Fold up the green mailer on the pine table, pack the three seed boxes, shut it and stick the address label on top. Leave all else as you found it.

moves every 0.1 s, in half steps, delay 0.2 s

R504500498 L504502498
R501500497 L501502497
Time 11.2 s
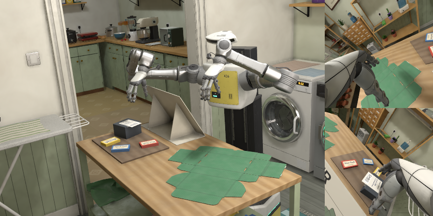C518 R455650781499600500436499423103t509490633i525612635m507613635r489613631e449634871 L548629694500600499563501577104t509510633i525388635m507387635r489387631e645627702

R500494496e500500544 L500496496e455478499
R500484496e500488544 L500486496e455466499
R502474495e500478544 L503474497e457456498
R503466497e500470544 L503466497e455450499
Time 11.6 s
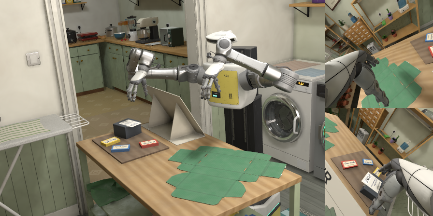C518 R455648781499600500436499423103t509490633i525612635m507613635r489613631e449632871 L548627694501600499564500577104t509510633i525388635m507387635r489387631e645625703

R503458497e500468542 L503460497e453446498
R503452497e501464541 L501454497e451442498
R502456495e500466542 L501458497e453442498
R503460497e500466544 L503462497e453444499
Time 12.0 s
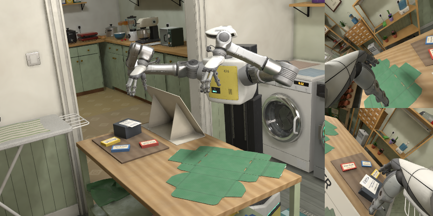C518 R455639781499600500436499423103t509490633i525612635m507613635r489613631e449623871 L548617694500600499564501577104t509510633i525388635m507387635r489387631e645616702

R503464497e499470547 L502466495e453448499
R503466497e499474547 L502468495e453450498
R500464496e499470547 L501466497e453446498
R500460496e499466547 L501462497e453442499
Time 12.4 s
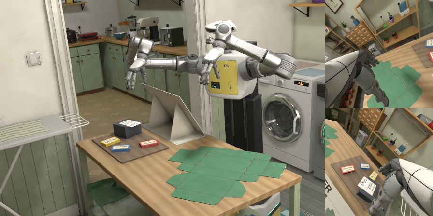C518 R456630781499600499436499423103t509490633i525612635m507613635r489613631e449614870 L548608694500600499564501577104t509510633i525388635m507387635r489387631e645608702

R503464497e499470547 L503466497e453448499
R503468497e499474547 L503468497e453452498
R503464497e499470547 L502466495e453446498
R503458497e500464548 L502460495e453440498
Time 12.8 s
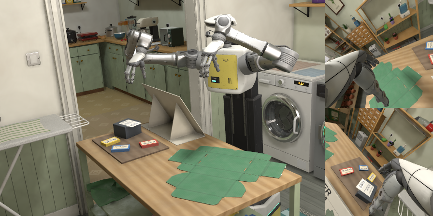C518 R455622781499600500436499423103t509490633i525612635m507613635r489613631e449606870 L548600694500600499564501577104t509510633i525388635m507387635r489387631e645599702

R503458497e500464548 L503458497e451440498
R503458497e500466548 L503460497e451442498
R502462495e500468548 L503464497e451444498
R502462495e500468548 L500464496e451446498
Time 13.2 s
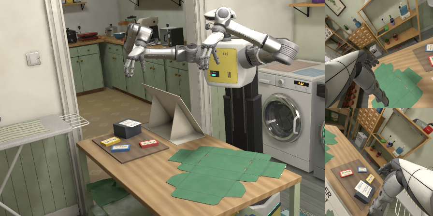C518 R455612781499600500436499423103t509490633i525612635m507613635r489613631e449596870 L548590694501600499564501577104t509510633i525388635m507387635r489387631e645590702

R502466495e500472548 L500466496e450448497
R501462497e499470551 L503464497e450446497
R501460497e499466551 L503462497e451442498
R503460497e499466551 L503462497e451442498
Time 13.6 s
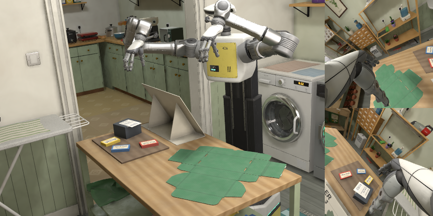C518 R455604781499600500436499423103t509490633i525612635m507613635r489613631e449588870 L548582694500600499564501577104t509510633i525388635m507387635r489387631e645581702

R502460495e501466550 L503460497e448442497
R502460495e499466551 L502462495e448444497
R502462495e500466553 L502464495e448444497
R502470495e500470553 L502472495e451448498
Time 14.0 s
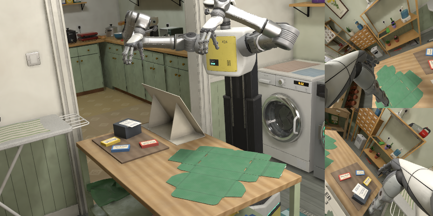C518 R455594781499600500436499423103t509490633i525612635m507613635r489613631e449578870 L548572694500600499564501577104t509510633i525388635m507387635r489387631e645572702

R503478497e499480555 L503480497e451456498
R503488497e500492553 L501488497e450468497
L500498496
hold
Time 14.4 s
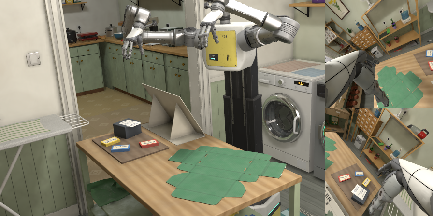C518 R455589782499600500436499423103t509490633i525612635m507613635r489613631e449572870 L548567694501600499564501577104t509510633i525388635m507387635r489387631e646565702

hold
hold
hold
hold
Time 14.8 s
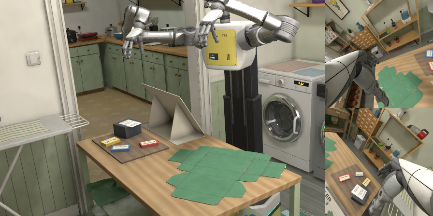C518 R455589781499600500436499423103t509490633i525612635m507613635r489613631e449572870 L548567694501600499564501577104t509510633i525388635m507387635r489387631e646565702

B501504499
B503510497
B504517495
B506524493
B507530492
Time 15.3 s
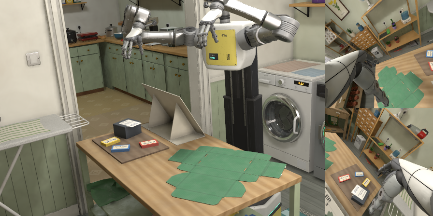C518 R455589780500600499435499424103t509490633i525612635m507613635r489613631e451572867 L547567691501600499564500577104t509510633i525388635m507387635r489387631e648566699

B508536491
B510541489
B512546487
B513551486
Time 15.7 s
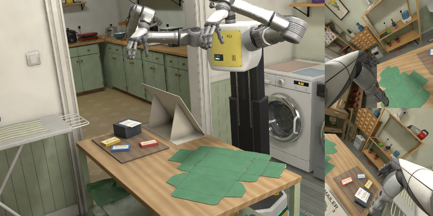C518 R465588771498600499433499425103t509490633i525612635m507613635r489613631e461571859 L554567680500600499566501575104t509510633i525388635m507387635r489387631e654565686

B514555485
B515560484
B516564483
B517567481
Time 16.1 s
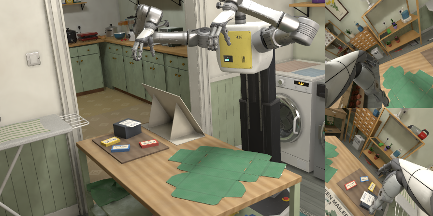C518 R474589758499600500430499429103t509490633i525612635m507613635r489613631e476571846 L559567663501600499570500572104t509510633i525388635m507387635r489387631e660565664

B517570482
B517576485
B517575481
B521575477
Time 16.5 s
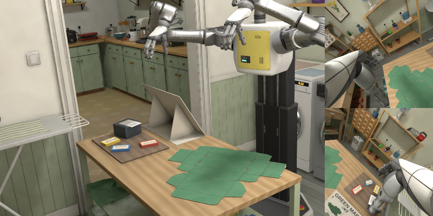C518 R492586741498600499427498432103t509490633i525612635m507613635r489613631e493573831 L572565642499600499573502568104t509510633i525388635m507387635r489387631e663566638

B520571478
B518568479
B517567480
B517566481
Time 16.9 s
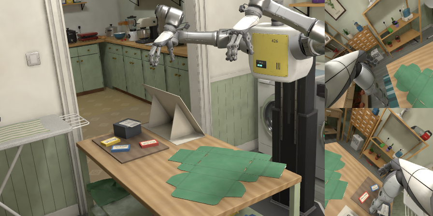C518 R499589721499600500422500437103t509490633i525612635m507613635r489613631e512573818 L572568617500600499578500563104t509510633i525388635m507387635r489387631e665564608

B517565482
B516563483
B515559484
B514555485
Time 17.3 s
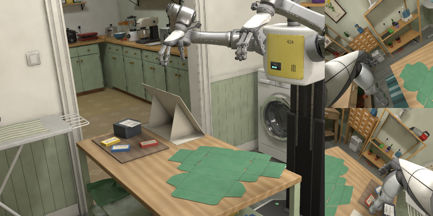C518 R509589702499600500419500441103t509490633i525612635m507613635r489613631e527574799 L576568595500600500581500559104t509510633i525388635m507387635r489387631e668564581

B513550486
B511545487
B510540489
B508535490
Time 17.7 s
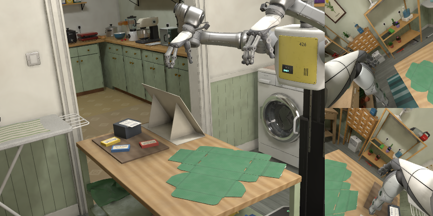C518 R517588690499600500417499445103t509490633i525612635m507613635r489613631e538573785 L580567579500600499583501555104t509510633i525388635m507387635r489387631e670564561

B507529492
B506522494
B504515496
B502509497
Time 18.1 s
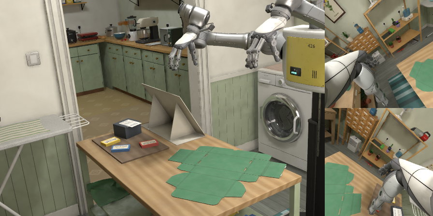C518 R520589680499600500415500447103t509490633i525612635m507613635r489613631e544574775 L580568568500600500585500553104t509510633i525388635m507387635r489387631e671564548

hold
hold
hold
hold
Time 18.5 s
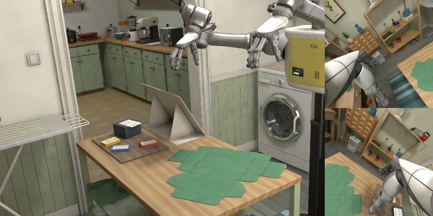C518 R521589680499600500415499447103t509490633i525612635m507613635r489613631e545573774 L580567567500600499585500553104t509510633i525388635m507387635r489387631e671564546

hold
hold
hold
hold
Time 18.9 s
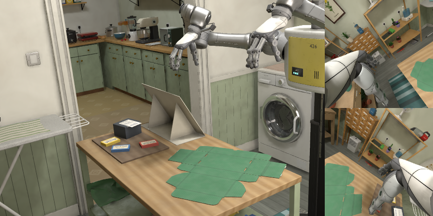C518 R521589680499600500415499447103t509490633i525612635m507613635r489613631e545574774 L580567567500600499585500553104t509510633i525388635m507387635r489387631e671564546

hold
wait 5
L501504502
L495516503500504500500
L486538504499508498500e483522501
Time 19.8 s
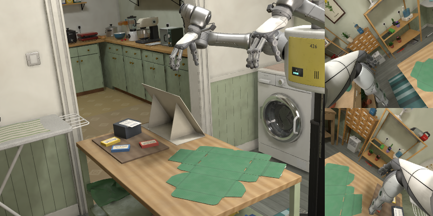C518 R521589680499600500415499447103t509490633i525612635m507613635r489613631e545574774 L580567567500600499585500553104t509510633i525388635m507387635r489387631e671564546

L477560508497510497500e472542502
L466584513497514497500e464562503
Re497496495 L461604520497520497500e463582506
L462624527497524499500e465598510
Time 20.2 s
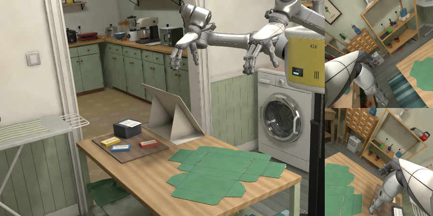C518 R521589680499600500415499447103t509490633i525612635m507613635r489613631e545573774 L576576569502600498588500548104t509510633i525388635m507387635r489387631e667573546

L463640535497526499500e470618516
L470652545498528501500e476632524
L477658555500528504500e485644535
L485660564501528506500e499652545
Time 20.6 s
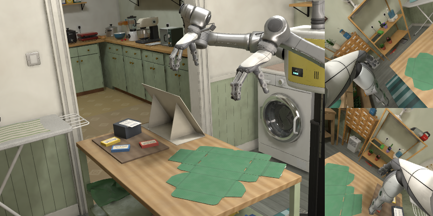C518 R520589680499600500415499447103t509490633i525612635m507613635r489613631e545573774 L567603575503600495595499531104t509510633i525388635m507387635r489387631e661598550

L495656571502526508500e510656559
L507648576503524512500e522656571
L516636578504522514500e536650583
L524624577504518514500e545640594
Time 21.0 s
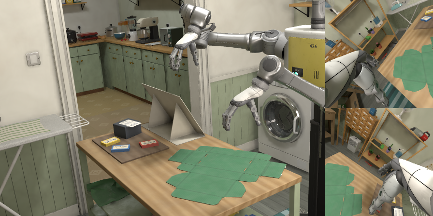C518 R520589680499600500415499447103t509490633i525612635m507613635r489613631e545573774 L564637589497600496599503511104t509510633i525388635m507387635r489387631e664632562

L531608572503512516500e551624602
L535590566503508516500e557608604
L536574558502504514500e554590603
L536562549501500513500e550572598
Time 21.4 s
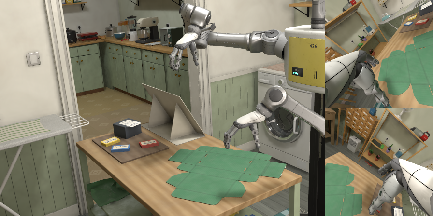C518 R521589680499600500415499447103t509490633i525612635m507613635r489613631e545573774 L568661605486599500599514500104t509510633i525388635m507387635r489387631e677661583

L535550539500498509500e545556589
L531538530499498507500e538540577
L527528521499496507500e528528562
L522520514498496505500e519520546
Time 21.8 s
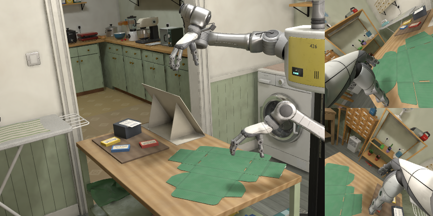C518 R521589680499600500415499447103t509490633i525612635m507613635r489613631e545573774 L575673615477597501597523499104t509510633i525388635m507387635r489387631e688674603

L515514509e508510527
Le498502510
hold
hold
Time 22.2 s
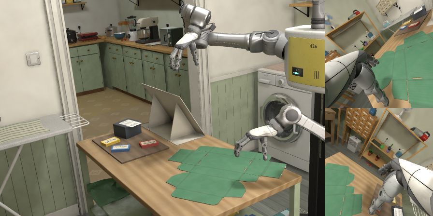C518 R521589680499600500415499447103t509490633i525612635m507613635r489613631e545573774 L579676617474597500597526501104t509510633i525388635m507387635r489387631e693677611

hold
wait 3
L504502500
L506502499
hold
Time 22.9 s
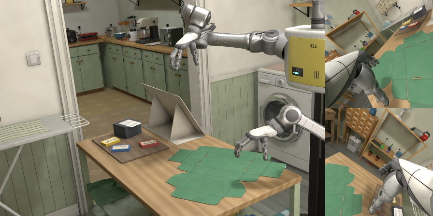C518 R521589680499600500415499447103t509490633i525612635m507613635r489613631e545574774 L579676617475597500597525501104t509510633i525388635m507387635r489387631e693677611

hold
hold
R505502497
R513510490497496495500
R528524479493492485500
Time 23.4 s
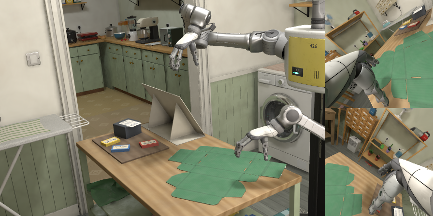C518 R521589680499600500415499447103t509490633i525612635m507613635r489613631e545574774 L579676617475597500597525501104t509510633i525388635m507387635r489387631e693677611

R543538465486490475500e494522487 L502502499
R560546453481486465500e493530485
R578552444476484454500e493542485
R592550438471486441500e494552483
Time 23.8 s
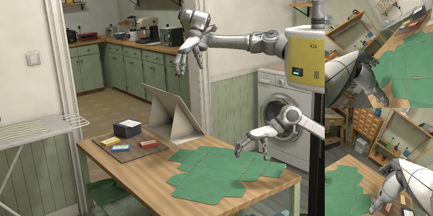C518 R529596673517598492420509441103t509490633i525612635m506613635r489613631e544579772 L579676617475597500597525501104t509510633i525388635m507387635r489387631e693677611

R604540434465490428500e497566484
R607524435461494416500e501576488
R599506439459500407500e507584490
R581488443459506396500e513594490
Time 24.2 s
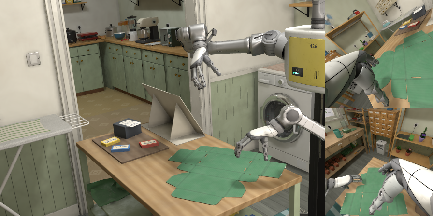C518 R552603658562574474435529430103t509490633i525612635m506613635r489613631e544593770 L579677617475597500597525501104t509510633i525388635m507387635r489387631e693677611

R556474450461512390500e520600491
R524468462464516389500e528600498
R496474473466520392500e535598504
R467488482470524397500e542596505
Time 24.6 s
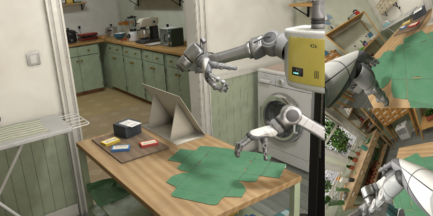C518 R565595647590503457461549422103t509490633i525612635m506613635r489613631e548613769 L579676617475597500597525501104t509510633i525388635m507387635r489387631e693677611

R441512487477528398500e547594507
R421544490484532399500e553590509
R413580492494534401500e558584511
R416614495504534403500e561576514
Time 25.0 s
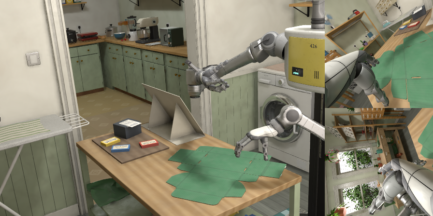C518 R552594644558438447485555418103t509490633i525612635m506613635r489613631e558632771 L579677617475597500597525501104t509510633i525388635m507387635r489387631e693677611

R428640498513530408500e562570515
R450658501518526415500e561562514
R471664504519522423500e559552513
R494660505521516431500e554544512
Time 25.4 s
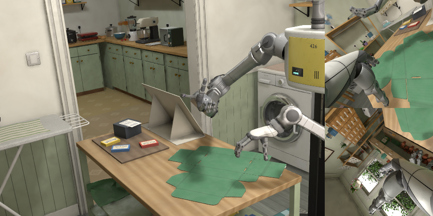C518 R533620643497423436507564423103t509490633i525612635m506613635r489613631e571647774 L579676617475597500597525501104t509510633i525388635m507387635r489387631e693677611

R511648506521512440500e549536511
R522626505518508448500e542530509
R526600504515504460500
R521572503513502470500
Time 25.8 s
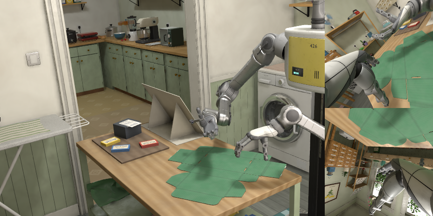C518 R532652644461442429530565430103t509490633i525612635m506613635r489613631e582656777 L579676617475597500597525501104t509510633i525388635m507387635r489387631e693677611

R514544502508502483500
R509518500503500492500
hold
hold
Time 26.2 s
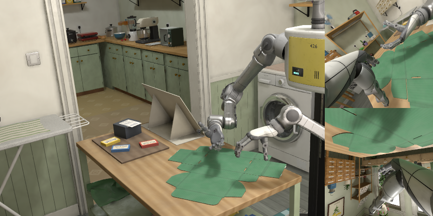C518 R535663644452452427538564433103t509490633i525612635m506613635r489613631e587659777 L579676617475597500597525501104t509510633i525388635m507387635r489387631e693677611

hold
hold
hold
R504502500
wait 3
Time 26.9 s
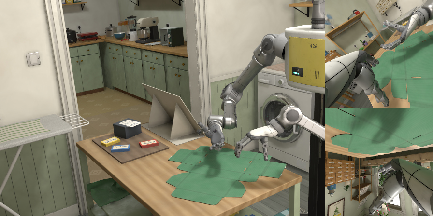C518 R535663644452452426539564433103t509490633i525612635m506613635r489613631e586658778 L579676617475597500597525501104t509510633i525388635m507387635r489387631e693677611

R500500500
R495500498500502496500
R483500497501504488500
R469498495501508478500
R454496495499512465500
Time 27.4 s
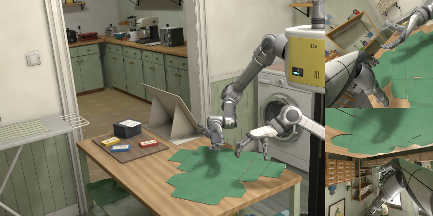C518 R533663644449454427540562433103t509490633i525612635m506613635r489613631e586659777 L579676617475597500597525501104t509510633i525388635m507387635r489387631e693677611

R442496494496514453500
R432496496494518443500e495512465
R426496501494524434500e496514458
R422498507490528425500e501516453
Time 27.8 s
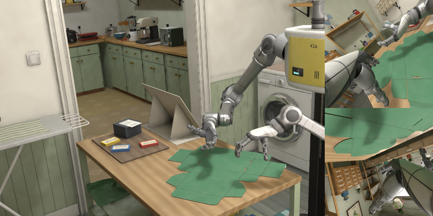C518 R520663643430472434551545427103t509490633i525612635m506613635r489613631e586661771 L579677617475597500597525501104t509510633i525388635m507387635r489387631e693677611

R423498514484530417500e501516449
R427504518480534413500e501518445
R436506523478536409500e502516442
R444508526473538407500e502514442
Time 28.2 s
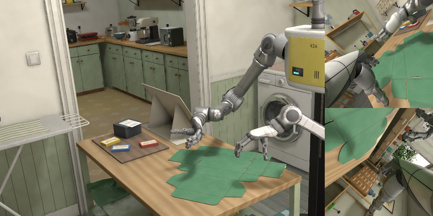C518 R501665648413520454547499411103t509490633i525612635m506613635r489613631e586664762 L579677617475597500597525501104t509510633i525388635m507387635r489387631e693677611

R455510527470538406500e502512442
R466514527470538410500e503512444
R478512523470538415500e504508446
R486512522470536421500e503506450
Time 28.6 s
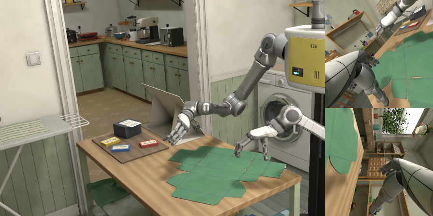C518 R493669653429561465513462408103t509490633i525612635m506613635r489613631e586667751 L579677617475597500597525501104t509510633i525388635m507387635r489387631e693677611

R493512519474532430500e501504455
R496510515477526440500
R499508512480522452500
R502508508486516465500
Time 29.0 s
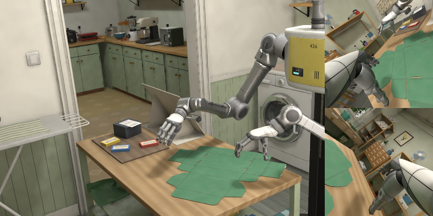C518 R491672657461584463468449420103t509490633i525612635m506613635r489613631e588668742 L579677617475597500597525501104t509510633i525388635m507387635r489387631e693677611

R503504503492510477500
R503502501498506490500
R503500501
hold
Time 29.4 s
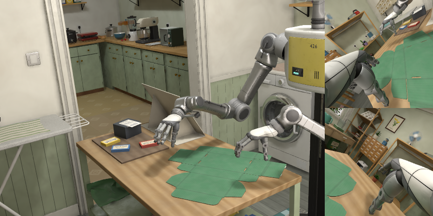C518 R492673658474587459452451427103t509490633i525612635m506613635r489613631e588669739 L579676617475597500597525501104t509510633i525388635m507387635r489387631e693677611

hold
R502508499 L500508500
R504540494 L496540500
R506572489 L491572500
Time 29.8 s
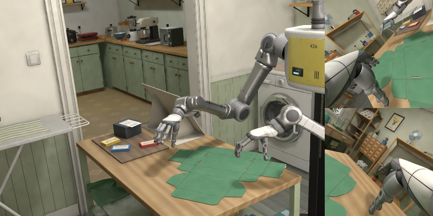C518 R492674658473587460451452427103t509490633i525612635m506613635r489613631e588669739 L579677617475597500597525501104t509510633i525388635m507387635r489387631e693677611

R507584490502500499500 L491584500
R507574492 L494576501
R507554497 L497558503
R506538499 L500540504
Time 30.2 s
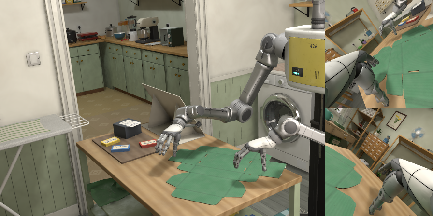C518 R493689656474588460451452427103t509490633i525612635m506613635r489613631e592670738 L577692617475597500597525501104t509510633i525388635m507387635r489387631e697678614

R507530501 L503530505
R507526501 L502528504
R505518502 L501518502
hold
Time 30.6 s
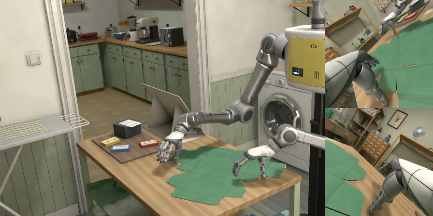C518 R494695656473588460451452427103t509490633i525612635m506613635r489613631e593671738 L576699618474597500597526501104t509511633i525388635m507387635r489387631e698679617

hold
Rt500497499
R504512500 L501510502
R521508502t500496499 L494506516
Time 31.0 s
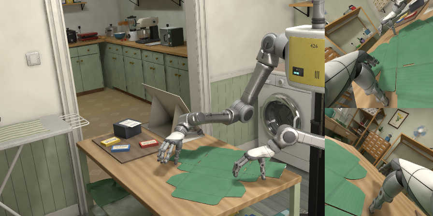C518 R494695656474588461451453426103t509492634i525612635m506613635r489613631e593671738 L576699618476597499597524501104t509510633i525388635m507387635r489387631e697679616

R539508508499500498500 L492504530
R552510536506500495500 L502502537500508504500
R554514561513500490500t499494498e536514536 L513502534502518504500t500497501
R552516571518500487500 L515504524502524504500
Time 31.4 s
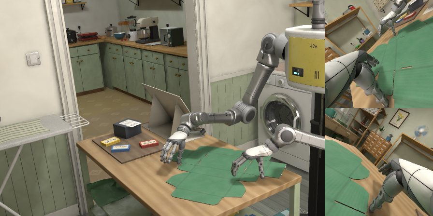C518 R500696659476590464451456425103t509493634i525612635m506613635r489613631e598673741 L575699623475597500597525498104t509512632i525388635m507387635r489387631e697679619

R550516565518500487500t499493498 L510504517501524502500
R551516562515500489500t499493498 L508504516501522502500
R550514561511500491500 L508504516503520501500
R552510560 L507504515503512501500
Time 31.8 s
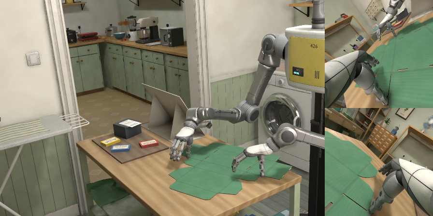C518 R511698673483595476448470420103t509489633i525612635m506613635r489613631e605675750 L578699627475597504595525482104t509510633i525388635m507387635r489387631e698677610

R551508558 L505504511
R550506556e548506542 L505504511
R548506553499500498500t500498499 L503504512
R545506545 L502504510
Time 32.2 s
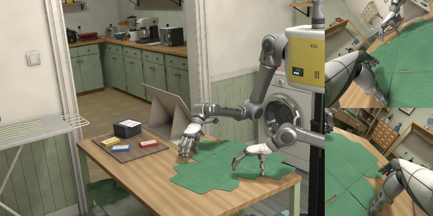C518 R522699685485597478447474419103t508488632i525612635m506613635r489613631e614677759 L578699629475597506594525477104t509510633i525388635m507387635r489387631e698676608

R541506541t500499500 L502504510
R536506536 L502504510
R532506531t500499499 L502504510
R527506525t500499499 L502504510
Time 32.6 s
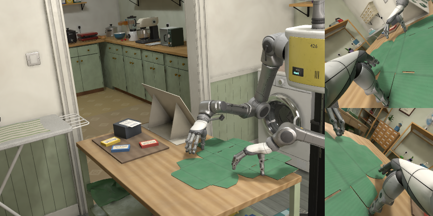C518 R530699693486597479447474419103t509489633i525612635m506613635r489613631e622677767 L578699631475597506594525477104t509511633i525388635m507387635r489387631e698677609

R520506519 L502504508
R515506513t500498499 L501504506
R509504509t500499500 L500502504
R497492508t500500501 L497490495t500498501
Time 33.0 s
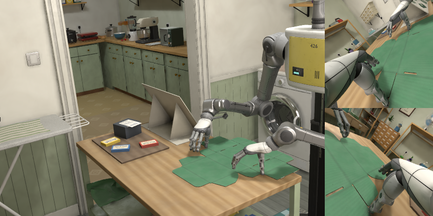C518 R534699697486597479447475419103t509491633i525612635m506613635r489613631e627676770 L579699632475597506594525477104t509511633i525388635m507387635r489387631e698677610

R485474507t500501501 L496472486
R483442510t500500501e467494504 L500444480
R486424513t500499500 L508426479t500501500
R494448511 L509446485
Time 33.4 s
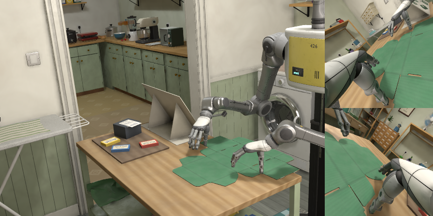C518 R532693699486597478447474419103t509492633i525612635m506613635r489613631e623676772 L578693630475597506594526478104t509509633i525388635m507387635r489387631e696676607

R500480504
hold
hold
hold
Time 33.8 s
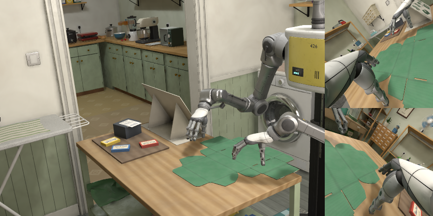C518 R531686700486597478447474419103t509490633i525612635m506613635r489613631e620674773 L579686628475597506594526478104t509510633i525388635m507387635r489387631e695675604

hold
R496466471t500503501i500497501m500497500r500497500
R487428444t501507501i500493501m500493500r500493500
R484410432t502510500i500490500m500490500r500490500 L502502499
R484410432t502510500i500490499m500489500r500489500e413488441
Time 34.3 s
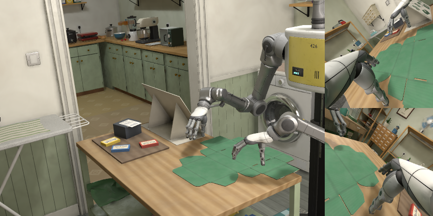C518 R529678694486597478447474419099t509493634i525609636m506610635r489610631e614674769 L579686628475597506594526478104t509510633i525388635m507387635r489387631e695675604

R481406445t501509499i500491499m500489500r500489500e410480443
R475402461t501509500i500491500m500489500r500490500e403468452
R466400487t502510500i500490500m500489500r500490500
R458402508t502510500i500490500m500489500r500490500
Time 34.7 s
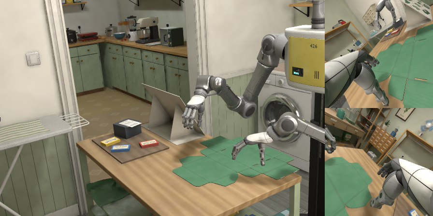C518 R524658683486597478447474419073t511506634i525596635m506595635r489596631e596671758 L578686628475597506594526478104t509510633i525388635m507387635r489387631e695675604

R453402522t502511500i500489500m500489500r500489500
R452404529t502510500i500490500m500495500r500490500
R453408537500502500500t500503500i500495500m500495500r500495500e420438499
R455418550500504500500t500502500i500497500m500496500r500497500e433440507
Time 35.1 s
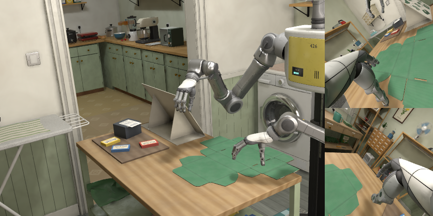C518 R514637686486597478447474419047t513519634i525582635m506582635r489582631e578659758 L578686628475597506594526478104t509510633i525388635m507387635r489387631e695675604

R458446572502508499500t500502500e456452525
R463474592504514498500t500509499i500494499m500498499e479464540
R466492604505516496500t500500501i500499500m500499500e493474547
R470498606505518496500t500501500e498478547
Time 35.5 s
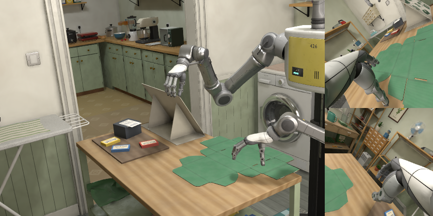C518 R505625701486597480442476422039t514523634i525578635m506579635r489580631e570651763 L578686628475597506594526478104t509510633i525388635m507387635r489387631e695675604

R472502606505518496500t500498501m500500501
R471502604505516497500
R471502604505516497500
R471502604505516497500
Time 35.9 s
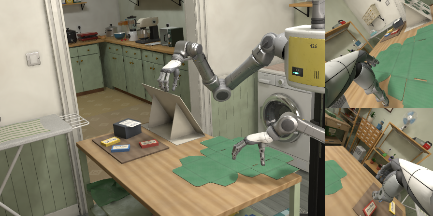C518 R497625727487598485431480430039t514523635i525578635m506578636r489580631e572648774 L578686628475597506594526478104t509510633i525388635m507387635r489387631e695675604

R472502606505516496500e497474537
R472502606506516495500e495472533
R471502604507518497500
R471502604505518497500
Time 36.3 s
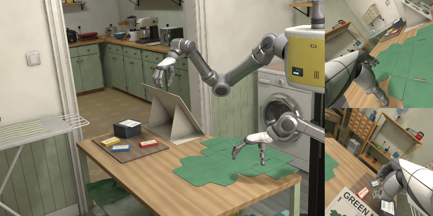C518 R491625747489599489424484437039t514523635i525578635m506578636r489580631e573643783 L578686628475597506594526478104t509510633i525388635m507387635r489387631e695675604

R472504606505516496500
R475510599505516497500
R488530569506512499500
R505548535
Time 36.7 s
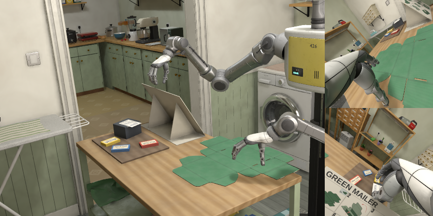C518 R485626770491599493416489447039t514523635i525578635m506578636r489580631e574638791 L578686628475597506594526478104t509510633i525388635m507387635r489387631e695675604

R509538511
R505514502500500500500
hold
hold
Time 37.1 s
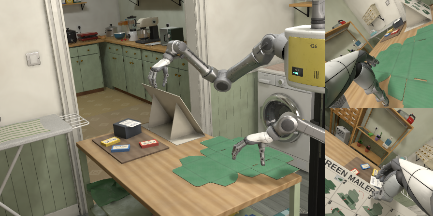C518 R485633775491599494415490448039t514523635i525578635m506578636r489580631e578641792 L579686628475597506594526478104t509510633i525388635m507387635r489387631e695675604

R507518501t501503499i500499500m500497499r500498500
R510534502t501505499i500495500m500495499r500495500
R511536504t501508498i500497499m500498499
R511530504t500500501i500499500r500499500e508514494
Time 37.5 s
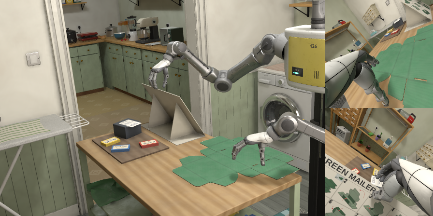C518 R486637775491599494415490448034t514526634i525577635m506576635r489577631e579642792 L578686628475597506594526478104t509510633i525388635m507387635r489387631e695675604

R510526502t500498500m500501500r500499500
R507524501t500507499i500495500m500497500
R506516499t500501500i500499500m500500501
Rt500502500i500499500
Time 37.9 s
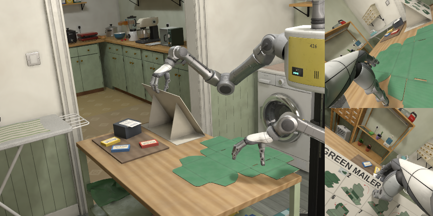C518 R487642776491599494415490448030t515528634i525575635m506575635r489575631e582646791 L578686628475597506594526478104t509510633i525388635m507387635r489387631e695675604

Rt499496501m500500501
Rt500499501i500499501m500498500r500498500
Rt500503500i500496500m500494499r500495500
Rt501505500i500495500m500494500r500495500
Rt501505500i500494500m500495500r500495500
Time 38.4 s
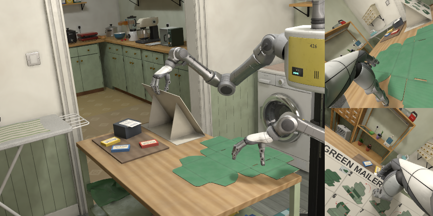C518 R487643776491599494415490448028t515529634i525573636m506573636r489573631e583646791 L578686628475597506594526478104t509510633i525388635m507387635r489387631e695675604

Rt501504500i500495500m500495500r500495500
Rt501504500i500494500m500495500r500495500
Rt501504500i500494500m500495500r500495500
Rt501504500i500494500m500495500r500495500
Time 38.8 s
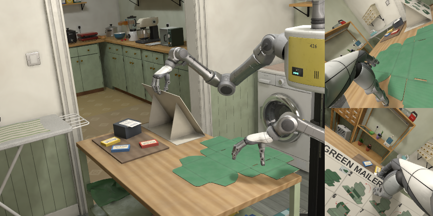C518 R487643776491599494415490448015t516534634i525566636m506566635r489567631e583646791 L578686628475597506594526478104t509510633i525388635m507387635r489387631e695675604

Rt501504500i500499500m500495500r500495500
Rt501504500m500495500r500495500
Rt500499500m500495500r500497500
Rt500505498i499494498m500499499r500498499
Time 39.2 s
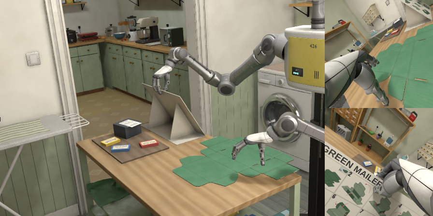C518 R487643776492599494415490448006t517539634i525562636m506560636r489561632e583646791 L578686628475597506594526478104t509510633i525388635m507387635r489387631e695675604

Rt501516494i498489496m500497497r500496498
Rt503526489i498485494m500495496r500495498
Rt503527488i498486494m500493496
Rt503526489i498487495r500495498
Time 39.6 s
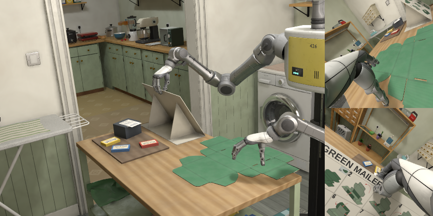C518 R487643776492600495415490448001t517541633i524559634m507558635r489560632e583646791 L578686628475597506594526478104t509510633i525388635m507387635r489387631e695675604

Rt502525489
Rt502525489
Rt502525489r500495498
R503496501t502525489
R503480501t502525489
R504462498t502525489m499494497
R504454498t502525489r500495498
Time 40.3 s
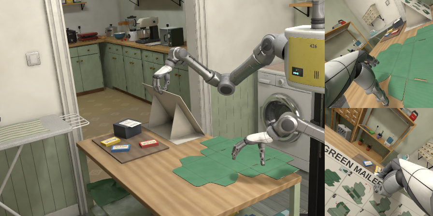C518 R487643776492600495415491448000t517541633i524558634m507558634r489559631e582645792 L578686628475597506594526478104t509510633i525388635m507387635r489387631e695675604

R504450498t502524490m499493497
R504442498t501523490i498487495
R504434498t501522490i498486494
R503420501t501522491
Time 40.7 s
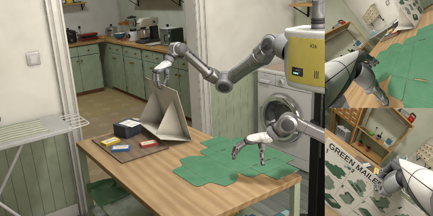C518 R487633776492600494415490448000t518544633i524559635m506557634r489556630e578641793 L578686628475597506594526478104t509510633i525388635m507387635r489387631e695675604

R504410498t501522490e471430529
R505408491t501523490e474422534
R504414480t501523490e480418538
R502432453t501523490e478434519
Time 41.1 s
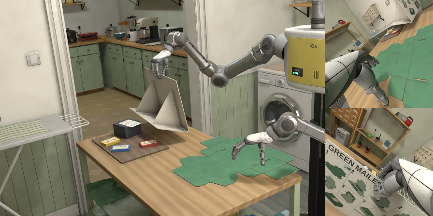C518 R487616776492600495415490448000t518544633i525558635m506557634r489556631e573628798 L578686628475597506594526478104t509510633i525388635m507387635r489387631e695675604

R504452428499498503500t501523490
R503476411t501523490
R502492404500496500500t500523490
R504500403t500523490
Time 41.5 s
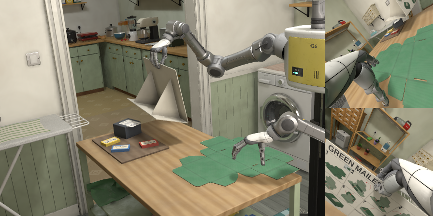C518 R487603764491599495415490448000t517544633i525558635m506557634r489556630e569620799 L578686628475597506594526478104t509510633i525388635m507387635r489387631e695675604

R505500405498498501500t500523490
R505500405496498502500t500523490
R505498405498496501500t500523490
R504498403t500523490e464496446
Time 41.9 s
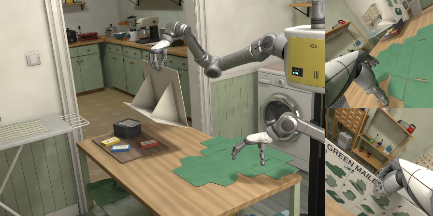C518 R487603744492600495416490446000t517544633i525558635m506557634r489557631e563620791 L578686628475597506594526478104t509510633i525388635m507387635r489387631e695675604

R504498403499498503500t500523490
R504498403499498503500t500523490
R504500403498496501500t500523490
R505500405498496501500t500523490
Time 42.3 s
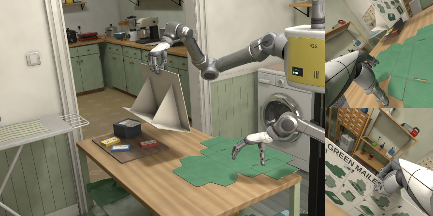C518 R487604723491599495417490445000t517544633i525558635m506557635r489557631e556620780 L578686628475597506594526478104t509510633i525388635m507387635r489387631e695675604

R505498405t499523490
R504498403499498503500t499523490
R504500403499496503500t499523490
R505500405t499523490
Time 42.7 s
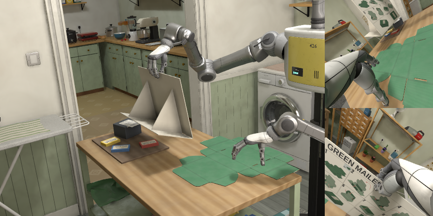C518 R486604703492599494418490443000t517544633i525558635m506557635r489557631e550619768 L578686628475597506594526478104t509510633i525388635m507387635r489387631e695675604

R505498405498498501500t499523490
R505498405498498501500t499523490
R504498403498498501500t499523490
R504498403499496503500t499523490
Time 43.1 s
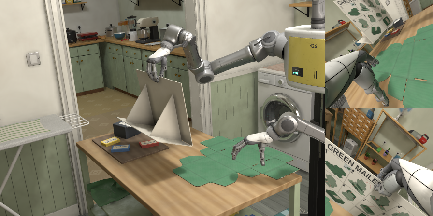C518 R486604682492599494419489442000t517544633i525558635m506557635r489557631e546617753 L578686628475597506594526478104t509510633i525388635m507387635r489387631e695675604

R507500404t499523490
R507500404499498503500t499523490i497486494
R505498405499498503500t499523490
R505498405498496501500t498522490
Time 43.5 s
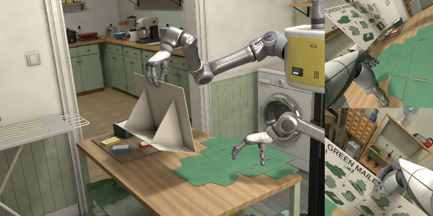C518 R486604662491599494421489440000t517544633i525558635m506557635r489557631e543614738 L578686628475597506594526478104t509510633i525388635m507387635r489387631e695675604

R505502405t498523490
R505514410499498503500t498523490
R504526417499498503500t498523490
R502544442t498523490
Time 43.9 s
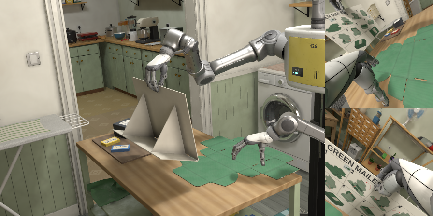C518 R486605641492599493422490438000t517543633i525558635m506557634r489557631e544611722 L578686628475597506594526478104t509510633i525388635m507387635r489387631e695675604

R503556468t498523490
R502566490t498523490
R502566499t498523490
R502566504t498523490
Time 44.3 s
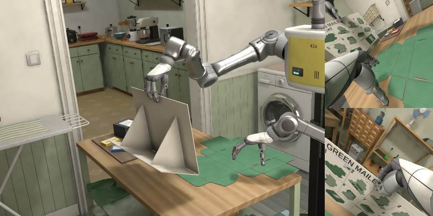C518 R486615630491599493422489438000t517543633i525557635m506557634r489557631e546615717 L579686628475597506594526478104t509510633i525388635m507387635r489387631e695675604

R503560503t498523490
R504548500t498523490
R503534501t497523490
R503526501t497523490
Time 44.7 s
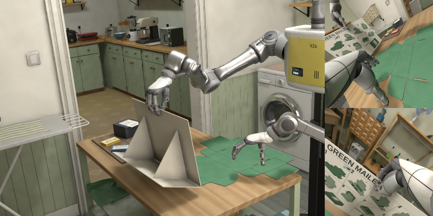C518 R486628630491599493422489438000t517543633i525557635m506557634r489557631e549623719 L578686628475597506594526478104t509510633i525388635m507387635r489387631e696675604

R503524503t497523490
R503516503t497523490
R503504501t497523490
Rt497522490
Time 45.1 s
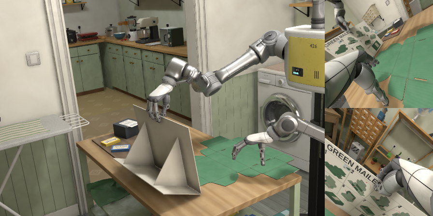C518 R486634630491599493422489438000t517543633i525558635m506557634r489557631e550625720 L579686628475597506594526478104t509510633i525388635m507387635r489387631e696675604

Rt497522490
R503500501t497517493i498490496m500495498r500498499
Rt499506498i499496499m500498499r500499500
Rt500499500i500501500m500501500r500501500
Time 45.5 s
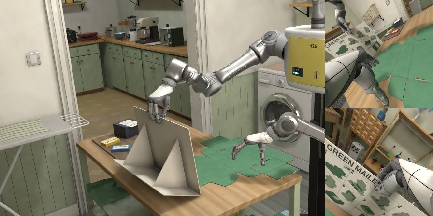C518 R486634630491599493422489438000t517543633i525557635m506557634r489557631e550626720 L579686628475597506594526478104t509510633i525388635m507387635r489387631e696675604

hold
Ri500501500m500501500r500501500
Rt500500499m500501500r500501500
Rt500498500i500503500m500503500r500503500
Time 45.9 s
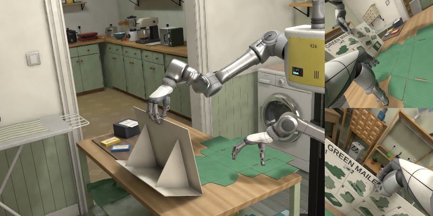C518 R486634630491599493422489438001t517541634i525559635m506558635r489558631e550626720 L579686628475597506594526478104t509510633i525388635m507387635r489387631e695675604

Rt499496499i500504499m500504499r500504500
Rt500497500i500504499
Rt500499500m500501500
hold
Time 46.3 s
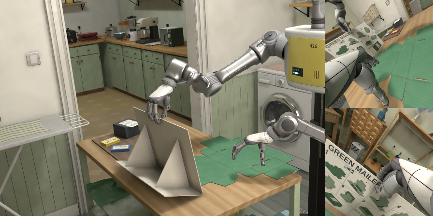C518 R486634630491599493422489438008t517538633i525564635m506562634r489562631e550625720 L579686628475597506594526478104t509510633i525388635m507387635r489387631e695675604

Ri500499500
R500502500
R486508489
R468514479i500499500
R460518475
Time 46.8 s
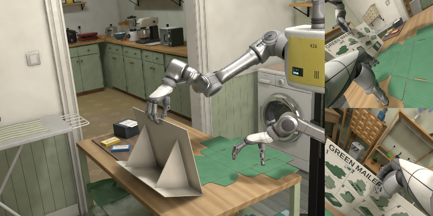C518 R485635629491599493422489438008t517538633i525564635m506563635r489562631e550625719 L579686628475597506594526478104t509510633i525388635m507387635r489387631e695675604

R459520473i500499500
R461518474
R460520476i500499500
R460522475i500498500
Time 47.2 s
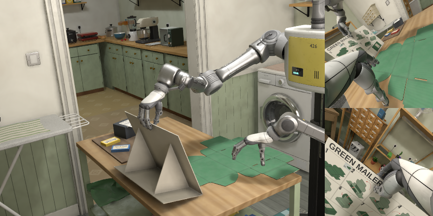C518 R476639623492599493422489438008t517538633i525564635m506562635r489562631e550620711 L578686628475597506594526478104t509510633i525388635m507387635r489387631e695675604

R464522475t500498500i500501500m500504500r500504500
R480514485t499493501i499506500m500508500r500508500
R495504498t498490501i500512500m500511500r500511500
Rt498488501i500516500m500512501r500512500
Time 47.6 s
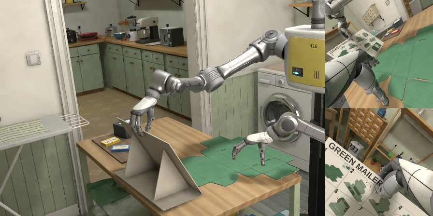C518 R468643619492599493422489438013t516536633i525566635m506566635r489566631e551614702 L578686628475597506594526478104t509510633i525388635m507387635r489387631e696675604

Rt498490500i499513500r500509500
Rt499494500i499505500m500505500
Ri500499500
hold
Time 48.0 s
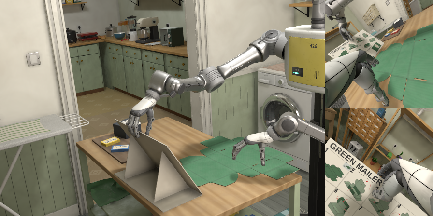C518 R468643619491599493422489438039t514524634i524582635m506578635r488578631e551614703 L579686628475597506594526478104t509510633i525388635m507387635r489387631e696675604

Ri500498500
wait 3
R503498501t500498500i500502500m500502500r500503500
R499482498t499494500i500506500m500506500r500506500
R496462495t499491500i500509500m500509500r500509500
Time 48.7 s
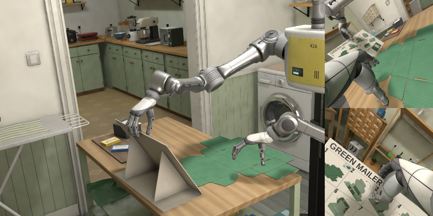C518 R468643619491599493422489438039t514523634i525579635m507579635r488579631e550614703 L579686628475597506594526478104t509510633i525388635m507387635r489387631e696675604

R494452496t498490500i500510500m500510500r500510500
R494452496t498489500i500511500m500511500r500511500
R494454496t498489500i500511500m500511500r500511500
R494456496t498489499i500511500m500511500r500511500
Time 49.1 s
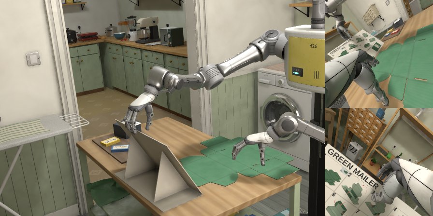C518 R466635618491599493422489438060t512513634i525589635m507589635r488590631e549608700 L579686628475597506594526478104t509510633i525388635m507387635r489387631e696675604

R497470499t499491499i500509500m500509500r500509500
Rt499494500
hold
hold
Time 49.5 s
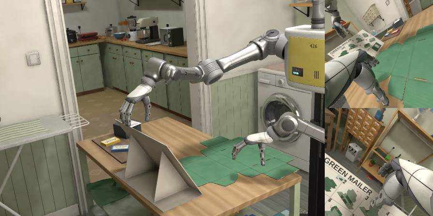C518 R465628617491599493422489438086t510500633i525602635m507602635r488603631e549603698 L579686628475597506594526478104t509510633i525388635m507387635r489387631e696675604

hold
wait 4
R529510535t500498500i500502500m500502500r500502500
R557518566e485574593
R567524584t499496500i500504500m500504500r500504500
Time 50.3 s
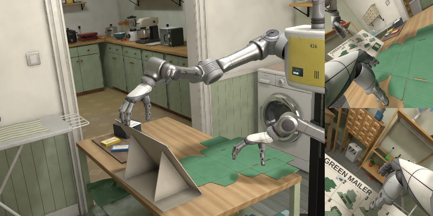C518 R465628617491599493422489438089t510498634i525604635m507603635r488604631e548607702 L579686628475597506594526478104t509510633i525388635m507387635r489387631e695675604

R566522582t500498500i500502500m500502500r500502500
R567524579t499497500i500504500m500504500r500504500
R566526577i500502500
R567530575t499496499i500504500m500505500r500504500
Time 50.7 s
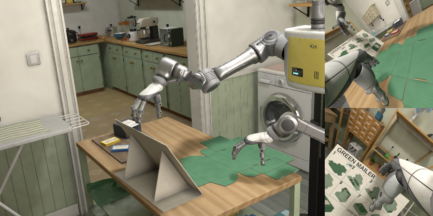C518 R479632634490599492422487438096t509494634i525608635m507607635r488608631e549624723 L579686629475597506594526478104t509510633i525388635m507387635r489387631e695675604

R568534572501498497500t500499500i500501500m500502500
R570542567499490498500t500498499i500502500m500503500r500503500
R575550558497480499500
R578558550498474501500
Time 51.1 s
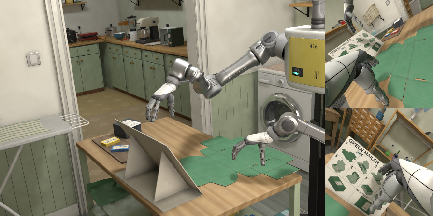C518 R493638649490599491423486437103t509491633i525611635m507611635r488612631e554637741 L579686628475597506594526478104t509510633i525388635m507387635r489387631e695675604

R579564543496470502500
R578568539496468502500
R578570537494466501500
R577570537494468501500
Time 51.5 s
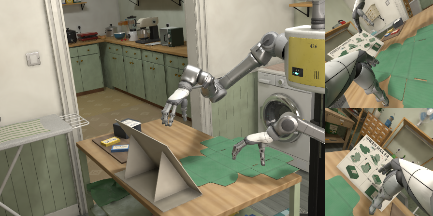C518 R509650659489599487437483424103t509490633i525611635m507613635r488613631e565647758 L579686628475597506594526478104t509510633i525388635m507387635r489387631e695675604

R578570539494468501500
R578570541495468503500
R578568539495468503500
R578568539495468503500
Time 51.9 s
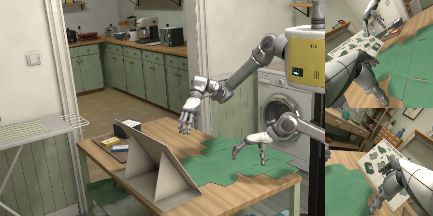C518 R527666668491598480460478411103t509490633i525611635m507613635r488613631e577653775 L578686628475597506594526478104t509510633i525388635m507387635r489387631e695675604

R573564539494472501500
R547542525496482500500
R518518510
hold
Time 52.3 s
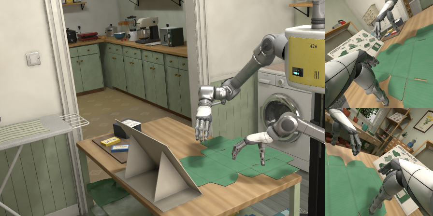C518 R540677675493597475476474406103t509490633i525611635m507613635r488613631e587653788 L579686628475597506594526478104t509510633i525388635m507387635r489387631e695675604

hold
hold
R504500500
hold
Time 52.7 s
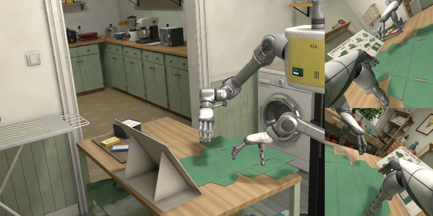C518 R541678675494597475478474406103t509490633i525611635m507613635r488613631e587652788 L578686628475597506594526478104t509510633i525388635m507387635r489387631e695675604

R504500498
hold
hold
hold
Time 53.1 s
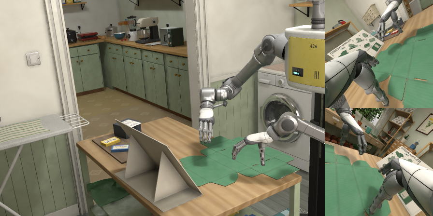C518 R541678675494597475478474406103t509490633i525611635m507613635r488613631e587652788 L578686628475597506594526478104t509510633i525388635m507387635r489387631e695675604

B497498500
B490491500
B479481500
B468471499
B461464499
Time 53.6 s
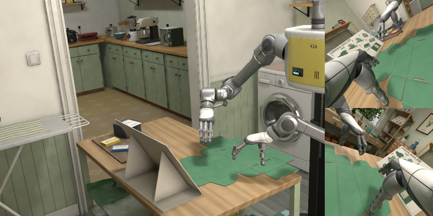C518 R542678677494597475478474406103t509490633i525611635m507613635r488613631e589652794 L579686631475597507594526478104t509510633i525388635m507387635r489387631e697675609

B457461499
B456461499
R499504494 B459464499
B466469499
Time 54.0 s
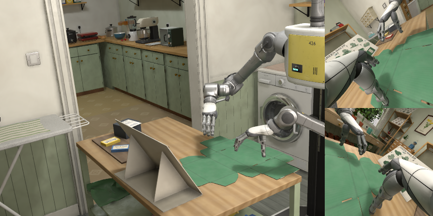C518 R549678701494596474477474406103t509490633i525611635m507613635r488613631e596652817 L586685655475597506594526477104t509510633i525388635m507387635r489387631e703675632

B475477499
B486487499
hold
hold
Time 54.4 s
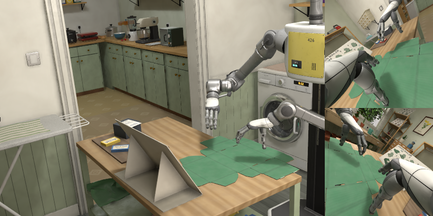C518 R554678718494596474477474406103t509490633i525611635m507613635r488613631e600653831 L591686672475597506594526477104t509510633i525388635m507387635r489387631e707675646

hold
hold
hold
hold
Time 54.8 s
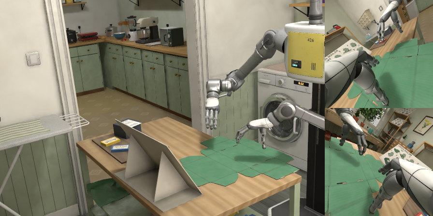C518 R553678717494597475477474406103t509490633i525611635m507613635r488613631e600652831 L590686671475597507594526477104t509510633i525388635m507387635r489387631e707675646

hold
hold
hold
hold
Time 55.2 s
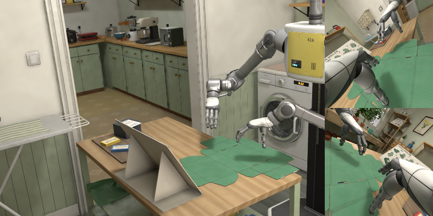C518 R553678718494597475477474406103t509490633i525611635m507613635r488613631e600652832 L591686672475597506594526477104t509510633i525388635m507387635r489387631e707675646

hold
hold
hold
hold
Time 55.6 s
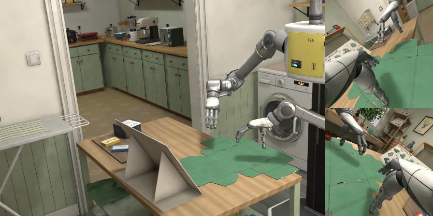C518 R553678718494597475477474406103t509490633i525611635m507613635r488613631e600652832 L591686672475597506594526477104t509510633i525388635m507387635r489387631e707675646

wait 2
Le492508526
Le491520557
Le488522574
Le484518576
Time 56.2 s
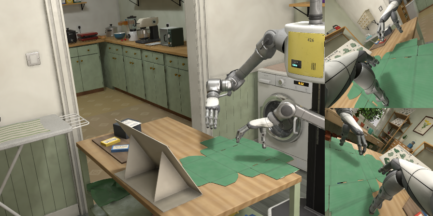C518 R553678718494597475477474406103t509490633i525611635m507613635r488613631e600652831 L590686672475597507594526477104t509510633i525388635m507387635r489387631e707677653

Le486512555
hold
hold
hold
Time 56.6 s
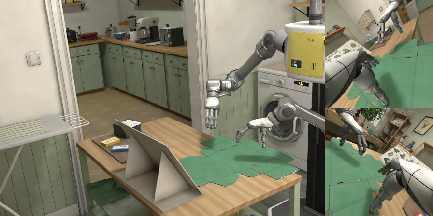C518 R553678718494597475477474406103t509490633i525611635m507613635r488613631e600653831 L591686672475597507594526477104t509510633i525388635m507387635r489387631e706680664

hold
hold
Lt501495501i500497499m500499500
Lt505467505i501484493m500490499r500496499
Lt512429498i503468481m499475495r498487496
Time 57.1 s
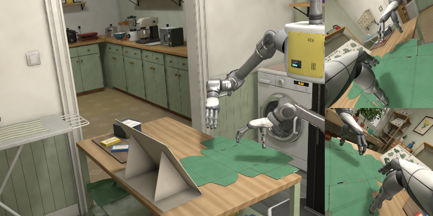C518 R553678718494597475477474406103t509490633i525611635m507613635r488613631e600653831 L591686672475597506594526477104t509510633i525388635m507387635r489387631e706680664

Lt518403476i503464474m499463487r495468484
Lt516422468i503475479m498461478r494468482
Li501489489m499478485r494473479
Lt504484486i501496495m499489490
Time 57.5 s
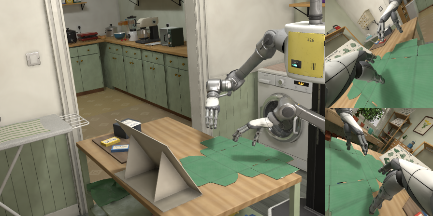C518 R553678718494597475477474406103t509490633i525611635m507613635r488613631e600653831 L590686672475597506594526477057t523427626i528353614m506355627r485363622e706680664

Lt502492492i500497496m500494494
Lt501495494r500498498
R519510485504500509500 L506510475502506504500e509490456
R547522459509502524500 L513522437503514507500e527478410
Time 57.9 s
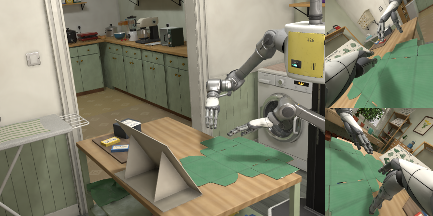C518 R553678718494597475477474406103t509490633i525611635m507613635r488613631e600653831 L590686672475597506594526477040t530398604i528349609m505336611r481344605e706680664

R566528439514502535500 L516528407506520508500e536468391
R571528434513504538500 L518530397507522510500e534462392
R568530438513504538500 L518530399508522512500e530454394
R568534442513504538500 L515530403508522512500e524448399
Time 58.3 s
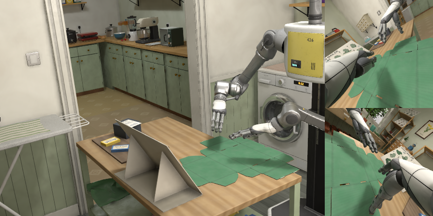C518 R562682710477596482481477405103t509490633i525611635m507613635r488613631e610665819 L592690659472595512589531468038t530396601i528348609m505334610r481344605e713674644

R566534443513502538500 L513530404507522510500e512444406
R565534441515502537500 L512530402507522510500e498448419
R565536439515502537500 L513530399507522510500e485454434
R565536439513502538500 L511530400507522510500e469462448
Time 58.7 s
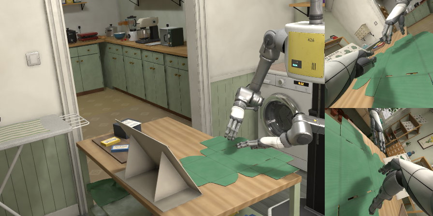C518 R575689697451587492484482403103t509490633i525611635m507613635r488613631e625676804 L595696638467592521580539455038t530396601i528348609m505334610r481344605e716664626

R561536446512502536500 L510530403507522510500
R554538455512502532500e518508454 L508530404507524510500
R541542470508502523500e492500473 L507528404507524510500
R523546487502500510500e493500490 L505530405504524509500
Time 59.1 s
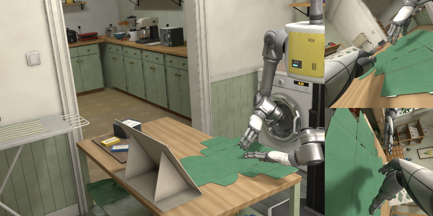C518 R587695685430572502486488402103t509490633i525611635m507613635r488613631e636681792 L597702617464588532568548445038t530396601i528348609m505334610r481344605e707657617

R510534498 L506522431503518505500
R505516502 L504508470501508502500
L503504497499502498500
Ri501502499
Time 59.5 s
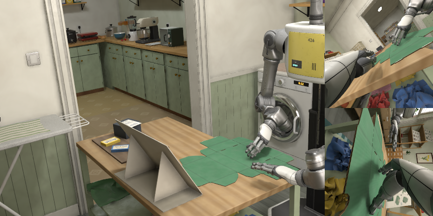C518 R591702682425566504486489402103t509490632i524611635m507613635r488613631e636681790 L598707601463583541556555438038t530396601i528348609m505334610r481344605e691650613

Ri501502499
Ri501503499
R497504503494500501500
R501502506486500502500i501504499
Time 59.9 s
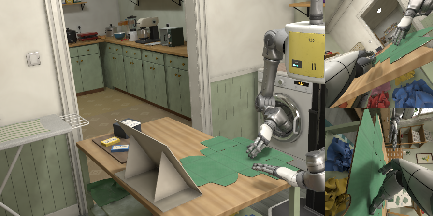C518 R592702682425566503486489402103t509490633i524610636m507613635r488613631e636681790 L598707601463584541556555438038t530396601i528348609m505334610r481344605e691650613

R502500508481500502500i501504499
R500502509478500501500t500499499i500501499
R500502509477500502500t500497498i500499500 L501500502
R500504509475500503500t499495498
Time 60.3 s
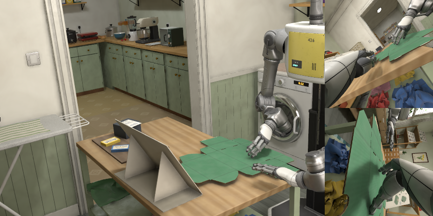C518 R592702682424565497487480403103t509490632i525614634m507613635r488613631e638680795 L598707601463584541556555438038t530396601i528348609m505334610r481344605e691650613

R500504509475500503500t500496498
R500502509475500503500t500498499i500504499
R499502507481500502500 L487502524
R498504505490500502500t500499500 L464504556
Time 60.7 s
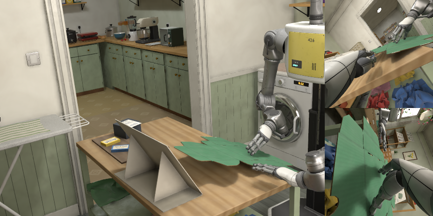C518 R592701683423562486487464408103t508486631i525608636m507613635r488613631e640680800 L598707601463584541556555438038t530396601i528348609m505334610r481344605e691650613

L450506578
Rt500499500 L446504584
L446504584
L448506583
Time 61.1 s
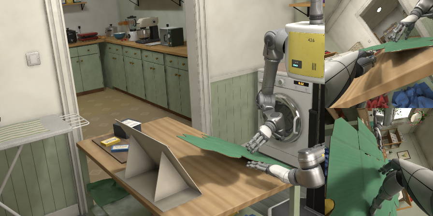C518 R592701683422561483488459410103t508486631i525612635m507613635r488613631e640680801 L591708613464584541556554438038t530396601i528348609m505334610r481344605e690655618

R498506501508500498500 L460504560501504502500i501497497
R498510496524500495500e495502474 L475498527502510504500i501497496
R499512494531500495500e491504467 L484494499501512502500
R500512496527500496500t500501501 L487494491497510497500
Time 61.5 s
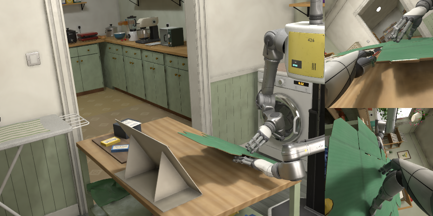C518 R592702683423562486487463408103t508486631i524613635m507613635r488613631e640680799 L581709627464584542555555437039t530396601i528347608m505334610r481344605e684657623

R498514496522500496500t500504502i505498501 L489494490493510494500
R498514496521500497500i508498501 L491494491493512494500i501496495
R498516496522502496500i509498501 L491494491490516493500i501496494
R498518496524502495500i511498501m501500500 L493492490488522492500i501495493
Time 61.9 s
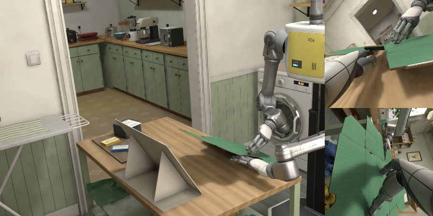C518 R592702682424565495487477404103t509488632i518614634m506613635r488613631e639681794 L579708625470586542550552431038t530396601i528349609m505334610r481344605e676652621

R499518498524500495500i512498502 L495492494485524491500i502493492
R498520501522500496500i513498501 L496492495483526492500i502493491
Ri514498501 L497494499486522493500i503494492
R501516502512500497500 Li503495493
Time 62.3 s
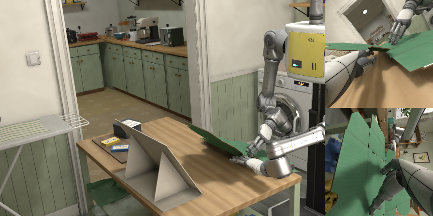C518 R591702682425566503486489402103t509489633i519613634m506613635r488613631e638681790 L578707623482591536540540418039t530396601i527348607m505334610r481344605e666645620

Ri513496502 Li503494493
Rt500501501i511496502 L503498501
Ri511496501
Li503498498
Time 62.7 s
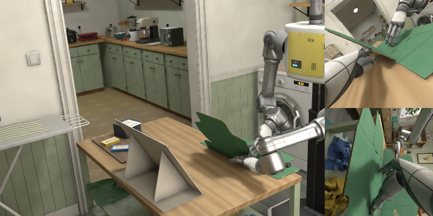C518 R591703682425566505486491401103t509489632i523613635m506613635r488613631e638681789 L578707623485593534537537415041t530396601i528344602m505334610r481344605e664643620

Rt500502500i511496501 Li503499499
L511490504492504497500
Rt500503501 L527474510481508493500i503497497e552504469
Ri511495501 L539466517473512490500
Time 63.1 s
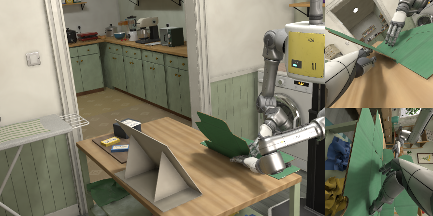C518 R591703682425566505486491401103t509489632i524613634m506613635r488613631e638681789 L578707623486593534537537415041t530396601i529343601m505334610r481344605e665644619

L542472520471514489500i503499499
L537480523472514491500i504500500
L532488521472512491500i505501501
L528500518476510496500i505502502
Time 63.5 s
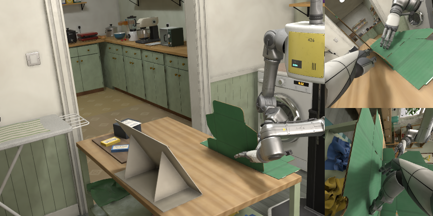C518 R591703682425566505485491402103t509490633i524613634m506613635r488613631e638681789 L586700625495599516532517407042t530396601i528340599m505334610r481344605e677644613

L522512514483506506500i505503503
Ri511494502 L518518511489502509500i505503504
Ri510492502 L515518509491502509500i504506508
Ri510491502 L509514505492502506500i502507509
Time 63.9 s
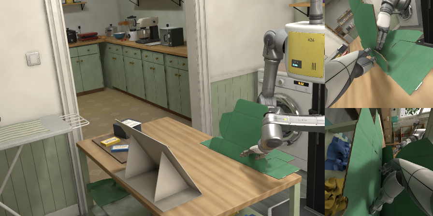C518 R591702682425566505485491402103t509490633i525613634m506613635r488613631e638681789 L591700628495600501528503404042t530396601i530340598m505334610r481344605e683646612

Ri510490502 Li502506507
R502516504 Li503506508
Ri509488503 Li503507509
Ri509487503 Li503508510
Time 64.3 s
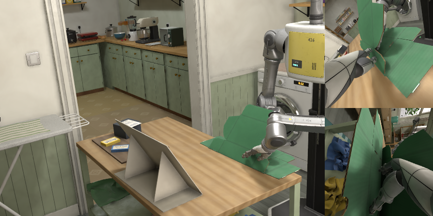C518 R591702682425566505486490402103t509490633i525613634m506613635r490612632e638681789 L592701628491600499528502404042t530396601i529340598m505334610r481344605e686647612

Ri509486503r498503499 L496504495497502499500i503511513
Ri508484503 L486500489503500497500i503512513
Ri508484504 L477498484505500496500
Rr500501500 L472498482507500497500i502507506
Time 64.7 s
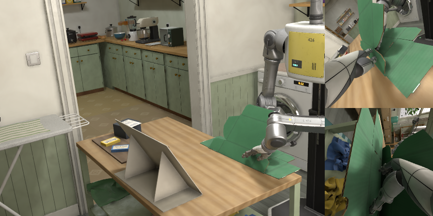C518 R591702681425566504486490402103t509490633i525613635m506613635r489613631e638681789 L591701628492600501528503404040t530396601i529345604m505334610r481344605e684646612

Rr501499500 L473502484510498498500i501504503
L476512487513496500500i500503503
L480518490516494501500i500502501
Rt500501500 L480522490519494502500i500501500
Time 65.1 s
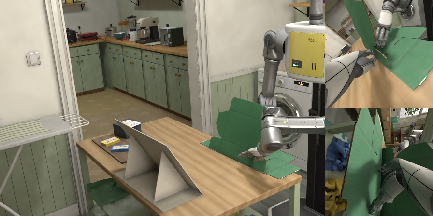C518 R591702681425566504486490402103t509490633i525611635m506613635r488614631e638681789 L586701624494599509530510405036t530396601i530353612m505334610r481344605e676644613

L481522491517492503500i500497497
L482524495516490506500i500496497
L484524494515488509500i499495496
Rt500502501i507487503r500498500 L484528494515488509500i499494495
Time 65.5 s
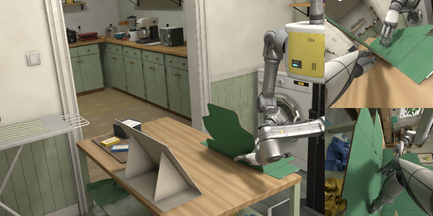C518 R591702681425566504486490402103t509491633i525611635m506613635r489613631e638681789 L582705623492597522535524409036t530396601i530353611m505334610r481344605e669644617

R495502509510494493500t501506501i502493501m500496500r500495500 L501518473511490506500i499495495
R486482513510488489500t501507501i501492501m500493500r500494500 L529500438503492501500
R476472515512480483500i500494500m500490500r500494500 L548486414497492499500
R469476514510474480500t501503499i499498499m500495500r500494500 L554482411497492499500
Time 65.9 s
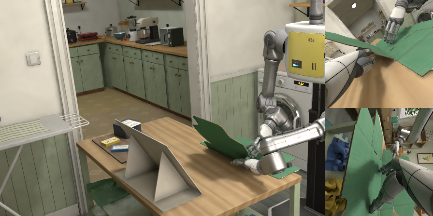C518 R590701682428569503489493401095t510496634i526606636m506609635r489609631e635681790 L582709616485594531541534415040t530396601i529346605m505334610r481344605e668643617

R467484515509472476500t500503500i499498499m500495500r500495500 L558480420497490497500
R465488516509472476500t500501500i499500500m500499500 L563474431495490498500e564484457
R464488517508472474500t500513501i499492501m500494500 L568464466495490498500e599500461
R464488517506472475500t500501500i500499500m500499500 L575456514494492496500e628514472
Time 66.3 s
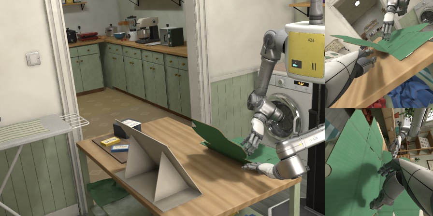C518 R585697684438578496506500400086t510499634i525602635m506602635r489603631e619676796 L592705600485595528547532417040t530396601i529345605m505334610r481344605e679640609

R464488517506472475500t500506500i500496500m500498500 L579450547496492495500e637514481
R464488517506472475500t499495499i500503499m500502500 L578446559497492497500e628502487
R464488517508472474500 L576446560497492499500
R463490515508472474500i500502500 L575448558499492498500
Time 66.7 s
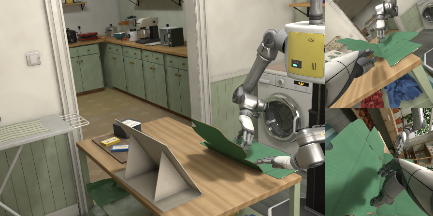C518 R577695687456589488530502405078t511505634i525599636m506600635r489602631e598665801 L610693604485597521553526419040t530396601i529345605m505334610r481344605e707643604

R460490514507472472500 L556462545501494497500
R460490514507474472500 L526484523
R469492510504480480500 L505498506502500499500
R485496505
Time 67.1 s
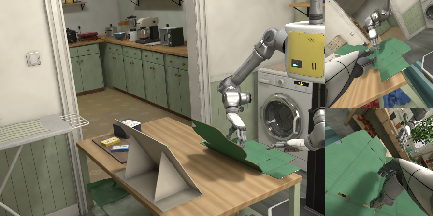C518 R571693690473595486548501412083t511501634i525601635m506601635r489602631e580649803 L621685612486597519557524421040t530396601i529345605m505334610r481344605e724641604

hold
hold
hold
hold
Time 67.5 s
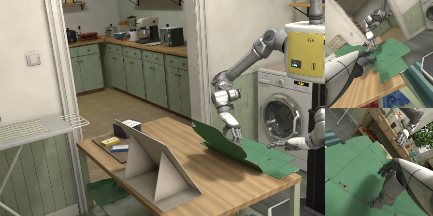C518 R569692690480597486553499415083t511501634i525601636m506601635r489602631e577646803 L621685612486597520557524422040t530396601i529345605m505334610r481344605e724641604

R499504503
R497504503 L497504503
R495504504
hold
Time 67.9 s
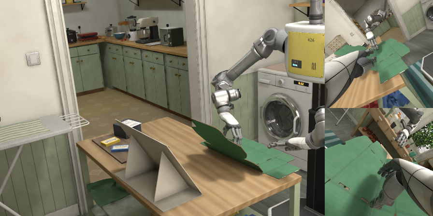C518 R569692691480597486553499415083t511501634i525601636m506601635r489602631e577646804 L621685612486597520557524422040t530396601i529345605m505334610r481344605e723641604

L501500502
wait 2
Lt499503504i500502503m500501501
Lt494526522i499510511m500509508r501503503
Lt487562535i497526523m501526519r503513512
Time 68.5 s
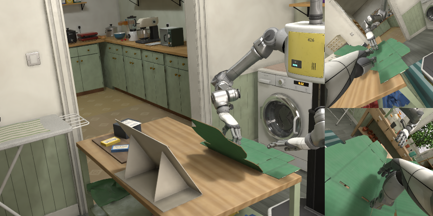C518 R568692691480597486553499415083t511501634i525601636m506601635r489602631e577646804 L621685612486597520557524422040t530396601i529345605m505334610r481344605e723641604

Lt482596528i497536525m502542522r505526520
Lt485585512i498527517m501538515r506527518
Li499518508m501526506r505529514
Lt496526495m500512502
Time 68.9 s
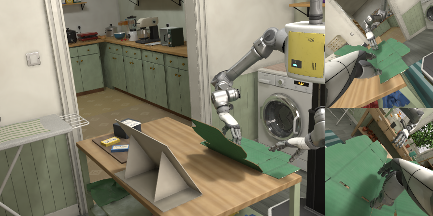C518 R568692691480597486553499415083t511501634i525601636m506601635r489602631e577646804 L621685612486597520557524422090t513484638i526380632m506375634r486368624e723641604

Lr501511503
hold
R508510494 L522510519502496504500
R518524481500498500500 L552526542505492506500
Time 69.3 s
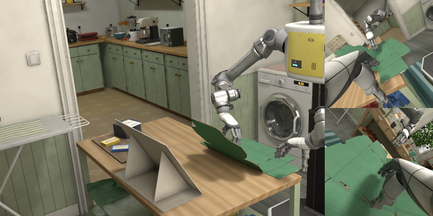C518 R568692691480597486553499415083t511501634i525601636m506601635r489602631e577646804 L621685612486597520557524422103t509509633i525392636m506387635r489386631e723641604

R526532475500496500500 L576538560508488507500
R524530476 L582540563510486508500
R517528484 L582540563510486508500
R506522493 L578540565509486509500
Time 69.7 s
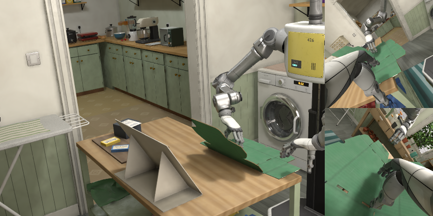C518 R571697687480597486554499416083t511501634i525601636m506601635r489602631e579650799 L632691621481595522561530427104t509510633i525392636m506387635r489387631e742645612

R500518500 L577540566509486509500
R499518503 L578540565510486508500
R502516504 L570540571508486507500
L553540581507484506500
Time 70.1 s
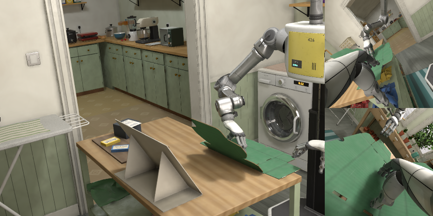C518 R573701685480597485554498416083t511501634i524601635m506601635r489602631e580651798 L648699635471592526566539436104t509510633i525392636m506387636r489387631e762647627

Ri502500500 L533538591503480503500
L517536598500476500500
L507532602499474498500
Ri503501500 L502530605499474498500e528534632
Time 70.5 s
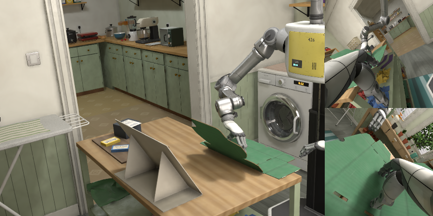C518 R573701685481597484554497416083t511501634i523600635m506601635r489602631e580651798 L658707652465590525573543447104t509510633i525392636m506387636r489387631e775650646

L489534600500474504500e512538651
L470538593502472510500
Ri503501501 L456542586504472514500
L449542585504472518500
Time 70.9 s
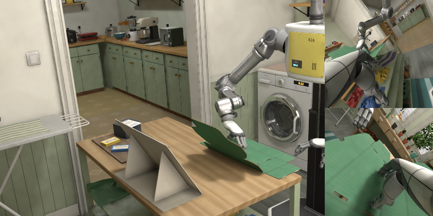C518 R573701685481597484554497416083t511501634i524601635m506601635r489602631e580651798 L657713673459590519581545462104t509510633i525392636m506387636r489387631e777658675

L447542582504472518500e466520617
R501514502 L445542576506472517500e459516603
Ri503501500 L443532548503480512500e457518568
L443516506501490506500e452522535
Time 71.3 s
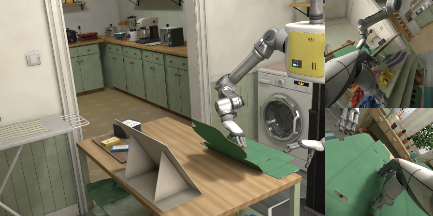C518 R573701685481597484554496416083t511501634i524601636m506601635r489602631e580651798 L645722691446583512581555481104t509510633i525392636m506387636r489387631e769663698

L460488485e467516524
L483456488t500498501r500501500e492498530
L496438491499508498500t500496501i500496499r500503500e505494511
L493434485499518498500t500497501r499500500e506504464
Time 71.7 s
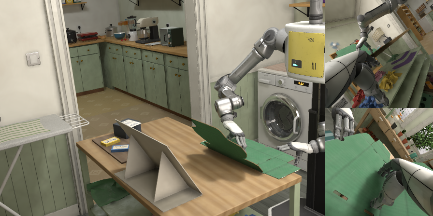C518 R573701685481597484554496416084t511501634i525601636m506601635r489602631e580651798 L635722693442581509580559487104t509510633i525392636m506387636r490388631e763666703

L487438477500526496500t501497500i500499499m500504500r499501499
L482444471499530494500t500498500i500503500m500505500r499499499
Ri503500500 L477448469498530490500t501496500i500504500r499501499
Ri503500500 L473450466494530487500i500504500m500505500
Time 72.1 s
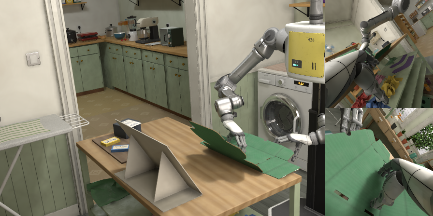C518 R573701685481597483554496416084t511501634i524602636m506601635r489602631e580651798 L633708690446582516579557476100t509506634i525391636m506390635r490395632e762669691

L469456466492528484500t501496500i500504500m500505500r499501499
L467464467491526480500t501497500i500504500m500505500
Ri503499500 L464470470488524479500t501496500i500504500m500505500r499501500e417522415
L462474471488520479500t499500500i500499500m501500500r499500500
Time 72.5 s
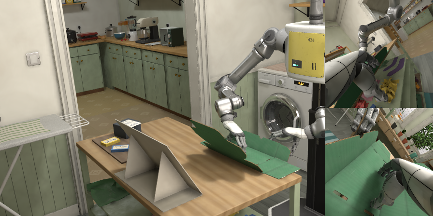C518 R573701685481597484554496416084t510501634i525601635m506601635r489602631e580651798 L628699684459588522577547457089t510501634i525396636m506396635r490400632e750674672

L461478472486518480500t500487501i500506501m500503500r499501500
L461486472485516478500t501471499i499516501m500508500r499501500
Ri503499501 L461494474485512478500t502467497i499519500m500510499
L461500478485510481500t503462490i499524497m500515498r499501500
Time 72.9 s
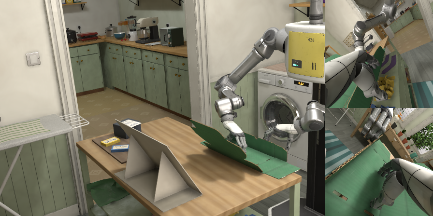C518 R573701685481597484554497416084t510501634i525601635m506601635r489602631e580651798 L621694678475595518576530442077t511493635i525401636m507399635r490404632e732676657

L464504479485508483500t498515500i501496499m500503500r498503500
R502514504505498502500 L466508483486506484500r498502500e427496470
L476510487491502489500r497502500
L490506492496500495500
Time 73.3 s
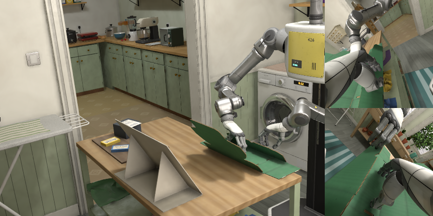C518 R573701685481597484554496416084t510501634i525602635m506601635r489602631e580651798 L614694673490599509574514434041t515471633i524417635m507411635r490408631e717676648

L497504495r497499500
Lr496498500
Ri503498500
hold
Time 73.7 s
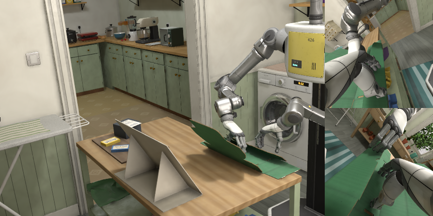C518 R572701685481597484554496416084t510501634i525602635m506601635r489602631e580651798 L612695673493600506574509433065t512490634i525409636m507409635r490410631e714675648

Ri503497500 Lt500499500r497500501
Ri503497501 L508500494500500500500r499500501
L522492494503504503500t500491500i500505500m500503500r499503501
L531488495506508504500t501479498i499511499m500506499
L533486496506508504500t503465492i499520497m500511498r500505500
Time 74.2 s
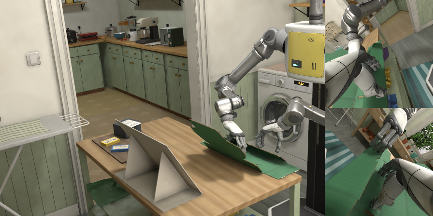C518 R572701685481597484554496416084t510501634i525602635m506601635r489602631e580651798 L614693672492599507573511432062t512488634i525410636m507409635r489410631e716675647

Ri503496501 L541498492506510504500t503467491i499520497m500513498r500504500
R503514503 L551512486507514506500t498510502i501498501m500499501r500501500
L559526479507516506500i501491502m500498502r500503500
L563534475506518504500t496521506i501492502m500500502r500507500e561478479
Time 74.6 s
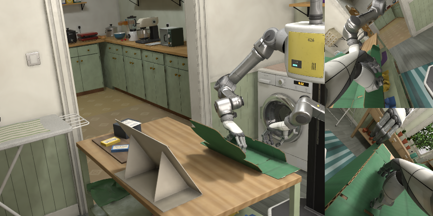C518 R573701685482597484554496416084t510501634i525602636m506601635r489602631e580651798 L622692671488599512566517427016t518457629i524429634m507421634r489414631e725673643

Ri503497500 L569536468506518504500t499508501i500497500m500502500r499505500
L575532457506516504500i500499500r499503500
L557524447505512502500t500502500r500499500
L525514440503508501500t500501500
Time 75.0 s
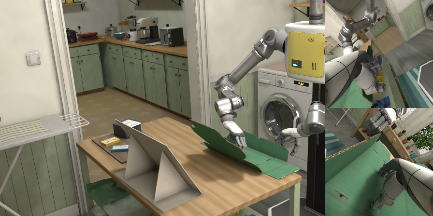C518 R573701684482597484554496416084t510501634i525601635m506601635r489602631e580651798 L636699665486597518556523420043t514479634i525419635m507419635r488420631e740667639

L491504442
L467494452499500498500t500499500r500501500e461494467
L450488464497496497500t500497500i500501500
L441486477496494495500t501492499i500504500m500502500r500502500
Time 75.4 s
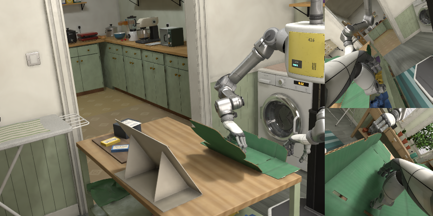C518 R573701684481597484554496416084t510501634i525601635m506601635r489602631e580651798 L636700653486597520553524419044t514479634i525419635m507419635r489419631e739663631

L435486493493494494500t501485497i499508499m500504499
L432486509488496492500t502478495i499512498m500507499r499503500
L433488527484500490500t502478493i499513497m500508498r499502500
L439490539482502489500t500485496i499510498m500507499r499504500e409506498
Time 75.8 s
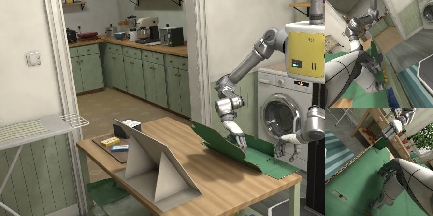C518 R573701684481597484554496416083t510501634i525601635m506601635r489602631e580651798 L623697650490598514557517420023t516465632i524427634m507423634r489422631e725664628

Ri504498501 L446492545482502489500t499499500i500503500r500503500
L454494548484504490500t496520507i501491503m500496503
L470496536489506494500m500495503
Ri503498501 L488500517t497515504i501491502
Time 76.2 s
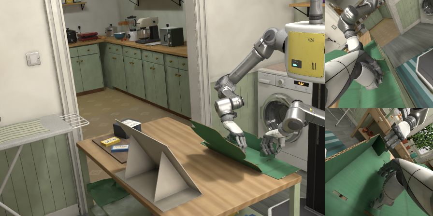C518 R573701684482597484554496416084t510501634i525601635m506601635r489602631e580651798 L611695658499600502556502417010t518458631i524434634m507429634r488426631e707665628

Li501495501m500499500
hold
Lm500501499
hold
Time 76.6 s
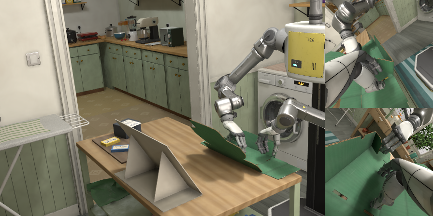C518 R573701684482597484554496416084t510501634i525601636m506601635r489602631e580651798 L609694660500600500554500416031t515472635i525425636m507426636r488426631e704665629

Ri503498500 L507500497503498501500t500497500i500502500m500502500r500502500
L535498481510496507500t501495499i500503499m500501500
L564498466517494512500t501487497i499507498m500503499r500504500
L578506460520494515500t502477493i499513497m500506498e606494500
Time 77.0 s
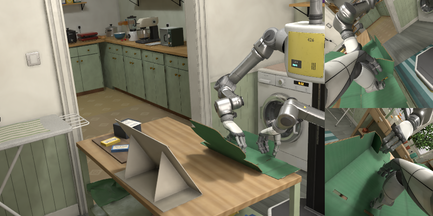C518 R572701684482597484554496416084t511501634i525602636m506601635r489602631e580651798 L612694659498600503556504417027t515470634i525427636m507427635r488427631e709665628

L572516456521496512500t502478492i499513497m500507498r500504500e593492501
L532516441520492506500t503473487i498516494m500509497e547488492
L490510425520484500500t501483492i498511496m500507498r500503500
L459504415519478493500t496518507i501494503m500496503
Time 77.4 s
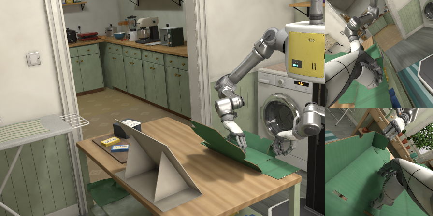C518 R573701684481597484554496416084t511501634i524601635m506601635r489602631e580651798 L625695649489598517559521422000t519448627i524439633m507435633r489432631e727664628

L445500413518478492500t496518507i501496503m500497504r500502500
L436500417519480489500t497513505i501496501m500497502
L429502427522480485500t499506501i501499500m500501500
L422508437526484484500t500502501i500501500
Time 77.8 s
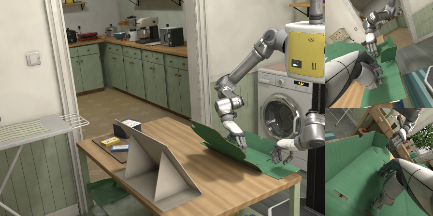C518 R573701684482597484554496416084t511501634i525601635m506601635r489602631e580651798 L613695632491595530571527435012t517462634i525434635m507434635r489434631e717661622

L417510444527486481500
L415512449527488481500
L420512460525488482500
Ri503499500 L430512501516490488500
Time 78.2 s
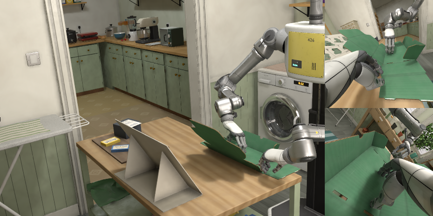C518 R573701684482597484554496416083t511501634i525601635m506601635r489602631e580651798 L596697620500587549581529449014t516464634i525435635m507435635r489434631e693655618

L450510540506494493500
L490508555488496503500
L529504548476494511500
L555500538474494514500
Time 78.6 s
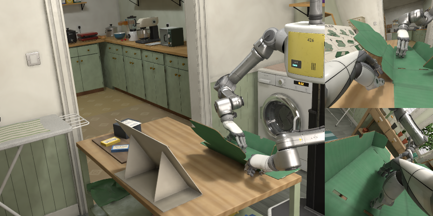C518 R573701684482597484555496416083t511501634i525601635m506601635r489602631e580651798 L586699625502584554585527454013t516464635i525435635m507435635r489434631e684655620

Rt500499500 L564500534476498515500
Ri503498501 L561500542479502516500
L555500552482502517500e580530531
L540500559479500521500
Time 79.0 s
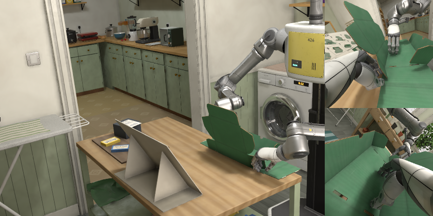C518 R573701684482597484554497416084t510501634i525602635m506601635r489602631e580651798 L598698632491592537583528451013t516464635i525435635m507435635r489434631e705662624

L524502562476496524500
Ri502497501 L507500563476490524500i501500500
L494500562476486524500
L478498563480482523500
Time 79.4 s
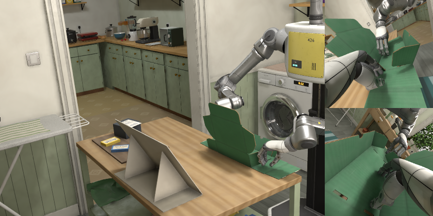C518 R573701684482597484555496416084t510501634i525602635m506601635r489602631e580651798 L603698644475594521580533449013t516464635i525435635m507435635r489434631e719670635

L467498562483480521500e493540600
L458498552490482516500i499500500e477534594
L458500539494484511500m500500501
L474502521
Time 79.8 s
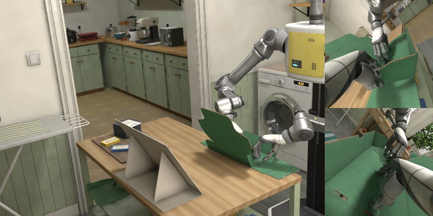C518 R573701685482597484555496416084t510501634i525602636m506601635r489602631e580651798 L596696655459591505581539456013t516464635i525435635m507435635r489434631e719678655

L493502508499496503500
Lm500499500
hold
Ri501496500
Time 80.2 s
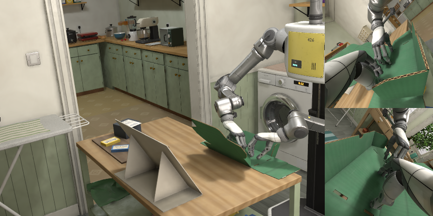C518 R573701685482597484555496416084t510501634i525602636m506601635r489602631e580651798 L593696658456590503582541459013t516464635i524435635m507435636r489434631e717679661

hold
hold
L514504487501506497500
L536506468502514490500
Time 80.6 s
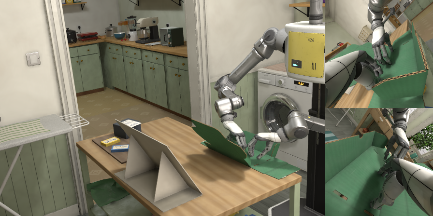C518 R573701684482597484555496416084t510500634i525602635m506601635r489602631e580651798 L592696658456590503582541459013t516464635i524435635m507435635r489434631e717679661

L546508452507518486500
L542508448512520483500
Rt500501500 L527508448516518482500t499503500i500496500m500497500r500497500e491462409
Ri502496501 L514506449519516480500t499506500i500494500m500494500r500494500e477464421
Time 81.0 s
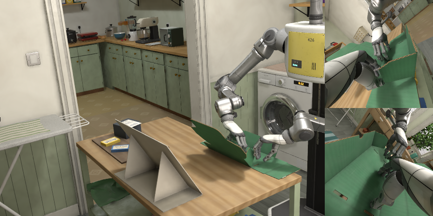C518 R573701684482597484555497416084t510500634i525601635m506601635r489602631e580651798 L601697650465593511580536451013t516464635i524435635m507435636r489434631e722674644

L506504451521512479500e467464429
L503502450521510479500t500500499i501500500m500500499r500499500e462464436
L511496457516510488500t500501500i500499500m500499500r500499500
L527490468506508504500i500499500
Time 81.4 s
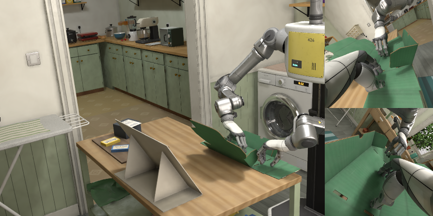C518 R573701684482597484555496416084t511501634i525602635m506601635r489602631e580651798 L603698640480594527580532449023t515469634i525430635m507429635r489429631e716667630

L537486476500506515500t499504500i500496500m500496500r500496500
L541486479499504518500m500497500r500497500
L538486478499504516500i500497500
L536488479497506517500m500499500
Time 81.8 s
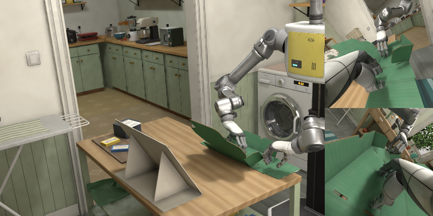C518 R573701684482597484555496416084t511501634i525601635m506601635r489602631e580651798 L610695634475592531575539446028t515471634i525427635m507427635r488426631e723664627

L539490480499506516500t500503500i500497500m500497500r500497500
L542494481500506515500
L547498483503506512500t499503500i500497500m500497500r500497500
L551502486505506506500
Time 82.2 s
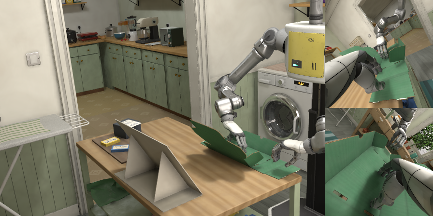C518 R573701684482597484555496416084t511501634i525601635m506601635r489602631e580651798 L618692630465589531567547442034t515474634i525424635m507424635r488424631e731663628

L553504486504506505500t499503500i500497500m500497500r500497500
L554506488504506505500t500502500i500498500m500498500r500498500
Rt500499500 L554506488506506504500t499503500i500497500m500497500r500497500
L553506486506506504500t500501500i500499500r500499500
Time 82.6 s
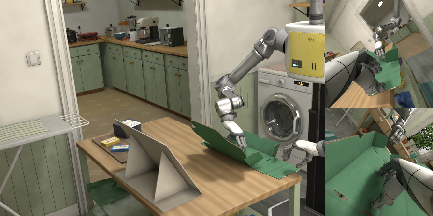C518 R573701684482597484555496416084t511501634i525601635m506601635r489602631e580651798 L629692627462586535562552441040t514477634i525421635m507421635r488421631e740661629

L551506487506506504500t499503500i500497500m500497500r500497500
L552508489506506504500t500501500i500499500r500499500
Rt500501500 L550514488507506506500t499504500i500497500m500497500r500497500
L545520488507506506500t500501500i500499500m500499500r500499500
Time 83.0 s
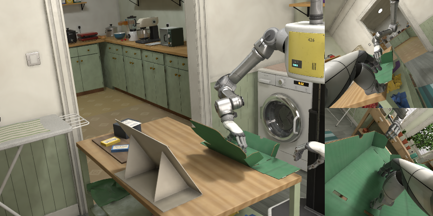C518 R573701684482597484555496416084t510500634i525601635m506601635r489602631e580651798 L640693624460583540558556441045t514479634i525418635m507418635r488418631e746659630

L534536487507504506500t499504500i500497500m500498500r500497500
L523556487507502506500t500501500i500499500r500499500
L513568490507500506500t499503500i500497500m500497500r500497500
L507570492507500506500t500500499i500499500m500499500r500499500
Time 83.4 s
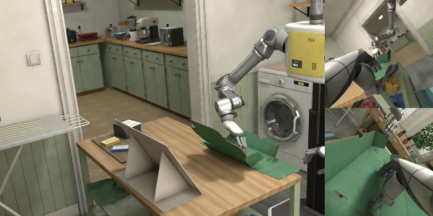C518 R573701684482597484555496416084t510501634i525601635m506601635r489602631e580651798 L648700621457578545553562443050t513482634i525416635m507416635r488416631e747660632

Ri501496501 L501572497505500506500t499503500i500497500m500497500r500497500
L494572505504500505500t499506500i500494500m500495500r500494500
L484558523503500503500t498509500i500491500m500491500r500491500
L470532540t498511500i500490500m500490500r500489500
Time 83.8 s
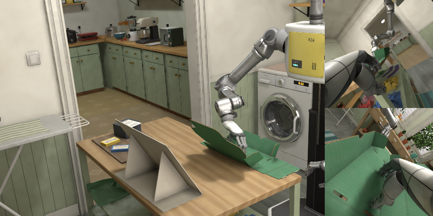C518 R573701684482597484555496416083t511501634i525601636m506601635r489602631e580651798 L648715621453573549550568446057t513485634i525413635m507412635r488412631e739665634

Ri502497501 L474512539t498511500i500489500m500489500r500489500
Lt498510500i500490500m500490500r500490500
L498502505i500494500
Lm500495500
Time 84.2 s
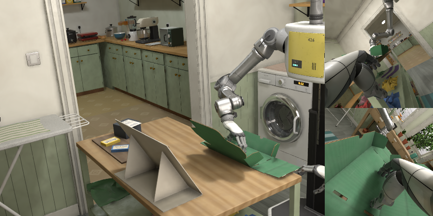C518 R573701684482597484555496416083t511501634i525601636m506601635r489602631e580651798 L643719627453573550550569447083t511498634i525399636m507400636r488398632e736668638

Lm500497500
L499482503m500497500
L498452505
R500514504 L493432508499502498500m499499499
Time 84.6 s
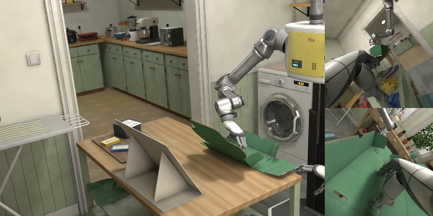C518 R573701684482597484555496416083t511501634i525601636m506601635r489602631e580651798 L643717627453573550550568447090t510502634i525397636m507395636r488396632e737667638

Ri502498500 L487426510499504498500t500501500m499498499
L480428514497504499500t499500500m500499500r500501500
L473432517498506501500t500495500i500503500m500501500r500502500
L463436519500510500500t500485501i499508501m500504500
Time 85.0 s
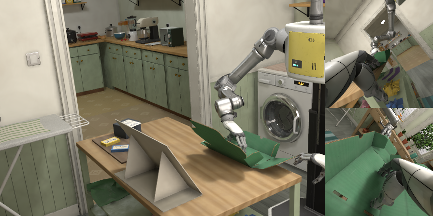C518 R573701684482597484555496416083t511501634i525601636m506601635r489602631e580651798 L641702629455575550550567445091t510502634i525397636m506395635r488396632e742665636

L454440519499512498500t501472500i499515501m500508500r500502500
L446444522499512498500t501477499i499513500m500508500
Ri501497500 L443450524500510500500t499509499i500496499m500501500r500503500
L439456526500510500500t497519499i501490499m500496500r500502500
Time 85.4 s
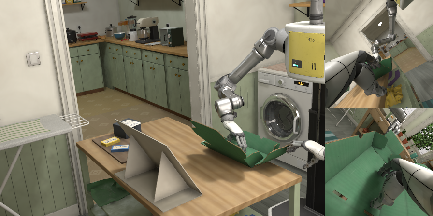C518 R573701684482597484555496416083t511501634i525601636m506601635r489602631e580651798 L632689633460576552546565440055t514478635i524410636m506404635r488398632e736663630

L438462528500510500500t498514499i501496499m500499500r500507500
L440468537501508502500t500501499i500503499m500503500
L443474544t500501500i500501500m500501500r500501500
L471490522t499503500i500496500m500497500r500496500
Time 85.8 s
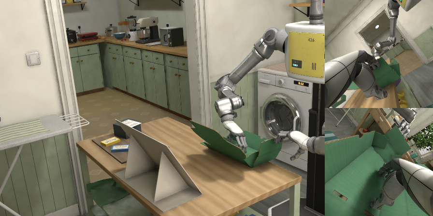C518 R573701684482597484555497416084t510501634i525601635m506601635r489602631e580651798 L619680640464576555542566437073t511493634i525405635m507405635r488404631e725663626

L508512479m500495500
Rt500499500 L533528447
Rt500500501i501496501m500499500r500499500 L539538442500500500500m500498500
R503492505503502503500t499497500i502500501m500503500r500502500 L538546445
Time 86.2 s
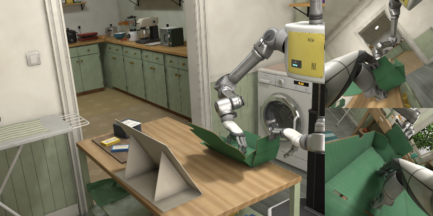C518 R573701684482597484555497416084t511501634i525601635m506601635r489602631e580651798 L618681637464575555541566437079t511496634i525401635m507401635r488401632e723663626

R508458507505506502500t499494500i502505501m500506500r500506501 L536550448
R511444506506514499500t499491499i501510500m500510500r500508500 L525538464
R517458508508526494500t499492499i499506500m500509500r500508500 L514518487
R522478510511532491500t499495499i498506499r500506500 Lm500501500
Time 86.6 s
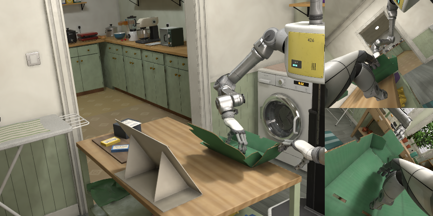C518 R574694685481597488550499414096t509495634i527607636m506607635r489607631e579650798 L625690627464575556541566437079t511496634i525401635m507401635r488401632e725662624

R525482511511534491500 L501502502
R523484511511534491500
R525486511510534489500
R524486509508534490500
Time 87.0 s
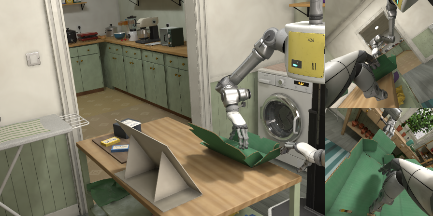C518 R579690688487599499528503404103t509490633i525613635m506613635r489614631e583654797 L625691626464575555541566437079t511496634i525401635m507402635r488401632e725662624

R525486511509534491500
R525488511511534491500
R523488511511532491500
R524490513509532491500
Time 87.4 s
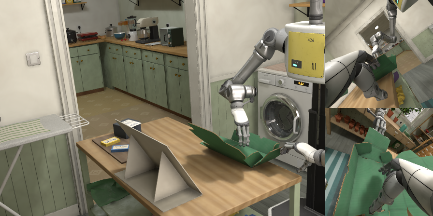C518 R584686690495600509503509400103t509490633i525613635m506613635r489614631e587658795 L625691626464575555541566437079t511497634i525401635m507402635r488401632e725662624

R525492515506534495500
R527496516505536497500
R527498516504536498500
R527502516502536499500
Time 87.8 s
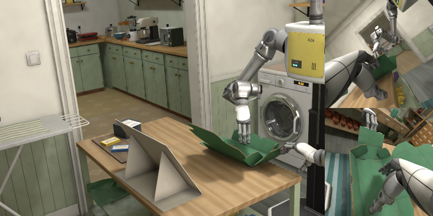C518 R590684693503599514478514403103t509490633i525613635m506613635r489614631e593663792 L625691626464575555541566437079t511497634i525401635m507402635r488401632e725662624

R527504516503536501500
R528506518504536500500
R525506517504536498500
R522522514500532500500
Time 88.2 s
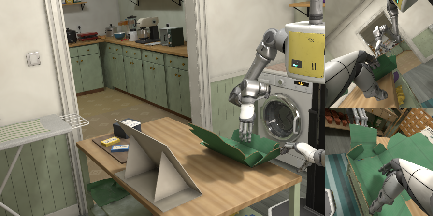C518 R596684696508599514453516413103t509490633i525613635m506613635r489614631e602669791 L625691626464575555541566437079t511497634i525401635m507402635r488401632e725662624

R519546513497526503500
R513564509494518507500
R504570505493512508500
R496562500
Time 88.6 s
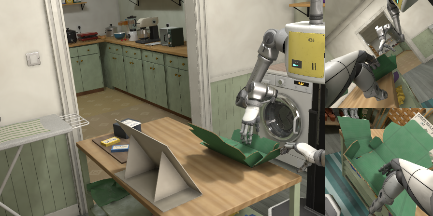C518 R599692698509599510436514424103t509490633i525613635m506613635r489614631e612673794 L625691626464575555541566437079t511497634i525401635m507402635r488401632e725662624

R492546497
R492526497498500501500
R496520502
Rm500505501
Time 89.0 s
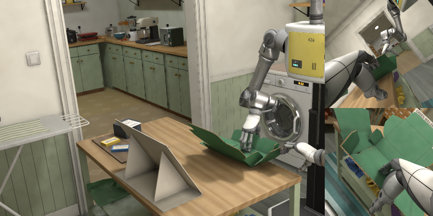C518 R598700697506600507434509426103t509490633i525613635m507609635r489613631e615674797 L625691626464575555541566437079t511497634i525401635m507402635r488401632e724662624

Rm500506501
Rm500507501
Rm500508501
Rm499509501
Rt500502501i500497501m499507502r500497500
R496516502506500493500m499508501
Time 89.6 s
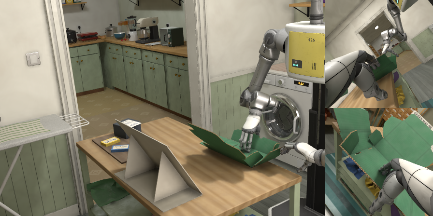C518 R598700697504600505433507426103t509490633i525613635m507608635r489613631e615674797 L625691626464575555541566437079t511497634i525401635m507402635r488401632e724662624

R496514500507500492500t500504501i500499500m499504501r500499500 Lm500499500
R495516498509500491500t501504500i500498500m500501500r500498500
R493516499t501504500i500498500m499500500r500496500
R494514501507500492500t501504500m500499501
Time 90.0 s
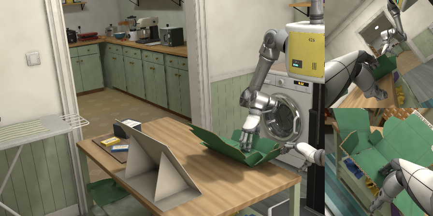C518 R597700696506600507433509426096t509494634i524607636m507605635r489611631e615674796 L625691626464575555541566437079t511497634i525401635m507402635r488401632e724662624

R496514500507500492500i500502498m500500501r500495500
R496514500509500491500t501504500i500499498m500499501r500495500
R496514500i500503499m500499501r500495500
R496516500507500492500t500513501i500501499m500496500
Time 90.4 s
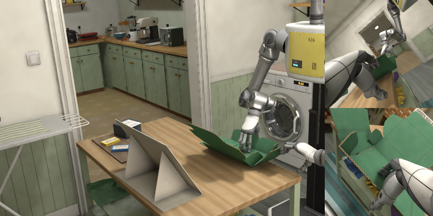C518 R596700695508599509434512426088t510498634i524603637m507601635r489604631e613674794 L625691626464575555541566437079t511497634i525401635m507401635r488401632e724662624

R495516498510500493500t501524501i500495502m500492500
R495516498510500493500t501528500i500492502m500491500
R495518498510500493500t500521499
R496518500510500493500t500519495i500485498m500487499r500496500
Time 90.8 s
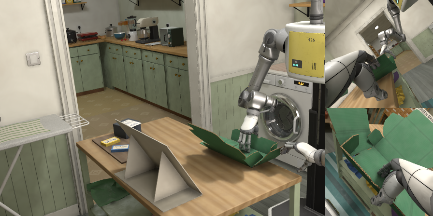C518 R595699694510599510434514426061t513518635i524599638m507594635r489602631e612674791 L625691627464575555541566437079t511497634i525401635m507401635r488401632e724662624

R496518502510498493500t500511496i500486497m500487499r500493500
R498520501512498492500t499504498i500490497r500490500
R498518501512500492500t499501499r500490500
R498516501t499500500m500500501
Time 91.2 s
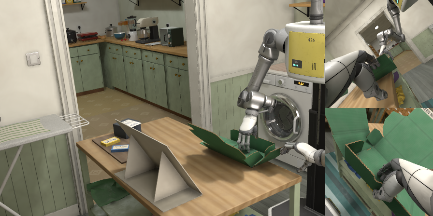C518 R594699693512599512434517426045t515526633i525595636m507580634r489595631e611673789 L625691626464575555541566437079t511497634i525401635m507401635r488401632e724662624

R498516501510498493500t499498500m500503501r500495500
R498516501510498493500t499495501m500505501
R498516501510500493500t500498500i500498500m500502500r500499500
R499518503510500493500t500499500i500496500r500497500
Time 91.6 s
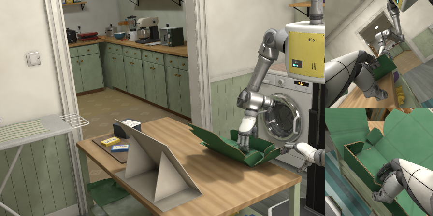C518 R593699691514598514435520427050t513519634i525590635m507582635r489587631e609673787 L625691626464575555541566437079t511497634i525401635m507401635r488401632e724662624

R499518503510498493500i500494501r500496500
R496516502t500501500m500497500r500495500
R496518502510498493500t500501500r500496500
Rt500501500i500495500
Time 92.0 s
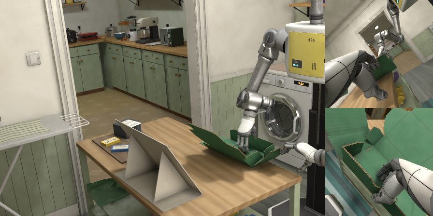C518 R593699690516597516435523428053t513514634i525587635m507582635r489583631e608672785 L625691626464575555541566437079t511497634i525401635m507401635r488401632e724662624

R500518504t500501500
hold
Rt500502500i500496501
L499500503
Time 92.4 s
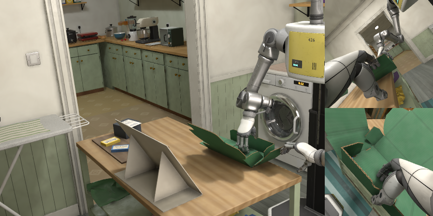C518 R592700690516597517435523428056t512510634i525585634m507580635r489581631e608672784 L625691626464575555541566437079t511497634i525401635m507401635r488401632e724662624

Rt500503500i500496501 L492490512
L483474525
Ri500496500 L477466535e501496493
Rt500503500 L476466540
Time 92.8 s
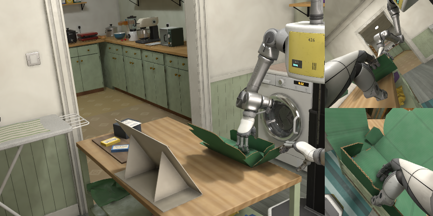C518 R592699690516597517435523428057t512509633i524584635m507580635r489581631e608672784 L624688629464575555541566437079t511497634i525401635m507401635r488401632e724662624

L475468540
L474472543
L474482539510500507500
Rt501505501i500500501r500498500 L477496535522500514500
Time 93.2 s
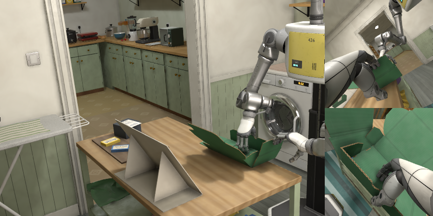C518 R592700690516597517435523428057t512508633i524584635m507580635r489581631e608672784 L618681637464576555542565437079t511497634i525401635m507402635r488401632e723662624

Rt501515500i500494500m500497499r500497500 L477506531529500520500t500501500
Rt502526498i499488499m500494499 L477510531530500522500
Rt503533495i499484498m500492498 L475512531532500521500
Rt502526495 L475512531532500521500t500499500
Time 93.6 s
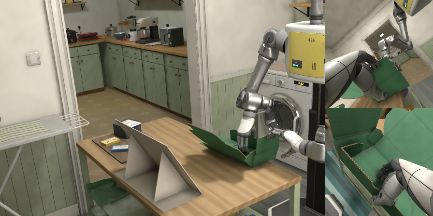C518 R592700690516597517435524428047t513516634i524581634m507577634r489578631e608672784 L613680644456559568532581451079t511497634i525402635m507401635r488401631e718668632

Rt502523495i500490499m500491499r500497500 L477512531532500521500t500501500i500498500m500499500r500499500
Rt500510498i500496500r500494500 L479514532529500520500t500499500i500500501m500499500r501500500
Rt499502500i501499501m500496501r500491500 L479510532
Rt498497501m500498501r500490500 L477504532494500496500i500501500m500501500
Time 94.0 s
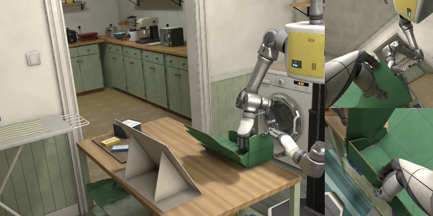C518 R592701691518596520436527428013t517537631i524566633m507567633r489574631e608672783 L608681651449534579519594471080t511497634i525401635m507401635r488400632e710673642

Rt498496502i501503502r500492500 L479502532478500486500t500497500r500502500
Rt499495502m500499501 L483502530471500480500t500491501i500504500m500503500r499503500
Rt498492502i501512503m500512502r500512500 L486502526468500479500t501483500i500508500m500505500
Ri501513502m500511501r500509500 L487504524468500479500t501482499i499510500m500506500r500502500
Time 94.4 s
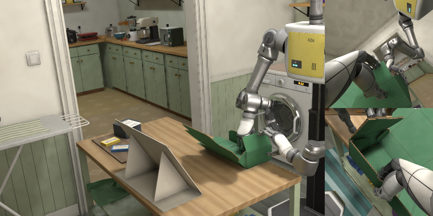C518 R592701691518596520436527428016t516532633i524565633m507565634r489564631e608672783 L604682657452546575525589461075t511494634i525402636m507402635r489402631e710673642

Rt499493500i501519502m500516501r500510500 L487506519468498479500t499505500i500500499m500501501e509480463
Rt499495500i501520502m500516501r500507500 L489506518468498479500t499507500i500501500m500502501r500504500
Ri501520502m500516502 L492508517468500479500t498511500i500497500m500500501r500501500
Ri502519502m500513502 L492512512468500479500t499504499i500500501m500501500r500502500
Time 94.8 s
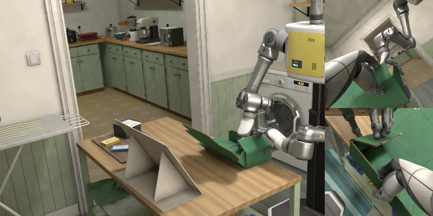C518 R593700691518596520436527428033t514524634i524572633m506575633r489576631e608672783 L602684660461569561538573443067t512489634i525407635m507406635r489405631e712670635

Ri502519502m500511502 L496514506467500480500t500500499
Ri502519502m500510503 L498514501469500481500t500498500i500501500
Ri502519502 L499512498478500486500
Ri502519502
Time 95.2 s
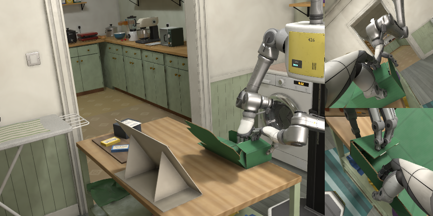C518 R593700691518596520436527428040t514522634i524576634m506581634r489580631e608672783 L601686661472586543547552428071t512492634i525406636m507404635r489406631e710666628

Ri502519502m500508503 L500510500m499505500
Ri502520502m500508503
R498514501t500498500i502522501m500509503r500502500 L498510501497500497500i500503500m499507501
R487500524500502496500t499495500i502526500m500513503r500505500
R470480555499504494500t499492500i502531499m500518502r500508500e481490544 Lm500508501
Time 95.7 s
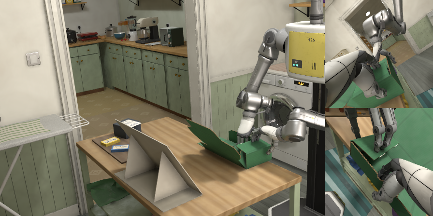C518 R593700691518596520436526428041t514522634i525578635m506581635r489580631e607672783 L601686661473588540548548427072t512492634i525405635m507403635r489406631e709665627

R454478583498508490500t498490500i500527497m500518500r500510500
R447484595494510487500t500501500i499509499m500502499r500501500 Li500503500m499510500
R442490599492512484500t501507500i498490501m500491499r500495500 Lm498511500
R441494597492512484500t501506500i499482502m500490499r500490500 Lm498511500
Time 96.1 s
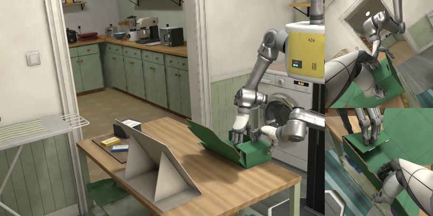C518 R586696703523596516434528430076t512513634i526611634m506600637r489589631e606670797 L601686660474588540548548426071t512492634i525406635m508403635r489406631e710665627

R437494593492516482500t501504500i499485501m500491499r500495500 L502512499m498511500
R431496589489520476500i500489500m500492499r500495500
R425496581486522474500i500490500m500490500 Lm498511500
R423498571486524474500t500502500i500489500m500495500 Lm498512499
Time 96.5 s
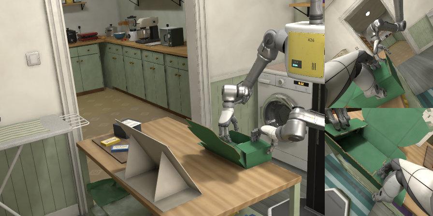C518 R574694723537593507431532435055t514520634i525594635m506588635r489581631e607666815 L601686661473588540548548426070t512492634i525407635m507404635r489406631e710665627

R426498545486524475500t500503500i500489500m500495500
R429500517486524475500i500495500m500496500 Lm499513499
R431500494486522474500t500499500i500499500m500499500
R431502483486522474500t501509498i500496499m500497499 Li501500500
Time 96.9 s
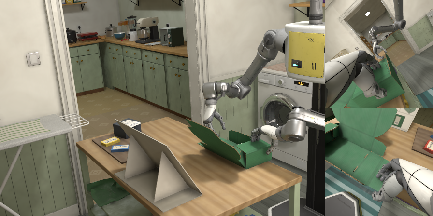C518 R558693735554583489428540443041t514522634i525580635m506580635r489578631e605663819 L601686661473588540548548426069t512492634i525408635m506405635r489406631e710665627

R429500480486524475500t500501500i500498500m500499500
R431502479486524475500t500506499i500496500m500498500 Lm499513500
R435504473486524475500t499496501i500500501m500501501
R438506465486524475500 Li499499500
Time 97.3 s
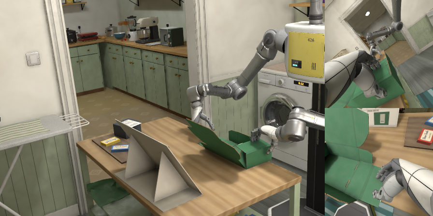C518 R544692731567569471428549451034t515527634i525578635m506577635r489578631e597661811 L601686661474588540548548426069t512492634i525408635m506405635r489406631e710665627

R442510445487524477500i500501500 Lm499513499
R450518424487522477500t500501500i500498500m500499500r500499500
R474518415491516484500r500497500 Lm499514499
R504512417495510494500t501509498i500494499m500497499
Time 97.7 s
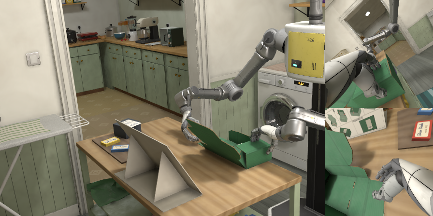C518 R531693721572551453431558457037t514524634i525577636m506578636r489578631e588659797 L601686661473588540548548426070t512492634i525407635m506406635r489406631e710665627

R526506422499506498500t500502500i500499500 Lm499514499
R538502430t500506499i500496499m500498499r500496500
R539502436t501512497i499492498m500496499r500494500
R536502444t502525492i499485496m500492498 Lm500514499
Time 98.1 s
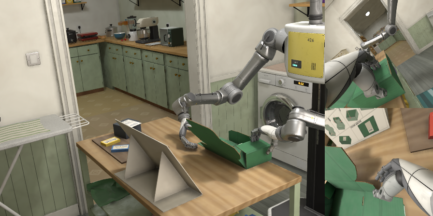C518 R531695704572544446432561459029t515529634i525573635m506575635r489575631e589661787 L601686661473588540548548426070t512492634i525407635m506406635r489406631e710665627

R533502447t503529489i498483495m500490498r500496500
R528502452t498488503i501505502m500502501r500499500
R522502466t496481506m500502502r500496500
R514504483m500499502r500495500 Lm500506500
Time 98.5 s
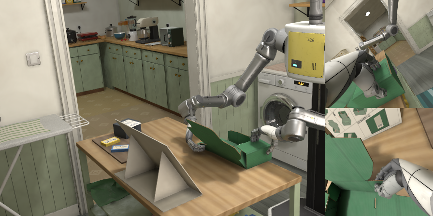C518 R538694692571545446432561459000t519549628i524562633m506567633r489569631e592663782 L601686661473588540548548426067t512492634i525407635m506412634r489406631e710665627

R504502498m500497501r500495500 Lm500506500
R501502502m500495500r500495500 Lm500505501
Rm500495500r500495500 Lm500504501
Rm500495500r500497500 Lm500503501
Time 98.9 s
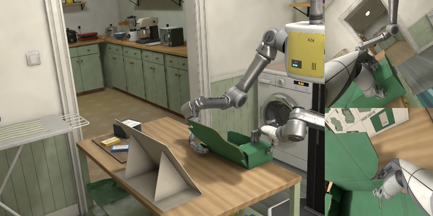C518 R540695688572545446432561459023t515529634i525570635m506567635r489564631e593664781 L601686660473588539548548426066t512492634i525407635m506412634r489406631e710665627

Rm500495500r500501500 Lm500502501
Rm500495500 Lm500501501
Rm500495500 Lm499500501
Rt501514497i499494499m500497498r500498499 Lm499499502
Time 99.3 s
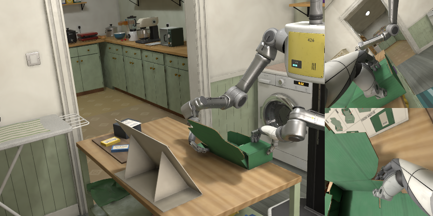C518 R540695688572545446432561459020t515529634i525570635m506562636r489562632e593664781 L601686660473588539548548426067t512492634i525407635m507411635r489406631e710665627

Rt503527492i498487496m500494496r500496498
Rt504534486i498482493m500491494r500495498 Lm500498502
Rt502523489i499488495 Lm500498501
Rt501521490i499491497m499488495r500497499
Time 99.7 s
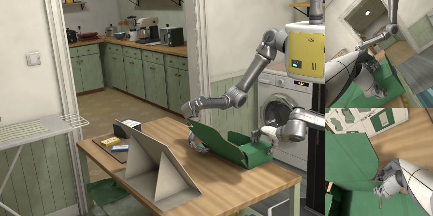C518 R540695688572545446432561459000t518544631i523559632m507560634r489561630e593664781 L601687660474588539548547426068t512492634i525407635m506409636r489406631e710665627

R501500502496502502500t501521490 Lm500499500
R504500505490504507500t501521490i499490496m499487495r500496499 Lm500498500
R508500507486506509500t502523490i499489496m500487495
R508498507484506508500t502523489m500487494
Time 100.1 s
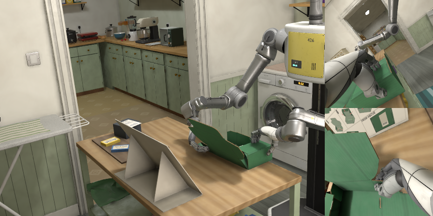C518 R540695688571545445431559459000t518545631i523559632m506559635r489560630e595665782 L601687660474588539548547426068t512492634i525407635m506408636r489406631e710665627

R509500505482506508500t502524489i498488495m499487494
R509500505482506508500t502525489i498487495m498486494
R509500505482506508500t502525489
R509500505482506508500t502525488i499486494
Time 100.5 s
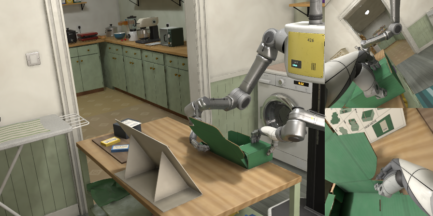C518 R541694689565542437425549455000t518545631i523559633m507558635r489558630e601669785 L601687660474589539548546426069t512492634i525407635m506406636r489406631e710665627

R510500507479504512500t502525487
R512500508476504515500t502525487 Lm500501500
R513502509474504521500t502525487i497485493
R516500510477502526500t502524488r500499500 Lm500501499
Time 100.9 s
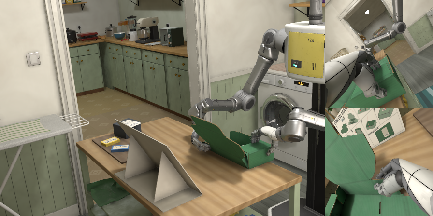C518 R542694690559539429420535452000t518545632i525559634m507557635r489557630e609673788 L601687660474589539548546426070t512492634i525407635m506406636r489406631e710665627

R516500510480502529500t502524488
R515502509482500528500t502524488
R515504509481500526500t502524488r500499500 Lt500499500m500501500
R515504509479500527500t502524488i499483492
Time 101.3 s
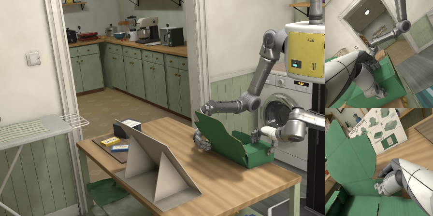C518 R545693692551538423414511449000t518546632i523560634m507556635r489556630e617676791 L601687660474589539548546426070t512492634i525407635m507406635r489406631e710665627

R517504508480500529500t501523488 Lt500498500
R515506509482500528500t501523488r500499500e528508498
R512508508486500522500t501523489 Lm500501501
R508508503492500512500t501523489 L501504502500500500500t500498500m500502501
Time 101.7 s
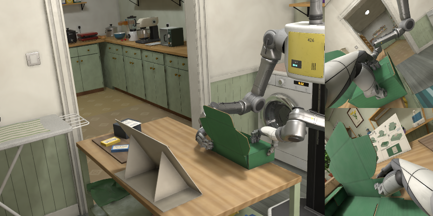C518 R547693693543538418415486450000t518546631i524561634m507556635r489555630e623678792 L601687660474589539548547426070t512493634i525407635m506406635r489406631e710665627

Rt501522489r500499500 Lt500498500m500502501
R503508501t501522489i498481491 Lm500502500
Rt501522489 Lt500497500
Rt501522489r500499500 L497504499494502496500t500499500i500503500m500503500r500502500
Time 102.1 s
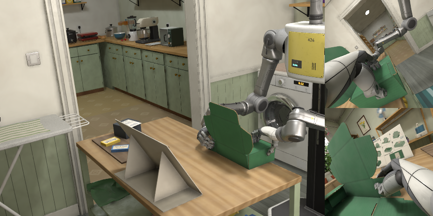C518 R548693694539537416416477451000t518546631i524561634m507556635r489554630e625678792 L601687660474588539548547426070t512492634i525407635m507406636r489406631e710665627

Rt501522489 L494510496484504490500t500492500i500505500m500503499r500506500
Rt501522489 L492514493475506485500t500492500
Rt501522490r500498499 L491516491472508482500t500492500i500504500m500503500r500505500
Rt501522490 L494516492472506482500t500494500i500504500m500504500r500504500
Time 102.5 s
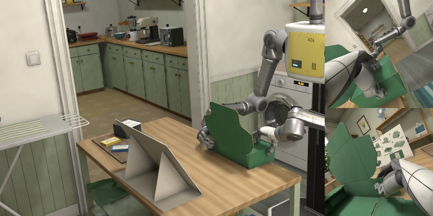C518 R548693694539537416416477451000t518546631i525561634m507556635r489554630e625678792 L601688660480592533549539422065t512489634i525410635m507407635r489410632e706663624

Rt501522490 L496516495473502484500t500495500i500505500m500505500
Rt501522489r500499500 L496518500474500488500t500495500i500505500m500505500r500504500
Rt501522489 L496518502476500487500t500495499i500505500m500505500r500504500
Rt501522490 L497520503475500485500t500495499i499505500m500505500r500504500
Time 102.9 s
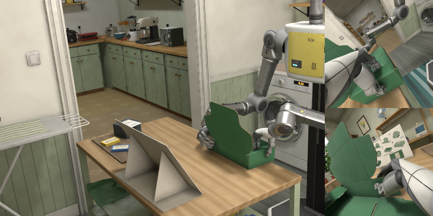C518 R548693694539537416416477451000t518546631i525561634m507556635r489553630e625678792 L600691657492599514549516415054t513482634i525413635m507411635r489415632e699659621

Rt501522490 L498522505470500483500t500495499i499505500m500504500r500504500
Rt501522490 L498522505467500482500t500495500m500504500r500504500
Rt501522490 L498522505467500480500t500495500i500503500
Rt501522490 L499522503473500484500t499495500
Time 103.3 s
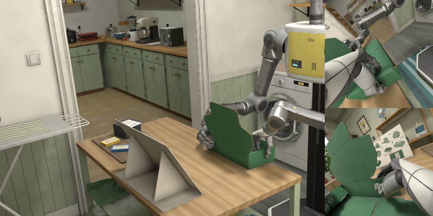C518 R548693694539537416416477451000t518546631i525561634m507556635r489553630e625678792 L600695657503600495550494414046t514479633i524418635m507416635r489420632e691657620

Rt501522490i497480491 L501516497t499495499m499500500
Rt501522490 Lt499494499
Rt501522489 L504512494500500500500t499495499
Rt501523489i492482491r500497499 L504512494503500501500t499495499i500501500
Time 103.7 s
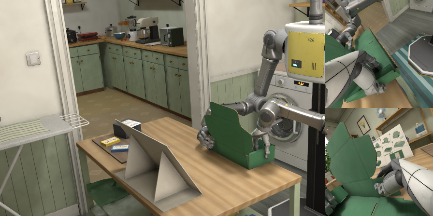C518 R548693694539537416416477451000t518545632i528560634m507556635r489554630e625678792 L599697657511597480549477416044t514479634i525419635m507418635r489421632e686656621

Rt502524489 L504512494t499495499e505504502
Rt502524489 L505510491500500500500t499495499
Rt502523489i497480490 L505510491t498496499
Rt501522490 L505510491t498497500m500501500
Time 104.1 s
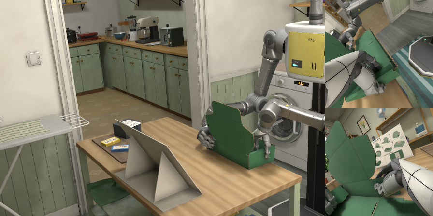C518 R548693694539537416416477451000t518546632i524561635m507556635r489553630e625678792 L599697657510598482549480415044t514478633i525419635m506417635r489421632e687657621

Rt501522490 L505508491502500499500t498497500
Rt501522489i502482491m499489494 L505508491505498502500t498498500i500503500
Rt501523489 L506508493509498505500t498498500r500503499
Rt501523489 L507504492515500509500t497498500
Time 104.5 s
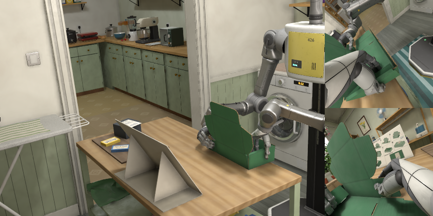C518 R548693694539537416416477451000t518545632i519559634m506555635r489552630e625678792 L599697656509598484549481415044t514477634i525418635m506417635r489420632e688657621

Rt501522489i502482491 L507502492521500512500t497498499
Rt500522489 L509500491530500517500m500502500r500502500
Rt500522489 L508498490533500520500t500496500i500506500m500505500
Rt500522490r500498499 L507498490533500520500t500496500
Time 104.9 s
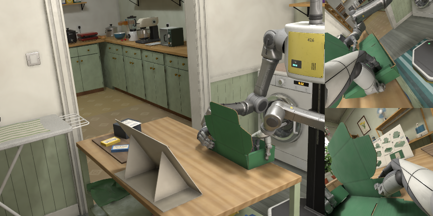C518 R548693694539537416416477451000t518545632i518559633m506555635r489552630e625678792 L600697656502600496550496414043t514476634i525418635m506417635r489420631e695658621

Rt500522490 L506498493533500520500t500496500
Rt499522490i503481491r500499500 L505498491531500519500t500495499i500505499m500504499r500502499
Rt499522490 L505500491527500516500t500493499i500505499
Rt499522490 L503500497518498511500t500492499i499506499m500503500
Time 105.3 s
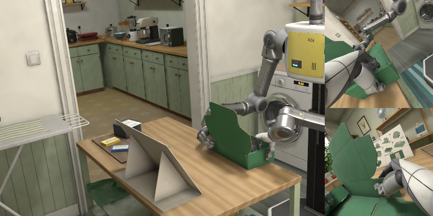C518 R548693694539537416416477451000t518545632i519559633m506555635r489551629e625678792 L600696655488597520549523416037t514475634i525422636m506421635r489422632e703660622

Rt499522490m500490495 L502500499509498505500t500492498i499506499m500503500
Rt499522490 L501502502503500501500t500490498i499507499m500504500
Rt498522490 Lt500489497i500507499m500504499
Rt498522490i502481490 Lt500488497i500507499m500504499r500501500
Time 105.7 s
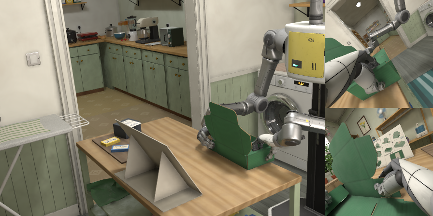C518 R548693694539537416416477451000t518545632i519559633m506555635r489551630e625678792 L601695654482593531547536419033t515472633i525424635m506423635r489423631e705661623

Rt498522490 Lt500486497i499507499m500504499
Rt498522490i500482491m499489494 Lt500485497i499508498m500504499
Rt498523489i494486493 Lt500484496i499508498m500504499r500501500
Rt498523489r500496498 Lt500484496i499510498m500505499
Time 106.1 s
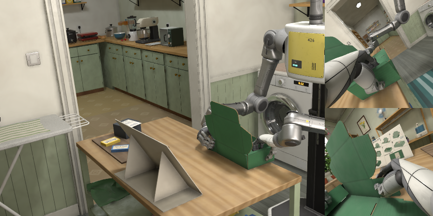C518 R548693694539537416416477451000t518544632i529558634m508555635r489554631e625678792 L601695654482593531547536419028t515470633i525426635m506425635r489424631e705661623

Rt498523490i497483492 L497502503490500493500t500483495m500506498r500502500
Rt498522490i498482491r500498499 L495504509476500487500t500482495i499511498
Rt498522490 L494504511469500481500t500480494i499511497m500506499r500502500
Rt498522490 L494504511467500480500t501478493r500502500
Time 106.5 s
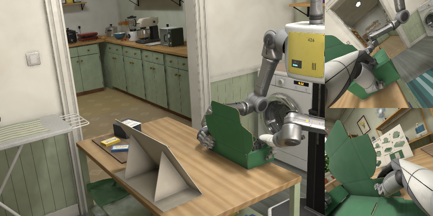C518 R548693694539537416416477451000t518545632i522560634m509555635r489551630e625678792 L601696654485595526548530418025t515469633i525428635m506427635r489425631e703660621

Rt498523490m497488493 L496506511467500482500t501475492i499510497r500502500
Rt498523490 L495508509467500482500t501473491r500502500e454488497
Rt498523489 L495510509470500483500t501472490m500503499r500502500
Rt498523489r500499500 L496510506474500486500t501471489i499509498r500502500
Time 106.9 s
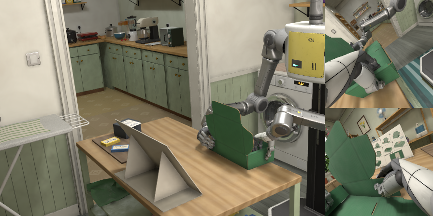C518 R548693694539537416416477451000t518544632i524559634m509555635r489552630e625678792 L600696655498600504550504414023t515470634i524432634m506431634r489428631e696658620

Rt498523489 L499506503492500497500t502469488m500504499r500502500
Rt498523490 L502504499515502509500t502468488r500503500
Rt499522490r500500499 L505502496527502516500t502467487i499509498
Rt499522490 L505500496531500519500t502467486i499510497m500504499r500503499
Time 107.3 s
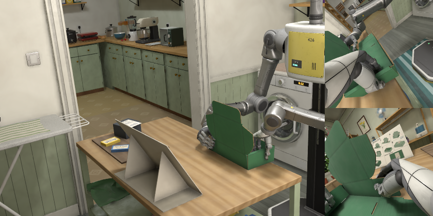C518 R548693694539537416416477451000t518545632i524559634m509555635r489552630e625678792 L600697655504600494550493414022t515470634i524433633m507431634r489430631e694657620

Rt499523490r500499500 L503498497532500521500t502467486i499512496m500505498
Rt499522490r500499500 L503498497532500521500t501468487i499514496m499506498r500504499
Rt499522490r500498499 L500498496528500518500t501468487i498516495m499508497
Rt499522490r500499499 L500498496525500515500t501469487i498518494
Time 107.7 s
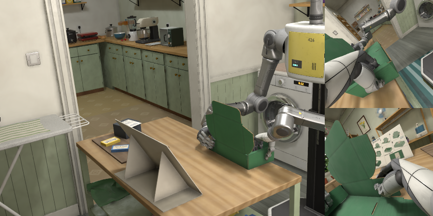C518 R548693694539537416416477451000t518545632i524559634m509555635r489552630e625678792 L601696655490598517549520415020t516466633i525430635m507429635r489430631e703659620

Rt499522490m496487493r500498499 L499498498515498509500t501469486i498519493r500506498
Rt499522490 L499500503506498504500t501468486m500509496r500507498
Rt499522490m498488493 L497500503503500503500t501468486i497520492m500510496
Rt499522490m501491495 Lt501468485i497521492r500508497
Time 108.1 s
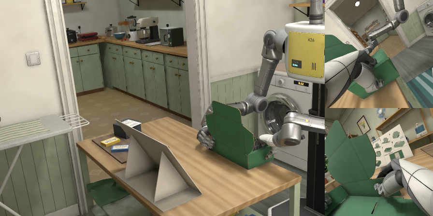C518 R548693694539537416416477451000t518545632i524560634m506555635r489552630e625678792 L601695654483594530547534419019t516464632i525430635m506429635r489429632e705660622

Rt499522490 Lt501467485
Rt499522490m497488493 L497502503500500500500t501466484i498522491r500508497
Rt499522490 L496502506490500493500t501465483m500511495
Rt499522490m499489494 L495504509479500488500t501465483
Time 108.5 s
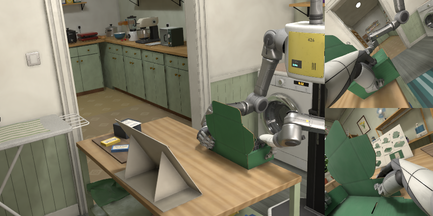C518 R548693694539537416416477451000t518545632i524559634m507555635r489552630e625678792 L601695654483594530547535419018t516464632i525430635m506430635r489430631e705660621

Rt499522490m502492496 L494504511471500485500t500465483
Rt499522490 L494504511467500482500t500464483m499509497r500506498
Rt499522490m500491495 L492504510467498482500t501463482
Rt498522490m499490494 L493508510467498482500t501462481i497518493m500507498r500503499e453490498
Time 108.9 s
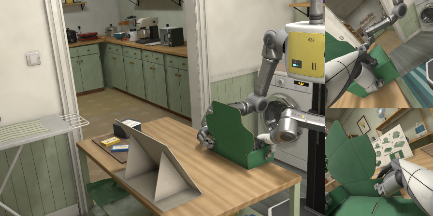C518 R548693694539537416416477451000t518545632i524560634m506555635r489552630e625678792 L601696655492599514549516414017t516465633i526432634m507432634r489432630e700658619

Rt498522490 L495508509470500483500t501461480r500502500e454492501
Rt498522490i497481490m500490495 L496508506475500485500t501460480i497515495m500505499
Rt498522490m500491495 L499508503496500495500t501460480
Rt498522490i496482491 L501504497515500509500t501459480i498514496r500502500
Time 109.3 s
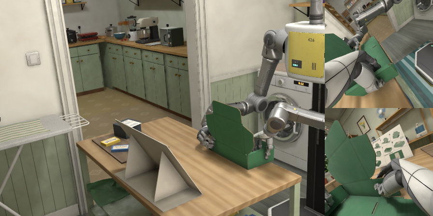C518 R548693694539537416416477451000t518545632i524560634m505555635r489552630e625678792 L600697655504600493550492414017t516467633i525435633m507433633r489434629e692656619

Rt498522490i494484492 L505502496527500516500t501459479
Rt498522490i496483491 L505500496531500519500t501459479
Rt498521490i500480489 L502500495531500519500t500460480i498516494r500504499
Rt498521491i499480490r500499500 L502498495531500519500t500462481m500507497r500505498
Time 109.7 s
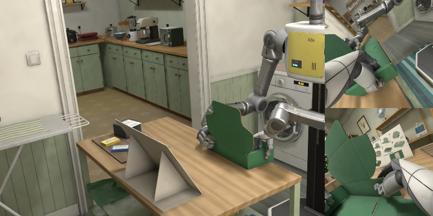C518 R548693694539537416416477451000t518545632i521560634m505555635r489552630e625678792 L601696655497600506550506414017t516466633i524434634m506432634r489433630e699658619

Rt498521490i497481490 L501496497528500518500t499463482i498518493r500507498
Rt498522490i497482491 L501496497525500515500t499464482
Rt498522490r500499499 L500500500516498510500t499465483i498520492
Rt498523490i493486493 L498500501t498466483m499509496r500509497
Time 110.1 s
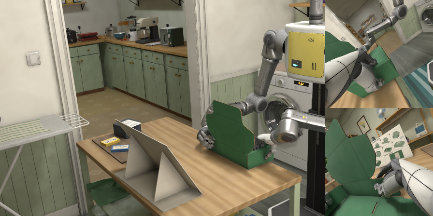C518 R548693694539537416416477451000t518544632i527558633m505555635r489553631e625678792 L601696655485595526547530417016t517463632i525432635m507431635r489432631e705660621

Rt498524490m500492496r500497499 Lt498467484
Rt499523490i492485493r500496498 L497500503503500501500t498467484
Rt498522490i495482491 Lt497467484
Rt498522490i495481490m501491495r500497499 Lt497467484r501509496
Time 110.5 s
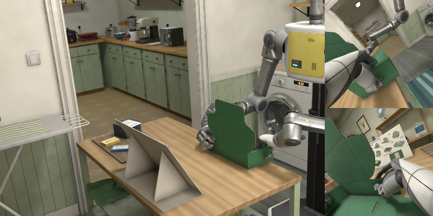C518 R548693694539537416416477451000t518544632i526559633m505555635r489553631e625678792 L601696654482594530547535419015t517463632i525431635m506431635r488431632e705660621

Rt498522490 Lt497467484
Rt499524490i490485492r501496498 Lt497467484
Rt499524490i490484492r501497499 Lt497467484
Rt499523490i492483491 L496500506491498495500t496467484
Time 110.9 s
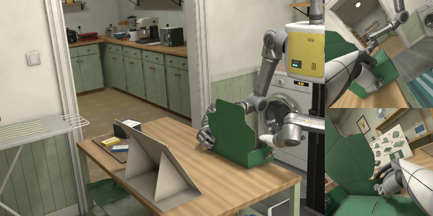C518 R548693694539537416416477451000t517543632i531557633m507555635r488553631e625678792 L601696654483594530547535419015t517463632i525432635m506431635r489431631e705660621

Rt499522490i496480490m499490495r500498499 L494502507478500486500t496467484
Rt499522490i499480490r500500499 L493504510470500483500t496467484r500508497
Rt499522490 L493504510467500482500t496467484
Rt499522490r500497498 L494504511467500482500t496465483i498518493m500507498r500505498
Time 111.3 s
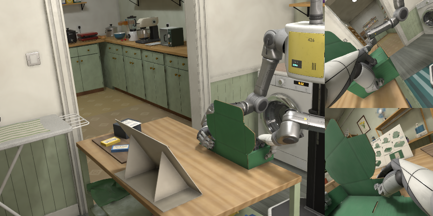C518 R548693694539537416416477451000t518544632i526559633m507555635r489553631e625678792 L601696655489597520548523416015t516463632i525433635m506432634r490433630e701658619

Rt499522490r500497499 L493506510467498482500t496464482m500505498
Rt499522490r500498499 L495508509470498483500t496463482i498515494m500504499
Rt499522490 L496508506476500487500t496462482r500502500
Rt499522490r500498499 L499506503495500498500t496462481i498513496m500503500r500501500
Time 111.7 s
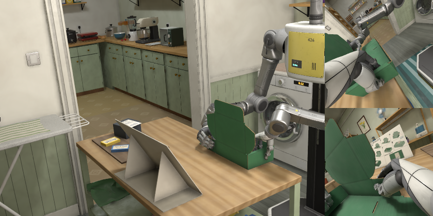C518 R548693694539537416416477451000t518544632i522559633m507555635r489552630e625678792 L600697655502600497550497414015t516466633i525435633m506434633r490436629e693655618

Rt499522490 L501504497516500510500t497461480i498512496
Rt499522490 L504502494527500516500t496461480e535510504
Rt499522490 L504500494531500519500t496461480
Rt499522490 L503498497531500519500t496463481i498514494
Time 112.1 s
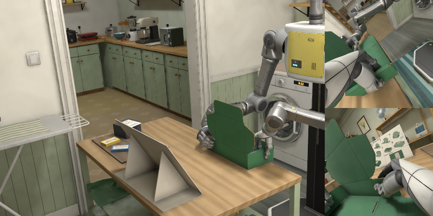C518 R548693694539537416416477451000t518544632i522559633m507555635r489552630e625678792 L600697655500600500550500414015t516465633i525435633m506434634r490435629e697656618

Rt498522490 L503498497531500519500t495464482i498516494m500505497r500504499
Rt498522490 L501498497530500517500t495466483m500506497
Rt498522490 L501498497525500515500t494467484i498518493m500507497
Rt498522490 L499498498516500510500t494468485r499507497
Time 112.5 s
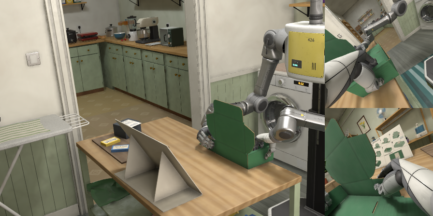C518 R548693694539537416416477451000t518544632i522559633m507555635r489552630e625678792 L601696654487597522549525416014t517462631i525433634m507432635r490432630e704659620

Rt498522490 Lt493469485m499508496r499508497
Rt498522490 Lt493470485
Rt498522490 Lt493470485
Rt498522490 Lt493470486
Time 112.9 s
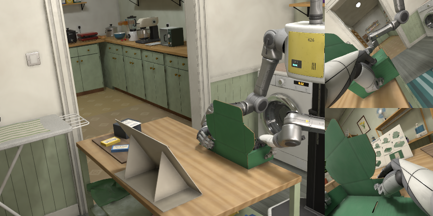C518 R548693694539537416416477451000t518544632i521559633m507555635r489552630e625678792 L601696654483594531547535419013t517461631i526432635m506432635r489432631e705659620

Rt498522490r500499500 L498502505495498498500t493470486
Rt498522490 L497504508486498493500t492470486
Rt498522490 L495504509482498490500t492470486
Rt498522490r500498499 L494504507484498490500t492469486m500508497
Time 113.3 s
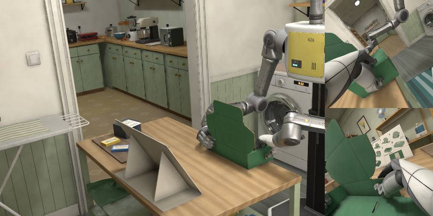C518 R548693694539537416416477451000t518544632i521559633m507555635r489552630e625678792 L601696654485596526548530417013t517462631i525433635m506432634r489432630e705659620

Rt498522490 L495504504490498493500t493468485
Rt498522490 Lt493468485m500506498
Rt497522490 Lt493467484i497516494
Rt497522490 Lt493467484
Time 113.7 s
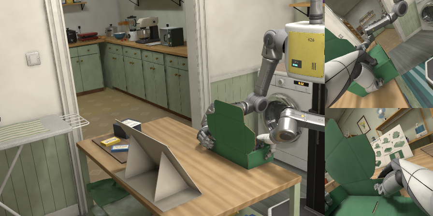C518 R548693694539537416416477451000t518544632i521559633m507555635r489552630e625678792 L601697655490598518550521416013t517463632i525434634m507433634r489433630e702658619

Rt497522490 L497502503498500501500t493467484
Rt497522490 L495504504491500495500t493467484i498517493
Rt497522490 L494508507479500488500t493467484
Rt497522490m498490494 L493512510472500482500t493467484
Rt497522490 L493516510469498481500t493467483i498515494
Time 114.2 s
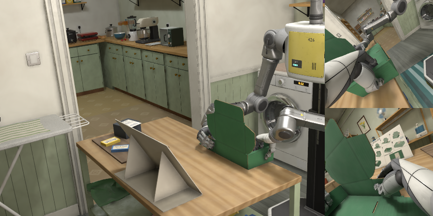C518 R548693694539537416416477451000t518544632i521559633m507555635r489552630e625678792 L601697655494599511550513414013t517463632i525435634m507434633r489435629e700657618

Rt497522490m499490495 L495518509472498482500t493466483i498514495m500503499r501503499
Rt497522490m501492496 L494520507475500485500t504464483i498516494m500506498r500500501
Rt497522490 L497520503484500490500t504464483r500500501
Rt497522490m500491495 Lt504463482
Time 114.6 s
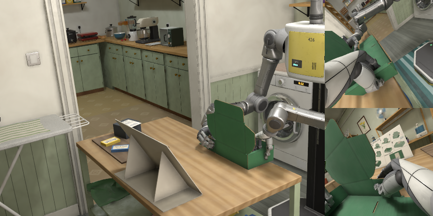C518 R548693694539537416416477451000t518544632i521559633m506555635r489552630e625678792 L600697655505599491550490414012t516465632i524437632m507436632r489436629e692655618

Rt496522490m499490495 L500518500497500499500t504463482r500502500
Rt496522490i500481491 Lt504463482
Rt496522490 Lt503468486i498512496m499504499
Rt496522490i500482491 L499518498503500503500t501486496i499505499m500502500r500501500
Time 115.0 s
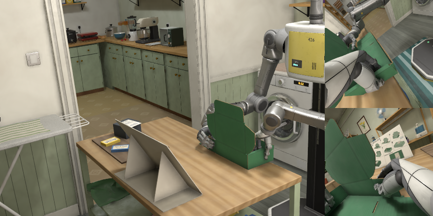C518 R548693694539537416416477451000t518544632i521559633m507555635r489552630e625678792 L600697655506599489551487415012t516465632i525438632m507436632r489437630e691655618

Rt496522490 L500516496511500506500t500500499i500500501m500499500r500499500
Rt496522490 L498514492514500507500t500500499i500499500
Rt496522490 L499510489515502509500m500498500r500498500
Rt496522490 L502504490510500507500t500499500i500500499
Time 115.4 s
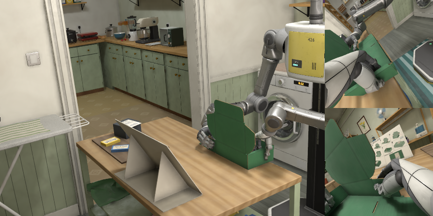C518 R548693694539537416416477451000t518544632i521558633m507555635r489552630e625678792 L600698655503600495551494414017t516468632i525435633m507435632r489435630e693655618

Rt496522490 Lt500501500i500499500m500498500r500497500
Rt496522490 Lt500503500i500497500m500496500r500495500
Rt496522490 L502504499500500500500m500496500
Rt496522490 Lm500497500
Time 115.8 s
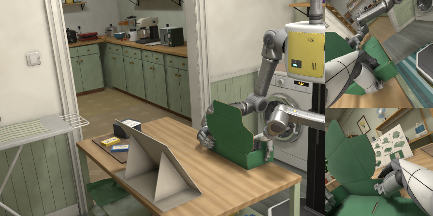C518 R548693694539537416416477451000t518544632i521559633m507555635r489552630e625678792 L600698654500600500551500414021t515469632i525433633m507432632r489432630e695655617

Rt496522490 Lr500500499
Rt495522490 Lm500501500r500501500
Rt495522490 Li500501499m500502500
Rt495522490 L503502501
Rt495522490
Rt495522490 Li500502500
Rt495522490 Lm500502500
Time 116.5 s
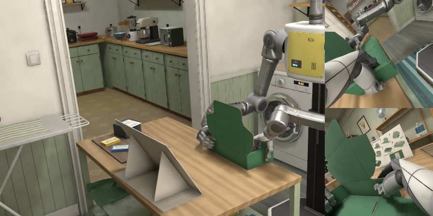C518 R548693694539537416416477451000t518544632i521559633m507555635r489552630e625678792 L600698654500600500551500414025t515471632i525431632m507430633r489430630e695655617

Rt495522490m498489495
Rt495522490
Rt495522490m499491495 L501496497503500503500t500502502i499493503m500495503r500499501
Rt495522490m501494497 L499480494509500505500t500499502i499492503
Rt495522490 L497468493513500509500
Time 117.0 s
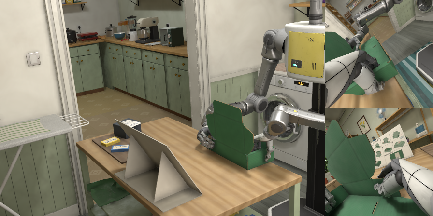C518 R548693694539537416416477451000t518544632i521559633m504554635r489552630e625678792 L600698654500600500551500414024t515471632i525431633m507431633r489430630e696655617

Rt494522490m501493496 L497462493516500510500t500498500i500501500m500502500r500499500
Rt494522490m500492496 L497468493515500509500t501487497i500510498m500507498r500501500
Rt494522490i500482491m500491495 L498482496t502476492i499516496m499510497r500503499
Rt494522490 Lt503472489i499516495m499510496r500504499
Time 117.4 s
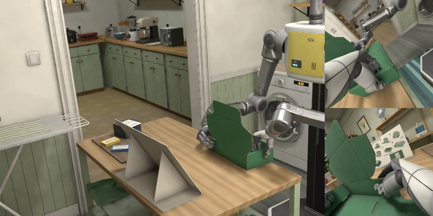C518 R548693694539537416416477451000t518544632i521559633m506555635r489552630e625678792 L599691653494599510551512414029t515471634i525425635m507426636r489428631e698654615

Rt494522490i499484492 Lt501479492i499510497m500506498
Rt495523490i497488494m499490495 Lt502472488i498515495m500509497r500503500
Rt495523489 Lt503467485i498519493m500511496r500504499
Rt495523490i498486493m498489494 Lt503466483i498520492m499512495r500504499
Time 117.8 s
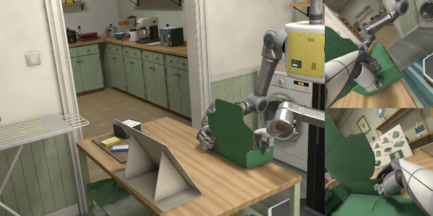C518 R548693694539537416416477451000t518544632i524558633m507555635r489553630e625678792 L599690653493599512550514415014t517463632i525433634m507432634r489431630e698654615

Rt495522490 Lt503465483i497520492m499512496r500504499
Rt495522490 L497502503497500499500t503465483
Rt495522490m500492496 L496504506489500494500t503465483r500504499e478498499
Rt495522490 L494504507482500489500t503464482m500511495
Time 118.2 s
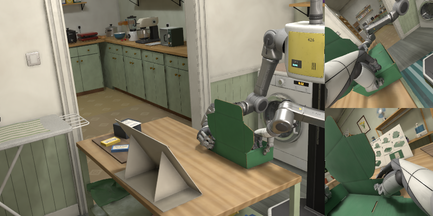C518 R548693694539537416416477451000t518544632i524559633m505555635r489553630e625678792 L599690652493599512551514415011t517462632i524435634m506434635r489433630e698654615

Rt494522490 L495504509478500486500t503464482
Rt494522490 L494506507476500487500t503463481
Rt494522490 L496506506477500489500t503463481m500509496
Rt494522490 L496506506479498488500t503462481i500517493
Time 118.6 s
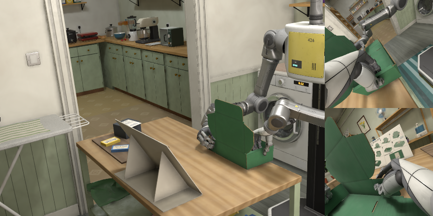C518 R548693694539537416416477451000t518544632i524559633m505555635r489553630e625678792 L599691653501600499550498414011t516463633i522437634m506435634r489435630e692652615

Rt494522490 L496506506482498489500t502462480i500516493
Rt494522490 L498506505486500493500t502461480i499515494
Rt494522490 Lt502460480m499508498
Rt494522490 L499504503497500497500t502460479i498514494
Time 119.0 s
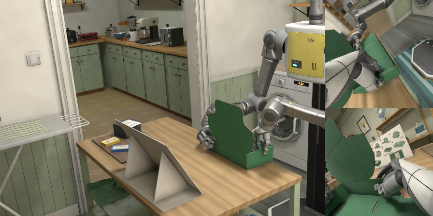C518 R548693694539537416416477451000t518544632i524559633m505555635r489553630e625678792 L598691653508599486550484415012t516465633i525438633m507436633r489437629e687651615

Rt494522490i498485493 Lt502460479
Rt494522490 Lt502460479
Rt494522490i497485493 L499504503495500498500t502460480
Rt494522490i496486494 L499506503491500495500t502460479i498513495
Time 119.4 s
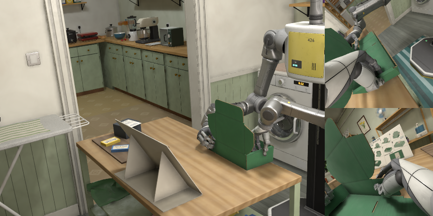C518 R548693694539537416416477451000t518544632i526559633m505555635r489553630e625678792 L598691653509598485550482415012t516465633i524438633m506435633r489437629e687651615

Rt494522490 L499510503487500491500t502460479
Rt494522490i497485493 L497512503483500488500t502460479
Rt494522490i497484492 L497516503482500489500t502460479i499513495m500507498
Rt494522490 L497518503482500489500t501460480m500507499r500502500
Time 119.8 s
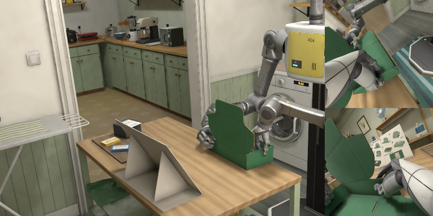C518 R548693694539537416416477451000t518544632i524559634m505555635r489553630e625678792 L598692653512597479549476416012t516465634i523439633m506436633r489437629e683650615

Rt494522490i498483492m500491496 L498518501482498489500t501459480i499512496m500506500
Rt494522490i499482491 L500518500t501459479i499511496m500505500
Rt494522490 Lt505458479i499514494m500508498r500502500
Rt493523490i502481491 Lt506458479
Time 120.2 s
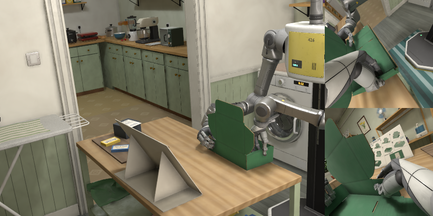C518 R548693694539537416416476451000t518544632i520558633m505555635r489552630e625678792 L598692653517594470548466419013t516467634i523440632m506437632r489438629e679649616

Rt493523490i502481490m501492496 Lt506457479
Rt493523490i501481491 L501516497494502496500t506457479r500502500
Rt493523489i498484492 L501514497499502498500t506457479
Rt494524489i497486493m500491495 L501512497502502499500t505460481i498512495m499507498
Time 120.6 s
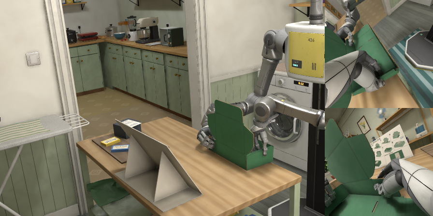C518 R548693694539537416416477451000t518543632i525558633m506555635r489552630e625678792 L598692653517594471549466419013t516468634i524440632m507437632r489439630e679649616

Rt494524489m499490495 L501512497504502500500t504462483i498511496m499506498
Rt493523489i498484492 L498510496505502502500t502476492i499507498m500504499r500501500
Rt494523490i497485493 L498510496508502503500t500496499i500501500m500501500
Rt493523489i498484492m501491495 L497508497508502503500t500501500i501500500m501500500r500499500
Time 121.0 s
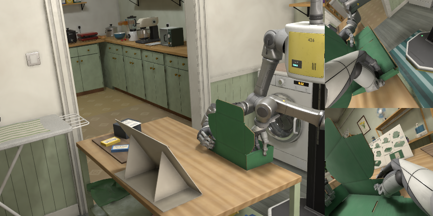C518 R548693694539537416416477451000t518544632i524558633m505555635r489552630e625678792 L598692653514596476549472417012t516467634i523440632m506437633r489439630e682650615

Rt493523490i500482491m501492496 L497506499508502503500t500501500i501499500m500499500
Rt493523489i498484492m500491495 L499504498507502506500t500499500i500499500r500499500
Rt493523490m499490495 L501500497510502507500i500499500m500499500r500499500
Rt493523489 L502498499510502507500t500501499i500496500m500496500r500496500
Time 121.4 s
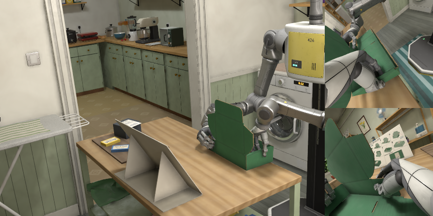C518 R548693694539537416416477451000t518544632i524558633m506555635r489552630e625678792 L597692653511598482548479415017t515471634i525439632m507437633r489438630e684650615

Rt493523489i499483491m500491495 L500498500510502507500t499504499i500489501m500492501r500490500
Rt493523489i500482491 L500498500510502507500t500502499i500491502m500495501r500493501
Rt493523490 L501498497511502506500t500503500i500487503m500492502r500491501
Rt493523490i503481491 L500500500t500501500i500494502m500493502
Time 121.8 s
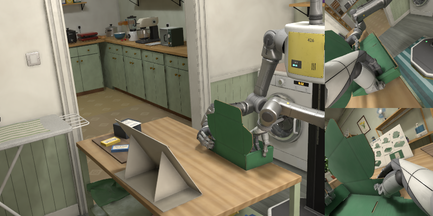C518 R548693694539537416416477451000t518544632i519558633m506555635r489552630e625678792 L597692653506599489548487413027t515474634i524431633m507431633r489431630e687651614

Rt493523490 L499508503500500500500t500500501i500497501m500493502
Rt493523489 L499516503495500498500t501496500i500503500m500498500r500501500
Rt493524489i500483492 L500518500494500496500t501491498m500503499r500504500
Rt493524489i499484492 L504518498494500496500t501491498i500503499
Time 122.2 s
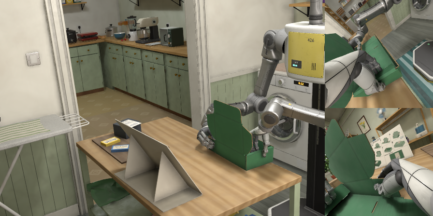C518 R548693694539537416416477451000t518544632i522558633m506554635r489551630e625678792 L596692653504600492547491412037t514476634i524424635m507422636r489425631e687651615

Rt493524489i497487494 L503520497t500491498i500503499m500504499
Rt494525489i494491496 L503520497497500499500t500492499i500504499
Rt494525489i496488494 L503518497t500492499r500501500
Rt493524489i497485493 L503518497t500491498i500504499m500502500r500502500
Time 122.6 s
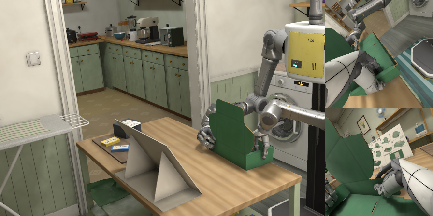C518 R548693694539537416416477451000t517543632i526558633m506554635r489552630e625678792 L597695652506599489547487413027t515470633i524427634m507427634r489429631e687651615

Rt493523489 L504516494t500491498i500504499m500503500
Rt493523489i496485493 L504514494t499490498i499505500r500503499
Rt494524489 L501514497t499489498i499505500m500503500r500503499
R502506499t494524489 L500514500t499489497i499506499m499504499
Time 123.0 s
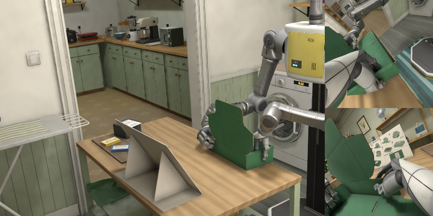C518 R548693694539537416416477451000t518543632i527559634m506555635r489552630e625678792 L597697652506599488547487413022t516467633i525429634m507428634r489430631e687652615

Rt493523489i496484492 Lt499486496i500507498m499504499
Rt493523489 Lt500484495i500507498
Rt493523489 Lt499483495m500504500
Rt493523490i498483492 L502510499503500501500t499482494i499507498
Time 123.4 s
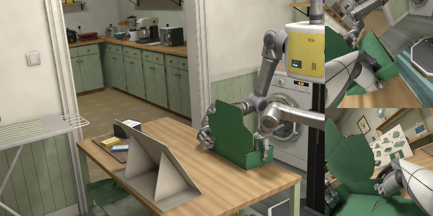C518 R548693694539537416416477451000t518544632i524559634m506555635r489552630e625678792 L597698652506599488547487413021t516467633i525431634m506430634r489432630e687652616

Rt493523490 Lt499481494i499508498m500504499r500502500
Rt493523489 L502510499t499480494m500505499
Rt494524489i496485493 L502510499t499479493i499509498m500505498
Rt494524489 Lt499478492r500503499
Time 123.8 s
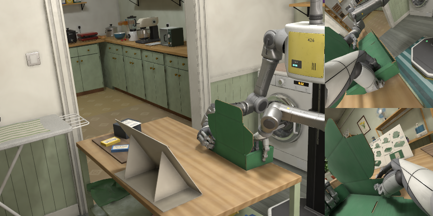C518 R548693694539537416416477451000t518543632i526558633m506555635r489552630e625678792 L597698652505599490547488412020t516467633i525432634m506431634r489432630e688652616

Rt496515494i497491496m500494497r500499500 L502510499503498501500t499477492i499510497m500505498
Rt499502499i500498499m500499499r500499500 L503508497509500505500t499475491i499511497m500506498
Rt500499500i501500500m500501500r500501500 L503506497517500508500t499475491i499512496m500507498
Ri501500500 L503504497520500510500t499474491
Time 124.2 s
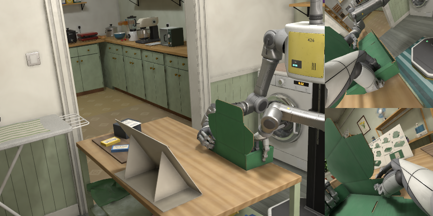C518 R548693694539537416416477451000t518543632i526559634m506555635r489553631e625678792 L597698652505599491547490413019t516466633i525432634m507431634r489432630e689652615

Rt500499500i500501500m500501500r500502500 L503502497520500510500t499474490i498513495r500504499
Rm500501500 L504502498520500510500t499473490i498514495m499508497
R494502516t500498500i500502500m500503500r500503500 L504502498521502512500t499473489i498515495m499509496r500505499e520510506
R475496551501500502500t499493500i500507500m500508500r500509500 L504500498521500512500t499473489i498516495r500506498
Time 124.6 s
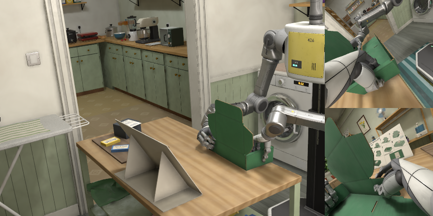C518 R548694694540537416416477451001t517541633i527561634m506557635r489554630e625678792 L597697651498600505547505412017t516464633i525432634m507431635r489431631e694654615

R461490582502500504500t498488501i501512500m500514500r500515501 L504500498518500510500t498474489i498517494m500510496r500507498
R458486594503498505500t498490501i498513500r500513501 L502500499t498473489i497518493m500511495r500508497
R477478588503498507500t499497501i498504501m500505500r500507501 Lt498472488
R520458561507500515500t500498501i498502501m501503500r500505500 Lt498471487i498519492
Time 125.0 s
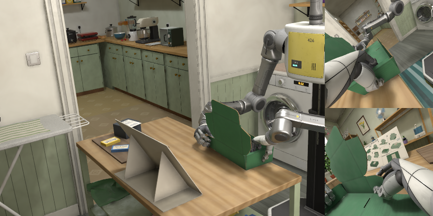C518 R543692706539539416416476450020t516532633i528571634m506567635r489566631e621676801 L597697651491598518545520413015t517462632i525431635m507431635r489432631e697656617

R561442536509500520500t499495501i499503501m501506500r500507500 Lt498471487i498520492m499511495r500506498
R584434519510500522500t499491500i499508500m500509500r500510500 L504500500501500502500t498470486
R591442502510500522500t498489500i500510500m500511500r500511500e567504526 Lt498469486i498521492
R593458477511500524500t498489500i500511500m500511500r500511500e568510499 Lt498469485i499522491m500512495r500506498
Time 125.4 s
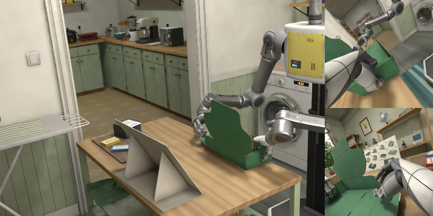C518 R548683718534548419420470449032t515527634i525576635m507574635r489574631e631676813 L597697651491598518545520413014t517462632i524432635m506432634r489433631e697656617

R591474454510500526500t498491500i500509500m500509500r500509500e566516476 Lt498468485
R588488437511498528500i500505500m500506500e562518458 Lt498468485r500507498
R586496429513498527500i500501500e550512466 Lt498468485
R584500428513500527500i500499500e534504482 Lt497468484
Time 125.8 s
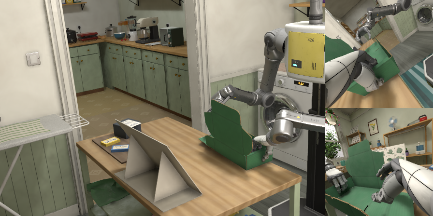C518 R567675712523560424426460446057t513514634i525589635m507587635r489587631e647679809 L597697651491598518545520413014t517462632i526432635m507432634r489433631e697655617

R585502430513500527500e527504487 Lt497468485m499512494r500508497
R584502428513500527500e526504479 Lt497468485i496521491
R581504427512500525500e524506471 Lt497469485
R581508427511500524500e522506466 Lt497469485
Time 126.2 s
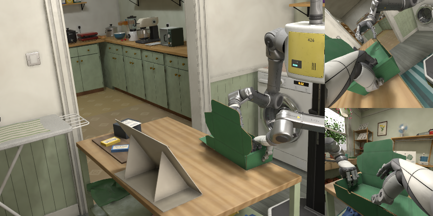C518 R584675697510571431435452441059t512513634i525589635m507589635r489589631e655679805 L597697651491598518545520413013t517462632i526432635m507432634r489433631e697655617

R579514428510500522500e520506462 Lt496468485i498522491
R577516427509500520500e517504459 Lt496469485
R576518430508500516500e513504461 Lt496469485
R573524438e527502459 Lt496469485
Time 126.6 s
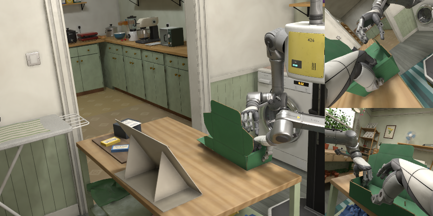C518 R600677681497578437443447437059t512513634i525589635m507589635r489589631e660680798 L597697651491598518545520413013t517462632i525432635m506432634r489434631e697655617

R559530446e539500456 L501500502t495469485
R536530448 Lt495469485
R515524456 Lt495469485
R503514479 Lt495469485
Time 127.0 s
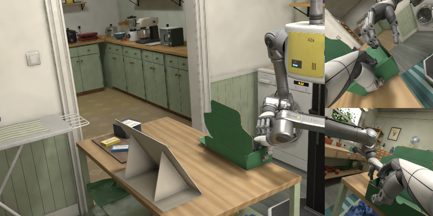C518 R614682667493579439446446436059t512513634i525589635m507589635r489589631e668680788 L597697651491598518545521413013t517462632i525432635m506432634r489434631e697655617

R501504497 Lt494469485
R500502504498500501500 Lt494469486
Lt494469486
R501502502 Lt494469486
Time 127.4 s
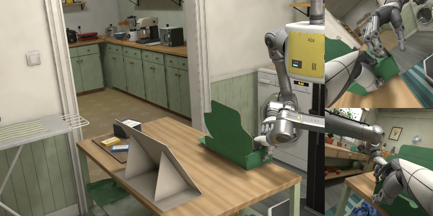C518 R615685663493579439446446436059t512513634i525589635m507589635r489589631e669680786 L597697651491598518545521413013t517462632i525432635m506432634r489434631e697655617

Lt493469485
Lt493469485
L499500503t493469485
L500500504t493469485m500512494
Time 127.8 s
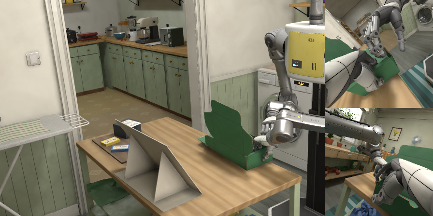C518 R615685662493579439446445436059t512513634i525589635m507589635r489589631e669680786 L597697651491598518545521413013t517462632i525432635m506432634r489434631e697655617

Lt493469485
Lt493469486
Lt493469485
Lt495474488i497518492m499510495r500506498
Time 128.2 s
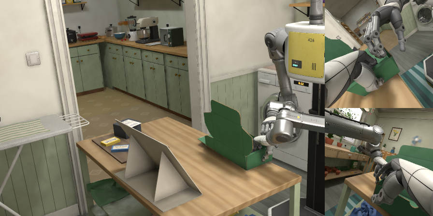C518 R615685663493579439446445436059t512513634i525589635m507589635r489589631e669680786 L597697651491598518545521413013t517462632i525432635m507433634r489434631e697655617

L497500508494498496500t497489496i499508497m500504498r500503499
L491498513485498491500t500501500i501500500m500499500r500499500
L491500513481498491500i501499500
L496504511483500492500m500499500r500499500
R499510503 L501504506489500494500t500498499i500499500r500499500
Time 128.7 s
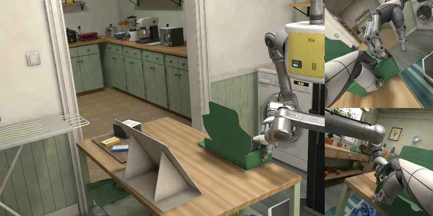C518 R615685663493579439446445436059t512513634i525589635m507589635r489589631e669680786 L596697652494599511547513413018t516465633i525431635m507431634r489433631e694655616

R497520503 Lt500499499i500498500m500498500r500498500
R497524503 Li500498500m500498500r500497500
R500520504 Lm500498500
R502520504 Lr500499500
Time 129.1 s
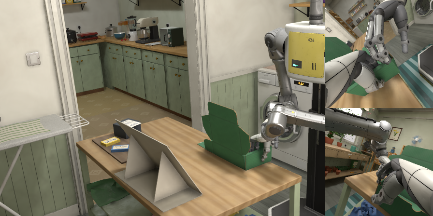C518 R614687663493579439446445436059t512513634i525589635m507589635r489589631e669680786 L596697653498600505547505412021t516466632i525429635m507429634r489431631e692654616

R502520504 Lt500502501i499498500m500497501r500498500
R502520504m499496500 Lt499501501i499501500m500500501r500502500
Lt500495500i499505499m499502500
Rm498492501 Lt501488497i499509498m499505499
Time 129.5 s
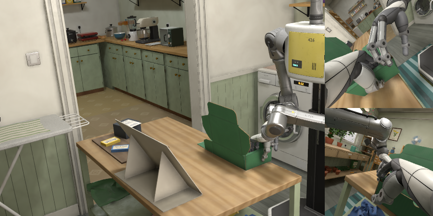C518 R614689663492578438446444437062t512513634i525589635m508594635r489589631e670680787 L596697653498600505547505412025t516468633i525426635m507426635r489428631e692654616

Rm498491501 Lt500491498i500506499m500503499r500502500
R500514500m498490501 Lt500494499r500503500
Rm498490501 Lt499498500i500501500
R500514500m498489501 Lt499501500i500500501m500499500
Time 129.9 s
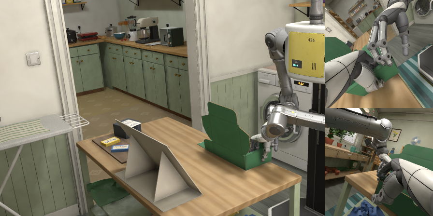C518 R614689663491577437447443437062t512513634i525589635m507594635r489589631e670680787 L596697653498600505547505412019t516465633i525430635m506430634r489431631e692654616

R500500500m498488500 Lt499501500i500499500r500499500
R500484500 Lt499501500m500499501
R496482506m498489499 Li500501500m500500501
R491490515 Li500501500
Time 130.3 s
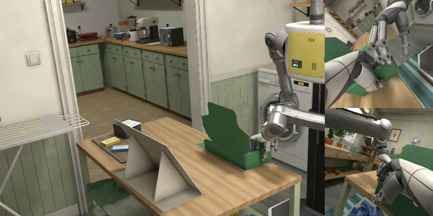C518 R614688663492578438446444437060t512513634i525589635m506590636r489589631e670680786 L596697653498600505547505412022t516467633i525429635m507429634r489431631e692654616

R493504514 Lt500501500
R497514508m500498499 Lt499504501i500499500m500499500r500496500
R501518502m501503500 Lt499504501i500498500
R500524500m501505500
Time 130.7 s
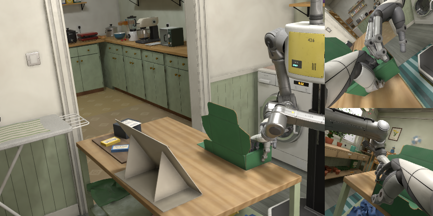C518 R613687665493578438446445436056t512513634i525589635m505582635r489589631e668680788 L596697653498600505547505412023t516468634i525429635m507429635r489431631e692654616

R500528500m500504501
R500530500m500503502
R499528498m499501502
Li500501500
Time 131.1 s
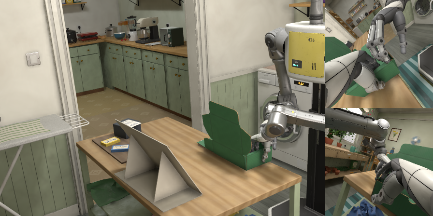C518 R613689665492577437447444437060t512513634i525589635m508590634r489589631e669680789 L596697653498600505547505412028t515471634i525427635m507427635r489427631e692654616

hold
Ri498495501 Lt500499499
Ri497494501m500499501
R500512500 Lt500498499
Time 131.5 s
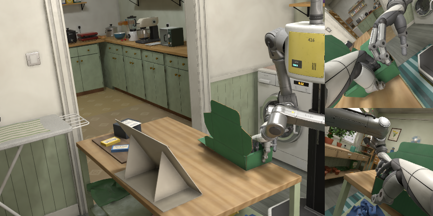C518 R613691665492578437446444437062t512513634i527592635m506590635r489589631e669680788 L596697653498600505547505412029t515472634i525427635m507427635r489427631e692654616

Ri497493500m501499501
Ri497492500m501499500 L493500499503498501500
L487500495506494504500
Ri497492500 L485500491507494506500t500498500
Ri497491500m502499500 L488500492507498506500t500499500i500501500m500501500r500501500
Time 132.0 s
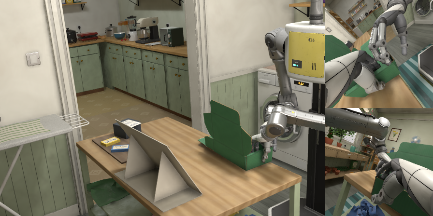C518 R613690665492577437446444437061t512513634i526592636m506589636r489589631e669680788 L595697653497600506548507413029t515472634i525427635m507427635r489427631e692654617

R500496500 L491500495506500504500t500497500r500504500
R499474498505498496500i496490499 Lt501488498i499506499m500504499r500506500
R497470499504494489500 L499502498t502476493i499513496m500507497
R496478500502488486500i500499500m501501500 Lt504463484i498521492m499512495r500506498
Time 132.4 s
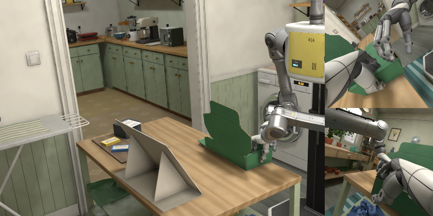C518 R613689665492578438446445437058t512513634i524588636m507587635r489589631e668680788 L593697651494599511550512414028t515472634i525428635m507428636r489429631e692655617

R495488503501486484500i502505501m499501500 Lt502470487m499510496r500508497
R493490503499486483500i503506501e410502515 Lt500481492i498517494m499509497r500504499
R495494503499492487500e431500512 Lt499487495i498514495m500507498r500502500
Lt498490496i498509497m500505499
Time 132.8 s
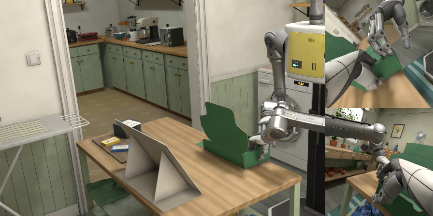C518 R612685664506579439446451432058t512513634i524585636m507588635r489589631e653682791 L593697651494599511550513414004t518456630i525436633m506435633r489435630e692654617

Lt497495499i499505499m500500501
Lt496500500i499502500m500499501r500499500
Lt496503501i500501500m500498501
Lt496504501i500499500r500498501
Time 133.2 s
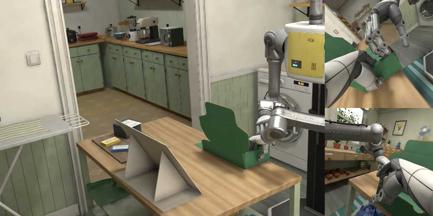C518 R612684664510579439446453431059t512513634i525588636m506588636r489589631e649681792 L593697651494599511550512414007t517459632i524436634m506436634r489436630e692654617

Lt497501501i500502500m500501500
Lt498500500i500502500
Lt498499500i500502500
Lt499499500i500501500m501500500r500501500
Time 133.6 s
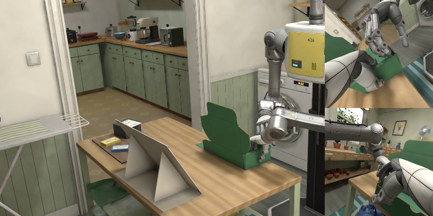C518 R612684664510579439446453431059t512513634i525588636m506588636r489589631e649681792 L593697651494599511550512414015t516465634i524434635m506434635r489434631e692654617

R497504503 Lt499499500
R492508506 Lt499499500
R494514505 Lt499499500
R497518503 Lt499499500i500501500
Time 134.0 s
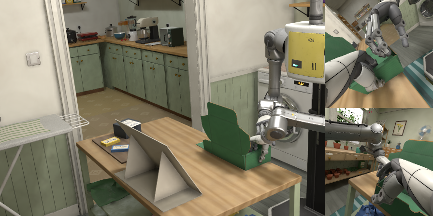C518 R611684665510579439446453431059t512513634i525588636m506588636r489589631e649681792 L593697651494599511550512414016t516466634i525434635m507434635r489434631e692654617

R501518502 Lt499499500
R503516501 Lt499499500
R503520503
R501524502 Li500500499
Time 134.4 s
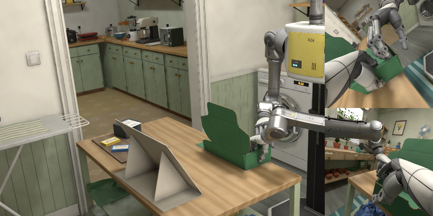C518 R611687665510578438446452431059t512513634i525588636m507589635r489589631e649681793 L593697651494599511550512414017t516467635i525434636m507434635r489434631e692654617

R500528500
R500528500m498495501 Lt500498499
R502522499m497493501
Rm498493501
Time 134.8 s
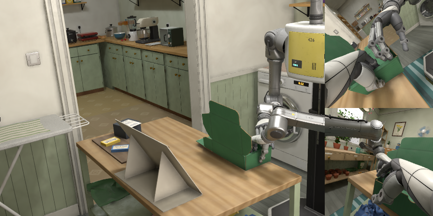C518 R611689665509577437446451432062t512513634i525588636m508594635r489589631e650681794 L593697651494599511550512414019t515469635i525434635m507434635r489434631e692654617

Ri498497500
Rm500498500
Ri497496500m501499500
Ri497495500
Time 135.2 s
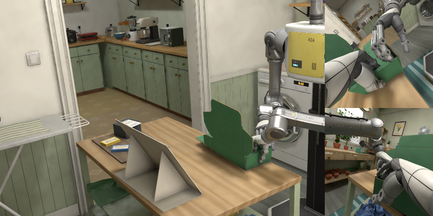C518 R611690665509578438446451431060t512513634i527592635m505587636r489589631e650681794 L593697651494599511550512414019t515469634i525434635m507434635r489434631e692654617

R500506500m501500500
R502488499505500502500i497494500m501501500
R504470498509502505500i497494500m501502500
R505472497511506510500m501503500e494502477 Lm499501500
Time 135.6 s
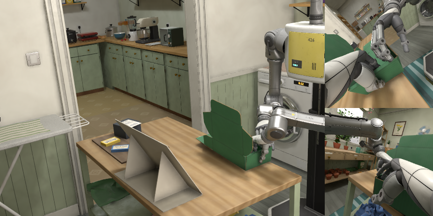C518 R611689665509578438446452431059t512513634i525590635m506585635r489589631e650681793 L593697651494599511550512414019t515468634i525434635m507434635r489434631e692654617

R505484497514508516500i501501500e491500480 L502502504497500499500t501496499i500502500m499502500r500501499
R505490496513510518500i502503500e488500479 L498502510494498496500t501490498i499505499m499504499r500502499
R505492496512510516500e485500478 L493500514491496495500t502483495i499509498m500506498r500503499
R502498499507506510500 L494500511494496496500t502480494i499510497m500506497
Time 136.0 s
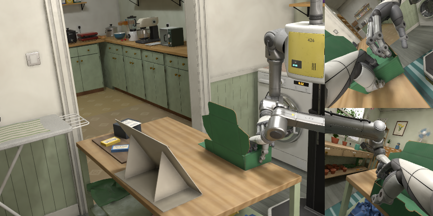C518 R611685664499583445447453429058t512513634i524586635m507588635r489589631e650682789 L593697651495599510550511414018t516468634i525434635m506434635r489434631e692654617

Lt501484495
Lt500488496i499508497m500505498r500501500
Lt499489496i499509497
Lt499488496m500506498
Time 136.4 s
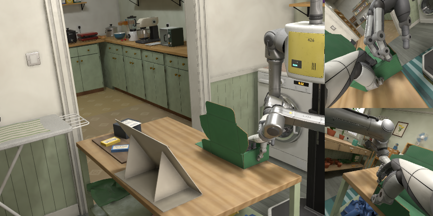C518 R611684664492585449447453429059t512513634i525588635m507588635r489589631e649682788 L592697652497600506552507415005t517460633i525439634m507438634r489437631e690654617

Lt499488496r500501500
Lt499487496i498509497
Lt499487496r500501500
Lt499486495r500502500
Lt499486495i499509497
Lt499486495m499506498
R497506508e480500505 Lt498486495r500502499
R494510511e470498512 Lt498486495i498510496r500503499
R495516509e470498512 Lt498485495
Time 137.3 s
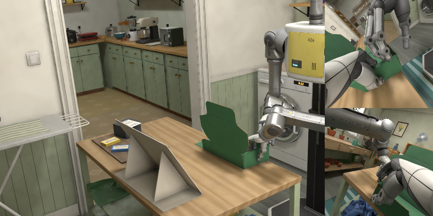C518 R611684664492585449447453429059t512513634i525588635m507588635r489589631e648682789 L592697652497600506552507415005t517460633i525439635m506439634r489438631e690654617

R500520504e477498508 Lt498485495r500502499
R502518504e488500503 L501504502495500498500t498485495
R501518502 L499504503491500495500t498485495
R501520502m499498500 L500504504491500495500t498485495
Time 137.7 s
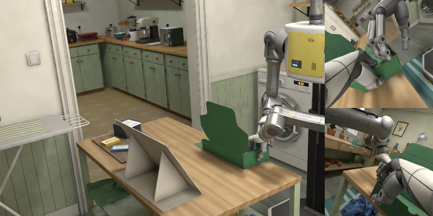C518 R610687665492585448447453430060t512513634i525588635m507590635r489589631e645681792 L592697652497600506552507415005t517460633i524440634m506439635r489439631e690654617

R501524502502500499500 L500506504491500495500t497484495r500501500
R501526502m498495500 L500508504490500493500t497484495
R500528500m498492501 L499510503490502493500t497484494
R498522501m498490501 Lt497484494i499509497
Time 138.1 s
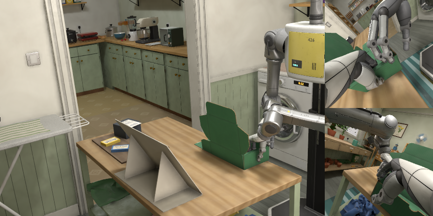C518 R611688666491584447448451430062t512513634i525588635m508595635r489589631e647681792 L592698652500600499552499415005t517461634i524440634m506440634r489439631e687653617

Rm498488501 L501510502t497484494
Rm497487501 Lt496484494r500501500
Rm497485500 Lt496484494
R498522501506500495500m497484500 Lt496484494
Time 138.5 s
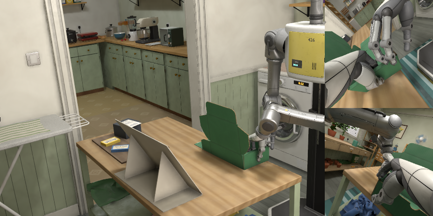C518 R611689666490584446449450430063t512513634i525588635m508595635r489589631e647681793 L592698653502600496551495414005t517461634i524441634m506440634r489440631e686653617

Rm497483500 Lt496484494r500501500
R498518501m497482500 Lt496484494i499508497
R496502502m497481500 Lt495484494
R497488503m497480499 Lt495484494r500502499
R496488506m498481497e472498496 Lt495484494
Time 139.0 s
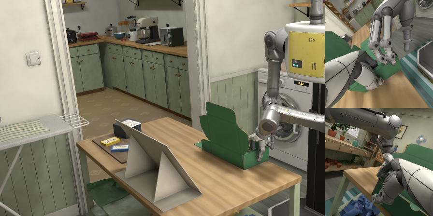C518 R611688665491584447449450430062t512513634i525588635m507594636r489589631e646681792 L592698653502600496551495414005t517461634i524441634m506441634r489440631e686653617

R498494510e470496501 Lt495484495
R498504510e474496505 Lt494485495r500501500
R499512507m499493497e480498505 L504510498497500499500t494485495i498510496
R498518505m499494497e488498503 L502512499494500496500t494485495
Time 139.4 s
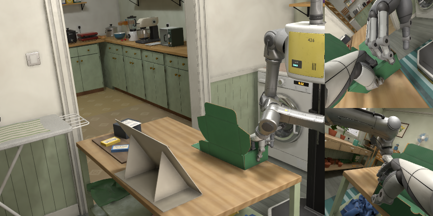C518 R610686666492585448448452429056t512513634i525588635m506582636r489589631e641681793 L592698653502600496551495414004t517460633i525439635m506440634r489441630e686653618

R498522505m499495497 L502514499489500494500t494485495i498511496
R498526505m499495498 L502516499488500492500t494485495r500501499
R497530503m499494499 L502518499487500491500t494485494m501503499
R497532503m498493500 L502520499487500491500t494485494
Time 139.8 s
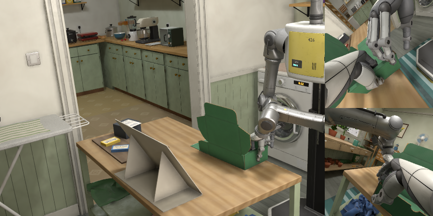C518 R611688666492585448449451429058t512513634i525588635m506586634r489589631e641681794 L592698653505599491551490415004t517461634i524440634m506440634r489441631e684652618

R496534502m498493501 L502520499488500492500t494484494
Rm498492502r499500500 L503520497493500494500t494484495i499510497m500502500
R496532500r499499500 Lt494484495i499509497r500499501
Lt494484495
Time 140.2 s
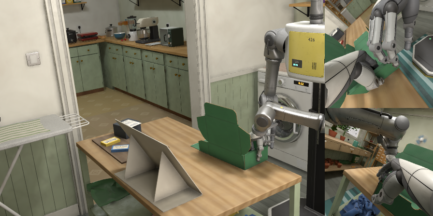C518 R611688667490584446449449430059t512513634i525588635m507589633r489590631e643681795 L592698653509598483551480416005t517462633i524440634m507441634r489442630e680651618

Rm497491503 Lt494484494
Lt494484494r500501500
Lt494484494
R494526496m497490503 Lt495478492i498512495m499504499r500502499
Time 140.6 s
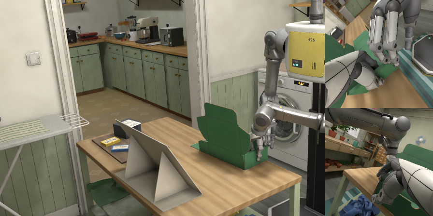C518 R611688667490583446450449431060t512513634i525588635m507590634r488589631e643681795 L592699653510598482551480416005t517462634i524440635m507441634r489441631e680651618

R494506496 Lt498465483i497520490m499508496r500504499
R495486498 L505516496t499462481i497522489m499509496r500504498
R495476498m497492501 L504508494506500504500t499461480
R498470501m497496499 L506502495511500506500t505459478m499510495r500504499
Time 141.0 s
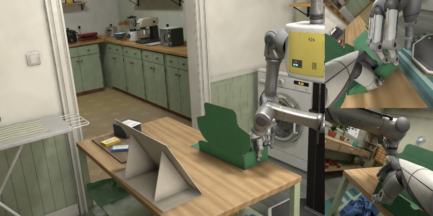C518 R611687667491584447449450430058t512513634i525588635m507586637r488589631e641681794 L591699653510598483551480416004t517461633i524441634m506441634r489443630e680652618

R507478506m499501499 L511502499509502505500t505460478r500503499
R515492509m502507499 L516504506503504501500t505460479r500504498
R519498513m502507499 L521504512500504500500t505460478r501505498
R524500518m502505499e509500509 L525504515500506500500t505460478
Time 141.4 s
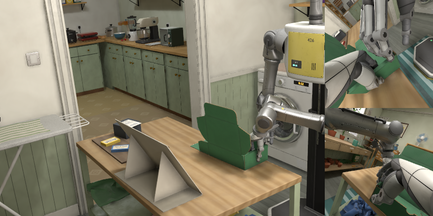C518 R611683667492586449448453429056t512513634i525588635m504582637r488589631e640681793 L592698653507599488551486415003t517460633i524440634m506441634r488443631e684652617

R526500519e509500511 L525504515500506500500t505460478r500503499
R525500517e513500509 L525504515500506500500t505460479r500503499
R521502512m500501500e511500504 L518504511t505461479
R514502507e504500500 L513506509497504499500t505461479
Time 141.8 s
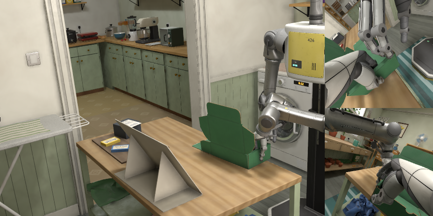C518 R616682670492586449448453429059t512513634i525588635m506588635r488589631e644681796 L597698656507599488548487413003t517460633i523440635m505442634r489444630e687653617

R506502504 L505510506494504496500t505461479r500504498
L500514504489502494500t505461479
L500518504486500493500t505460479
L502522504488500492500t505460478r500503499
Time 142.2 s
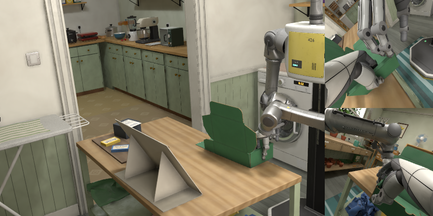C518 R618682671492586449448453429059t512513634i525588635m506589635r488589631e645681797 L599699657508598484545482413003t517460633i523440634m505442634r489445630e686653617

Lt505460478r500502499
L503520501499500498500t503470487i499515493m500506497
L504516498509500505500t501490497i500504498m500502499r500501500
L505510496519502509500t500499500i500499500m500499500r500499500
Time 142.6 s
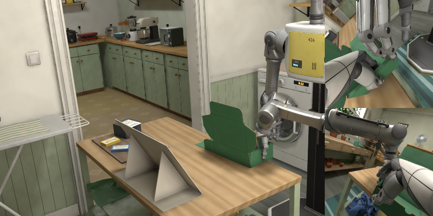C518 R618682671492586449448453429059t512513634i525588635m506589635r488589631e645681797 L599699657510597479545477414004t517461634i523441634m505442633r489445630e684653618

R501502502 L506506495523502511500t500500499
L505502496523500511500t500500499i499499500m500498500r500498500
L504500498514500507500i499499500r500498500
Lt500502500i499497500m500496500r500496500
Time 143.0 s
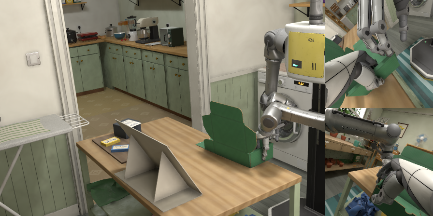C518 R618682671492586449447453429059t512513634i525588635m506589635r488589631e645681797 L599699657504600492546492411007t516463634i524439634m505441633r489444630e691654617

L501500502t499506500i500492501m500492501r500490501
Lt498509501i501488501m501489502r500489501
Lt499506501i502491501r500488501
Li501497500m501495501
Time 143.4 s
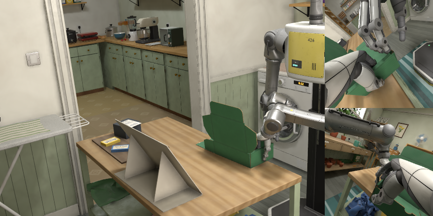C518 R618682671492586449448453429059t512513634i525588635m506589635r488589631e645681797 L599699657502600497546496411017t516467634i523433635m505435634r489437630e691654617

hold
Li500501500
R493500508498498501500t500502500i500498500m500498500r500498500 L501500502501496502500i500499500m500498500r500498500
R465490534496488506500t500504500 L503496501503488503500
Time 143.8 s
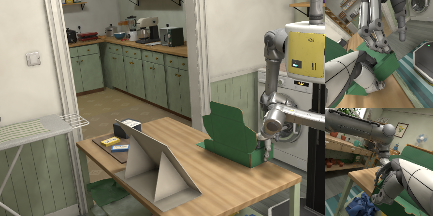C518 R618682671492586449448453429059t512513634i525588635m506589635r488589631e645681797 L599699657502600497546496411028t515472635i524427635m506428635r489427631e691654617

R437480560492480510500t501512499i500493500m500496500r500496500 L505488497503480503500t500501500m500498500r500498500
R423476573490474511500t500502500i500498500 L504472500506480504500t500503499i500497500m500497500r500497500
R421478572492474510500t500508499i500495499m500496499r500496500e366430601 L504454500507484506500
R417482563498478510500t501515497i499490498m500493498e363416585 L504438500510492507500t500502500
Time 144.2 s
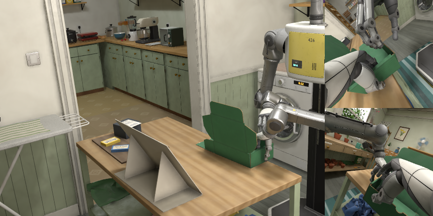C518 R609679679493583445457448426048t514520634i525584635m506586636r488586631e628675812 L600697656501600499555499416030t515472635i524426635m506426635r489425631e696655617

R410488553505482506500t500501500i500498500m500498500 L509434496510498507500
R402496536519488502500t499497501i500501501r500498500 L520456482
R395502524529496502500i500502501m500500501 L528488470503500503500e528490485
R395504520533498500500t499500500m501500500r500497500 L520510477505500502500
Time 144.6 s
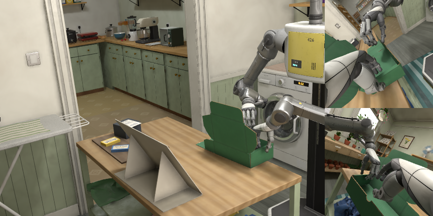C518 R591675692497584445473447420036t515527633i525578635m506581635r488583631e601656826 L601684656496600505559507419035t514475634i524424635m507424635r489423631e700652613

R398504527531498501500t501508499i500496500m500498500r500496500 L509520491505500502500
R401508543521500503500t500501500i500498500m500497500 L504524498503500503500
R408514558511502504500t500504500i500498500m500498500r500496500 L504528498503500501500
R416520567503502505500t501514497i500492499m500495499 L505526497502500499500m500500502
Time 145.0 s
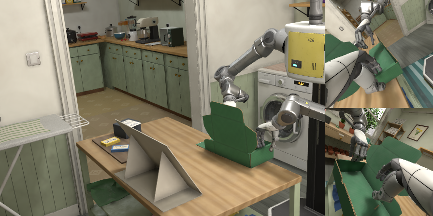C518 R568676698497594465475465410036t515527634i525578635m507580635r488579631e579635827 L603684652493599509559511420035t514475634i524424635m507424634r489423631e704653614

R417520569499502507500t500501500i500497500m500498500r500497500 Li501500501
R419524568499502507500t499498500i501500500m500499500 Lm500499504
R426522560498502505500t499500500i500499500m500499500
R457516535500502504500t499497501i500501501m500498501
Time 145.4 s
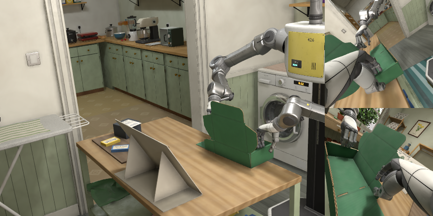C518 R550680713493594466475466409026t516533633i525573635m506576635r488576631e579624836 L603685652491599511558514420035t514475634i525423636m507425633r489423631e705654614

R485506511 L505522497m500497505
Ri500501500
Lm500496505
Li499501499m500496505
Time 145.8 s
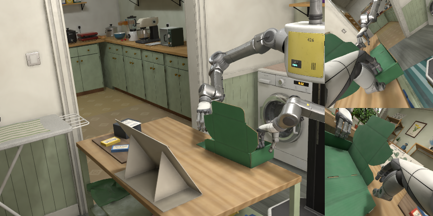C518 R541682719491594466475465410030t515528634i525574636m506575636r488575631e579621838 L603685652491599511558514420034t514475634i525423636m507426634r489423631e705654614

Rm500499499 Lm500495505
R503502497
R504502494
Lm500494504
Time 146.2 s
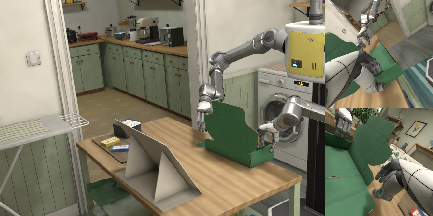C518 R542682719491594466475465410030t515528634i525574635m506574635r488575631e579621838 L603685652491599511558514420034t514475634i525424635m507426635r489423631e705654614

R503500497
Lm500494504
Lm500493504
hold
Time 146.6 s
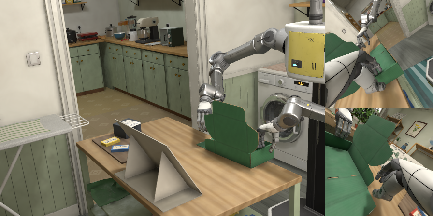C518 R542682719491594466475465410030t515528634i525574635m506574635r488575631e579622838 L603685652490599511558515420034t514475634i524424635m507425635r489423631e705654614

Re511514504
Re524536504
Re531548501 Lm499493504
R501502497500500500500e534556498
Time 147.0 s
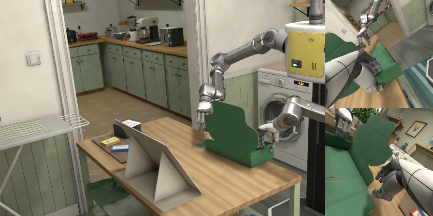C518 R542682719491594466475465410030t515528634i525574635m506574635r488575631e582626838 L603685652490599511558515420035t514475634i524424635m507424635r489423631e705654614

Re541564492
Re548572485 Lm500493504
Re553578476
Re558584464 Li501500501m500492504
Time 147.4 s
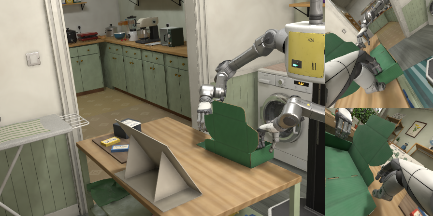C518 R542682719491594466475465410030t515528634i525574635m506574635r488575631e591640836 L603685652491599511558514420035t514475634i524424635m506424635r489423631e706654614

Re562588449
Re565588435
Re563584422
R499500498e561578408
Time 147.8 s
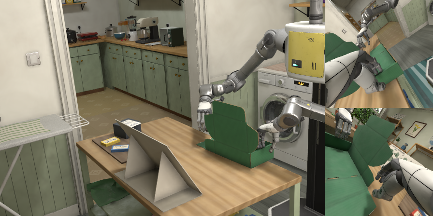C518 R542682719491593466475464410030t515528634i525574635m506574635r488575631e604659826 L603685652491599511558515420035t514475634i525424636m506424635r489423631e705654614

Re559570394
Re554558383 Li500500499
R501502497e536534411
R501502497e511512457
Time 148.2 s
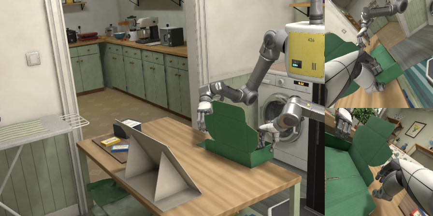C518 R542682719491593465475464410030t515528634i525574635m506574635r488575631e618674805 L603685652491599511558515420035t514475634i525424636m506424635r489423631e705654614

Lm500493504
Li499501500
hold
R493506494 L503516501t500502500i499498500m500490504r500498500
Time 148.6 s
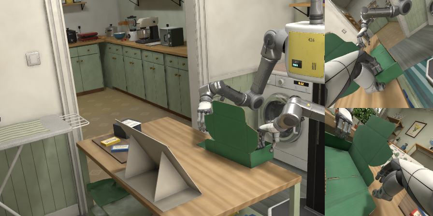C518 R542682719491594466475465410030t515528634i525574635m506574635r488575631e621676800 L603685652490599511558515420035t514475634i525423635m506423635r489423631e705654614

R469526477496500502500 L497492503496500495500t499506500i500494500m500486503r500494500
R446546459492500502500r500499500 L488472512495502498500t499509500i500490500m500481503r500491500
R436554452488500503500 L468468526488504503500t498510500i500490500m500492498r500490500
R443554458489502505500 L455482536482504508500m500500497
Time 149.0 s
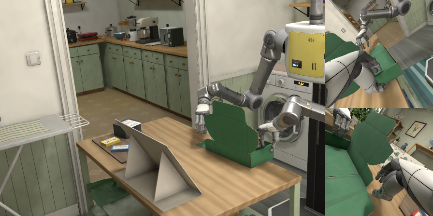C518 R536687714491593464475462411030t515528634i525574635m506574635r488575631e617675796 L602682653491599509558513420050t514480634i524418635m506410638r489418631e703653613

R468548473 L448492544481504511500m500504497
R492540488e499500478 L447496547481504511500m500503499
R505534496e507504486 L446500545481506511500
R511530499 L450506540482506513500m500501500
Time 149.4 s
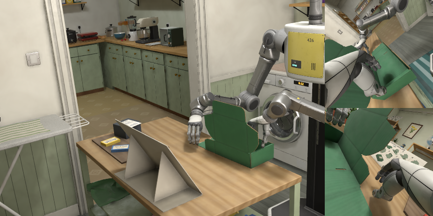C518 R528697707489591459475458413030t515528634i525574635m506574635r488574631e613674791 L591679660486599497555505417060t512487634i524412635m506410635r489411631e691654616

R518520505 L464524527487504510500
R524510509 L481542515
R527508512 L495554504
R527506512t499493501 L503558501
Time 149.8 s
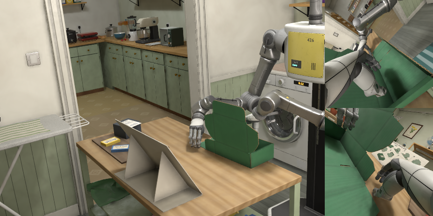C518 R531700708488591459475458413025t516533633i525574635m506574635r488574631e617676791 L583683666480597488552501415060t512487634i524411635m506411635r489411631e684656621

R528506513t499492501 L502558499e510516517
R523502511t498491501 L502554499
R504484509t498491501 L503544501
R487468506501496497500t499497501i500499500m500499500r500498500 L501536502498500501500
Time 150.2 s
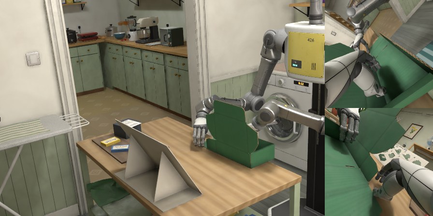C518 R536700710488591460475458413027t515531633i525574635m506574635r488574631e621677794 L583695666479597488552501415060t512487634i524411635m506411635r489411631e686659625

R483476506502486490500t500504500 L501532502
R487496510507476481500t501516496i499493498m500497499r500496500 L503530501
R489504514507470477500t500502500i500499500m500499500r500498500e418464503 L502518499
R489506514509470476500t500501501i500497501m500496501r500496500 Li501499501
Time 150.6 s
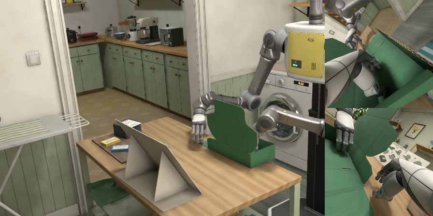C518 R533696712498592461481462410024t515531634i525572635m506572635r488572631e612673796 L582701667479597488552501415059t512487634i524412635m506411635r489411631e687661627

R487508510509470476500t500498502m500497501
R486508509509470476500t500503500i500496500m500496500r500496500 Li502498501
R489508509509470476500t500505499
R491506509508474479500t501514496i499491498m500495499 Li502497501
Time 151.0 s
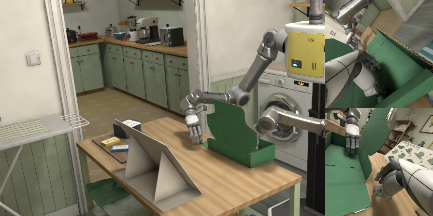C518 R532697714522592469495469405019t516533634i525569636m506569635r488568631e596665794 L582701667478597489552502415059t512487634i524413635m506411635r489411631e688661627

R494504505505484487500t500500501i500499500m500499500 L504514498
R497502503502494495500t500502500i500498500m500499500
Rt500511497i500494498m500496499 Li501496501
R502500499t500498500i501501500m500499500
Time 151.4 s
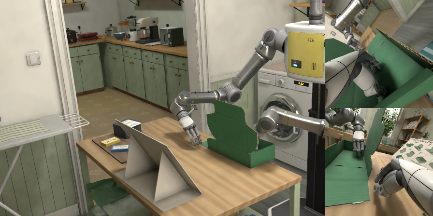C518 R531698716535590475505472404011t517538634i524564635m506566635r488566631e587658790 L582701667478597489552503415059t512487634i525413635m506411635r489411631e688661627

hold
Rm500502501
R516504477t499496501 Li502495500
R538506445500498500500
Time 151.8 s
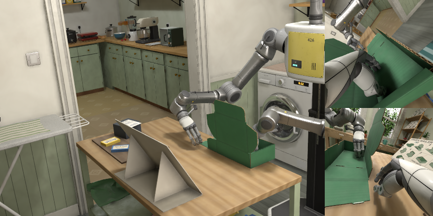C518 R531698716535590475504472404011t516537634i525565635m506565635r488566631e587658790 L582701667478597489552503415059t512487634i524413636m506411635r489411631e688661627

R556504450499494503500
R564502486499492507500
R567500517496494515500 Li502495501
R572500526492496521500
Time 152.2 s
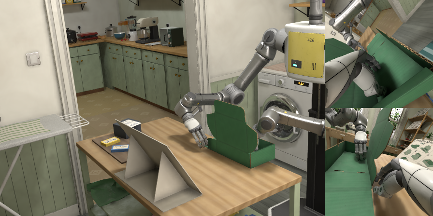C518 R541698708534591477508472404013t516536634i525565635m506565635r488566631e593663790 L582701666478597490552503415060t512487634i525412635m506411635r489411631e688661627

R573500515490500527500i500500501
R569500497488506532500
R562500478486512533500e593538515
R557500467486514533500e593536497 Li502494500
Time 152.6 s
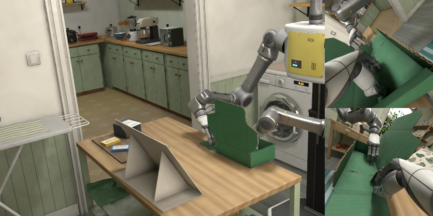C518 R555698711515594471514469406013t516536634i525565636m506565635r488566631e610672800 L582701666478597489552503415059t512487634i525412636m506411635r489411631e688661627

R551498452487518528500e590532480
R541496441487522524500e581526469
R532496435489524518500e556516474
R522498433491522515500e528510480
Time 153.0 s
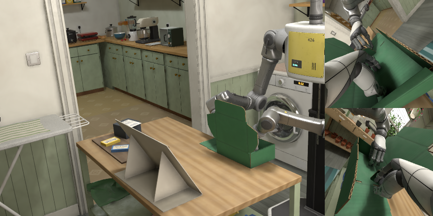C518 R564697701491592462508462408013t516536634i525565636m506564635r488566631e629679797 L582701666478597489552503415060t512487634i525412635m506411635r489411631e688661627

R512500450496514511500e510504484
R506502475498506505500e502502490
R502502495499502503500e497500497 Li502495501
hold
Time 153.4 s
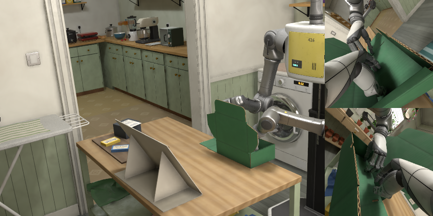C518 R567696691480589460501459409013t516536634i525565636m506565635r488565631e634680794 L582701666478597489552503415060t512487634i525411635m506411635r489411631e688661627

hold
R497504508500498500500m500501500r501502500
R488508541504488494500t500498500i500502499m500503500r501505500
R477510574509478485500m500502500
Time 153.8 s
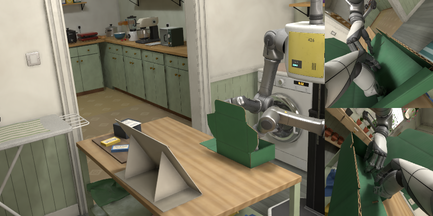C518 R567696691479589460501459409013t516536634i525565636m506565635r489566631e634680795 L583701666478597489552503415060t512487634i525411636m506411635r489411631e688661627

R464510585510472480500t499496500i500505500m500504500r500506500e405458570
R456510576512474474500t500498500i500502500m500501500r499502500
R449508557513478470500t499496500i500504500m500504500r499503500
R449504543512484468500t500498500i500501500m500502500r500499500
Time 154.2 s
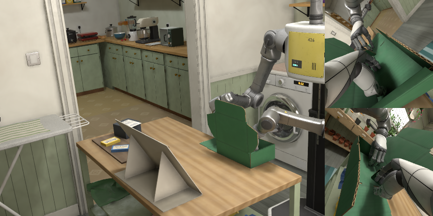C518 R561698707498593464512465407020t516533634i525569635m506569635r489572631e617673808 L582701666478597489552503415059t512487634i525412636m506411635r489411631e688661627

R460500547511484477500t499495500i500505500m500505500r500503500 Li502494500
R473496561509484491500t500498500i500502500m500502500r500501500
R493494580509482509500t499496500i500505500m500504500r500504500
R514492593506480522500t500499500i500501500m500501500r500501500
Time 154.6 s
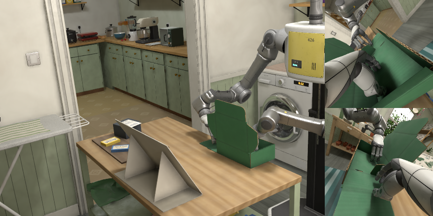C518 R554698718516595473519470406028t515529634i525573635m506573635r489574631e603665812 L582701666478597490552503415059t512487634i525412635m506411635r489411631e688661627

R542498586504476518500t499495500i500504500m500504500r500504500e526484572
R567506575502474508500t500498500i500501500m500501500r500501500e536488563 Li501494501
R577510568501474502500t499495500i500505500m500505500r500505500e538486559
R582508559501476497500t500499500i500501500m500502500r500501500 Li502493501
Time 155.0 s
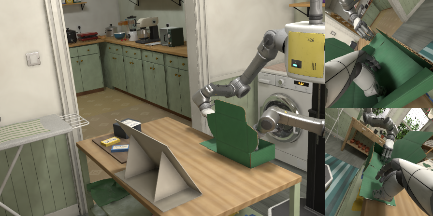C518 R561697736508597477537476410035t514525634i525576635m506576635r489577631e609661827 L582701666478597489552503415059t512487634i525412635m506411635r489411631e688661627

R585506527501480497500t499496500i500504500m500505500r500504500 Li502493500
R578502488501484497500m500503500r500503500
R552502460501488497500
R519502450r500501500
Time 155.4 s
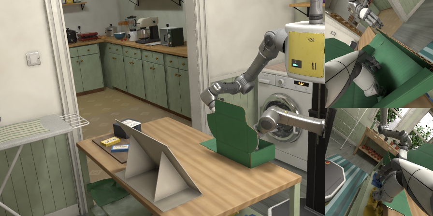C518 R580698741512597479550476417043t514521634i525580635m507581635r489581631e617660834 L583701666478597489552502415059t512487634i525412635m506411635r489411631e688661627

R481502454500498500500m500499500
R454502462501502502500t500501500i500499500m500498500r500498500
R449500455504504505500t500505500i499498500m500499500
R459498444509506505500t501511498i499495499m500498499r500497500e456506443
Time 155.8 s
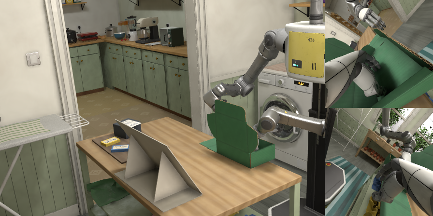C518 R576698733512597480552477418043t514521634i525581635m507580635r489581631e611662827 L582701666478597489552503415060t512487634i525411635m506411635r489411631e688661627

R477496431514504507500t502521495i499489498m500495498
R492498426518502511500t502524493i499487497m500492498r500496500
R504496428517498514500t502528490i499483496m500490498
R515496432517496512500t501517494m500492499r500495500
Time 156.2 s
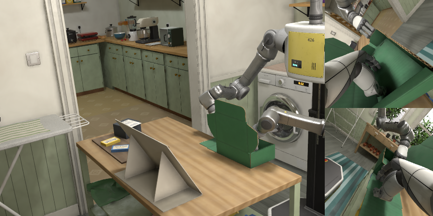C518 R570698720507599489551487415015t517540630i524570633m507575634r489578631e602663814 L582701666478597489552502415059t512487634i525412635m506411635r489411631e688661627

R529496443516498506500t499506499i500494499 Li502493501
R541498455513500500500t496478508i501508503m500504503r500499500
R549498468510502493500i501509504m500504503r500498500
R549500477508504488500i501510503m500503502e508512470
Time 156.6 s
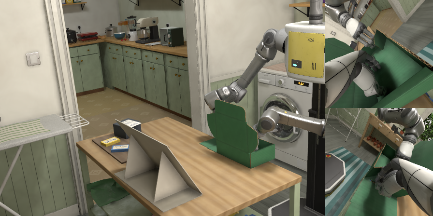C518 R575697708503600501552500415001t519549629i524563633m507568633r489573631e597664802 L582701666478597489552503415060t512487634i525412636m506411635r489411631e688661627

R533502489505502491500i501505502
Ri501503501 Li502493500
hold
hold
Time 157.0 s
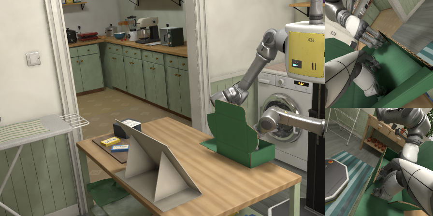C518 R582696705508600505551500414024t515531634i525573636m507571635r489571631e599666799 L583701666478597489552503415060t512487634i525411636m506411635r489411631e688661627

R475504527493502503500i500500499
R451506551485502507500t500499500
R448506564478502504500
R458506568476500500500
R478506576478500495500i500499500e529492568 Li502494500
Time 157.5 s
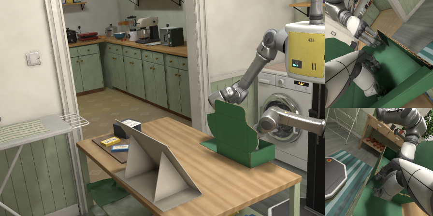C518 R576697711506600498550495414025t515530634i525573635m507571635r489571631e600664808 L583701666478597489552503415060t512487634i525411635m506411635r489411631e688661627

R494504578480500490500t500498500i500501500m500503500r500503500
R494498562482502489500t500497500
R480492542482504490500t500498500m500502500
R474490530482504489500t499496500i500504500m500503500r500504500 Li502494501
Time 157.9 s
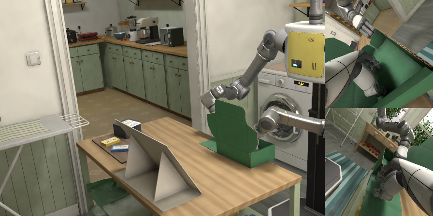C518 R572697726510598481549479416027t515529634i525573635m507573635r489573631e607663822 L582701666478597489552503415060t512487634i525411635m506411635r489411631e688661627

R471488529482504489500t500498500i500502500m500502500r500502500
R472488530482504490500t499495500i500505500m500505500r500505500
R475490531484504490500t500499500i500501500m500502500r500501500
R479494532484502490500t499496500i500504500m500504500r500504500
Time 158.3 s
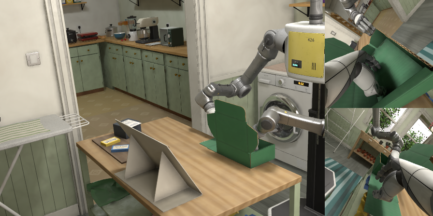C518 R566694732516593468544464418034t514526634i525576635m507576635r489577631e608661826 L582701666478597489552503415060t512487634i525412635m506411635r489411631e688661627

R482498533485502491500t500499500i500501500m500501500r500501500
R486500537489504494500t499495500i500504500m500504500r500504500
R492502541494506496500t500499500i500501500m500501500r500501500 Li502493500
R495506542494504496500t499496500i500504500m500504500r500504500
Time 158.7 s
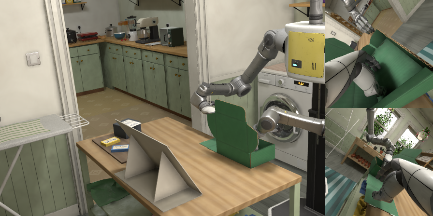C518 R562692739522587457540451422040t514523634i525579635m507579635r489580631e610661828 L582701666478597489552503415059t512487634i525412636m506411635r489411631e688661627

R496506544494504496500t500499500i500501500m500501500r500501500
R495506542495504498500t499496500i500504500m500504500r500504500
R496508544495504498500t500499500i500501500m500501500r500501500
R495506542494504496500t499496500i500504500m500504500r500504500
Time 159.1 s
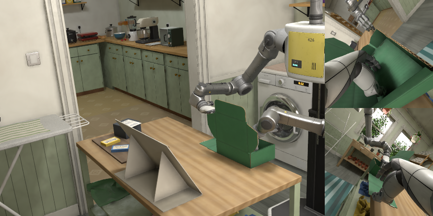C518 R561692748522585452536447423047t513519634i525582636m507583635r489583631e613660833 L582701666478597489552503415059t512487634i525412635m506411635r489411631e688661627

R497508541494504496500t500499500i500501500m500501500r500501500
R495516537494504496500t499496500i500504500m500504500r500504500 Li502493501
R496528535494504496500t500499500i500501500m500501500r500501500
R495544527491502495500t499496500i500504500m500504500r500504500
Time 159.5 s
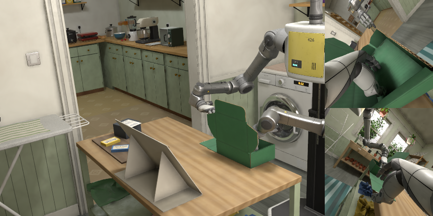C518 R560694757522582447532443425053t513516634i525585636m507586636r489586631e616659835 L582701666478597489552502415059t512487634i525412635m506411635r489411631e688661627

R495560522489500496500t500499500i500501500m500501500r500501500 Li502492500
R493568514489500496500t499496500i500504500m500504500r500504500
R497572508492500497500t500499500i500501500m500501500r500501500
R501574497494500496500t499496500i500504500m500504500r500504500
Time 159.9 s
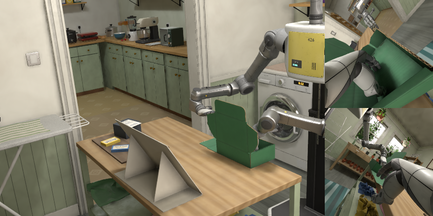C518 R559703762524577440529436429059t513514634i525588636m507589635r489589631e615661831 L582701666478597489552503415059t512487634i525412636m506411635r489411631e688661627

R505570487497500497500t499493500i500506500m500506500r500506500
R516546468t498490500i500510500m500509500r500510500
R528522456t498489500i500511500m500511500r500511500
R523508468501500502500
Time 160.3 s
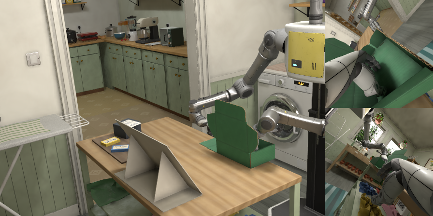C518 R559718761526573436527431433070t512508634i525594636m507594636r489595631e613665823 L582701666478597489552502415059t512487634i525412635m506411635r489411631e688661627

hold
hold
hold
hold
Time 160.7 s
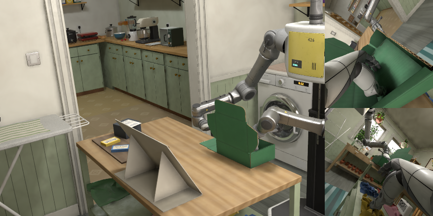C518 R563719755526573437528432432089t510498634i525603636m507604636r489603631e615666822 L582701666478597489552502415060t512487634i525411635m506411635r489411631e688661627

hold
hold
R498502501
hold
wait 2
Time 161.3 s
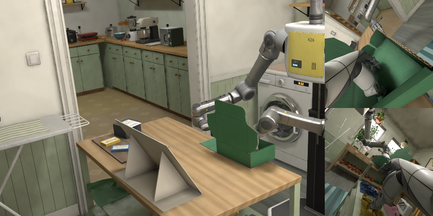C518 R562719756525573437528432432089t510498634i525603636m507604636r489604631e615666822 L582701666478597489552502415060t512487634i525411635m506411635r489411631e688661627

R501470497
R504438494
R506424489500498500500
R506426480502496499500m499500500
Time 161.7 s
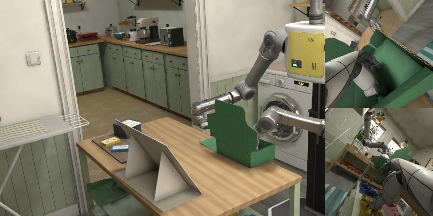C518 R562712755525573437528432432089t510498634i525604636m507603636r489604631e617666825 L582701666478597489552502415060t512487634i525411635m506411635r489411631e688661627

R499430470503494501500t500502500i499499500m499499500
R497434460501492502500t500509501i499495501m499497500r500499500
R492440449500490500500t500520501i499489501m499494500
R488444441502490499500t500522500i500488501m499493500r500498500
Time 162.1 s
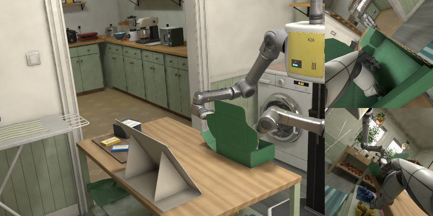C518 R563697750527575439531434432085t510501634i525602636m507602636r489603632e616664828 L582701666478597489552502415060t512487634i524410635m506411635r489411631e688661627

R488450435502488499500t500522498i500487499m499492499
R490454430502488499500t498487499i501506499m499502500r499499500
R494460426500490500500t497481499m498504500 Li504496501
R498464428499490498500m498506500
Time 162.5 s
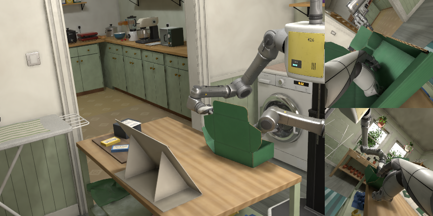C518 R560685737532575443537434435055t514521635i524589636m508595635r489599632e607662822 L582701666478597489553502415061t512487634i524408635m506411635r489411631e688661627

R505480440488494492500m497505500r500501500 Li504499501
R511496451476500487500 Li504501500
R515504460471502480500m497506501 Li505503500
R516506462470500478500 Li505504500
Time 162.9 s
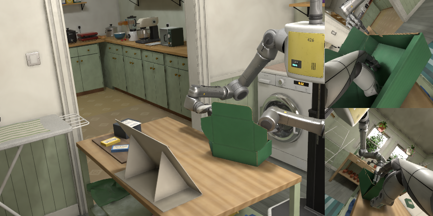C518 R561680725539568438537427443079t511503634i525599636m507597635r488600632e603664813 L582701666478597489553503415063t512487634i524405636m506411635r489411631e688661627

R517508459468500479500m497506500 Li504505500
R517512459469502481500 Li503506500
R517512459469502481500m497506500 Li503506500
R517512459472502482500m498505500r500499500 Li503506501
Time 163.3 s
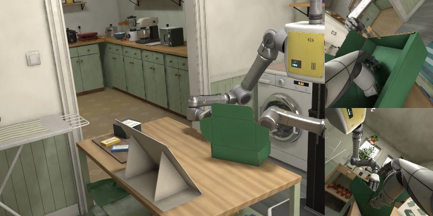C518 R565681717547546425525411461080t511503634i525599636m506599635r488600632e606669803 L582701667478597489553503415061t512487634i525408635m506411635r489411631e688661627

R517508459487500491500
R517506461504500500500t500502500i500499500m499500500
R518502463518502511500t500504500m500500501r500499500e501500511
R521502464527502516500t500510500i499496500m500498500r500498500 Li503498500
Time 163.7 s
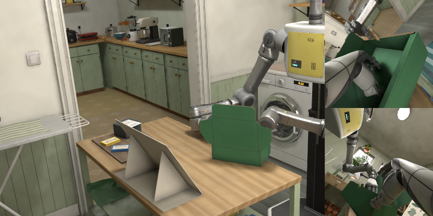C518 R568681710550535421519406471080t511503634i525599636m507599635r488600632e608671795 L582701666477597489553503415058t512487634i525415636m506411635r489411631e688661627

R517504470533502518500t501518500i499490500m499496500 Li503496500
R513504472533502520500t501517499i499489500m498496500r500498500 Li504493501
R511506475532500521500t499494500i500501500m498504502 Li504491501
R510508478532502521500t499491500i501502500m498504502r500495500 Li504490501
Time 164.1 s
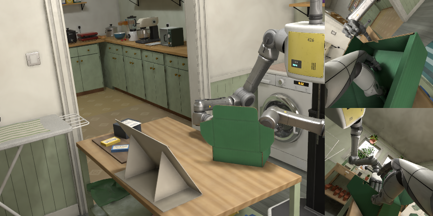C518 R571682704544556430530417453054t513519634i524590636m508589634r488598632e608670800 L582701666478597489553502415056t512487634i525418635m506411635r489411631e688661627

R510508480533502518500t498488500i501505499m497510502r500498500 Li503489501
R509508481533502520500t500498500i500499500m497509502r500496500 Li503488501
R507510481532500521500t500499500i500501500m497513502r501498500 Li503487501
R508512483529500520500m497515502 Li503486501
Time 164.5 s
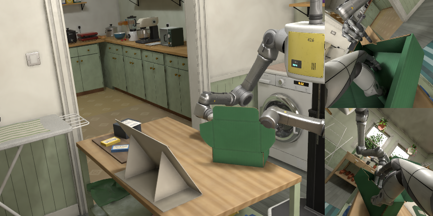C518 R573684702535576445541435436064t512509634i525593635m507585634r488595631e604668803 L582701666478597489553502415057t512487634i525417635m506411635r489411631e688661627

R506510489520502510500m497515502r501498500
R501506497509502505500m501500500 Li504486500
Rm502495499
Rm502494499 Li503486500
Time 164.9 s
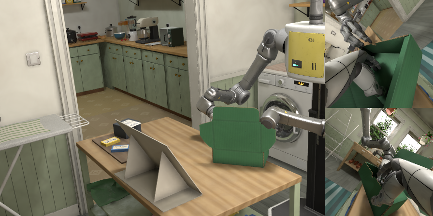C518 R573686700527586456546448427072t512509634i525593636m505600636r489594631e601666804 L582701666478597489553502415058t512487634i525414636m506411635r489411631e688661627

R499502503m501496499r499499500
R495492509
R490482516
R486476522
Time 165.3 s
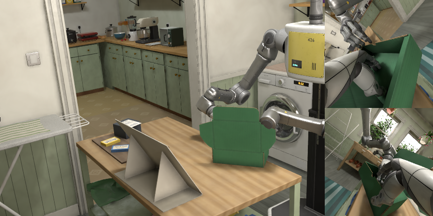C518 R573685701527586456546449427068t512509634i525593636m507594635r489594631e601666804 L583701666478597489552502415059t512487634i525412635m506411635r489411631e688661627

R487478524 Li503487500
R488480532
R492482539
R493484547 Li502490499
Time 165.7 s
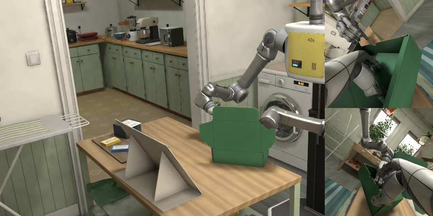C518 R570680706527586456546449427068t512509634i525593636m507594635r488594631e599664808 L582701666478597489552503415061t512487634i525409636m506411635r489411631e688661627

R493486552t500499500m500501500
R482492557499500498500r500501500
R467496557496500495500t500498500i500502500m500502500r500503500 L503510505497498497500i502491500
R444506561493502494500 L505490511497486497500i502492500
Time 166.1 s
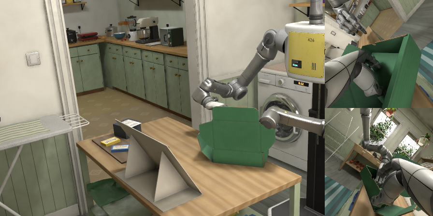C518 R568676717527586456545448427069t512508634i525593636m507594635r488593631e600661816 L583701666478597489552502415061t512487634i525409635m506411635r489411631e688661627

R427512562490502493500t500498500 L508466516497476497500t500499500i501499501m500502500r500502500
R421514563488502492500t500497500i500502500m500502500r500502500 L513444514500470496500t501495500i499511501m500505500r500505500
R420514561488504492500t500498500 L521438508505468491500t501492500i498513500m500508500r500508500
R421516558489504494500t500497500i500503500m500503500r500503500 L523438503508468490500t502490500i499511500m500510500r500510500
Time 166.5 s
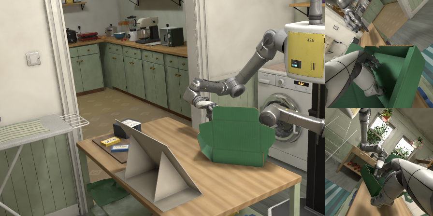C518 R551678732531580448541439432074t511506634i525596636m507596635r488597631e597658819 L585693669483598486567501425056t513484634i526409636m506414635r489414631e689664630

R427516556491504495500 L525440497510468489500t502491500i499509500m500505500r500505500
R454510534497502497500 L541454488513468490500t501497500i500509500m500505500r500505500e510508508
L559470479515470489500t501497500i500506500m500504500r500503500
R502500499501500502500 L580486468515472489500t500500499i500501500m500501500r500503500
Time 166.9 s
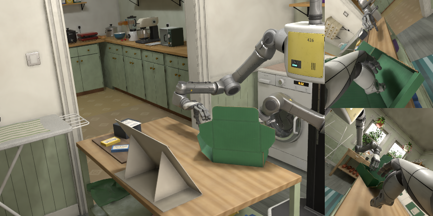C518 R539680741532575442537434435078t511504634i525598636m507598635r488599631e590654816 L590682668492599491581501441038t514475634i525420636m506422635r489422631e691665632

L584496463515474489500t501491498i499505499m500502499
L556502474510482493500t500499500i500503500m500501500
L520504491t500496500i500504500m500502500
Lt500489497i500507498m500505499
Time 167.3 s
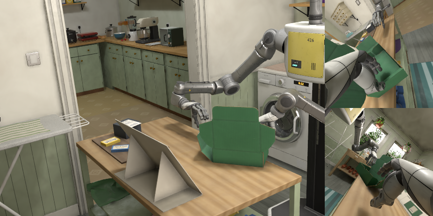C518 R539680741532575442537434435079t511503634i525598636m507599635r488599631e590653816 L605680662499600500590501457029t515470633i525426635m506425635r489425631e704668632

Lt500502500i500499500m501500500
Lt499505501m500499500
Lm500497501
R506500499 L505502497i500499500
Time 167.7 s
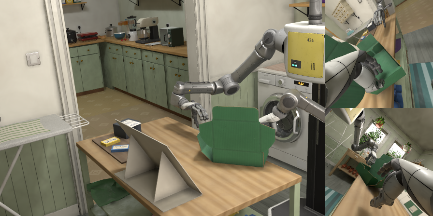C518 R539680741532575442537434435079t511503634i525598636m507599635r488599631e590653816 L605680662500600500590500457028t515470633i525427635m507427635r489425631e704668632

R506500499 L507502497
hold
hold
hold
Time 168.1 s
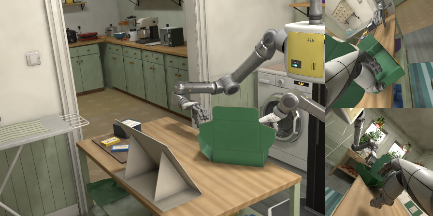C518 R539680741532575442537434434079t511503634i525598636m507599635r488599631e590654817 L605680662500600500590500457032t515473634i525426635m506425635r489425631e705668632

L503524501t500497500i500502500m500503500r500502500
L503544503t501495500i500504500m500505500r500505500
L502554504i500504500
L502550504t501492498i500504499m500502499
L503532501t500501500i500501500m500501500
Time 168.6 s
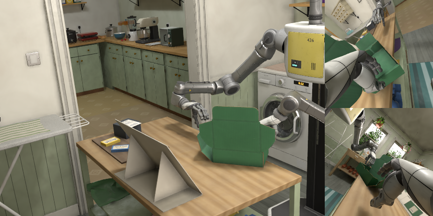C518 R539680741532575442537434435079t511503634i525598636m507599635r488599631e590654817 L606686662500600500590500457025t515470634i525428635m506429635r489428631e707669634

Lt500497499i500502499m500502499
Lt500490497i499506499m500504499
L503502501t500502501i500499501m500501501r500501500
Lt500501502i500501501m500503501r500504500
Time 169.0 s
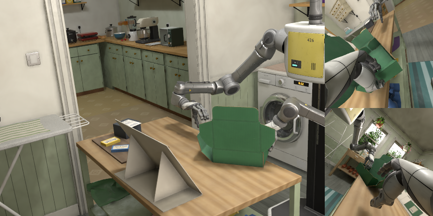C518 R539680741532575442537434435079t511503634i525598636m507599635r488599631e590654817 L605691663500600500590500457019t516466633i525431634m506431635r489429631e709670635

Lt499503502i501496501m500504501r500504500
Lt500497501i500498500m500506500r500505500
Lt501495500m500506500r500505500
Lt501495500m500500499r500505500
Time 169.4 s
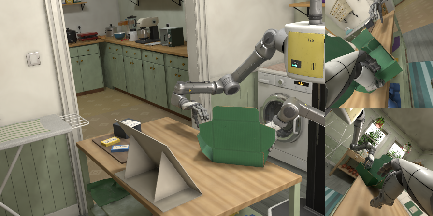C518 R539680741532575442537434435079t511503634i525598636m507599635r488599631e590654817 L605691663500600500590500457016t516465634i525431635m506435636r489433631e709670635

Lt501495500r500505500
Lt501493498i500504499m500504499r500503500
Lt502481493i499511497m500509498r500503499
Lt504470485i498517494m499512496r500505498
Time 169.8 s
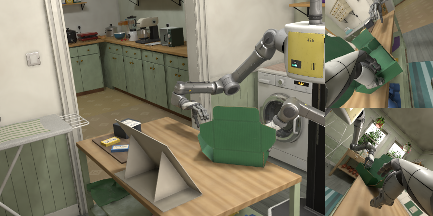C518 R539680741532575442537434435079t511503634i525598636m507599635r488599631e590654817 L605691663500600500590500457012t517461635i525430635m506436635r489439631e709670635

Lt504468484i498515494m499512494r500506498
Lt503469485m499513494
Lt503470485i499514495
Lt503470485m500513494
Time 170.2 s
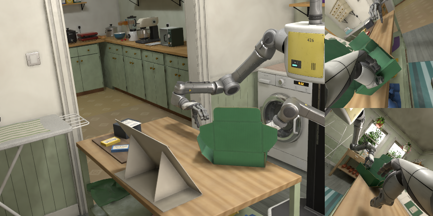C518 R539680741532575442537434435079t511503634i525598636m507599635r488599631e590654817 L605691663500600500590500457004t517457633i524436634m506439636r489440631e709670635

Lt503470485
L501502497500502500500t503470485
L499502494500504500500t503470485
L498502490500508500500t503470485
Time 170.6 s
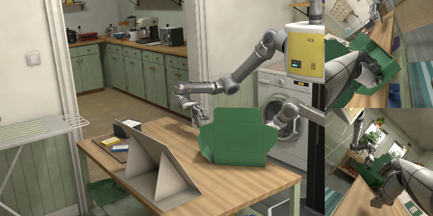C518 R539680741532575442537434435079t511503634i525598636m507599635r488599631e590654817 L605692663500600500590500456004t517457634i524436634m507439636r489441631e709670635

L496502486500514500500t503470485
L493500481500520500500t503470485m498513494
L489502476500522500500t503470485
L486502475500524500500t503470485e473474464
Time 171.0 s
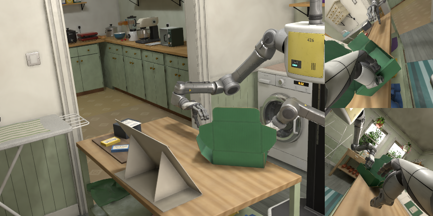C518 R539680741532575442537434435079t511503634i525598636m507599635r488599631e590654817 L604691660500600500585500448004t517457633i524436634m507439635r489441631e707667630

L486502474500528500500t503470485m500513494e468470464
L483502473500530500500t502470485
L481502473500530500500t502470485i498515494
L479500474500530500500t502470485
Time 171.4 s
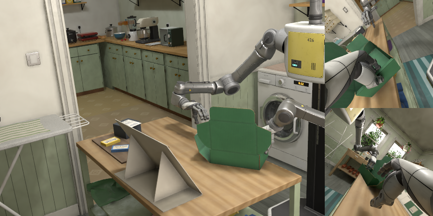C518 R539680741532575442537434435079t511503634i525598636m507599635r488599631e590653817 L600692655500600500573500432004t517457633i524436634m506439635r489442631e701661623

L478500477502530499500t502470485
L480502481500526500500t502470486
L482502484500524500500t502470486
L485502487500520500500t502470486
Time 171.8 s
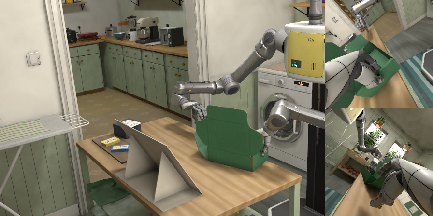C518 R539680741532575443537434434079t511503634i525598636m507599635r488599631e590653817 L595692650500600500557500418004t517457634i523436634m506440635r489442631e693655617

L488502488500516500500t502470486
L491502491500512500500t502470485m500513493
L495502494t502470485r500501500
L499502498500504500500t501470485
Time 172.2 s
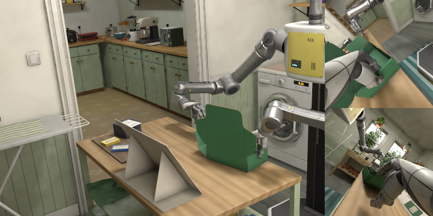C518 R539680741532575442537434434079t511503634i525598636m507599635r488599631e590653817 L592692648500600500547500412004t517458634i523436634m506440635r489443630e687651615

Lt501470486
Lt501470486
Lt501470486
Lt501470486
Lt501470486
Lt501470486
L500502500t501470486
Lt501471486
Lt501471486
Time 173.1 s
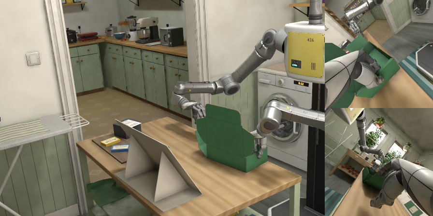C518 R539680741532575442537434435079t511503634i525598636m507599635r488599631e590653817 L592692648500600500545500411004t517458634i523436634m507440635r489443631e686651615

Lt501471486m499514493
Lt501471486
Lt500485494i500508497m499507497
Lt500499500i500501500m499500500r500501500
Lt500501500i500499500m500499500r500499500
hold
Li500499500m501499500r500498500
Lt500500499i500499500m500499500r500498500
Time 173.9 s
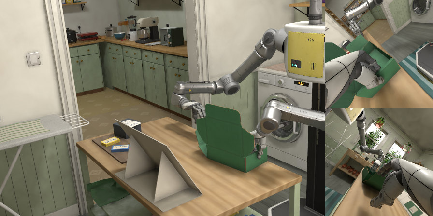C518 R539680741532575442537434435079t511503634i525598636m507599635r488599631e590653817 L592692648500600500545500411008t517460634i524435634m507438636r489442631e686651615

Lt499504499i500495500m500495499r500494500
Lt498511499i500488500m500488499r500490500
Lt498514500i501487501m500488500r500489500
Lt499509501i501492501m500493501r500490500
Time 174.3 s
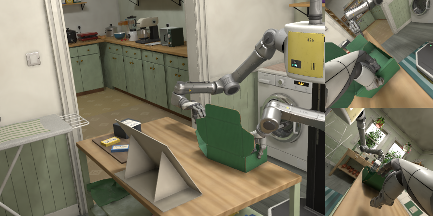C518 R539680741532575442537434435079t511503634i525598636m507599635r488599631e590653817 L592692648501600500545500411017t516464633i524429634m507433635r489436631e686651615

Lt499503501i501499501
hold
Li500503500
Li500503500
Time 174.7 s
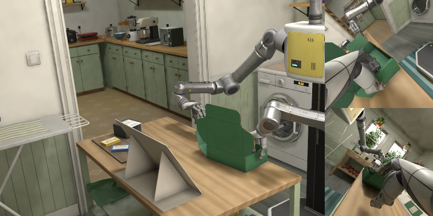C518 R539680741532575442537434435079t511503634i525598636m507599635r488599631e590653817 L592692648500600500545500411033t515473634i525422636m507426636r489426631e686651615

Li500503500
Li500503500
R499502494 L500478500t499504500i500497500m500496500r500496500
R494506483 L496434502t499507500i500493500m500493500r500492500
R493510475500498500500 L482424508496492506500t498510500i500490500m500490500r500489500
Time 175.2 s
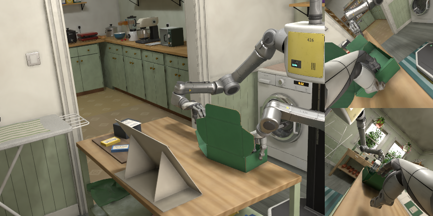C518 R539680741532575442537434434079t511503634i525598636m507599635r488599631e590653816 L592691648501600500545500411031t515473634i525426636m507426636r489426631e686650615

R492510473 L461456520492482517500t498511500i500489500m500489500r500489500
R490510474 L444488530489476523500
R490510474500498500500 L437500536488474526500
R491510476 L443516533489476523500
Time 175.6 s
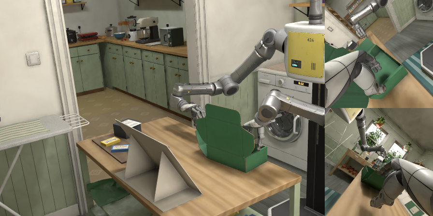C518 R537682736533575443538434435079t511503634i525598636m507599635r488599631e587653811 L585679650493600496553500415055t513484634i525414636m507414636r489413631e682650616

R490508474 L460540523492484517500e490536546
R492510473 L479566512496492511500
R492510473501498502500 L494582505
R492510473 L502580499499498503500
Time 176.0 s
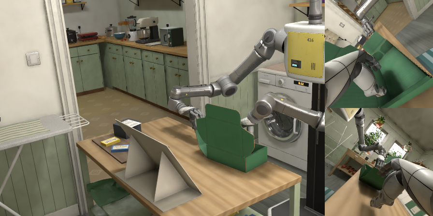C518 R534684730534575443538434436079t511503634i525598636m507599635r488599631e584652805 L573684656481597488564502423060t512487634i525411636m507411636r489411631e681657625

R490508474 L504564500
R492510473 L503548501
R492510473 L503540501
R504502470500498500500 L502528499
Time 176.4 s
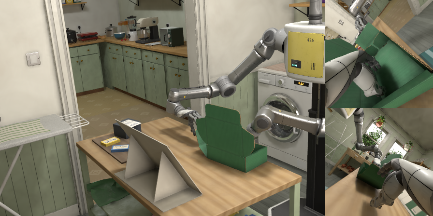C518 R532686725534575443539434436079t511503634i525598636m507599635r488599631e580651798 L573699656480597487565503424060t512487634i525411636m507411636r489411631e683661629

R524484460 L505520497
R539474451
R543470449
R543470449
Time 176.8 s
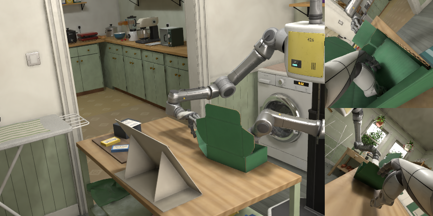C518 R535684717535575444540434436079t511503634i525598636m507599635r488599631e582653796 L573701656479597487565504424059t512487634i524412635m507411636r489411631e683661629

R545474449 Li501499500
R539484456494500496500
R526498470481500487500
R516508482470500483500i500501500 Li501499501
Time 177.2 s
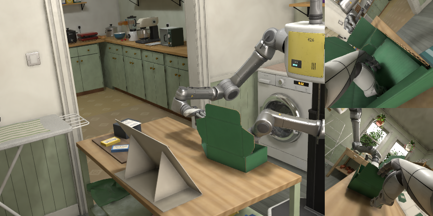C518 R544678707534575444540434436078t511503634i525598636m507599635r488599631e586657795 L573701656479597487565504424059t512487634i524412635m507411636r489411631e683661629

R515512484467500480500
R515514484468500479500t500499500i500502500m500501500r500501500
R514516483469500481500
R514516483469500481500 Lt500500499
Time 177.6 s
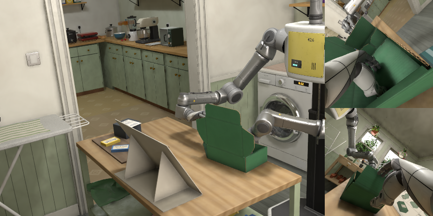C518 R548679702543557430530418452079t511503634i525599636m507599635r488599631e590661788 L573701656479597487565504424059t512487634i524412635m507411636r489411631e683661629

R515518484471500480500
R516514482481500487500t500501500i500499500r500499500 L504520498
R517508479497498499500m500499500 Li502498500
R518504476513494509500t500502500i500498500m500498500r500498500 Lt500500501
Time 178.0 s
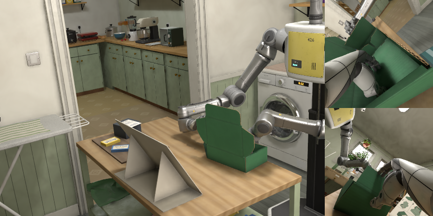C518 R551681699549534420517406471081t511503634i525600636m507599635r488600631e591662780 L573701656479597488565505424060t512487633i525412635m507411636r489411631e683661629

R519502474523494516500t500505500i500498500e499500518
R517502475529494520500t500513500i500493500m500496500r500498500 Lt500500501
R515504480530492522500t501520499i499489500m500494500r500495500
R514504483530492522500t500516500i499490501
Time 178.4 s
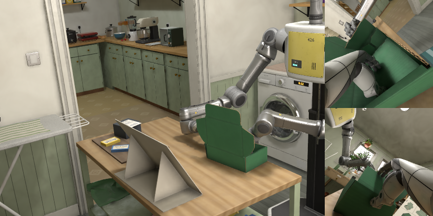C518 R555682694549545425525411463076t511506634i525598635m507598635r488598631e591662782 L573701656479597487565504424059t512487634i525411635m507411636r489411631e683661629

R510504484529492520500t500511499i500492500m500493500r500494500 Li501498501
R511506486527492521500t499505500i500496500r500497500
R511508486528490522500t499499500i500501499m500499500r501500500
R513510485528492522500t499494500i501504500m500503500
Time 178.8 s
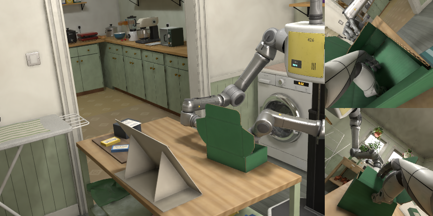C518 R557683691545567441541426446056t513517634i524588636m507590635r488592631e589660784 L573701656479597487565504424060t512487634i525412635m507411636r489411631e683661629

R513512485528494522500t499491500i501506500m500505500r500502500 Li502496501
R508510490521496517500t499492500
R503506497510498508500t499494500m500503501 Lt500499500
Rt500498500r500501500
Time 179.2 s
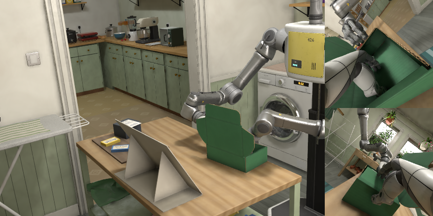C518 R558685689535584459554446436066t512510634i525593636m507592635r489593631e586658784 L573701656479597487565504424059t512487634i525412636m507411636r489411631e683661629

Rt500501500m500502501 Li501497500
hold
R503506497505500506500t500503500i500498500m500498500r500498500
R506510493518500516500t500507500i500496500 Lt500500501
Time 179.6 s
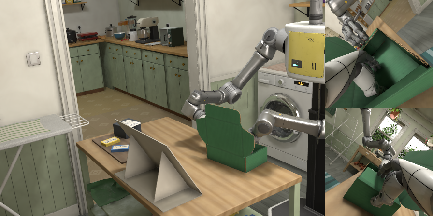C518 R558686689533586461556448435070t512507634i525594636m507595636r489594631e585658784 L573701656479597488565505424059t513487634i525412636m507411636r489411631e683661629

R507514492526500523500t501518499i499490500m500494499r500497500
R507516492529502524500t502533494i499482498m500489498r500498500
R506516495526502523500t501524496i499486499m500491499r500494500 Lt500501500
R506516495523500520500t502524495i499486498m500490499r500493500
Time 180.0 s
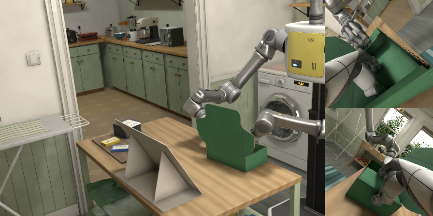C518 R559688689523594473561465429058t513515634i525588636m507591635r489592631e584656785 L573701656479597487565504424059t512486634i525411636m507411636r489411631e683661629

R507516492521498517500t501523495i500490498m500492499r500491500
R507520492520500515500t501519497m500494500r500491500 Li502495500
R506522493518500516500t500512499i500496500m500498501r500493500
R506524495519498518500t499507499i500500501m500502501
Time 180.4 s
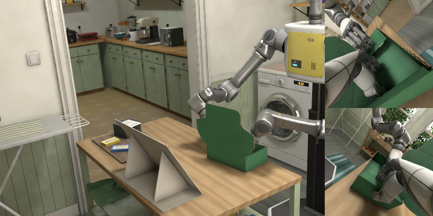C518 R558690689508599490564487424037t514524633i524576634m507578633r489583631e581654783 L573701656479597487565504424060t512488634i525413635m507411636r489411631e683661629

R506524495521498517500t499506499i500502501
R504524494522500519500t499503499i500503500 Li501495500
R502522495522500519500t499511498i500498499m500499500
R502522499522500519500t500521495i499491498m500496499 Lt500501500
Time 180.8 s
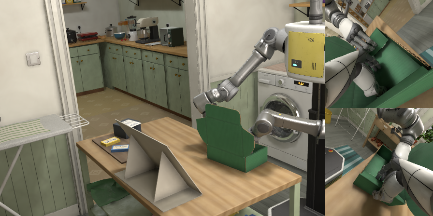C518 R558694690496600505565506424037t514525633i525576635m507579634r489577631e580653780 L573701656479597487565504424059t512487634i525411635m507411636r489411631e683661629

R500518500516500515500t501527492i499488497m500494498
R500510500t502529491i499486497m500491498
R502506499500500500500t501528491i499488497m500492499r500496500 Li501496501
R503506497498500496500t501528490i499487497m500494499r500494500 Li501496501
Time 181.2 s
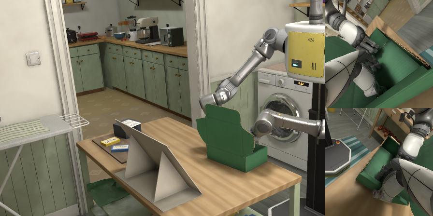C518 R557697690484597518562524426024t516531632i524570633m507573633r489577631e579652777 L573701656479597487565503424060t512487634i525411635m507411636r489411631e683661629

R501508497498500496500t501530489i499485496m499493499r500493500
R502508499498498496500t501532488i499485496m499492498
R500508500t501533487i499484495r500497500
R498508501499500498500t501533486m500492497
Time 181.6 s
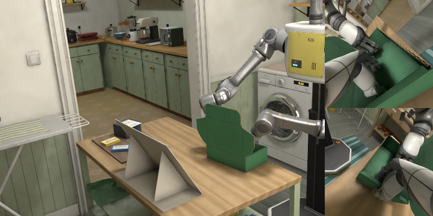C518 R557697690486598516563522425022t516532633i524569634m506571634r489571631e579651778 L573701656479597487565504424059t512487634i525411635m507411636r489411631e683661629

Rt501533486i498483494m500492497 Lt500501500
R502506499497500497500t501534485i497481493m500490497r500498500
R503504497496498495500t501534485i497481493m500491497r500497500
R505504496493498494500t501534485r500497500
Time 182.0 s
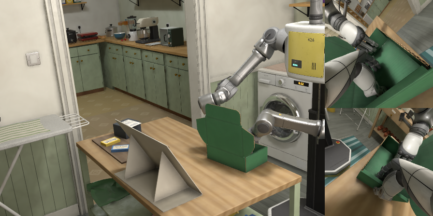C518 R556697691486598516563521425013t516536632i525566634m506567632r489569631e579652779 L573701656479597487565504424060t512487634i525412635m507411636r489411631e683661629

R506504493493500494500t500534484i499487495m500495499r500496500
Rt500534484 Lt500499500i501494501
R507506492t500533484
Rt500533483i498486494m500495498 Li501493501
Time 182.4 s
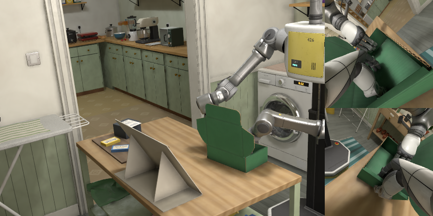C518 R555696692489599512563516424004t517540631i524560633m506561632r489565631e579652780 L573701656479597487565504424060t512488634i525413635m507411636r489411631e683661629

Rt499533483 Lt500498500
R506508495502500499500t499534483
R505512496505500502500t499534483m499495498 Li502492500
R504516498507500506500t498533483
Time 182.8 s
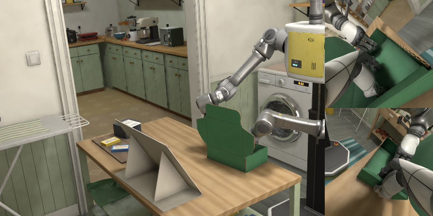C518 R555696692489599512563517424004t517540632i524560633m507561632r489563631e579652780 L573701656479597488565505424060t512488634i525413636m507411636r489411631e683661629

R504520498510500507500t498533483m499494497
R503522497510500507500t498533483
R503526497510500507500t504534482i498484493m500495498
R502526499509500505500t504535482
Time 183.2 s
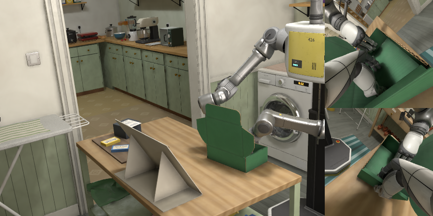C518 R555697692484597518562524425004t517540632i524560633m506561631r489563631e578651778 L573701656479597487565504424059t513486634i525411635m507411636r489411631e683661629

Rt504535482
Rt504535482 Lt500500501
Rt504535482
Rt504535482
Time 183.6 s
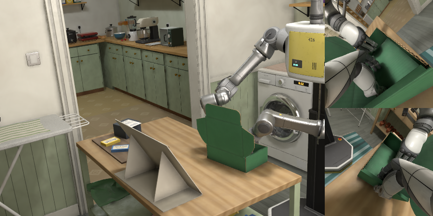C518 R555697691482596521561528426004t517540632i523559632m506561631r489563631e578651777 L573701656479597487565504424059t513486634i525411635m507411636r489411631e683661629

Rt502519493i499492497m500498500 Lt500501500
Rt500499500i500499500m500499500
Ri500501500m500501500r500501500
Lt500501500i501495500
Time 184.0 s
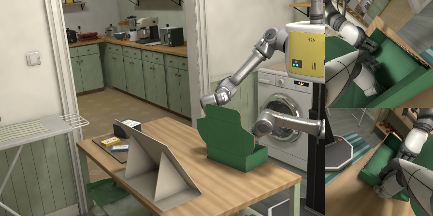C518 R555698691482596521561528426005t517538632i523559632m506560631r489563631e578651777 L573701656479597487565504424059t513486634i525411635m507411636r489411631e683661629

Rt500501499i500501500m500502500r500502500 Lt500502500
Rt500500499i500501500m500502500r500502500
Rt500497499i500504500m500504500r500504500
Ri500504500
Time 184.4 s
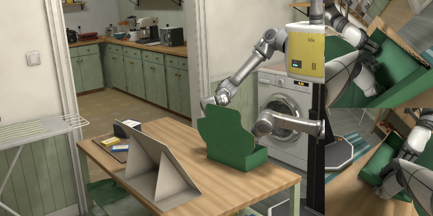C518 R555700692482596522561528426009t516536632i523562633m506562631r489565631e579651777 L573701656479597487565504424059t512487634i525411635m507411636r489411631e683661629

Rt500498500i500504500m500501500
Rt499497501i500503501m500501501r500503500
R501498502494500496500t499497502i501503502m500503503r500504500
R498492505483500486500t499497502i501503502m500505503
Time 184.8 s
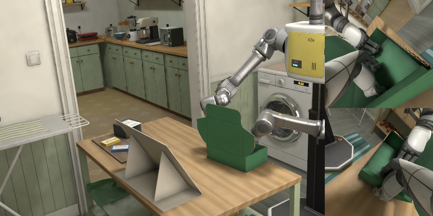C518 R555700692482596522561528426016t516533632i523566633m506565631r489569631e579651777 L573701656479597487565504424060t512487634i525411635m507411636r489411631e683661629

R496490506482500484500i501503501m500505502 Li501495501
R497496503490500492500t500499501
Ri500502501m500502501
Li501494501
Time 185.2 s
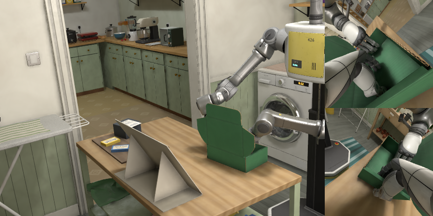C518 R555698692490599512563516424024t515530634i524570635m506571634r489572631e579652781 L573701656479597487565504424060t512487634i525412635m507411636r489411631e683661629

hold
hold
hold
R498506501 Li501493500
R496506502
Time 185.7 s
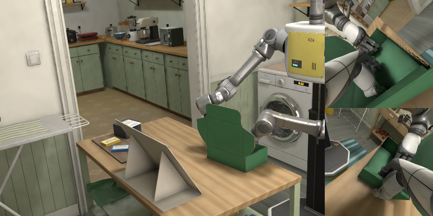C518 R555698692490599512563516424025t515530634i524571636m506572635r489572631e579652781 L573701656479597488565505424059t512487634i525412636m507411636r489411631e683661629

hold
hold
R499482503490500492500t500499500 Li501493500
R497458503479500483500t500498500i500502500m500501500r500501500
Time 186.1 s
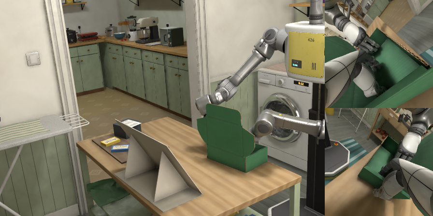C518 R555698692490599512563516424025t515530634i524571636m506572635r489572631e579652781 L573701656479597488565504424059t512487634i525412636m507411636r489411631e683661629

R496434506476500480500t499495500i500505500m500505500r500505500
R495426509478500481500r500504500
R483448521487500486500r500503500 Li501493500
R474484530494500492500 L503514501t500499501i501498500m500502500r500502500
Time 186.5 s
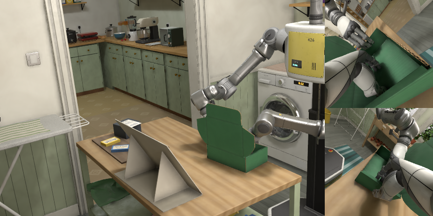C518 R554684693503600495564494423034t514526634i524576636m506576635r489576631e578651786 L573701656479597488565504424059t512487634i525412636m507411636r489411631e683661629

R480508523496500495500 L504484500t500494500i500502500m500502499
R492518510496500495500 L509448500499500498500t501482498i499510499m499506499r500506500
R502522504497500497500 L521420502503504492500t502469493i499519497m499509498
R503528503499500498500i500499500 L538422502510506482500t503466490i499522496m500513498r500507500
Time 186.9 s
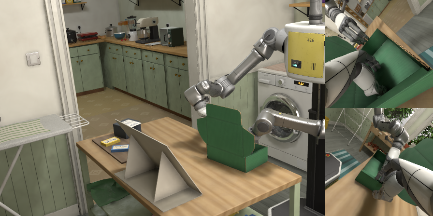C518 R551684697507599491563489423035t514525634i525577636m506577635r489577631e577650789 L573696656480597487565503424050t514480634i525414635m507414635r489414631e683660627

R502528504501500497500 L549436493513508476500t498508502i501497501m500500501r500501500
Ri501500500m501500502 L554452479513508476500t497517505i501493502m500499501r500503500e502466457
Rm501501502 L559476460512506479500t497517505i501495502m500501501r500504500e522474461
Rm501501503 L558494449510504484500t500496500i500504500m500502500r500506500
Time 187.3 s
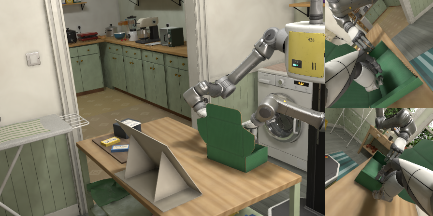C518 R551684697509599488563486424034t514525634i525576635m506575633r489577631e578650789 L584682654492600495561501421032t515469633i525423635m506420635r489419631e683653619

L540502462507502490500t502480495i499511498m500505499
Rm500502504 Lt500502500i500500501m500501500r500501500
R502524504505500502500 Lt499508502i500498501m500502501r500501500
Ri500502501 Lm500501501
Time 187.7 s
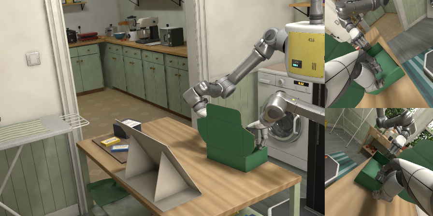C518 R551684696508599488563486424033t514525634i525575635m507575633r489577631e578650789 L592681647499600500560500420018t517461631i524430634m506425634r489424631e689651614

Rm500503504
Rm500504505
hold
R500502500500500500500
Rm500505505
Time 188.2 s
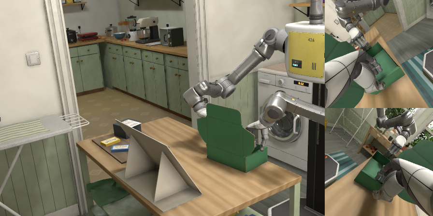C518 R551684696508599488563486424034t514525634i525576636m507575634r489577631e578650789 L592681647500600500560500420031t515473635i525426636m506425635r489425631e689651614

hold
Rm499503501
Ri500499499
R504514500m499502500
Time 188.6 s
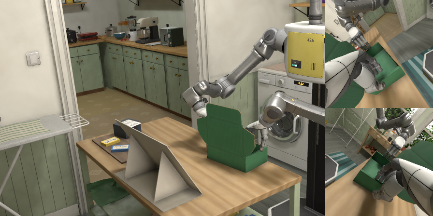C518 R551683696509599487563485424036t514525634i525577636m507577638r489577631e578650789 L592681647500600500560500420031t515473635i525426636m506425635r489425631e689651614

R507526501507500501500m500502500 L501500502
R510534502510500502500m500502500
R509532505m500502501
R505530506507500501500
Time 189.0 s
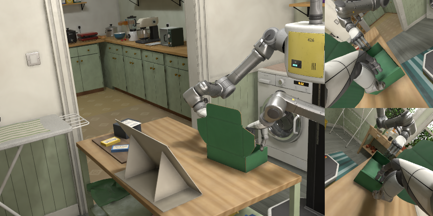C518 R551684696508599489563486424034t514525634i525576635m506576634r489577631e578650789 L592680647500600500560500420031t515473635i525426636m506425635r489425631e689651614

Ri500501501m501504504
Rm501504505
Rm501505506
hold
Ri499500500m502505506 L499502503
Rm502506506 L497502503
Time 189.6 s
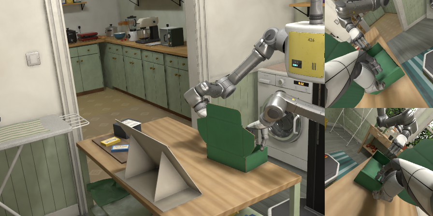C518 R551685696507599489563487424034t514525634i525577636m506575633r489577631e578650789 L592681647500600500560500420031t515473635i525426636m506425635r489425631e689651614

hold
Rm502507507
hold
Rt500499500i501500500m501509507r500501500 Lt500497500i500501500m500501500
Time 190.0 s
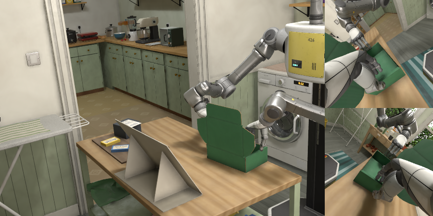C518 R551684696507599489563487424034t514525634i524577636m506575634r489577631e578650789 L592681648500600500560500420031t515473635i525426636m506425635r489425631e688651614

R509508505509504500500t499496500i501504500m501513506r500505500 L498516501t501496500i500504500m500505500r500503500
R513478500510508502500t499493500i500507500m502519505r500508500 L498536501t501492498i500504499m500502499r500505500
R518464492511518504500t498490500i500510500m501516500r500510500 L499548503t500499500i500501500m500501500r500501500
R523460487512528508500t498489500i500511500m499506496r500510500 L502546504t500499500i500501500m500501500r500501500
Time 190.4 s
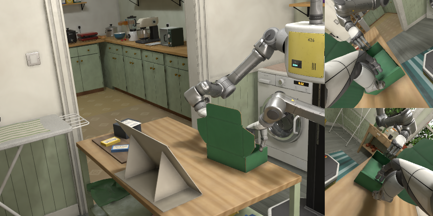C518 R552683696507599491561489421046t514521634i525580636m508587640r489581631e578651790 L591684648500600500560500420024t515469634i525429635m506429635r489428631e689652615

R528472485512534508500t498489500i500511500m499503496r500511500 L503534503t500491498i499506499m500504499r500503500
R526478484512534508500t499491500i500509500m499503498r500509500 L503516501t500499500i500502500m500502500r500501500
R516488488509524505500m500503499 Lt500498500i500503500m500504500r500504500
R508496494503510503500 Lt500500501i501503501m500503501r500504500
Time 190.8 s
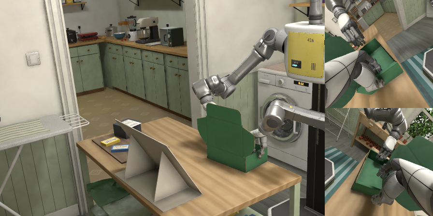C518 R557676693501600499541499409070t512508634i525594636m507595636r489595632e579651790 L591691648500600500560500420015t516463633i524433635m506431635r489430631e690654617

Lm500504500
R501502502 Lt500497500i500505500m500505500r500504500
Lt501497500i500506500m500505500r500504500
L503502501t501496500i500506500m500505500r500504500
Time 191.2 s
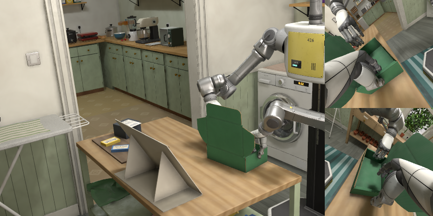C518 R557675692500600501537501407074t511506634i525596636m507596636r489597631e579652790 L591691648500600500560500420012t516463634i525436636m506435635r489434631e690654617

Lt500501500i500501500m500505500r500504500
Lm500505500r500504500
Lt501490497i498508497m500502499r500506500
Lt503475491i497516494m500504497r500506500
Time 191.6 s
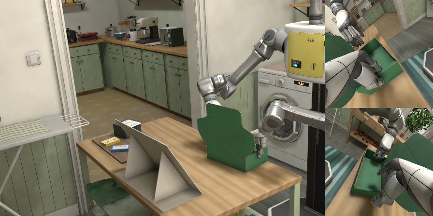C518 R557675692500600501537501407074t511506634i525596636m507596636r489597631e579652790 L591691648500600500560500420008t516464634i525439636m506440636r489440631e690654617

Lt504464484i496521491m500507495
R503500501 L504502500t504465483m500508495r500506498
Lt504465484r500507497
R503502501 Lt504465483i492517492m499507496r500508496
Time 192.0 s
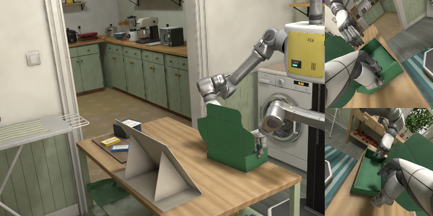C518 R557675692500600501537501407074t511506634i525596636m507596636r489597631e579652790 L591691648500600500560500420004t516462634i529443635m507441634r489442632e690654617

R503502501 Lt505465484m499507497r500509496
Lt505465483
R498500514500504500500 Lt505465484i493518492
R483500550500514500500 Lt505465483
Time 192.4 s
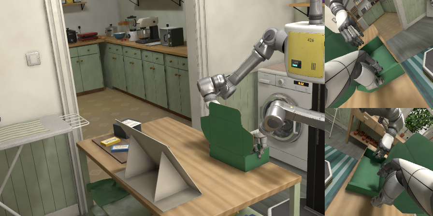C518 R558675692500600501537501407074t511506634i525596636m507596636r489597631e579652790 L592691648500600500560500420004t517462634i528443635m507441635r488441632e690654617

R470498584500524500500e516502568 Lt505465484i493519491
R461498597500530500500e519502575 Lt505465484r501509496
R451500589500530500500 Lt505465483
R430504568500524500500 Lt505466484r501506497
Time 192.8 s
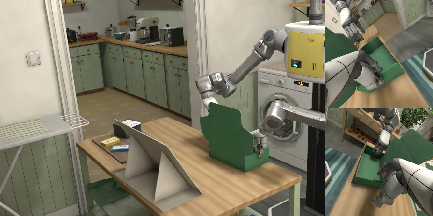C518 R552674707500600501522501403074t511506634i525596636m507596636r489597631e583653803 L592691648500600500560500420004t517461634i520441636m507442635r488444631e690654617

R412504547501518502500 Lt505466484r500503499
R402506530503516501500 Lt504466484
R398506523501514502500 Lt504466484i502522490
R399506520501514502500 Lt504466484
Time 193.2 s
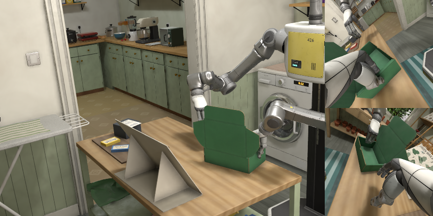C518 R534675718500600501507501400074t511506634i525596636m507596636r489597631e581649808 L591691648500600500560500420003t517461634i518441636m506442634r489446631e690654617

R412506519501512502500 Lt504466484
R450502510 Lt504466484i496520491m499506497r500505497
R486500502499502503500 Lt504466484i495519491r500507497
Lt504466484
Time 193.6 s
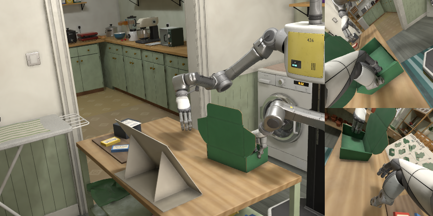C518 R516676722501600501500501400074t511506634i525596636m507596636r489597631e576644805 L591691648500600500560500420004t517462634i527442636m507442635r489443632e690654617

R504500498 Lt504465484
Lt504466484
Lt504466484
Lt504466484m500506497
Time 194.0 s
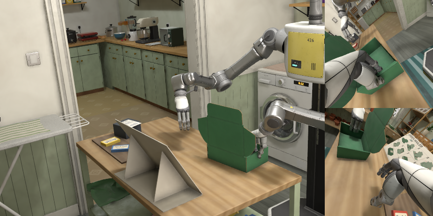C518 R516676722500600501499501400074t511506634i525596636m507596636r489597631e576644805 L591691648500600500560500420004t517462634i527442636m506442635r488443632e690654617

R503500497 Lt504466484
Lt504466484
Lt504466484i494520491
Lt504466484r501507496
Lt504466484
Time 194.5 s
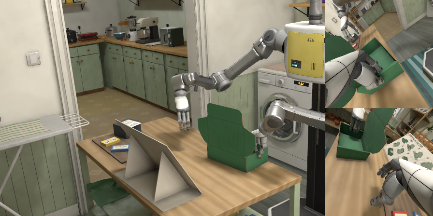C518 R516676721500600501499501400074t511506634i525596636m507596636r489597631e576644805 L591691648500600500560500420004t517461634i526442636m506442635r489443632e690654617

Lt504466484i495520490 B501497502
Lt504466484r500506497 B502489506
Lt504466484 B503478511
Lt504465484m500505498 B505468516
Lt505465484 B507458520
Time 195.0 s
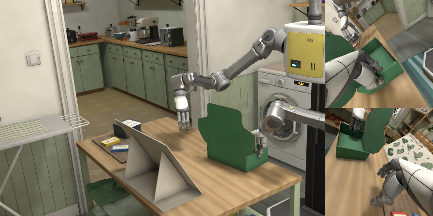C518 R514675721499600501501501400074t511506634i525596636m507596636r489597631e572644806 L591691649499600500561500421004t516462634i528443635m506442635r489442631e689654620

Lt505465484 B508450524
Lt505465484 B510444529
Lt505465484 B511439532
Lt505465484 B512435533
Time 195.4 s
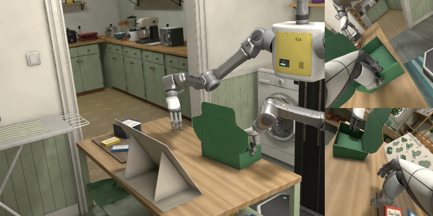C518 R502676724499600501508501400074t511506634i525596636m507596636r489597631e554644812 L583691658500600500567500425004t516462634i528443635m507441635r489442631e684654636

Lt505465484 B512432534
Lt505465483 B512433534
Lt506465483i493520490 B511434533
R503500501 Lt506465483 B511437531
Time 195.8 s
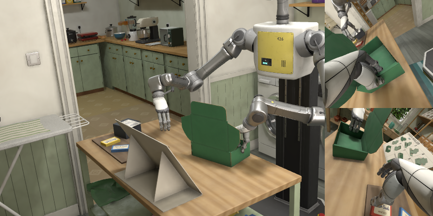C518 R485676726500600501518501402074t511506634i525596636m507596636r489597631e528644819 L573691668500600499574500432004t516462634i528443635m507441635r489442631e675654656

Lt506465483 B510443529
Lt506466484 B509450526
Lt505466484i500522490 B507457521
Lt505466484 B505466516
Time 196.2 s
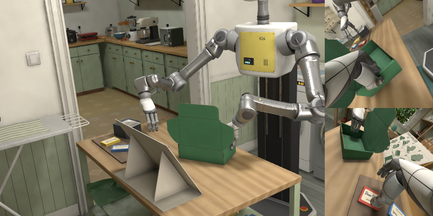C518 R470676728500600500527500404074t511506634i525596636m507596636r489597631e505644821 L563691678500600499579499439004t517461634i521440636m507442635r489445630e666654673

Lt505466484 B503476512
Lt505466484 B502487508
Lt505466484
Lt505466484
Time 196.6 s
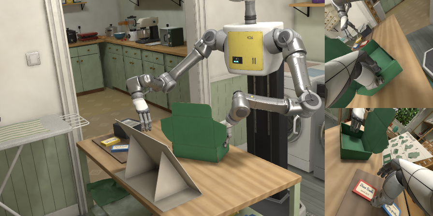C518 R463676726500600501530501405074t511506634i525596636m507596636r489597631e494644819 L557691679500600500582500442004t517461634i523441636m507441635r489444631e662653680

Lt505466484
Lt505466484
Lt505466484
Lt505466484
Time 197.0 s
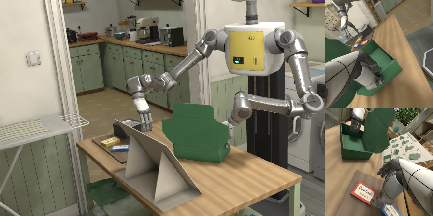C518 R464675727499600500530501405074t511506634i525596636m507596636r489597631e495644820 L559691680500600499582500442004t517461634i523440636m507441635r489444630e662653680

Lt505466484
Lt505466484
Lt505466484
Lt505466484
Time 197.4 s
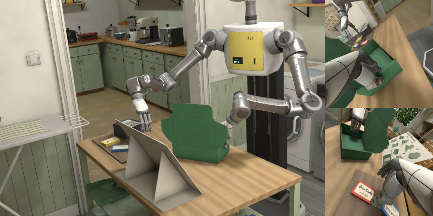C518 R464675727499600501530501405074t511506634i525596636m507596636r489597631e494644820 L558691680500600500582500442004t517461634i523440636m507441635r489444630e661653680

Lt505466484
R500504496 L500504496t504466484
Lt504466484
Lt504466484
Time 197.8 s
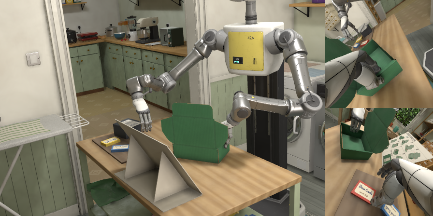C518 R464675727499600501530501405074t511506634i525596636m507596636r489597631e494644820 L558691680500600500582500442004t517461634i523440636m507441635r489444630e661653680

Lt504466484
R501506497 Lt504468485i498521490r500504498
R507536501 L497504493500502500500t504469486i498520491m499505498
R519574507499500498500 L494504487500504500500t503470487m499504498
R517596508 L491504480500510500500t503471487i497519491
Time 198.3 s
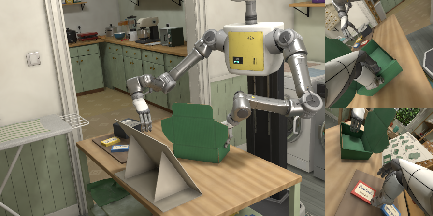C518 R465678727499600500530501405074t511506634i525596636m507596636r489597631e495645820 L558691679500600499581500442004t517461634i524441636m507441635r489444630e661653679

R505594502 L487504473500514500500t503471488i497518492
R501576497 L483504464500518500500t503472488
R500556496i500501500m500499500r500499500 L479504459500520500500t503472488m500504498r499504498
R501532497t501503500i500497500m500495500r500496500 L477502455500522500500t503472488
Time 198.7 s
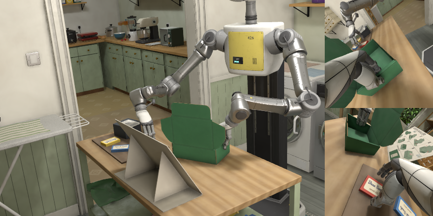C518 R467696728500600500530500405074t511506634i525596636m507596636r489597631e501651822 L556691675499600500575500434004t517461634i524440636m506441635r489444630e657650676

Rt501506500i500494500m500492500r500492500 L476502458500522500500t503472488
Rt502509500i500490500m500490500r500490500 L478504462500520500500t503472488
Rt502510500i500490500m500489500r500489500 L480504467499516498500t503472488
R498504496t502510500i500490500m500495500r500495500 L486504474499512498500t503473488
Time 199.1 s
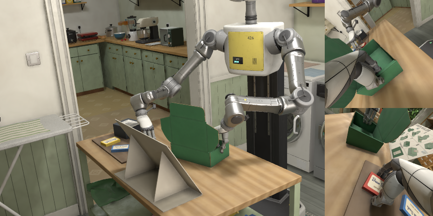C518 R467699728500600500530500405062t512511634i525590636m507589636r489589632e502652822 L551691667499600500564501423004t517461634i524441636m506441635r488444630e646644672

Rt500498500i500496500m499500500r500495500 L489504481500508500500t502476491i498515494m500503499r501503499
Rt500507499i500497499m500497499r500499500 Lt501490497i499507498m500501500r500501499
Rt501518497i499491498m500494498r500497499 L497502493500502500500t500501500i500499500m500499500r499500500
Rt502530494i499486497m500491498r500496499 Lr499499500
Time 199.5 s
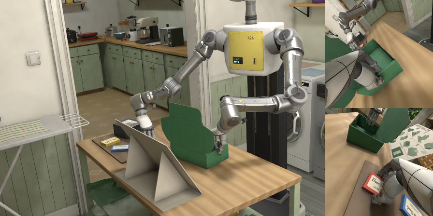C518 R467699728500600500530500405055t512513634i525584636m506585635r489584632e502652822 L549691663499600500559501419005t517462634i524440636m506441635r489443631e641641671

Rt502529494i499485497 L500504496r500499500
Rt502530494i499483497m499489498 Lt500500499i500499500m500499500r500499500
Rt502529494 Lt500501500i500498500m500497500r500498500
Rt502530494 Lt499505500i500493499m500494500r500492500
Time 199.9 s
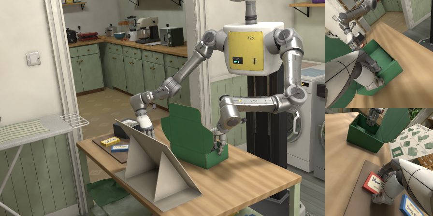C518 R467699728500600500530500405052t513515634i525583635m506583635r489584631e502652822 L549691663499600500559500419009t516464634i524438636m506439635r488442631e641641671

Rt502530494m500490498 Lt499508500i500490499m500491500r501490500
Rt502530494 Lt499509500i500490499m500489500r501489500
Rt502530494 Lt499505500r501491501
Rt502530494 Lt500501500i501497500r500494501
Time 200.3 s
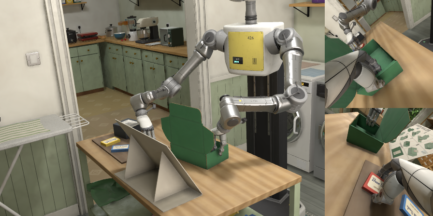C518 R467699728500600500530500405051t513515634i525583635m506583635r489583631e502652822 L549691663499600500559500419025t515471634i524429635m506430635r489432631e641641671

Rt502530494
Rt502530494
Rt502530494
Rt502530494
Rt502530494
Rt502530494
Rt502530494
Rt502530494
Rt502530494
Rt502530494
Rt502530494
Rt502530494 L497506495
R497504495t502530494 L496506491
Rt502530494 L496506491
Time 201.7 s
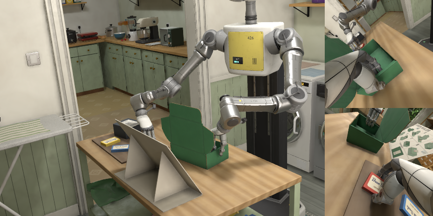C518 R467699728500600500530500405051t513515634i525583635m507583635r489583631e502652822 L549691663499600500559500419030t515472634i525426635m506426635r489426631e641641671

Rt502530494
Rt502530494
R501504497t502530494
Rt502530494 L500504496t500501500m500499500r500499500
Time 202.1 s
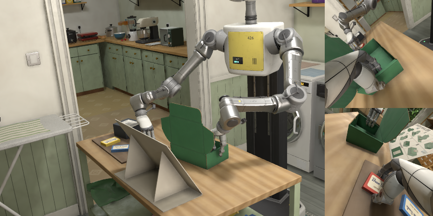C518 R466699728500600500530500405051t513515634i525583635m507583635r489583631e502652821 L548691663499600500559500419030t515472634i525426635m506426635r489426631e640641671

R501484497t502530494 L505474491500494500500t499505500i500496500m500496500r500495500
R500454496t502530494 L510432489502486499500i500495500m500495500
R500422496t502530494 L513428485508476498500
R503402497t502530494 L510458484514470498500
R512410497502506499500t502530494 L508482483517466499500
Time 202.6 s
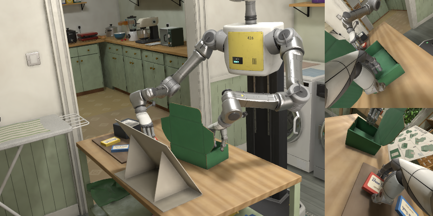C518 R467690728500600500530500405051t513515634i525583635m507583635r489583631e499649822 L550680661500600501567501425039t514477634i525422635m507421635r489421632e645638669

R525434493502516499500t502530494 L509488481519466498500
R536462492501526497500t502530494e513516534 L510488480520466500500
R539482493499534498500t502530494 L510488480518464501500
R543494493500538500500t502530494 L512488479517464499500
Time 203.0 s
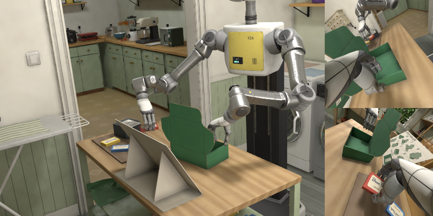C518 R471674727500600500519500402051t513515634i525583635m507583635r489583631e498648824 L552675659499599515583509445040t514477634i525421635m507421635r489421632e650640669

R545500492500538500500t502530494 L512488479517466499500
R547504492500538500500t502530494 L512488479517466499500
R548506489502538499500t502530494 L512490479520466500500
R549506491502538499500t502530494 L512490479520466500500
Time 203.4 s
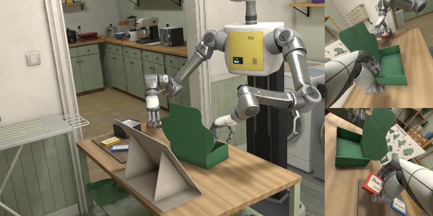C518 R481673727500600499491499400051t513515634i525583635m507583635r489583631e505656825 L555672656494596526594513470040t514477634i525421635m507421635r489421632e657642670

R549504491500538500500t502530494 L512490479517466499500
R546504490501538502500t502530494 L512490479517464499500
R544504486503538501500t502530494 L512490479517464499500
R549506477502536499500t502530494 L512490479517466499500
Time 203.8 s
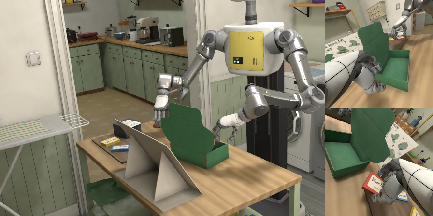C518 R491673725500600499463499407051t513515634i525583635m507583635r489583631e515663821 L557668653487592536599515497040t514477634i525421635m507421635r489421632e663644672

R556506468502532499500t502530494 L513490481517466499500
R562506449503526501500t502530494 L512490479518466501500
R570506428501518502500t502530494 L513490481518466501500
R574506413501514502500t502530494 L513490481517466499500
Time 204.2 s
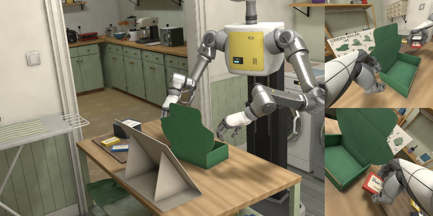C518 R502673719500600500442500419051t513515634i525583635m507583635r489583631e524668811 L560665650477587543596513525040t514477634i525421635m507421635r489421632e669647674

R574506411502512499500t502530494e533498432 L513490481519464498500
R571506410502512499500t502530494e503482439 L511488482519464498500
R571506410500512500500t502530494e477466445 L510488482517466499500
R568516414498514501500t502530494e469460448 L508488483518468501500
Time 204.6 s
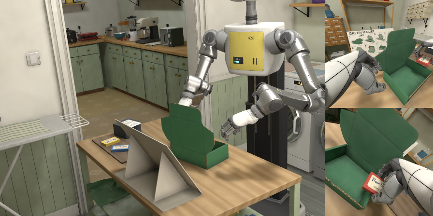C518 R520674699500600501433501426051t513515634i525583635m507583635r489583631e531667793 L562660646464581547584506553040t514477634i525421635m507421635r489421632e673650677

R566530419500514500500t502530494e471460452 L505486482517468503500
R549560440499508498500t502530494e474472477 L502478479518474511500
R526590466499502498500t502530494e486500513 L499466474519482522500
R508602488t502530494e499520536 L495458474520486528500
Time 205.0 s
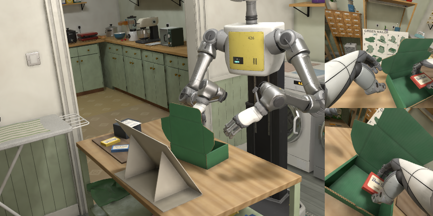C518 R532682685499600501427500432051t513515634i525583635m507583635r489583631e526658780 L563655643450572549571502570040t514477634i525421635m507421635r489421632e675653681

R503594497t502530494e503524540 L489456476519486531500
R500572500t502530494 L485456476520486533500
R499550498t501527495i498486498m500491498 L486458475520486533500
R499530498t500513498i499494499m500496499r500498500 L486458474519486531500
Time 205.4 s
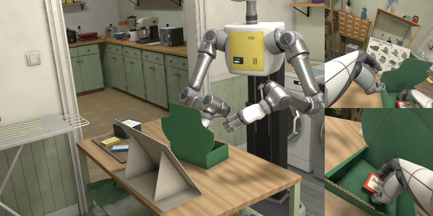C518 R532698684500600501427500432051t513515634i525583635m507583635r489583631e529661783 L560645639433554551563506577040t514477634i525421635m506421635r489421632e672656684

Rt500499500i501500500m500500501r500501500 L485460472519486531500
Ri501500500m500501500 L488474479515490522500
Ri500501500r500501500 L495494489507494510500
Rt500501500m500502500r500501500
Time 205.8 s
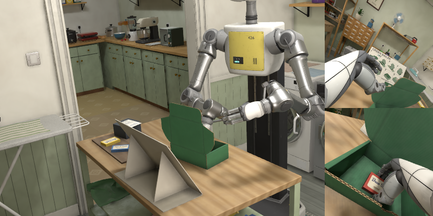C518 R532701684500600500427500431055t512512634i526584635m507584636r489584631e529661783 L557635635419532550555508583040t514477634i525421635m507421635r489421632e667659687

Rt500499500i500502500m500502500r500502500 L500506496
Rt499496500i500506500m500507500r500506500
Rt499494500i500509500m500511500r500509500
Rt499496500m500511500
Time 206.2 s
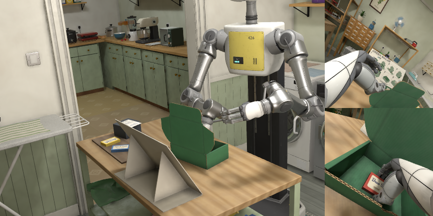C518 R532701684500600500427500431059t512511634i525587635m507587635r489587631e529661783 L557635634418531549553508584040t514477634i525421635m507421635r489421632e667660688

R500504496t500499500m500508500
R500472496
R500426496t500501500m500501500
R497398497m500497500e468482497
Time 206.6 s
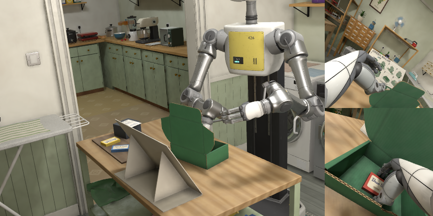C518 R532699684500600500427500431072t512507634i525594635m507598635r489594631e529661783 L557635634418531549553508584040t514477634i525421635m506421635r489421632e667660688

R491394504t500499500i500502500m500498500r500502500e463478497
R473416528t499495500i500505500m500502500r500506500e457486522
R451448556t499492500i500508500m500507500r500509500e450498558
R433478575502502499500t498490500i500510500m500509500r500510500e444506585
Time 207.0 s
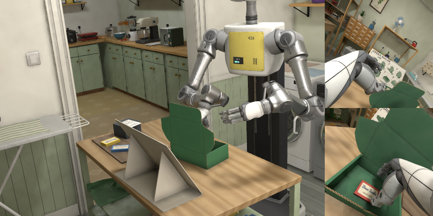C518 R530678687500600500427500431074t511506634i525596635m507597635r489596631e524657781 L557635634418531549553508584040t514477634i525421635m507421635r489421632e667660688

R428494584t498489500i500511500m500510500r500510500e447508599
R427502584t498490499i499507500m500510500r500509500e450506607
R428504582i500506500r500507500e454502611
R427504580503502501500e457496612
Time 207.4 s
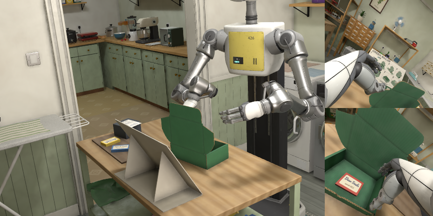C518 R515674705500600499427500432101t509492634i525609635m507609636r488610632e514658798 L557635635418531549553509584040t514477634i525421635m507421635r489421632e667660688

R425504576e461492615
R416504567e461484611
R407506556e462476603
R398506542e464470589
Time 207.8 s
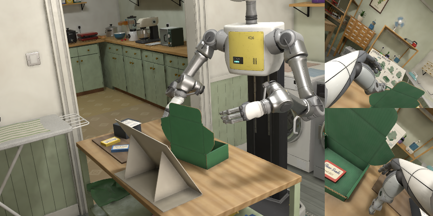C518 R499674722500600500426500432103t509490633i525611635m507612635r488613632e507656817 L557635634418531549553508584040t514477634i525421635m506421635r489421632e667660687

R393506530500502500500e466466575
R390506524
R389506522
R390506524
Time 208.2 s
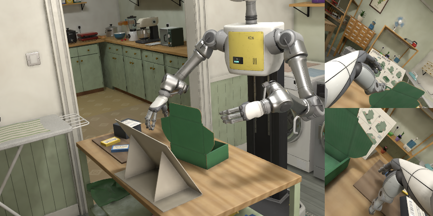C518 R476675730500600500426501433103t509490633i525611635m507612635r488613632e500650827 L557635634418531549553508584040t514477634i525421635m506421635r489421632e667660687

R390506524
R390506524
R389506522
R391506522499502503500
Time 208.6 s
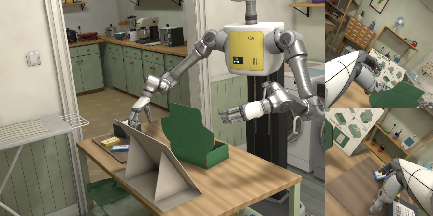C518 R453675736501600501426501433103t509490633i525611635m507613635r488613632e495644832 L557635634418531549553508584040t514477634i525421635m507421635r489421632e667660687

R389506522
R390506524500502500500
R390506524
R392506523499502503500
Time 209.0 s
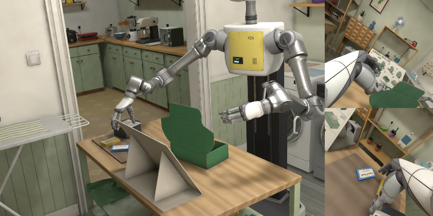C518 R429676741501600501426501433103t509490633i525611635m507613635r488613632e490637831 L557635634418531549553508584040t514477634i525421635m507421635r489421632e667660687

R392506523
R422506516499502503500
R465504505
hold
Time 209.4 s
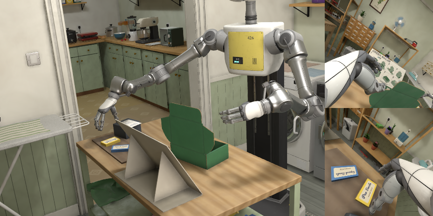C518 R409676747501600500425501434103t509490633i525611635m507613635r488613632e486630826 L557635634418531549553508584040t514477634i525421635m507421635r489421632e668660687

hold
hold
hold
R500506496
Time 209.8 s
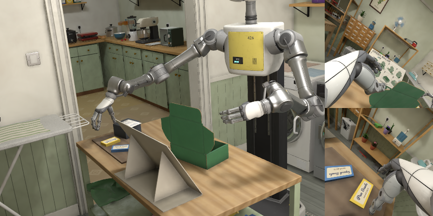C518 R408676747500600500425500434103t509490633i525611635m507613635r488613632e486630826 L557635634418531549553508584040t514477634i525421635m506421635r489421632e668660687

R500506496
R500506496
hold
hold
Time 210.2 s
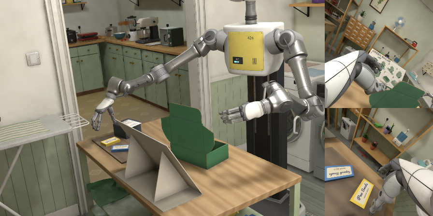C518 R408677747500600500425500434103t509490633i525611635m507613635r488613632e486631825 L557635634418531549553508584040t514477634i525421635m507421635r489421632e668660687

R513540485502502499500e506508517
R526576475
R521594479500502500500
R508588490
R501572497
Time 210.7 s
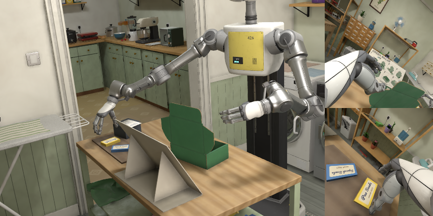C518 R411687744500600501424501435103t509490633i525611635m507613635r488613632e489636822 L557635634418531549553508584040t514477634i525421635m506421635r489421632e668660687

R499552498
R499528498
hold
R501504497
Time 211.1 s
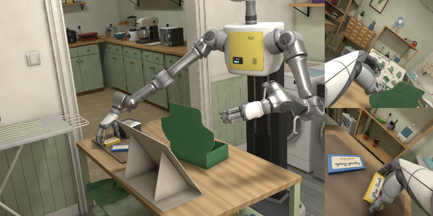C518 R411700744500600500424500435103t509490633i525611635m507613635r488613632e491639819 L557635634418531549553508584040t514477634i525421635m506421635r489421632e668660687

Rt501504501i499500500m500498500r500498500
Rt501507501i500496500m500495500r500495500
Rt502510501i500493500m500492500r500492500
Rt501504500i500491500m500490500r500490500
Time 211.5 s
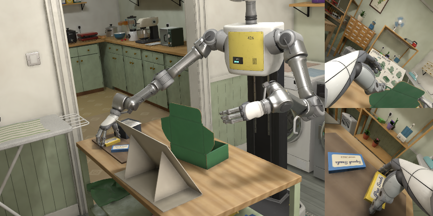C518 R412700744500600500424500435103t509492634i525611635m507612635r488612632e491640820 L557635634418531549553508584040t514477634i525421635m507421635r489421632e668660687

Rt500499500i500501500m500499500r500496500
Rt500510502i500496502m500497501
Rt501525502i499491502m500494501r500499500
Rt501532501i499484502m500490501r500497500
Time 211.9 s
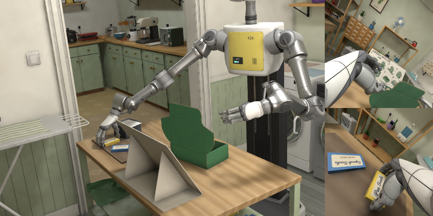C518 R411700743500600500424500435096t510495634i525606636m507609635r488604631e491640820 L557635634418531549553508584040t514477634i525421635m507421635r489421632e668660687

Rt500528500i499483502m500489500r500495501
Rt500526500i499482502m500489500r500494501
Rt500526500
Rt500526500
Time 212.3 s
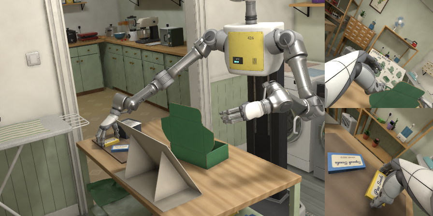C518 R411700743500600500424500435090t510501635i525606636m507609636r488606631e491639819 L557635634418531549553508584040t514477634i525421635m507421635r489421632e668660687

Rt500526500
R502500499t499526500
R502474499t499526500
R502440499t499526500
R503410497t499527500m500494500
R506400495500498500500t499527500
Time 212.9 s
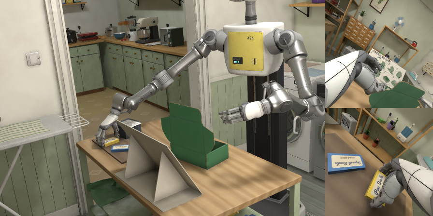C518 R411696744500600500424500435089t510500635i525605636m507606636r488605631e490638822 L556635634418531549553508584040t514477634i525421635m507421635r489421632e668660687

R526414490502488499500t499527500
R551438486501478497500t499527500
R572468480501468497500t499527500
R585490479501462497500t499527500e498486563
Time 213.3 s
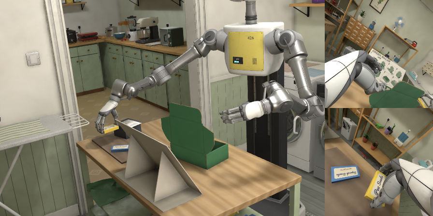C518 R415677743499600500427499431089t510500635i525605636m507606636r488605631e487632828 L557635634418531549553508584040t514477634i525421635m507421635r489421632e668660687

R593502477501460497500t498527500
R594504479501460497500t498527500
R594504479499460498500t498527500
R594504479499460498500t498527500
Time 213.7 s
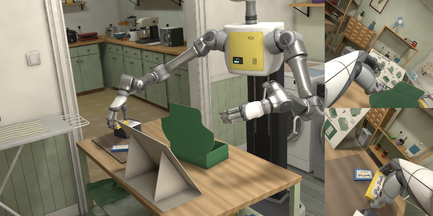C518 R434674739499600500448500414089t510500635i525605636m507606636r488605631e487632835 L557635634418531549553508584040t514477634i525421635m506421635r489421632e668660687

R595504476501460497500t498527500
R595504476501460497500t498527500
R596504478501460497500t498527500
R594506479501458497500t498527500r501495501
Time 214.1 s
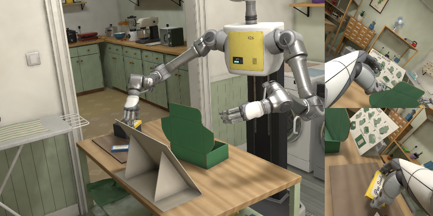C518 R453673735499600500475500403089t510500635i525605636m507606636r488605631e488632838 L557635634418531549553508584040t514477634i525421635m507421635r489421632e667660687

R594504479501458497500t498527500
R593504477501460497500t498527500
R595504476501460497500t497527500
R595504476501460497500t497527500
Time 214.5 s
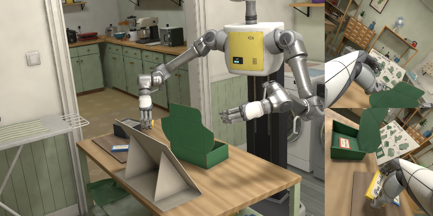C518 R473673732499600500505500400089t510500635i525605636m507606636r489605632e488632837 L557635634418531549553508584040t514477634i525421635m506421635r489421632e667660687

R591504473499460498500t497527500
R588504466501460497500t497527500
R585504450501466497500t497527500m501494500
R584504433501472497500t497527500
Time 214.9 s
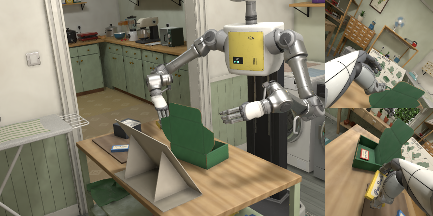C518 R493674727499600500533501406089t510500635i525605636m507606636r489605632e487633830 L557635634418531549553508584040t514477634i525421635m507421635r489421632e667660687

R580506419499478498500t497527500r500495500 L499506494
R576504412499480498500t497527500
R573504409499480498500t497527500
R571504410500480500500t497527500
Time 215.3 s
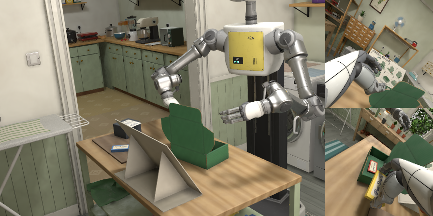C518 R510674713500600501551501414089t510500635i525605636m507606636r489605631e490636812 L557635634418531549553508584040t514477634i525421635m507421635r489421632e667660687

R572508412500480500500t497527500r500494501
R571516415497480499500t497527500
R554546431497484499500t497527500
R536578453498490501500t497527500
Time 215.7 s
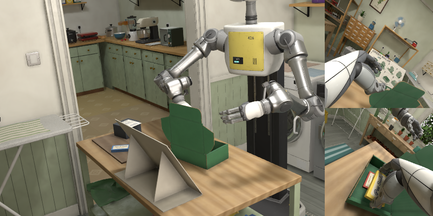C518 R526675694500600501564501423089t510500635i525605636m507606636r489605631e496636790 L557635634418531549553508584040t514477634i525421635m507421635r489421632e667660687

R516592477t497527500
R504588494t497527500
R497566499t497527500
R499544498t498520500i499488501m500496500r500496501
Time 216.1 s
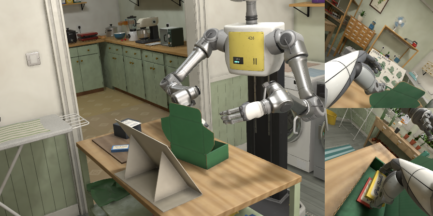C518 R532690686500600501569501427089t510500635i525605636m507606636r489605631e504642785 L557635634418531549553508584040t514477634i525421635m506421635r489421632e667660688

R498524496t499507501i500496501m500499500r500499500
Rt500500501i500501500m500501500r500501500
Rt500500501
Rt500501500i500501500m500501500r500501500
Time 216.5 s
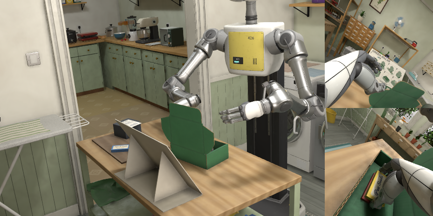C518 R532698687500600500569500427091t510499635i526606636m507606635r489606632e505644785 L557634635418531549553508584040t514477634i525421635m507421635r489421632e667660688

Rt500501500m500501500r500501500
Rt500499500i500502500m500503500r500503500
Rt499495499i499504499m500505500r500506500
Rt499494498i499504499
Rm499503500
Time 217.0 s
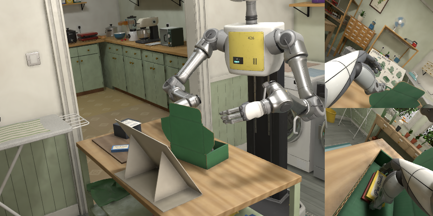C518 R532698686500600500569500427097t510495635i526609636m507609636r489609632e505644785 L557635634418531549553508584040t514477634i525421635m507421635r489421632e667660687

hold
Rt500499500
hold
hold
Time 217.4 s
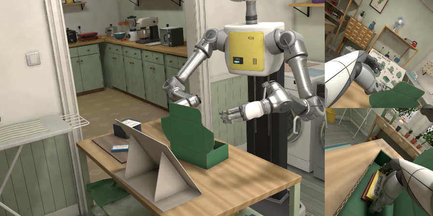C518 R532698686500600500569500427103t509490633i525612635m507613636r489613632e505644785 L557635634418531549553508584040t514477634i525421635m507421635r489421632e667660687

hold
hold
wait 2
R500458496
R497414499t501504501i500496501m500498500r500499500
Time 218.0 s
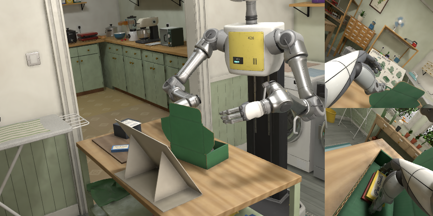C518 R532698686500600500569500427103t509490633i525612635m506613636r489613632e505644785 L557635634418531549553508584040t514477634i525421635m507421635r489421632e667660687

R488396508500502500500t501507501i500492501m500495500r500495500
R476410524502504499500t502510501i500489501m500492500r500492500
R456442549502510499500t502510500i500489500m500490500r500490500
R437474569502514499500t501508500i500497500m500489500r500490500
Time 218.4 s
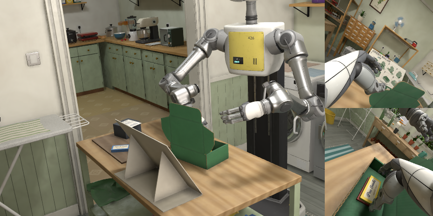C518 R530678689499600500567500426092t510498634i525604636m506608636r489608631e498637788 L557635634418531549553508584040t514477634i525421635m506421635r489421632e667660688

R429496579502516499500t500502500i500497500m500495500r499496500
R428502582502516499500t500502500i500497500m500496500r499496500
R429504581502516499500t500503500i500498500m500500499r500497500
R429504579502516499500t500513500i500495500m500497500
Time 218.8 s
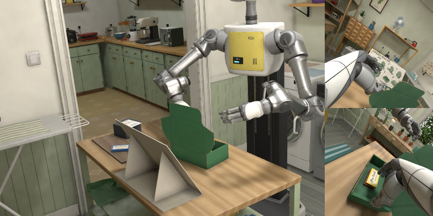C518 R516674706499600500558500419078t511504634i525598636m506599636r488600631e491636806 L556634635418531549553508584040t514477634i525421635m506421635r489421632e667660688

R423504573502516499500t500500499i500499500m500498500
R417504563502518499500t500503500i500498500m500497500
R406506539502520499500t499494500i500502500m500499500
R397508515500522500500m500501500
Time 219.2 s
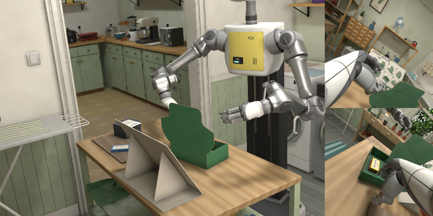C518 R500674722500600500548500412070t512509634i525595636m506596635r489597631e487633825 L557635634418531549553508584040t514477634i525421635m506421635r489421632e667660687

R392508495500522500500m500501500
R390508485501522502500
R390506482501522502500
R390506485501522502500
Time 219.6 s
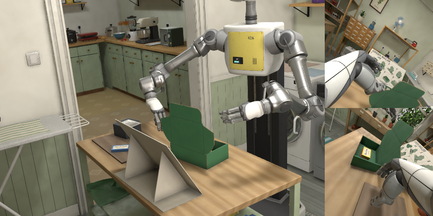C518 R477675724500600500533500406074t511506634i525596636m506596635r489597631e485629827 L557635634418531549553508584040t514477634i525421635m507421635r489421632e667660687

R390506485501522502500
R389508483501524502500
R389506483501524502500
R390506482499522503500
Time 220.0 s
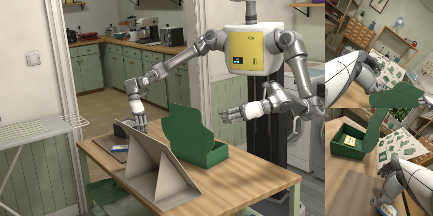C518 R453676721501600500517500402074t511506634i525596636m506596635r489597631e483626820 L557635634418531549553508584040t514477634i525421635m507421635r489421632e667660687

R390506482499522503500
R397508482499522503500
R432506487
hold
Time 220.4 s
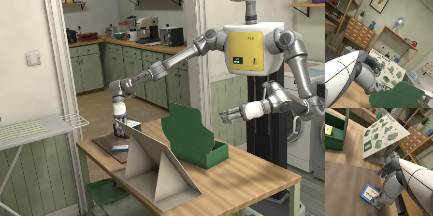C518 R431677719501600500502500400074t511506634i525596636m506596635r489597631e483621806 L557635634418531549553508584040t514477634i525421635m507421635r489421632e667660687

hold
R501504497501502502500
hold
hold
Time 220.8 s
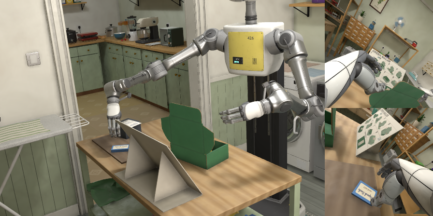C518 R428677719500600500499500400074t511506634i525596636m506596635r489597631e483621804 L557634635418531549553509584040t514477634i525421635m507421635r489421632e668660687

R507544497500502500500
R513582500500504500500
R510596502
R502586499
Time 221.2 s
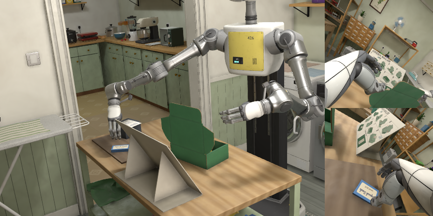C518 R429685719500600500498500400074t511506634i525596636m506596635r489597631e485625804 L557635634418531549553508584040t514477634i525421635m506421635r489421632e668660687

R500568496
R500548496
R498526496
hold
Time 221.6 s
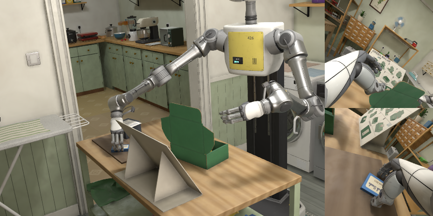C518 R430699719500600500497500400074t511506634i525596636m506596635r489597631e489629799 L557635634418531549553508584040t514477634i525421635m507421635r489421632e667660687

hold
Rm500498500r500499500
Rt501503499i500496499m500494500r500495500
Rt501506500i500493500m500491501r500492500
Rt502509500i500490500m500489500r500490500
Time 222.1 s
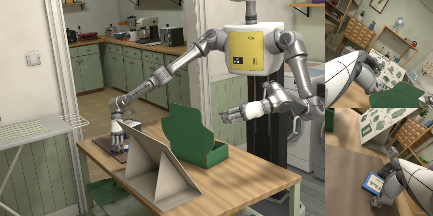C518 R430700719500600500497500400074t511506634i525596636m506596635r489596631e489629799 L557635634418531549553508584040t514477634i525421635m507421635r489421632e667660687

Rt502510500i500490500m500488500r500489500
Rt502510500i500490500m500495500r500495500
Rt500498500i500495500m500501500r500495500
Rt500504500i500498500m500498500r500499500
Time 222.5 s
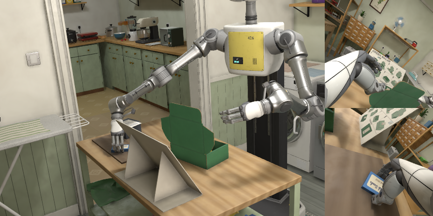C518 R430699719500600500497500400055t513514634i525585635m506585635r489585632e489629799 L557635634418531549553508584040t514477634i525421635m507421635r489421632e667660687

Rt501516498i499493499m500495499r500498499
Rt502528495i499487497m500492498r500496499
Rt502530494i499485497m500492498
Rt502530494i499483497m500489498
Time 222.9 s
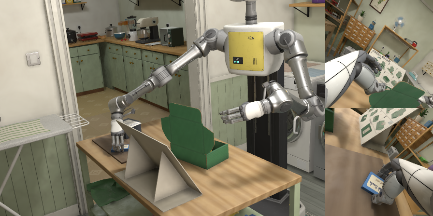C518 R430700719500600500497500400052t513515634i525583635m507584635r489584631e489629799 L557635634418531549553508584040t514477634i525421635m506421635r489421632e667660687

Rt502530494i499483497
Rt502530494
Rt502530494
R500500496t502530494
R498476496t502530494
R498446496t502530494
R499418498t502530494
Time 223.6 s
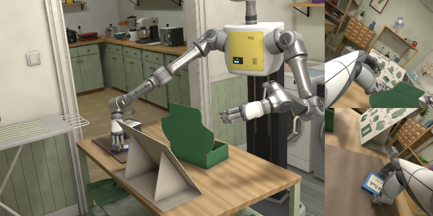C518 R430697719500600500497500400051t513515634i525583635m507583635r489583631e488629800 L557635634418531549553508584040t514477634i525421635m506421635r489421632e667660687

R507404497500502500500t502530493
R532412498502508499500t502530493
R563434502502516499500t502530494
R588466504499522498500t502530494
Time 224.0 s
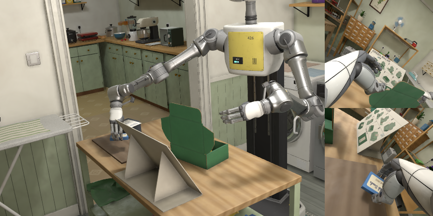C518 R432678719499600500495500400051t513515634i525583635m507583635r489583631e484625810 L557635634418531549553508584040t514477634i525421635m506421635r489421632e668660687

R604490505499526498500t502530494
R610504504501528497500t502530494
R612508504501530497500t502530494
R612508504501530497500t502530494
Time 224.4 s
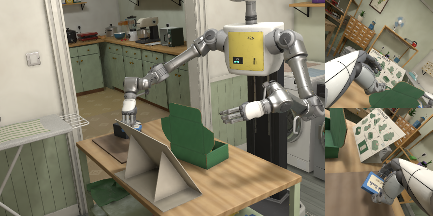C518 R453673721499600500476500403051t513515634i525583635m507583635r489583631e486631824 L557634634418531549553508584040t514477634i525421635m506421635r489421632e668660687

R610506504501528497500t502530494
R610506504502528499500t502530494
R610508504502528499500t502530494
R610508500502528499500t502530494
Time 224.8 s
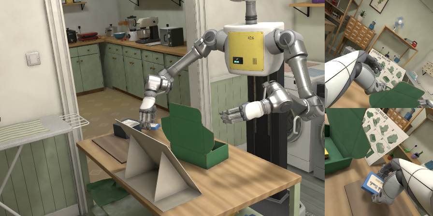C518 R476673723500600500456500410051t513515634i525583635m507583635r489583631e493642827 L557635634418531549553508584040t514477634i525421635m507421635r489421632e667660687

R608506490502528499500t502530494
R601506467502524499500t502530494
R593508444502518499500t502530493
R582508425502512499500t502530493e532520430
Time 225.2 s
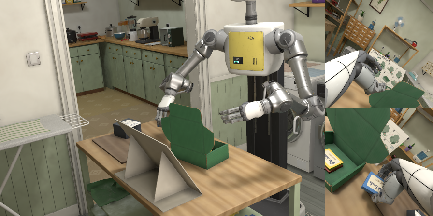C518 R498673721500600499439499421051t513515634i525583635m507583635r489583631e502653820 L557634635418531549553508584040t514477634i525421635m507421635r489421632e667660687

R575508415502510499500t502530494e529510425
R571508410502508499500t502530494e532506421
R571506410500508500500t502530494e537504423
R572504412500508500500t502530494e541502426
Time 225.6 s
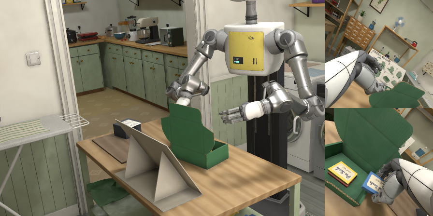C518 R515674705500600500432500426051t513515634i525583635m507583635r489583631e511656799 L557635634418531549553508584040t514477634i525421635m507421635r489421632e667660687

R571508415500508500500t502530494e543500432
R559534427500508500500t502530494e542504457
R545562444500506500500t502530493e535512484 Le493506508
R523578469t502530493e519520513
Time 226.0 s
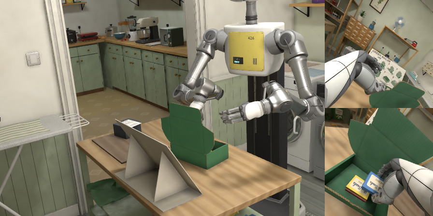C518 R529677687500600501428501431051t513515634i525583635m507583635r489583631e522655781 L557635634418531549553508584040t514477634i525421635m506421635r489421632e667660687

R507578490t502530494e506524532
R499562498t502530494e498522538
R500542500497500499500t501523496i499488498m499492498r500497500e495516533
R501524497t500508499i500496499m500497499r500499500
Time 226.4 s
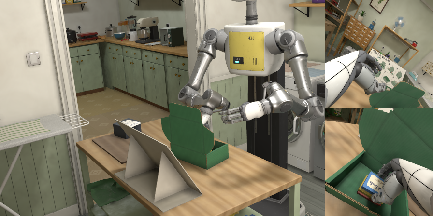C518 R532691684500600501427501432051t513515634i525583635m507583635r489583631e527659781 L556635634418531549553508584040t514477634i525421635m506421635r489421632e667661688

Rt500499500i500501500m500501500r500501500
hold
Ri500501500m500501500r500501500
Rt500501500i500501500m500501500r500501500
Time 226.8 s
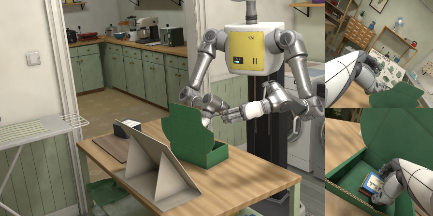C518 R532693684500600500427500432055t512512634i525584635m507584635r489585631e527659781 L557635635418531549553508584040t514477634i525421635m506421635r489421632e667660688

Rt500498500i500503500m500503500r500503500
R499504498t499495500i500506500m500506500r500507500
Rt499494500i500508500m500508500r500509500
Rt499497500
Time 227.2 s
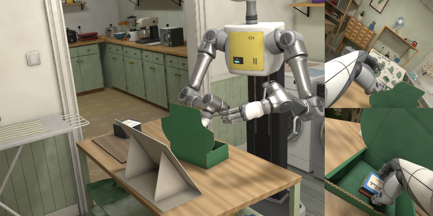C518 R532693684500600500427500432061t512510634i525588635m507588635r489588631e527659782 L557635634418531549553508584040t514477634i525421635m506421635r489421632e667660688

Rr500503500
Rt500501500
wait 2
R500460496
R498418496t500502500i500498500m500498500r500498500
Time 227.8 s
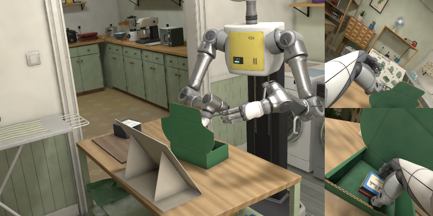C518 R532693684500600500427500432069t512508634i525593635m507594635r489594631e527659782 L557635634418531549553508584040t514477634i525421635m507421635r489421632e667660688

R489406509497500497500t501505500i500494500m500495500r500495500e465486514
R476420524491500491500t501508500i500491500m500491500r500492500e457494540
R456442547484500483500t502510500i500489500m500490500r500490500e452510577
R443462562477500478500t502511500i500489500m500489500r500489500e454524611
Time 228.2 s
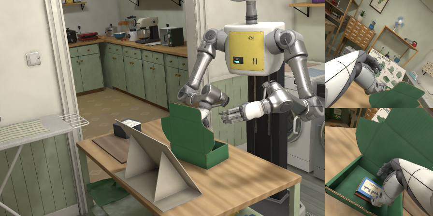C518 R531677686502600497427500432062t512511634i525589635m507590635r489591631e522656782 L557635634418531549553508584040t514477634i525421635m507421635r489421632e667660688

R436472571475500474500t502510500i500495500m500495500r500494500e460526628
R434474572475500474500t500502500i500496500m500495500r500495500e467520634
R433476570473502475500t500502500i500497500m500496500r500496500e474514635
R435476565473502475500i500499500m500499500
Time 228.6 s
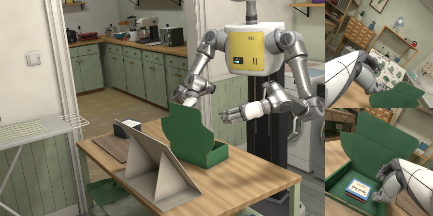C518 R519668699518596481427500432039t514523634i525579635m507579635r489580632e515661804 L556634635418531549553509584040t514477634i525421635m507421635r489421632e667660688

R438478553473502475500t501511498i499495499m500498499
R442482538473504475500t500501500i500499500m500499500
R446486527473506475500t500504500i500498500m500498500
R449486519473506475500t500510498i500494499m500496499 L495506498t500498500i500501500m500501500r500502500
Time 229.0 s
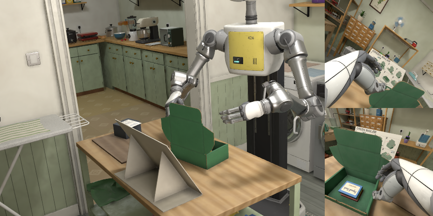C518 R507662712535586461426499432031t515528633i525574635m507576635r489576631e514663824 L557635634418531549553508584040t514477634i525421635m506421635r489421632e667660688

R449486514473506475500t500498500i500501500m500501500 L465508514i499500500m500500501r500503500
R450488510474508477500m500501501 L434510533t501491499i499503500m500502500
R448490502475508479500m500502501 L416512543t500499500i500501500r500501500
R448488487476508480500 L422512540500502500500t500498500
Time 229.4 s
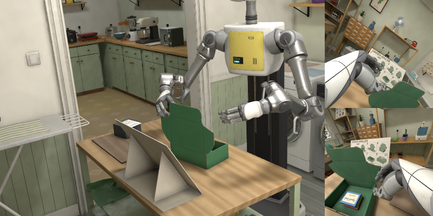C518 R497657716547569444424500435026t515531633i525573635m507575635r489576631e516664833 L552635637418531549554508584038t514475634i525422635m507421636r489423632e662661689

R445484457485504487500t500499501 L451510523t500490498i500506499m500504499
R447482432 Lt500502500i500501500m500501500
R467488447500502500500 L499506494m500501500
R489498476 Li500498501
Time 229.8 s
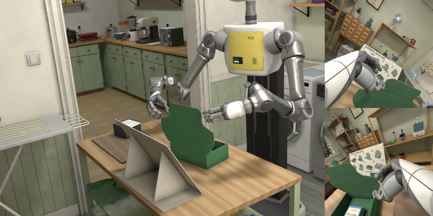C518 R485653710552554434422500438034t514525634i525575635m507575635r489576631e512662827 L539636645419531549554508584026t516468633i525426635m506425635r489424631e655663691

hold
hold
R499504498
hold
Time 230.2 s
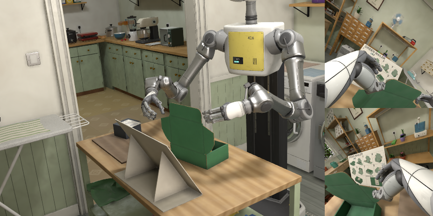C518 R482651706552554434421500439034t514525634i525575635m507576635r489576631e512661825 L539636645419531549554509584034t514474634i525424636m506425635r489424631e655663691

L500508491
L500508491
hold
hold
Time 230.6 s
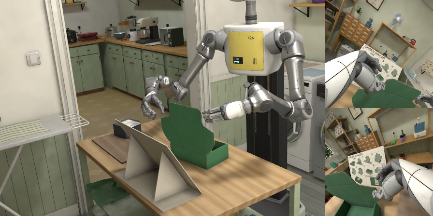C518 R482652706551555434421500439034t514525634i525575635m507576635r489576631e512661825 L539636644419531549554508584034t514474634i525424636m506425635r489424631e655663691

hold
R509514485t501505500i500498501m500496500r500496500 L484508509t500497500i500504499m500503500r500504500
R518524472i500496501m500495500r500495500 L470512521t501496500i500505499m500504500r500505500
R522530466i500495500 L463514526t501496500i500504500m500504500
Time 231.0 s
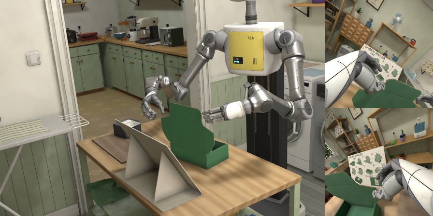C518 R483652705551555434421500439032t515526634i525575635m507575635r489575631e512662824 L538636645419531549554508584033t515474634i525425635m506425635r489425632e654663692

R521530464t500505499i500497499 L463514526t500499500i500500501m500499500
R522528466t500501500 L463514526t500494499i500502500m500501500
R521526468 L467512524t500499500i500501500
R512518479 L480510514t500498500i500503499
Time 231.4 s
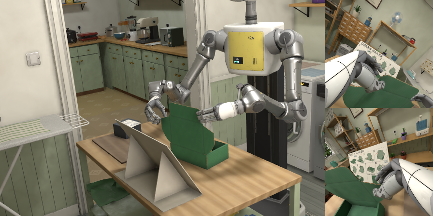C518 R488658698552555434421500438022t516532634i525571635m507571635r489571631e516664819 L530638651419531549554509584026t515470634i525428636m506427635r489429631e649665695

L493506503t500494499i500505499m500502500
Lt500501500i500501500m500499500
Rt500502500m500498500r500498500 Lt500497500i500502500m500501500r500504500
Rt501505500i500497501m500495500r500495500 Lt499503501i500499501r500502500
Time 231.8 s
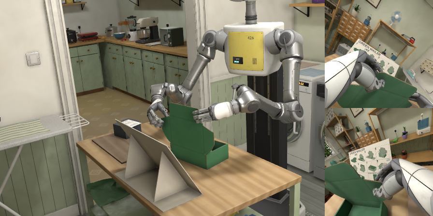C518 R489659696551555434421500439023t515531634i525571635m507571635r489571631e518665817 L528639654419531549554508584020t516466633i525432635m506429635r489429631e647666697

Rt501505500m500495500r500495500 Lt500498501i500503500m500504500r500504500
Rt501505500i500496500m500494500r500495500 Lt500498500i500504500m500504500r500505500
Rt501505500i500494500m500494500r500495500 Lt501496500i500505500m500504500r500505500
Rt501504500i500494500m500494500r500495500 Lt501496500i500504500m500505500r500506500
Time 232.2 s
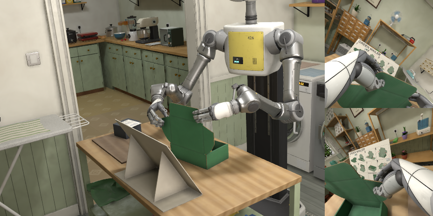C518 R489659696551555434421500439014t516536634i525568636m507565636r489566631e518665817 L528639654419531549554508584016t516466634i525435635m506432635r489433632e647666697

Rt501504500i500494500m500494500r500494500 Li500504500r500506500
Rt501505500i500493500m500494500r500494500 Lt501497500i500505500m500505500r500506500
Rt501505500i500494500r500494500 Lt501496500i500504500m500505500r500506500
Rt500501499i500497499m500498499 Li500505500m500505500
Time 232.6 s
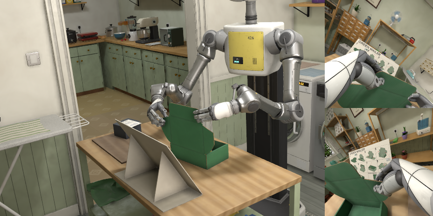C518 R489659696551555434421500439002t517540635i525560636m507558636r489559632e518665817 L528639654419531549554508584007t517462634i525440635m506438635r489441632e647666697

Rt501507497i499498498m500498498r500498499 Lt500498500i500504500m500505500r500501499
Rt501513495i499496497m499497497r500497499 Li500501500m500500499r500502499
Rt502516494i499494497m499496498 Lt501492497i499503498m500500499r500503499
Rt501515495i499495498 Lt501487495i499505497m500501498r500502499
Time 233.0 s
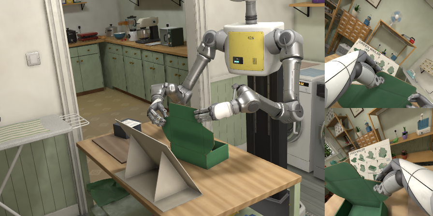C518 R489659696551555434421500439000t517541634i524557634m507557635r489557632e518665817 L528639654419531549554509584001t517460635i525443636m506443635r489443632e647666697

Rt501514495r500497498 Lt501486495i498507497m500503499r500503499
Rt501514495r500496498 Lt501487496r500504498
Rt501514495 Lt501488496
Rt501514495r500498499 Lt501488496
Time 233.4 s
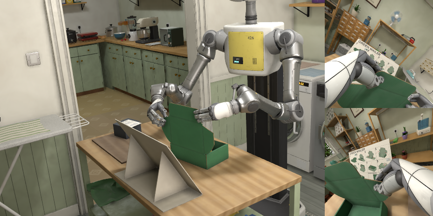C518 R489659696551555434421500439000t517542634i524557634m506557635r489557632e518665817 L528639654419531549554509584000t517458634i524443635m507443634r488443632e647666697

Rt501514495 L500506496498500501500t501488496
Rt501514495 L503506497488504508500t501488496r500503499
Rt501514495 L504506500478510515500t501488496
Rt501514495 L505506502471512518500t500488496i499508497
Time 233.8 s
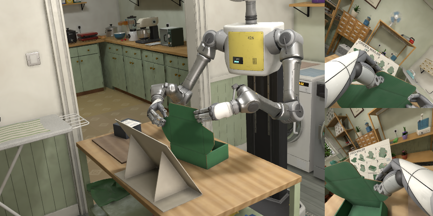C518 R489659696551555434421500439000t517542634i524557634m506557635r489557632e518665817 L528639654418531549555513583000t517458634i524443635m507443634r488444631e648666697

Rt500514495r500497499 L505508502469512519500t500488496e516500497
Rt500514495 L505508502469512519500t500488496e515498493
Rt500514495 L505510502470514516500t500488496e516494491
Rt500514495 L507512501470514516500t500489496i499510496e515494489
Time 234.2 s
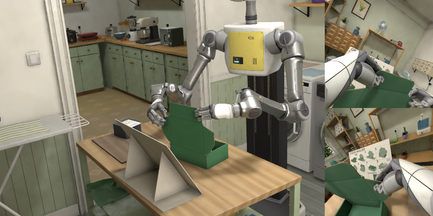C518 R489659696551555434421500439000t517542634i524556634m506557635r489557632e518665817 L529639655418530549558538572000t517458634i524441636m507444634r488446631e654664693

Rt500514495 L507514501469512519500t500489496
Rt500514495r500496498 L510516502469512519500t500489496i498510496
Rt500514495 L508516503470512516500t500490496i498510496
Rt500514495i499496499 L508518503468514517500t500490497
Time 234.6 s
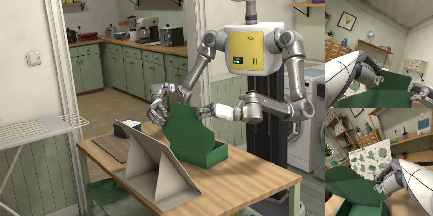C518 R489659696551555434421500439000t517541634i524556634m506557635r489557632e518665817 L531639657418530549556560556000t517457634i525439636m506444634r488446631e656663691

Rt500514495r500496498 L508520503468514517500t499491497
Rt500514495i500497499 L507520501468514517500t499491497
Rt500514495 L505522502468512517500t499492497i498514495
Rt500514495 L504524500468512517500t499492497
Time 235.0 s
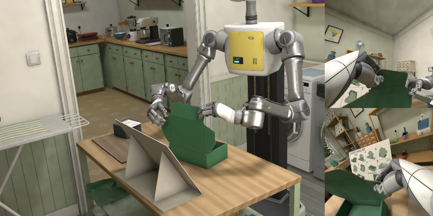C518 R489659696551555434421500438000t517541634i524556634m506557635r489558632e518665817 L533640659418530549550580533000t518456633i526436637m506444634r488446631e652664693

Rt500514495r500496498 L504526500468514517500t499492497
Rt499514495 L504526498468514517500t499493497
Rt499514495 L504526498468514517500t499493497
Rt499514495r500497499 L502526499468512517500t499493497
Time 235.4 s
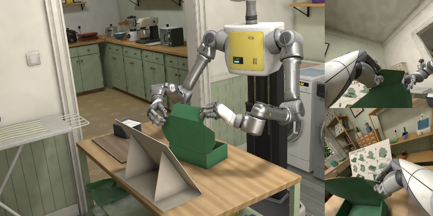C518 R489659696551555434421500439000t517541634i525556635m506557635r489557631e518665817 L535643660418529549540591513000t518456633i526437637m506444634r488446631e646663693

Rt499514495 L501526497467512515500t499492497i497514495
Rt499514495 L502524495467514515500t499492497
Rt499513495i499496498 L502524495467514515500t499491498i497514495
Rt499513495 L500526496467512515500t499491498
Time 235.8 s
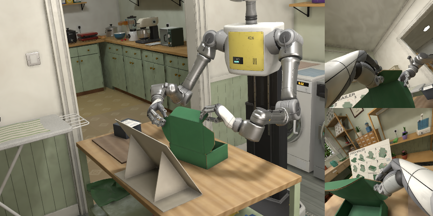C518 R489659696551555434421500439000t517542634i525556635m506557635r489557631e518665817 L536645661418529549527596489000t517457633i525438636m506444634r488446631e640660690

Rt499513495 L499526494467512515500t499491497
Rt499513495 L498526492469514514500t499491497i498514495
Rt499513496 L498526492469514514500t499491496
Rt498513496 L498526490467512515500t499490496i497514494
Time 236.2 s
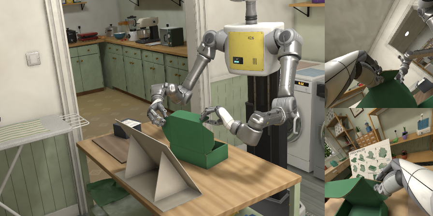C518 R489659696551555434421500439000t517542634i525557634m506557635r489557631e518665817 L536649661418529549513593465000t517458634i525439636m506444634r488446631e634654686

Rt498513496 L497524488467512515500t499490496
Rt498513495 L496524486467512515500t499490497
Rt498513495 L495526485467514515500t499490497
Rt498513495 L494528483466514513500t499490497
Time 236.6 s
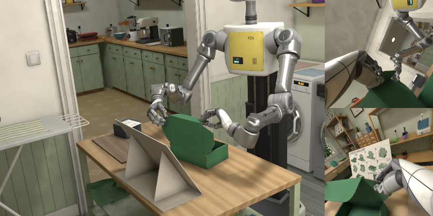C518 R489659696551555434421500439000t517542634i525557634m506557635r489557631e518665817 L536652661418529549497583445001t517458634i524440636m506444634r488446631e628647681

Rt498513495 L494526483468512512500t499490497
Rt498513495 L495520485478508506500t499490496
Rt498513495 Lt499489496i499513495
Rt498513496 Lt499489497
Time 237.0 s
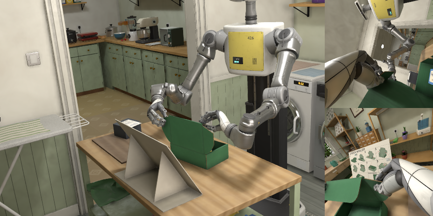C518 R489659696551555434421500439000t517542634i525557634m506557635r489557631e518665817 L535654660418529549483570431001t517459634i524440636m507443634r488446631e622638676

Rt498513496 Lt499489497
Rt498513496 Lt499489497i498512496
Rt498513495r500497498 Lt499489496
Rt498513495 Lt499489496m500503498
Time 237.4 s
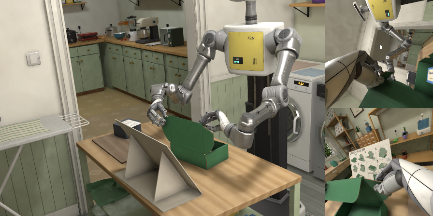C518 R489659696551555434421500439000t517542634i525557634m506557635r489557631e518665817 L535654660418530549484570430001t517459634i526440636m507443634r488446631e622638676

Rt497513495 L497510488499500498500t499491497i498509496m500502499
Rt497513495 L498506490510496493500t500497499i499503499m500501500
Rt497513495r500498499 L500500491524492485500t500500501i500499500m500499500
Rt497513495 L502496495530488479500t500501500m500499500r500499500e546566534
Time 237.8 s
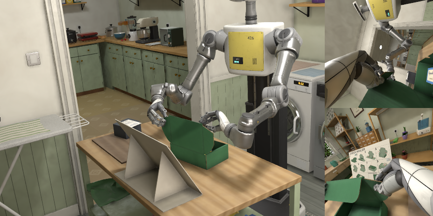C518 R489659696551555434421500439000t517542634i525557634m506557635r489557631e518665817 L535654660418530549486572432002t517460634i526440636m507443634r488446631e623639677

Rt497513496 L503496497530488479500t500499500
Rt497513496 L503496497531488481500t500500499
Rt497513496i499496499 L503496492534488482500t500502500i500499500m500498500r500498500
Rt497513495 L513496481534488482500t499506500i500495499m500494500r500493500
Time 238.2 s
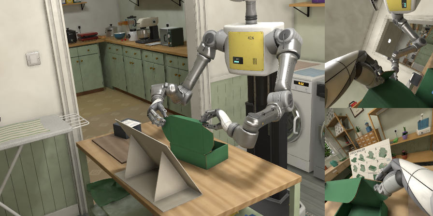C518 R489659696551555434421500439000t517542634i525557634m506557635r488557631e518665817 L536652661419531549502586449004t517460635i526438636m507442634r488445631e630648681

Rt497513495 L524494467533488480500t499509500i500490499m500490501r500487500
Rt497513495 L532494459533488480500t498510500i498488498m500488501r500490500
Rt496513495 L533494456534486482500t498510500i499487498m500489501r500486501
Rt496513495 L529496458534486482500t499506500i498491498r500490501
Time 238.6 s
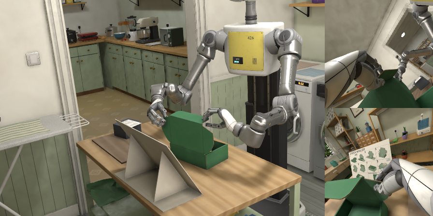C518 R489659696551555434421500439000t517542634i524557635m506557635r488557631e518665817 L541649656419531550519594472023t515468634i526427636m507432635r488434631e638653683

Rt496513495 L529496458531488481500i500498500m500496500
Rt496513495 L526498457531488481500i500503501
Rt496513496 L523502459532488483500i501505502
Rt496513496 L523502459532488483500i500503501
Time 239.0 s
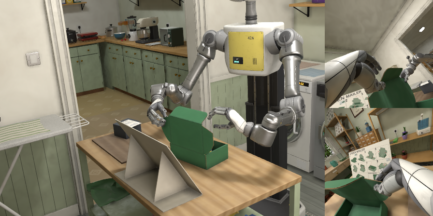C518 R489659696551555434421500439000t517542634i525557635m506557635r488557631e518665817 L547647648419531550534594496035t514474634i525421635m507424635r488424632e646656684

Rt496513496 L523502459531488481500
Rt496513495i499495498 L523502459533486480500
Rt496513495 L523502459533486480500e555508505
Rt495513495 L519504460531488481500e554504504
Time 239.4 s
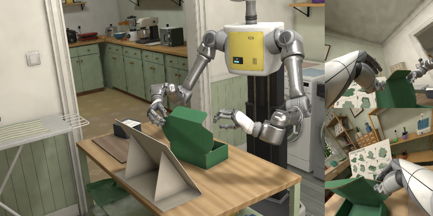C518 R489659696551555434421500439000t517542634i524557635m506557635r488557631e518665817 L552646641419531550546586521034t514475634i525424636m507424635r488424632e654658685

Rt495513495 L516504462531488481500e551502501
Rt495513495 L510508469529488478500
Rt495513495 L503510477526488475500
Rt495513495 L495510485523488474500
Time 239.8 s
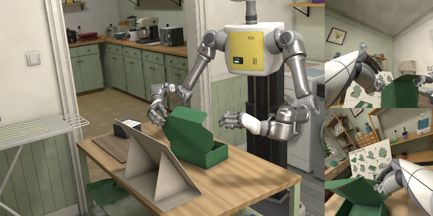C518 R489659696551555434421500439000t517542634i524557635m506557635r488557631e518665817 L556646634419532550555571544034t514475634i525424636m507424635r488424632e663656683

Rt495513495 L492510488522490470500
Rt495513495 L489512490521492468500
Rt495513495 L489512490521490468500
Rt495513495 L487514491521490468500
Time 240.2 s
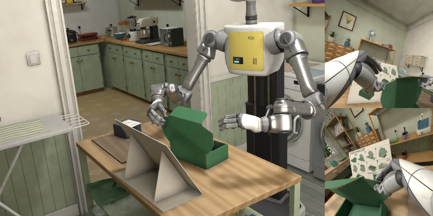C518 R489659696551555434421500439000t517542634i524557635m506557635r488557631e518665817 L554647633424540551565549558034t514475634i525424636m507424635r488424632e670652679

Rt495513495 L485516491521490468500
Rt495513495 L483516492521492468500
Rt495513495 L485516491521492468500
Rt495513495 L485514491521490468500
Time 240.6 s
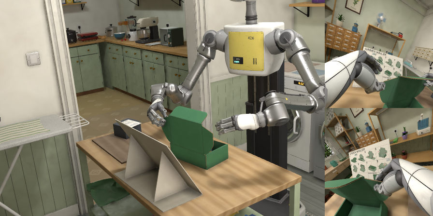C518 R489659696551555434421500439000t517542634i524557635m506557635r488557631e518665817 L551650633432549554569520569034t514475634i525424636m507424635r488424632e674643672

Rt495513495 L485514491519490469500
Rt495513496 L490512492513494481500
Rt495513496 L497508493505498491500
Rt495513495 L501506493501500497500
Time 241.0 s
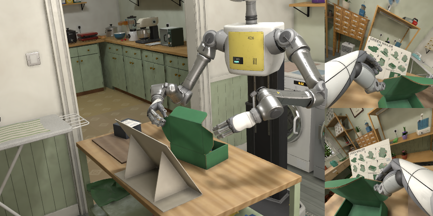C518 R489659696551555434421500439000t517542634i524557635m506557635r488557631e518665817 L549651633437554556567501574034t514475634i525424636m507424635r488424632e672637667

Rt495513495
Rt495513495 L497508495t500498500i500502500m500502500r500502500
Rt495513495 L486516504t501495500i500505500m500505500r500505500
Rt495513495 L474524514t500495499i500503499m500502499
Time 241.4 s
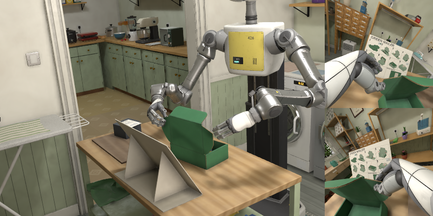C518 R489659696551555434421500439000t517542634i524557635m506557635r488557631e518665817 L549651633438554556567500574034t514474634i525424636m507425635r488424632e672637667

Rt495513495 L467530520t500499500i500502500m500501500r500501500
Rt495513495 L466530518t500499500i500501500m500501500r500501500
Rt495513495 L466532518t500495499i500504500m500502500
Rt495513496 L468530517t500499500i500501500m500501500
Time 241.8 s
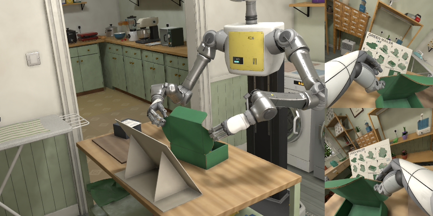C518 R489659696551555434421500439000t517542634i524557635m506557635r488557631e518665817 L542656638438554556567500574027t515471634i525428635m507427635r488428632e668640669

Rt495513496 L480522509t500498500i500501500m500501500
Rt495513495 Lt500502500i500499500
Rt495513495r500499499 L500506496t500501500
Rt495513495m500495498 Lt500500501i500501500m500501500r500502500
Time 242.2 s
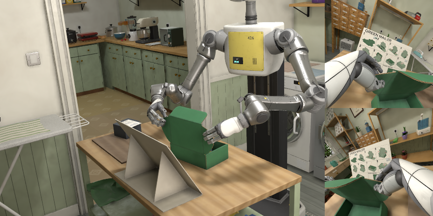C518 R489659696551555434421500439000t517542634i524557635m506557635r488557631e518665817 L538659641438554556567500574023t515469634i525430635m507429635r488429632e665643670

Rt495513495 Lt501497500i500505500m500504500r500506500
Rt495513495 Lt501496500m500505500
Rt495513495 Lt501495500i500505500m500505500r500506500
Rt495513495r501500500 Li500505500m500505500r500506500
Rt495513495 Lt501496500i500505500m500505500r500506500
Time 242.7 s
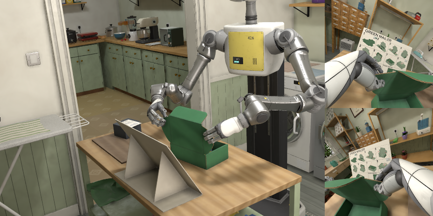C518 R489659696551555434421500439000t517542634i524557635m506557636r488557630e518665817 L538659641438554556567500574016t516466634i525434635m507433635r488434632e665643670

Rt495513495 Lt501496500i500505500m500505500r500506500
Rt495513495 Lt501496500i500505500m500505500r500506499
Rt495513495 Lt501496500i500505500m500505500
Rt495513495 Lt500499500m500503500r500501499
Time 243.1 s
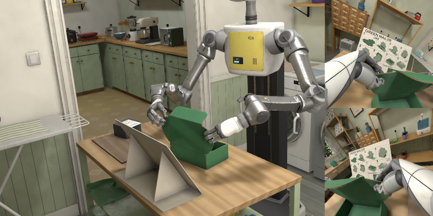C518 R489659696551555434421500439000t517542634i524557635m506557636r489558631e518665817 L538659641438554556567500574006t517461634i525440636m507439635r488442632e665643670

Rt495513496 Lt501494498i499502499m500500499r500501499
Rt495513496r499500500 Lt501489496i499504497m500501498r500502499
Rt495513495 Lt501486495i499506497m499502498
Rt495513495 Lt501487496
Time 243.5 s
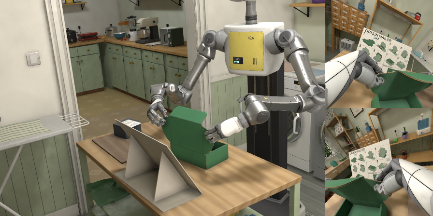C518 R489659696551555434421500439000t517542634i524557635m506557636r489558631e518665817 L538659641438554556567500574001t517460634i524444635m507442635r488443631e665643670

Rt495513495 Lt501488496m500503499r501503499
Rt495512495 Lt501488496
Rt495512495 Lt501488496e505494496
Rt495512495 L499506494t500488496e515470480
Rt495513496 L499506494t500488496e523442463
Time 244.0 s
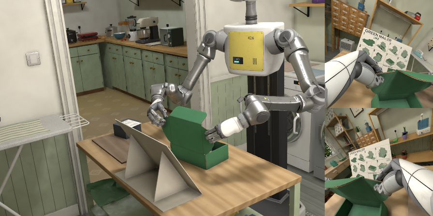C518 R489659696551555434421500439000t517542634i524557635m506557636r488558631e518665817 L538659641438554556567500574000t517458634i525444635m507443634r489443631e665642670

Rt495513496 L498508492t500488496e520428458
Rt495513496 L500508491t500488496e514426458
Rt495513495 L502508490t500488496e509428463
Rt495513495 L501508488t500488496e505428467
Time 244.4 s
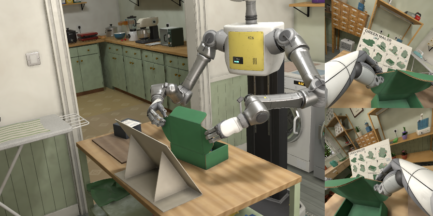C518 R489659696551555434421500439000t517542634i524557635m506556636r488558631e518665817 L538660641437554556567500574000t517458634i525444635m507443634r489443631e668628661

Rt495513495 Lt500488496e498430472
Rt495512495 L500508487499500498500t500488496e495434476
Rt495512495 Lt500488496r500503499e490434478
Rt495512495 L498508490502502499500t500488496e486448484
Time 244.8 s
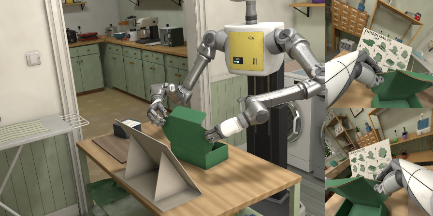C518 R489659696551555434421500439000t517542634i524557635m506556636r488558631e518665817 L538660641437554556566500575000t517458634i525444635m507443634r489443631e668612655

Rt495513496 Lt500488496e490476493
Rt495513496 L498512492t500488496
Rt495513496 Lt500488496
Rt495513495 L501510493t500488496r500503498
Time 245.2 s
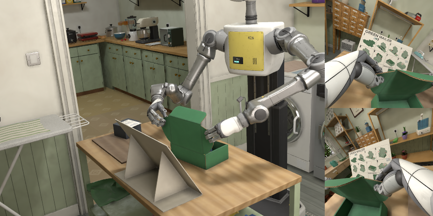C518 R489659696551555434421500439000t517542634i524557635m506556636r488558631e518665817 L538659641437555555566501575000t517458634i525444635m507443634r489443631e664601652

Rt495513495 L499506494t500488496
Rt495513495e472484539 Lt500488496
Rt495512495e445464556 L498508492502504499500t500488496r500502499
Rt495512495e432450562 L496508491t500488496
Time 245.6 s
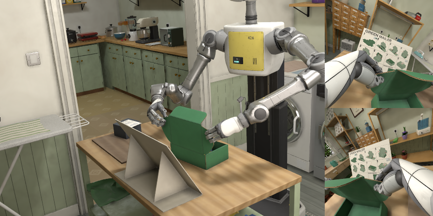C518 R489659696551555434421500439000t517542634i524557635m506557636r488558631e516664819 L538659641437555555566501575000t517458634i525444635m507443634r489443631e665602652

Rt495513495e433444560 Lt500488496
Rt495513496e436440556 Lt500489496
Rt495513496e439438550 Lt500489496
R504504498500506500500t495513496e464460545 L498508496503498501500t500489496e529560515
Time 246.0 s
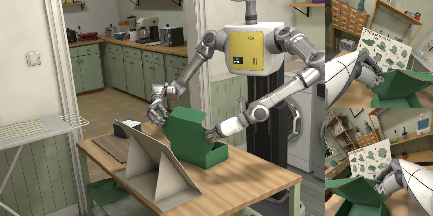C518 R489659696551555434421500439000t517542634i524557635m506556636r488558631e503654826 L538659641438555556567501574000t517458634i525444635m507443634r489443631e664599651

R511502506498520501500t495512495e518518538 L505506506501486502500t500488496e560624539
R520502510496532502500t495512495m500495497 L515506513500474504500t500489496e575668562
R527502512495536504500t495512495 L521504517497466508500t500489497e563674579
R528504509495536504500t495512496 L519504518497464508500t500489497
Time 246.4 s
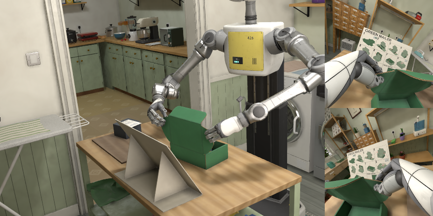C518 R490659698544555429416499446000t517542634i524557635m506557636r488558631e506657828 L539660643435555552562501578000t517458634i525444635m507443634r489443631e672617657

R528508507495536503500t495512496m500495498 L515508519499462507500t500489497
R526510504494536501500t495512496r500498499 L509510520499462507500t500489496
R528510503494536501500t495512496 L506512523500464509500t500489496m499504498
R529510500495536503500t495512496e599540490 L505510526500464509500t500489496
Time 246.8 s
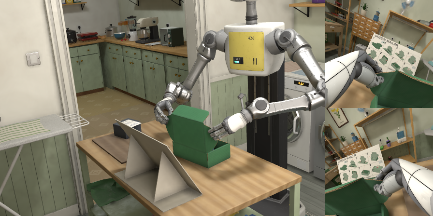C518 R495659701523553418405495470000t517542634i524557635m507557635r488559631e527671824 L543659646422553531540505592000t517458634i525444635m507443635r489442631e679645674

R530510499495536503500t495511496e583528493 L504510529500464509500t499490496
R531512495494536501500t495511496e566520494 L502512528499464507500t499490497i498508497
R530514493494536501500t495510496e552516494 L499514527501464506500t499491497
R529514491494536501500t495510496e542512492 L496516526502464508500t499491497
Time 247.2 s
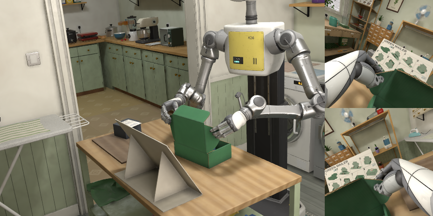C518 R499660702500550413400492496000t517543633i525558635m507557636r488558631e544677819 L545659650413549509515508599000t517457634i525442635m506443634r489444630e674663692

R528516489494536501500t495510497i499493497e534508489 L496518524502464508500t499491497m500503499r500499500
R526516486494534501500t495510497r500501500e526504486 L493518523501466506500t499491497
R527516481497530497500t495510497e514500483 L489518523502470504500t499491497
R525516478498528496500t495510496e511498477 L485518525503474503500t499491497i499508497e443524564
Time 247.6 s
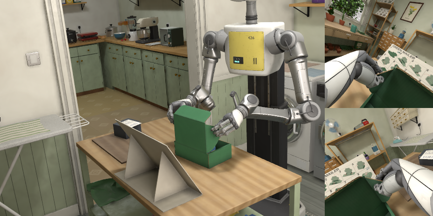C518 R504660703477545414403492522000t517543633i525559635m507557635r488557630e552679813 L546660655412545486488507599000t517457634i525442636m506443634r489444630e665674710

R522516477498526496500t495510496e525500473 L481518522503474501500t499490497m500502499e448512540
R523518478497520499500t495510496i499493498e531504486 L487520519501478502500t499490496e462508527
R524526491495510504500t495511496e520508519 L498528521497490508500t499490497e496510528
R527534501492500510500t495510497m499493497 L507534521492500510500t498491496
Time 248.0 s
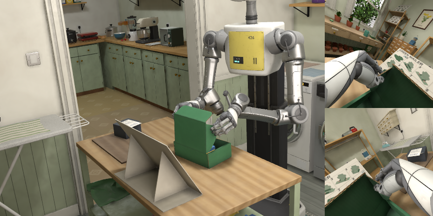C518 R508661701460542419409494542000t517543634i525560635m507558636r488558630e556678805 L544661660415542468468506595000t517457634i525440636m506443634r489444630e657677718

R524540504490496511500t501513496i498489497m499493497 L510540522488506512500t498492497m500504498
R521542503490494511500t501512496i497489496 L508542518488506512500t498492497
R516544501493492510500t501512496 L506544513491508509500t498491497i497512496
R513542500497490508500t501510496 L507542510492510506500t498491497
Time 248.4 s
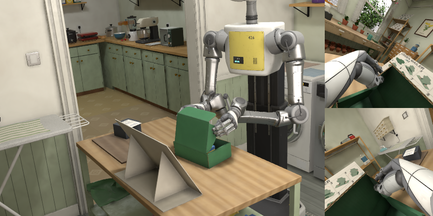C518 R513664703454532417411490545001t518544633i526563637m508561637r488558630e557680811 L548664664413532463465510593002t517458634i526437637m507441635r489444630e664678723

R512542503497490508500t500510496m498490495 L506540508492512506500t498491497
R510540507498488510500t500510496 L509538509491512504500t498492497
R506540508497484512500t500510497 L511538506489516505500t498492497i498514495e540492491
R503538507498484510500t500510496m500491496 L509536505488518503500t498491497
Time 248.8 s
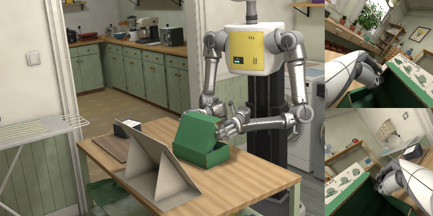C518 R516670706456524413410485541001t518545633i525563636m507561637r488558630e555680819 L550671666409524465468515594003t517458634i526436637m507441635r489444630e671678724

R501528502t500511496 L503526501t498491497
R498518496503494501500t501513496m500492497 Lt499490497i497514495m500503499
R497512495t501513496 Lt499490497
Rt500513495 L494510501t499490497
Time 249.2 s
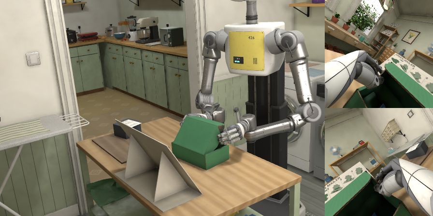C518 R517674707461519410409480535003t517542634i525563636m507561637r488558630e551680823 L553674667406519471474520595003t517459634i526437637m507443634r489444630e676676720

Rt500513495 Lt499490497
Rt500513495 Lt499490497
R499512494t501518494i498486495m499491496 Lt499485495i496519492m500504498
R500516496t501520492i498485494m499490495 L496514500t500483494i496520492
R501520497t501520492i497484494 L496518502t500483494i496519492
R501522497t501519492 L497520503t500483494i496517493m499504498
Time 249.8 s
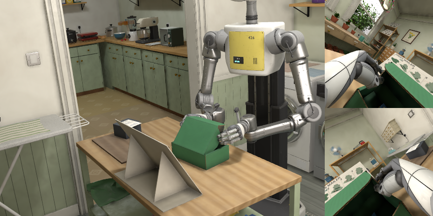C518 R517674708461519410409479535003t517543634i526563636m507561637r488558630e551680823 L553675667406519471475520595003t517459634i526438636m507443634r489444630e676676720

R501520497t501519492 L495520503t500490497i497511497m499503499
Rt500519493 Lt500499500i500502500m500501500
Rt500518493 Lt500501500i501500500m501500500
Rt500518493 Lt500501500i500500499m501499500r500499500
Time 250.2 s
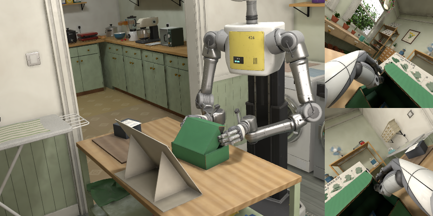C518 R517676708461518410409479535002t517544633i525564636m506561637r488558630e552680824 L553676667406519471475520595003t517458634i526437637m506442635r489444630e677676721

Rt500519492 L495510498t500501499i500500499r500498500
Rt500519493 Lt500501500m500498500r500498500
Rt500519493 Lt499504500i500498500m500495500r500495500
Rt500519493 Lt499508500i499494499m499490500r500490501
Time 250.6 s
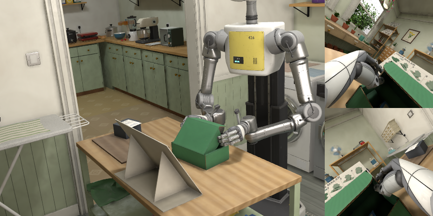C518 R517676708461518410409479535002t517543633i525563636m506561637r488558630e552680824 L553677668406520471475520595007t517461634i527434637m508441635r489442630e677676720

Rt500519493 Lt498510500i498491498m499488500r500489501
Rt500519493 Lt498510500i498489498m499489501r500488501
Rt499519493 Lt499506500i498491498r500491500
Rt499518493i498485495 Li499496499m500497500
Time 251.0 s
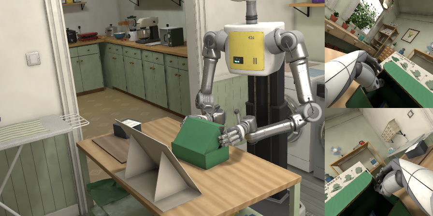C518 R517676708461519410409479535001t518544633i525563636m506560636r488558630e552680824 L553677668406520472476520595025t515469634i525427635m507430635r489432631e677676720

Rt499518493 Li500502501
Rt499518493
Rt499518493m500492497 Li501503501
Rt499518492 Li500502500
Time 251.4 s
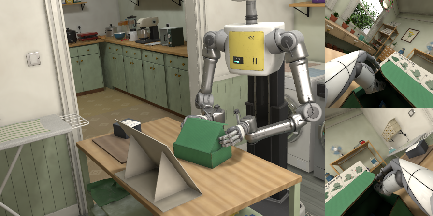C518 R518676708462519409408479534000t518544633i525562636m506559636r488558630e551680824 L552677668406520472476520595034t515474634i524422635m507425635r489425631e677676720

Rt498518492 Li500501500
Rt498518492
Rt498518493
Rt498518493m499493497
Rt498518493 L500506496
Rt498519493 L503506492
Rt498519493 L511506495503502497500
Rt498519492 L525506511510502489500
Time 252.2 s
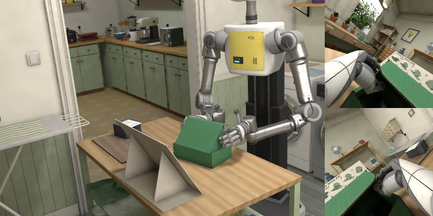C518 R518676708462519409408480534000t517544633i525562636m506558636r488558630e551680824 L553677668406520472476520595033t515474634i525425635m507425635r489424631e677676720

Rt498519492 L537506523517504484500
Rt498519492 L542506525519504480500
Rt497518492 L542508514517508479500
Rt497518492 L541506492513518481500e555472461
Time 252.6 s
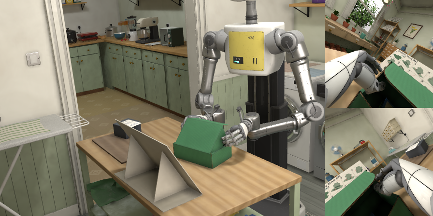C518 R518677708462519409408479534000t518544634i525562636m506558636r488558630e551680824 L560678672408533477480513597033t515474634i525425635m507425635r489424631e684676724

Rt497518492 L538504473508524483500e565456430
Rt497519493 L539502465506528484500
Rt497519493 L533496461507528481500t499503500i500497500m500496500r500497500
Rt497519493 L519484460505524478500t499507500i500493500m500493500r500493500
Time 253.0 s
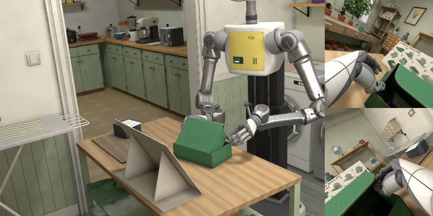C518 R518677708462519409408479534000t518544633i525562636m506558636r488558630e551680824 L569678669411546494497507600033t515474634i525425635m507425635r489424631e698667711

Rt497519492 L508478459504522472500t498510500i500491500m500490500r500490500
Rt497518492 L503474459503522468500t498511500i500490500m500490500r500489500
Rt496518492 L498472463501524469500t498511500i500489500m500489500r500489500
Rt496518492 L490468469499524470500t498511500i500489500m500489500r500489500
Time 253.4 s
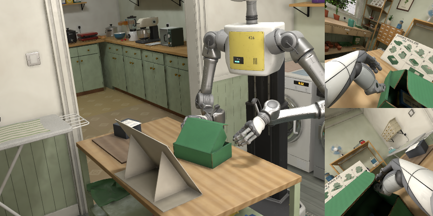C518 R518677708462519409408479534000t518544634i525562636m506558636r488558630e551680824 L572674663420559509513504599049t513482634i525417635m507416635r489416631e703648688

Rt496519492 L479464479497524470500t498511500i500489500m500489500r500489500e465394406
Rt496519493m500494497 L466458489498526472500t498511500i500489500m500489500r500489500
Rt496519493 L458456495496528473500
Rt496519492 L454456501495528474500
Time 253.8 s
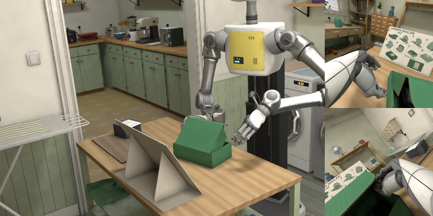C518 R518677708462519409408479534000t518544633i525562636m506558636r488558630e551680824 L570667658437575520531500595077t511496634i525403635m507403635r489402631e697627669

Rt496519492 L451458507495528474500
Rt496519492 L447466518495528476500
Rt495518492 L442480531495528476500
Rt495518492 L434496548493528475500e391464469
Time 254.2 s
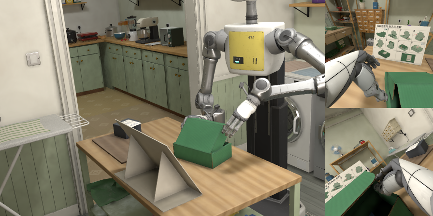C518 R518677708462519409408480534000t518544634i525562636m506558636r488558630e551680824 L560658660456586528549496587088t510501634i525397635m507397635r489396631e683612658

Rt495518492 L430504559493528475500
Rt495518492 L429508566493528475500
Rt495519492 L430510568493528475500
Rt495519492 L430512568493526475500
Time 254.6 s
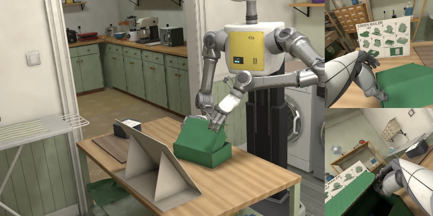C518 R518677708462519409408480534000t518544633i525562636m506558636r488558630e551680824 L548657672479593531565490575088t510501634i525397635m507397635r489396631e660607653

Rt495519492 L440512556493522479500e374472509
Rt495519492 L466508531497512488500e424476507
Rt495518492 Le467490504
Rt494518493i498486495
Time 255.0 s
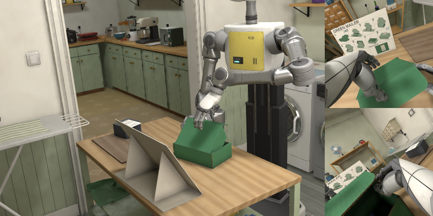C518 R517677708462519409408480534000t517544633i525562636m506558636r488558630e552680824 L535659686500596527575482564088t510501634i525397635m507397635r489396631e640604654

Rt494519492
Rt494519492
Rt494519492
Rt494518493m500495498 L497502497
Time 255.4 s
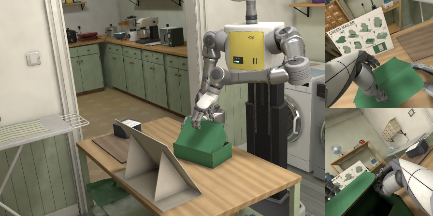C518 R518677708462519409408480534000t517544633i526562636m506558636r488558630e551679824 L535659686500596528575482564088t510501634i525397635m507397635r489396631e640605654

Rt494518493 L497500499
Rt494519492
Rt494519492i497487495
Rt494519492
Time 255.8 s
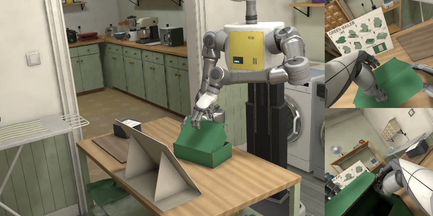C518 R518677708462519409408480534000t517543633i526562636m507558636r488558630e552679824 L535659686500596528575482564088t510501634i525397635m507397635r489396631e640604654

Rt494519492 Lt500502499m500501500r500501500
Rt494519492 L501508497500498500500t500498500i500504500m500504500r500504500
Rt494519492 L507514501502494499500t501495500i500505500m500505500r500506500
Rt494519492 L511516506504490498500t501491500i500505500m500505500r500506500
Rt495518493 L511518506505488496500t501496500i500505500m500505500r500506500
Rt497509497i499494498m500498499 L511518506505490496500t501496500i500505500m500504500
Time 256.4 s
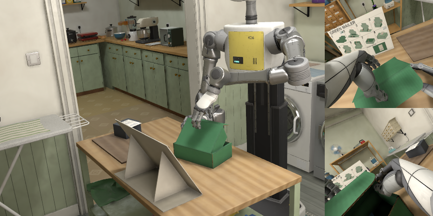C518 R518677708462519409408480534000t517543633i526562636m507558636r488558630e552679824 L536660687500596528573481566081t511499634i525401635m507401635r489401631e641606655

Rt500499500i500499500m500500499 L511516504503490497500i500501500m500501500
Ri500501500m500501500r500501500 L508512503501492497500t500490500i500504500m500502500
Rm500501500 L502508499502496499500t500498500i500501500m500501500
Rt500500499i500501499m500501500r500502500 L499506498t500495500i500505500m500503500
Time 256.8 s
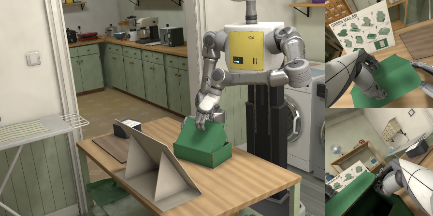C518 R518677708462520409408480534002t517542634i526563637m507559636r488558630e551679824 L539662689500595530567478571072t511493634i525405635m507405635r489406631e641608655

Rt500499500i500501500m500502500r500502500 Lt499503500i500499500m500501500
Rt499495500i499505500m500506500r500506500
Rt498489500i499507499m500510499r500509501 Lm500499500
R497504499t498487500i499508499m500512499r500512501
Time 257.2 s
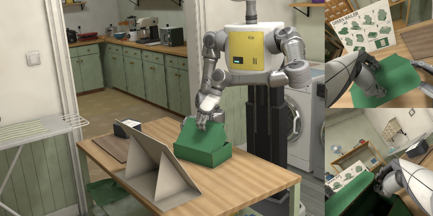C518 R517677708463520409408479533005t517541633i526564636m507560636r488561630e551679825 L539663689499595531566478572066t512490634i525408635m507407635r489406631e641608655

R494504501t498488500i499508499m500511499r500511501
R501506513506498495500t499494500
R517506527514492487500e503500565
R527504538518488481500e507500576
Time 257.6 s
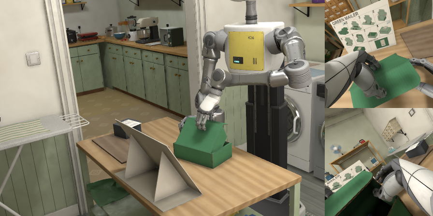C518 R517677708463521410408480533031t515527634i525574635m507574635r488574631e552680826 L539663689499595531566478572069t512491634i525407635m507406635r489406631e641608655

R527504540519488480500e507496578
R511504539519484485500m500499500
R488502536517478490500
R473502537516474491500
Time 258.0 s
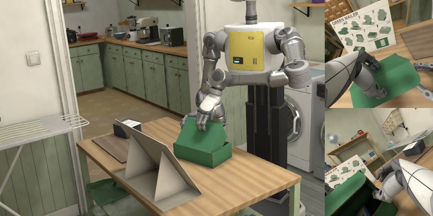C518 R522678717475537410403489523034t515526634i525576635m507576635r488576631e552679838 L539663689499595531566478572070t512492634i525407635m507406635r489406631e641608655

R467498537516472491500t500501501
R452492520513478494500e417456569
R432484492506488499500e418460531
R437484474508490503500e421460514
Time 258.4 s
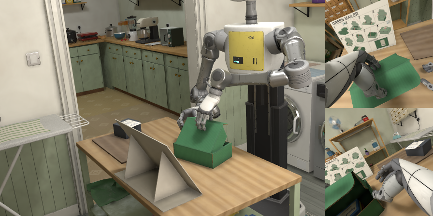C518 R517678726495548412400494503033t514526634i525576635m507575635r488576631e539673850 L539663689499595530566478572070t512492634i525407635m507406635r489406631e641608655

R462492476517482503500 Lm500502501
R483498482522474505500
R490500483522472505500 Lm500501500
R492500482522472505500
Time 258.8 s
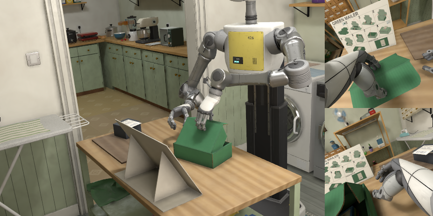C518 R507675722504555417401493490032t515526635i525576635m507575635r488576631e522665847 L539663689499595531566478572070t512492634i525407635m507406636r489406631e641608655

R494500478522472505500
R495500476523472507500e419428506
R495502476522472505500 Lm500502500
R494502477522470505500
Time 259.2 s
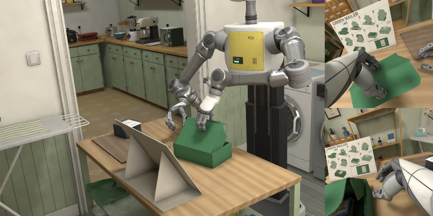C518 R507675719518568429405492469032t515527635i525576635m507575635r488576631e506654843 L539663689499595530566478572070t512492634i525407635m507406635r489406631e641608655

R494502477522470505500
R494502477522472505500
R495502476522472505500
R495502476525472506500
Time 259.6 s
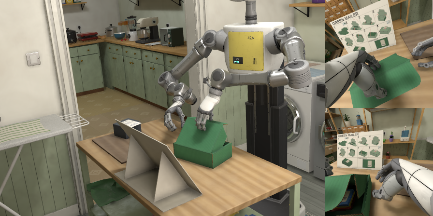C518 R506676715528579445415495448032t515527635i525576635m507575635r488576631e494642836 L539663689499595530566478572070t512492634i525407635m507406635r489406631e641608655

R497502475525472506500 Lt500499499
R496500482517478503500
R498500490507490501500
hold
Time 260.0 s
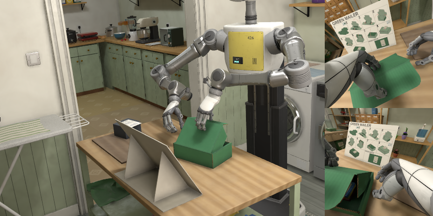C518 R506676711533588466427501432032t515527635i525576635m507575635r488576631e485629827 L539663689499595530566478572070t512492634i525407635m507406635r489406631e641608655

Lm499502500
Lt500500501
hold
hold
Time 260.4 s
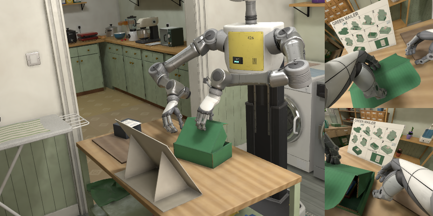C518 R505676711534588468428502430032t515527635i525576635m507575635r488576631e485629827 L539663689499595530566478572069t512492634i525407635m506406635r489406631e641608655

Rt499495501i499506502m499495498r500498499
Rt497484502i497518503m498482484r500484491
Rt495472500i495528501m499475466r500469470
Rt495470497i494528497m501480456r500472454
Rt497479497i495518496m501491465r501485454 Lm500501499
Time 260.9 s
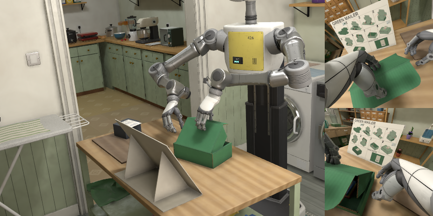C518 R505676711534588468428502430048t512511636i522594638m505556617r488557619e485629827 L539663689499595530566478572069t512492634i525407635m506407635r489406631e641608655

Rm501497484r501499475
Rm500499493r501499490 Lt500501500
Rt500499500i499501500m500500496r500500495
Rr500500496 Lt500501499
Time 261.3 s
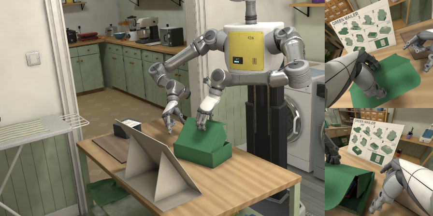C518 R506676711534588468428502430072t509490633i517612634m507546583r489543575e485629827 L539663689499595531566478572069t512492634i525407635m506407635r489406631e641608655

hold
R505508491e494486525 Lt500499500i500501500m500500501r500501500
R525524473 L498504496500500500500t500495501i500503500m500501501r500504500
R542538458 L500504496498500501500t500499501i500501500r500501500
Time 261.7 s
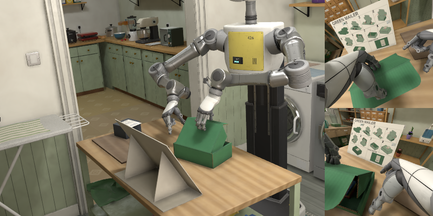C518 R506676711534588468428502430073t509490633i516611635m506547580r489543572e485629826 L539663689499595531566478572070t512492633i525407635m506407635r489406631e641608655

R534538464 L499506494
R516530482 L499506494499500503500
R504528494
R501524497 L499506498495502504500t500500499i500501500r500502500
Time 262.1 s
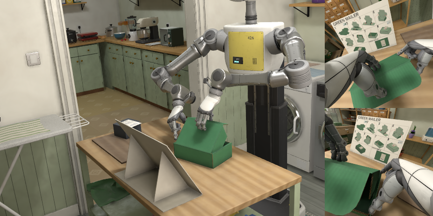C518 R512683705534588468428502430073t509490633i516611635m506547580r489543572e489635820 L539663689498596529566479572068t512492634i525408635m506408635r489407631e641609655

R499518498 L503512501484502514500t500494500i500504500m500502500r500505500
L505520502477500522500t500494500r500506500
L507524501472498526500t500493500i500505500m500504500r500506500e500540513
L505526502472498526500t500494500i500505500m500504500r500505500e499546516
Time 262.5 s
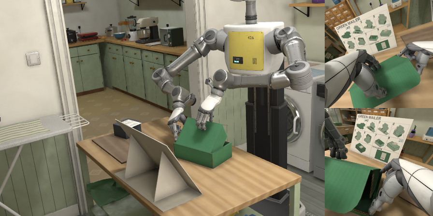C518 R512684705534588468428502430074t509489633i517611635m506547580r489543572e489636820 L539664689490598520568492573062t512488634i525411635m506409635r489411631e644613656

Ri499502499 L503524501472500526500t500494500i500505500m500505500r500505500e498548519
R501516497t500501500 L502524499472500526500t500494500i500505500m500505500r500501500e496548520
L501524497474500525500t500494499i500504499m500505499r500501500
Rt500502501 L501524497476500524500t500494499i500504499m500504499r500501500
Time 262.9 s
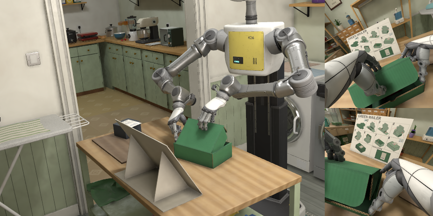C518 R512684704534588468428502430074t509489633i517611635m506547580r489543572e489636819 L540667689472596499567520572051t513483634i525417635m506415636r489417631e649622659

L502526499476500524500t500501500i500498500m501500500r499500500
L502530499478500523500i500499501m500501501r500501500
L504530498479500521500t500496500i500502500m500501500r500504500e489540525
Ri498503499 L504532500479498521500t501492500i500504500r500506500e488540526
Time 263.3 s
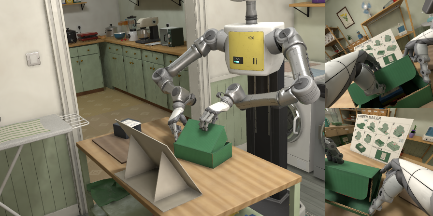C518 R512684704534588468428502430073t509489633i517611635m506547580r489543572e489637819 L540671690456588483562543566049t513482634i525418635m507417635r488417631e652631663

L505538502479498521500t501491499e489546529
L509542505481500520500i500503500m500502500r500501500e493546532
Ri499502499 L506538504487500515500t500494499r500501500e489536525
Rt500502501 L503528501493500508500t500494500i500504500m500503500
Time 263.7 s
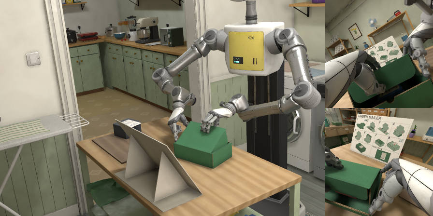C518 R512684705534588468429502430074t509490633i516613634m506547580r489543572e489636819 L541676691444577470554561558044t514479634i525420635m506418635r489419631e654639668

hold
L497510495i500503499r500501500
Lt500496499i499502499m500502499
Li500501500m500501500
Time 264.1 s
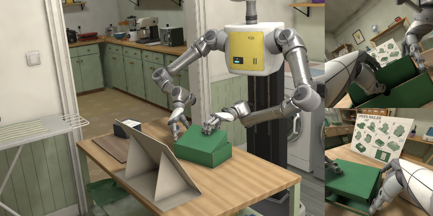C518 R512684705534588468429502430074t509490633i516613634m506547580r489543572e489636819 L542679692441574467552565555043t514479634i525421635m506418635r489419631e655641669

Ri499501500 L497508495504500498500t500498500i500501500
L498510496510500493500i500500501m500500501
L500510496516500486500t500497500i500501500m500501500
L503510497522500481500t500497500i500501500m500501500r500501500
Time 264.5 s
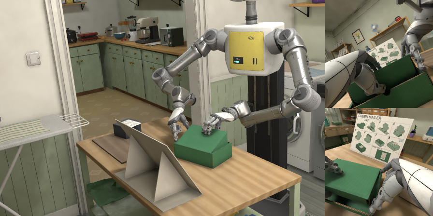C518 R513684705534588468429502430074t509490633i516613634m506547580r489543572e489636819 L542679692443576469553563557047t513481634i525420636m507418636r489418631e655641669

L505510497525500478500t500498499i500500499m500501499r500501500e481484491
L508512498525500478500i500499500m500501500r500499500e478482490
R496508502t501506501i500498500 L506512499521500479500i500499500r500501500e476484491
R480476518t501508501i499494501 L505512502520500482500t500501500m500502500r500501500e473488495
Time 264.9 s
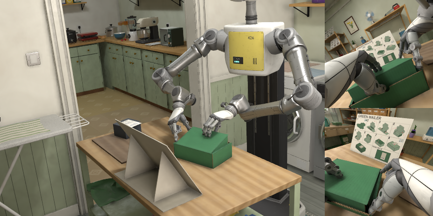C518 R512684705534588468429502430074t509489633i516612634m506547580r489543572e489636819 L544681693455588483561544566046t514480634i525420635m507415636r489417632e655637666

R465446529503498503500t502511501i500491501 L506514504518500483500t499503500i500498500m499500499r500498500e472490496
R468446526510486507500t502510500i500493500 L504514505518500483500t499506500i500493500m499496499r500494500
R479468516518476511500t502510500i500496499 L503512501518500483500t499509500i500490500m499492499r500490499
R485482511522472514500t502510500i500498498 L500510496519500485500m500493499r500490499
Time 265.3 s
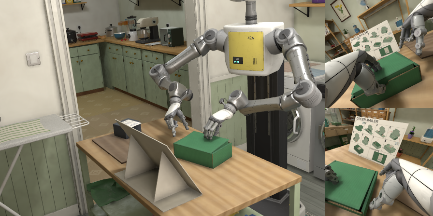C518 R507676710533590472431503428056t510501634i516600637m506547580r489543572e484627823 L545683695467594495566527570052t513482634i525417635m506412635r489414632e654634664

R484486509524470513500t502510500i500496499e466408511 L499510494517500485500m500495500r500495500
R482488513524470513500t502511500i500493499e470410512 L497510495512500488500r500501500
R482488513524470513500t502510500i500491500 L497510495507500492500m500498501
R484488514523472511500t502509500i500490500 L498512496
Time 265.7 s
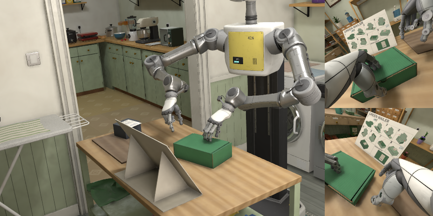C518 R504672714528596493447509415041t513514634i516594636m506547580r489543572e478611819 L546684695477597506568511572065t512489634i525409635m506407634r489406631e652630662

R485488511520474510500t501508500i500489500 L498512496r500502500
R491494504512484508500i500489500 L498512496502500499500m500498501
Rt499500500i500496500 L498510496
Rt500509498i501488498m500500497r500500497
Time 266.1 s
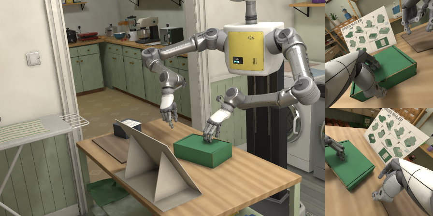C518 R501669718520598510462517409024t514524634i516581636m506547580r489543572e476602815 L546684695478597507568510573066t512490634i525409635m506407634r489408631e652630662

R498504496t500499500i500497500m500500501r500500499 Lm500499502
Rt500499500i500499500m500500501r500500501 Lr499501501
Rt500506499i500494499m500501500r500501500
Rt500500501i499500500m500500501r500500501
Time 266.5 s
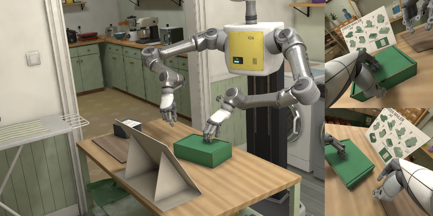C518 R501669718520598511462517409020t514525634i517576635m506547580r489543570e476602815 L546684695479597507568510573065t512490634i525409635m506408635r489409631e652630662

Rt500504499i500495499m501500500r500500499
Rt499496501i499504501m500500501r500499501 Lr500500499
Lr500499499
Rr500500501
Ri500501500
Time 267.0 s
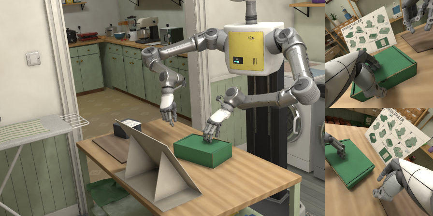C518 R501669718520598510462517409017t515527634i516574635m507547580r489543571e476602815 L546684695478597507568510573065t512490634i525409635m506408635r488409631e652630662

Le485524516
Le501564539
Le509594562
Le508602575
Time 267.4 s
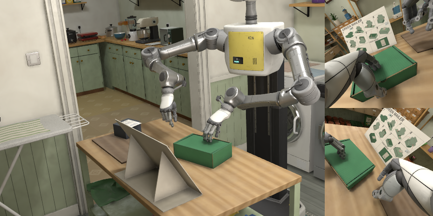C518 R501669718520597510462517409020t514525634i516576635m507547580r489543572e476602815 L546684695479597507568510573065t512490634i525409635m506408635r488408631e654635665

Le503600587
Le496598597
R498504496 Le487594605
Le479588613
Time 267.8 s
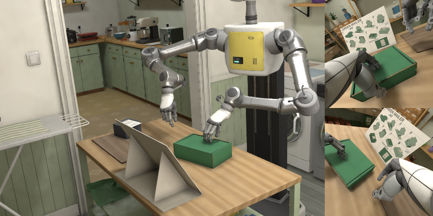C518 R501669718520598510462517409020t514525634i516576635m507547580r489543572e476601815 L546684695479597508568509573065t512490634i525409635m506407635r488408631e659655681

Le472580621
Le465570624
Le466548597
hold
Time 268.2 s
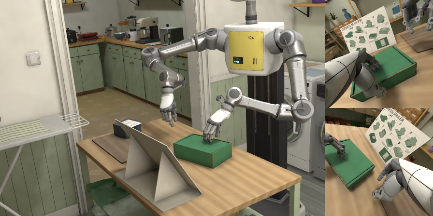C518 R501669718520597510462517409020t514525634i516576635m507547580r489543572e476601815 L546684695478597508568509573065t512490634i525409635m506408635r488408631e658671704

Lm501499501
L500512496
hold
R497504497503498501500 L500508496t500499500i500501500m500501500r500501500
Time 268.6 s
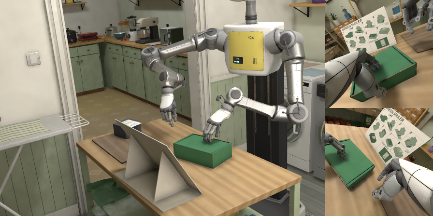C518 R501669718520597510462517409020t514525634i516576635m507547580r489543572e476601815 L546684695478597507568510573065t512490634i525409635m506408635r488408631e657673709

R491500504510488507500 L504492489501508497500
R485496511518476511500 L507474481500518496500t500498500i500502500m500502500r500502500
R484494514521470512500 L510472473497526495500t500497500m500501500
R485492516522470514500 L513486470497532493500t500491500i500504500m500502500r500502500
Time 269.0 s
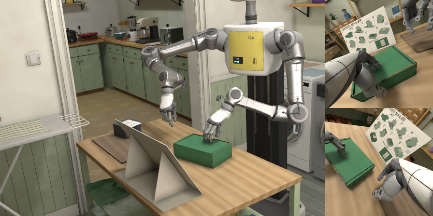C518 R499669719516597516467520408020t514525634i516576635m507547580r489543572e475598813 L546683694480598508571509570064t512489634i525410635m507409635r488409631e658671705

R483494516524472513500 L514494467497534493500t500498500i500502500m500503500
R483494516524472513500 L514496467495536494500t500495500i500504500r500503500
R483496516522470514500 L511496466495536494500t500502500i500501500m500502500
R483496516522470514500 L511496466497536493500t500501500i500501500m500502500
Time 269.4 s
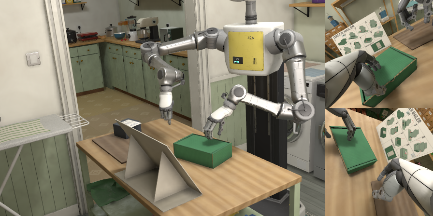C518 R495667724501594534484533407020t514525634i516576635m507547580r489543572e475591808 L549679689487599509586507551056t513484634i525413635m507411635r488411631e662664693

R484496518524470513500 L509496467497534493500t500501500m500502500r500501500
R486496517524472513500 L509498467495534494500t500499500i500501500r500502500
R486498517522472514500 L509496467495536494500t500498500i500502500
R486500517522470514500e496468511 L508496465497536493500t500492499i499505499m500502499r500503500
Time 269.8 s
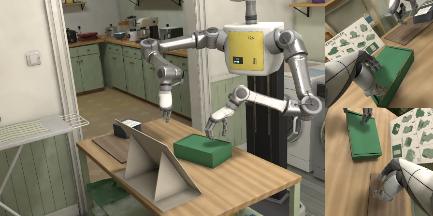C518 R491665730483587546501547412020t514525634i516576635m507547580r489543572e475586804 L552677682494600508596504527054t513484634i525414635m507414636r488413631e665655682

R486504517524470513500 L506496466497536493500t500498500i500502500m500503500
R486506517524472513500 L507496468497534493500t500495500i500503500m500503500r500502500
R485510520522470514500 L505496469497534493500t500501500i500500501m500501500
R484512523521470512500 L504496470497534493500t500501500r500502500
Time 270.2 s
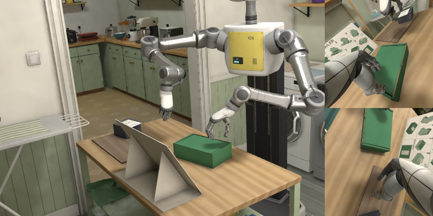C518 R488664734464576554513562422020t514525634i516576635m507547580r489543572e476583800 L554676676501600504600499500047t514480634i525417635m507416635r488416631e665645672

R484516523521470512500 L503494468495536494500t500496500i500503500m500502500
R484518523521470512500 L503494468495536494500t500500501i500502499m500501500r500501500
R484524523521470512500 L503496468497534493500r500502500
R482526524521470512500 L504496470497534493500t500495500i500505500m500502500r500503500
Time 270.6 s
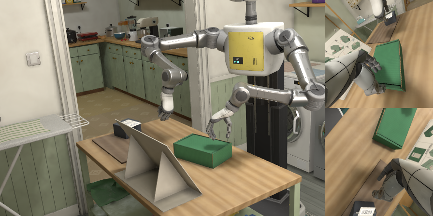C518 R483666741443562554524576439020t514525634i516576635m507547580r489543572e477583798 L555673669507600499596493472042t514477634i525420635m507418635r488418631e662636665

R484528523523470511500 L504496472497536493500t500498499i500501500m500501500r500501500
R485528525523470511500 L503496472497534493500t500498499i500499500r500501500
R483528525521468512500 L500498480497520495500t500502500i500498500m500502500r500501500
R481528526521468512500 L498500492499506498500
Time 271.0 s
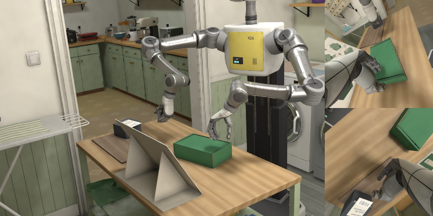C518 R479670746428549549528585455020t514525634i516576635m507547580r489543572e477585796 L556672664510599494586488451039t514476634i525423635m507419635r488420631e657629661

R484528527521470512500
R484528527521470512500e493498528 L500504496
R483528525521470512500e494500525
R478530523521470512500e493504528
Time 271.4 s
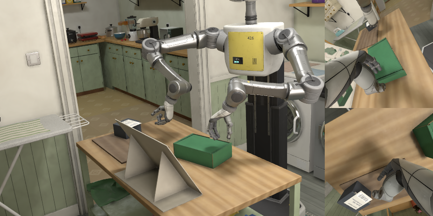C518 R475675752414536537528593476020t514525634i516576635m507547580r489543572e477588796 L556671663511599493583486446040t514477634i525421635m507421635r489421631e656628661

R463542524518476516500e493514528
R451546523513486518500
R464532512507494515500
hold
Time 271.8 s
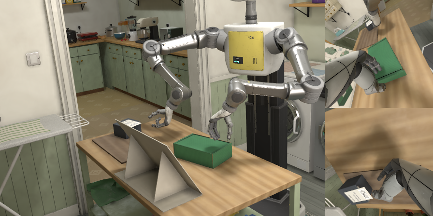C518 R468682757405522524521598494020t514525634i516576635m507547580r489543572e478593796 L556672663511599493583486446040t514477634i525421635m507421635r489421631e656628661

R499504498
hold
hold
hold
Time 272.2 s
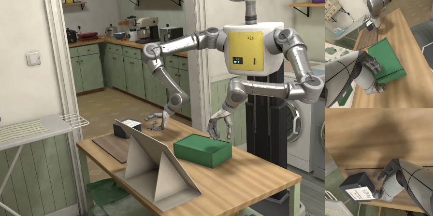C518 R465684758404517523516599496020t514525634i516576635m507547580r489543572e478594796 L556672663511599493583486446040t514477634i525421635m507421635r489421631e656628661

R468506502t501504500i500497500
R441508510t500504499
R439508511t501510498i501491498m500500498r500500498
R455504508t500502500i499498500m500500501r500500499
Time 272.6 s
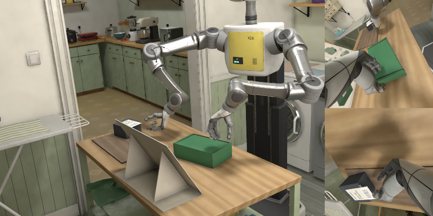C518 R461684759404517523516599496017t515527634i516575635m507547580r489543572e477593799 L556672663511599493583487446040t514477634i525421635m507421635r489421631e656628661

R463502506t500502501i499497501m500500501r500500501
R467502504t499498501i499501501m500500501r500500501
R480504500t501509498i502490497m500500498r500500499
Rt500501500i500498500m500501500r500500499
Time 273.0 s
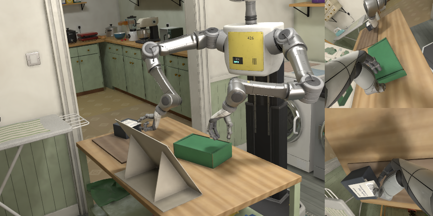C518 R450685762404517523517599496011t515531634i516571636m507547580r489543572e476592802 L556672663511599493583486446040t514477634i525421635m507421635r489421631e656628661

Rm500500501r500500501
Rt499497501r500500501
Rt500503500i500497500
Rt501505500i501493500
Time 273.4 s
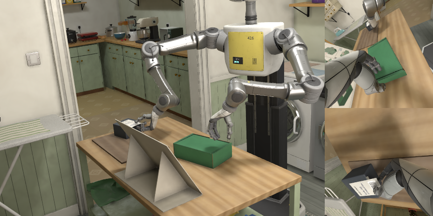C518 R450685762404517523517599496008t516533634i516569636m507547580r489543572e476592803 L556672663511599493583486446040t514477634i525421635m507421635r489421631e656628661

hold
Rt501504500i501493499
Rt501504500i501493499
hold
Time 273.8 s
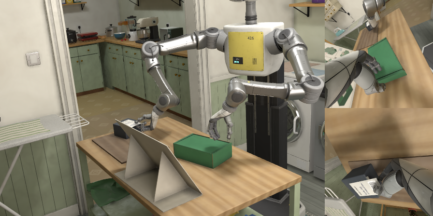C518 R450685762404517523517599496000t517538634i517561636m507547581r489543571e476592803 L556672663511599493583486446040t514477634i525421635m507421635r489421631e656628661

Rt500504500i500496500
Rt500504500
Rt500501500
Rt500506498i501492497m500500498r500500499
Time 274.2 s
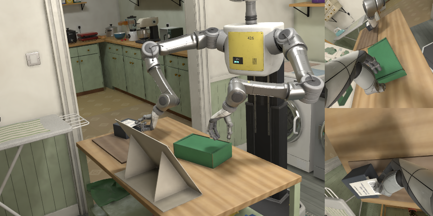C518 R450685762404517523516599496000t517542634i518557636m507547581r489543571e476592803 L556672663511599493583486446040t514477634i525421635m507421635r489421631e656628661

Rt501514494i503485493m500500496r500500497
Rt502520491i504480490r500500497
Rt502520491i504482491m500500497r500500497
R501502497t502519492m500500497r500500497
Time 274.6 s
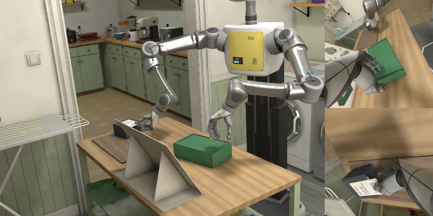C518 R449685762404517523516599496000t517543634i518554635m507547577r489543569e476592803 L556672663511599493583486446040t514477634i525421635m507421635r489421631e656628661

Rt502519493i504482492m500500497r500500497
Rt502519493m500500497r500500497
R501500497t502519493m500500497r500501497
R501484497t502519492i504481491m500500497r500501497
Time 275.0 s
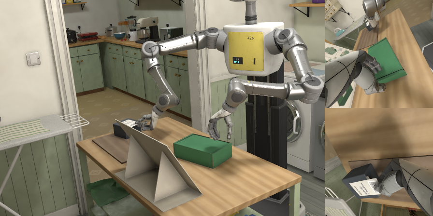C518 R450685762404517523516599496000t517544634i518555635m507547574r489544565e476592803 L556672663511599493583486446040t514477634i525421635m507421635r489421631e656628661

R504464494502498499500t502519492m500500497r500501497
R523446483501490502500t502519492m500500497e492448526
R541438470501480506500t502519492m500501497r500501498
R557448461503472505500t502519492
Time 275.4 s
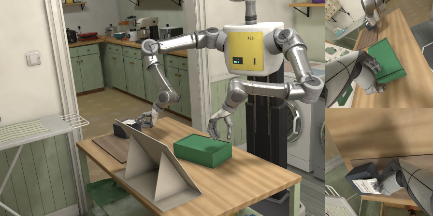C518 R451677761403517520516599496000t517544634i518555635m507547570r489545562e475586803 L556671663511599493583486446040t514477634i525421635m507421635r489421631e656628661

R565468455502468504500t502519492m500501499r500502499
R570486450501464502500t502519492
R571500449501464502500t502519492
R571504449501464502500t502519492
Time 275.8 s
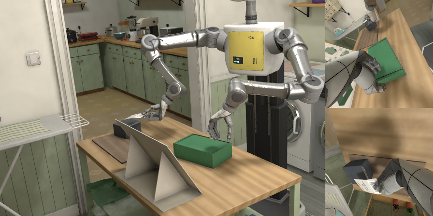C518 R465669751401514497514599500000t517544634i518555635m507548568r489547560e476583800 L556672663511599493583486446040t514477634i525421635m507421635r489421631e656628661

R571504449500464500500t502519492e502496490
R571504449500462500500t502519492
R571504448500462500500t502519492
R569504448500462500500t502519492
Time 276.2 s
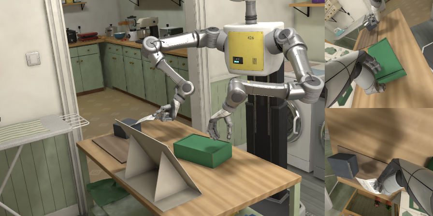C518 R480669740405514471513599504000t517544634i518554635m507548568r489547560e478584792 L556672663511599493583486446040t514477634i525421635m507421635r489421631e656628661

R569504448500462500500t502519492
R569506448502464499500t501519492
R569508448504464498500t501519492
R567508449504462498500t501519492e504488489
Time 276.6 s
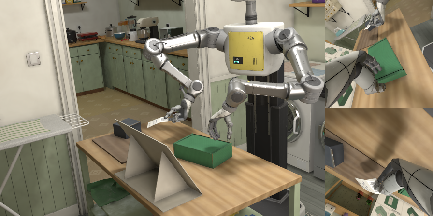C518 R496669728417514446512599508000t517544634i518554635m507548568r489547560e481587784 L556672663511599493583486446040t514477634i525421635m507421635r489421631e656628661

R567508449504462498500t501519492e507488486
R566508448504462498500t501519492e507488486
R566510448505462496500t501519492
R565510446505462496500t501519492
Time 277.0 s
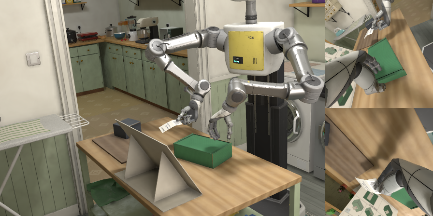C518 R511670717435517426510599513000t517544634i518554635m507548568r489547560e485586776 L556672663511599493583486446040t514477634i525421635m507421635r489421631e656628661

R565508446504462498500t501519492
R565510446504462498500t501519492
R565510446503464497500t501519492
R563510445503464497500t501519492
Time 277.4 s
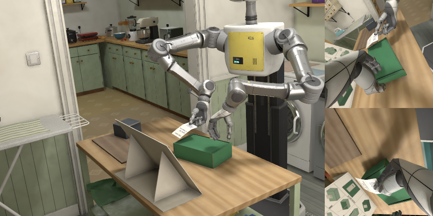C518 R527672706457520412508598518000t517544634i518554635m507548568r489547560e490586769 L556672663511599493583486446040t514477634i525421635m507421635r489421631e656628661

R560508448505464497500t501519492
R538506467504476498500t501519492
Rt501519492
R498504496t501519492
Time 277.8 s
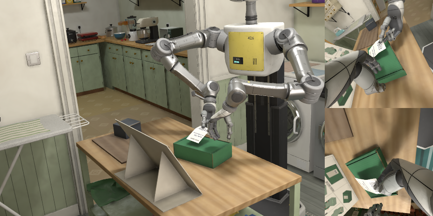C518 R539673696478522405505597522000t517544634i518554635m507548568r489547560e494584763 L556672662511599493583486446040t514477634i525421635m507421635r489421631e656628661

Rt501519492
Rt501519492
Rt501519492
R500510496506500499500t501519492 L490506498
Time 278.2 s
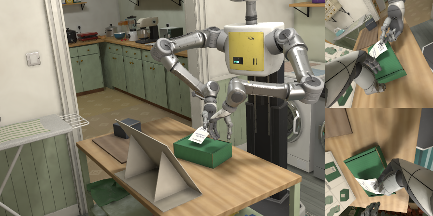C518 R539673696479522405505597522000t517544634i518554635m507548568r489547560e494584763 L556672663511599493583486446040t514477634i525421635m507421635r489421631e656628661

R499522494518500496500t501519492e496466502 L470512501
R497530495528500494500t501519492 L454514506
R496530495531500495500t501519492 L451514507
R497526495531500495500t501519492 L450514516
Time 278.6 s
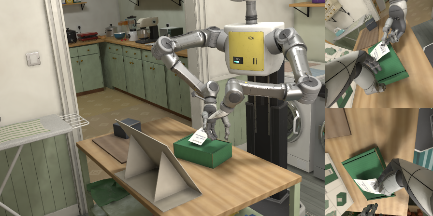C518 R539676696480533408507594532000t517544634i518554635m507548568r489547560e496580760 L551673664512599493583486446040t514477634i525421635m507421635r489421631e650628662

R499522494530500493500t501519492 L450516530
R500516496524502495500t501519492 L450520540
Rt501519492 L451522542
Rt501519492 L460524534
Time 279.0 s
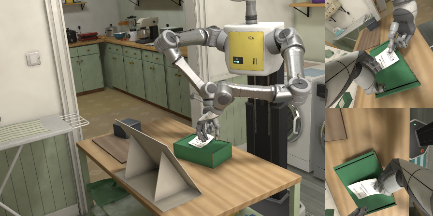C518 R539681696482551416511586550000t517544634i518554635m507548568r489547560e502572754 L540676670512599493583486446040t514477634i525421635m507421635r489421631e640630665

R498504496502500499500t501519492 L477528517
Rt501519492 L489532505
Rt501519492 L497534499
Rt501519492 L498528496
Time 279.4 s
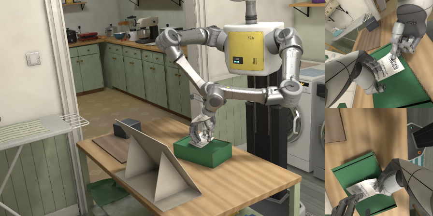C518 R539681696481553417512585551000t517544634i518554635m507548568r489547560e503571753 L534681676512599493583486446040t514477634i525421635m507421635r489421631e635633668

Rt501519492
Rt501519492
Rt501519492
Rt501519492 Li500497501
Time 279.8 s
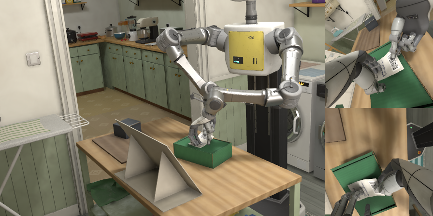C518 R539681696481553417512585551000t517544634i518555635m507548568r489547560e503571753 L534683676511599493583487446039t514477634i525423635m507422635r489421631e635634668

R497500495t500510497i502490496 Lm500499501
R497496495t500499500i500499500 Li500496502
R500494496i500501500
R500494496t500499500 Li501495502
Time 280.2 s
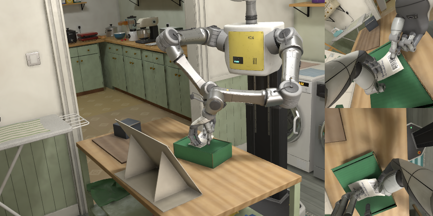C518 R539681696481553417512585551000t517543634i518556635m507548568r489547560e503570753 L534683676511599493583487446038t514477634i525424635m507422635r489421631e635634668

R500494496t500501500i500499500
R501494497 Li501494501
R501496497t500497500i500502499 Lm500499500
Rt499492500i499508498m500500502r500498504 Li500493500
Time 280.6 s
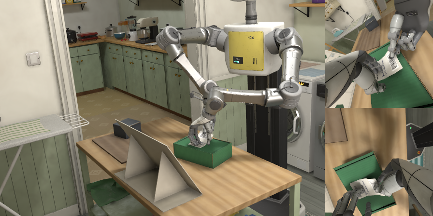C518 R539679696481553417511585551000t517543634i518558636m507548568r489547560e503568753 L534682676510599493583488446039t514477634i525424636m507422635r489421631e635634668

R502500504t498488500i498514498m500499508r500499505
R505500515i498515497m500499505r500499506 Li500494501
R507500525i499511498m500497505r500499506 Lm499498501
R508500527i499507499m500498504 Lm499499501
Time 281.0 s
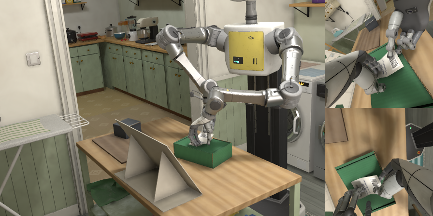C518 R539678697481552417511585551011t516532634i516571634m507547574r489546565e503568754 L534683676510599493583488446041t514477634i525420635m507421635r489421631e635634668

R502492534t499495500i500504501r500498504
R496480544t498492500i500503502m500502504
R475476551t498489500i500505502
R442482551t498489500i500507501e424482603 Li501497500
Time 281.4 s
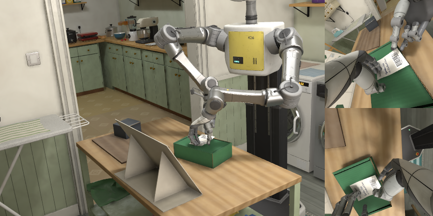C518 R540675706481553417511585551019t515527634i516579634m507546578r489543571e499566758 L534682676510599493583488446041t514477634i525420636m506421636r489421631e635634668

R420488550t498489500i500509501e414490628
R412488552t498489500i500510500e418494641 Lm501500500
R413488551t498489500i500511500e427494648 Li501498500
R415488550t498490500i500509500e436496657
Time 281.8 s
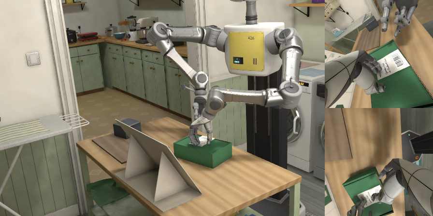C518 R525671718482553417512585551039t512513634i516589636m507547580r489543571e486564777 L534683676510599493583488446040t514477634i525421635m506421635r489421631e635634668

R415488550e447498663
R413486549e461492663 Li500498501
R431492541e475492637
R466498518
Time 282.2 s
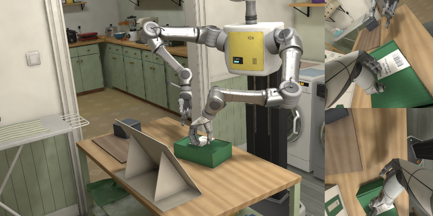C518 R507667730482553417512585552053t511503634i516598636m507547580r489543571e477564803 L534683676510599493583488446041t514477634i525420635m507421635r489421631e635634668

Li500499501
R500504491
hold
L502504495
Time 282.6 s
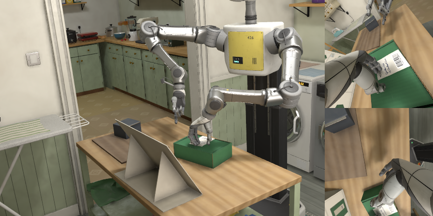C518 R503666732482553417511585551053t511503634i516598636m507547580r489543571e476564809 L534682676510599493583488446041t514477634i525420636m507421635r489421631e635634668

L502486495
L491478515i500501499
L474486549m500501500
L470504555i500501499
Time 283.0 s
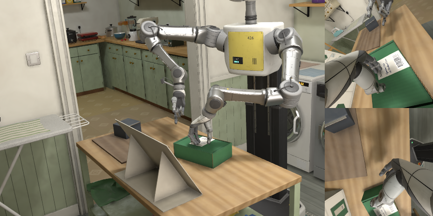C518 R503666732481553417511585551053t511503634i516598636m507547580r489543571e476564809 L533680677511599493583487446041t514477634i525420636m507421636r489421631e635633668

L483518530i500501500
R498504496 L494526505
L500528496
L499512494
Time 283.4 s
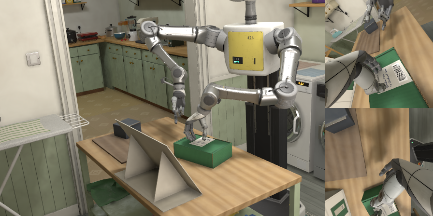C518 R502666733481553417511585551053t511503634i516598636m507547580r489543571e476564809 L530681685512599493583486446040t514477634i525421635m507422636r489421631e631635670

L500486496
L519476480m500499500
L553486452
L558506445
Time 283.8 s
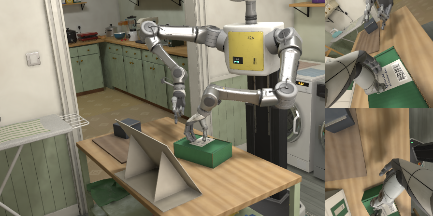C518 R502666732481553417511585551053t511503634i516598636m507547580r489543571e476564809 L531679684511599492583486446040t514477634i525422635m507422635r489421631e633634669

L532518465
L507526490
L497528499
L497508499
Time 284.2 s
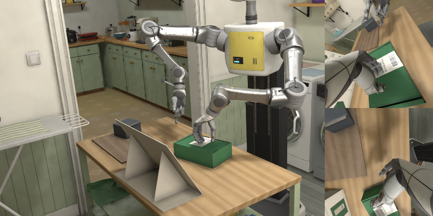C518 R503666732481553417511585551053t511503634i516598636m507547580r489543571e476564809 L539681677511599493583487446040t514477634i525422635m507421635r489421631e640635667

L500476496
L503466516
L509482558
L509506566
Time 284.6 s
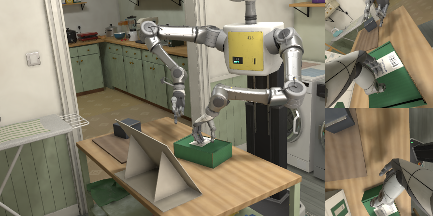C518 R503666732481553417511585551053t511503634i516598636m507547580r489543571e476564809 L539678680511599493583487446040t514477634i525422635m507421635r489421631e640634667

L503524536
L501534506
L498536496
L497514495
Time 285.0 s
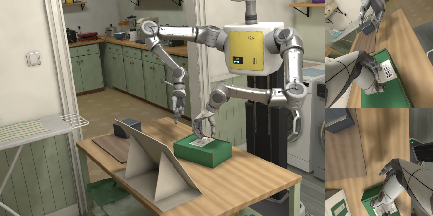C518 R503666733481553417511585551053t511503634i516598636m507547580r489543571e476564809 L540681688511599492583486446040t514477634i525422635m507421635r489421631e642637669

L500474496
L511462510
L530480532
L534506535
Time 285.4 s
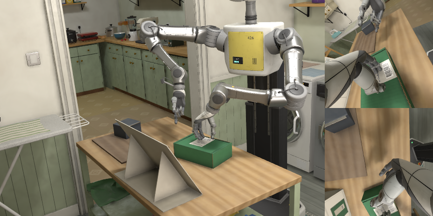C518 R503666732481553417511585551053t511503634i516598636m507547580r489543571e476564809 L541678688511599493583487446040t514477634i525422635m507421635r489421631e642636668

L519526518
L503536501
L498538496
L498530496
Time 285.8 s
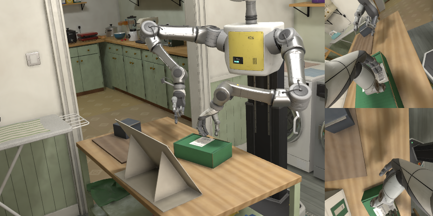C518 R503666732481553417511585551053t511503634i516598636m507547580r489543571e476564809 L546681693511599493583486446040t514477634i525422635m507421635r489421631e646639669

hold
hold
Li500498501
L500512496i500497501
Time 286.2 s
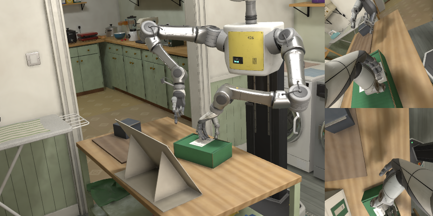C518 R503666733481553417511585551053t511503634i516598636m507547580r489543571e476564809 L545683694511599493583487446039t514477634i525423635m507423635r489421631e647641670

L505494491499498498500t500501500i500496501m500497501r500499500
L510462484i500495501m499496501
L518448476501496502500t500503500i500495500m500496500r500497500
L529464467503494505500i500498500r500497500
L539486460505492506500t500503500r500497500
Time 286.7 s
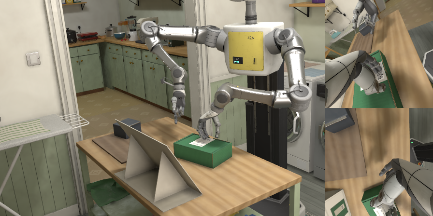C518 R502666732481553417511585551053t511503634i516598636m507547580r489543571e476564809 L546678692511599493584487447043t514478634i525419636m506419636r488420631e649638667

L542494457505492506500t499504500i500498500m500497500r500496500
L541496455503490507500m500498500
L539496456503490507500t499505500i500495499m500496500r500495500
L540498457505492506500t500502500i500498500m500498500r500498500
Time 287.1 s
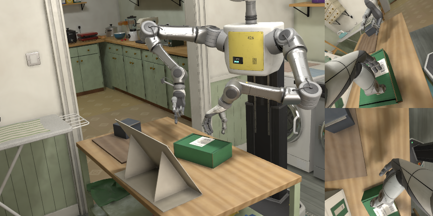C518 R503666732481553417511585551053t511503634i516598636m507547580r489543571e476564809 L554674684506600496588493452050t513482634i525416636m507416635r488416631e661636666

L540498457504492505500t499504500i500496500m500496500r500496500
L539498456503492505500t500502500i500498500m500498500r500498500
L539498456503492507500t499505500i500495500m500495500r500495500
L540498457503490507500t500502500i500498500m500498500r500498500
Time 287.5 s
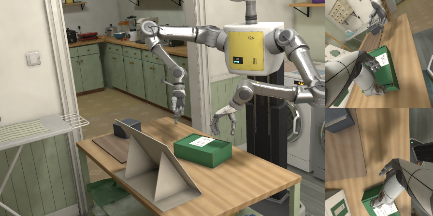C518 R503666732481553417511585551053t511503634i516598636m507547580r489543571e476564809 L563672676501600498591498458058t513486634i525412636m507412635r488411631e673635666

L540498457503490507500t499504500i500496500m500495500r500496500
L540500457505492506500t500502500i500498500m500498500r500498500
L540500457505492506500t499505500i500495500m500495500r500495500
L540500457503492507500t500503500i500498500m500498500r500498500
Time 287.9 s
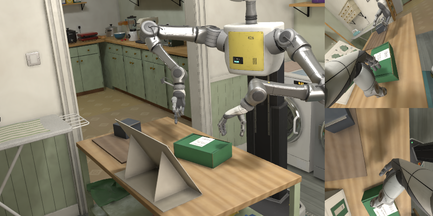C518 R503666732481553417511585551053t511503634i516598636m507547580r489543571e476564809 L571671668495600500593505465066t512490634i525408636m507408635r488407631e684632667

L540498457503490507500t499505500i500495500m500495500r500495500
L540498457503490505500t500503500i500497500m500497500r500497500
L541500459503492505500t499505500i500495500m500494500r500495500
L531500468503494505500t499506500i500494500m500493500r500494500
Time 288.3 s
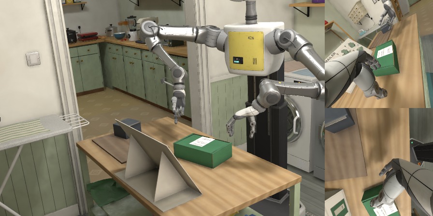C518 R503666732481553417511585551053t511503634i516598636m507547580r489543571e476564809 L579669659489599503595511471075t511495634i525403636m507404635r488403631e693630669

L516504482
hold
hold
hold
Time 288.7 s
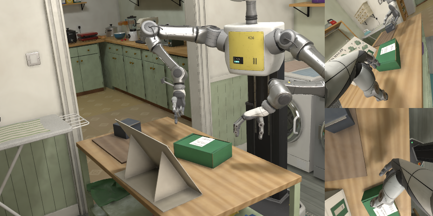C518 R503666732481553417511585551053t511503634i516598636m507547580r489543571e476564809 L584669655486599503596514475088t510501634i525397636m507396635r488396631e697629670

hold
L502504495
L504504494
hold
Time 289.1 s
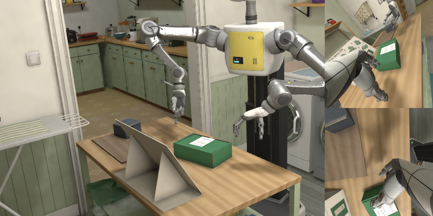C518 R503666732481553417511585551053t511503634i516598636m507547580r489543571e476564809 L584669655486599503596514475089t510501634i525397636m507396635r488396631e697628670

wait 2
Ri501501500m500500501
Rt500497500i503505500m499501512r500499506
Rt499492500i506510500m498510534r499502528
Rt498489499i507509500m499540549r498523552
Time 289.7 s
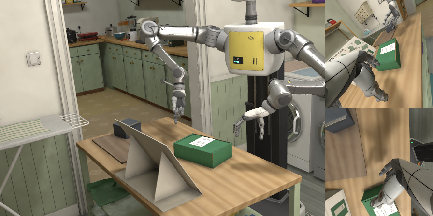C518 R503666732481553417511585551055t511502634i517600636m507547583r489543572e476564809 L585669655486599503596514475089t510501634i525397636m507396635r488396631e697628670

Rt499490499i506508499m500556541r498560552
Ri503505499m501547519r500561530
Rm501526503
Rm501514500r502518498
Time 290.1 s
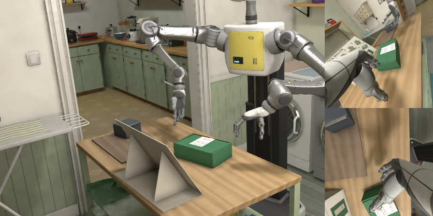C518 R503666732481553417511585551099t509490633i524611635m506599636r487593633e476564809 L585669655486599503596514475089t510501634i525397636m507396635r488396631e697628670

Rr501510499
hold
R497502495
R492498482496504500500
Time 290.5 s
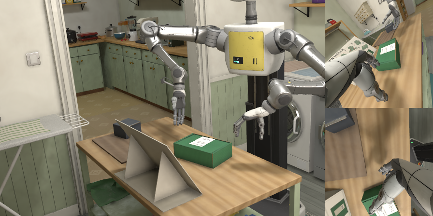C518 R503666732481553417511585551103t509490633i525613635m507613636r489612631e476564809 L585669655486599503596514475089t510501634i525397636m507396635r488396631e697628670

R483492457491512500500
R470482430485522500500
R459470402478532499500
R453454379469542495500e499514494
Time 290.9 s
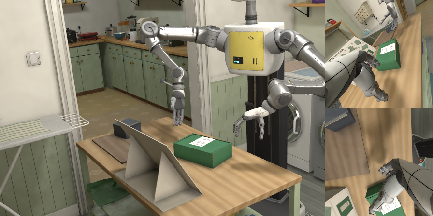C518 R499664724474547416516588545103t509490633i525613635m507613636r489613631e476565806 L585669655486599503596514475089t510501634i525397636m507396635r488396631e697628670

R451438360459550488500e500518487
R449420347451558481500e501524482
R449404341445564472500e503532477
R451390340439570462500e504536472
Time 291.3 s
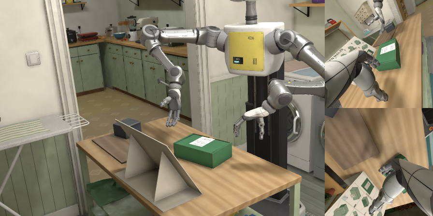C518 R486647692443525422537593503103t509490633i525613635m507613636r489613631e478570796 L585669655486599503596514475089t510501634i525397636m507396635r488396631e698628670

R451380346431574450500e509538467
R447376361426576439500
R444384383425576429500
R436394404424576421500 L500502496
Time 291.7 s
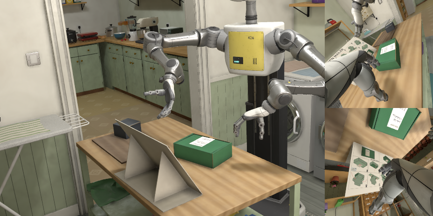C518 R475624666418521447552566446103t509490633i525613635m507613636r489613631e482580781 L585669655486599503596514475089t510501634i525397636m507396635r488396631e698629670

R431416426426576415500
R426440448429574414500
R424466464434570414500
R424494478440568418500
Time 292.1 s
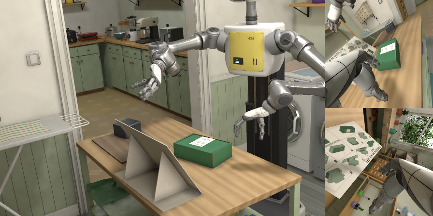C518 R461607652419554477526498404103t509490633i524613635m507613636r489613631e490590769 L585669654486599503596514475089t510501634i525397636m507396635r488396631e698629670

R429516489446564421500
R437534496455558431500
R445544501463550440500
R456546500470542450500
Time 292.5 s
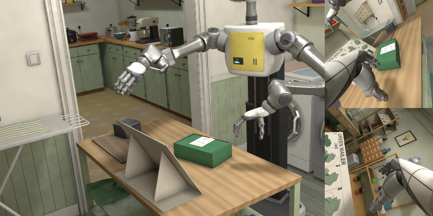C518 R448610650452586480467462413103t509490633i524613635m507613636r489613631e497598762 L585669655486599503596514475089t510501634i525397636m507396635r488396631e698629670

R470540501478532462500
R479532498486522475500
R488520497495512489500
hold
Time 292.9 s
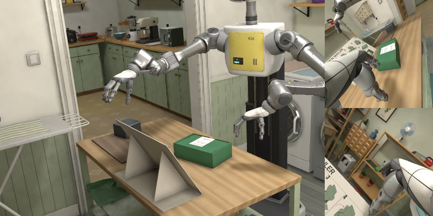C518 R442618651474593474437463432103t509490633i524613635m507613636r489613631e500602759 L585669655486599503596514475089t510501634i525397636m507396635r488396631e698629670

R499504494500500500500
hold
hold
B500502499
R499504494 B502508497
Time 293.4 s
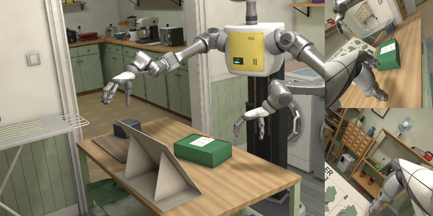C518 R442618651475593474435464433103t509490633i525613635m507613636r489613631e500603759 L585669655486599503596514475089t510501634i525397636m507396635r488396631e698629670

B504518494
B506528491
B509537488
B512545486
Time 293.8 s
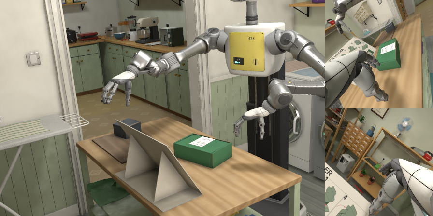C518 R443618651475593474434464434103t509490633i524613635m507613636r489613631e504602755 L585668652487599503596514474089t510501634i525397636m507396635r488396631e700629663

B513552483
B516559480
B517564479
B516565479
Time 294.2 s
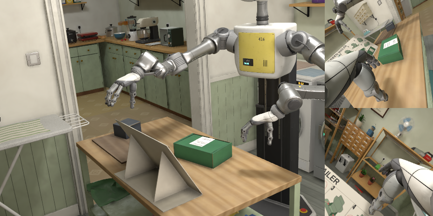C518 R449620637473593476432464436103t509490633i525613635m507613636r489613631e512604746 L591671633487599505594514470089t510501634i525397636m507396635r488396631e706629642

R506490522 B516565478
B516565479
B516564480
B516561480
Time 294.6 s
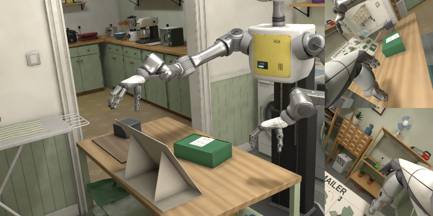C518 R454618630472593477428463441103t509490633i524613635m507613636r489613631e524605732 L597668615487599505592514463089t510501634i525397636m507396635r488396631e712629613

B515556481
B512549484
B510542486
B508534489
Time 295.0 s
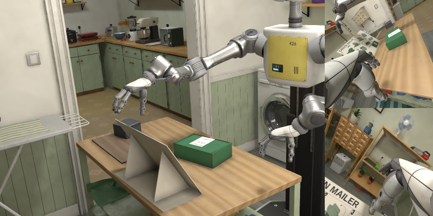C518 R460619615471593479424464446103t509490633i524613635m507613636r489613631e535605717 L601670593487599506590514458089t510501634i525397636m507396635r488396631e716629588

B506525492
B504515496
hold
hold
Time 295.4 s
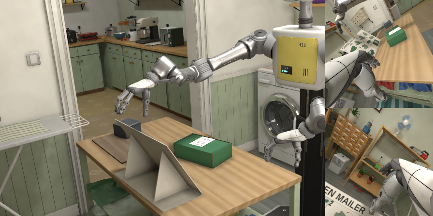C518 R462619611470593480423464448103t509490633i525613635m507613636r489613631e539605710 L603669585487599507588514456089t510501634i525397636m507396635r488396631e717629577

hold
hold
hold
hold
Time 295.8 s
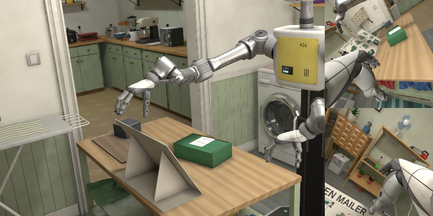C518 R462619611470593479423464448103t509490633i524613635m507613636r489613631e539605710 L602669585488599506588514455089t510501634i525397636m507396635r488396631e717629577

hold
hold
hold
hold
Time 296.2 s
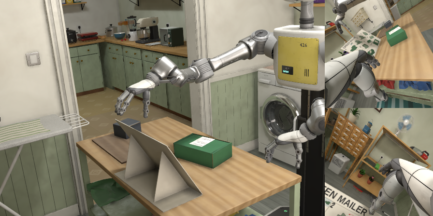C518 R462619610470593480423464448103t509490633i524613635m507613636r489613631e539604710 L603669584487599506589514456089t510501634i525397636m507396635r488396631e717629577

hold
hold
hold
hold
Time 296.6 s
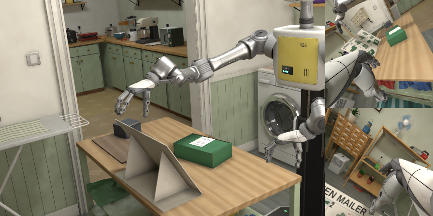C518 R462619610470593480423464448103t509490633i524613635m507613636r489613631e539604710 L602669584487599506588514456089t510501634i525397636m507396635r488396631e717629577

hold
R503502505t500502501i500498501
R504516509501500497500t501506501i500494501m500496500r500496500
R507532515503500497500t501509501i500491501m500492500r500493500
R508540516503502497500t502510501i500491500m500490500r500490500
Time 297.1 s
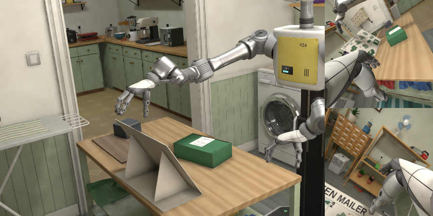C518 R462620611471594480423465448103t509491633i524610636m507612636r489612631e539605710 L603669584487599506588514456089t510501634i525397636m507396635r488396631e717629577

R508540518502502495500t501507500m500489500r500490500
R509538516502500495500i501495499m500490500r500489500
R509540516503500497500i501493500m500489500r500489500
R509538516503502497500t498487498i500490500m500489500r500489500
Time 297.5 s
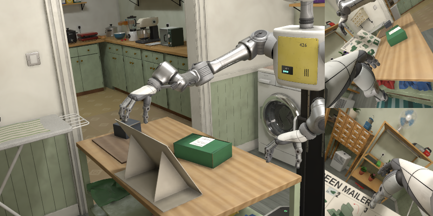C518 R464628614474595482421468447080t511503636i525600636m507599636r489599631e539610713 L602669584488599506588514456089t510501634i525397636m507396635r488396631e717629577

R509538516504502494500t498488499i500489500m500489500r500490500
R508534512i500490500m500489500r500490500
R507530510503500497500i500490500m500489500r500489500
R506526508i500490500m500489500r500489500
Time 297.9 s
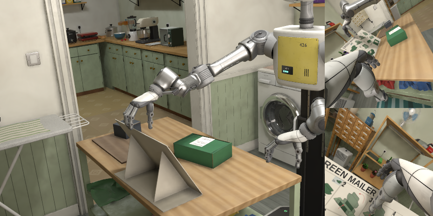C518 R466636616476596484420472448079t509491633i525587636m507585636r489586631e540614714 L602669584487599506588514456089t510501634i525397636m507396635r488396631e717629577

R505526506501500497500i500494500m500495500r500495500
R507526506501500497500i500494500m500496500r500496500
R505522506501500497500t500506501i500497499m500499499
R504514505t500515503i499493498m500496499
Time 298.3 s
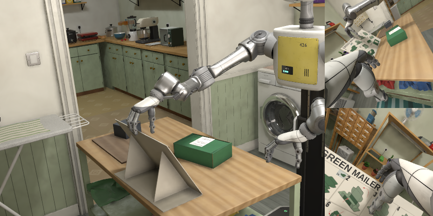C518 R467641617478597486419474447070t509490633i525577636m507575636r489576631e541617715 L602669584487599506589514456089t510501634i525397636m507396635r488396631e717629577

Rt501503500i500498500m500499500
R502502504t500502499
Ri500500501m500500501r500498500
Rt500502499i500495500m500496500r500495500
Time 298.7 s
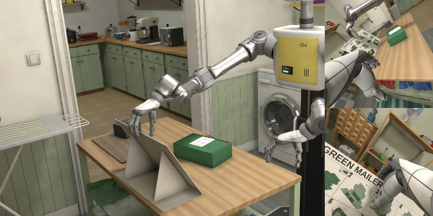C518 R467643617479597486419475447059t510498634i525573635m507573635r489574631e541617715 L602669584487599506588514456089t510501634i525397636m507396635r488396631e717629577

Rt501505500m500495500
Rt501506500i500495500m500494500r500495500
Rt501506500i500495500m500495500r500495500
Rt501507500i500495500m500494500r499495500
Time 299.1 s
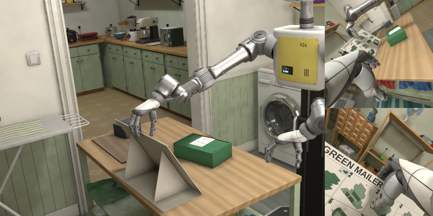C518 R467643617479597486419475447049t511503634i525568635m507568636r489569631e541617715 L602669584488599506588514456089t510501634i525397636m507396635r488396631e717629577

Rt501508500i500495500m500494500r499495500
Rt501509501i500499500m500494500r500495500
Rt501509501m500494500r500495500
Rt502510500m500494499r500494500
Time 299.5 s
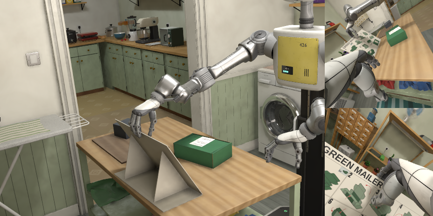C518 R467643617479597486419475447034t512512634i525564636m507561636r488563632e541617715 L602669584488599506588514456089t510501634i525397636m507396635r488396631e717629577

Rt502510500r500500499
Rt502510500
Rt501508500m500499500
Rt501508500
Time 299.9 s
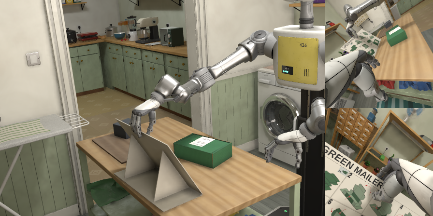C518 R467643617479597486419475447020t514524634i525564636m507556635r489561631e541617715 L602669584487599506588514456089t510501634i525397636m507396635r488396631e717629577

Rt501508500
Rt501507500r500501500
Rt501507500
Rt501506500m500499499
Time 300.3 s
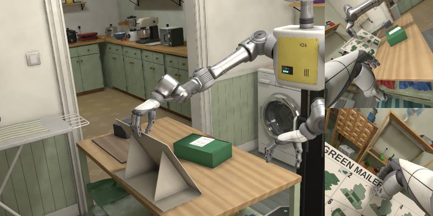C518 R467643617479597486419475447011t516533634i525564636m507557636r489562631e541617715 L602669584488599506588514456089t510501634i525397636m507396635r488396631e717629577

Rt501509498i499495499m499496498
Rt502518493i499489496m499492496r500498499
Rt503527488i498484494m499488494r500496499
Rt502525489
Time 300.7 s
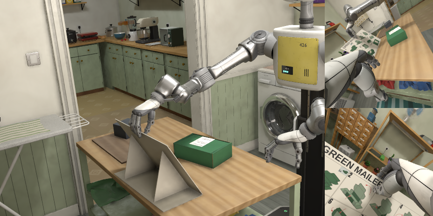C518 R467643617479597486419475447006t516538634i525562635m506557636r489563631e541617715 L602669584488599506589514456089t510501634i525397636m507396635r488396631e717629577

Rt502525490m499488494r500496499
Rt502524490
Rt502525490i498489496r500496499
Rt502525490
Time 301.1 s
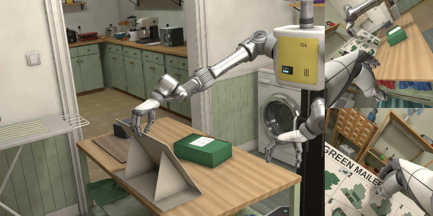C518 R467643617480597486419476447003t517539634i524560634m505555636r488561631e541617715 L602669584487599506588514456089t510501634i525397636m507396635r488396631e717629577

Rt501525490
Rt501525490r500496498
Rt501525490
R501500506t501525490
R502498510t501525490
Rt501525490
Rt500525490
Rt500525490
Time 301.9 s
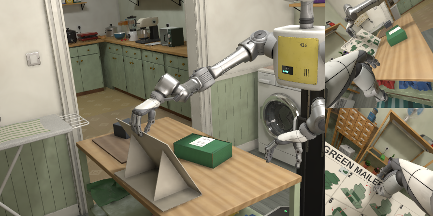C518 R468643618480597486419476447002t517539633i524560634m505555636r488561631e541617716 L603669584487599506589514456089t510501634i525397636m507396635r488396631e717629577

Rt500525490
Rt500525490
R500490504t500525490
R501470506t500525490i499490496
R502456504t499525490e489468496
R502452504t499525490m500487493
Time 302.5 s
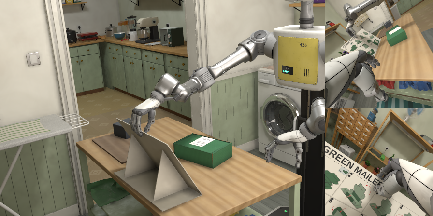C518 R468641618480597486419476447002t517539633i524559634m505555636r488560630e540616716 L602669584488599506588514456089t510501634i525397636m507396635r488396631e717629577

R501444502t499523490
R502436504t498522491i498491497r500501501
R503424503t498522491
R502414504t498523491r500500501
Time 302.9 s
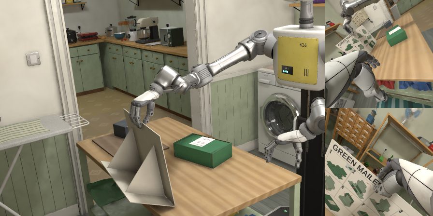C518 R467631618479597486419475447000t517542633i525558634m505553635r488557629e538610716 L602669584488599506588514456089t510501634i525397636m507396635r488396631e717628577

R502408510t498523490i498491497
R507410519t498523490m501488494
R511424543t497523490i499489495r500498500
R515446570502498499500t497523490m502487492e477482550
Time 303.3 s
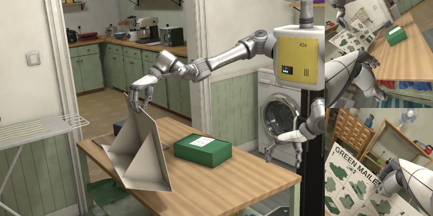C518 R468613619479597486419475447000t517542633i524559635m505553635r488558630e536602715 L602669584488599506588514456089t510501634i525397636m507396635r488396631e717628577

R519472593503498497500t497523490m503487491r501499500e474496572
R521490603t496523490i498490496m503487492r501499500e478510581
R524500604t496523490m501488493e483516583
R525502601503498497500t496523490m500488493e488512583
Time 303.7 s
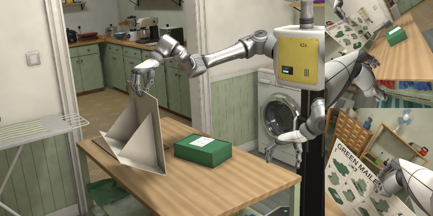C518 R471603633480597486419475446000t517541633i525557634m505553635r489556630e531603731 L602669584487599506588514456089t510501634i525397636m507396635r488396631e717629577

R523502602t496523490r500499500
R523502602503498497500t495523490
R523502602503500497500t495523490m502486491r500499500
R524502604505500496500t495523490m502485491r500499500
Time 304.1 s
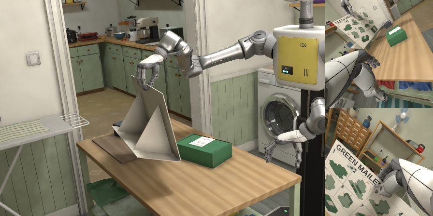C518 R476603654481597487420476445000t517542633i525558634m503553635r489554630e530607751 L602669584487599506588514456089t510501634i525397636m507396635r488396631e717629577

R524504604t494523490m502486491
R525504601502498495500t494523491m500488493
R525502601t494523490m499489493r500499500
R523502602503498497500t494523490m499489494
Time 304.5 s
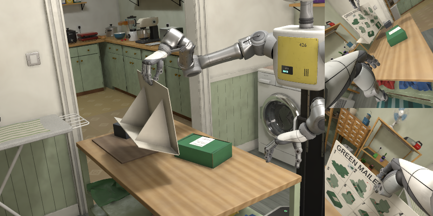C518 R481603676482598488419478445000t517542633i525558634m506553635r489553630e532610770 L602669584487599506588514456089t510501634i525397636m507396635r488396631e717629577

R523502602t494523490m497491495
R525502601503500497500t494523490r500498499
R525502601503500497500t494523490m498489493
R525502601503500497500t493522490m499487492
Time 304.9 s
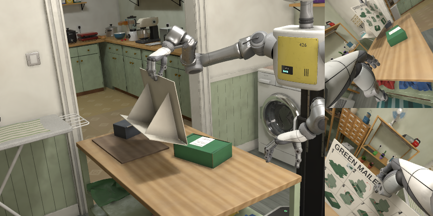C518 R486603697484598488420480444000t517542633i525558634m507553636r489553630e538610790 L602669585487599506588514456089t510501634i525397636m507396635r488396631e717629577

R525502601503498497500t493522490
R525502601503498497500t493523490m497489494
R525502601503500497500t493523490
R525502601503500497500t493522490m499488493
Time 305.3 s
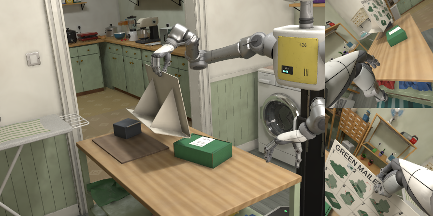C518 R491603718485598489420482443000t517541633i525557634m507553635r489552630e548609809 L602669585487599506588514456089t510501634i525397636m507396635r488396631e717629577

R524502599505500496500t493522490m501485491
R524502599t492522490
R524502599503498497500t492523490m500488492
R525502601503498497500t492523490i498491496m499490494
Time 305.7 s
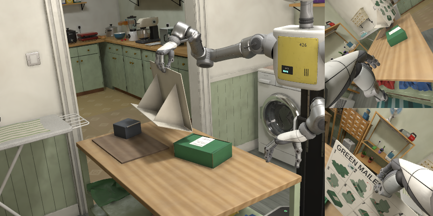C518 R496603739487599491420484442000t517541633i525557634m506552635r489552630e560612822 L602669585487599506589514456089t510501634i525397636m507396635r488396631e717629577

R525502601503500497500t492523490m499489493
R525502601503500497500t492523490m499488493
R525502601503500497500t492523490i499492497m497491495
R525502601505500496500t491523490
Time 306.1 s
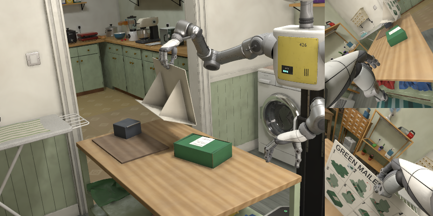C518 R501604760489599491420486441000t517541633i524557634m509553635r489552630e571619829 L602669585488599506589514456089t510501634i525397636m507396635r488396631e717629577

R525508597t491523490
R524520590503498497500t491522491m498489494
R518538569t491522491e531526505
R511554539t491522490m497490494
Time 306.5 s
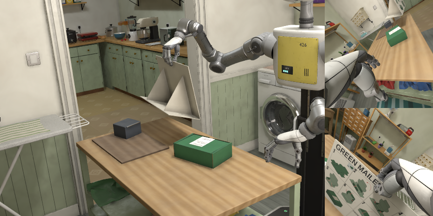C518 R506605780491599492420488441000t517541633i525557634m508553635r489552630e581624832 L602669585488599506589514456089t510501634i525397636m507396635r488396631e717629577

R506566517t491523491
R503570505t491523490
R504552500t491523490m499487492
R504522500t491522491m500486492r500498499
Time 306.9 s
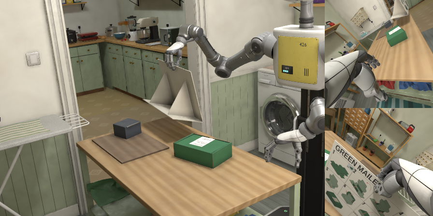C518 R507617788492599493421489440000t517541633i525557634m505553635r489552630e588634831 L602669585488599506589514456089t510501634i525397636m507396635r488396631e717629577

Rt491522490m499487492
Rt491523490m498488493
Rt491523490
Rt491523490m497490494
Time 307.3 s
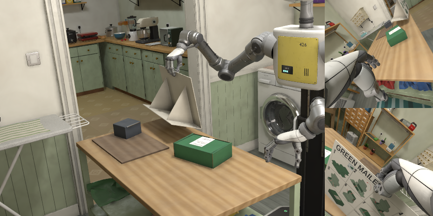C518 R507622788492599493421489440000t517541633i525557634m508552635r489551629e590635831 L602669585488599506589514456089t510501634i525397636m507396635r488396631e717629577

R504498498t492523491m497490495
R505498497t491523490m497489494
R505498497t491523491m499487493
Rt491523490m499487492
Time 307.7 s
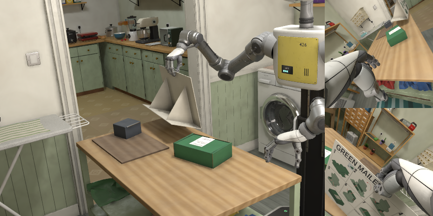C518 R507622788492599493421489440000t517541633i525557634m507553636r489551629e590635831 L602669585488599506589514456089t510501634i525397636m507396635r488396631e717629577

Rt492523490m502484490
Rt492523490m500486491
R504500498t492523490m499488492
R502506495501494502500t492523490
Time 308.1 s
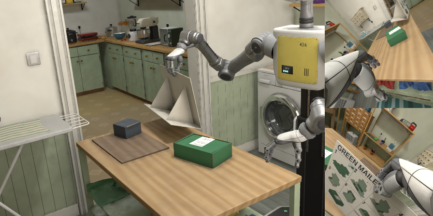C518 R507622788492599493421489440000t517541633i525557634m506552635r489551629e590635831 L602669585488599506589514456089t510501634i525397636m507396635r488396631e717629577

R498514492501488502500t492523490m498489493
R498516492500484500500t492523490
R498518492500484500500t492523490m498489494
R498518490500484500500t492523490m497490494
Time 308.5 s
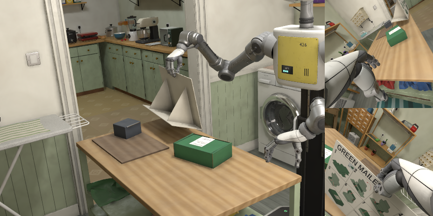C518 R507624786492599493424489436000t517541633i525557634m509552635r489551629e590636830 L602669585488599506589514456089t510501634i525397636m507396635r488396631e717629577

R498516490500486500500t492523490m498488493
R500508496500492500500t491523490m500486491
R502502499t492523490m498488493
Rt492523490m500486491
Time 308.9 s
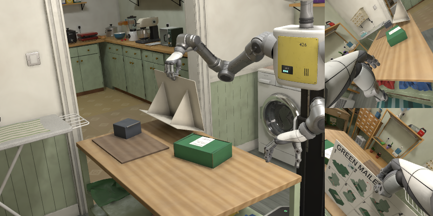C518 R506627785493599492432490428000t517541633i525557634m506552635r489551629e589636830 L602669585488599506589514456089t510501634i525397636m507396635r488396631e717629577

Rt492523490m499487492
R504500500t492523490m498488493
R504508500t492523490m499487492
R504516498t492523490m498489494
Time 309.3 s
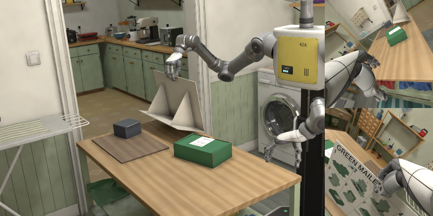C518 R506628785493599492432490428000t517541633i525557634m507552635r489551629e589637830 L602669585488599506589514456089t510501634i525397636m507396635r488396631e717629577

R502518499t492523490
R503518501t492523490m500486491
R503518501t492523490m502483489
R504518500t492523490m501484489
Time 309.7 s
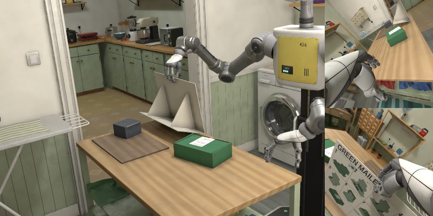C518 R506631785493599492432490428000t517541633i525557635m503551635r488550629e591639829 L602669585488599506589514456089t510501634i525397636m507396635r488396631e717629577

Rt492523490m499487492
R504502498t492523490m499488493
Rt492523490m498489494r500501501
Rt492523490
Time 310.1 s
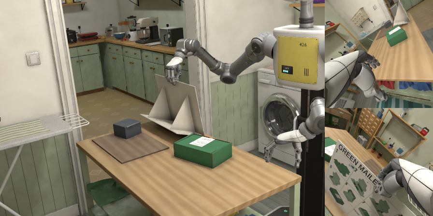C518 R506634785493599492432490428000t517541633i525557634m507552635r489550629e592640829 L602669585488599506589514456089t510501634i525397636m507396635r488396631e717629577

R503500501t495517494i499494498m499491495
Rt497506498i500498499m498496498r500499499
Rt500499500i500501500m498500500r500499499
Rr500500499
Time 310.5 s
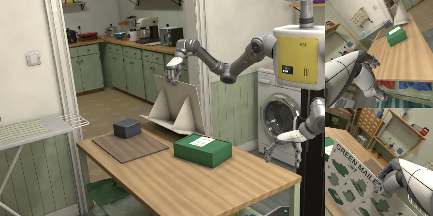C518 R506634785493599492432490428000t517540633i525557635m509552636r489552630e592640829 L602669585488599506589514456089t510501634i525397636m507396635r488396631e717629577

Ri500501500m499501499r500501500
Rt500500499i500501500r500502500
Rt500498499i500503500m500503499r500503500
Rt499495500i500506500m500507499r500508501
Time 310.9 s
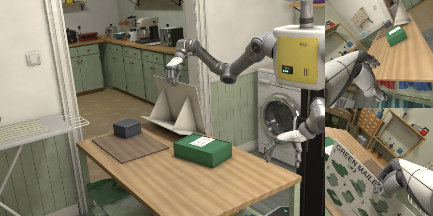C518 R506634785493599492432490428002t517538634i525559635m507554636r489552629e592640829 L602669585488599506589514456089t510501634i525397636m507396635r488396631e717629577

Rm500511499r500511501
Rt500498501m499512499r500510501
Ri500502500m499505500r500506501
Rt500502501i500501501m500500501
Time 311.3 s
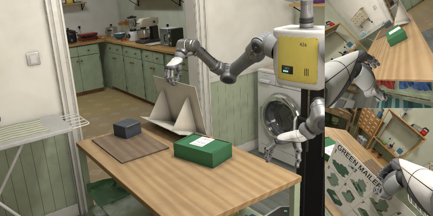C518 R506634785493599492432490428014t516534633i525565635m507563635r489561630e592640829 L602669585488599506589514456089t510501634i525397636m507396635r488396631e717629577

R499502498
R484508490
R468516479
R460520475
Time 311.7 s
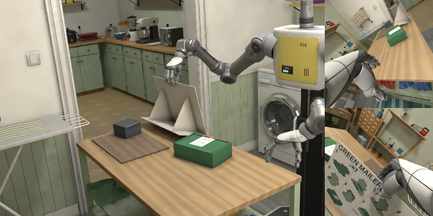C518 R505634784493599492432490428015t516535634i525567636m507565635r488565631e590640828 L602669585488599506589514456089t510501634i525397636m507396635r488396631e717629577

R459520473i499498499e460498479
R460520475
R460520475
R460522475
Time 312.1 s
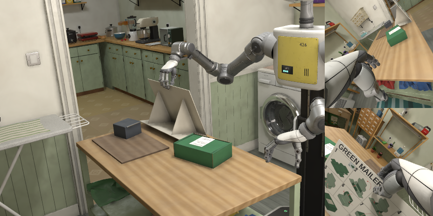C518 R496638779494599492432490428014t516536634i525567636m507565635r488565631e583640824 L602669585488599506589514456089t510501634i525397636m507396635r488396631e717629577

R463522477t500498500i500501500m500502500r500502500
R480514485t499495500i500505500m500505500r500506500
Rt499492500i500509500m500509500r500509500
R503502501t498490500i500511500m500510500r500511500
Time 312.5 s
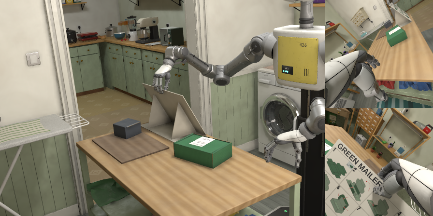C518 R488643774494600492432490427015t516535634i524567635m507566635r488566631e578640821 L602669585488599506589514456089t510501634i525397636m507396635r488396631e717629577

Rt499491500m500509500r500508500
Rm500505500
hold
hold
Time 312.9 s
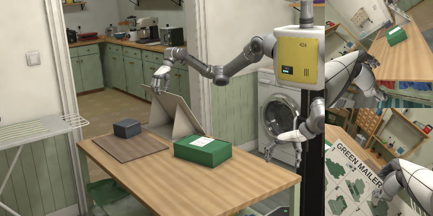C518 R487643773493599492432490428037t514524634i524578635m507578635r488578631e578640820 L602669585488599506589514456089t510501634i525397636m507396635r488396631e717629577

hold
hold
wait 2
R502496499m500501500r500501500
R498474496t499496500i500504500m500504500r500505500
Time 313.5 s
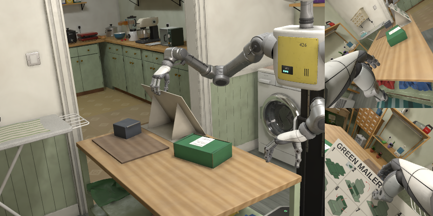C518 R487643773493599492432490428040t514523634i524579635m507579635r488579631e578640820 L602669585488599506589514456089t510501634i525397636m507396635r488396631e717629577

R493448494t499493500i500507500m500508500r500508500
R492436493t498490500i500510500m500510500r500510500
R497434493t498489500i500511500m500511500r500511500
R517434494t498489499i500511500m500511500r500511500
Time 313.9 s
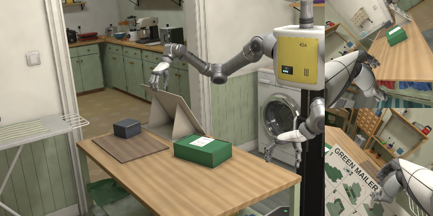C518 R486634772493599492432490428053t513516634i524586635m507586635r488587631e574635821 L602669585488599506589514456089t510501634i525397636m507396635r488396631e717629577

R539434493t498489499i500511500m500511500r500511500
R557436494t498489500i500511500m500510500r500510500e494476511
R559442495t499493500e495480509
R539464498
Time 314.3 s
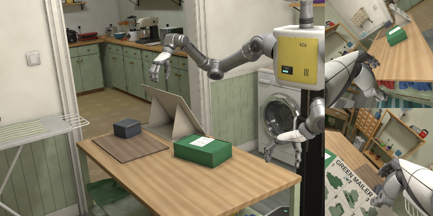C518 R492620771493599492432489428082t511502634i524600636m507600636r488601631e572630823 L602669585488599506589514456089t510501634i525397636m507396635r488396631e717629577

hold
R502502499
hold
Rt500499500
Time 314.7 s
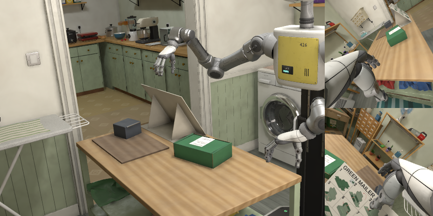C518 R497615770493599492432489428088t510499634i524604636m507603636r488604631e572629824 L602669585488599506589514456089t510501634i525397636m507396635r488396631e717629577

hold
hold
hold
hold
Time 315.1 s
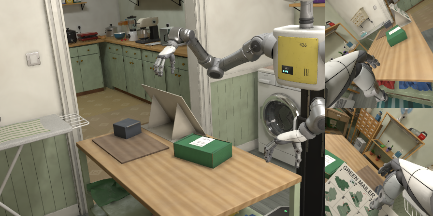C518 R497615770493599492432490428089t510498634i524604636m507603636r488604631e572629824 L602669585488599506589514456089t510501634i525397636m507396635r488396631e717629577

hold
hold
R504500500
hold
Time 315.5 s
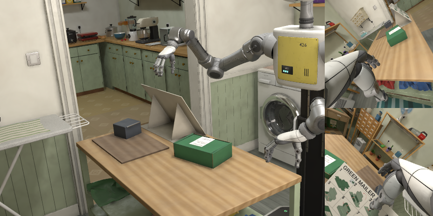C518 R497615770493599492432490428089t510498634i524604636m507603636r488604631e572629824 L602669585488599506589514456089t510501634i525397636m507396635r488396631e717629577

hold
hold
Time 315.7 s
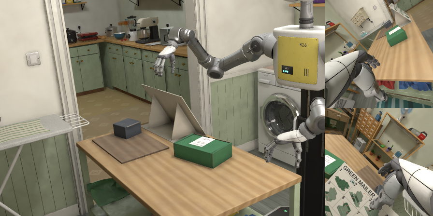C518 R497615770493599492432490428089t510498634i524604636m507603636r488604631e572629824 L602669585488599506589514456089t510501634i525397636m507396635r488396631e717629577

hold
hold
R503500501
done
